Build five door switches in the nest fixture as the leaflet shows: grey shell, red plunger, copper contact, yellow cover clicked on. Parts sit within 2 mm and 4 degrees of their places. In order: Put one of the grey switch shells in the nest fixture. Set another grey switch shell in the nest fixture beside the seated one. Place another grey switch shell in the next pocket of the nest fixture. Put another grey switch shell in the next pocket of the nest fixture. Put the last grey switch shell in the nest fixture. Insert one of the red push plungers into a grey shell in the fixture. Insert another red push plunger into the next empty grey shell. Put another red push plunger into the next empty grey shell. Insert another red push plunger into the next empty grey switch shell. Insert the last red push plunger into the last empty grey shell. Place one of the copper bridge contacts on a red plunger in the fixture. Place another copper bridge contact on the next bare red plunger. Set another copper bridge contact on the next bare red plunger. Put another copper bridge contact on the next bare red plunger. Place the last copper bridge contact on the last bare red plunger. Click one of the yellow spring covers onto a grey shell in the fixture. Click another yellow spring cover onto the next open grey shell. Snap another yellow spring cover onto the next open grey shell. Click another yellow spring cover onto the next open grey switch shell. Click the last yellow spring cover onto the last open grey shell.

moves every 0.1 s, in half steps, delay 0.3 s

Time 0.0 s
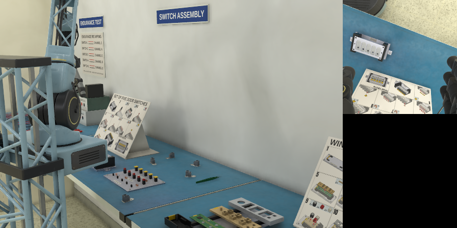C511 R381562748500600500424500565152t500408676i530590678m500590678r470590678e411443647

hold
B495500500
B482500500
B465500500
B452500500
B446500500
B450500500
B461500500
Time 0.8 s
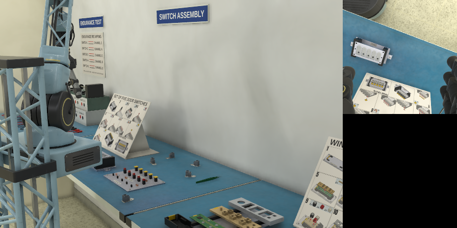C511 R374562739499600499424500565152t500408676i530590678m500590678r470590678e403443638

B479500500
hold
hold
hold
hold
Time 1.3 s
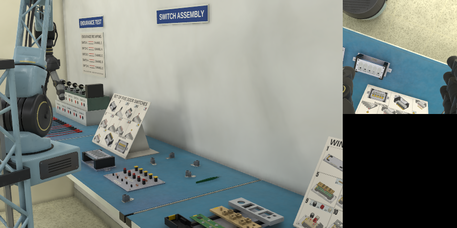C511 R363562726500600500424500565152t500408676i530590678m500590678r470590678e393443626

hold
hold
Ri500501500r500501500
Ri500508497r500508497
Ri500517491r500517491
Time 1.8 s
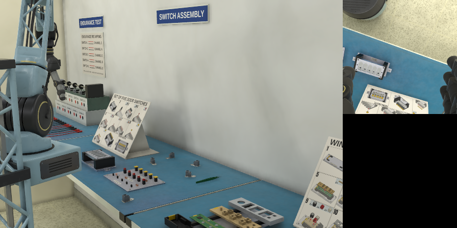C511 R364562727500600500424500565152t500408676i530590678m500590678r470590678e393443626

Ri500528483r500528483
hold
Ri500516489r500516489
Ri500508493r500508493
hold
hold
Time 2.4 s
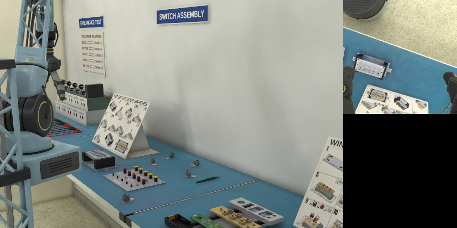C511 R364562727499600500424500565152t500407676i530617664m500590678r470617664e393443626

R513498499t500503500m500498500
R531498497t500506500m500494500
R558498494t500508500m500491500
R578500492502500499500t500510500m500490500
R599504491t500510499m500490499
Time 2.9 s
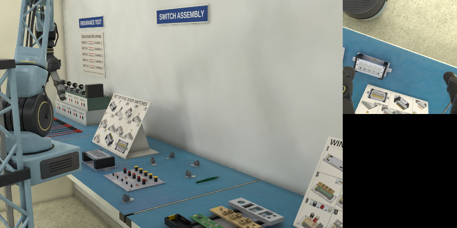C511 R364562727500600500424500565152t500408676i530621660m500590678r470621660e393443626

R612508490503498498500t500509499m500490499
R621512489503498498500t500507500m500490500
R621514489503498498500t500506500m500490500
R619518490503500498500t500507500m500490500
R619520490505500497500t500507500m500489500
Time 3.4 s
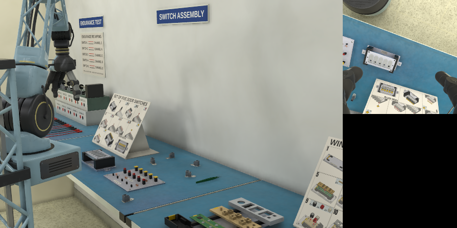C511 R384563725500600501424499565127t500423676i530621660m500573678r470621660e398442621

R619522490t500508499m500489500
R618524488502498496500t500508499m500489500
R618528488502498496500t500509500m500489500
R618528488505500497500t500509500m500489500
R617528489505500497500t500509500m500488500
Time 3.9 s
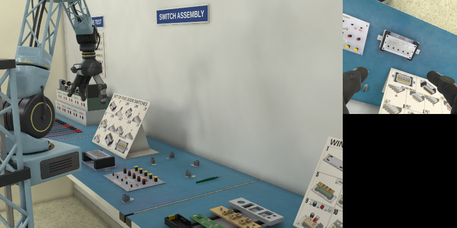C511 R414567723501600505423498564102t500432676i530621660m500557678r470621660e406442619

R617530489505500497500t500509500m500488500
R616534492t500509500m500488500
R616536487505498497500t500510500m500489500
R615538490t500511500m500495500
R614540488505500497500t500511500m500496500
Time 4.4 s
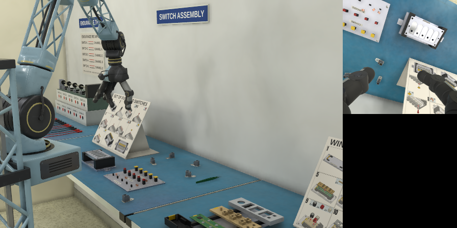C511 R444575721503600508423497563072t500445676i530621660m500540678r470621660e416445620

R612544490505500497500t500512500
R611548488t500512500m500498500
R608550490503498498500t500503499i500503497m500494499r500503497
R609552492505498497500t500511497i500501499m500480494r500501499
R606558491t500502500i500504497m500501500r500504497
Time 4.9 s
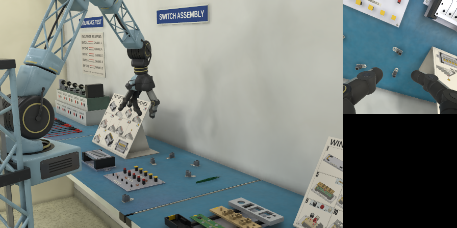C511 R473585719504599511422497563047t500459676i530621660m500530678r470621660e430450624

R603562491504500495500t500503501
R597570492
R593574493503500498500m500504501
R587580491503500498500t500501500
R578584492
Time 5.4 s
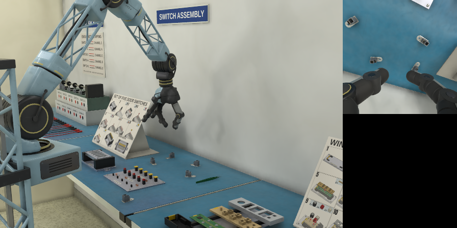C511 R500599717506599514421496562033t500468675i530623659m500524677r470623659e447461628

R559580495503500498500
R543570496
R528552496
R516536499
R507518500
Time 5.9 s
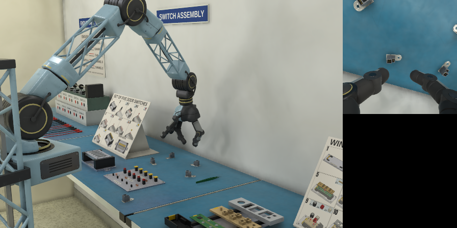C511 R520619716506599515421496561036t500469676i530625657m500528678r470625657e463476632

hold
hold
hold
R498500501
hold
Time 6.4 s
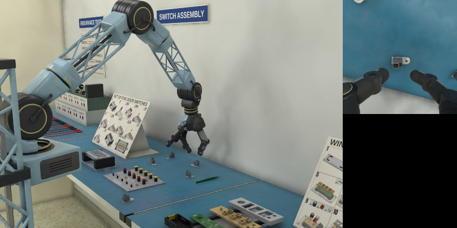C511 R525627716507598516421495561036t500469676i530625657m500528678r470625657e468482634

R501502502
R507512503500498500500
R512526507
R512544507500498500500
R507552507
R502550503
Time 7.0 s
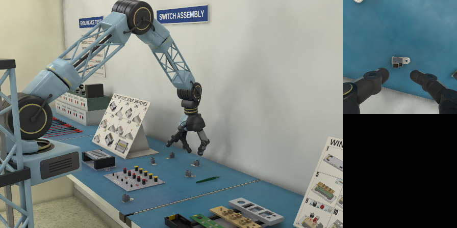C511 R525628716507598516421496561036t500469676i530625657m500528678r470625657e468483634

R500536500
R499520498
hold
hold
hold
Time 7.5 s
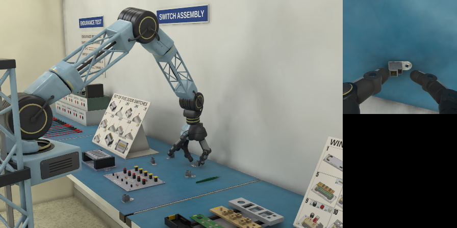C511 R526639717507598516420496560036t500469676i530625657m500528678r470625657e472490638

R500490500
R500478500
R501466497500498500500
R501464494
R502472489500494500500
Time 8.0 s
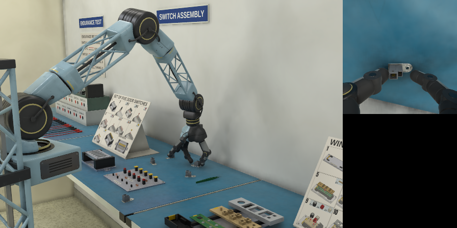C511 R526639717507598516420496560036t500469676i530625657m500528678r470625657e472490638

R503482486500494500500
R502492489500494500500
R502496496
hold
hold
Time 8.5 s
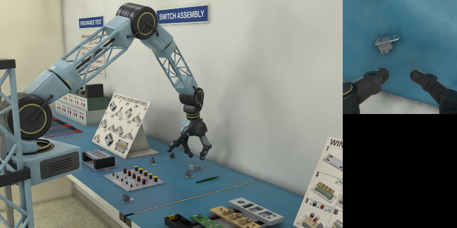C511 R527632715507598517418496558036t500469676i530625657m500528678r470625657e471486634

hold
R500498493497496499500
R499496484494490502500
R499496472488478503500e504502495
R499500465483470506500e508506497
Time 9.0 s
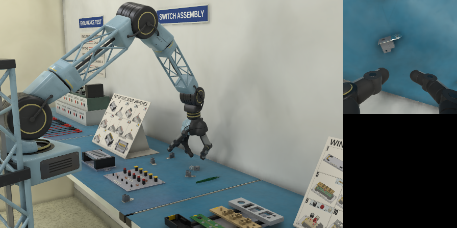C511 R527632715506598517418496557036t500469676i530625657m500528678r470625657e472486633

R498504463480466506500e509510499
R498506463482470505500
R499506472487478501500
R500506481491486501500
R499504491
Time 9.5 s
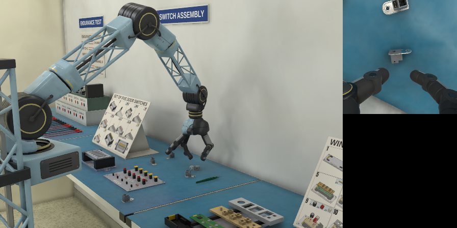C511 R526632707501600505407499537036t500469676i530625657m500528678r470625657e473486632

R500502496497498499500
hold
hold
hold
R500512500500498500500
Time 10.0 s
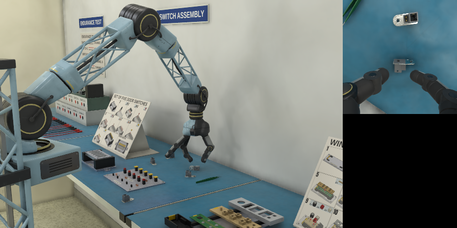C511 R526633703500600500404500529036t500469676i530625657m500528678r470625657e474487632

R500524500500496500500
R500530500500496500500
R501526502500496500500
R500518500
R500514500
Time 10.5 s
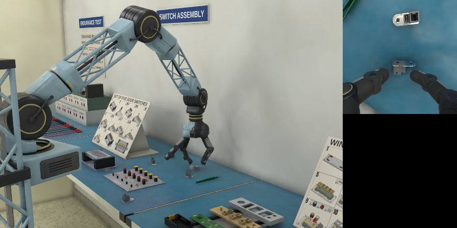C511 R526636703500600500404500527036t500469676i530625657m500528678r470625657e474489633

hold
hold
hold
R500502500
hold
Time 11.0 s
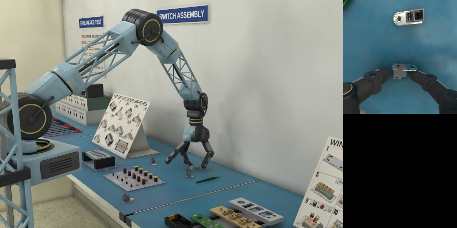C511 R527639704500600500403500526036t500469676i530625657m500528678r470625657e476492634

R500504500
hold
R499504498
R500504500
R500504500
R500502500
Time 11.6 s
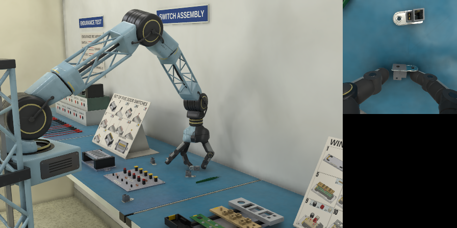C511 R527640704500600500403500526036t500469676i530625657m500528678r470625657e476492634

R500502500
R500504500
hold
R500500500
hold
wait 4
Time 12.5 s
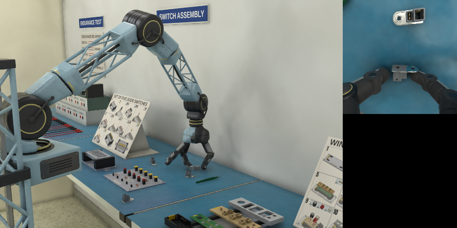C511 R526641704500600500403500526036t500469676i530625657m500528678r470625657e476492634

Rt500503500m500498500
Rt500505500m500496500
Rt500505500
Rt500505500m500496500
Rt500505500m500496500
Rt500505500m500496500
Rt500505500m500496500
Rt500505500m500496500
Rt500502499m500498499
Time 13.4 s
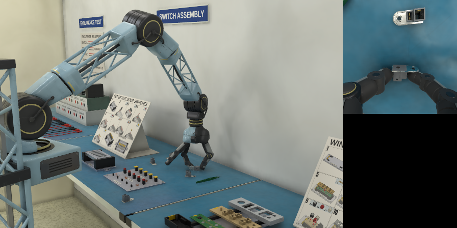C511 R527641704500600500403500526023t500476676i530625657m500522678r470625657e476492635

Rt500505498i500496504m500492497r500496504
Rt500508497i500493506m500487495r500493506
Rt500509497i500493506m500486495r500493506
Rt500510496i500492506m500486495r500492506
Ri500492506r500492506
Ri500492506r500492506
Rt500509497i500492505r500492505
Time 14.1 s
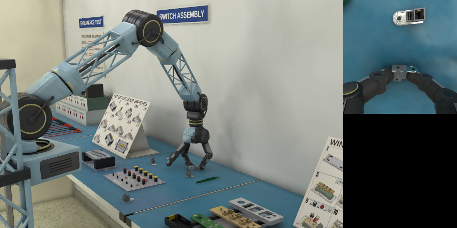C511 R526641704500600500403501526019t500478676i530619662m500520677r470619662e476492635

Ri500492505r500492505
hold
R500494500i500493504r500493504
R500490500
R500486500
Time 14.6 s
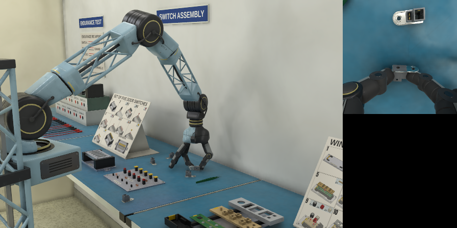C511 R526641704500600500403500526018t500479675i530607671m500520677r470607671e476492635

R499488498i500497501r500497501
hold
Ri500498501r500497501
R500500500i500496501r500496501
hold
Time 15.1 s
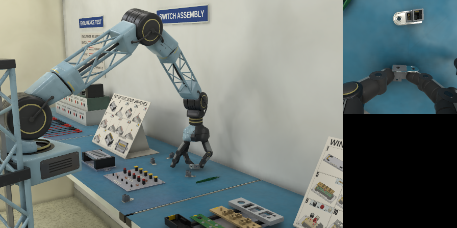C511 R526639704500600500403500526018t500479675i530599675m500520677r470599675e476491634

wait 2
R500504500
R500506500
R500508500
R500506500
R500506500
R500506500
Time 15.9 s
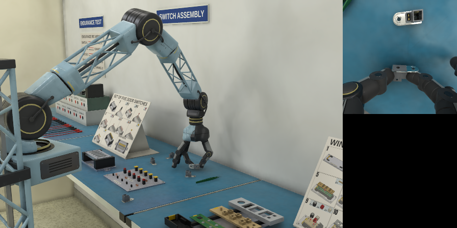C511 R526639703500600500403500526018t500479675i530594676m500520677r470594676e476491634

R500506500
R500506500
R500504500
R500500500
hold
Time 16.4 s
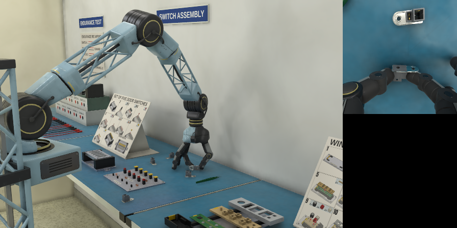C511 R526641704500600500403500526018t500479675i530594676m500520677r470594676e476492634

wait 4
Rt500507498m500489497
Rt500502499m500496499
Rt500499500m500500499
Rm500501500
Rt500499500
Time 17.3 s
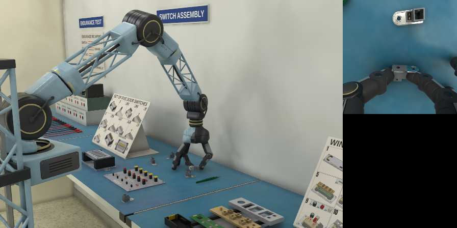C511 R526641704500600500403500526019t500478675i530594676m500521678r470594676e476492635

Rt500499500m500501500
Rt500496500i500502499m500503500r500502499
Rt500492500i500511495m500507500r500511495
Rt500491500i500516491m500507500r500516491
Rt500491500i500520488m500506500r500520488
Rt500497500i500518488m500505500r500518488
Ri500514490m500504501r500514490
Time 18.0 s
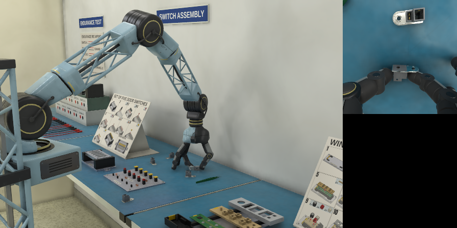C511 R526641704500600500403500526027t500474675i530598675m500525678r470598675e476492635

Ri500509493m500501500r500509493
Rt500504499i500502499m500493499r500502499
Rt500507498i500493505m500488497r500493505
Rt500509498m500486497
R500498500t500499501i500505496m500504502r500505496
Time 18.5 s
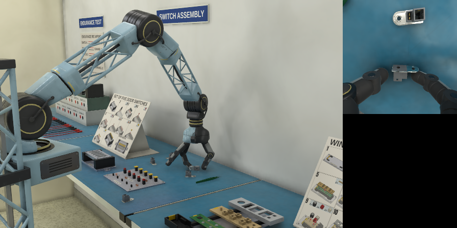C511 R526641704500600500403500526039t500468676i530623658m500530677r470623658e476492634

R499494498i500507495r500507495
R499492498t500495502m500509503
R499490498501498502500i500505495m500504501r500505495
Rt500499500m500501500r500504496
R500496500
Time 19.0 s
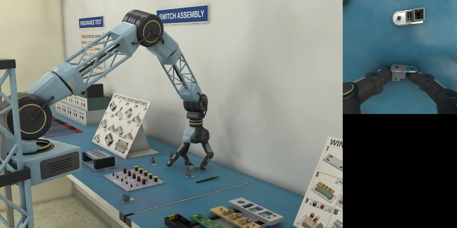C511 R526641704500600500403500526030t500472675i530620661m500525678r470620661e476492634

hold
hold
hold
hold
R500502500
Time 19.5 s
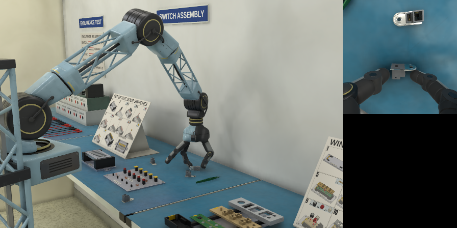C511 R526639703500600500403500525036t500469676i530624657m500528678r470624657e476492633

R500504500
hold
R500504500
hold
R500504500
R500502500
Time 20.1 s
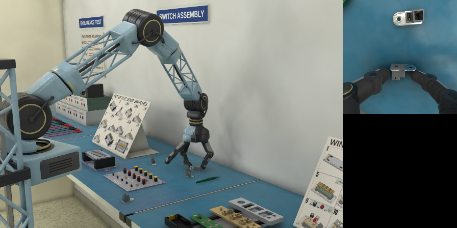C511 R526640703500600500403499525036t500470676i530625657m500528678r470624657e477492634

R500504500
hold
R500504500
R500500500
hold
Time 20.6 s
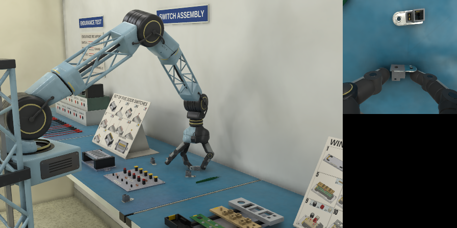C511 R526641703500600500403499525036t500470676i530625657m500528678r470624657e477492634

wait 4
R502498499
R503496498
R503496498
hold
hold
Rt500501500m500498500
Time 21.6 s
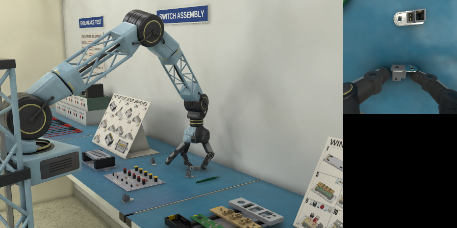C511 R527640703500600500403500525036t500469676i530625657m500528678r470624657e477492634

Rt500504500m500495500
Rm500495500
Rt500504500m500495500
Rt500504500m500495500
Rt500504500m500495500
Rt500504500m500495500
Rt500499500m500499500
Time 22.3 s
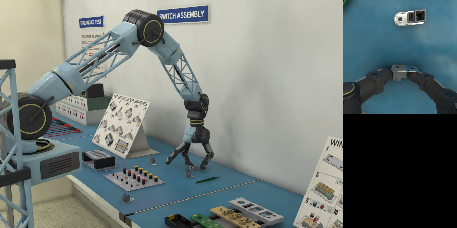C511 R527640703500600500403500525026t500473676i530625657m500523678r470624657e477492633

Rt500503499i500498502m500494498r500498502
Rt500506498i500495505m500489496r500495504
Rt500510497i500493506m500485494r500493506
Ri500492506m500487495r500492506
Rt500510497i500492506m500486495r500492506
Ri500492506r500492506
Ri500492505r500492505
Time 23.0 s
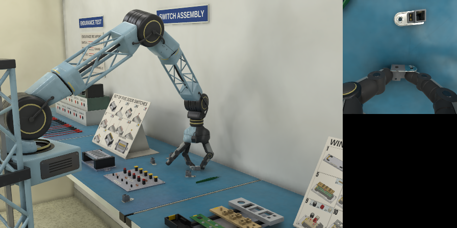C511 R527640703500600500403500525019t500476676i530621661m500518678r470620660e477492633

Ri500492505r500492505
R500496500i500492505r500492505
R500492500i500492505r500492505
R500490500i500492504r500492504
R500490500499500498500r500492504
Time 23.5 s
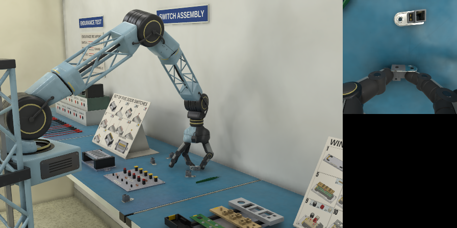C511 R527640703500600500403500525018t500477676i530608669m500518678r470608669e477492633

Ri500496502r500494503
Ri500496502
hold
hold
hold
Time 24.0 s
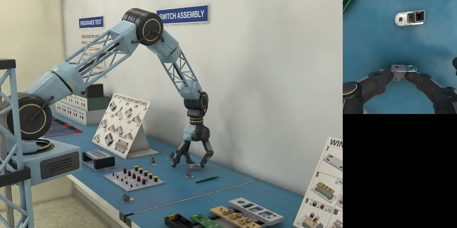C511 R527638703500600500403500525018t500477676i530598675m500518678r470596676e476491633

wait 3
R500502500
R500506500
R499508498
R499506498
R500504500
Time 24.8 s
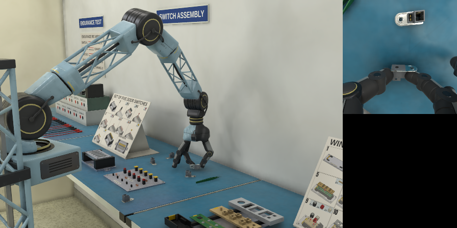C511 R527639703500600500403500525018t500477676i530595677m500518678r470595676e476491634

R500506500
R500506500
R500506500
R500500500
hold
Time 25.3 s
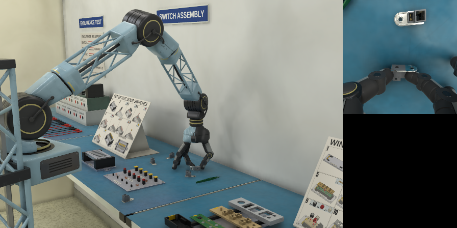C511 R527641703500600500403500525018t500477676i530595677m500518678r470595676e476492634

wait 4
Rt500506498m500491497
Rt500501499m500498499
Rt500499500m500501500
hold
Rt500499500m500501500
Rt500499500
Rt500496500m500503500
Rt500492500i500512493m500509500r500512494
Rt500494500i500519490m500508500r500519489
Rt500497500i500523486m500505500r500519489
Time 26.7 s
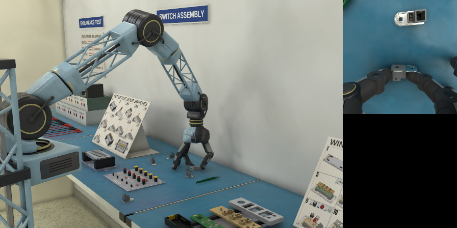C511 R527641703500600500403500525023t500474676i530595677m500521678r470595676e477492634

Ri500515489r500516489
Rt500501500r500512491
Ri500505496r500508493
Ri500508493
hold
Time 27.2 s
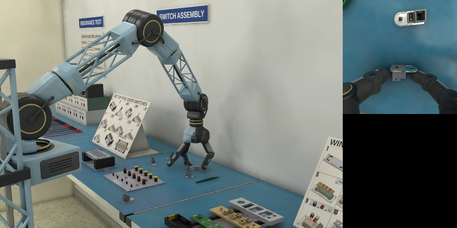C511 R527641703500600500403500525037t500469676i530617663m500529678r470618663e477492634

Ri500505496
Ri500505496
Ri500503497
R502498499
R503496498i500502498
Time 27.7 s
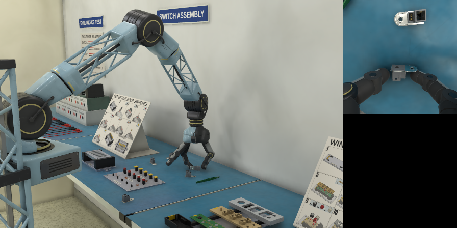C511 R527641703500600500403500525036t500469676i530623659m500529678r470624657e477492634

R503494498500498500500
R500494500
R500494500500498500500
hold
hold
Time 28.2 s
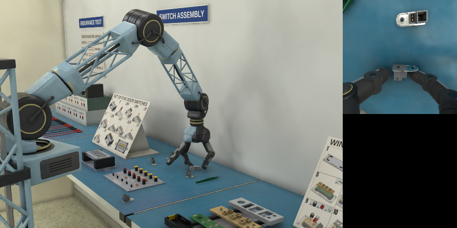C511 R527640703500600500403500525036t500469676i530623659m500529678r470624657e477492634

hold
R498502501
hold
R500504500
hold
R500504500
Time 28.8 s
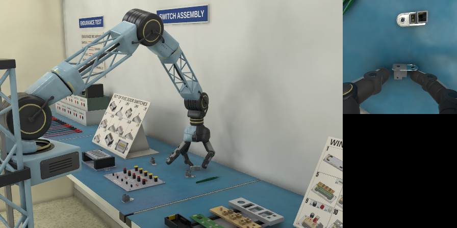C511 R527639703500600500403500524036t500469676i530623659m500529678r470624657e477492633

R500502500
R500504500
R500504500
hold
R500502500
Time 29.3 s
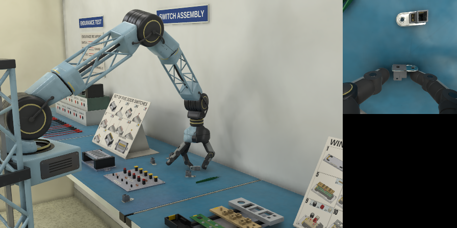C511 R527640703500600500403500524036t500469676i530623659m500529678r470624657e477492634

R500504500
hold
R500500500
hold
hold
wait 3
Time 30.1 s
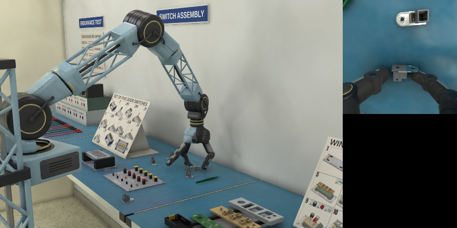C511 R527641703500600500403500524036t500469676i530623659m500528678r470624657e477493634

Rt500503500i500502498m500497500
Rt500505500m500495500
hold
Rt500505500m500495500
Rt500505500m500495500
Rm500495500
Rt500504500m500495500
Rt500501500m500498499
Rt500504498i500501499m500492497r500497503
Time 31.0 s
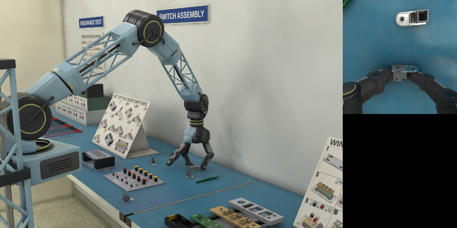C511 R527641703500600500403500524024t500476676i530622660m500523678r470624657e477493634

Rt500507497i500497503m500487495r500493506
Rt500509497i500493506m500486495r500493506
Ri500491507m500486495r500492506
Ri500492506r500492506
Ri500494504r500492506
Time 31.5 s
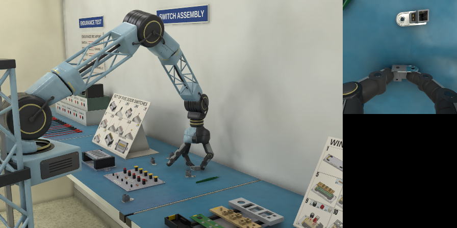C511 R527641703500600500403500524019t500478675i530620661m500520678r470622660e477493634

Ri500495503r500492505
R499498498i500495503r500492505
R499494498i500494504r500493504
R500488500i500494504r500493504
R500488500
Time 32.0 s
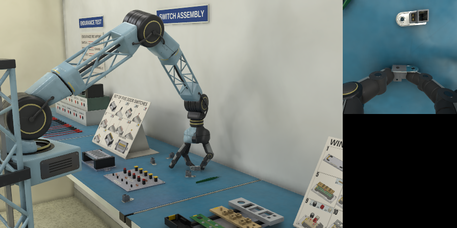C511 R527641703500600500403500524019t500478675i530609669m500520678r470609669e477493634

R500490500i500499500r500496502
R500494500
Rr500497501
Ri500497501r500497501
hold
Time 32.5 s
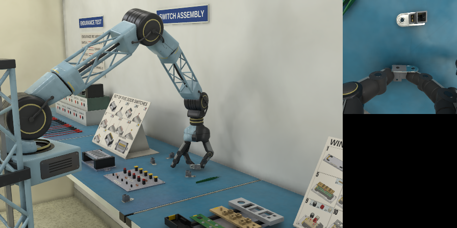C511 R527639703500600500403500524019t500478675i530602674m500520678r470600674e476491633

Ri500495502r500497501
R499502498i500495502
R499504498
R500506500501500502500
R500506500
R500506500
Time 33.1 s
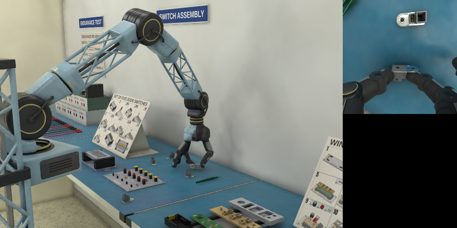C511 R527639703500600500403500524019t500478675i530597675m500520678r470594676e476491633

R498506501
R498506501
R500506500
R500506500
R500506500
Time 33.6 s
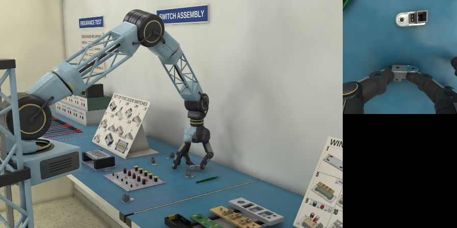C511 R527640703500600500403500524019t500478675i530595676m500520678r470594676e477492633

R500500500
hold
hold
hold
hold
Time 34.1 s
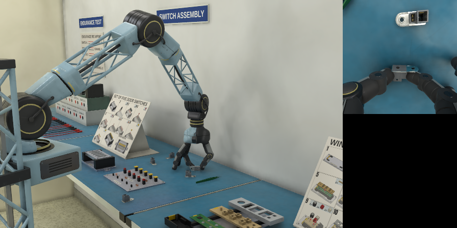C511 R527641703500600500403500524019t500478675i530595676m500520678r470594676e477493633

hold
Rt500506498m500490497
Rt500502499m500496499
Rt500499500m500501500
hold
Rt500499500m500501500
Rt500499500m500501500
Rt500497500m500503500
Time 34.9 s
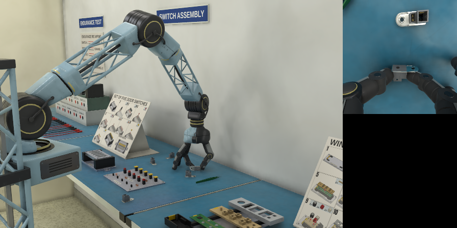C511 R527641703500600500403500524022t500477675i530595676m500522678r470594676e477493633

Rt500492500i500510495m500507500r500510495
Rt500491500i500519489m500508500r500519489
Rt500491500i500520488m500506500r500520488
Rt500495500i500517488r500518488
Rt500500501i500511491r500513491
Rt500503500i500507494m500497500r500508494
Rt500507499i500499501m500491498r500498501
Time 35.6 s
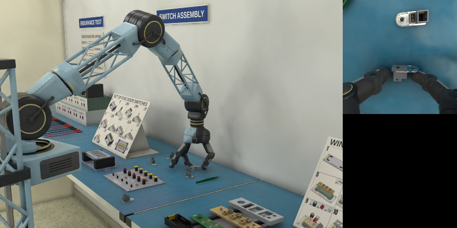C511 R527641703500600500403500524037t500469675i530612667m500529678r470610667e477493633

Rt500510497i500494505m500485496r500494505
Rt500500501i500503498m500502501r500504496
R500498500500498500500t500497501i500505496
R499494498t500495502m500509503
R499492498500496500500m500504501r500505496
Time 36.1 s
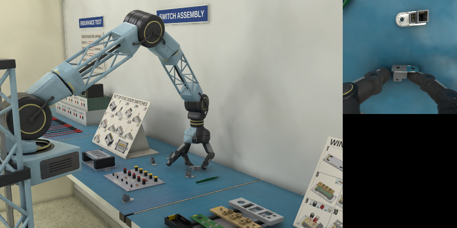C511 R527641703500600500403500524026t500473675i530620661m500521676r470617664e477493633

R499492498m500501500r500505496
R499494498r500503497
R500496500500498500500
R500498500r500502498
hold
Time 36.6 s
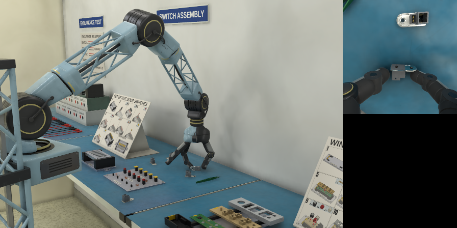C511 R527640703500600500402500522036t500469676i530625657m500529678r470624658e477492633

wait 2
R500502500
R500504500
R500504500
R500504500
hold
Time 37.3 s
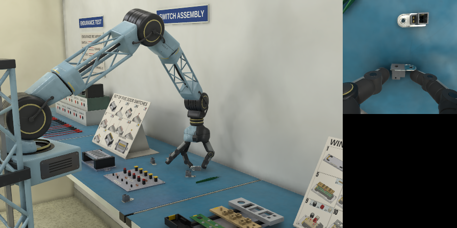C511 R527639703500600500402500521036t500469676i530625657m500528678r470623659e477492632

R500504500
R500504500
hold
R500500500
hold
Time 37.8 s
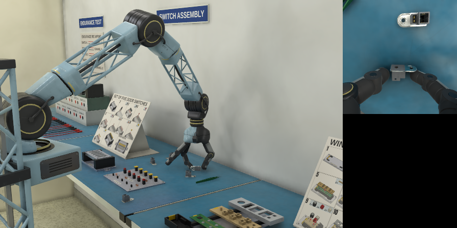C511 R527640703500600500402500521036t500469676i530625657m500528678r470623659e478492633

Rt500500499
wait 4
R502498499
R503496498
hold
hold
hold
Rt500501501m500498500r500502498
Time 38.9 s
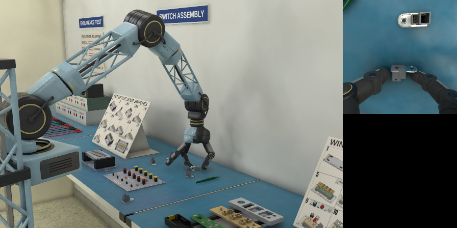C511 R527641703500600500402500521036t500469675i530625657m500528678r470623659e478493633

R500498500t500504501m500495500
Rm500495500
Rt500505500m500495500
R500500500t500506500m500495500
Rt500506500m500495500
Rt500506500m500495500
Rt500502499m500497499r500502498
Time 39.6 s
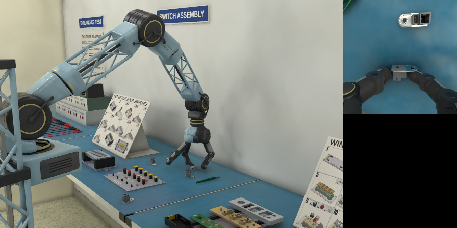C511 R527640703500600500402500521027t500473676i530625657m500523678r470622659e478492632

Rt500505498i500496503m500491497r500500499
Rt500508496i500493506m500486494r500496503
Rt500510496i500492506m500485494r500493505
Ri500492506m500484494r500494505
Rt500510497i500492506r500496503
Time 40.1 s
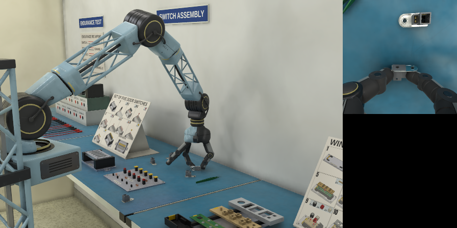C511 R527640703500600500402500521020t500477676i530623658m500520678r470621660e478492632

Ri500492505r500498501
Ri500492505
Ri500492505r500498501
R500498500i500492505r500495503
R500492500i500492505r500494503
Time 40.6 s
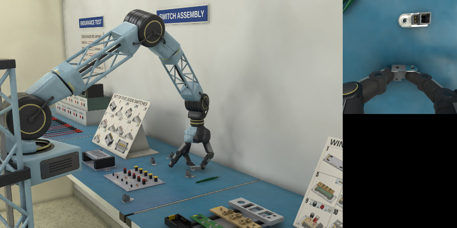C511 R527640703500600500402500521018t500478676i530611667m500519678r470609669e478492632

R500490500i500492504r500495503
R500490500r500496502
R500494500r500496502
Ri500498501
Rr500497501
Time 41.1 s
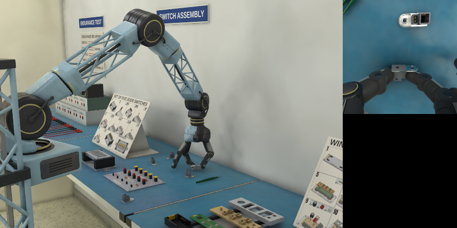C511 R527639703500600500402500521018t500478676i530599675m500519678r470603673e477492632

hold
Ri500499500r500497501
Rr500497501
R499504498
R499506498
R500508500
R500506500
R500506500
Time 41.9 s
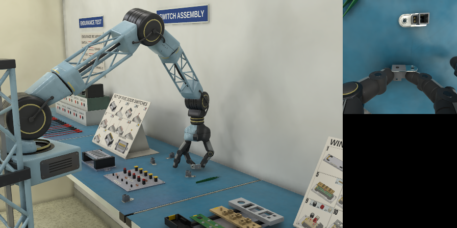C511 R527638703500600500402500521018t500478676i530594676m500519678r470595676e477491632

R500504500
R500504500
R500506500
R500506500
R500500500
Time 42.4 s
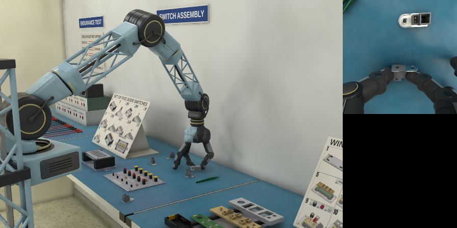C511 R527640703500600500402500521018t500478676i530594676m500519678r470595676e478493632

hold
hold
hold
hold
hold
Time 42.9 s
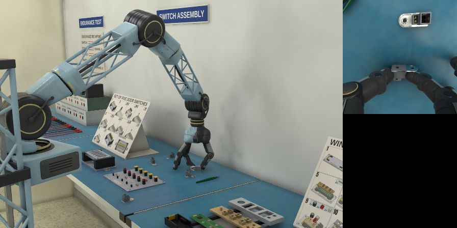C511 R527640703500600500402500521018t500478676i530594676m500519678r470595676e478493632

Rt500506498m500490497
Rt500501499m500498499
Rt500499500m500501500
hold
Rt500499500
Rt500499500m500501500
Rt500496500m500504500
Rt500492500i500513494m500508500r500512494
Rt500494500i500517491r500520489
Ri500517490m500504500r500520488
Rt500499500i500516489m500501500r500516489
Ri500514490r500511491
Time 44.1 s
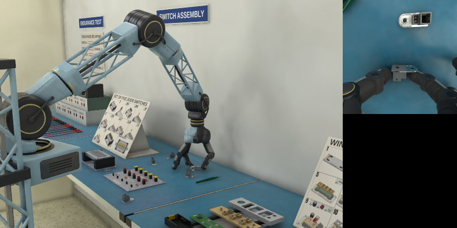C511 R527641703500600500402500521032t500471676i530601673m500526678r470601673e478493632

Ri500510492r500507494
hold
Rr500502498
hold
Rr500501499
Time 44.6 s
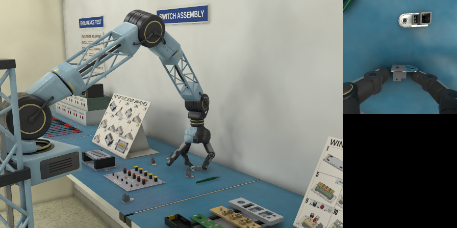C511 R527641703500600500402500521036t500469676i530623658m500529678r470623658e478493632

hold
R500498500
R500496500499498498500
R500494500499496498500
R500494500500494500500
R500496500
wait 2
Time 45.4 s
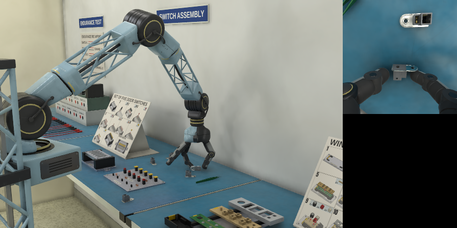C511 R527640703500600500402500519036t500469676i530624657m500529678r470625657e477492633

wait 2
R500502500
R500504500
hold
R500504500
hold
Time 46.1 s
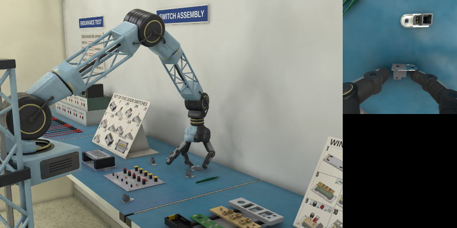C511 R528640703500600500402500518036t500469676i530624657m500529678r470625657e478492632

R500504500
hold
R499504498
R500504500
R500504500
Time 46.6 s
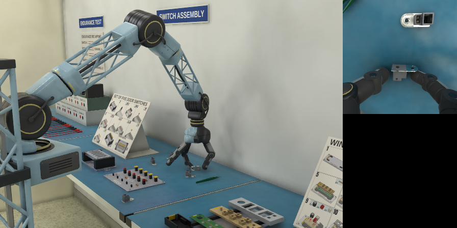C511 R528641703500600500402500518036t500469676i530624657m500529678r470625657e478493632

R500500500
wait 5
Rt500503500m500497500
Rt500505500m500495500
Rt500505500
Rt500505500m500495500
Rt500505500m500495500
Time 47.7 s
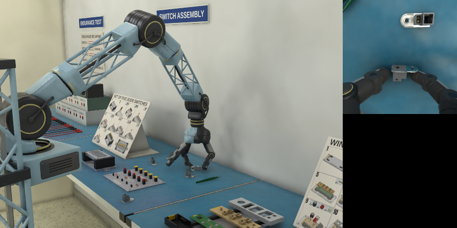C511 R527641703500600500402500518034t500470676i530624657m500528678r470625657e478493632

Rt500505500m500495500
Rt500505500m500495500
Rt500502499m500498499
Rt500505498i500497502m500493497r500497503
Rt500508497i500493506m500487495r500493506
Rt500510497i500492506m500486495r500493506
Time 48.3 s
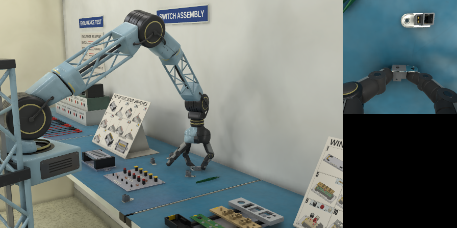C511 R528641703500600500402500518021t500477676i530624657m500521679r470625657e478493633

Rt500510497i500492506m500486495r500492506
Ri500492506r500492506
Ri500492505r500492506
Ri500492505m500486495r500492505
Ri500492505r500492505
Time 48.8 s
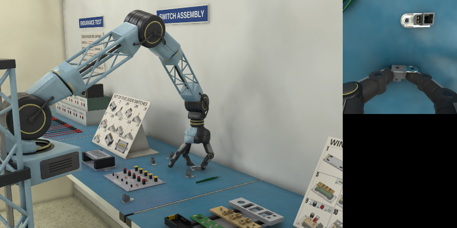C511 R528641703500600500402500518019t500478676i530615665m500519678r470616664e478493633

R500494500i500492505r500492505
R500490500i500492505r500492505
R500486500i500492504
R499488498
hold
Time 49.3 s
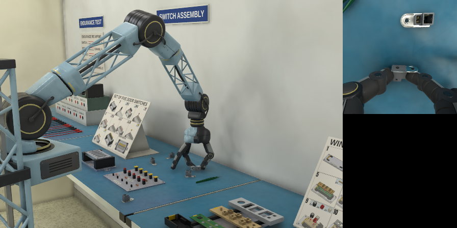C511 R528640703500600500402500518018t500478676i530602673m500519678r470604672e478493632

Ri500498501
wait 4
R500504500
R500506500
R500508500
R500506500
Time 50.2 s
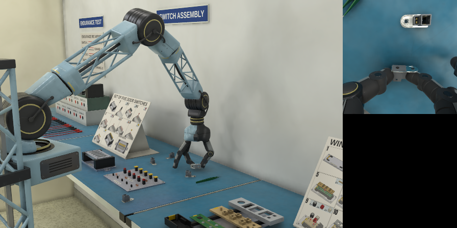C511 R527639703500600500402500518018t500478676i530595676m500519678r470599675e477491632

R500506500
R500504500
R500504500
R500506500
R500506500
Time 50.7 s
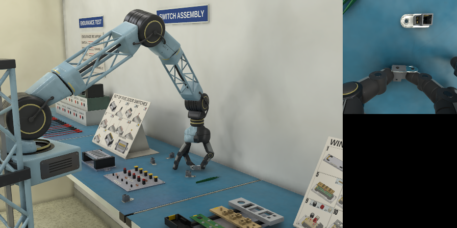C511 R527640703500600500402500518018t500478676i530595676m500519678r470599675e478493632

R500500500
hold
hold
hold
hold
hold
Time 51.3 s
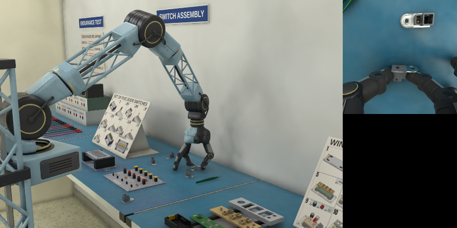C511 R527641703500600500402500518018t500478676i530595676m500520678r470599675e478493632

hold
Rt500504499m500493498
Rt500499500m500500501
Rm500501500
Rt500499500
Rm500501500
Rt500498500m500501500
Rt500494500i500504498m500505500r500503498
Rt500492500i500516491m500508500r500514491
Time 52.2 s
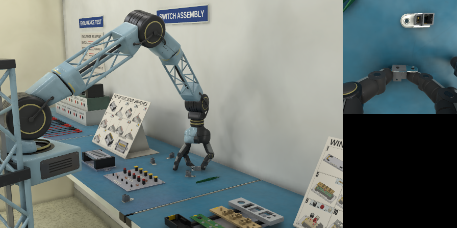C511 R527641703500600500402500518022t500476676i530595676m500521678r470599675e478493632

Rt500491500i500522487m500509500r500515490
Rt500493500i500519488m500507500r500516489
Ri500514490m500505500r500513490
Rt500501500i500508493r500510492
Rt500504499m500496499r500505496
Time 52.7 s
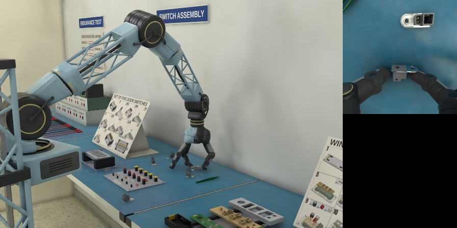C511 R527641703500600500402500518037t500469676i530613667m500529678r470612667e478493632

Rt500508498i500498502m500489497r500497503
Rt500510497i500492506m500484496r500492506
Rt500508498i500492506
Rt500496502i500505496m500507503r500505495
Rm500511504r500509493
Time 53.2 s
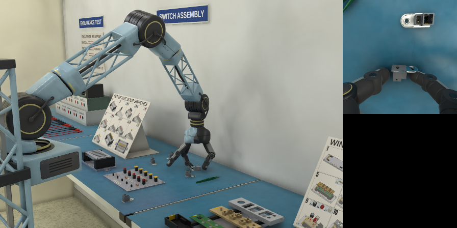C511 R527641703500600500402500518030t500471675i530622660m500524676r470621660e478493632

Rt500494502i500507494m500511503
Rt500497501m500504501
R502496499t500499500i500502498
R503494498500498500500
R503492498i500504496
R502492499
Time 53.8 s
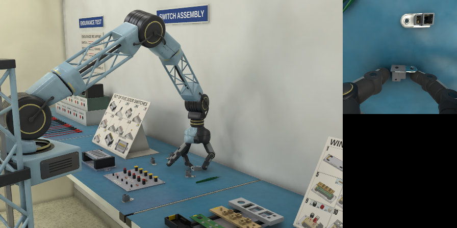C511 R528641703500600500402500518036t500469676i530622659m500528678r470625657e478493632

Rm500499500
hold
hold
hold
R500502500
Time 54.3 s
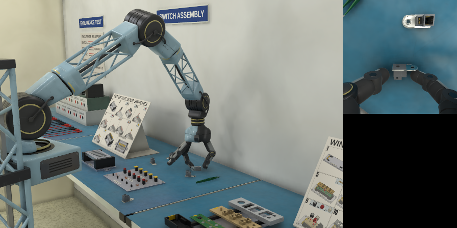C511 R528639702500600500402500517036t500469676i530622659m500529678r470625657e478492632

hold
R500504500
hold
R500504500
R500504500
R500504500
R500502500
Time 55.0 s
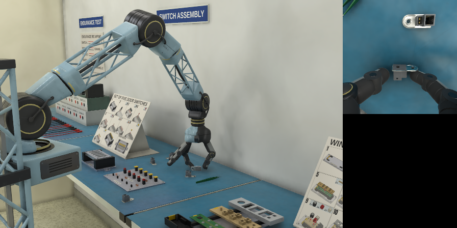C511 R528640702500600500402500517036t500469676i530622659m500528678r470625657e478493632

R500504500
hold
R500500500
Rm500501500
hold
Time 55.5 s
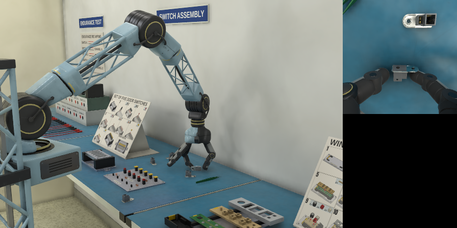C511 R528641702500600500402500517035t500469676i530622659m500528678r470625657e478493632

hold
hold
hold
R500498500
R498496501
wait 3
Rt500502500i500503497m500498500
Rt500505500m500495500
hold
Rt500505500i500503497m500495500
Rt500505500m500495500
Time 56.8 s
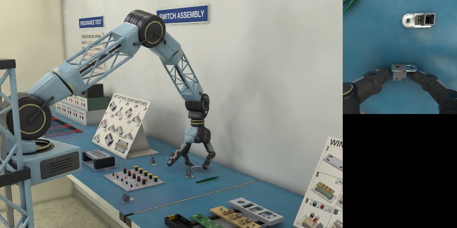C511 R528640703500600500402500517036t500469676i530622660m500528678r470625657e478493632

Rt500505500m500495500
Rt500505500m500495500
Rt500501499m500497499
Rt500504498i500502498m500492497r500498502
Rt500508497i500498502m500486495r500493506
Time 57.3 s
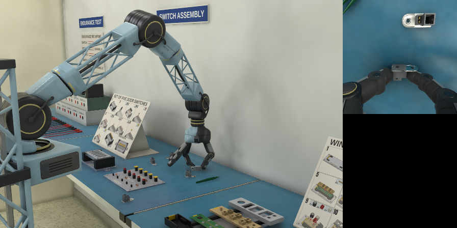C511 R528640703500600500402500517021t500477676i530621661m500521678r470625657e478493632

Rt500509497i500494505m500486495r500491508
Rt500510497i500493506m500486495r500491507
Ri500492506r500492506
Ri500494504r500493505
Ri500495503
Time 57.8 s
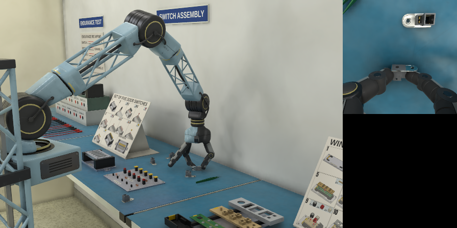C511 R528640703500600500402500517019t500477676i530616664m500519678r470618663e478493632

hold
R500496500500498500500i500495503r500501499
R498492501500494500500i500494503
R493490504500484500500
R485492510500470500500i500495502
R478494517500456500500i500495502
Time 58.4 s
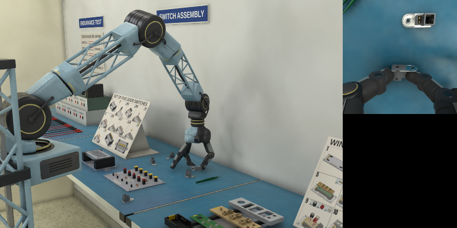C511 R528640703500600500401500517018t500478676i530607671m500519678r470606672e478493632

R472496520500446500500i500495502
R469500522500440500500i500495502
R469504522500438500500
R472506520500444500500
R478506514500458500500
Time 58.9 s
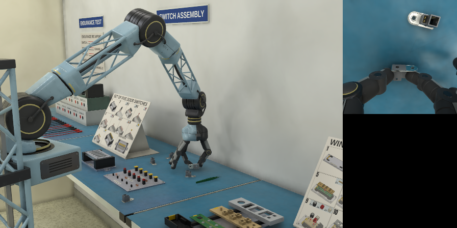C511 R524638705500600500401500488018t500478676i530598675m500519678r470603673e479492631

R487506509500474500500
R493506504500486500500
hold
hold
hold
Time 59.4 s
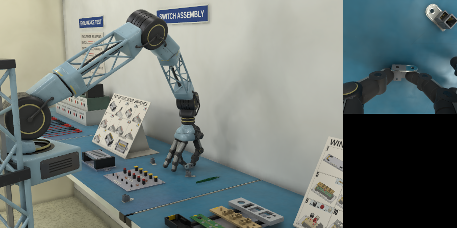C511 R518640710500600500414500449018t500478676i530595676m500519678r470603673e480494630

Rt500507498m500489496r500504498
Rt500502499m500496499r500501499
Rt500499500m500501500r500499500
Rr500499501
Rt500499500r500496502
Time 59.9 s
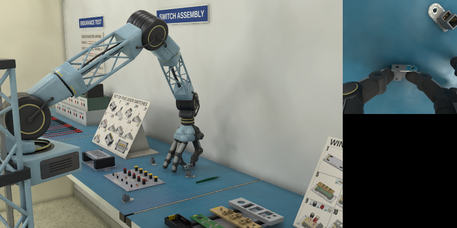C511 R518640710500600500415500447019t500478676i530595676m500520678r470604673e481494630

Rt500499500m500501500
Rt500497500i500504498m500503500r500501499
Rt500492500i500512494m500508500r500509495
Rt500494500i500517491m500506500r500516490
Ri500516490r500514490
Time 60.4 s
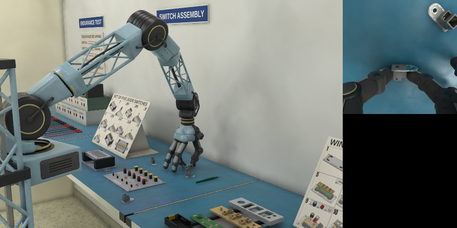C511 R518640710500600500415500447023t500476676i530595676m500522678r470600675e481494630

Ri500515490r500508494
Ri500512491r500505496
Ri500509493r500505496
Rr500505496
Ri500503497r500505496
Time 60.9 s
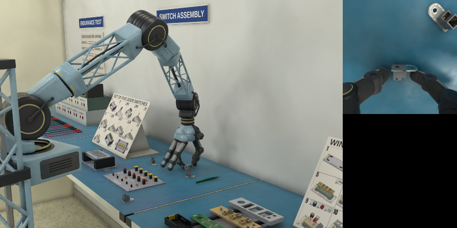C511 R518640710500600500415500447036t500469676i530617663m500528678r470614666e481494630

Rr500505496
Rr500505495
Rr500505496
R498500501493498497500r500505496
R498500504482498490500
R494500509469498482500r500503497
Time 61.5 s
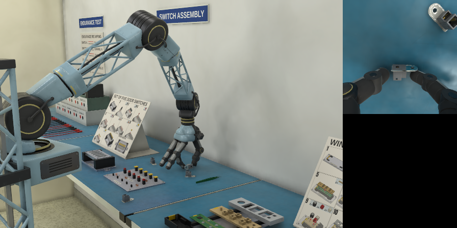C511 R518640710500600500415500447036t500469676i530624657m500528678r470621660e481494630

R493500512462496474500r500501499e444516593
R495500510456496472500
R497500509453496468500
R497500509456496469500
R495500508462496474500
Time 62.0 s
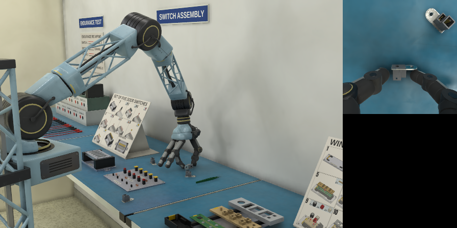C511 R517640710510598483416500445036t500469676i530624657m500528678r470625657e473496642

R499498503474498481500
R498500501486500490500
hold
hold
hold
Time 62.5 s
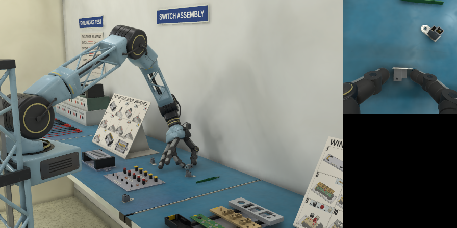C511 R517640711531584455418499443036t500469676i530624657m500528678r470625657e460505663

hold
R500500500
R500502500
R500504500
R500504500
R502504499
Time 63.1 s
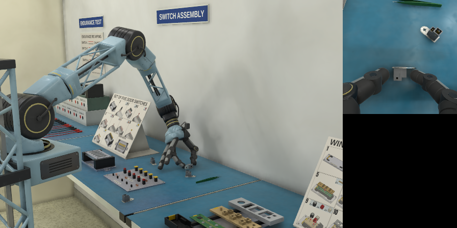C511 R516640711533582453418500443036t500469676i530624657m500528678r470625657e459506664

hold
R500504500
R500500500
hold
hold
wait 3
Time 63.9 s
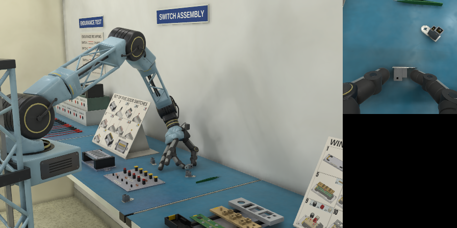C511 R517641711533582453418500443036t500470676i530624657m500528678r470625657e459507664

R502498499
R501496497
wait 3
Rt500501500m500497500
Rt500505500m500494499
Rm500494500
Rt500504500m500495500
Rt500504500m500495500
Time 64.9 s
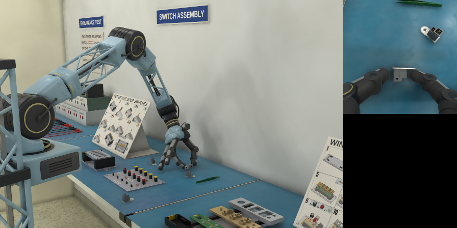C511 R517641711533582453418500443034t500470676i530624657m500527678r470625657e459506664

Rt500504500m500495500
Rt500504500m500495500
Rt500501500m500497499r500499501
Rt500504498i500497503m500491496r500495504
Rt500508497i500494505m500486494r500493506
Rt500509497i500492506r500493506
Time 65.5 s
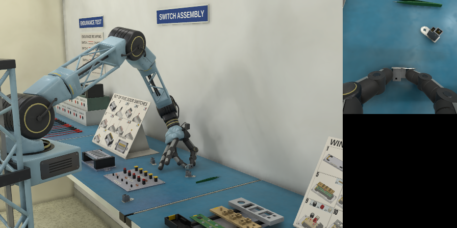C511 R517641711533582453418500443021t500476676i530624657m500520679r470625657e459506664

Rt500510497i500492506m500487495r500492506
Ri500492506r500492506
Ri500492505r500492506
Ri500492505r500492505
Ri500492505r500492505
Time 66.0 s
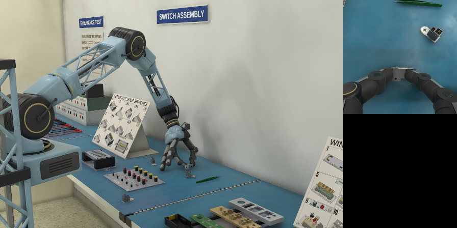C511 R517641711533582453418500443018t500476676i530617663m500518677r470617664e459506664

R502496499i500493504r500492505
R502488499502500499500i500493504r500492505
R503484498512500507500i500493504r500492505
R504484495527500516500i500494503r500492505
R507486488538500526500i500494503r500493504e544440417
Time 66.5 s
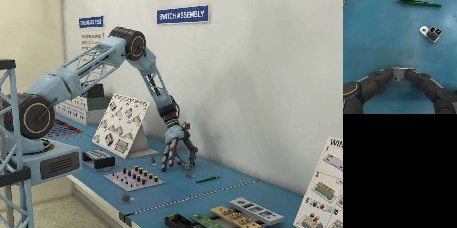C511 R516640711532582453418499443018t500477676i530605671m500518677r470611668e459506664

R507488488542500528500e549444406
R505490492543500530500e558456398
R505492492543500530500e564470392
R505492490542500528500
R506496491542500528500
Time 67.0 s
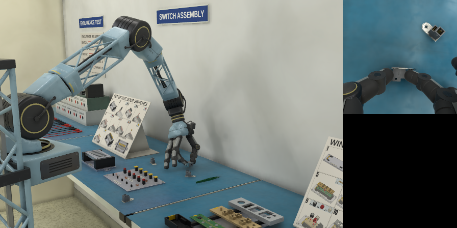C511 R517637710520594472418500443018t500477676i530596675m500518677r470599675e466496650

R505496492539500527500
R506498491539498527500
R505498492539498527500
R505500492539500527500
R505504492539500527500
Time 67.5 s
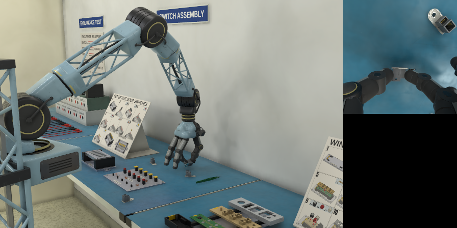C511 R518636709497600505418500443018t500477676i530595676m500518677r470598675e482492625

R503506491538500526500
R505508492530500521500
R504510495521500515500e541568426
R500508500513500509500
hold
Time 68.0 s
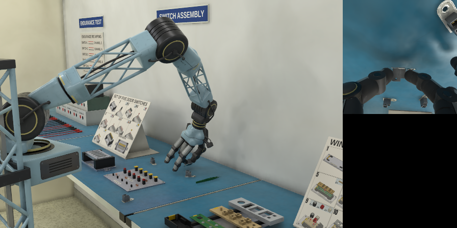C511 R519636708476591534418500443018t500477676i530595676m500518677r470598675e499504597

hold
hold
hold
hold
R498504501e503510493
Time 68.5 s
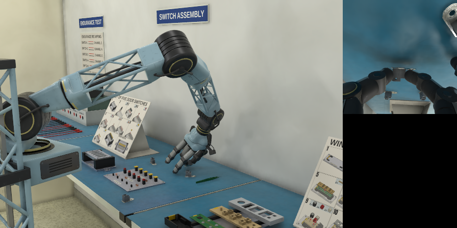C511 R519637707470585543418500443018t500477676i530595676m500518677r470598675e504513588

R500506500e508520490
R500508500e509520487
R502504499e507516488
R498506501e506516491
R500500500e500500500
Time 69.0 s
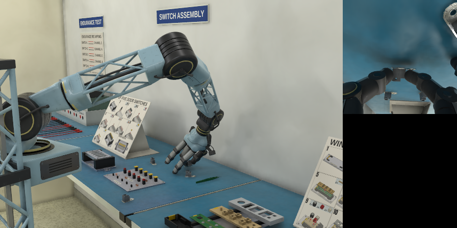C511 R519638707470585543418500443018t500477676i530595676m500518677r470598675e505515587

hold
hold
hold
hold
hold
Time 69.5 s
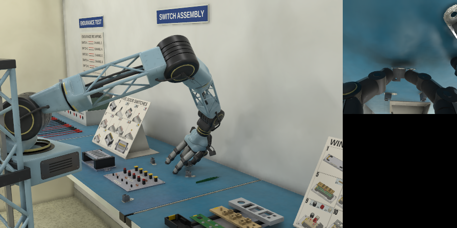C511 R519638707469585543418499443018t500477676i530595676m500518677r470598675e505517586

Rt500509497m500489496r500499500
Rt500504499m500495499
Rt500499500m500500501r500501500
Rm500500499r500501500
Rt500499500m500500499
Rt500499500m500500499
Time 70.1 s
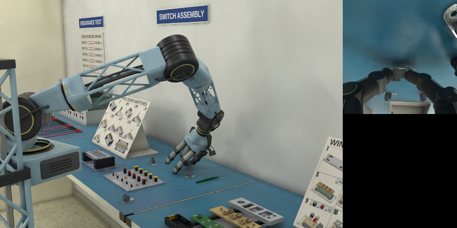C511 R519638707470585543418500443019t500477676i530595676m500519678r470597676e505517586

Rt500498500m500502500
Rt500494500i500505498m500507500r500505497
Rt500493500i500519489m500508500r500514492
Rt500496500i500520488r500519487
Ri500517489r500517488
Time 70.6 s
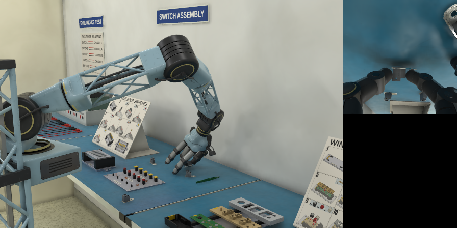C511 R519638707470585543418500443023t500474676i530595676m500521678r470598675e505517586

Ri500511492r500509492
Ri500508494r500509493
Ri500507495r500505496
Rr500508493
Rr500505496
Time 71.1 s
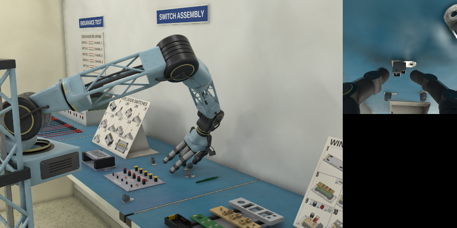C511 R519638707470585543418500443036t500469676i530618662m500528678r470618663e505517586

hold
hold
R500500500485498491500e490480533
R501500502469496482500e474454571
R500498507454494473500e461442609
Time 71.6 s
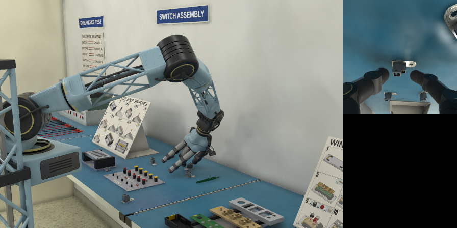C511 R519638707470585543418500443036t500469676i530625657m500529678r470624657e505517586

R500500507446494468500e456452624
R501500509448496467500e453462626
R498502508454496470500e452470617
R499498506471498481500
hold
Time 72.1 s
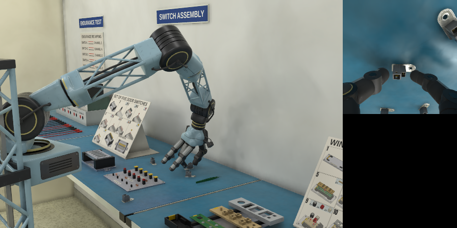C511 R520639707483597518420497440036t500469676i530625657m500529678r470625657e499508602

hold
hold
hold
hold
R500500500t500502500m500499500
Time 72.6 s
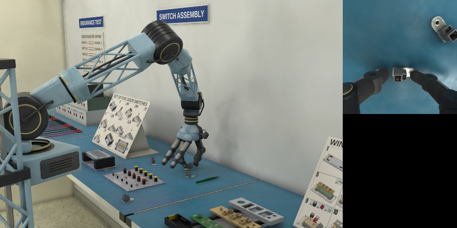C511 R520639707496600498420496440036t500469676i530625657m500529678r470625657e493505617

Rt500505500m500496500
Rt500505500
Rt500505500m500496500
Rt500505500m500496500
Rt500505500m500496500
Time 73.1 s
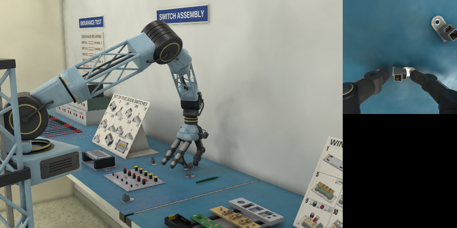C511 R520639708496600497420496440033t500471676i530625657m500527678r470625657e493505618

Rt500505500m500496500
Rt500505500m500496500
Rt500502499m500497499r500499501
Rt500505498i500497503m500491497r500496504
Rt500508496i500493506m500485494r500493506
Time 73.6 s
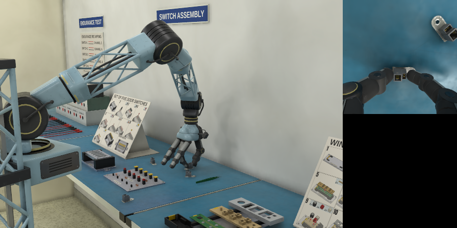C511 R520639708496600497420496440021t500477676i530625657m500522678r470625657e493505618

Ri500492506r500491507
Rt500509497i500492506m500485495r500491507
Ri500492506m500486495r500494504
Ri500492505r500497502
Ri500492505
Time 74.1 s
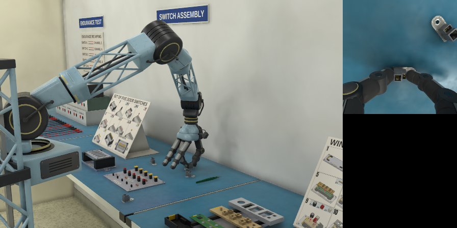C511 R520639708496600497420496440019t500479675i530618662m500521677r470616665e493505618

Ri500492505
Ri500492505
R500494500i500492505
R498484501
R486470504
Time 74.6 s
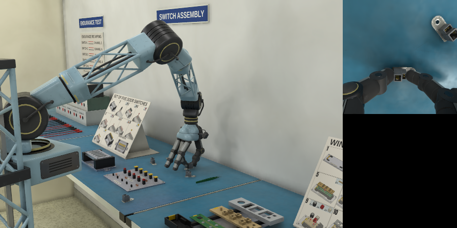C511 R520639708496600497420496440018t500479676i530606670m500520677r470605672e493505618

R466460510499500498500
R440456517497502499500
R416458525494502499500
R400464529494502499500
R394470531494502499500
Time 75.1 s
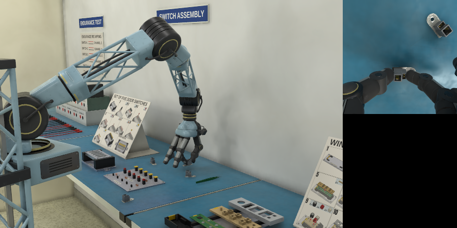C511 R517634709497600497420496440018t500479676i530599675m500520677r470605672e491501618

R392476532496504500500
R392482532496504500500
R390484533494502499500
R390484533494502499500
R391486534e459484540
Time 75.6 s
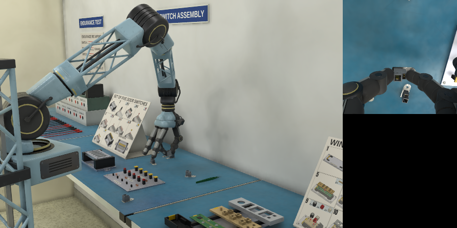C511 R493626715498600494419495442018t500479676i530598675m500520677r470605672e480490625

R392488532497502499500e461488539
R392490532494502499500
R390488533494504499500
R390492533
R392494532496502500500
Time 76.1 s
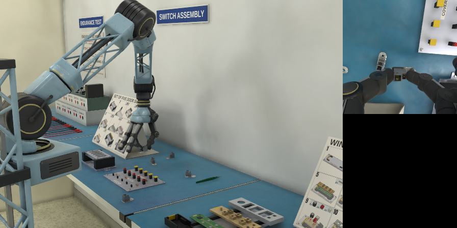C511 R466622723499600490418494444018t500479676i530598675m500520677r470605672e469484636

R390496533496502500500
R389496534496502500500
R392498532497502499500
R398498530497502499500
R409502528497502499500
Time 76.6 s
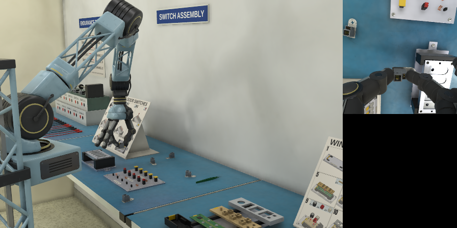C511 R438620730500599486416492446018t500479676i530598675m500520677r470605672e457483648

R424504523
R443504515e479512526
R462504510e489512516
R480502506
R492502503
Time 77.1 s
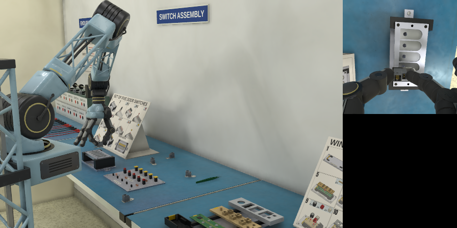C511 R414620737501599483415492448018t500479676i530598675m500520677r470605672e445485659

hold
hold
hold
hold
R501504502
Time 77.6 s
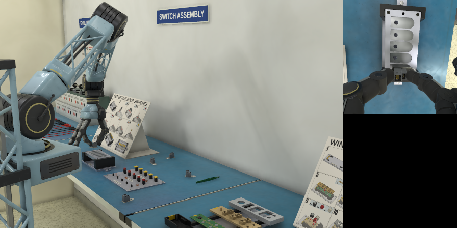C511 R408621738501599483415492448018t500479676i530598675m500520677r470605672e443486661

R504508502498502501500
R505510504
R504510502
R501510502
R500512500
R500512500
R502512499
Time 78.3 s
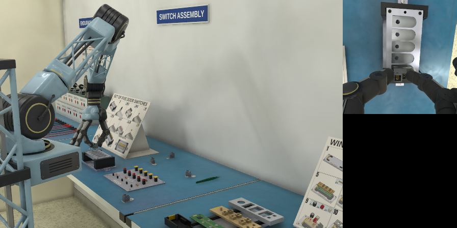C511 R409623739500598483415491449018t500479676i530598675m500520677r470605672e444488662

R500510500
R500508500
R501504502
R501502502503500501500
R503502498516498506500
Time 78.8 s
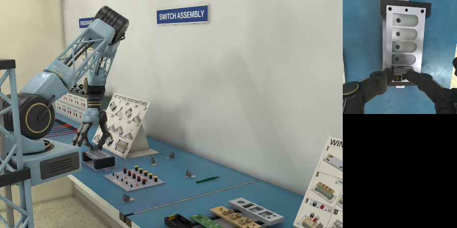C511 R409626739500598483415491449018t500479676i530598675m500520677r470605672e444489663

R503502491525498510500
R503502491522500508500
hold
hold
hold
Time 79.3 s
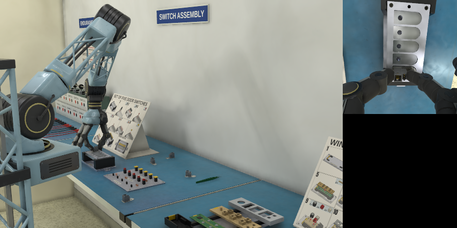C511 R410627739497600491415493447018t500479675i530598675m500521677r470605672e447487660

hold
Rt500504499m500493498r500501499
Rt500499500m500500501r500501500
Rm500501500
Rt500499500r500502499
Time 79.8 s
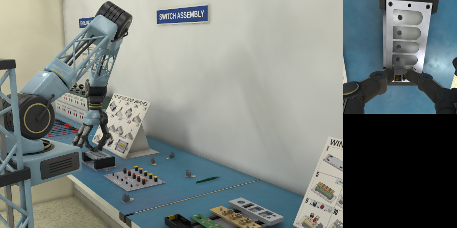C511 R410627739495600495415494447018t500479675i530598675m500521677r470605672e447485658

Rt500499500m500501499r500501500
Rt500498500i500502499m500501500r500501500
Rt500495500m500504500r500501500
hold
Ri500511494m500502500r500508494
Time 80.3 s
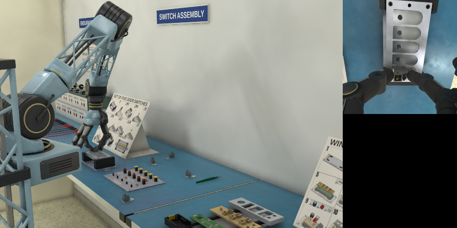C511 R410627739495600495415494447022t500477676i530598675m500523678r470606671e448485658

Rt500498500i500514491r500512491
Ri500512492r500510493
Ri500514489
Ri500514488r500510492
Ri500510492r500506495
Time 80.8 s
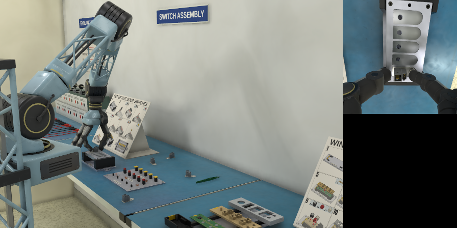C511 R410627739495600495415494447030t500472676i530610669m500526678r470610669e448485658

Rm500501500r500507494
R500498500t500498500i500505496m500502500
R500488500i500504496
R502476499t500498500m500502500
R505460497
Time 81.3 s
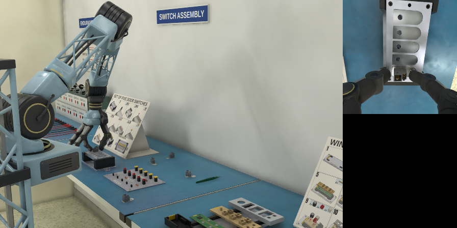C511 R410627739495600495415494447031t500472676i530621660m500526678r470622659e448485658

R513448491500502500500
R536442479500508500500
R563444464500512500500
R588456453500516500500
R597470444500520500500
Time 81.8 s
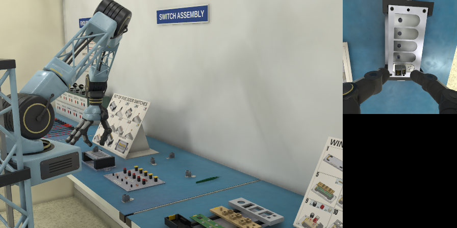C511 R411620738495600495415494447036t500470676i530625657m500529678r470625657e447481654

R604484443500520500500
R602494441500520500500
R605500442500520500500e538488440
R605506442500520500500
R605508442500520500500
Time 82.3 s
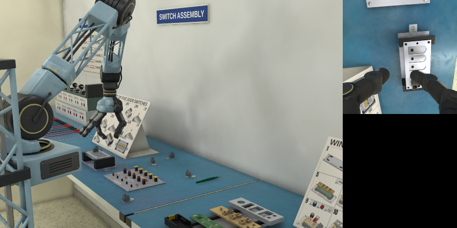C511 R431610727495600497409494460036t500470676i530625657m500529678r470625657e453472638

R604512443499520498500
R601514442499520498500
R602516441499518498500
R604520443500518500500
R602522444502518499500
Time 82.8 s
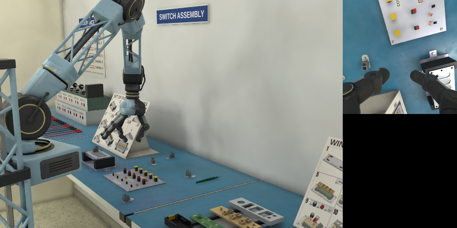C511 R460612712495600498403494478036t500470676i530625657m500529678r470625657e463470622

R602526444501520497500
R601526442501518497500
R600530445499518498500
R600532445500516500500
R594536447500516500500
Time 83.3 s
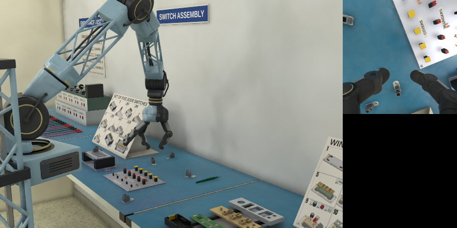C511 R483617699495600499400495492036t500470676i530625657m500529678r470625657e470471613

R589538450501514497500e538532471
R574538460501510497500
R558536468499508498500
R538528478
R523520488
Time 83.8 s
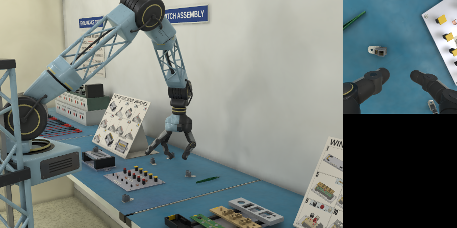C511 R508625686495600500400495507036t500470676i530625657m500529678r470625657e479478606

hold
hold
hold
R500500500
hold
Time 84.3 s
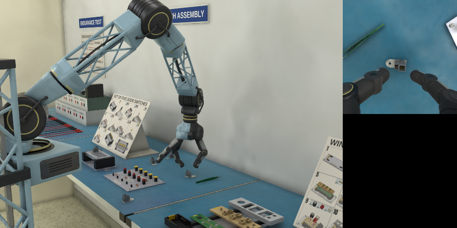C511 R517631681495600500401495510036t500470676i530625657m500529678r470625657e484484604

R499510498
R498522497
R498532497
R498530497
R497522499502500499500
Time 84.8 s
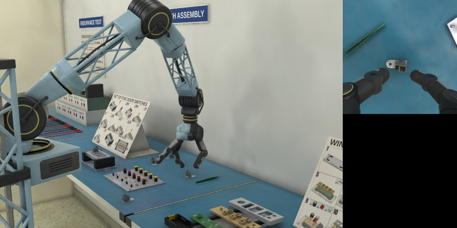C511 R517633681496600500401496510036t500470676i530625657m500529678r470625657e484484604

R497516499
R500512500
hold
hold
hold
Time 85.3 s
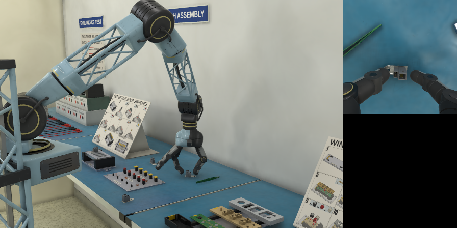C511 R517639681496600501401496510036t500470676i530625657m500529678r470625657e486487605

Rt500502500m500498500
Rt500505500m500495500
Rt500505500
Rt500505500m500495500
Rt500505500m500495500
Rt500505500m500495500
Rt500505500m500495500
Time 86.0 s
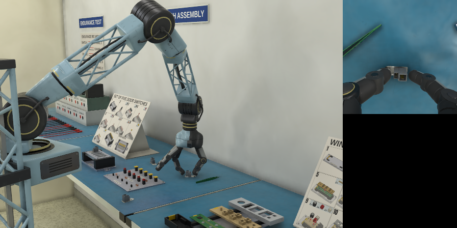C511 R517639681496600501401496510029t500473676i530625657m500525678r470625657e486487606

Rt500502499i500499501m500497499
Rt500505498i500495504m500492497r500497502
Rt500508496i500493506m500486494r500493506
Rt500509496i500492506m500486494r500493506
Rt500510497i500492506m500485495r500492506
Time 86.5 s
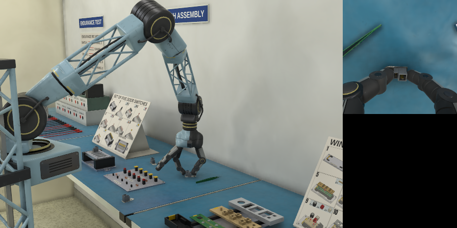C511 R517639681496600501401496510020t500477676i530624657m500521678r470624657e486487606

Ri500492506m500486495r500492506
Ri500492505r500492506
Rt500509497i500492505r500492505
Ri500492505r500492505
R498492501500502500500i500492505
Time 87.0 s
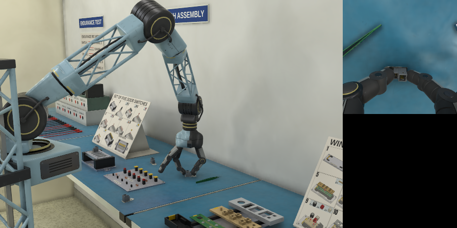C511 R517639681496600501401496510018t500478676i530612666m500520678r470613666e486487606

R497482502i500492504r500494503
R482470509498512501500i500491504
R463464519498526501500r500495502
R436462534497544499500i500496502r500495502
R417464544496556500500r500495502
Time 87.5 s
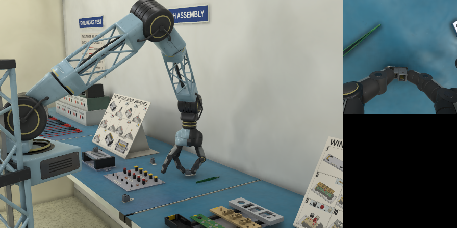C511 R516637681496600501401496511018t500478676i530600674m500520678r470602673e486486605

R402468551496564500500
R400474552497568502500
R399478553497570502500
R399480553495570503500
R400482555496570505500
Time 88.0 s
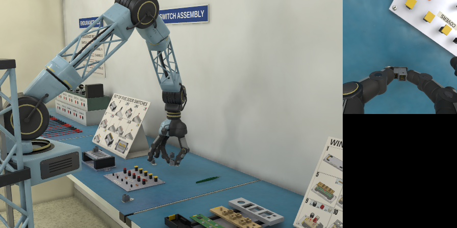C511 R498629690496600499415497552018t500478676i530595676m500520678r470596676e473476615

R399484553496570505500
R398486552499570506500
R397486554499570506500
R398488552499570506500
R399490553499570506500
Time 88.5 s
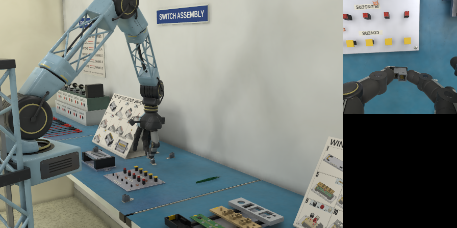C511 R472624703493600499461498592018t500478676i530594676m500520678r470595676e456468629

R397490554500570504500
R396492553500570504500
R398494552502570506500
R398496552502570506500
R399496551503570505500
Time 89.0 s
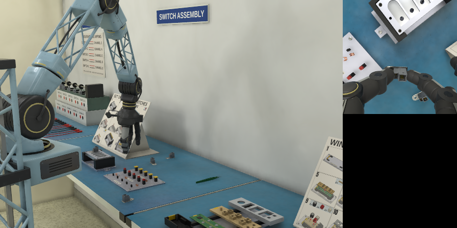C511 R446621716490599504521498598018t500478676i530594676m500520678r470595676e438463640

R401500549502566503500
R414504544502558503500
R431508537504548502500
R456514524504532502500
R478518510
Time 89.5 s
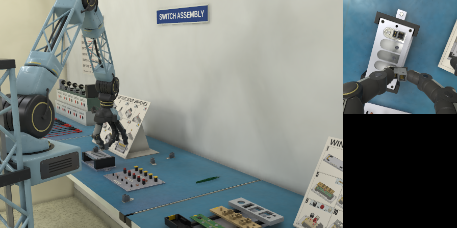C511 R421621729491599511572499569018t500478676i530594676m500520678r470595676e418461649

R497518502500504500500
R502510499500500500500
hold
hold
hold
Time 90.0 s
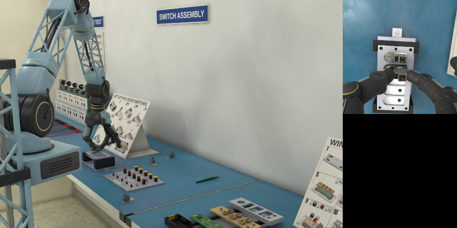C511 R413625733492599514585499553018t500478676i530594676m500520678r470595676e409463654

hold
R498500501497500499500
R498502504
R497506502497500499500
R500506500
R502506499
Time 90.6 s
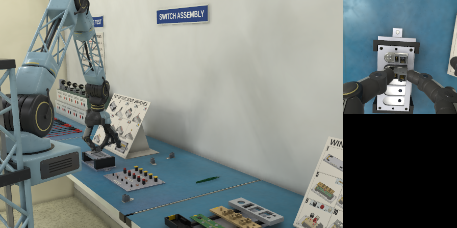C511 R413625733492599513584499554018t500478676i530594676m500520678r470595676e409463654

R502506499
R502506499
R502502499499500498500
R499502503489500490500e469508518
R494502506481500481500e446516530
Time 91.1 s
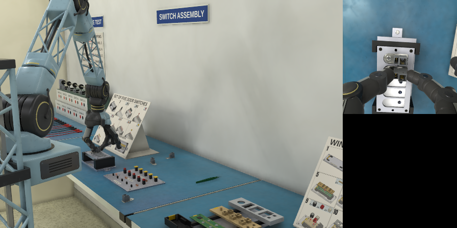C511 R413626733492599512584500554018t500478676i530594676m500520678r470595676e408464656

R494502506482500483500
hold
hold
R502500499
hold
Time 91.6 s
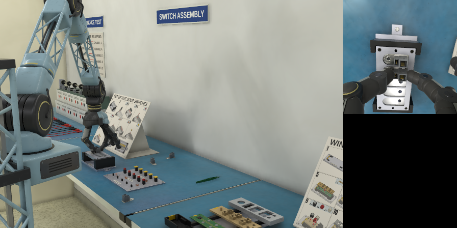C511 R412627734501600503584498554018t500478676i530594676m500520678r470595676e401467660

Rt500505499m500493498
Rt500499500m500499500
Rm500501500
hold
Rt500499500m500501500
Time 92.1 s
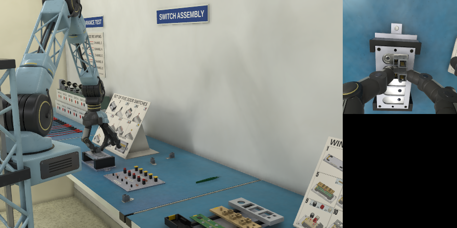C511 R413627734502600502584497554019t500478676i530594676m500520678r470595676e401467660

hold
Rt500495500m500505500
Rt500495499m500504499
R500500500i500506498m500503500r500505497
Rt500498500i500518491r500516492
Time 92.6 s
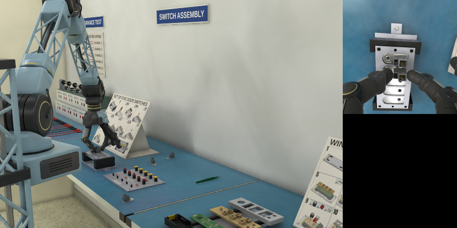C511 R413627734502600502584497554023t500476676i530594676m500522678r470595676e400467660

Ri500520489r500517490
Ri500519487r500516490
Ri500510492r500514489
Ri500505496r500511491
Ri500505496r500507494
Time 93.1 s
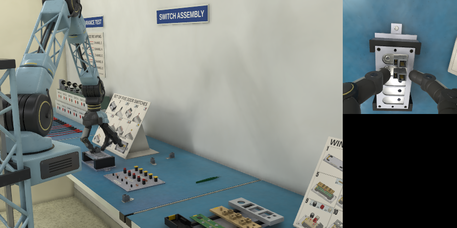C511 R413627734502600502584497554032t500471676i530610669m500526678r470608669e400467660

Rr500504497
R500492500i500505496e502492499
R500478500i500504496e502478499
R500462500e500462500
R500450500e499452498
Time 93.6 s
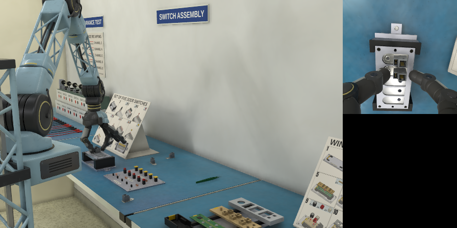C511 R413627734502600502584497554032t500471676i530621661m500526678r470624657e400467660

R500440500e498446494
R502444499e498448494
R502452499e499452498
R500456500e500454500
R500456500e500454500
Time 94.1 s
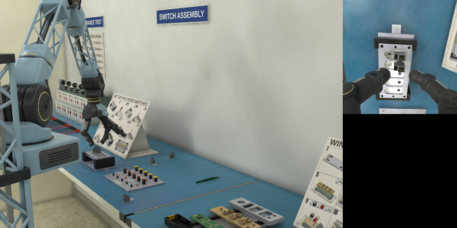C511 R413617734502600502584497554032t500471676i530625657m500526678r470625657e400458659

R499454498e500454500
R500456500e500454500
R500454500e500454500
R500458500e501456502
R502470499e502464506
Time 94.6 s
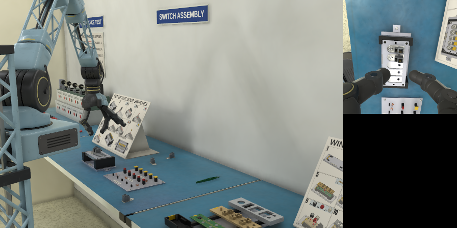C511 R413605733502600502584497554032t500471676i530625657m500526678r470625657e400446659

R500486500e502482506
R500498500
hold
hold
hold
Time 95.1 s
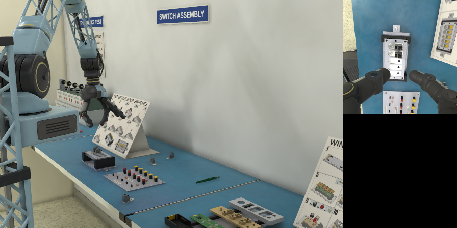C511 R413597734502600502584497554032t500471676i530625657m500526678r470625657e401437660

hold
R505496492500506500500t500498500m500502500
R512494485500516500500
R529496482500532500500m500502500
R546502482500546500500
R562510486500562500500
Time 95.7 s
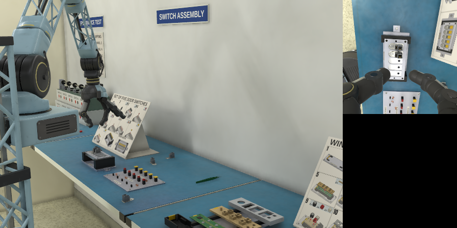C511 R413597733502600502585497553032t500471676i530625657m500526678r470625657e401437660

R574516486500572500500
R583522489501578497500
R589526490499582498500
R590532492499582498500
R594536494500582500500
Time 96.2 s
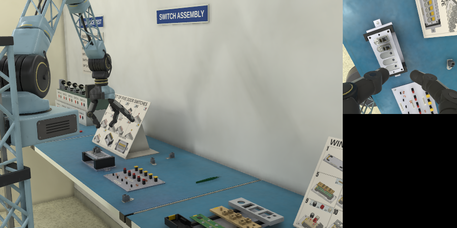C511 R425598729502600501599498512036t500469676i530625657m500528678r470625657e401437660

R595544496501580497500
R597550499499578498500
R594558501499572498500
R590562504500564500500
R583566504502554499500
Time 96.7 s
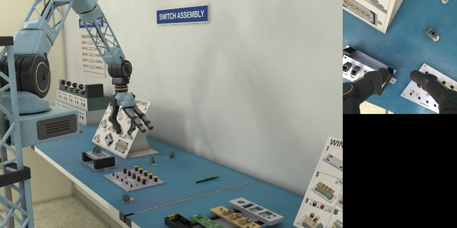C511 R448606728503600498583497444036t500469676i530625657m500528678r470625657e405447669

R574566507502542499500
R558560508502528499500
R543552508500516500500
R529538505
R519528504501502497500
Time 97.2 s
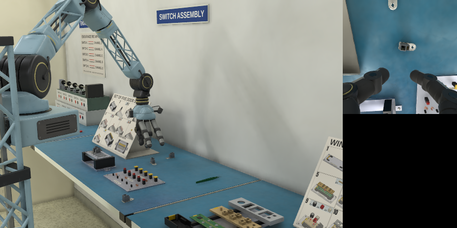C511 R469622729501600496543496410036t500469676i530625657m500528678r470625657e414465680

hold
R501504502
hold
hold
hold
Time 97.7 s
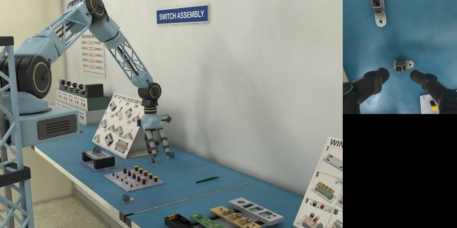C511 R477632731502600496536495407036t500469676i530625657m500528678r470625657e419474684

R501514497500498500500
R501528494501496502500
R503536493501496502500
R502530496500496500500
R501522497
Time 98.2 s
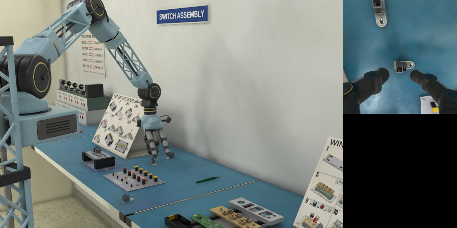C511 R476633731502600496537496407036t500469676i530625657m500528678r470625657e419474684

R499516498
hold
R500502500
hold
hold
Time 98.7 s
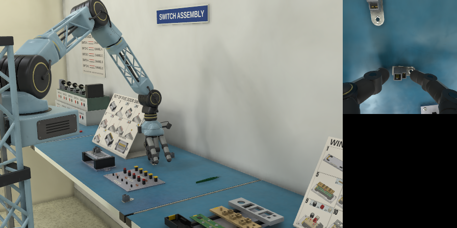C511 R477640730502600496539496408036t500469676i530625657m500528678r470625657e421479685

hold
Rt500504500m500497500
Rt500505500m500495500
Rt500505500m500495500
Rt500505500m500495500
Rt500505500m500495500
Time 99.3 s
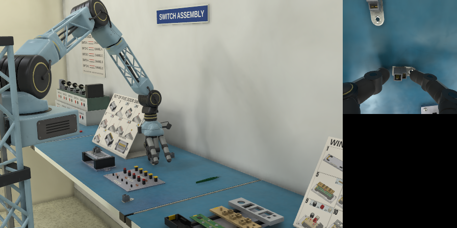C511 R477640730502600496539496408033t500471676i530625657m500527678r470625657e421479685

Rt500505500m500495500
Rt500505500m500495500
Rt500503499i500499501m500495498r500499501
Rt500506498i500494505m500490496r500494505
Rt500509496i500493506m500485494r500493506
Ri500492506r500492506
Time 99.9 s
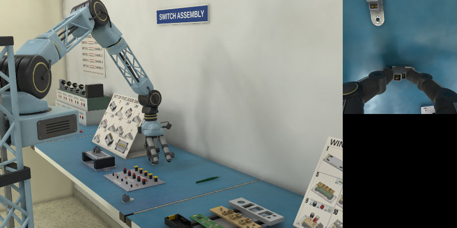C511 R477640730502600496539496408021t500477676i530625657m500521679r470625657e421479685

Rt500510496i500492506m500485494r500492506
Ri500492506r500492506
Rt500509497i500492505r500492505
Ri500492505r500492505
Ri500492505r500492505
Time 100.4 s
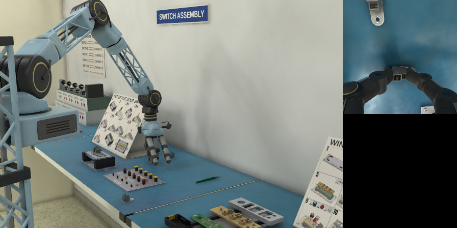C511 R477640730502600496539496408018t500478675i530616664m500520678r470615664e421479685

R501488497i500492505r500492505
R498472494500498500500i500492504r500492504
R494446490500490500500i500492504
R485428484500476500500i500494503r500496502
R472412482502450499500r500496502
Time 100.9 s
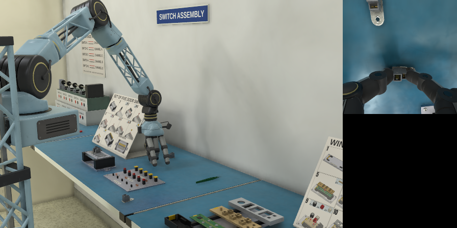C511 R477639730502600496539496408018t500478675i530603672m500520678r470603672e421479685

R463410479501428497500
R458422482501414497500
R457438485501410497500
R457452489499410498500
R459458491501410497500
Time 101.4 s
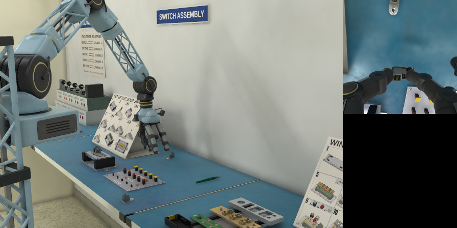C511 R472621726504600498566496425018t500478675i530595676m500520678r470595676e418461676

R458466494502410499500
R460470493503410501500
R461474494501410502500
R461478494503410501500e547472451
R459482495503410501500
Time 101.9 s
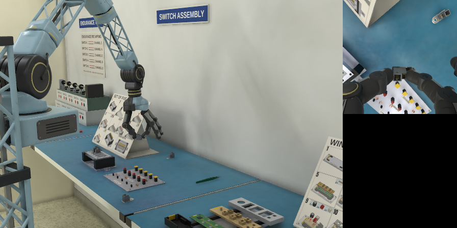C511 R461609723506600504600494493018t500478675i530595676m500520678r470595677e420446664

R462482496502412503500
R462486496502412503500
R463488498502410503500
R464490499502410503500
R462492501500410504500
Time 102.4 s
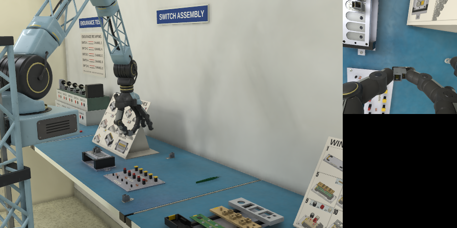C511 R451603722501600509575493566018t500478675i530595676m500520678r470595677e430439653

R462496501500410504500
R461498502500410504500
R463500502500410504500
R463500505499412503500
R463504505498412504500
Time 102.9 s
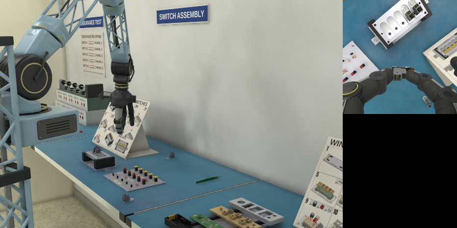C511 R441601722492599507507493600018t500478675i530595676m500520678r470595677e442440646

R460506504498410504500
R461510506498410504500
R462512508498410504500e530544521
R460516509497410502500e525546527
R460522509497410502500
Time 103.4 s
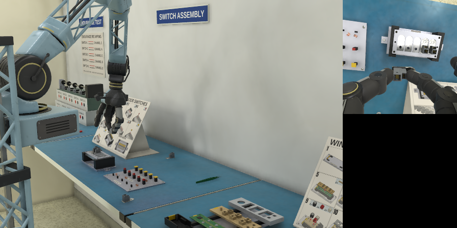C511 R432601723486599498435493575018t500478675i530595676m500520678r470595677e452447646

R462528510498410501500
R461534513498412501500
R461546518497414499500
R467558519496418498500
R475566521497438499500
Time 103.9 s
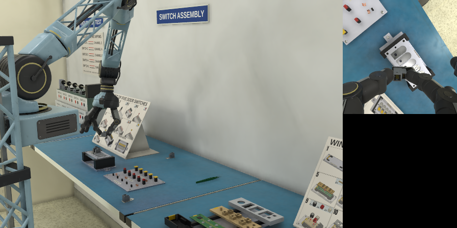C511 R422606724491599486401491507018t500478675i530595676m500520678r470595677e457458653

R486564519500464500500
R498552511500484500500
R499534506
R501516502
hold
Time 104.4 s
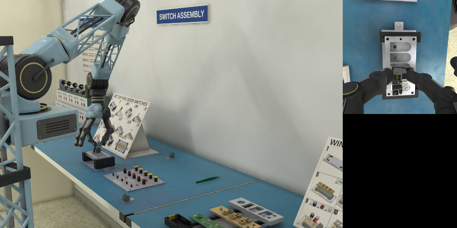C511 R415620729500598481414491450018t500478675i530595676m500520678r470595677e455473666

hold
hold
hold
R501502497e508506497
R502504496
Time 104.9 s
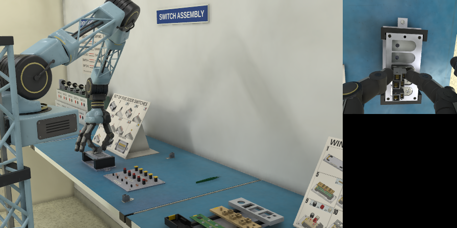C511 R415625729501598481415491448018t500478675i530595676m500520678r470595677e454476668

R502506496
R502504499
R500506500
R501506502
R502504503
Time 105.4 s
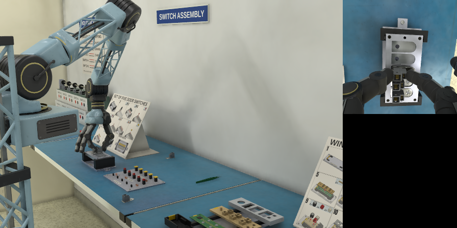C511 R415625729501598481415491448018t500478675i530595676m500520678r470595677e455477667

R500502504504500502500
R502502499516498506500
R503502491525498510500
R503500491522500508500
hold
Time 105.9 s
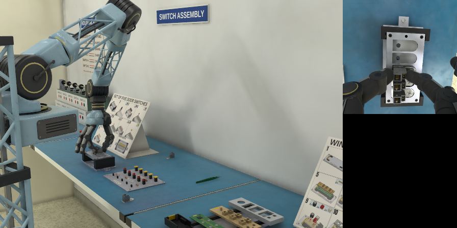C511 R415627730500599483415491448018t500478675i530595676m500520678r470595677e455478668

R498500501
hold
hold
hold
Rt500507498m500488496
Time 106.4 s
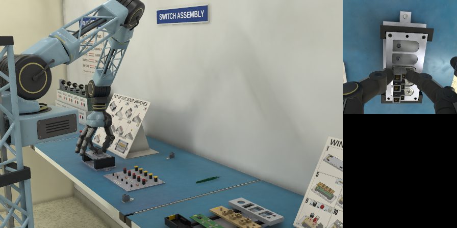C511 R416627729496600494416494447018t500478675i530595676m500520678r470595677e459474663

Rt500502499m500496499
Rt500499500m500501500
hold
Rt500499500m500501500
hold
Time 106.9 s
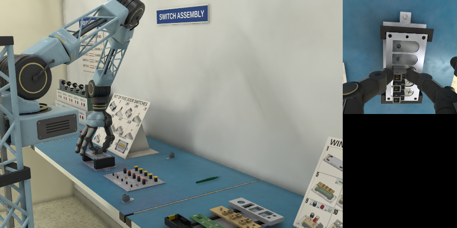C511 R416627728496600494416493447020t500477676i530595676m500521678r470595677e459474663

Rt500497500m500502500
Rt500495500i500510495m500505500r500510495
Ri500517491m500504500r500517491
Ri500517490r500523486
Ri500516489
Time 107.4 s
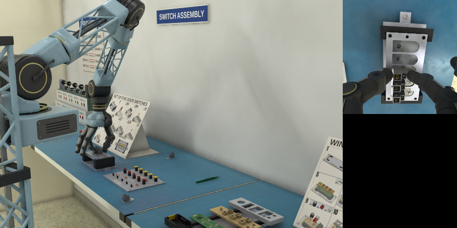C511 R416627729496600494416493447025t500475676i530595676m500523678r470595676e459474663

Ri500513490r500510492
Ri500510492r500506494
Ri500506495r500505496
Rr500503497
Rr500503497
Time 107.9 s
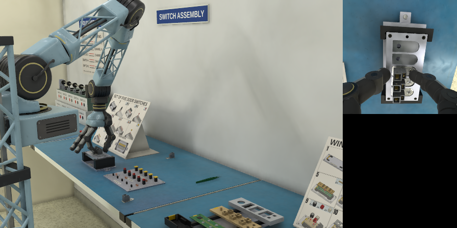C511 R416627729496600494416493447032t500471676i530620661m500526678r470619662e459474663

R500494500t500498500i500501499m500502500r500505496
R500486500r500503497
R501470497
R500456493r500505496
R510440489r500509492
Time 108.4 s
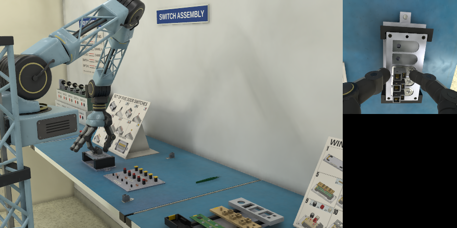C511 R416626729496600494416493447033t500471676i530624657m500527678r470619662e459474663

R526424485501500502500
R550418489504502502500r500505496
R576422496505502504500r500503497
R594438506505504504500r500501499e548482431
R606454513505504504500e553500438
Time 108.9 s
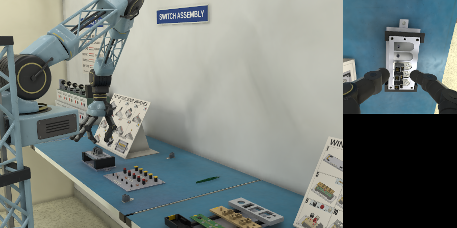C511 R419612727496600495416494447035t500470676i530625657m500528678r470623659e460465656

R613470517507504503500e552512448
R614482522507504503500
R615494523507504503500
R614504529508504502500
R612512530508504502500
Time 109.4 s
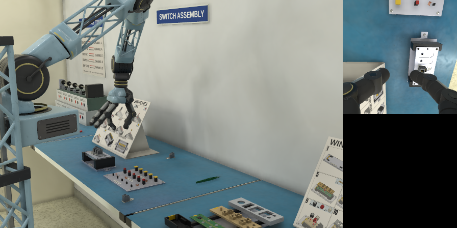C511 R443599729492600501414494449035t500470676i530625657m500528678r470625657e471460640

R610520531508504502500
R607530533508504502500
R604540535508504502500e539572498
R598550537507502500500
R593562538507502500500
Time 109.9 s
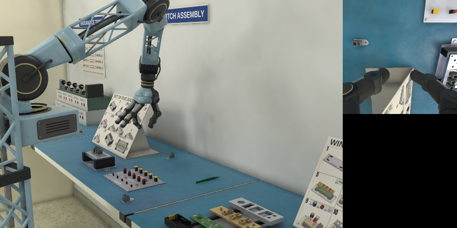C511 R471602737490599507413494451035t500470676i530625657m500528678r470625657e482470634

R579572537507502500500
R563582535
R544580531504502500500
R526574526
R511558517
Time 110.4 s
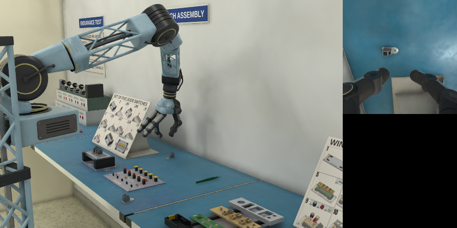C511 R494616747487598512412495453035t500470676i530625657m500528678r470625657e490490636

R503540508
R499522503
hold
hold
hold
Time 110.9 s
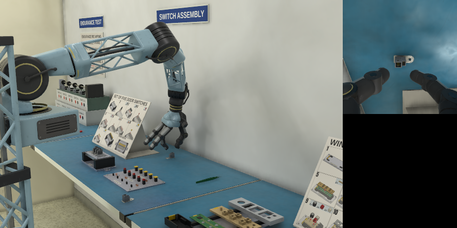C511 R499631751488598513412495453035t500470676i530625657m500528678r470625657e491506642

hold
R500508496500498500500
R502516492500496500500
R502528492500496500500
R502532496e506528501
R499530498
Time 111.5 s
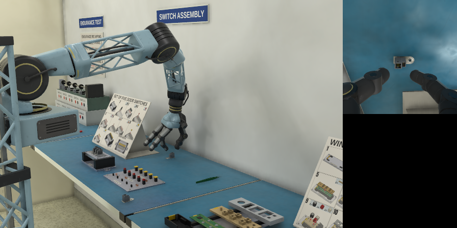C511 R499632751488598514412496453035t500470676i530625657m500528678r470625657e491506642

R500522500
hold
hold
hold
hold
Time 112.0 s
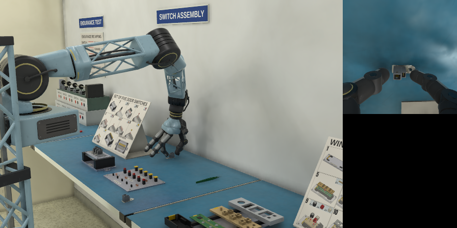C511 R499639750488598513413495451035t500470676i530625657m500528678r470625657e492511642

R500500500t500502500m500498500
Rt500505500m500494500
hold
Rt500505500m500494500
Rt500505500m500494500
Rt500505500m500494500
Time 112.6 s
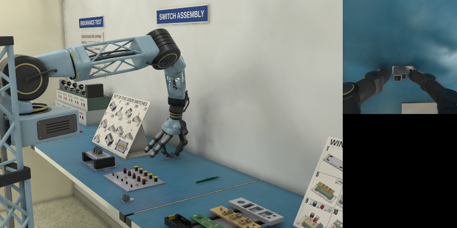C511 R499639750488598513413496451029t500472676i530625657m500525678r470625657e492511642

Rt500501500m500498499
Rt500503498i500498502m500494497r500498501
Rt500507497i500493506m500488495r500495505
Rt500510496i500493506m500485494r500493506
Rt500509497i500492506r500492506
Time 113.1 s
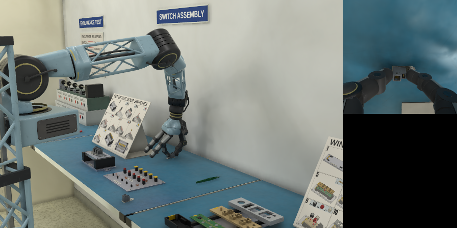C511 R499639750488598513413496451021t500476676i530625657m500520679r470624657e492511642

Ri500492506m500486495r500492506
Ri500492506r500492506
Ri500492505r500492505
Ri500492505r500492505
Ri500492505r500492505
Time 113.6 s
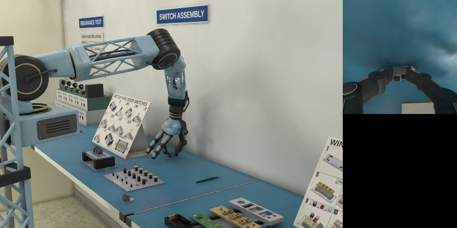C511 R499639750488598513413496451019t500477675i530614666m500519678r470614666e492511642

R499494498i500492505r500492505
R500484496i500493504r500493504
R490470488
R474460474
R452454462497498499500
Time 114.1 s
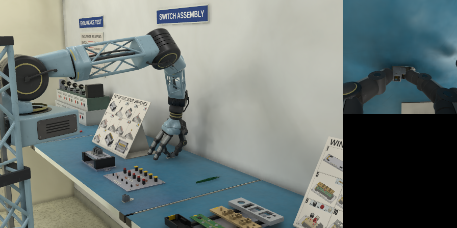C511 R499639750488598513413496451019t500477675i530601674m500519678r470602674e492511642

R433452455i500499500r500498501
R413458454494498499500
R403466456493498500500e482430490
R397472459493498500500i500497501
R396476460493498500500
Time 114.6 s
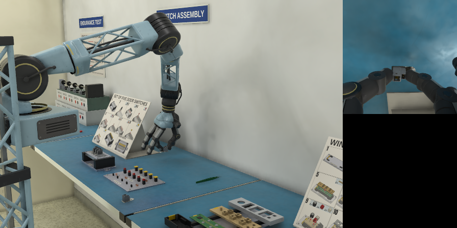C511 R489629742489599513413496451019t500477675i530598675m500519678r470598675e492498638

R394478461
R392482462493496500500
R395488466
R392490469493496500500
R391492471493498500500
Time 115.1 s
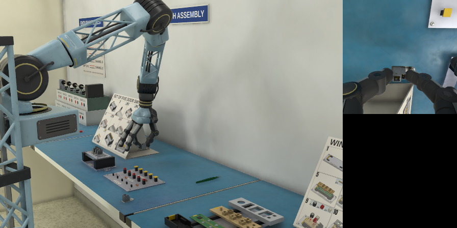C511 R464622731490599508413495450019t500477675i530595676m500519678r470597676e485480638

R389494472493498500500e455468534
R392498477494498499500e454476536
R395502482494498499500
R410506494494498499500
R429512505496498500500
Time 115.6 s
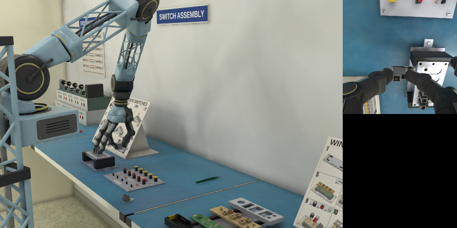C511 R437620723491600503415494448019t500477675i530595676m500519678r470597676e473468645

R458518513496498500500
R482522509
R496518505
hold
hold
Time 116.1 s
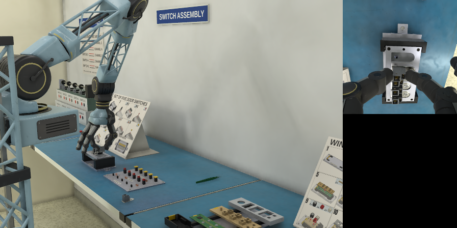C511 R419623723492600499415493447019t500477675i530595676m500519678r470597676e463467655

hold
R500502500
R500506500
R500508500502502499500
R500508500
R499506503
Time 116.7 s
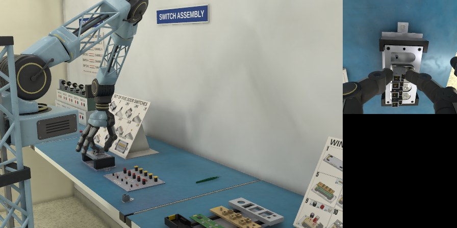C511 R419625723492600499415492447019t500477675i530595676m500519678r470597676e463469656

R500504504
R503502501507498503500
R504504495522498508500
R503504491525500510500
hold
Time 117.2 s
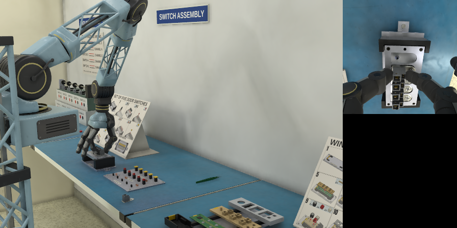C511 R419627723492600499415493448018t500477675i530595676m500519678r470597676e462470657

hold
hold
hold
Rt500506498m500490497
Rt500502499m500496499
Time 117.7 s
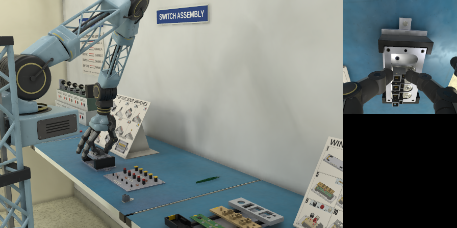C511 R419627723488599511415495447018t500477675i530595676m500519678r470597676e464467653

Rt500499500m500501500
hold
Rt500499500
Rt500499500m500501500
Rt500497500m500503500
Rt500495500m500504500
Rt500495500m500503500
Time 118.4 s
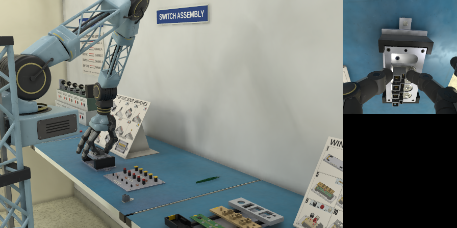C511 R419627723488599511415495447022t500476675i530595676m500521678r470597676e464467653

Rt500497500i500510495m500503500r500509495
Rt500500501i500517491r500516490
Ri500517490r500516490
Ri500516489r500516489
Ri500514490r500513490
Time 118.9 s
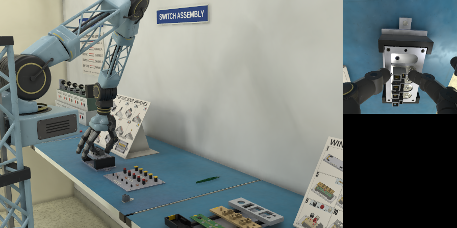C511 R419627723488599511415495447031t500471675i530597675m500525678r470599675e464467653

Ri500510492r500509493
Ri500506495r500505496
R500494500t500498500m500502500r500502498
R500484500
R501470497m500502500r500501499
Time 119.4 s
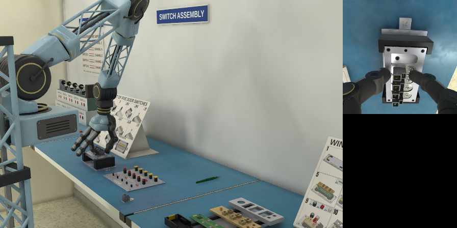C511 R419627723488599511415495447031t500472676i530622660m500526678r470622659e464467653

R502454492r500504496
R510444475499498498500
R520438447494498494500r500504497
R526448419490498495500
R532462398486496493500r500502498e508452438
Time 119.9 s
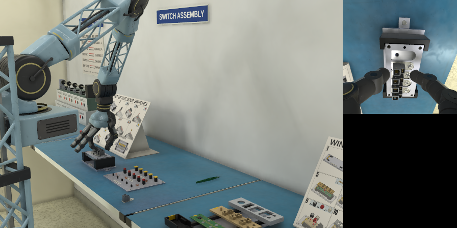C511 R419622722488599511415495447035t500470676i530624657m500528678r470622659e464463650

R536480389486496493500
R538492385485496491500
R538500385485496491500
R536506386485496491500
R538510385485498491500
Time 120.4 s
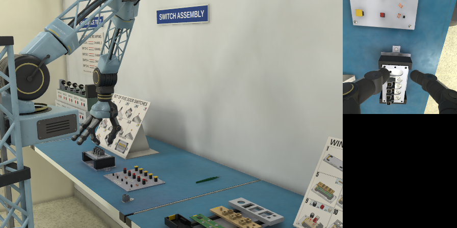C511 R426610703493600504417496445035t500470676i530624657m500528678r470625656e465450636

R536514386485498491500
R536518386485496491500e500488478
R537522388485496491500
R537524388487496491500
R536526389487498491500
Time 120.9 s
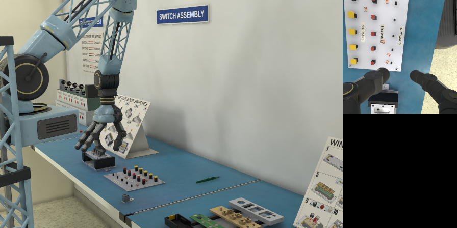C511 R436612674501600492418496443035t500470676i530624657m500528678r470625656e462442628

R534530390487498491500
R535532392486496490500e514516507
R534536395487496491500
R534540397487498491500
R531542408490498492500
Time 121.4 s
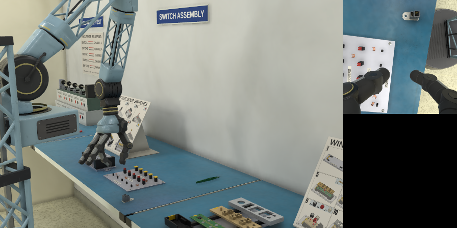C511 R446618646508598482419496441035t500470676i530624657m500528678r470625656e463441625

R523540425492498495500
R517534446495498496500
R511528465
R507518481
R503508493
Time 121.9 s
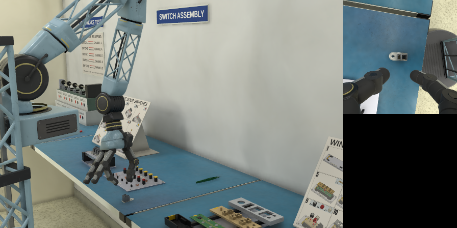C511 R454628622514596475421496439035t500470676i530624657m500528678r470625656e471449625

hold
hold
R503508498500502500500
R507516496500504500500
R507526496
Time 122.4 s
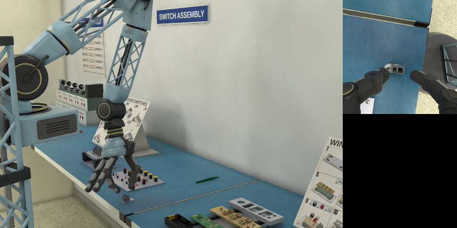C511 R456632617516595473421496439035t500470676i530624657m500528678r470625656e476454625

R506530498
R502530499
R500522500
R500512500
hold
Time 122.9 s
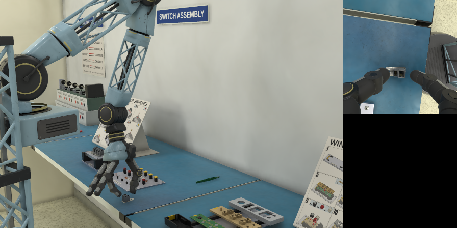C511 R457636617515595473420496440035t500470676i530624657m500528678r470625656e479459626

hold
hold
Rt500504500m500496500
Rt500506500m500495500
Rm500495500
Rt500506500m500495500
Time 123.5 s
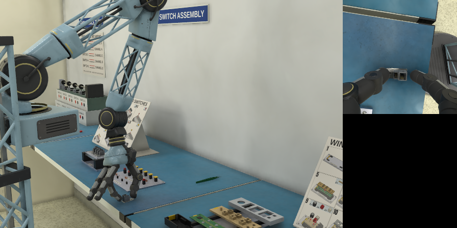C511 R457639617515595473420496440035t500470676i530624657m500528678r470625656e481463627

Rt500506500m500495500
Rt500506500m500495500
Rt500502499m500497499
Rt500505498i500497503m500492497r500496503
Rt500508496i500493506m500486494r500493506
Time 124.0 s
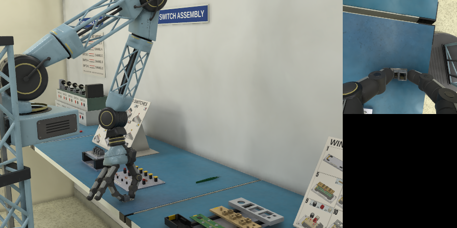C511 R457639617515595473420496440022t500477676i530624657m500522678r470625656e481463627

Rt500510496i500493506m500485494r500493506
Ri500492506r500492506
Ri500492506m500485495r500492506
Ri500492506r500492506
Ri500492505r500492505
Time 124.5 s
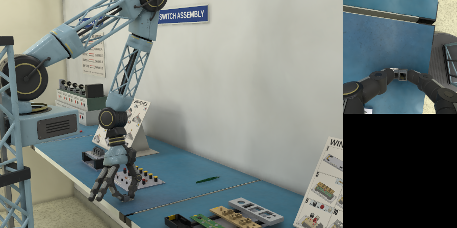C511 R457639617515595473420496440019t500479676i530619662m500520678r470619661e481463627

Ri500492505r500492505
R500498500i500493504r500492505
R499488503500502500500i500493504r500492505e493486493
R497476507500508500500e483472492
R493466526500528500500i500496502r500496502e472458494
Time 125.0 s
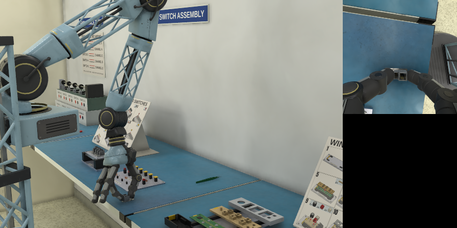C511 R457639617515595473420496440018t500479676i530607670m500520678r470607670e481463627

R487464546503548501500e469456496
R482468564503562501500i500497501e477464494
R480474568504568500500i500497501r500498500e490478488
R478480576506574501500
R477482582506582501500i500497501r500497501
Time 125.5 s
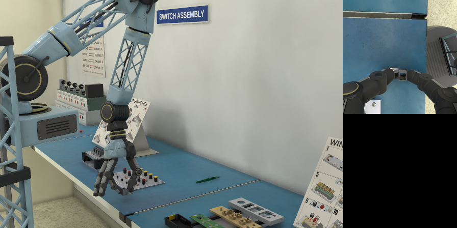C511 R456633621510595472411496455018t500479676i530599675m500520678r470598675e477456625

R474484588504588500500
R473486591506590498500
R471488592505590497500e499500503
R473488591505592497500
R470490591505592497500
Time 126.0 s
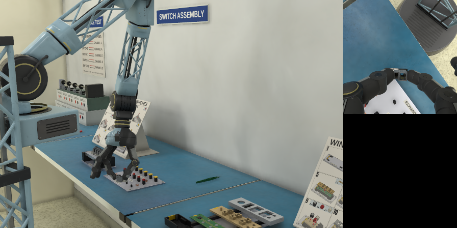C511 R449628640493596474402498519018t500479676i530595676m500520678r470595676e475452623

R469492592505592497500
R469492592502590496500
R470494593502590496500
R470494593502590496500
R466494595501590494500
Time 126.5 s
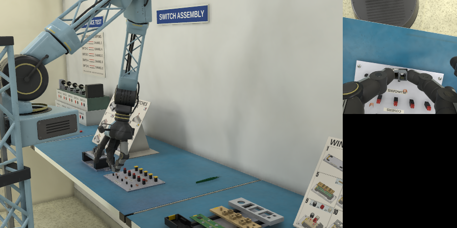C511 R441625663481598489444499583018t500479676i530594676m500520678r470595676e471451628

R468494594500588496500
R469496592500584496500
R469498589500578496500
R470498586498574497500
R468500587498572497500
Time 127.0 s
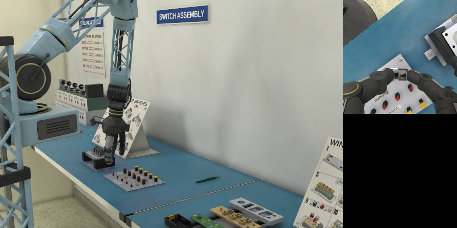C511 R433624690483598504527500596018t500479676i530594676m500520678r470595676e452447646

R472502582499564498500
R474502574499554498500
R481504555499536498500
R486504538499520498500
R493504519
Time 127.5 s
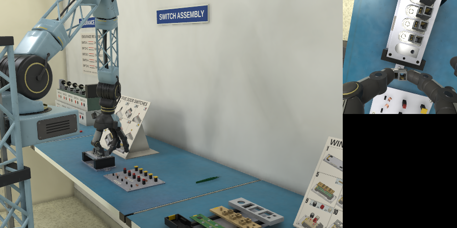C511 R426624709489599510574501567018t500479676i530594676m500520678r470595676e435447659

R500500507502502499500
hold
R501500497
hold
hold
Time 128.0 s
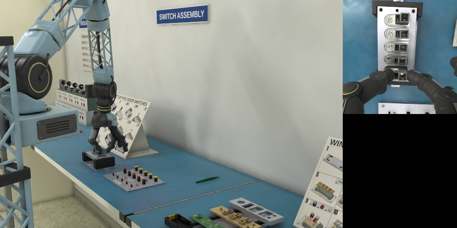C511 R423625718492599511585501552018t500479676i530594676m500520678r470595676e426449664

hold
R498502501
R497504502
R497506502498500501500
R498506501
R500506500
R500506500
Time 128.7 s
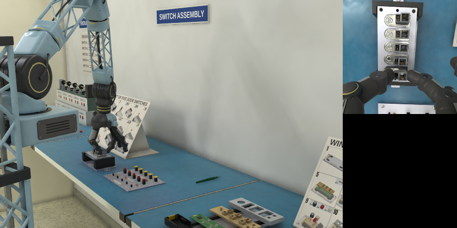C511 R422625718492599511585501552018t500479676i530594676m500520678r470595676e426449665

R501504502
R502504503
R503504501509498503500
R503504493519498507500
R503504491524500508500
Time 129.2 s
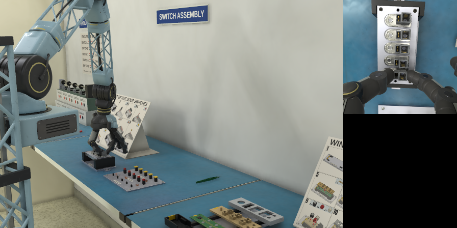C511 R422627718492599511585502552018t500479676i530594676m500520678r470595676e426451666

R503504493516500506500
R499502498
R498502501501500502500
hold
Rm500486495
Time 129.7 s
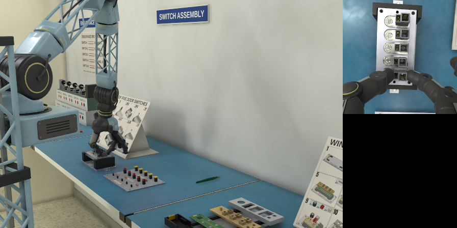C511 R423627717488597523585499553018t500478676i530594676m500520678r470595676e439452660

Rt500504499m500493498
Rt500499500m500500501
Rm500501500
Rt500499500
Rt500499500m500501499
Rt500498500m500501500
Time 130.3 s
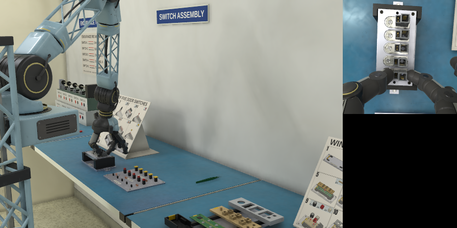C511 R423627718487596523585499553020t500477676i530594676m500521678r470595676e440452660

Rt500494500i500504498m500505500r500504498
Rt500494500i500515492r500516492
Rt500494500i500520489m500503500r500517491
Rt500495500i500519488r500516490
Ri500514490r500513490
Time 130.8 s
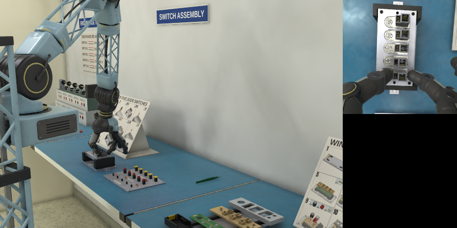C511 R423627718487596523585499553027t500474676i530597675m500524678r470597675e440452660

Ri500510492r500512490
R499500498i500507494r500509493
Rt500499500m500498500
Rt500503499i500499501m500493498r500498501
Rt500507498i500493506m500488496r500494505
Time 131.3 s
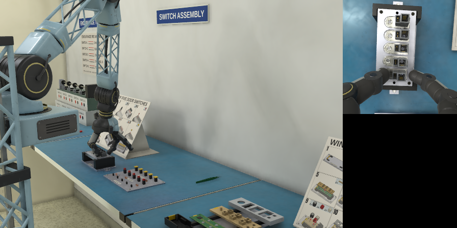C511 R423627718487596523585499553032t500470675i530621660m500526678r470621660e440452660

R500498500t500500501i500501499m500503501r500501499
R500488500
R500478500m500508503
R500466500m500503501
R499460498m500501500r500501499
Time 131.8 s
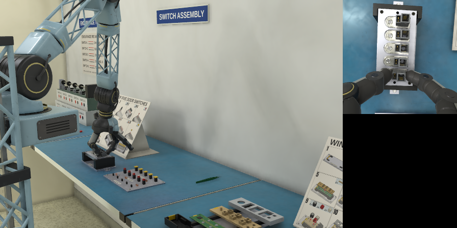C511 R423627718487596523585499553026t500473675i530621660m500522677r470622659e440452660

R500462500
R500472500
hold
R500496500
hold
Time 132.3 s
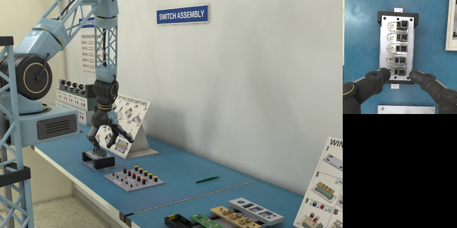C511 R422619717487596523585499553032t500471676i530624657m500527678r470624657e438446656

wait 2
Rt500496502m500504501
Rt500483505m500520505
Rt500455505m500540504
Rt500445500m500553499
Rt500456496
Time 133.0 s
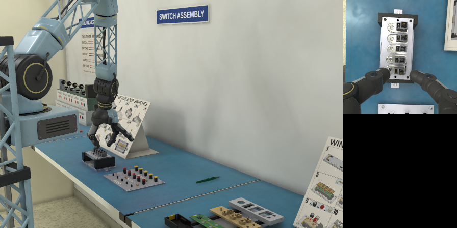C511 R422618718487596523585499553037t500469677i530624657m500529679r470625657e437445654

Rt500475494m500524495
Rt500487496m500511497
Rt500493497
Rm500502499
R502498499t500502499m500497500
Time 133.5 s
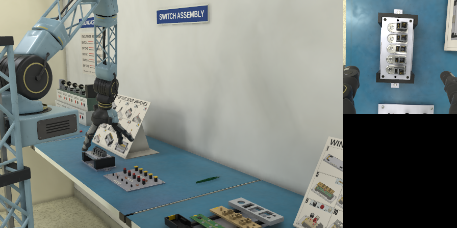C511 R422618718487596523585499553151t500413678i530624657m500587679r470625657e437445654

Rt500506499m500493499
R503498498t500509500m500491500
R504498495t500510499m500490499
R507496493t500510500m500490500
R508496490499500498500t500508500m500490500
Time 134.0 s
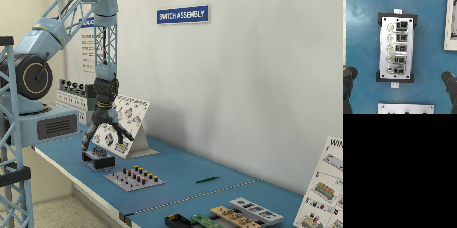C511 R423618717487596523585499553148t500413676i530624657m500584678r470625657e438445654

R511496488t500506500m500490500
R511498488497500499500t500506500m500489500
R515498486496500498500t500506500m500489500
R515498483494500499500t500507499m500489500
R514500481494500499500t500508499m500489500
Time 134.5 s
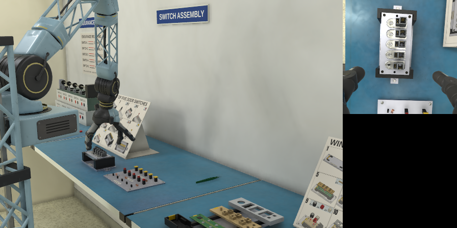C511 R425617715488597522585499553119t500426677i530624657m500568678r470625657e438444653

R520502480493500497500t500508499m500489500
R522504479495500496500t500508500m500489497
R521504477493500497500t500509500m500488492
R523506473492500495500t500510500m500489487
R526508474492500495500t500510500m500490485
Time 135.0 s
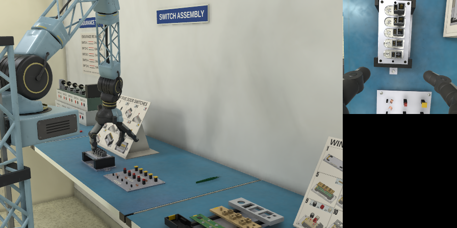C511 R430617711490598518585499553089t500437676i530624657m500549677r470625657e437442652

R523508476492500495500t500509499m500491490
R524510475492500495500t500509494m500490495
R524510475492500495500t500510490m500490499
R524514475491500497500t500511486m500489500
R523514476491498497500t500510487m500489500
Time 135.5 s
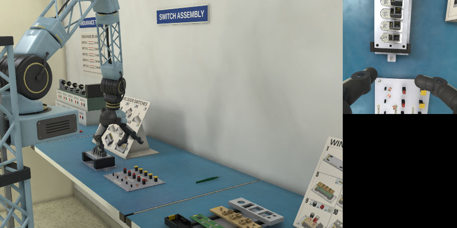C511 R435619705492599513585500553060t500449675i530624657m500533661r470625657e436442653

R524516478492498495500t500510492m500495500
R521516477495500496500t500508496m500495500
R519518478495500496500t500507499
R519518481493500497500t500505501
R518518484493500497500t500506501
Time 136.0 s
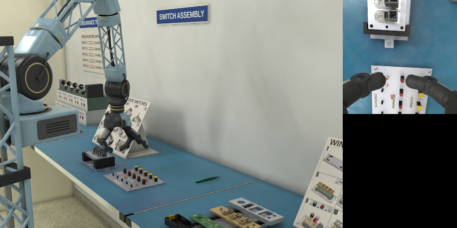C511 R441622699496600506584500554029t500467658i530624657m500519660r470625657e435444655

R515518486t500506500
R512518485496500498500t500506500
R511518488t500505500
R509516492498500497500t500505500
R509516492t500501499i500499501m500497499r500499501
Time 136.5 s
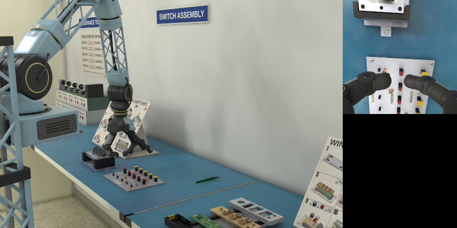C511 R445627694498600502585501553018t500475658i530624657m500517660r470625657e435447658

R506514494499500498500t500501500i500501500m500500499r500501500
R506514494t500502500m500501500
R505512497
R504510495r500499501
R502508496
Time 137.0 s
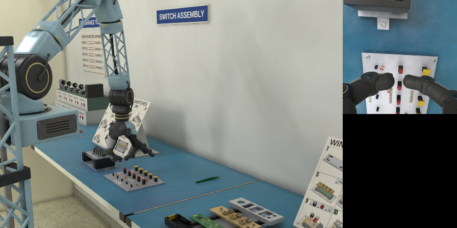C511 R448631692499600500585501553013t500479658i530625657m500516660r470625656e435450661

R501508497
R502506499
hold
hold
hold
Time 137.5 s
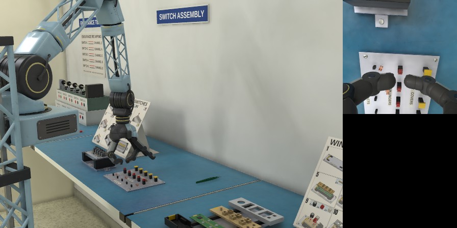C511 R448634691499600500585501553012t500481658i530625656m500517660r470624657e436452662

R500512500
R501524502
R503528501
R501518502
R499510498
hold
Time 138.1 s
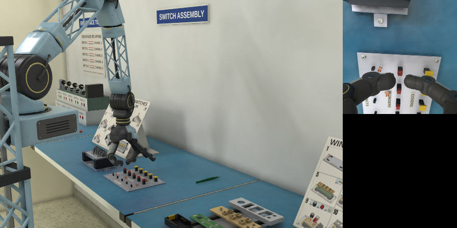C511 R449636691499600500585501553012t500481658i530625656m500517660r470624657e437455664

hold
hold
R502498499
R502498499
hold
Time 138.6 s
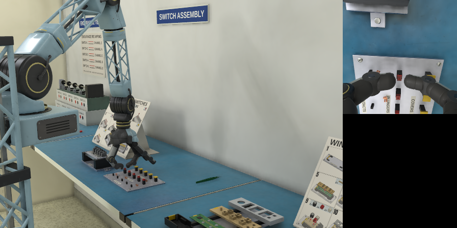C511 R449639692499600500585500553012t500481658i530625656m500517660r470624657e438457665

hold
Rt500503500m500497500
Rt500505500m500495500
Rm500495500
Rt500504500m500495500
Rt500504500m500495500
Rt500504500m500495500
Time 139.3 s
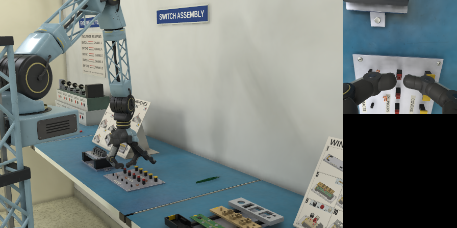C511 R449639691499600500585500553008t500483658i530625656m500514660r470624657e438457665

Rt500500499m500499499
Rt500502498i500497503m500496497r500498501
Rt500503497i500493506m500494496r500494505
Ri500493506r500493506
Ri500492506m500493496r500492506
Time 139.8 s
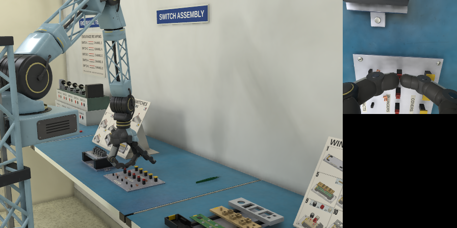C511 R449638691499600500585500553001t500487659i530625657m500510661r470624658e438456665

R500498500i500492506r500492506
R500490500i500492506r500492506
R500478500i500492505r500492505
R498464501i500492505r500492505
R492454510i500492505r500493504
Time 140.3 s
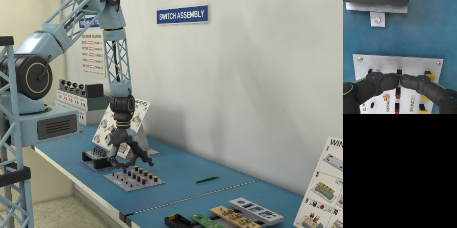C511 R449638691499600500585500553001t500486658i530614666m500510660r470613666e438457665

R476446532498500501500i500492505r500493504
R458446556
R442450576r500495502
R434460583
R431466589r500497501
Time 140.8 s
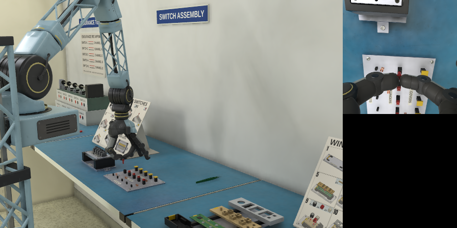C511 R446628695499600500585501553001t500486658i530602674m500510660r470602673e434449661

R430474590r500496501
R429478593
R428484592
R430488590
R434494586
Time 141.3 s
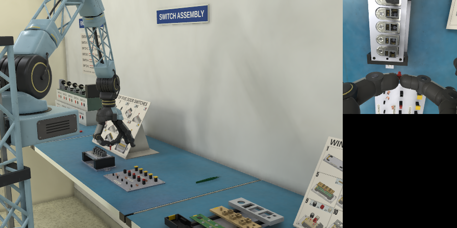C511 R429619716499600499585501553001t500486658i530600675m500510660r470595676e417446665

R445502573503498501500
R458510556
R476516532
R491520513
R498516501
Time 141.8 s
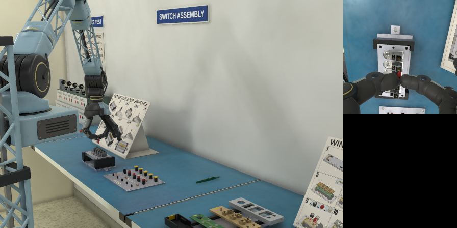C511 R413618737499600499584501554001t500486658i530600675m500510660r470594676e404451672

hold
hold
hold
hold
R502508499
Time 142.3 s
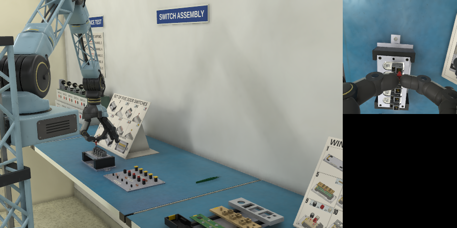C511 R410621740499600500584501554001t500486658i530600675m500510660r470594676e402455676

R500518500
R500524500
R500522500
R500516500
R500514500
hold
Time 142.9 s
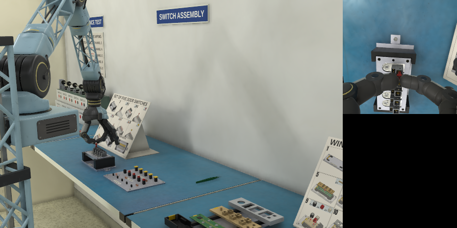C511 R410624740499600500584501554001t500486658i530600675m500510660r470594676e403457677

hold
hold
hold
hold
Rt500502499m500497498
Rt500499500m500499500
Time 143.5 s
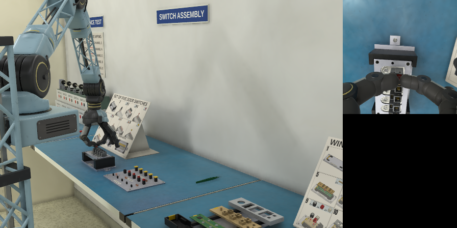C511 R410627740499600500584501554001t500486658i530600675m500510660r470594676e403459678

Rm500501500
Rt500499500
Rt500498500i500506497m500504500r500507497
Rt500495500i500514491m500507500r500515492
Ri500513491r500521488
Ri500512492m500503500r500517490
Ri500513490r500512492
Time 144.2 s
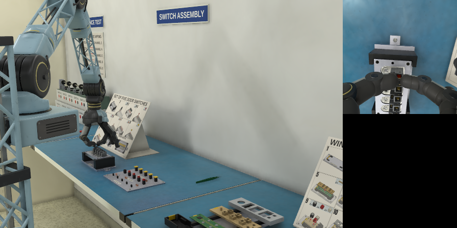C511 R410627740499600500584501554003t500485658i530601674m500511660r470595675e403459678

Ri500510492r500510493
Rr500507494
Ri500503497
hold
Rr500501499
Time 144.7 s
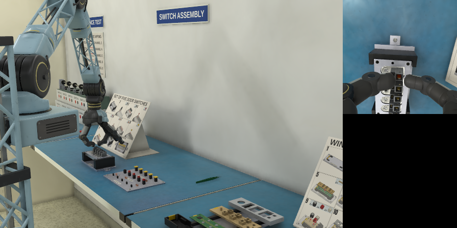C511 R410627740499600500584501554013t500481658i530621660m500517660r470620661e403459678

hold
R499498498
R501488497
R504476495
R519464478
R534460457
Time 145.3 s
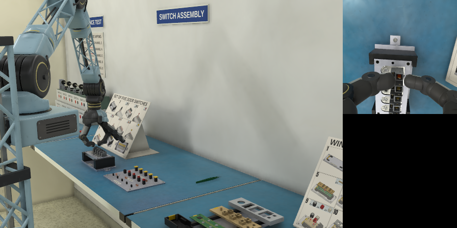C511 R410626739499600500584501554013t500481658i530624657m500517660r470624657e403459678

R553468430
R563484414
R570500405
R571508404497500499500
R571514404
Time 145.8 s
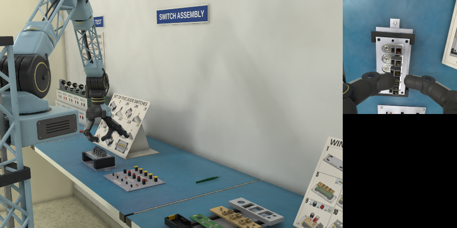C511 R418619730499600501584501554013t500481658i530624657m500517660r470624657e406451672

R570520405
R570526405
R569530408
R567534412
R561536418
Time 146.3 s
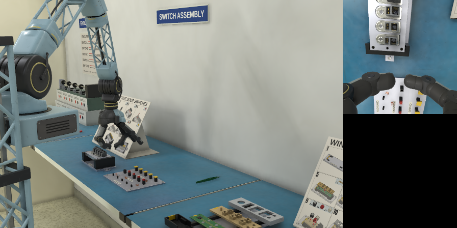C511 R436622706499600500584501554013t500481658i530624657m500517660r470624657e420446664

R553534430
R541532445
R527526464
R516520478
R508510490499502498500
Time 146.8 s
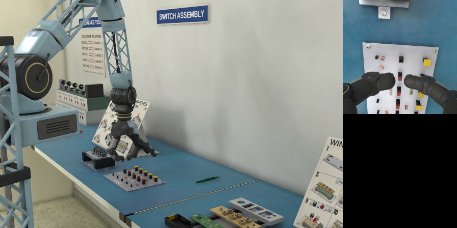C511 R451630687499600500584501554013t500481658i530624657m500517660r470624657e437448658

hold
hold
hold
hold
R501512502
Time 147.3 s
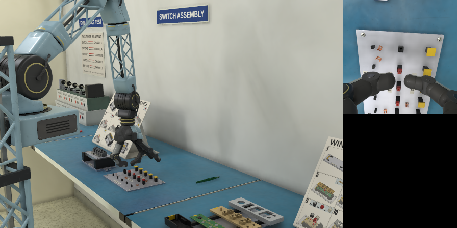C511 R454634682499600499585501553013t500481658i530624657m500517660r470624657e441451658

R501524502
R500528500
R500520500
hold
R500504500
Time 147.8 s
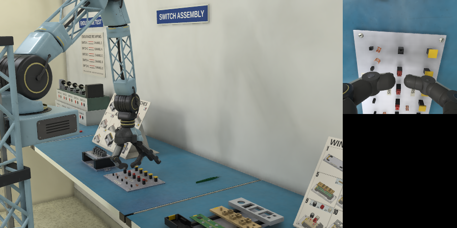C511 R454637682499600499585501553013t500481658i530624657m500517660r470624657e442453660

hold
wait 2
Rt500504500m500496500
Rt500505500m500495500
Rt500505500m500495500
Rt500505500m500495500
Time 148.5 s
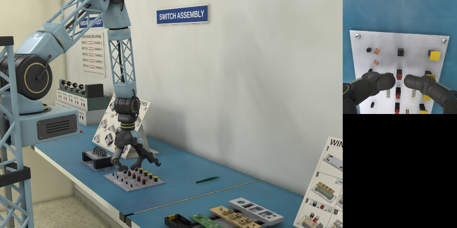C511 R454639683499600499585501553013t500481658i530624657m500517660r470624657e443456661

Rt500504500m500495500
Rt500504500m500495500
Rt500501498m500498498
Rt500502497i500496504m500495496r500496504
Rt500503496i500493506m500493495r500493506
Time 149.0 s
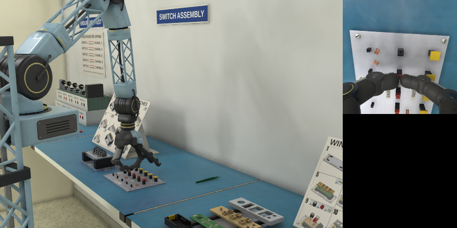C511 R454639683500600499585501553000t500487659i530624657m500510661r470624657e443456661

Ri500493506m500494496r500493506
Ri500492506m500494497r500492506
R500498500t500504498i500492506r500492506
R500488500i500492506r500492506
R500478500i500492505r500492505
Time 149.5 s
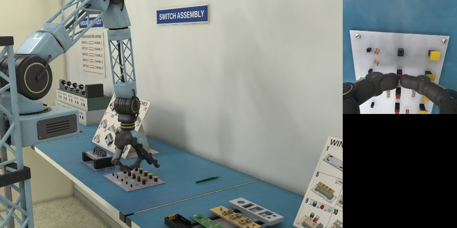C511 R454639683499600499585501553001t500486658i530618663m500510660r470618663e443456661

R498464504i500492505r500492505
R492454510i500493504r500492505
R474444533i500493504r500492504
R456446557
R439452579
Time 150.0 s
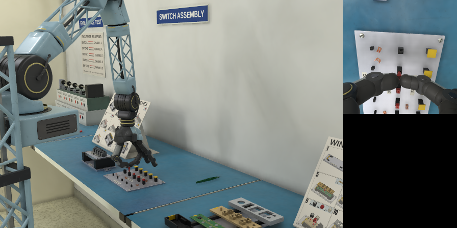C511 R454634683500600499585501553001t500486658i530606671m500510660r470606671e441453659

R434462590i500497501r500496502
R429470593
R428476594i500497501r500496501
R428482594i500497501e446508527
R429486593501500502500e453514530
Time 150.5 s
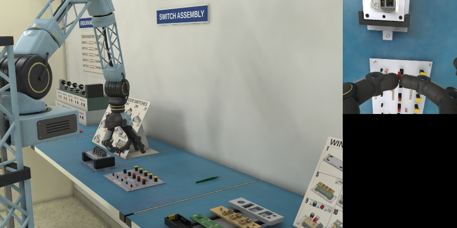C511 R441622699500600499585501553001t500486658i530598675m500510660r470597675e427445660

R431492592e452520533
R433498588e452526536
R442506576500500500500
R455510560
R471514540
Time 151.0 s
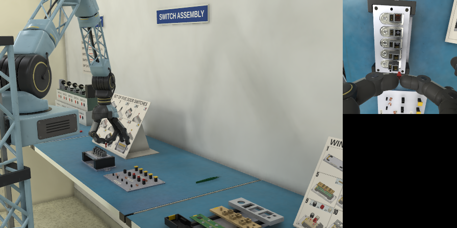C511 R421618724499600499585502553001t500486658i530595676m500510660r470594676e409448669

R481512526
hold
R498502504
hold
hold
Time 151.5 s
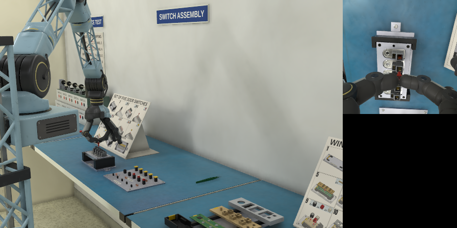C511 R414621734499600498585502553001t500486658i530595676m500510660r470594676e404453674

R500508500
R500516500
R502522499
R502522499
R501518497
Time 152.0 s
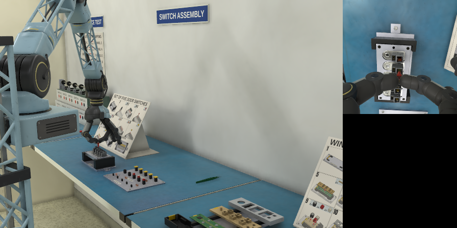C511 R414622734499600499585502553001t500486658i530595676m500510660r470594676e404453674

R500514500
hold
R500502500
hold
hold
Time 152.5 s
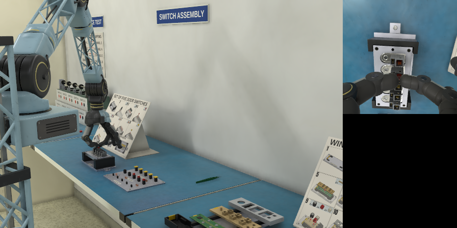C511 R414627734499600499585502553001t500486658i530595676m500510660r470594676e405457677

R500498500
hold
hold
hold
R502502499
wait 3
Rt500503498m500495498
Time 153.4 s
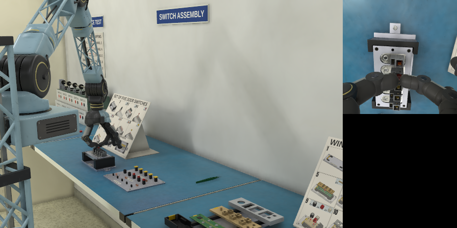C511 R414626734499600499585502553001t500486658i530595676m500510660r470594676e404457677

Rt500501499m500498499
Rt500499500m500501500
hold
Rt500498500m500502500
Rt500496500i500512494m500505500r500512494
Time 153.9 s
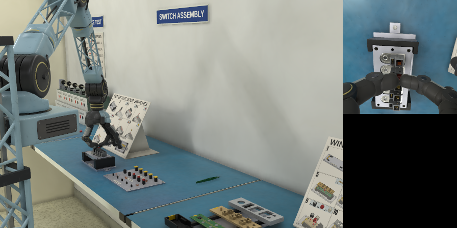C511 R414627734499600499585502553001t500486658i530595676m500510660r470594676e405457677

Rt500495500i500520489m500506500r500517491
Rt500497500i500520488r500521488
Ri500516489r500514491
Ri500511491r500511492
Rr500509493
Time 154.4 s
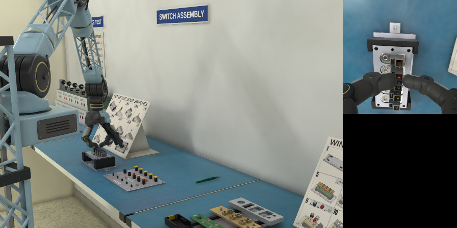C511 R414627734499600499585502553010t500482658i530610669m500515660r470607669e405457677

Ri500503497
hold
Ri500503497
Ri500503497r500501499
hold
R500494500i500503497
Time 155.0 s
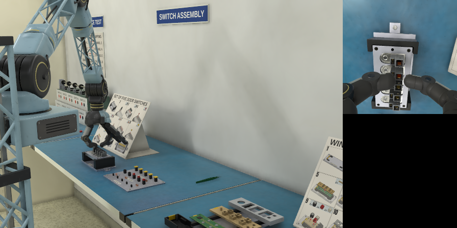C511 R414627734499600499585502553012t500481658i530620661m500517660r470624658e405457677

R502484496
R511476484i500503497
R525476465i500507494
R541480442i500507494
R555486427i500507493
R563492414i500503497
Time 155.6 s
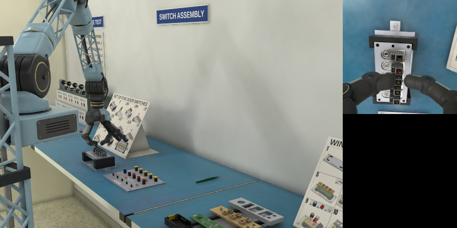C511 R415623732499600499585501553012t500481658i530618663m500517660r470625657e405455675

R566496410
R566500410
R566504410
R566508410
R566510410
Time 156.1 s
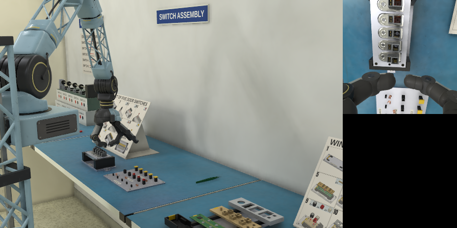C511 R430621713499600499585501553012t500481658i530625656m500517660r470625657e415447667

R566512410
R564514411500500500500
R562520415
R560524419
R551530431
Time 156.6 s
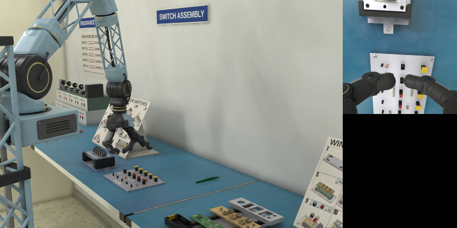C511 R447623691499600499585501553012t500481658i530625656m500517660r470625657e430444658

R539534449
R522534467
R510528486
R502520496
hold
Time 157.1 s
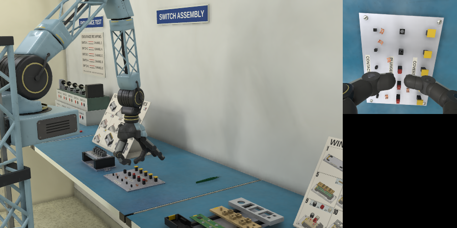C511 R459630675499600500585501553012t500481658i530625656m500517660r470625657e445447652

hold
hold
hold
R500512500
R501524502
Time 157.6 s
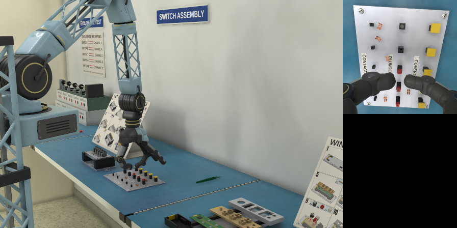C511 R460634674499600499585501553012t500481658i530625656m500517660r470625657e448451653

R501528502
R501520502
R500508500
hold
hold
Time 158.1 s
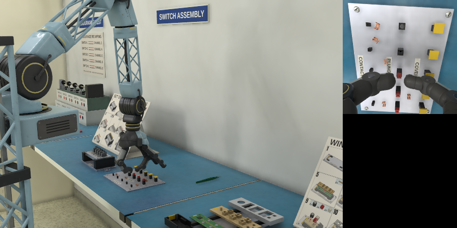C511 R460638674499600499585502553012t500481658i530625656m500517660r470625657e449454655

Rt500504500m500496500
Rt500505500m500495500
Rt500505500m500495500
Rt500504500m500494500
Rt500504500m500494500
Rt500504500
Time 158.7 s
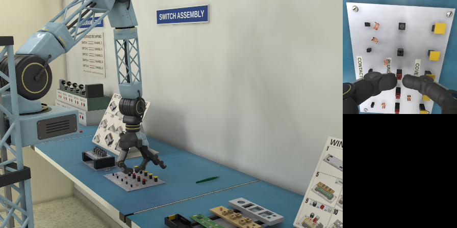C511 R460638674499600499585501553006t500484658i530625656m500513660r470625657e449455656

Rt500501499i500499501m500497498r500499501
Rt500502497i500494505m500494496r500495505
Rt500503497i500493506m500493495r500493506
Rt500505497i500492506m500493496r500493506
Ri500492506r500492506
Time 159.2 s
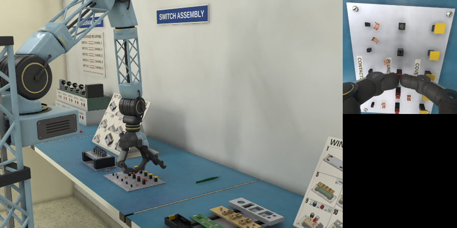C511 R460638674499600499585501553000t500486659i530625657m500510661r470624657e449455656

Ri500492506r500492506
R500492500i500492505r500492506
R500480500i500492505r500492505
R498466501i500492505r500493505
R494456506i500492505r500495503
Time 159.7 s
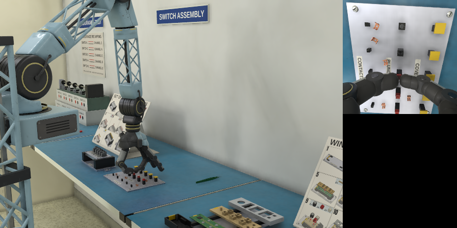C511 R460638674499600499585501553000t500486659i530612667m500510661r470613667e449455656

R479450526i500492505r500496502
R462450548i500492504r500500499
R447454570r500498501
R440462581r500496502
R435470587e435488525
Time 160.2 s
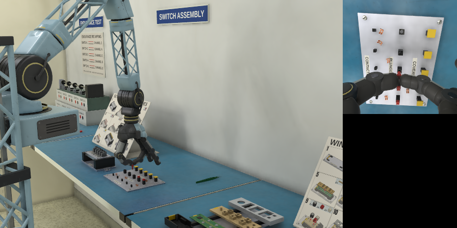C511 R458629677499600500585501553000t500486659i530600674m500510661r470603673e445448652

R433474588
R433480588i500499500r500497501
R433484588
R431488589r500497501
R434492590501500502500r500497501
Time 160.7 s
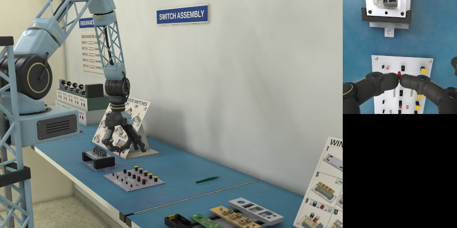C511 R442620697499600499585501553000t500486659i530596676m500510661r470600674e428443657

R437496586
R442500580
R448506567
R458510553
R473512536
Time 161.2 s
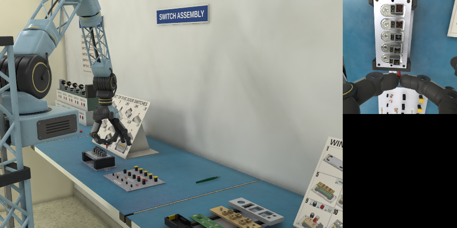C511 R425618719498600499585502553000t500486659i530595676m500510661r470595676e414446666

R485512521500500500500
R494508509
R498502504
hold
hold
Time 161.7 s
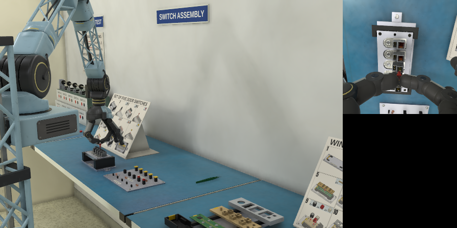C511 R417621729498600499585502553000t500486659i530595676m500510661r470595676e407451672

hold
R502508499
R502518499
R502524499
R501524502
R502518499
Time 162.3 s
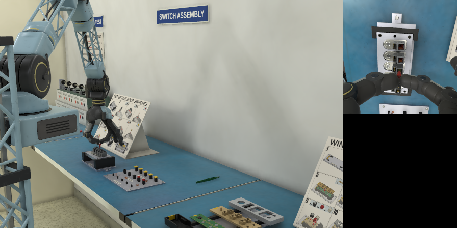C511 R417622729498600499585502553000t500486659i530595676m500510661r470595676e407452673

R502512499
hold
R500502500
hold
hold
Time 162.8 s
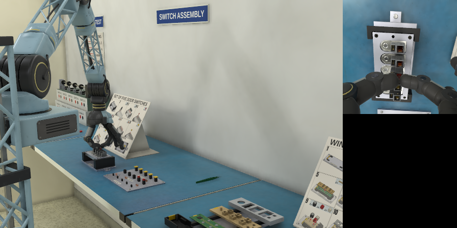C511 R417626729498600499585502553000t500486659i530595676m500510661r470595676e408455675

Rt500502499m500496498
Rt500501500m500499500
Rt500499500m500501500
hold
Rt500498500m500502500
Rt500496500i500513493m500505500r500514493
Rt500495499i500520489m500507499r500517491
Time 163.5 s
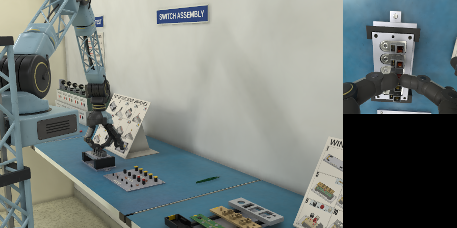C511 R417627729498600499585502553001t500486659i530595676m500510661r470595676e408455675

Rt500497499i500518490m500505499r500517490
Ri500514490r500516489
Ri500511491r500513490
Ri500509493r500509493
hold
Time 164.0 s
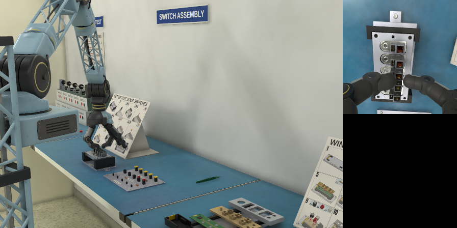C511 R417627729498600499585502553011t500481658i530612667m500516660r470610668e408455675

Rr500504496
Rr500503497
Rr500503497
R500498500r500504496
R501490497
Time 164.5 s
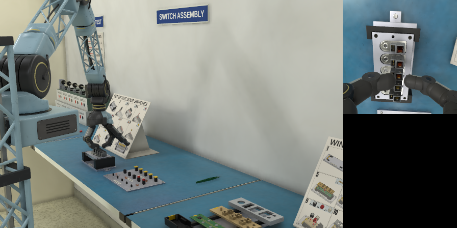C511 R417627729498600499585502553012t500481658i530625657m500517660r470622659e408455675

R506480491
R519476474
R535478454
R550486430
R560494416
R566500410
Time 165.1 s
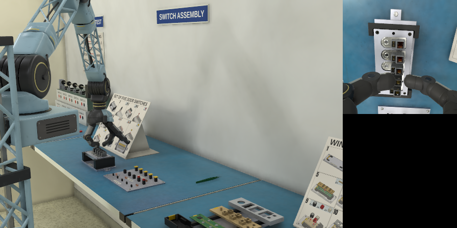C511 R418624727498600499585502553012t500481658i530624657m500517660r470622659e408453673

R567504409
R566506410
R565510408
R565512408
R567516409
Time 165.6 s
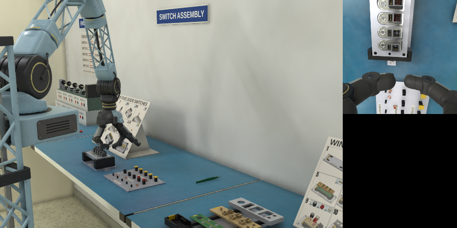C511 R433622708498600499585502553012t500481658i530624657m500517660r470622659e420446664

R567518409501500497500
R566520410
R562522415
R556524421
R548526434
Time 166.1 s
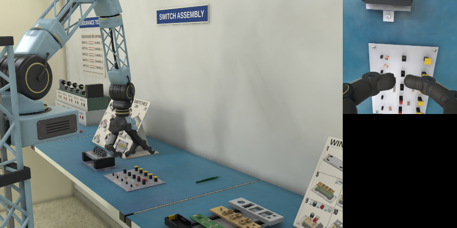C511 R450626686499600500585501553012t500481658i530624657m500517660r470622659e436445655

R536524448
R525520465
R515516479
R508510490
hold
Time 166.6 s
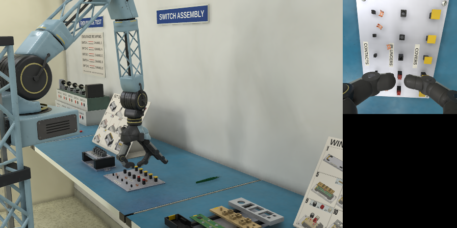C511 R464631668499600500585501553012t500481658i530624657m500517660r470622659e451448648

R500500500500498500500
hold
hold
R501512502
R501524502
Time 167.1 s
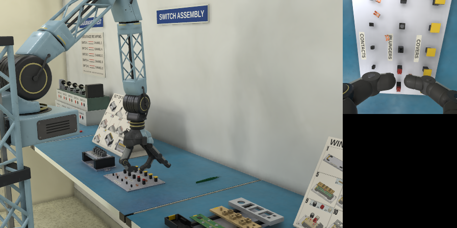C511 R466634665499600500585501553012t500481658i530624657m500517660r470622659e453450648

R500528500
R500520500
hold
hold
R500500500
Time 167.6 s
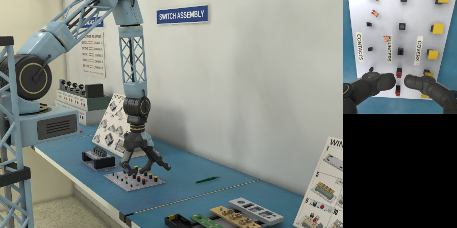C511 R466637665499600499584501554012t500481658i530624657m500517660r470622659e455453650

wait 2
Rt500503500m500496500r500503497
Rt500505500m500495500
Rm500495500
Rt500504500m500495500r500503497
Rt500504500m500495500
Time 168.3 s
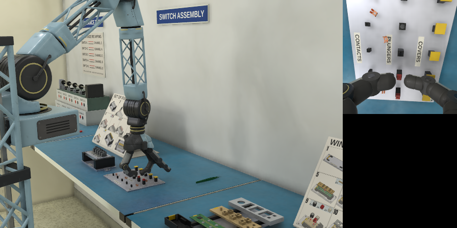C511 R466639665499600500584501554011t500482658i530624657m500516660r470622659e455454650

Rt500504500m500495500
Rt500500499m500498498
Rt500501498i500498502m500495497r500502498
Rt500502497i500493506m500494495r500497503
Ri500491508m500494497r500493505
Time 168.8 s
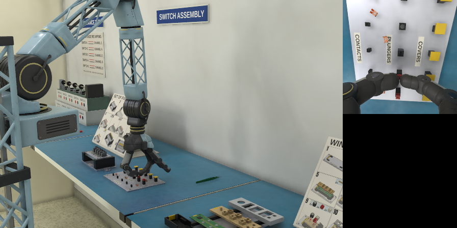C511 R466638665499600500584501554000t500486659i530624657m500510661r470621661e455454650

Rt500504498i500491507r500492506
R500498500i500491507r500492506
R500490500i500494504r500492505
R498480501i500497502r500494504
R498466504
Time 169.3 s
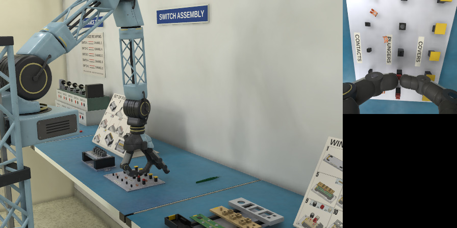C511 R466639665499600500584501554001t500485658i530615665m500510660r470614666e455454650

R492456510i500497502r500496502
R476452530
R458452553
R442460576r500496502
R435468587
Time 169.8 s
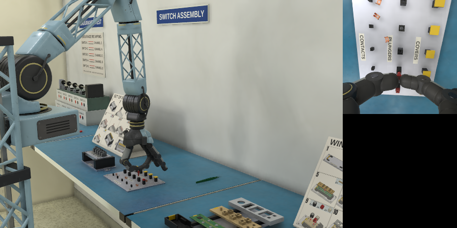C511 R465633666499600500584501554001t500486658i530608670m500510660r470605672e452449648

R433474591498502501500e435490535
R434478593r500497501e439496535
R431484592
R431488592r500497501
R429492593r500497501
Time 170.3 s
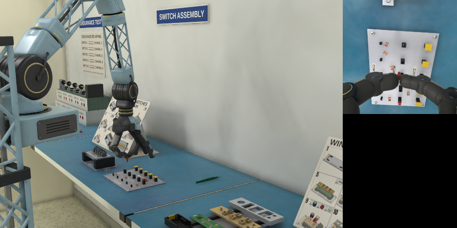C511 R451623684499600499585501553001t500486658i530606671m500510660r470600674e436443653

R431494592
R434496590
R438498585
R448502571
R458504556501500502500
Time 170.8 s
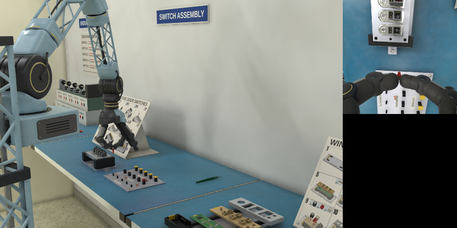C511 R434620706499600499585502553001t500486658i530606672m500510660r470595676e420444663

R471504540
R480504525
R490504511
hold
R502500499
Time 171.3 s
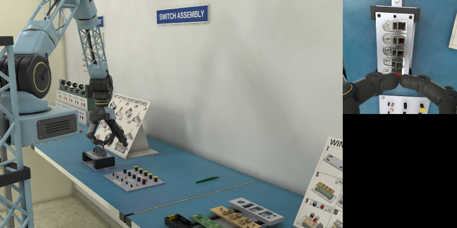C511 R421621723498600498585502553001t500486658i530606672m500510660r470595676e410449670

hold
hold
R502508499
R502516499
R502524499
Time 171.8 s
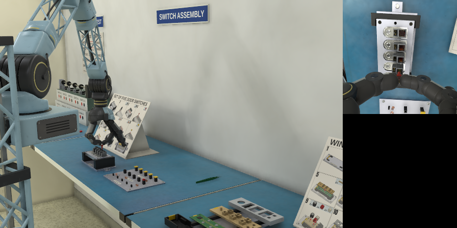C511 R420621724498600499585502553001t500486658i530606672m500510660r470595676e409450670

R500522500
R502518499
R502512499
R500508500
hold
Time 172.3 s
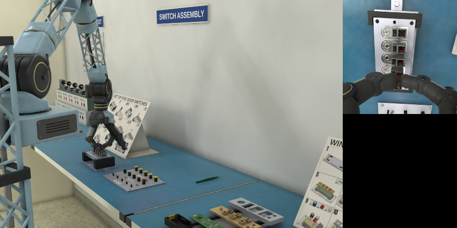C511 R420625724498600499585502553001t500486658i530606672m500510660r470595676e410452672

hold
hold
R502496499
hold
hold
R500502500
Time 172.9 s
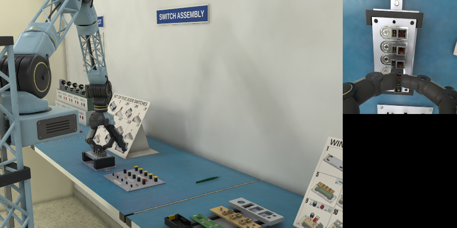C511 R420627724498600499585502553001t500486658i530606672m500510660r470595676e410454673

hold
hold
hold
Rt500503498m500495497
Rt500501499m500498499
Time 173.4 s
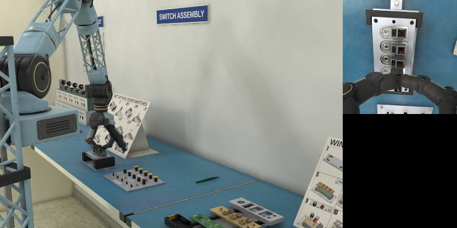C511 R420627724498600499585502553001t500486658i530606672m500510660r470595676e410454673

Rt500499500m500501500
hold
Rt500498500m500502500
Rt500496500i500508495m500505500r500512494
Rt500495500i500510493m500506500r500520489
Rt500497500i500510493r500520488
Ri500508493r500516489
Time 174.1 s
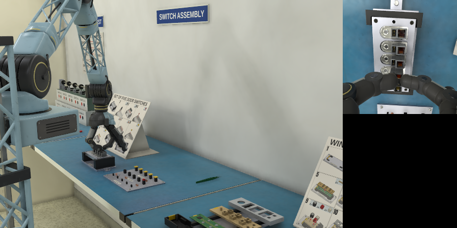C511 R420627724498600499585502553003t500484658i530606671m500511660r470595676e410454673

Ri500507494r500511491
Rr500507494
Ri500504497r500504496
Ri500505496
Ri500505496
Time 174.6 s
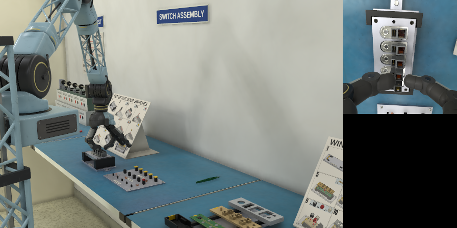C511 R420627724498600499585502553012t500481658i530617664m500516661r470621660e410454673

Ri500505495r500501499
hold
R500492500i500504496
R501482497i500503497
R510470486i500503497
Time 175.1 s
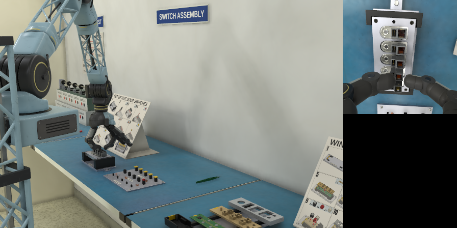C511 R420627724498600499585502553012t500481658i530621660m500516661r470624657e410454673

R525462465
R545466440i500503497
R558476420i500503497
R566490407i500503497
R570500402i500507494
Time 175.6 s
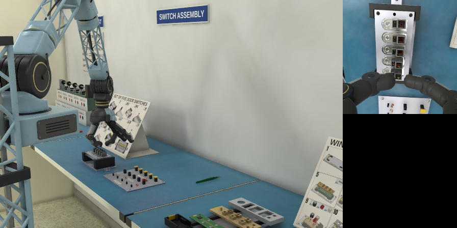C511 R423621720498600499585502553012t500481658i530619662m500516661r470624657e411449670

R570506402499500498500
R570512402i500507493
R569516403i500503497
R570520405
R570522405
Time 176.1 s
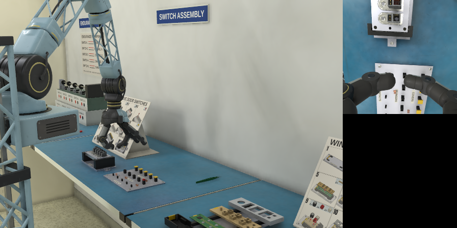C511 R440619697499600499585501553012t500481658i530623658m500517661r470624657e424442659

R568524406i500504496
R566528407
R566532410
R558532420i500503497
R548530434501500497500
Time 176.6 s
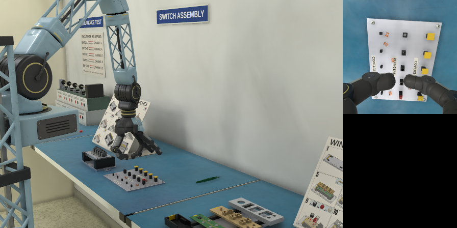C511 R458625674499600499585501553012t500481658i530622659m500517661r470624657e441443650

R533526452i500503497
R521522470
R511514484
hold
R502500499i500503497
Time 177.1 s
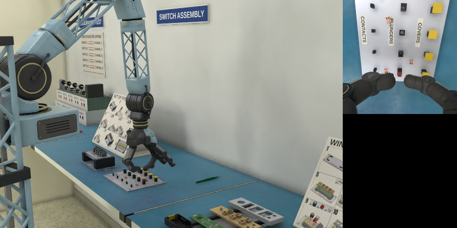C511 R470632657500600500585500553012t500481658i530621660m500517661r470624657e456448643

hold
hold
R500514500i500503497
R500526500
R500528500i500503497
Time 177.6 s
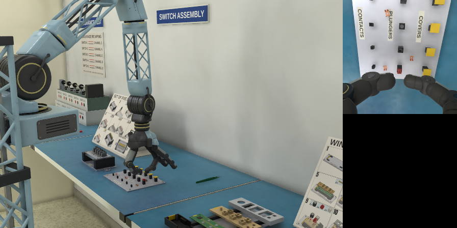C511 R471633656500600500585500553012t500481658i530620661m500517661r470624657e458449642

R501520502i500503497
Ri500503497
Ri500503497
R500500500i500503497
Ri500504496
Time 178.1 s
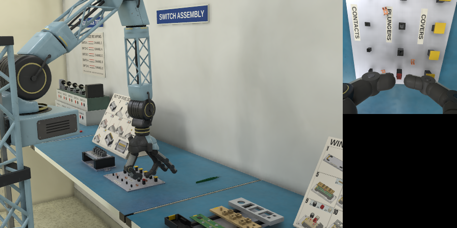C511 R471638656500600499585500553012t500481658i530618663m500517661r470624657e460454645

hold
Rt500504500i500509492m500496500
Rt500505500m500494500
Rt500505500
Rt500504500m500494500
Rt500504500m500495500
Rt500504500
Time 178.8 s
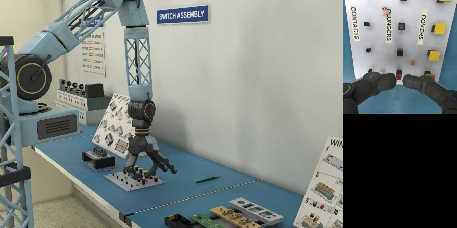C511 R471639656500600500585500553007t500483658i530618662m500514661r470624657e460454645

Rt500501498i500504496m500497497r500499501
Rt500502497i500501499m500493495r500496503
Ri500496503r500493506
Rt500504498i500494505m500492496r500492506
Ri500494504m500493496r500492506
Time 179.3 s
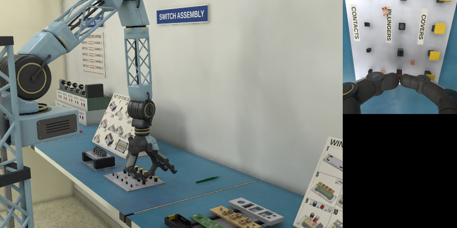C511 R471638656500600500585500553000t500487659i530620661m500510662r470624657e460454645

R500498500i500496502r500492506
R500490500i500497502r500492505
R500478500i500493504r500492505
R498464504i500492504r500492505
R490454511i500495503r500493504
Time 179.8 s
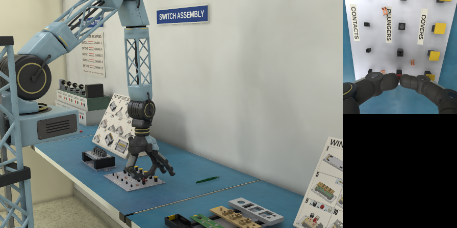C511 R471639656500600499585500553001t500486658i530610669m500510661r470613665e460454645

R471450536i500495503r500493504
R452452562i500494503r500493504
R439460582i500497501r500494503
R433470591498500501500i500498501r500495503
R430478595i500498501
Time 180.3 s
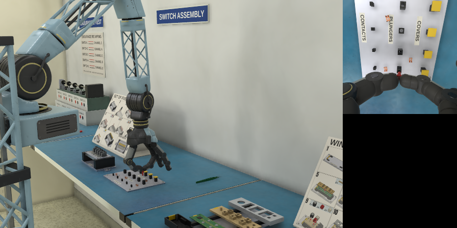C511 R469630659500600500585500553001t500486658i530602673m500510661r470602672e455446643

R430482598e437496538
R429484596e440500536
R430486595e438502537
R429490596501500502500e434506542
R429494596e437512543
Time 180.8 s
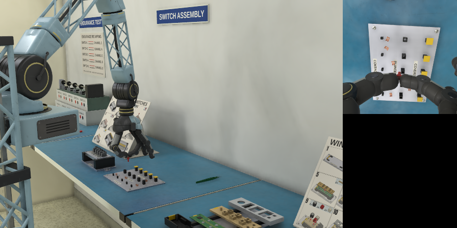C511 R452622681500600499585501553000t500486658i530597676m500510661r470595676e436442652

R432496594e442516540
R436500589e447518536
R444502576e456518531
R455504563e465516527
R469504541e477514520
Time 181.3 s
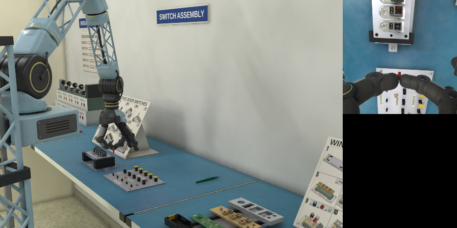C511 R434620704499600499585501553000t500486658i530596676m500510661r470595676e420444662

R480506527e487510513
Re496506505
hold
R500498500500502500500
hold
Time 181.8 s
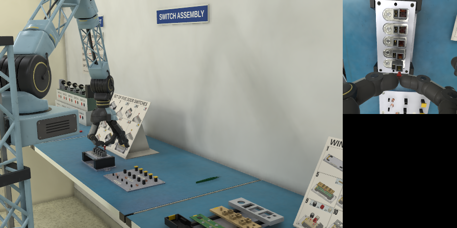C511 R424621718499600499585501553000t500486658i530596676m500510661r470595676e411448668

R500500500
R502504499
R502512499498500504500
R500518500
R501524502498500504500
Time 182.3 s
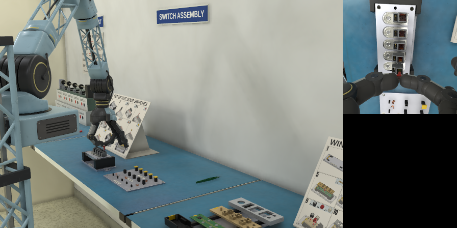C511 R423621719499600499585501552000t500486658i530596676m500510661r470595676e411448669

R500520500
R499516498
R499510498
hold
hold
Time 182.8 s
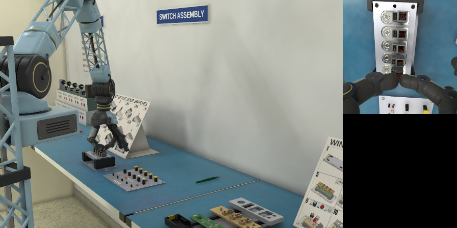C511 R423625719497600497585504552000t500486658i530596676m500510661r470595676e413452671

hold
Rt500502499m500496498
Rt500501500m500499500
Rt500499500m500501500
hold
Rt500498500m500502500
Rt500496500i500513493m500506500r500513493
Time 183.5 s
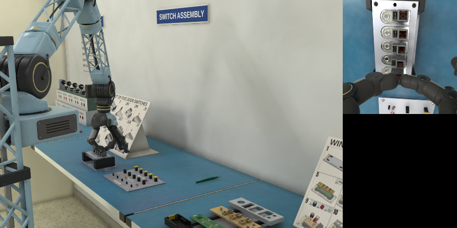C511 R423627719497600497585504552001t500486658i530596676m500510661r470595676e414453672

Rt500495499i500517490m500507499r500517491
Rt500497499i500516490m500505499r500520487
Rt500499500i500515490r500516489
Ri500513490r500512490
Rr500508494
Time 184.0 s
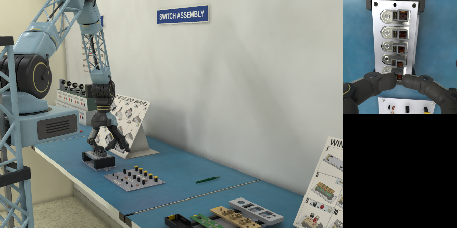C511 R423627719497600497585504552009t500482658i530606671m500515661r470605671e414453672

Ri500505496
Rr500505496
Ri500501499
Rr500502498
R500498500t500502500m500498500
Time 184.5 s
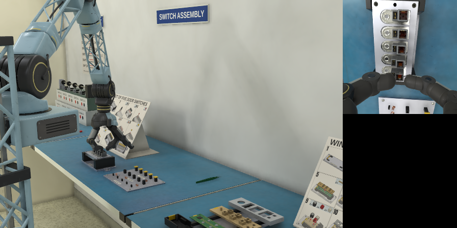C511 R423627719497600497585504552012t500481658i530624658m500517660r470621660e414453672

R502490499t500502499i500501499m500497499r500499501
R505480492t500501500i500502498m500499500r500500499
R515476476502498499500i500503497
R527480454502496499500r500501499
R542490432502496499500
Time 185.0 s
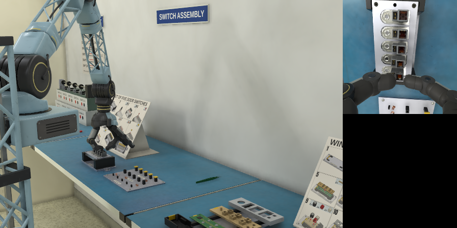C511 R423626719497600497585504552010t500482658i530623659m500515660r470624657e414452671

R551500417500496500500
R556510409502494499500
R556518407501494497500
R555526408501496497500
R555530412501496497500
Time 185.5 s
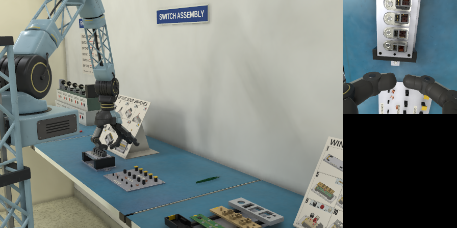C511 R431622707498600499584503555010t500482658i530622659m500515660r470625656e419446664

R551534417502496499500
R545538426500496500500
R536538441500496500500
R527536457
R518530472
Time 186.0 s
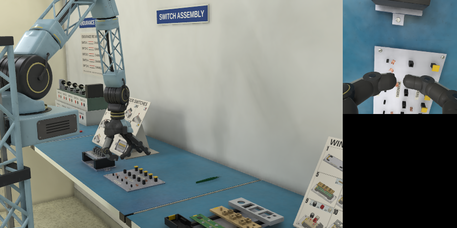C511 R445629685499600500581500558010t500482658i530622659m500515660r470625657e434447659

R511522484
R505512492
R501504497
hold
hold
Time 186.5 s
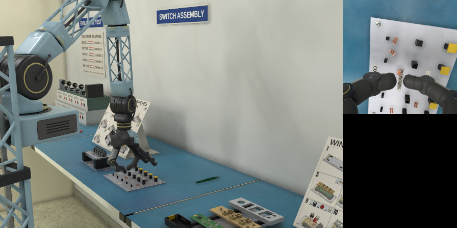C511 R452637675499600500580500560010t500482658i530622659m500515660r470625657e443453658

R500514500
R500526500
R500530500
R500522500
R500512500
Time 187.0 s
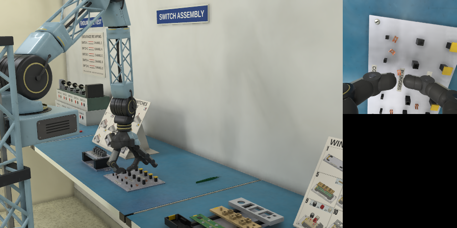C511 R452639674499600500580500560010t500482658i530622659m500515660r470625657e444454659

hold
R500500500
hold
hold
Rt500504500i500502498m500497500
Rt500505500m500495500
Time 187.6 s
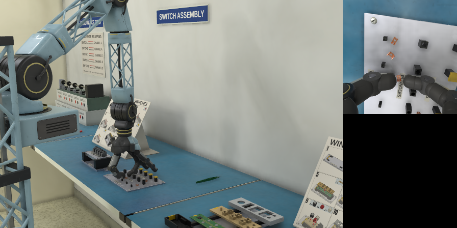C511 R452643674499600500580500560010t500482658i530622659m500515660r470625657e445458662

Rt500505500m500495500
Rt500504500i500503497m500495500
Rt500504500m500495500
Rt500499500m500499500
Rt500501498i500502498m500497497r500497502
Rt500502497i500498502m500495496r500493506
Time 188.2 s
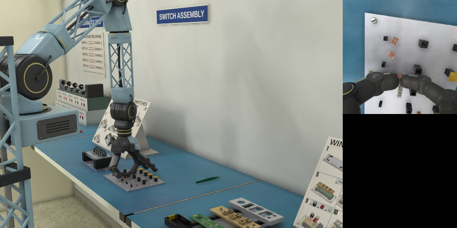C511 R452643674499600500580500560000t500487658i530621660m500510660r470625657e445458662

Ri500495504m500496497r500493506
Rt500504498i500494504m500495498r500492506
Ri500495504r500492506
Ri500493505r500492506
Ri500493505r500492505
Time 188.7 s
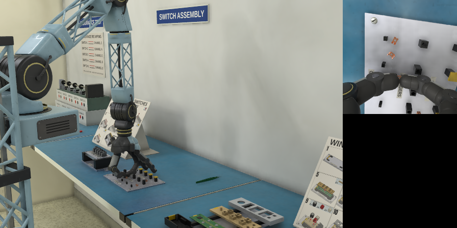C511 R452643674499600500580500560000t500487658i530618663m500510660r470619661e445458662

R500498500t500503498i500497502r500492505
R499490498i500497502r500492505
R497480499i500497502r500492505
R492462510500500500500
R485448524i500498501
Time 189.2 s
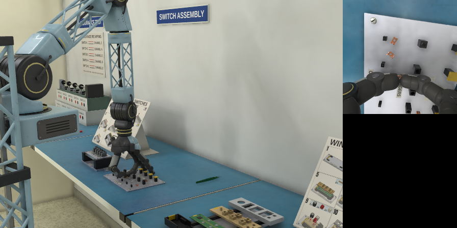C511 R452643675500600500580500560000t500487658i530611668m500510660r470609669e445458662

R472442549500502500500
R459446569i500498501r500498500
R446454587500504500500i500497502
R441460593
R440466596503504501500
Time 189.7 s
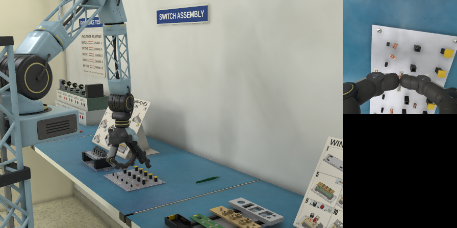C511 R449633679500600501580500559000t500487658i530608670m500510660r470601673e439450659

R443472596e450496518
R441480597501504502500e453504523
R440482598501504502500e448508526
R438486599e446514530
R440490598503502501500
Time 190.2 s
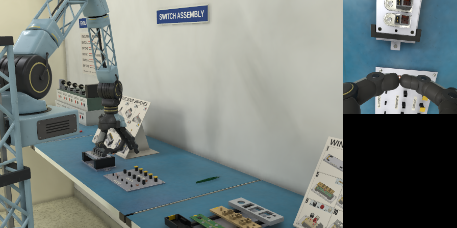C511 R434623701500600501582499557000t500487658i530605672m500510660r470600673e422445663

R444494593503502501500
R446498590503504501500
R453504575
R464510562503502501500
R477512541
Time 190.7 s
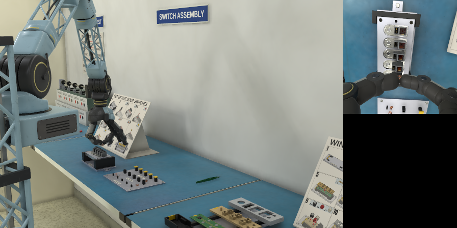C511 R419620726499600502584500555000t500487658i530605672m500510660r470600673e408449670

R486510526
R493506512
hold
hold
hold
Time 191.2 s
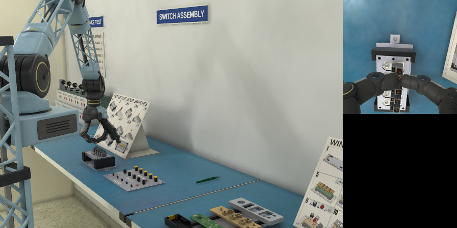C511 R410623740499600503585500553000t500487658i530605672m500510660r470600673e402455676

hold
R499508498
R501516497
R501518497
R502514499
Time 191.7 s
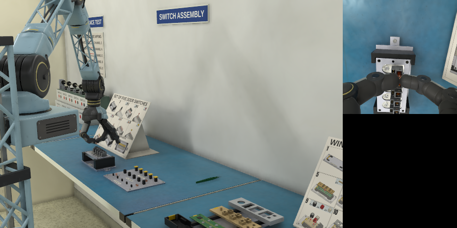C511 R410623740499600503585499553000t500487658i530605672m500510660r470600673e402455676

R500508500
R500506500
hold
hold
hold
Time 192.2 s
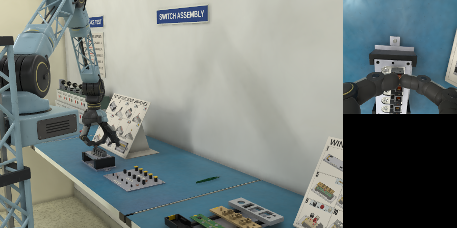C511 R410626740499600503585499553000t500487658i530605672m500510660r470600673e402458678

Rt500502499m500498499
Rt500500501m500499500
Rt500499500m500501500
hold
Rt500496500i500507495m500504500r500509495
Rt500495500i500512491m500506500r500517490
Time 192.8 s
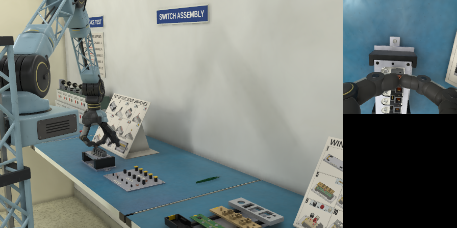C511 R410627740499600503585499553000t500487658i530605672m500510661r470600673e402458678

Ri500513491r500518489
Ri500512491r500514490
Ri500508493r500509493
Ri500504496
Ri500505496r500503497
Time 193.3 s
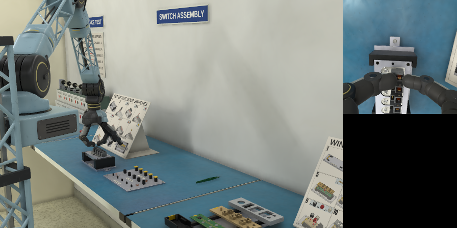C511 R410627740499600503585499553009t500483658i530615665m500515660r470615665e402458678

Ri500503497
Ri500503497r500501499
Ri500505496r500501499
Ri500503497
R500498500t500499500i500503497m500501500
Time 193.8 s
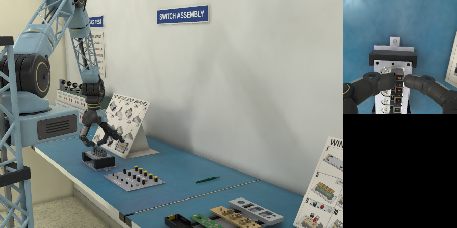C511 R410627740499600503585499553011t500482658i530620661m500516661r470624657e402458678

R502490499500496500500i500505496
R503480493500490500500i500503497
R510476482500474500500
R515480469499454498500i500505496
R523486459499436498500i500503497
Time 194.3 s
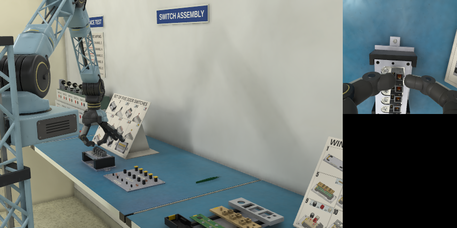C511 R410626740499600503584499555012t500481658i530620661m500517661r470624657e402457678

R527490449497424499500
R529492446498418501500i500505496
R529498446498416501500i500509492
R529500446500416500500
R527500447499416498500i500505496
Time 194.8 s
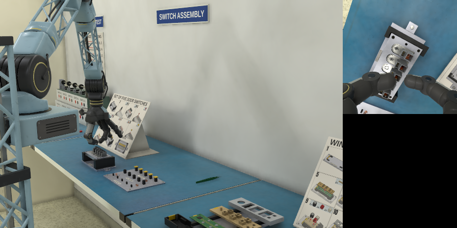C511 R415621730498600502548499588013t500481658i530617664m500517661r470624657e411452672

R528502444499418498500
R526504445497418499500i500500499
R529506446497418499500
R529506446499416498500
R528508444500416500500
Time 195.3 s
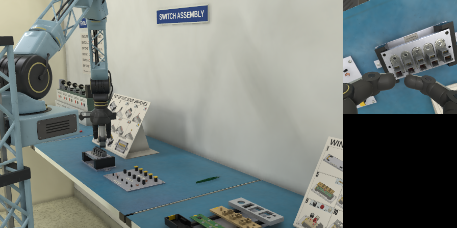C511 R422622717498600500477499597013t500481658i530625657m500517661r470624657e426449664

R526508445500416500500
R529510446499418498500i500500501
R527512447499418498500
R526514445500418500500i500500501e553508468
R529514446500416500500e555508467
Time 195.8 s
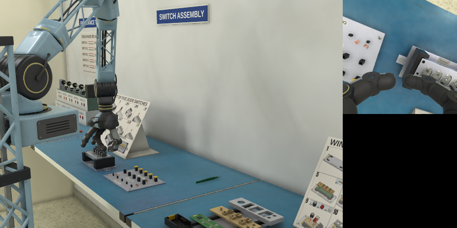C511 R429623703499600499418499557013t500481658i530624657m500517661r470624657e439448657

R531516444500416500500
R527518447500418500500i500501499
R526524448500422500500i500502498
R525528450500426500500
R520534461500440500500
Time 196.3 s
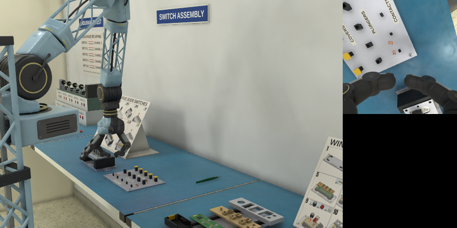C511 R437627690500600500401500487013t500481658i530623659m500517661r470624657e451450650

R514536470500454500500
R508534483500474500500
R503526493
R500514500
R500504500
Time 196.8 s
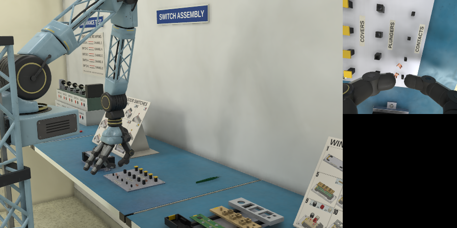C511 R442635680500600500422500438013t500481658i530623659m500517661r470624657e459454647

hold
hold
hold
R502514499
R504526500
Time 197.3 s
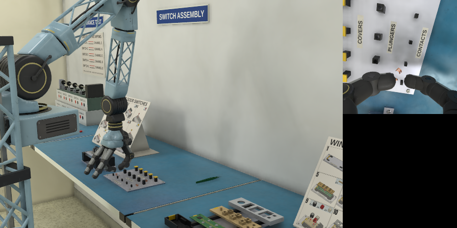C511 R442637680500600500423500437013t500481658i530623659m500517661r470624657e458457650

R503530501
R503522501i500503497
R500510500
hold
hold
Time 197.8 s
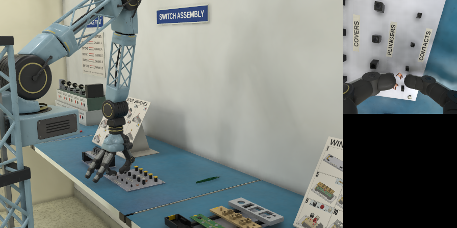C511 R443642680500600500422500437013t500481658i530623659m500517661r470624657e458460653

hold
Rt500504500i500502498m500496500
Rt500505500m500494500
Rt500505500
Rt500504500m500494500
Rt500504500m500494500
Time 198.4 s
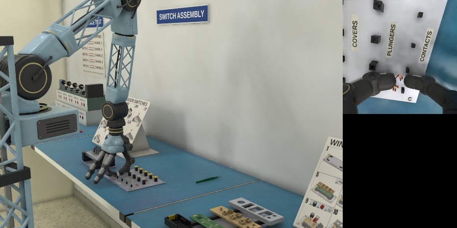C511 R443643680500600500422500437009t500483658i530622660m500515661r470624657e457461655

Rt500504500
Rt500500499m500498498
Rt500501498i500501499m500495496r500498502
Rt500502497i500497502m500494495r500495505
Rt500503498i500494504m500494497r500493506
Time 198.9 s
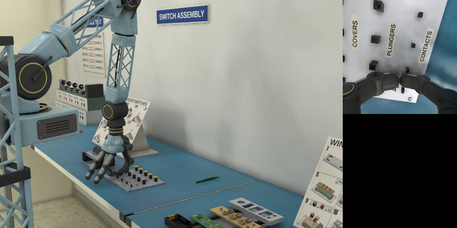C511 R443643680500600500422500437000t500487659i530621660m500509662r470624657e457461655

Ri500495504r500492506
R500498500i500498502r500492506
R500490500r500492506
R500480500i500499500r500492505
R494462506r500492505
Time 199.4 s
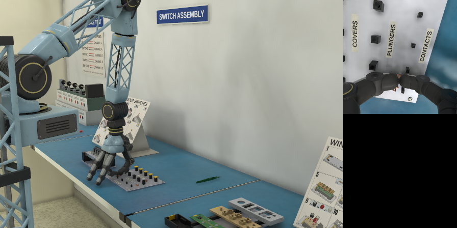C511 R443643680500600500422500437000t500486658i530611668m500509661r470616664e457461655

R490450518502502499500i500497502r500492505
R478444543502504496500i500494503r500493504
R466446565502504496500
R453452582502506496500
R451460591502506496500i500495503
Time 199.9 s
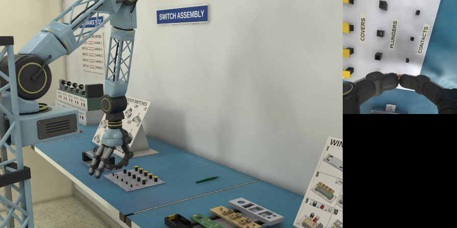C511 R441635682500600501422501438000t500486658i530610669m500509661r470604672e457456650

R447470596504506495500e468502528
R449478597504506495500
R449482597505506497500
R450484596505508497500
R451490594504506495500
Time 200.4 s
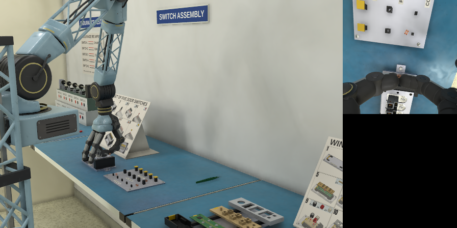C511 R429624703505600503419505442000t500486658i530601674m500509661r470601673e450452652

R454496587504506495500
R461498575
R470500560503504498500
R478504540503502498500
R486506526
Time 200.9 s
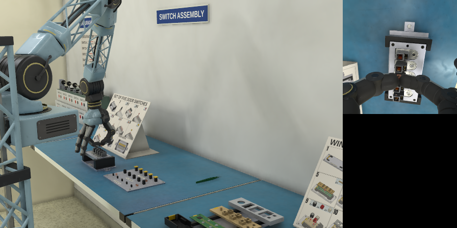C511 R417622726508600505416510446000t500486658i530600674m500509661r470601673e441456662

hold
R500500504
hold
R500500500
hold
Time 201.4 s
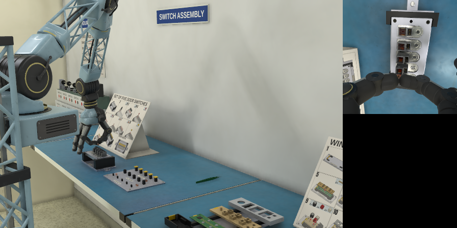C511 R413623734509599506416511448000t500486658i530600674m500509661r470601673e437460668

R502502499498500501500
R503504498496500505500
R503508498497500507500
R503512498
R502512499
R500512500
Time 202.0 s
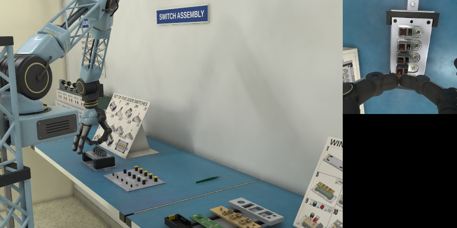C511 R413623734508600505416510447000t500486658i530600674m500509661r470601673e438461668

R500512500
R500508500
hold
R500502500
hold
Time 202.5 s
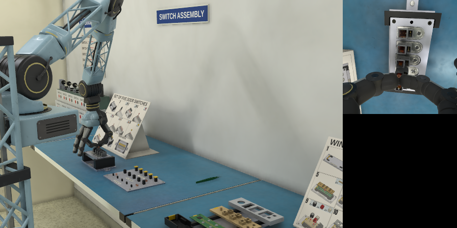C511 R413626734506600505415508447000t500486658i530600674m500509661r470601673e440463669

hold
hold
Rm500496498
Rt500501499m500499499
Rt500499500m500501500
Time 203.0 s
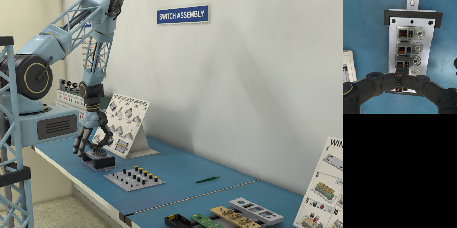C511 R413627734506600505415508447000t500486658i530600674m500509661r470601673e440464669

hold
Rt500498500i500502499m500502500r500502499
Rt500495500i500513492m500506500r500512493
Ri500516490m500507500r500516490
Rt500497500i500516489r500516489
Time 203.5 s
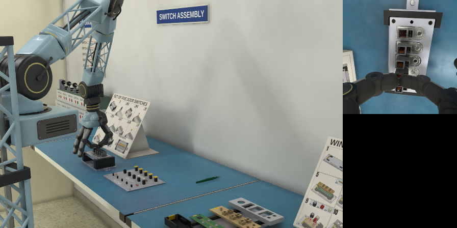C511 R413627734506600505415508447001t500486658i530600674m500509661r470601673e440464669

Rt500499500i500512490r500512491
Ri500509493r500508493
Rm500500499
Rr500503498
hold
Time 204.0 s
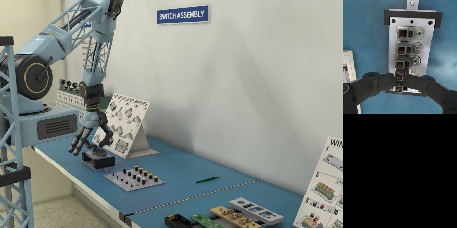C511 R413627734506600505415508447012t500482658i530620661m500516661r470621660e440464669

Ri500501499
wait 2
R501486497
R503474493500504500500
R516464473500514500500
R530464450498526501500
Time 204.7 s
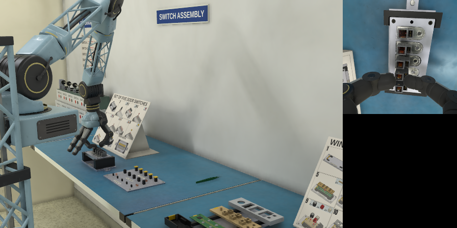C511 R413626733506600505415508447012t500481658i530623658m500516660r470625657e440463669

R547472425499540503500
R556484407498550504500e518454450
R563496398498554504500e519460452
R563502398498554504500e515466457
R563508398499552503500e511470462
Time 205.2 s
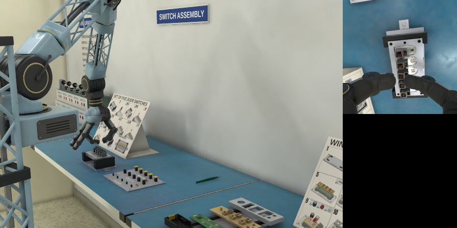C511 R420619723506600504406507466012t500481658i530623658m500516660r470625657e441455662

R562512396499552503500e512476466
R562516396498552504500e512482471
R561520399498552504500e513488475
R561522399499550503500e515492479
R561524399501548502500e517496482
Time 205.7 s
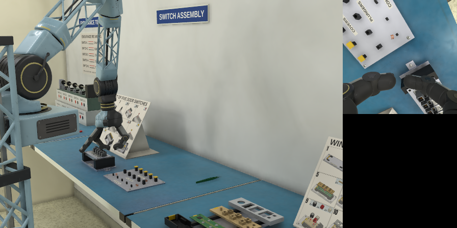C511 R436621697504600501401504512012t500481658i530623658m500516660r470625657e444446651

R561526399501548502500e517502486
R559530400499546503500e521510491
R558534405499544503500e526516495
R554536410500538500500e529522500
R546536423500530500500e528526506
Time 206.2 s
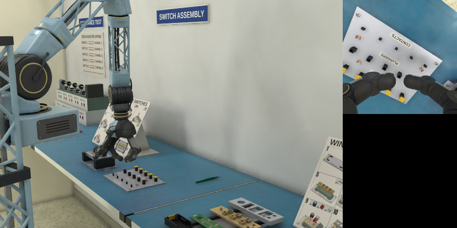C511 R452627672501600500415501553012t500481658i530623658m500516660r470625657e448444646

R536534438500524500500e524528511
R527528457500516500500e516526514
R515520476
R507510488
hold
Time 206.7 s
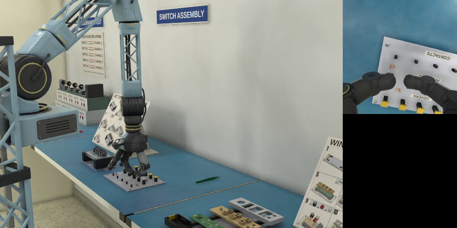C511 R463635653500600500433500574012t500481658i530623658m500516660r470625657e456450645

hold
hold
R499514498
R497528499
R498532501
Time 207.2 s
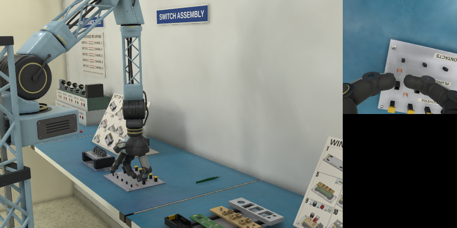C511 R465637651500600500434500575012t500481658i530623658m500516660r470625657e457452647

R499522503
R502510499
hold
hold
hold
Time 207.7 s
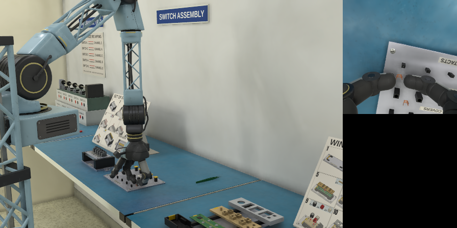C511 R465643651500600500434500575012t500481658i530623658m500516660r470625657e456457652

Rt500502500m500499500
Rt500505500m500495500
Rt500505500
Rt500505500m500495500
Rt500504500m500495500
Rt500500499i500501499m500498499
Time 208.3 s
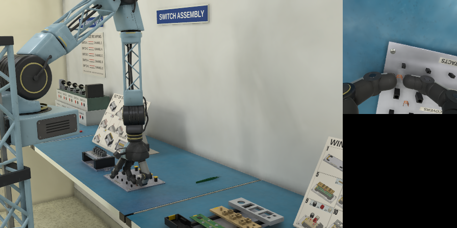C511 R465643651500600500434500575006t500484658i530623658m500514660r470625657e456458653

Rt500501498i500498501m500495497r500496504
Ri500494505m500495496r500493506
Rt500504498i500493506m500494497r500493506
Ri500495504r500492506
Ri500497502m500495498r500492506
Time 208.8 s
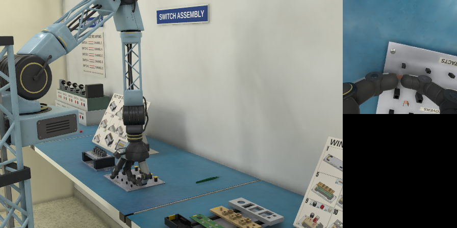C511 R465643651500600500434500575003t500485658i530620661m500511660r470623659e456458653

Ri500497502r500492506
Rr500492505
Ri500496503m500494497r500495503
R500496500
R500486500r500494504
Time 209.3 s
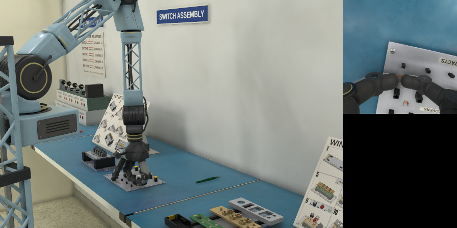C511 R465643651500600500434500575003t500486658i530613667m500512661r470612667e456458653

R498468504i500499500r500494504
R493450514500502500500
R481440534500504500500
R464438559500504500500i500496502
R449444580501504502500i500493504
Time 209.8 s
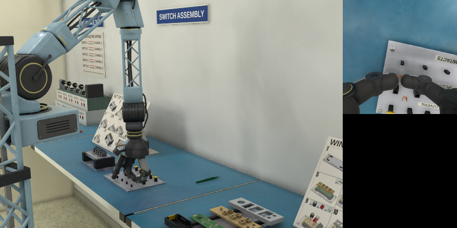C511 R464639652500600500434500575003t500486658i530609669m500512661r470605672e456455650

R444454593501506502500
R443464596501508502500i500494503e475484502
R443472601501506502500
R439478601503506501500
R439482601504506502500
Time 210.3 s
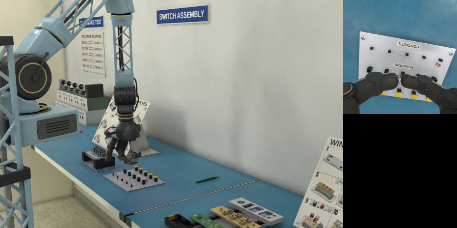C511 R454625669500600501437499578003t500486658i530604672m500512661r470604672e450443643

R439486601504506502500
R442490602501506502500
R440494603503506501500
R437498602503506501500
R439500601503506501500
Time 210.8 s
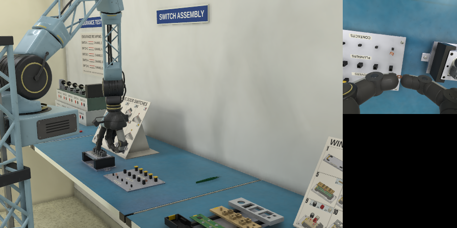C511 R438620694499600502442498581003t500486658i530601673m500512661r470604672e442442649

R443504596503506501500
R449508587503506501500
R457510573
R468512554503502501500
R479512535
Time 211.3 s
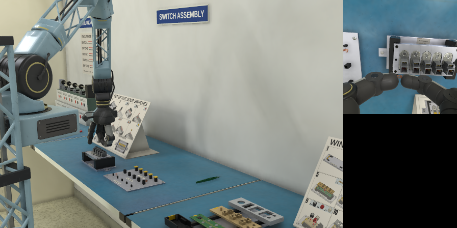C511 R423620719499600503446497584003t500486658i530601673m500512661r470604672e433448660

R489510519
hold
hold
hold
hold
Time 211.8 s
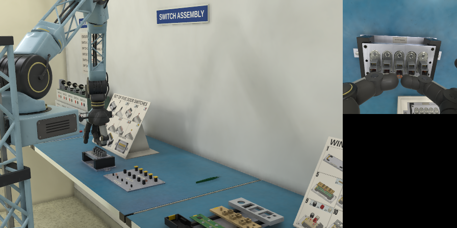C511 R416623729499600504447496585003t500486658i530601673m500512661r470604672e428453667

R499506498
R499514498
R499516498
R500514500
R500508500
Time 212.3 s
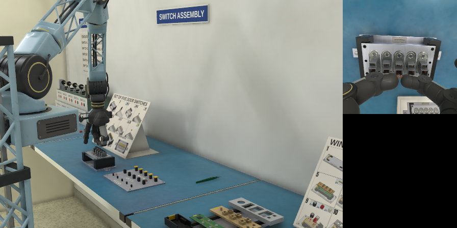C511 R416623729499600504447496585003t500486658i530601673m500512661r470604672e428454668

R500506500
hold
hold
hold
Rt500502498m500495497
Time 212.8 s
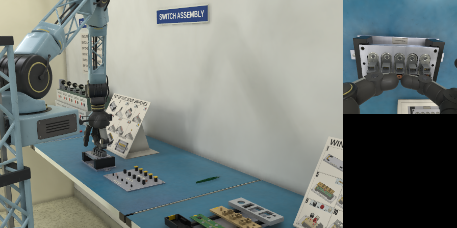C511 R416626729499600504447496585003t500486658i530601673m500512661r470604672e428456669

Rt500501499m500498499
Rt500499500m500501500
hold
Rt500499500m500502500
Rt500496500i500510494m500504500r500509494
Ri500515491r500513491
Ri500516490r500513491
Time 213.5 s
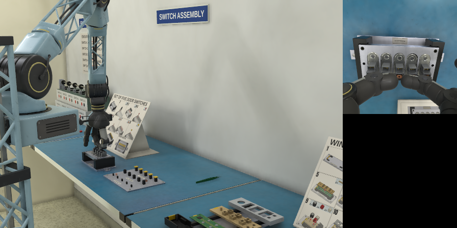C511 R416626729499600504447496585004t500485658i530601673m500512661r470604672e428456669

Rt500499500i500513491r500512491
Ri500509493r500508493
Ri500506495r500505495
Rr500503497
Ri500502498r500503497
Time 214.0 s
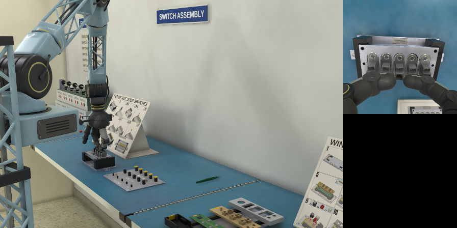C511 R416626729499600504447496585011t500482658i530618663m500516661r470619662e428456669

Rr500503497
Rr500503497
Ri500503497r500503497
R500494500r500503497
R501482497500502500500r500503497
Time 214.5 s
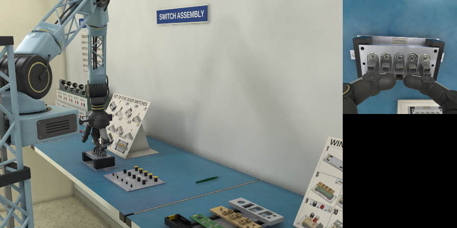C511 R416626729499600504447496585011t500481658i530622659m500516661r470618663e428456669

R509472487500516500500
R521466474500536500500r500505496
R533470459498558501500
R541476450498574501500r500506495
R548488441498582501500r500505496
R549494440498586501500r500505496
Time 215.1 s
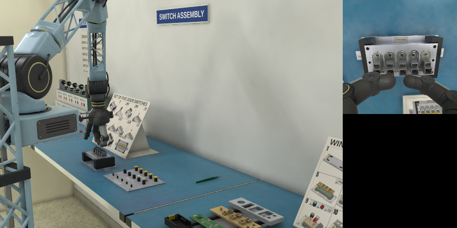C511 R418622727499600505457496590011t500481658i530622659m500516661r470616664e426451666

R552500440497586499500
R551504439497586499500
R551506439498586501500r500502498
R551508439500586500500
R553512438498586501500
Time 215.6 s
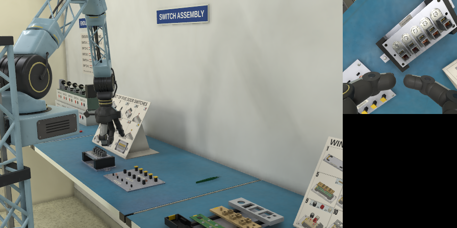C511 R430618713501600503525497597011t500481658i530622659m500516661r470623658e423444662

R551514439498584501500
R553514438498584501500
R554516437500584500500
R553518435500586500500
R554520437500586500500
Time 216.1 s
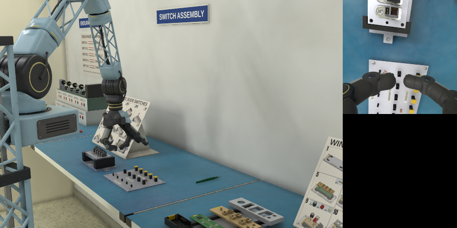C511 R443621698502600501585498553011t500481658i530622659m500516661r470623659e424443660

R554522437501586502500
R557526433501586502500
R555530431501584502500
R557532433500580500500
R551534439500570500500
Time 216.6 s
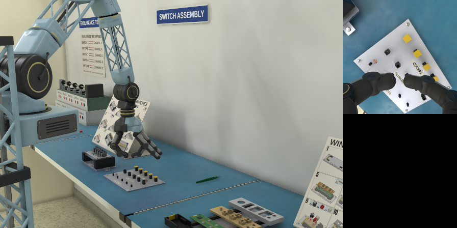C511 R457625682501600500598499481011t500481658i530622659m500516661r470623659e432445658

R545534447500556500500
R533532459500538500500
R523524473500522500500
R512516485
hold
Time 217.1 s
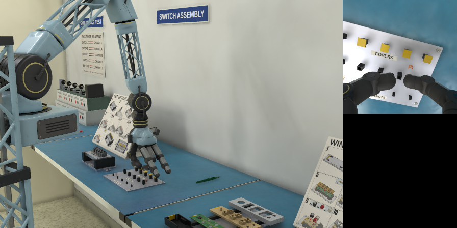C511 R470634667500600500566500425011t500481658i530622659m500516661r470623659e447451654

hold
hold
R499516503
R500528504
R500532504
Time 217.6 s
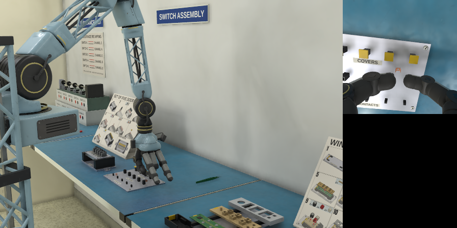C511 R473637663500600500559500419011t500481658i530622659m500516661r470623659e453454652

R502520503
R500510500
R500504500
hold
hold
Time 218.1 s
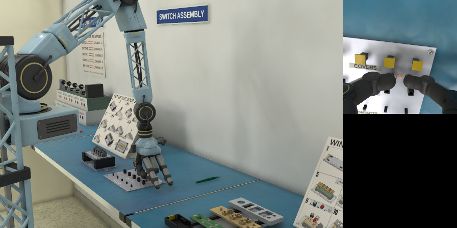C511 R474642664500600499559500419011t500481658i530622659m500516661r470623659e456459654

hold
Rt500504500i500502498m500496500r500502498
Rt500505500m500494500
Rt500505500
Rt500505499i500503497m500494499
Rt500500499m500498499
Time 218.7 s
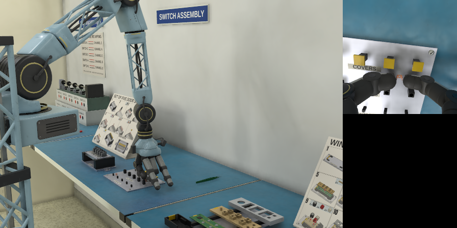C511 R474643664500600500559500419008t500483658i530622660m500514661r470622659e456459654

Rt500501498i500502498m500495497r500501499
Rt500502497i500497502m500494496r500497503
Rt500504498i500495504m500494497r500494505
Ri500495504r500493505
Ri500497502r500494505
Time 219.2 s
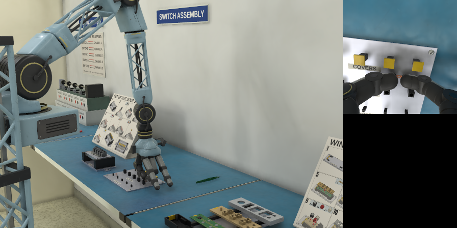C511 R473643664500600500559500419003t500485658i530620661m500511660r470621660e456459654

Rr500494504
Rr500494504
hold
R500498500i500503498r500495503
R500490500
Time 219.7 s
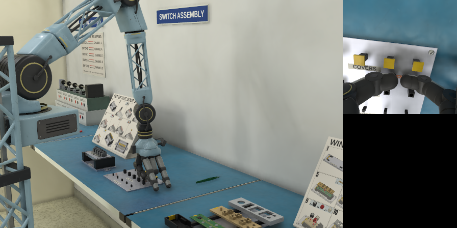C511 R474643664500600500559500419003t500485659i530608670m500511661r470611668e456459654

R498478501r500496502
R491460508
R480448520500502500500r500496502
R460444545
R442450566500502500500r500496502
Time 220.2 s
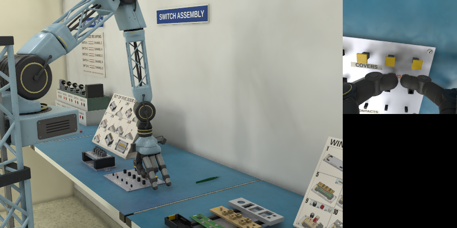C511 R473640664500600500559500419003t500485659i530609669m500511661r470605672e455457654

R430458580500502500500e398472537
R427466585500504500500e400480536
R425472584501504502500e399488539
R423476588e399494539
R421482589501502502500e402500537
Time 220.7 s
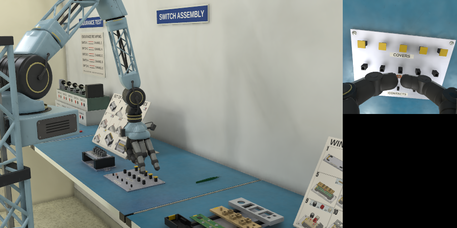C511 R461628678500600500557500418003t500485659i530610669m500511661r470600674e435448659

R423486588500504500500e405504533
R423488588
R423490588500502500500
R424494585501502502500
R430496580503502501500
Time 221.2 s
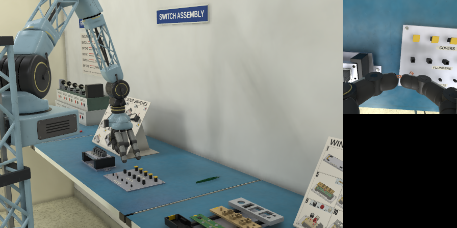C511 R441623699499600500554501416003t500485659i530610669m500511661r470600674e410446668

R442500568503502501500
R452502555
R467504538
R479506523
R490504511
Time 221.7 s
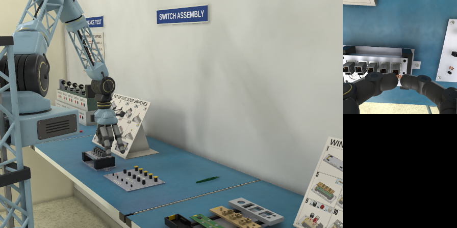C511 R424622718499600501553501415003t500485659i530610669m500511661r470600674e391450673

hold
hold
hold
hold
R502502503
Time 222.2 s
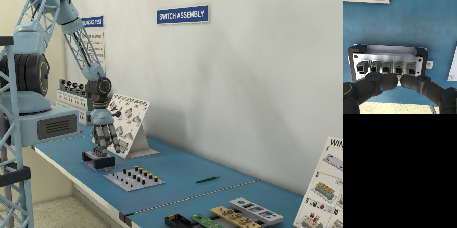C511 R420623723499600501553502415003t500485659i530610669m500511660r470600674e386453675

R504506507
R505510504
R503512501
R500512500500502500500
R500512500
R500510500500500500500
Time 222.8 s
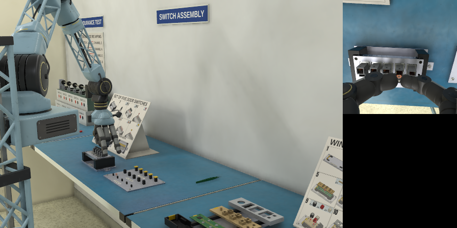C511 R420624724499600501553502415003t500485659i530610669m500511660r470600674e387454676

R500506500
hold
hold
hold
Rt500502499i500501500m500497499
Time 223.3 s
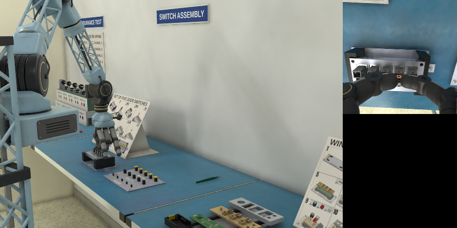C511 R421626724499600501553502415003t500485659i530610669m500511660r470600674e387456677

Rt500501500m500499500
Rt500499500m500501500
Ri500499501
Rt500498500i500500501m500502500
Rt500496500i500506495m500505500r500511494
Rt500497499i500508494r500516490
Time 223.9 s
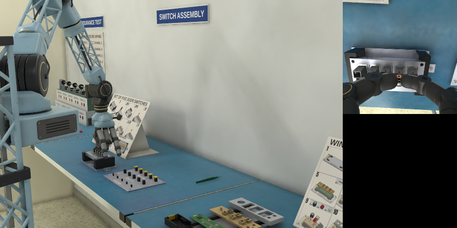C511 R420626724499600501553502415003t500485659i530610669m500511661r470600674e387456677

Rt500499499i500511492r500516489
Ri500508493r500514490
Ri500505496r500510492
Ri500505496m500500499r500506495
Ri500505496
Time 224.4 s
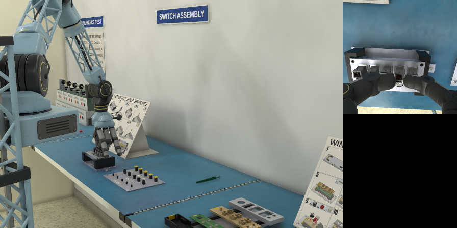C511 R420626724499600501553502415011t500482658i530615665m500516661r470614665e387456677

Ri500505495
Ri500504496r500501499
Ri500504496
R500498500t500499500i500503497m500501500
R501490497
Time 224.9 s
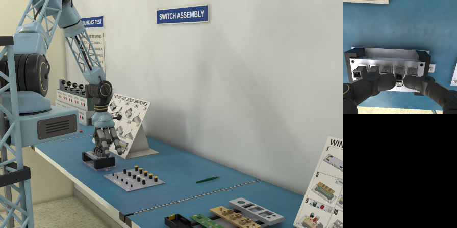C511 R420626724499600501553502415011t500482658i530621660m500516660r470624658e387456677

R505480492500498500500
R513476472500494500500i500503497
R525480450499488498500i500503497
R538492426499482498500i500506494
R548506412499476498500
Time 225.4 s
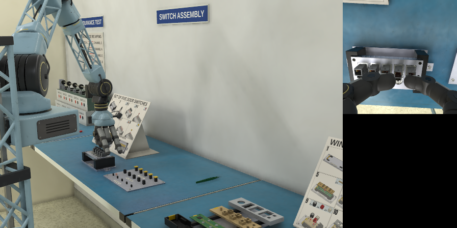C511 R421624723499600502553502415012t500481658i530619662m500517660r470624657e387454676

R551520403498476501500
R550530404497476499500
R545536411497480499500
R540542422499482498500
R533542436500486500500
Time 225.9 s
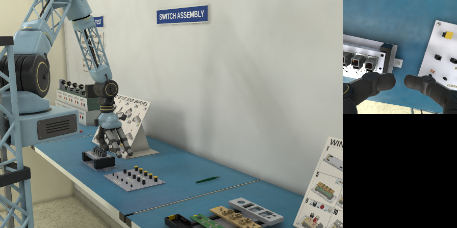C511 R432625703499600501567501426012t500481658i530619662m500517660r470624657e401448670

R525542450500490500500
R515532471
R507524486
R503512493
hold
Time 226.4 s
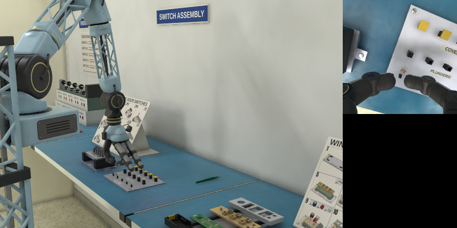C511 R440635687500600500576500436012t500481658i530619662m500517660r470624657e422451668

hold
hold
R500516500
R500528500
R502532499
R503522501
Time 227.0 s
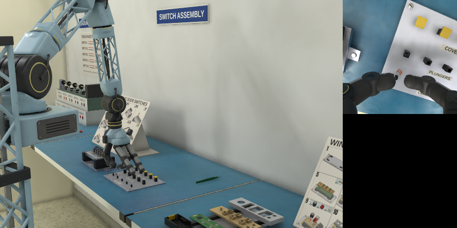C511 R441637686500600500576500435012t500481658i530619662m500517660r470624657e426454668

R500512500
hold
hold
hold
Rt500502500m500499500
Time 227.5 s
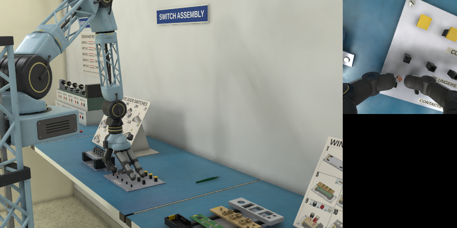C511 R441643686500600500576500435012t500481658i530619662m500517660r470624657e429459671

Rt500505500m500495500
hold
Rt500504500m500495500
Rt500504500m500495500
Rm500495500
Rt500504500m500496500
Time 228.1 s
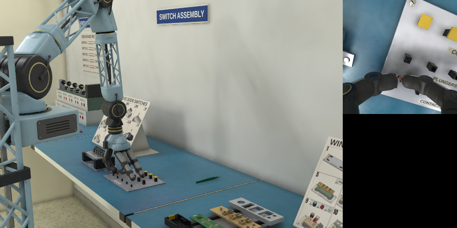C511 R441643686500600500576500435004t500485658i530619662m500513660r470624657e429459671

Rt500500499m500498499
Rt500501498i500503497m500496497r500495504
Ri500499500m500497497r500493506
Rt500502499i500499501m500497498r500492506
Ri500499500m500497499r500492506
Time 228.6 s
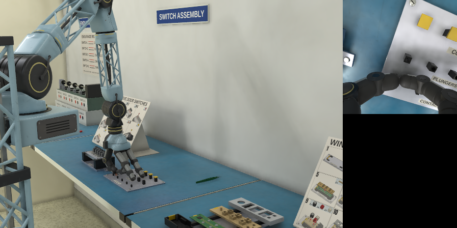C511 R441643686500600500576500435000t500487658i530619662m500509660r470624657e429459671

Ri500500499r500492506
Ri500499501m500496499r500493505
Rt500502499i500492505r500492505
Rm500496498r500492505
Rt500503499i500498502r500492505
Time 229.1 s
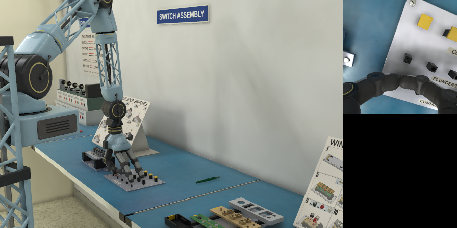C511 R441643686500600500576500435000t500488657i530614665m500508659r470613666e429459671

Ri500502499r500492505
Rr500493504
Ri500501499r500493504
hold
Rm500496498r500493504
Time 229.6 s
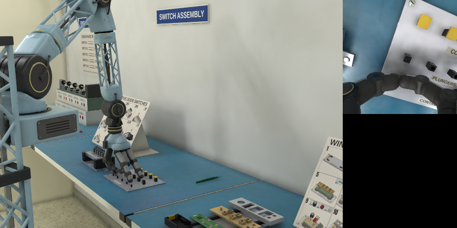C511 R441643686501600500576499435000t500488657i530610669m500507660r470608670e428459671

Rt500501500i500499501m500498499r500496503
Ri500499500r500499501
Ri500502499r500500499
Rt500501499i500505496m500498499r500501499
Rr500501499
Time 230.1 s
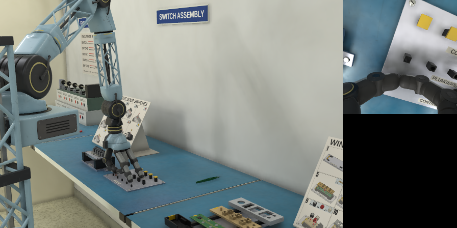C511 R441643686501600499576499435000t500488658i530611668m500507660r470608670e427459672

Rr500501500
Ri500505496r500501500
Rm500499499
Rt500500499i500505496
Rt500498500m500503500r500503498
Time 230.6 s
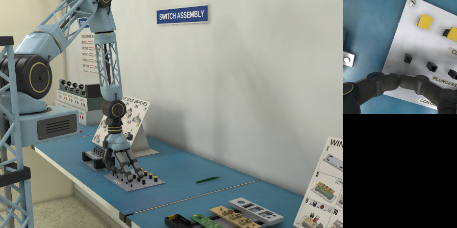C511 R441643686501600500576499435000t500488657i530612668m500507660r470610668e428459671

Rt500494500i500505496m500507500r500506496
Rt500493501i500512490m500510501r500512490
Rr500511491
Ri500510491m500507501
Rt500499500i500505496m500504501
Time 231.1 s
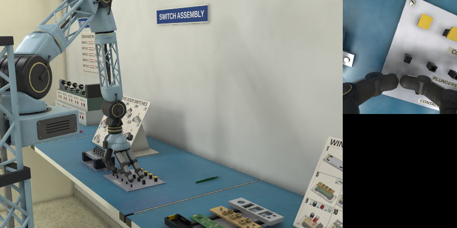C511 R441643686500600500576500435004t500484657i530613667m500511659r470615665e429459671

Ri500505496m500503502
hold
hold
hold
R500486500m500501502
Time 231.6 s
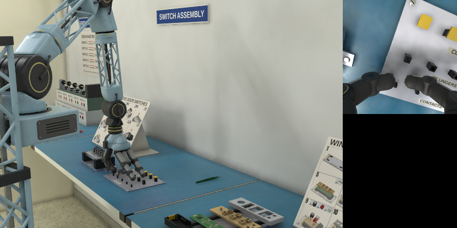C511 R441643686500600500576500435014t500480658i530623659m500518659r470625657e429459671

R500474500
R500470500m500500501
R499478498m500498499
R500488500
hold
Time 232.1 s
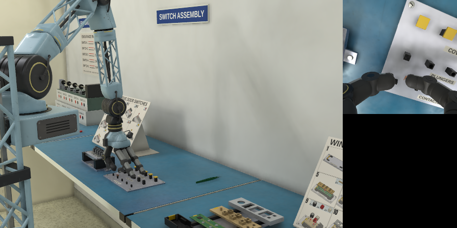C511 R441639686500600500576500435015t500480658i530623658m500519661r470625657e428456670

hold
hold
R502494499500506500500t500503500m500497500
R501490497500516500500t500501499i500500499m500497498r500499501
R501488497500534500500t500501500i500502498m500499500r500500499
R500490496500552500500i500502498m500499500r500500499
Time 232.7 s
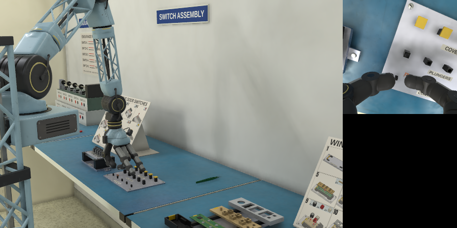C511 R441637686500600500576500435014t500480658i530623658m500517660r470625657e426454669

R501494494500568500500t500502499i500502498m500497499r500499501
R500496493500578500500t500499500i500503497m500500501r500503497
R501500494500584500500t500502499i500503498m500498499r500503497
R501502494500586500500t500501501i500505496m500501501r500504496
R501504494500586500500
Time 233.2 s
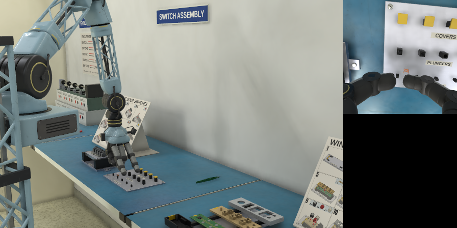C511 R441635685500600500550500414009t500482658i530621660m500514660r470621661e423452668

R501504494500586500500
R501504494500584500500e472508516
R501504494500584500500
R503506493500582500500i500502498
R501506494500576500500
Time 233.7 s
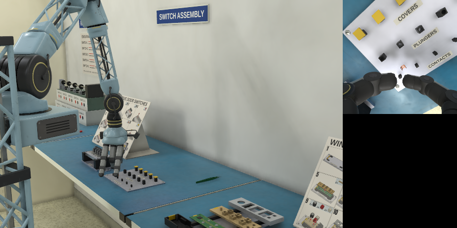C511 R442635683500600500478500402008t500483658i530623658m500514660r470621660e417453671

R500506496500564500500
R501504497500550500500
R501504497500534500500
R501502497500522500500
hold
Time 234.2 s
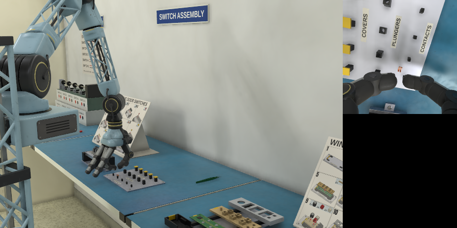C511 R442637682500600500422500438008t500483658i530623659m500514660r470621660e410456675

R499500498500504500500
hold
hold
R502514499
R503526498
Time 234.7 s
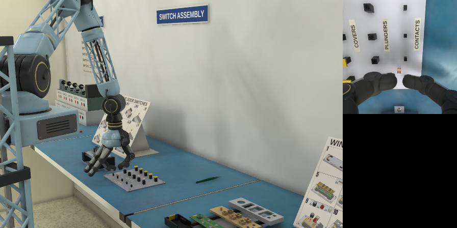C511 R442637682500600500411500454008t500483658i530623659m500514660r470621660e409457676

R503530498
R502522499
hold
hold
hold
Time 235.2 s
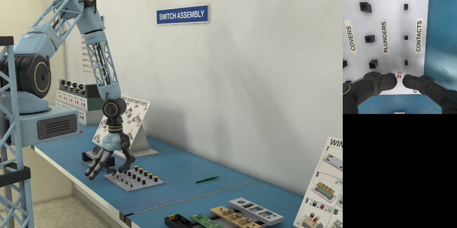C511 R442641681500600500411500454008t500483658i530623659m500514660r470621660e412460677

hold
R499502498
hold
hold
hold
Rt500502500i500502498m500498500r500504496
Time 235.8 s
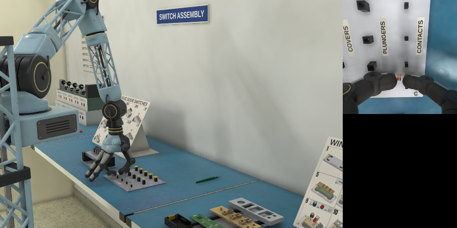C511 R442643681500600500411500454008t500483658i530623659m500514660r470621660e414461677

Rt500505500m500495500
Rm500495500
Rt500505500m500495500r500504496
Rt500504500m500496500
Rt500500499i500502498m500498498r500504496
Rt500501497i500499501m500494496r500501499
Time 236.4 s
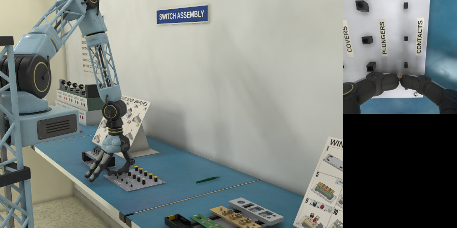C511 R442643681500600500411500454000t500487658i530622659m500510660r470620661e414461677

Rt500502497i500495504r500497502
Rt500503498i500493505r500495504
Ri500493505r500496503
R502494499i500492506r500499501
R502484499i500492505r500499500
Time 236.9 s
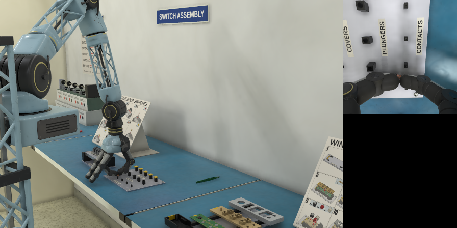C511 R442643681500600500411500454000t500487658i530618663m500510660r470615665e414461677

R498466504
R493450512500498500500
R485440529i500495503r500495503e423460488
R475440550501496497500i500494503r500493504e406466491
R466442569501494497500e391476497
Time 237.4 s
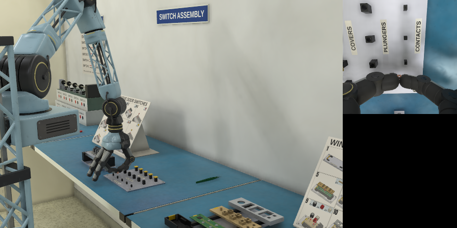C511 R442639682500600500411500454000t500487658i530606670m500510660r470610668e412459676

R458450586500492496500r500495503e382490502
R454462594500492496500r500495502e388504503
R451474598502494496500e400514507
R454484591502494496500
R461492580502494496500e422530512
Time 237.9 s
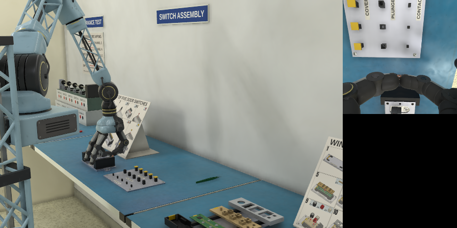C511 R434624697502600501414502449000t500487658i530600674m500510660r470603673e389451674

R471500562e428538513
R479504542502498499500e445534511
R487506525e466524510
Re489510505
hold
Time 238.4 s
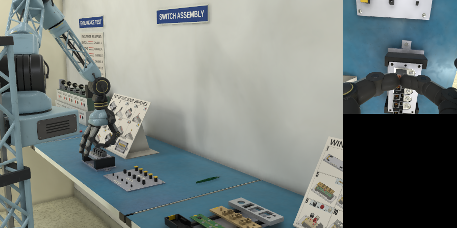C511 R424622716504600502416504446000t500487658i530600674m500510660r470599674e367457676

hold
hold
hold
R502504499e492506503
R502508496e487514506
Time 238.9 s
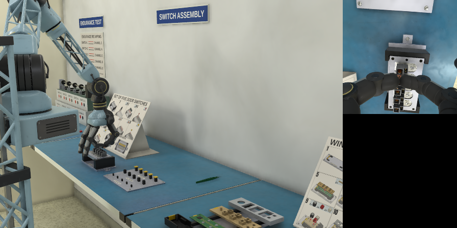C511 R423622718504600502416505445000t500487658i530600674m500510660r470599674e362461678

R501512497e484518508
R500512500e485518507
R500512500e491516508
R500512500e499510506
R500508500e502506503
R502506499e502504503
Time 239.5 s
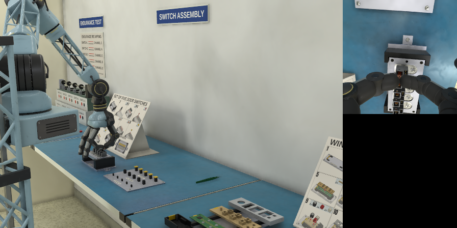C511 R423624718504600502416505445000t500487658i530600674m500510660r470599674e360464679

Re501502502
hold
hold
R500500500t500502499m500497499
Rt500499500m500499500
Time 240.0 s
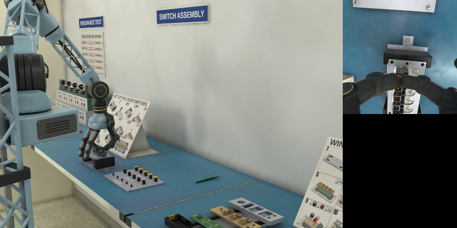C511 R423626718504600502416505445000t500487658i530600674m500510660r470599674e360465680

Rm500501500
hold
Rt500497500i500507496m500504500r500507496
Rt500495500i500514491m500506500r500514492
Rt500496500i500516490r500515491
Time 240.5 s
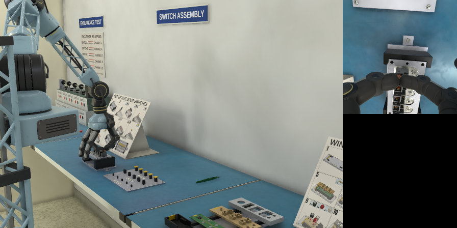C511 R423627718504600502416505445000t500486658i530600674m500509660r470599674e360465680

Ri500513491r500513492
Ri500510493r500511492
Ri500508494r500509493
hold
Ri500502498
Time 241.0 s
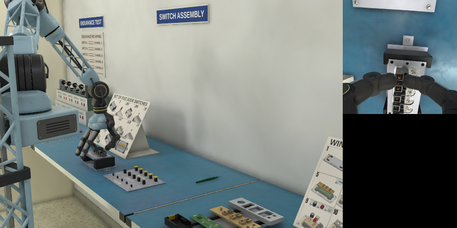C511 R423627718504600502416505445010t500482658i530616664m500515660r470615664e360465680

hold
Ri500501499
Ri500503497
R500498500500498500500t500499500m500502500
R502492499500494500500
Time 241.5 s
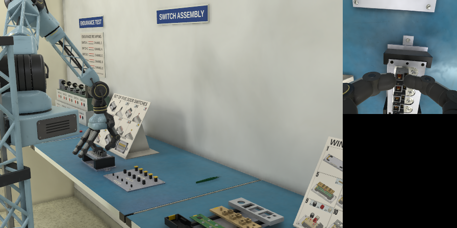C511 R423627718504600502416505445011t500482658i530622659m500516660r470624657e360465680

R505486497500488500500
R512486492500470500500t500499500
R520490490500452500500
R528496484498434501500
R533496481498422501500
R533498481499416503500i500504496
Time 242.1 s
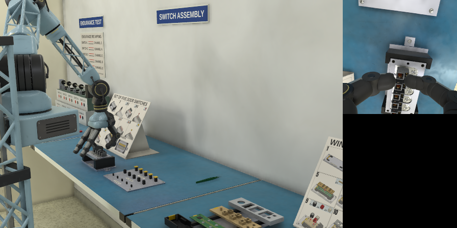C511 R424625718504600503422505437013t500481658i530622659m500518660r470624657e362463679

R534498483498414501500
R536500482498414501500e576482492
R534502483498414501500
R534504483498414501500
R536504482497414499500
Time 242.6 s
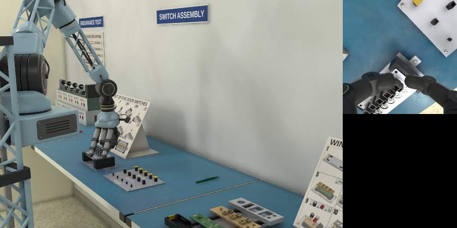C511 R432624714501600503477504403014t500481658i530622659m500518660r470624657e381456677

R535504480499414498500
R533504481500414500500
R535506480498414501500
R536506482497414499500
R535508480499416498500
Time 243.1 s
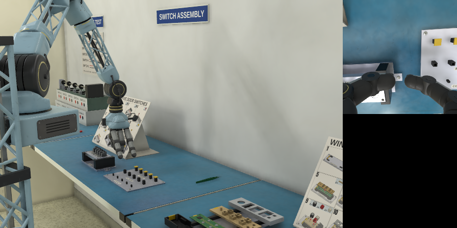C511 R440625709500600502550502413014t500481658i530622659m500518660r470624657e399453675

R535510480499416498500
R538512478500416500500
R536514482500414500500
R535516480500418500500
R535518480501422497500
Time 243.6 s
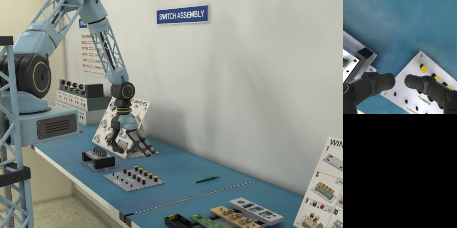C511 R449627705500600500596500470014t500481658i530622659m500518660r470624657e415452670

R531520482501434497500
R528520484500448500500
R521520489500466500500
R516518492500480500500
R507512496
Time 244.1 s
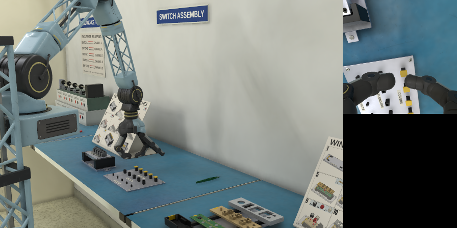C511 R458631700501600500592499538014t500481658i530622659m500518660r470624657e431454666

hold
R500500500
hold
hold
R498512501
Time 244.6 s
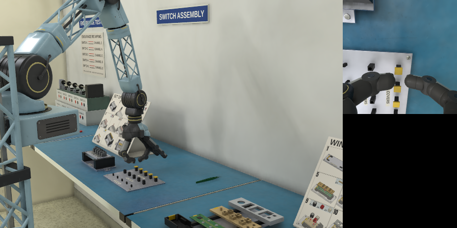C511 R461635698500600500584500554014t500481658i530622659m500518660r470624657e437456665

R495526503
R495530503
R498522501
hold
R499502498
hold
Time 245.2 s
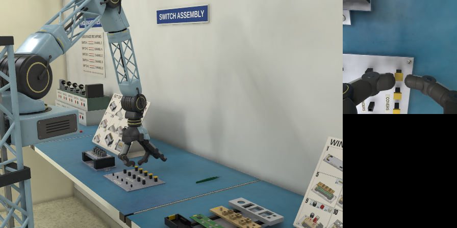C511 R461639699500600500584500554014t500481658i530622659m500518660r470624657e437460668

hold
hold
Rt500503500i500503498m500496500
Rt500505500m500495500
Rm500495500
Rt500504500m500494500
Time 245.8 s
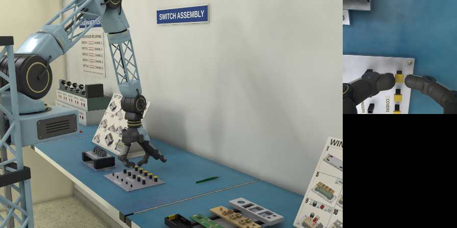C511 R460640699501600500584499554014t500481658i530622659m500518660r470624657e438461668

Rt500500499m500498498
Rt500502498i500496504m500495497r500498502
Rt500503497i500493506m500494495r500492506
Ri500493506m500494497r500491507
Rt500504498i500492506m500493497r500492506
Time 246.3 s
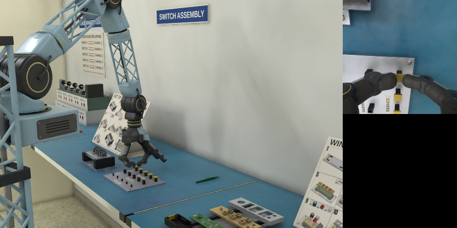C511 R460640699501600500584499554007t500483659i530624657m500514661r470624657e438460668

Ri500492506r500492506
Ri500492506r500492505
Ri500492505r500492505
Ri500492505r500492505
Ri500493504r500492505
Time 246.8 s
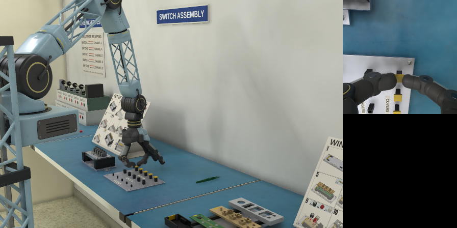C511 R460640699501600500584499554007t500483658i530614665m500513661r470614666e438460668

R500490500i500493504r500492505
R500478500
R498462501i500495502
R492450505
R472440523i500497501r500500499
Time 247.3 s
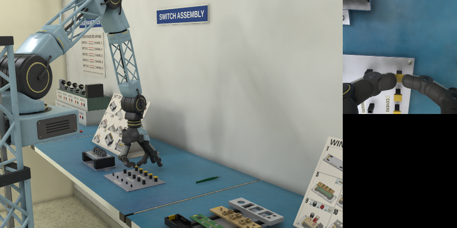C511 R460639699500600500584500554007t500483658i530603673m500513661r470601674e438460668

R452434543i500497501
R429442560i500497501r500499500
R418456569r500497501
R413470575
R411478576500498500500
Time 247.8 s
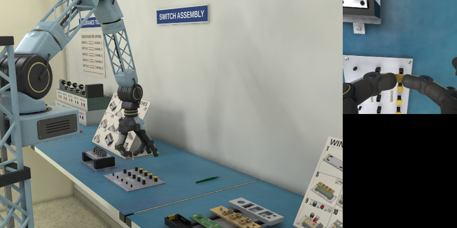C511 R455627703500600501584499554007t500483658i530597675m500513661r470598675e429451664

R409484577
R409490577
R410498575
R417504570
R429510560
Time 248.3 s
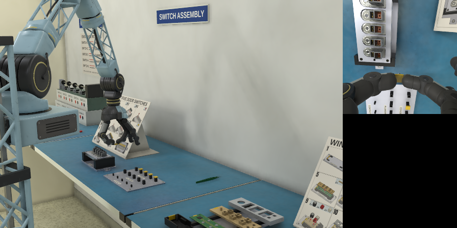C511 R434619721501600500584499554007t500483658i530595676m500513661r470595676e409448669

R443514548
R461516532
R478514521
R490508506
hold
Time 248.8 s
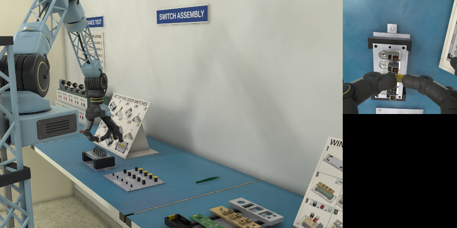C511 R414620737501600500584499554007t500483658i530595676m500513661r470595676e395454676

R500498500
hold
hold
R500502500
R498504501
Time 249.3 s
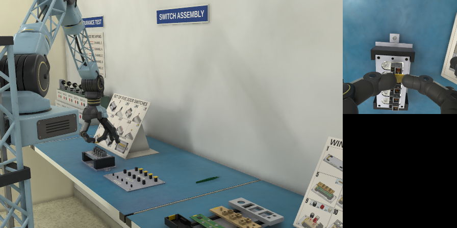C511 R411622739501600500584499554007t500483658i530595676m500513661r470595676e393456677

R497508502
R497510502
R500510500
R502510499
R502510499
R500510500
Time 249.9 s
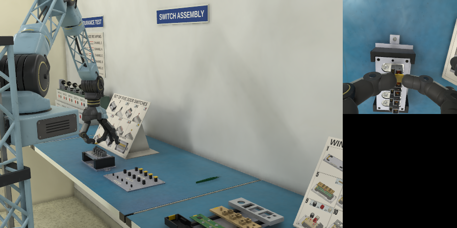C511 R410623740501600500584499554007t500483658i530595676m500513661r470595676e393457678

R500510500
R500508500
R499508498
R500506500
R499508498
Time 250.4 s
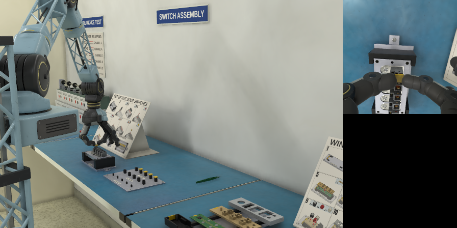C511 R410626740501600500584499554007t500483658i530595676m500513661r470595676e393459679

R500510500
R499512498
R501514497
R501516497i500501500m500495498r500501500
R501518497i500503499r500503499
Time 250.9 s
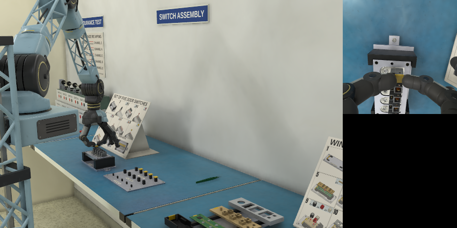C511 R410627740501600501584499554007t500483658i530595676m500513660r470595676e393459680

R499520498i500505498m500495499r500505498
R500522500t500503500i500505497m500494499r500505497
R502524499
R501502502i500504498r500503498
R500500500
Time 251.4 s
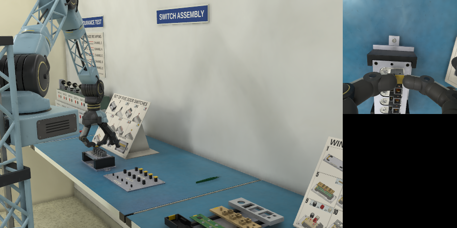C511 R410628740501600501584499554008t500483656i530597675m500514659r470598675e393460680

hold
hold
hold
hold
R500500500
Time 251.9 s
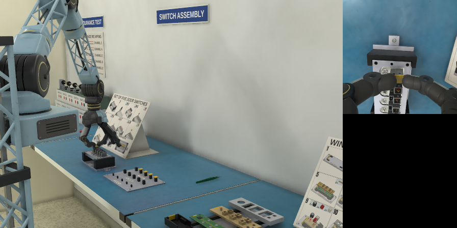C511 R410627740501600500584499554007t500483657i530603672m500514660r470602672e393460680

hold
hold
hold
R500500500
hold
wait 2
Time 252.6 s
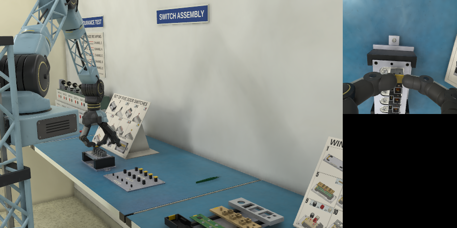C511 R410627740501600500584499554007t500483658i530603672m500514660r470602672e393460680

hold
Rt500502499m500497498r500501500
Rt500501500m500499500r500501500
Rt500499500m500501500r500499500
Rr500499500
Rt500498500m500502500
Rt500497500m500502500
Rt500494500m500504500
hold
Rt500495501
Rt500496501
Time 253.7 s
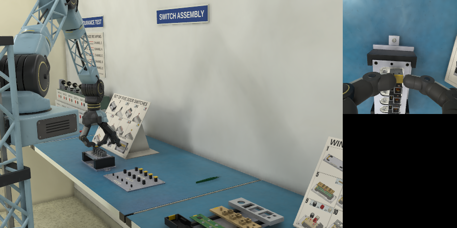C511 R410627740501600500584499554011t500482657i530603672m500516660r470602672e393460680

hold
hold
Rt500497502
hold
hold
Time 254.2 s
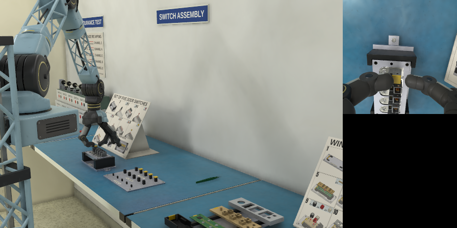C511 R410627740501600500584499554017t500478657i530603672m500518660r470602672e393460680

Ri500509495m500503500r500509495
Rt500501500i500514491r500513492
Ri500516489r500514491
Ri500512491r500512492
Ri500508494r500509493
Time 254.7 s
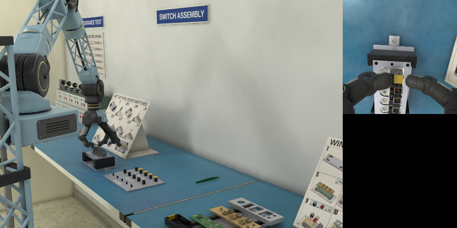C511 R410627740501600500584499554021t500475659i530608670m500520660r470607670e393460680

Ri500504496r500506495
hold
Rt500502500m500498500r500504496
R501490497t500501499m500499499
R504480495t500502499i500503497m500496498r500502498
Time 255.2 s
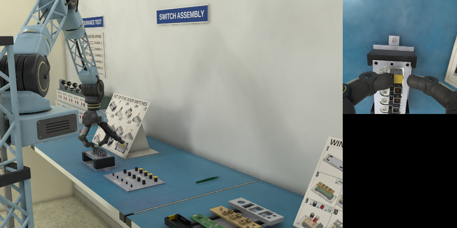C511 R410627740501600500584499554021t500477658i530621660m500521660r470620661e393460680

R520468480t500502500i500505495m500497500r500505496
R542464461t500501500i500505495m500498500r500505496
R565472439t500503499i500502498m500496499r500502499
R580484425t500501500i500506495m500500501r500503497
R590500418t500501499i500505495m500498499r500501499
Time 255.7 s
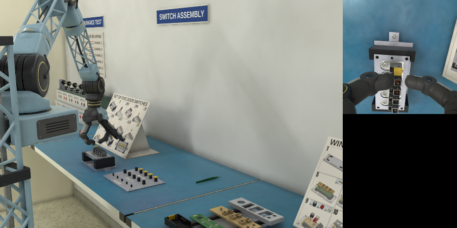C511 R413623738501600500584499554016t500479658i530619662m500518660r470621661e394457678

R590508418498500501500t500500501i500505496m500501501r500503497
R590514418i500503497
R587520418
R587526418498502501500m500501500r500504496
R586530419
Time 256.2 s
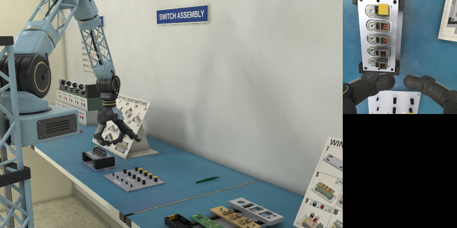C511 R433621719500600500584500554013t500480658i530623658m500516660r470622659e409449670

R585532421
R581534426
R569536437
R554534451
R535528466
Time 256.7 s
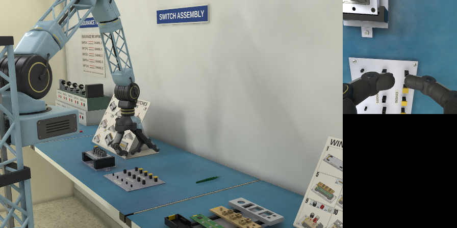C511 R455628700500600500584500554014t500480658i530624657m500517660r470622659e429450664

R522520479
R510512489
R505506497
hold
hold
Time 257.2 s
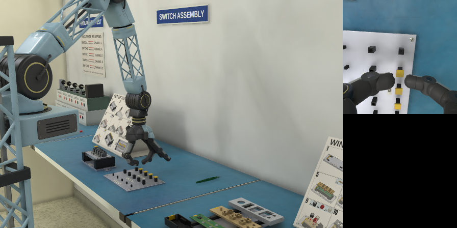C511 R466635690500600500584501554014t500480658i530624657m500517660r470622659e443455661

hold
R500510500
R498520501
R498522501
R499516503
R500508500
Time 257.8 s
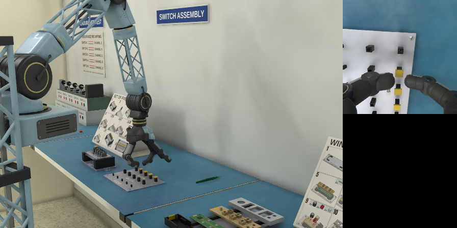C511 R466637690500600500584500554014t500480658i530624657m500517660r470622659e444456661

hold
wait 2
Rt500504499m500497500r500503498
Rt500506499m500495500
Rt500505500
Rt500504500m500495500
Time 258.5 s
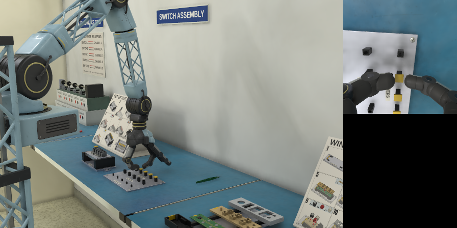C511 R466640690500600500584500554014t500480658i530624657m500517660r470622659e445459663

Rt500500499m500498499
Rt500502498i500496504m500495497r500496504
Rt500503497i500493506m500494496r500493506
Ri500493506r500493506
Rt500504498i500492506m500494497r500492506
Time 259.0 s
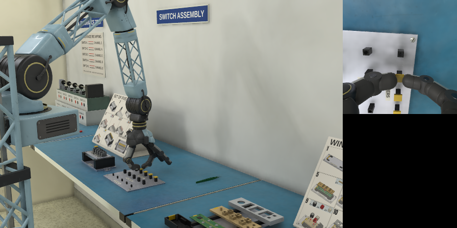C511 R466640690500600500584500554007t500483659i530624657m500514661r470624657e445459663

Ri500492506r500492506
Ri500492506r500492506
Ri500492505r500492505
Ri500492505r500492505
R500498500i500493504r500493504
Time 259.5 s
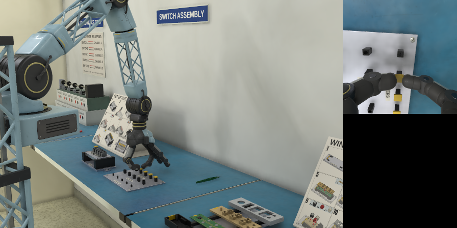C511 R466640690500600500584500554007t500483658i530614665m500514660r470614665e445459663

R500488500i500493504r500493504
R500478500
R495462503i500496502r500495502
R488452510
R464446533i500497501r500497501
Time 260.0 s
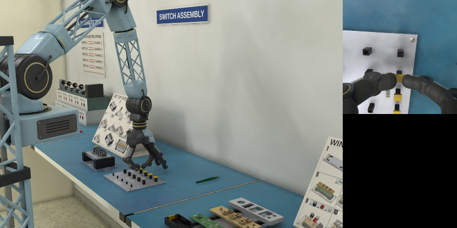C511 R466639690500600500584500554007t500483658i530603673m500514660r470603673e444459663

R438450552r500497501
R418460569i500497501r500497501
R413468575
R411476579
R409480580499498503500
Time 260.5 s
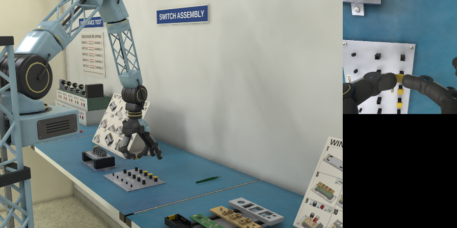C511 R460628696500600500585500553007t500483658i530597675m500514660r470597675e435450661

R407486581
R412490581
R412494578
R415496574
R427498564
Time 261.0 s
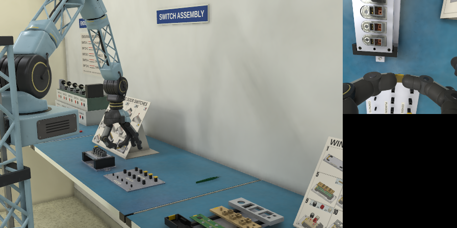C511 R437622715499600499584501554007t500483658i530595676m500514660r470595676e415448668

R443502551
R461506535
R474506522
R488504510
hold
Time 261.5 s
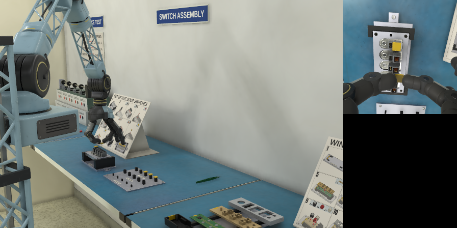C511 R417621731499600499584501554007t500483658i530595676m500514660r470595676e399452674

hold
hold
hold
R500502500
R500506500
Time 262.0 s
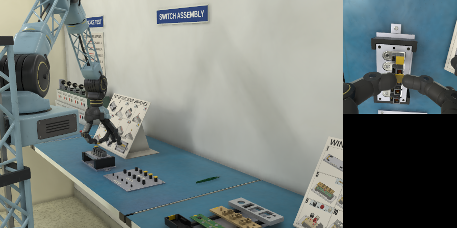C511 R414622734499600499584501554007t500483658i530595676m500514660r470595676e397454676

R502510499
R502512499
R502512499
R500512500
R500510500
R500508500
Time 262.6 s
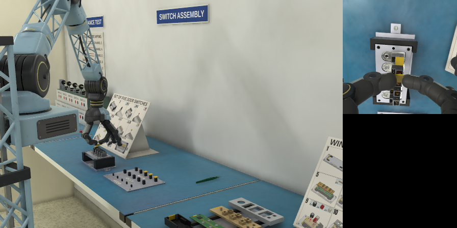C511 R414624734499600499584501554007t500483658i530595676m500514660r470595676e398455677

R500506500
R500506500
R500508500
R500508500
R500508500
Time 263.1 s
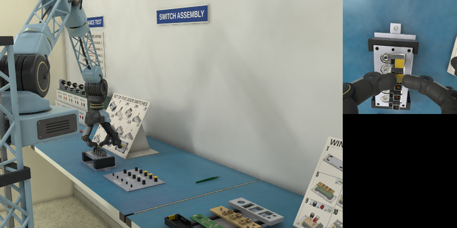C511 R414626734499600499584501554007t500483658i530595676m500514660r470595676e398457678

R500512500
R500514500
R502516499i500501499m500495499r500502499
R502518499i500504498r500505498
R500520500i500506497r500506497
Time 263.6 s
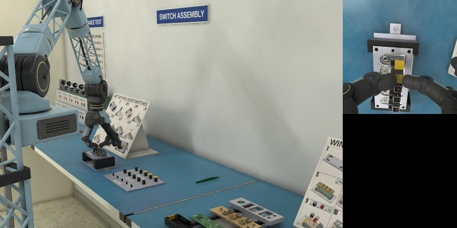C511 R414627734499600500584501554007t500483658i530595676m500514660r470595676e398458678

R500522500
R501502502i500504498m500494499r500504498
R500500500
hold
hold
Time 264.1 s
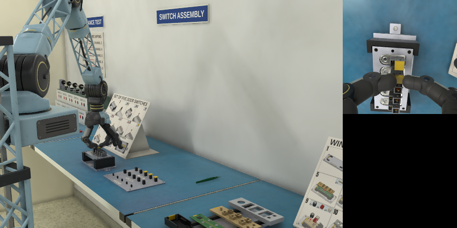C511 R414628734499600500584501554008t500483656i530600673m500514658r470600673e398458679

hold
hold
hold
R500500500
hold
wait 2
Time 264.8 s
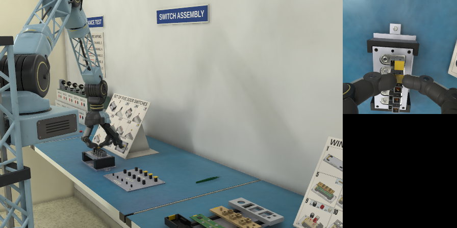C511 R414627735499600500584501554007t500483658i530602672m500514660r470602672e398458678

hold
Rt500502499m500497499
Rt500501500m500499500
Rt500499500m500501500
hold
Rt500498500m500502500
Rm500502500
Rt500495500m500504500
Rt500494500
hold
Rt500495501
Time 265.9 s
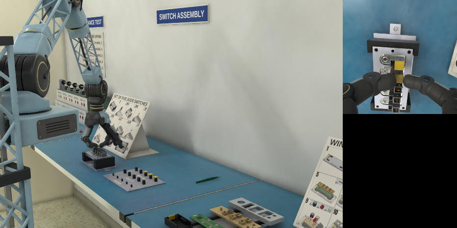C511 R414627735499600499584501554010t500482658i530602672m500515660r470602672e398458678

hold
Rt500500501i500510494m500501500r500510494
Rt500502500i500515491r500514491
Rt500503500i500515490r500517489
Ri500512491r500512491
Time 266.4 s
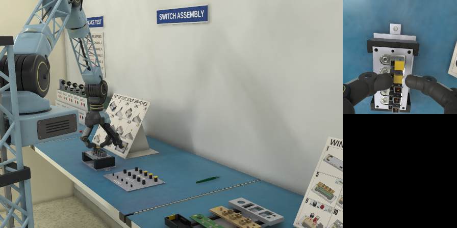C511 R414627735499600499584501554019t500476658i530602672m500518660r470602672e398458678

Ri500509493m500498500r500509493
R502492496i500505496m500498499r500504496
R507486493t500503499i500499501m500495498r500498502
R522480479t500500499i500501499m500499500r500501499
R540480462t500501500m500501501
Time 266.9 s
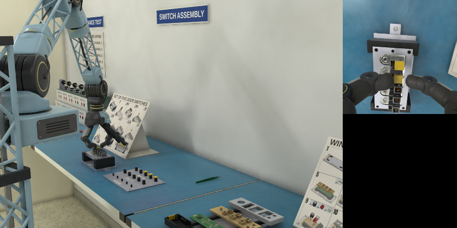C511 R414627735499600499584501554017t500479658i530623659m500519660r470622659e398458678

R559484443
R572492430i500502498r500503497
R578500426
R582504424
R581508422
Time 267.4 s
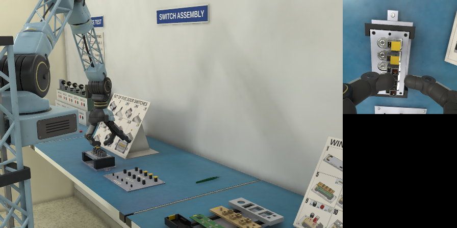C511 R421623728499600500584501554014t500480658i530623659m500517660r470622659e403453674

R579508423i500503497
R579512423
R580514425500502500500
R579520423
R578522426
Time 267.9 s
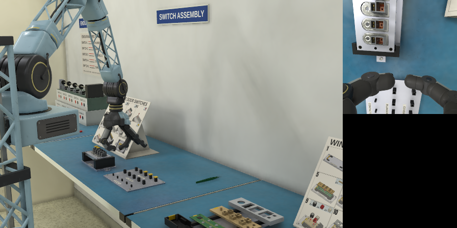C511 R441624709499600500584501554014t500480658i530623659m500518660r470622659e420449667

R575524428499500498500
R571524433
R557526444
R546526456
R531522471
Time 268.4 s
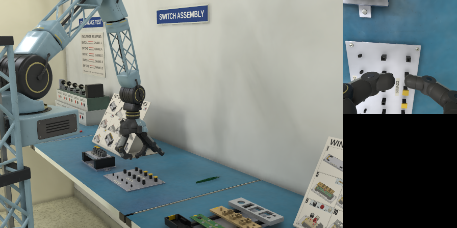C511 R461629691499600500584501554014t500480658i530622659m500518660r470622659e438450660

R520516483
R508510490
hold
hold
hold
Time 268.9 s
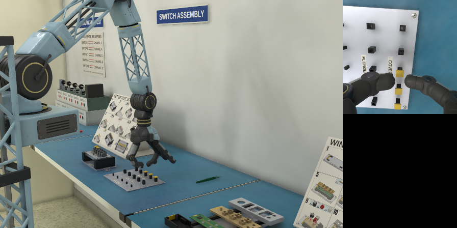C511 R471635681499600500584501554014t500480658i530622659m500518660r470622659e450455656

R499510503
R499520503
R499524503
R501516502
R500508500
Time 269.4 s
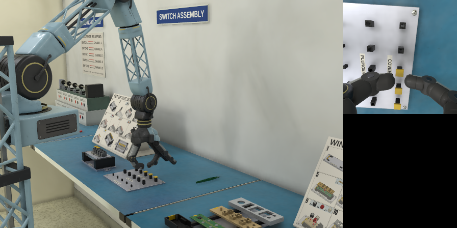C511 R472636681499600500584501554014t500480658i530622659m500518660r470622659e450455656

hold
hold
hold
Rt500504500i500502498m500496500r500503497
Rt500505500m500495500
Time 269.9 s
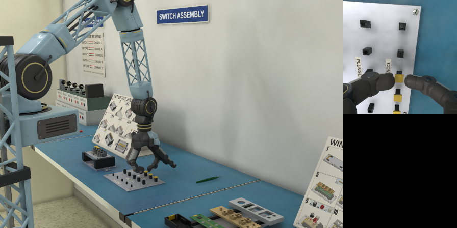C511 R472640681499600500584501554014t500480658i530622659m500518660r470622659e451459658

Rm500495500
Rt500504500i500503497m500495500r500503497
Rt500500499m500498498
Rt500502498i500501499m500495497r500501499
Rt500503497i500496503m500494496r500496503
Ri500493506r500493506
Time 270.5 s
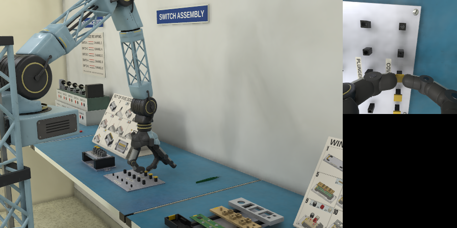C511 R472640681499600500584501554007t500483659i530621660m500514661r470621660e451458658

Rt500504498i500493506m500493497r500493506
Ri500495504r500495504
Ri500495503r500495503
hold
Ri500497502r500498501
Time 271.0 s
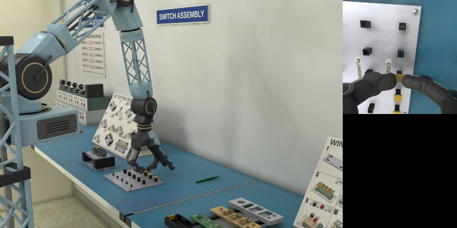C511 R472640681499600500584501554007t500483658i530612667m500514660r470612667e451459658

R500498500i500494503r500494503
R500490500
R500480500r500494503
R497466502i500495502r500494503
R491456508i500494503r500494503
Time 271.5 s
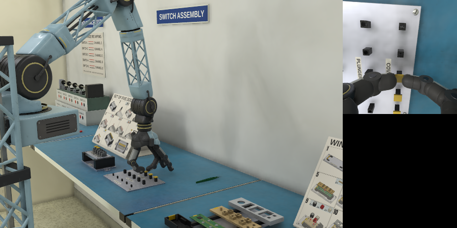C511 R472640681499600500584501554007t500483658i530604672m500513661r470605671e451458658

R471450526
R450452544i500496502r500496502
R430460562500502500500
R422468571
R419476574
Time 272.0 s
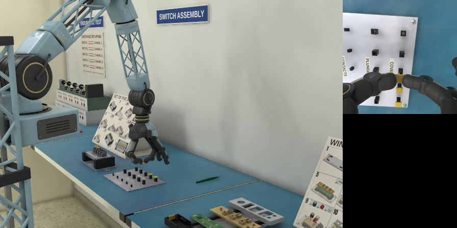C511 R468630684499600500584501554007t500483658i530597676m500513661r470597675e446452655

R418478576
R416482576502500499500
R417486577
R416490576
R417492577500502500500
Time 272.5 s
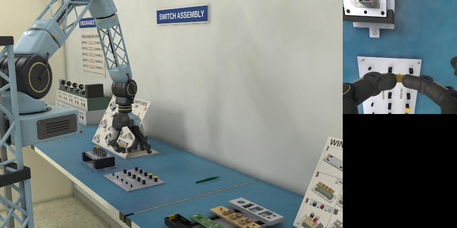C511 R448623702499600500585501553007t500483658i530595676m500513661r470595676e427447662

R419496574
R426498569
R437502557502500499500
R448504545
R465506530
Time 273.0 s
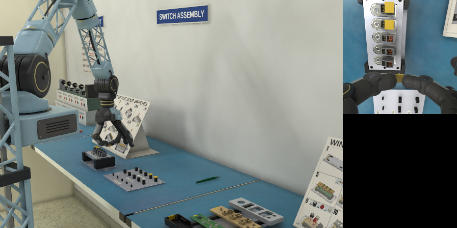C511 R427621720500600500585500552007t500483658i530595676m500513661r470595676e407448670

R478506521
R492504510
hold
hold
hold
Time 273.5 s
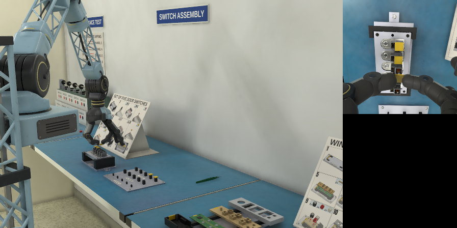C511 R417622730501600501585499552007t500483658i530595676m500513661r470595676e398452674

hold
R500508500
R502516499500498500500
R501520497
R502516499
R501510497
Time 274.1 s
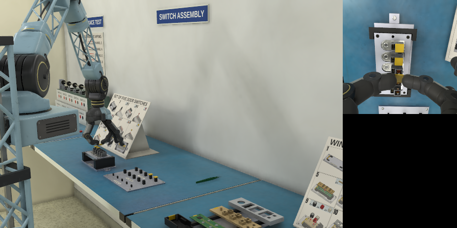C511 R417622730501600501585499552007t500483658i530595676m500513661r470595676e398452674

R502504496
hold
hold
R502500499
hold
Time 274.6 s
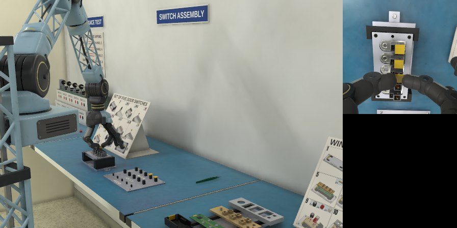C511 R417626729501600501585499553007t500483658i530595676m500513661r470595676e399454676

R500500500
R497496502
R497490502
R499482503
R500480500
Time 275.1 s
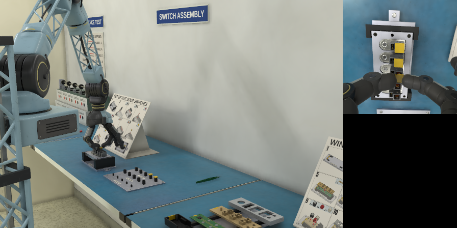C511 R417626729501600501585499553007t500483658i530595676m500513661r470595676e399454676

R500482500
hold
hold
hold
hold
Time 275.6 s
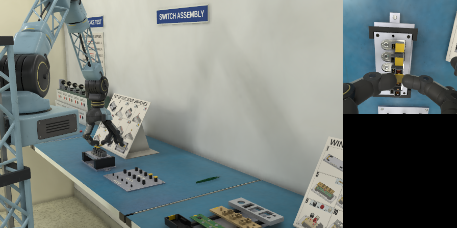C511 R417622729501600501585499553007t500483658i530595676m500513661r470595676e398452674

R500500500
R500504500
R500508500
R500512500
R500512500
R500512500
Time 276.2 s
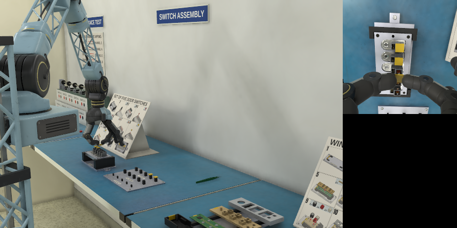C511 R417623729501600501585499553007t500483658i530595676m500513661r470595676e398452674

R500510500
R502508499
R502508499
R500508500
R500508500
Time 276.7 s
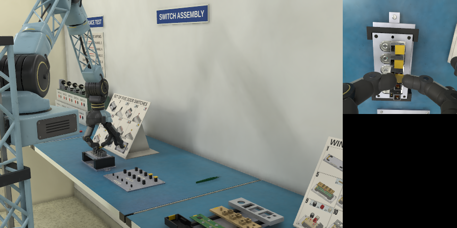C511 R417625730501600501585499553007t500483658i530595676m500513661r470595676e398454676

R500508500
R500508500
R500510500
R500514500
R500516500
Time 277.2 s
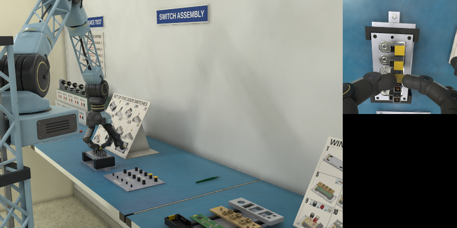C511 R417627730501600501585499553007t500483658i530595676m500513660r470595676e399455677

R500518500m500495498
R500518500t500503499i500503498m500495499r500503498
R500520500i500505497m500494499r500505497
R500522500i500506497r500506497
R501500502
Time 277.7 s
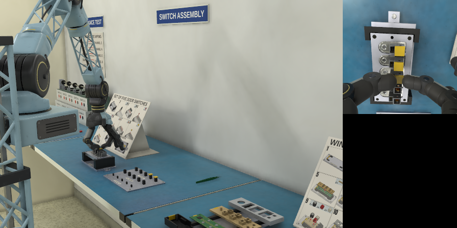C511 R417628730501600501585499553008t500483656i530595676m500514659r470595676e399456677

R500500500i500503499r500503498
hold
hold
hold
hold
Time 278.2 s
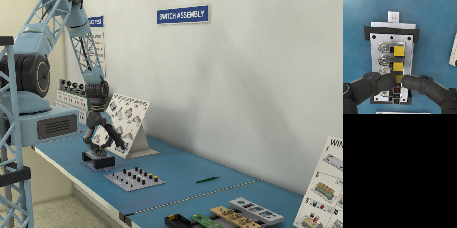C511 R417628730501600501585499553007t500482657i530602673m500513660r470601673e398456677

R500500500
hold
hold
hold
R500500500
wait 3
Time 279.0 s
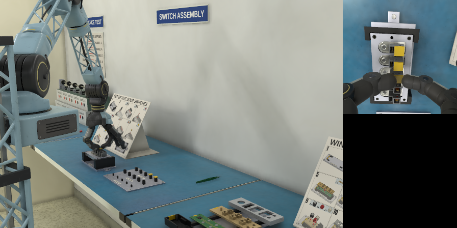C511 R417627730501600501585499553007t500482658i530603673m500513660r470602672e398456677

hold
Rt500502499m500497498
Rt500500499m500499500
Rt500499500m500501500
hold
Rt500498500m500502500
Rm500502500
Rt500495500m500504500
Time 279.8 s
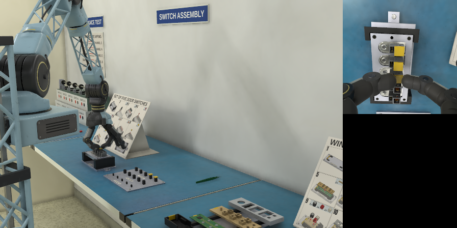C511 R417627730501600501585499553008t500482657i530603673m500513660r470602672e398456677

Rt500494500
hold
Rt500495501
Rt500496502
Rt500501501i500511493m500501500r500511494
Rt500503501i500516489r500513492
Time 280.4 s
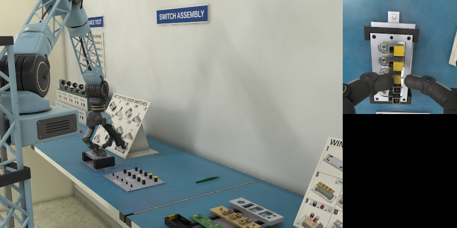C511 R417627730501600501585499553016t500478656i530603673m500517660r470602672e399456677

Ri500516489m500501500r500514491
Ri500512491r500512491
R502498499t500502500i500508493m500499500r500510492
R501490497t500501499i500503497m500498499r500506495
R505480492t500503498i500497502m500495497r500497502
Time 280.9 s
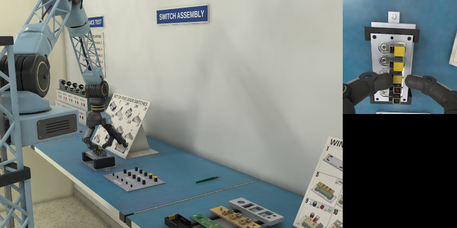C511 R417627730501600501585499553018t500477658i530617663m500518660r470615665e399456677

R519470478t500501500i500501499m500499500r500501499
R539466461t500501500m500501501
R562470441
R576482425498500501500
R583496418
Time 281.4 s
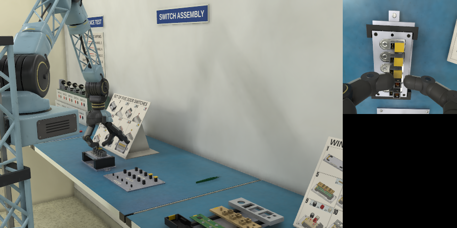C511 R418624728501600501585499553012t500480657i530622659m500515659r470621660e399453675

R585504417
R585510417
R585514417498500501500
R583520418
R581522419
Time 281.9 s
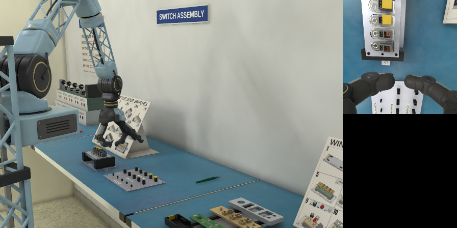C511 R437620711500600501585499553014t500480658i530624657m500517660r470624657e414446666

R583526418
R581528419
R579530423498498501500
R572532427
R562532441500500500500
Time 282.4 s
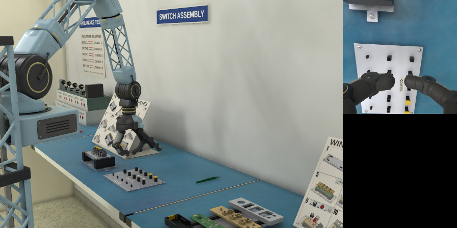C511 R458625691500600500585500553014t500480658i530624657m500517660r470624657e434447658

R548530452
R532524468
R520518480
R509510492
hold
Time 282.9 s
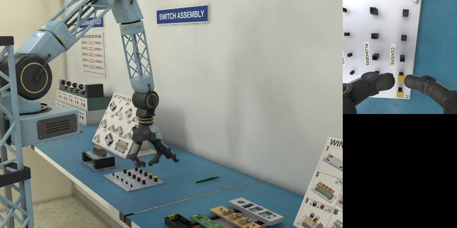C511 R475633675499600500585501553014t500480658i530624657m500517660r470624657e453452651

hold
hold
hold
R500512500
R500522500
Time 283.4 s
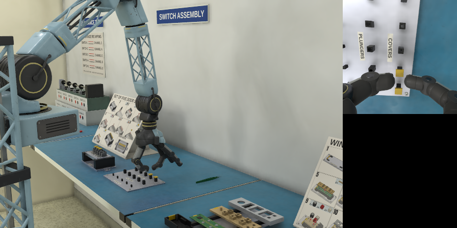C511 R477635672499600500585501553014t500480658i530624657m500517660r470624657e456454650

R501526502
R501518502
hold
hold
hold
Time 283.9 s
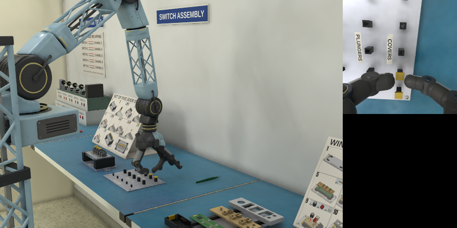C511 R477639672499600500585501553014t500480658i530624657m500517660r470624657e457457652

Rt500502500m500498500
Rt500505500m500495500
hold
Rt500504500m500495500
Rt500499500m500499500
Rt500501498i500497502m500496497r500497502
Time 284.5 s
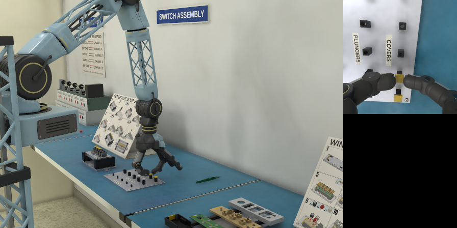C511 R477640672499600500585501553009t500483658i530624657m500514660r470624657e458458652

Rt500503497i500493506m500494496r500493506
Rt500503498i500492506r500492506
R500500500t500504498i500492506r500492506
Ri500492506r500492506
Ri500492505r500492505
Ri500492505r500492505
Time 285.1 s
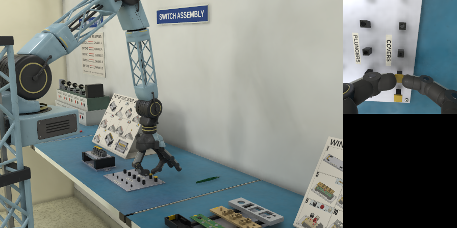C511 R477640672499600500585501553008t500482658i530618662m500513660r470618662e458458652

R500494500i500492505r500492505
R500486500i500492504r500492505
R498472501i500492504r500492504
R494460506i500493504r500491504
R480450520
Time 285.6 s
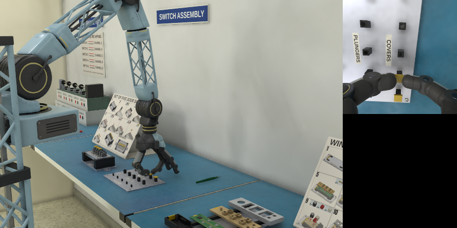C511 R477640672499600500585501553008t500482658i530606670m500513660r470606670e457458652

R457450540i500495503r500496502
R435456561498500501500
R421466573
R417474577
R415478579
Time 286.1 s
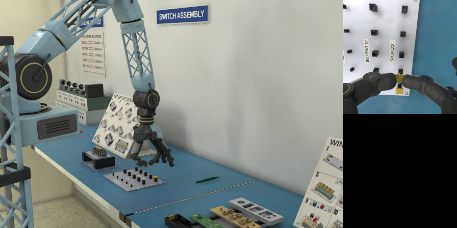C511 R473630676499600500585500553008t500482658i530597675m500513660r470595675e450450651

R416482580
R414486581
R414490581
R413492580499498503500
R416494580
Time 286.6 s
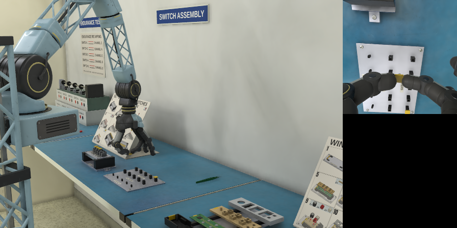C511 R453623695499600499585501553008t500482658i530594676m500513660r470594676e429446660

R420496575
R427500568
R439502556
R456506543
R472506527
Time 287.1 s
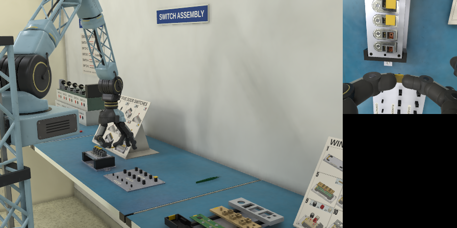C511 R431621714498600498584503554008t500482658i530594676m500513660r470594676e411448668

R485504517
hold
hold
hold
hold
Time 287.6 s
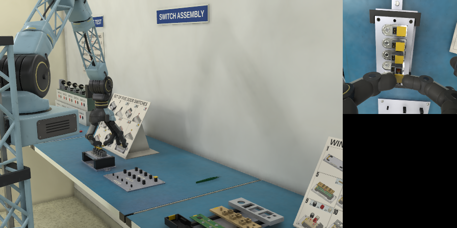C511 R420622724498600498584502554008t500482658i530594676m500513660r470594676e403451673

hold
R500504500
R499510498
R499512498
R500512500
R500510500
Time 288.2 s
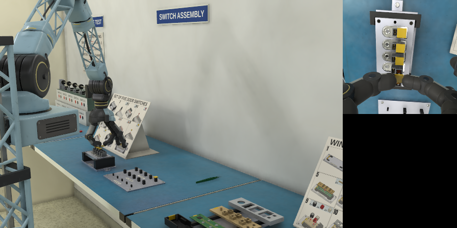C511 R420623724498600499584502554008t500482658i530594676m500513660r470594676e403451673

R500510500
R500510500
R500508500
R502508499
R502508499
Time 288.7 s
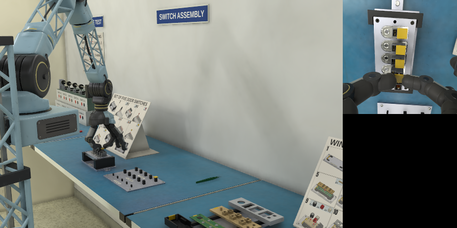C511 R420626724498600499584502554008t500482658i530594676m500513660r470594676e404453674

R500508500
R500510500
R500512500
R500514500m500495499
R500516500t500503499i500503498m500496500r500503499
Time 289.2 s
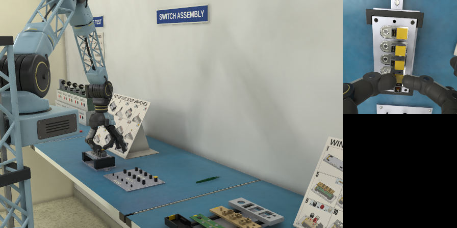C511 R420627724498600499584502554008t500482658i530594676m500514659r470594676e404454675

R500518500i500506497r500505498
R500522500t500503500i500507497m500495499r500506497
R501524497
R501500502i500503498r500504498
R500500500
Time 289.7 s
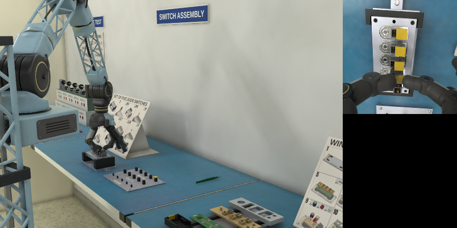C511 R420628724498600499584502554008t500482656i530598674m500514658r470598675e404455676

R500502500
hold
hold
hold
R500500500
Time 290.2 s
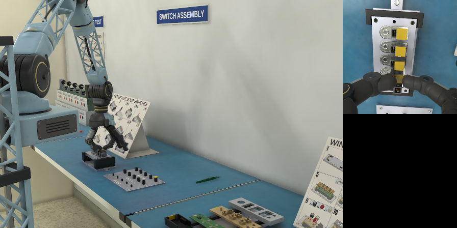C511 R420628724498600499584502554008t500483657i530602672m500514659r470603672e404455675

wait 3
Ri500501500r500501500
Rt500501499m500498499
Rt500499500i500499500m500500501r500499500
Ri500499500m500501500r500499500
Rt500499500
Rt500498500m500502500
Rt500497500m500503500
Rt500495501m500503500
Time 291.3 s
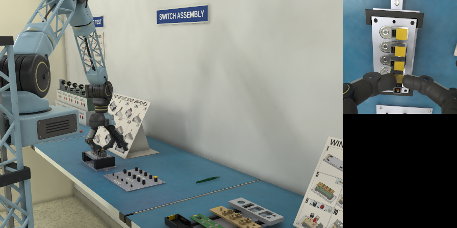C511 R420628724498600499584502554008t500482657i530602672m500514660r470603672e404455675

hold
Rt500495501
Rt500499500i500508495m500502500r500508495
Rt500501500i500515491r500514492
Ri500516490r500517489
Ri500513491r500512491
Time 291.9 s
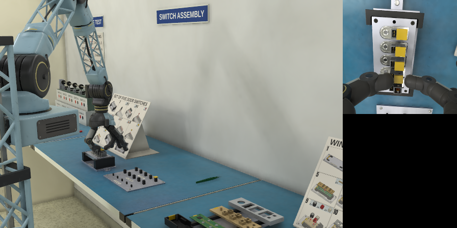C511 R420628724498600499584502554017t500478657i530603672m500517660r470603672e404455675

Ri500508494r500507494
Ri500504496r500504496
R502498499t500501500i500502498m500499500r500504496
R502488496i500501499m500498499r500503497
R506478491i500504497m500499500r500504496
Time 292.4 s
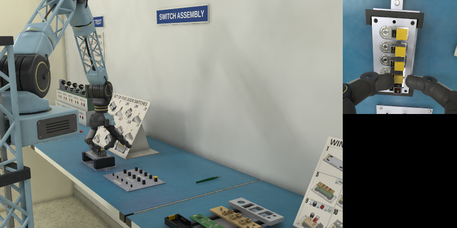C511 R420628724498600499584502554017t500479657i530623658m500519660r470621661e404455675

R524466475t500501500i500503497m500498500r500504496
R545464455t500503499i500499501m500496498r500501499
R567472433t500501501i500502498m500500501r500505495
R579484420r500503497
R585498414t500499501r500503497
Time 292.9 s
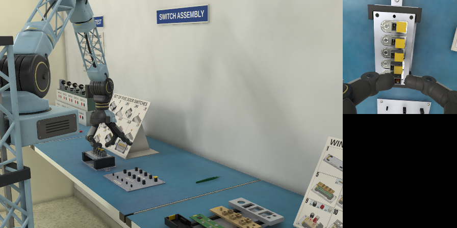C511 R423623721498600499584502554014t500480657i530623658m500517659r470619662e405451673

R587504413i500503497m500501500
R585512414499502498500r500504497
R585514414
R585518414r500505496
R587520413r500505496
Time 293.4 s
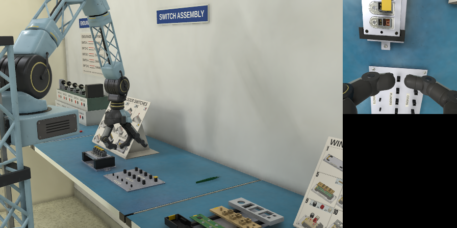C511 R443621702498600499584502554014t500480658i530622659m500517660r470616664e420445663

R585526414r500505496
R583528418
R579532420
R574532424
R563532436
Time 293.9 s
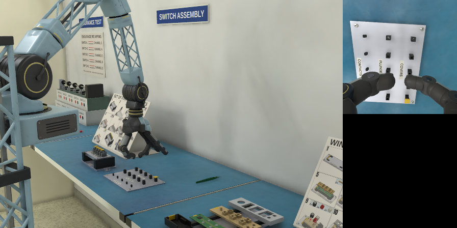C511 R465626681499600499585502553014t500480658i530622659m500517660r470623659e440446654

R550528449
R534524468501500497500
R520518480
R509510492
hold
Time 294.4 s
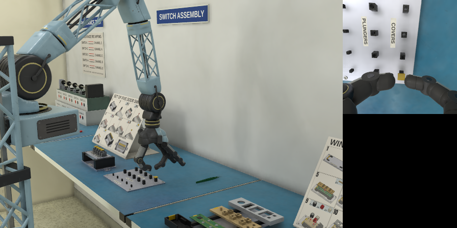C511 R481634665498600499585502553014t500480658i530622659m500517660r470625657e458452645

R500500500500500500500
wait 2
R498506501
R498518501
R498524501
R500522500
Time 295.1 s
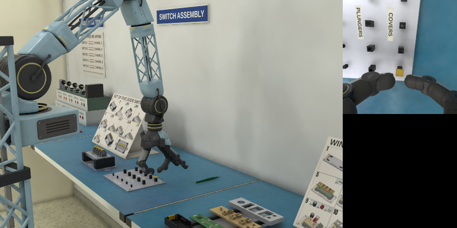C511 R483636663499600499585501553014t500480658i530622659m500517660r470625657e461454645

R500512500
hold
hold
Rt500501500i500503497
Rt500504500m500496500
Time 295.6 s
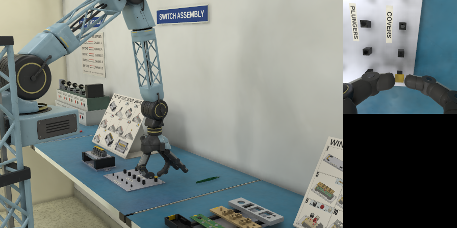C511 R483640663499600499585501553014t500480658i530622659m500517660r470625657e463457646

Rt500505500m500495500
Rt500505500i500503497m500495500
Rt500504500m500495500
Rt500501498i500503498m500497498r500499501
Rt500502497i500499500m500494496r500495504
Ri500494505r500493506
Rt500504498i500492506m500494497r500492506
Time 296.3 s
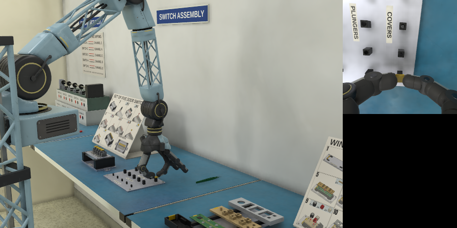C511 R483640663499600499585501553007t500484659i530621660m500514661r470625657e463457646

Ri500492506r500492506
Ri500492506r500492506
Ri500492505r500492505
R500498500i500492505r500492505
R500488500i500493504r500492505
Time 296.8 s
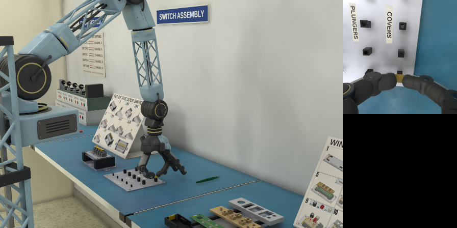C511 R483640663499600499585501553007t500483658i530614666m500514660r470615664e463458646

R498476501i500492504r500492505
R494462506r500492505
R484452515i500494503r500494503
R463450538i500494503r500497501
R438454559
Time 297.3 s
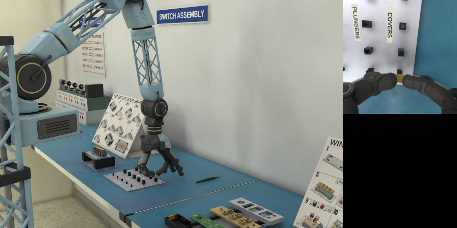C511 R483638663499600499585501553007t500483658i530603673m500514660r470603672e462456645

R422462574t500504497i500497501r500498501
R416470580498498501500
R415476583
R414482584
R411486583
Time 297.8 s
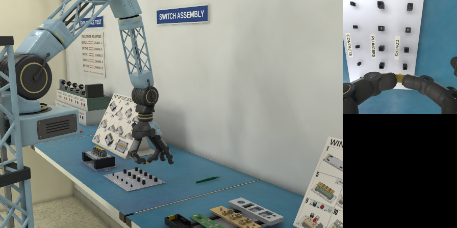C511 R472627674499600499585501553007t500483658i530595676m500514660r470597675e448446649

R412488585501500502500
R412492585
R414494584501498502500
R414496581
R420498575
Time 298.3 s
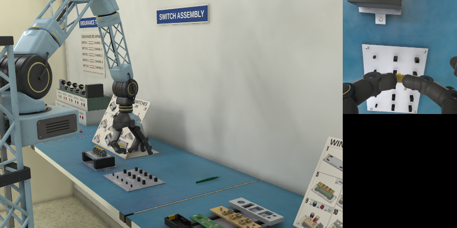C511 R450622694499600499584502554007t500483658i530594676m500514660r470596676e427444660

R432502565
R445504555
R462506537
R476506522
R491504508
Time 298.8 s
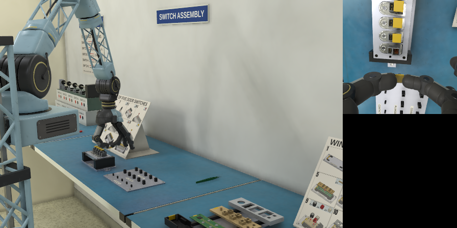C511 R429621713498600499584502555007t500483658i530594676m500514660r470596676e410447668

R498500504
hold
hold
hold
R500502500
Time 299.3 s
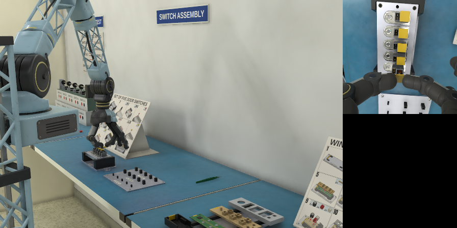C511 R423622719498600499584502555007t500483658i530594676m500514660r470596676e406449671

R500508500
R500512500
R502512499
R500510500
R499510498
R500510500
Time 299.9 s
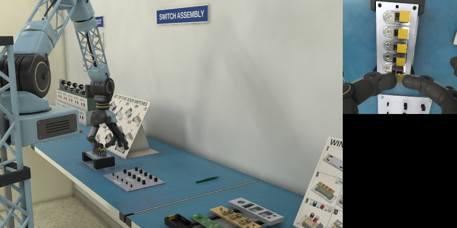C511 R423624719498600499584502555007t500483658i530594676m500514660r470596676e406450672

R500510500
R500508500
R499508498
R499506498
R502508499
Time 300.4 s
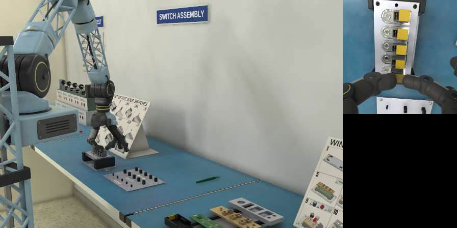C511 R423626719498600499584502555007t500483658i530594676m500514660r470596676e407452673

R502512499
R502514499
R499516498t500504499i500501500m500495499
R499518498i500505498r500503498
R499520498i500506497r500505497
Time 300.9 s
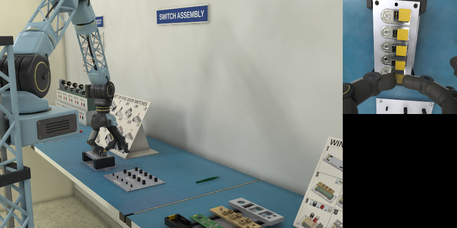C511 R423627719498600499584502555008t500483657i530594676m500514659r470596676e407453674

R499522498
R501500502i500504498r500505498
R500500500
hold
Ri500502499m500495498r500500499
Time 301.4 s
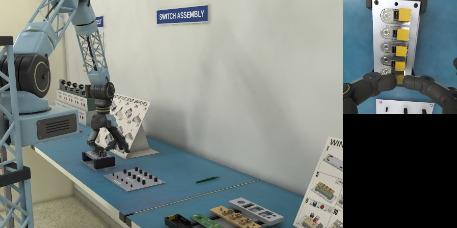C511 R423628719498600499584502555008t500483656i530600674m500515658r470600674e407453674

hold
hold
R500500500
hold
hold
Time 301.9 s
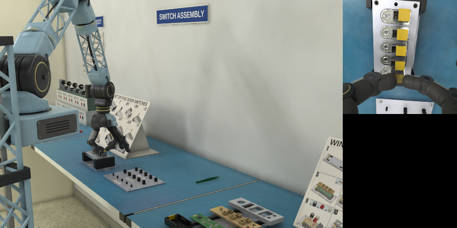C511 R423627719498600499584502555007t500483658i530603672m500514659r470602672e407453674

hold
Rr500501500
Rt500502499m500497499
Rt500499500m500499500r500499500
Rm500501500r500499500
hold
Rt500498500m500502500
Rt500497500m500503500
Rt500495500m500504500
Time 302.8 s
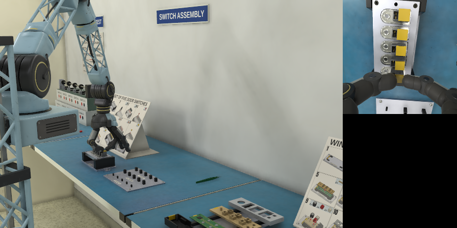C511 R423627719498600499584502555008t500483658i530603672m500514660r470602672e407453674

Rt500495500m500503500
Rt500495501
hold
Rt500499501i500507496r500507496
Ri500514491r500514491
Rt500501500i500516489r500516490
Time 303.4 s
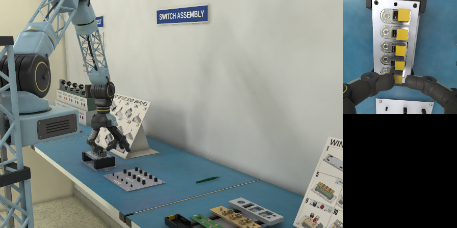C511 R423627719498600499584502555016t500479657i530603672m500518660r470603672e407453674

Rt500501500i500513490r500513491
Rt500501500i500508493r500508494
R500498500t500498500i500505496m500503500r500505496
R499492498t500495500m500506500
R499482498t500491500i500501499m500509500
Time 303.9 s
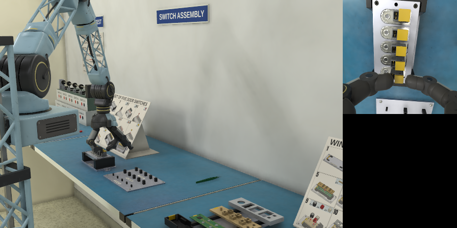C511 R423627719498600499584502555017t500478658i530619662m500518660r470619662e407453674

R498462504t500489500m500511500r500501499
R491446513t500489501i500501499m500511500
R482430528
R474422538i500504496
R472424544t500498500i500503497
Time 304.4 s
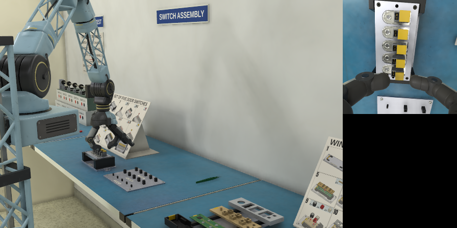C511 R423624719498600499584502555033t500471658i530622659m500527660r470624657e406450672

R472436544
R474450541
R478464536
R483480525
R490492518
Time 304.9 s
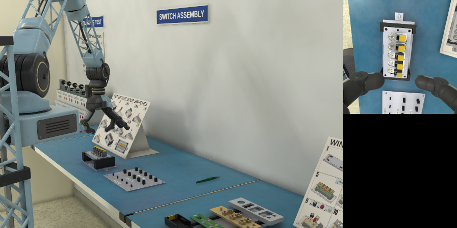C511 R417606728498600499584502555048t500463658i530622659m500535660r470625657e398442665

R495498508
hold
hold
hold
hold
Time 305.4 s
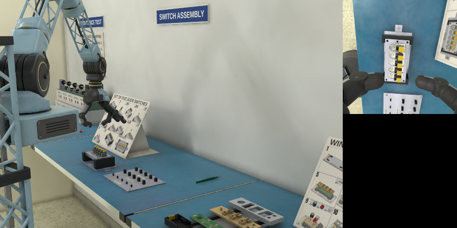C511 R413601734498600499584502555048t500463658i530622659m500535660r470625657e394441665

hold
hold
hold
hold
hold
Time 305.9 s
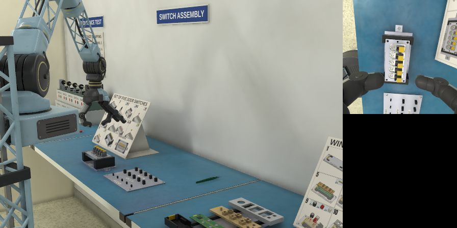C511 R413601734498600499584502555048t500463658i530622659m500535660r470625657e394441665

hold
hold
hold
hold
hold
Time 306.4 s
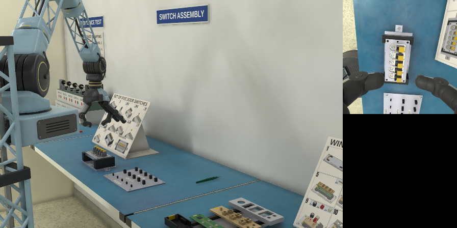C511 R413601734498600499584502555048t500463658i530622659m500535660r470625657e394441665

done
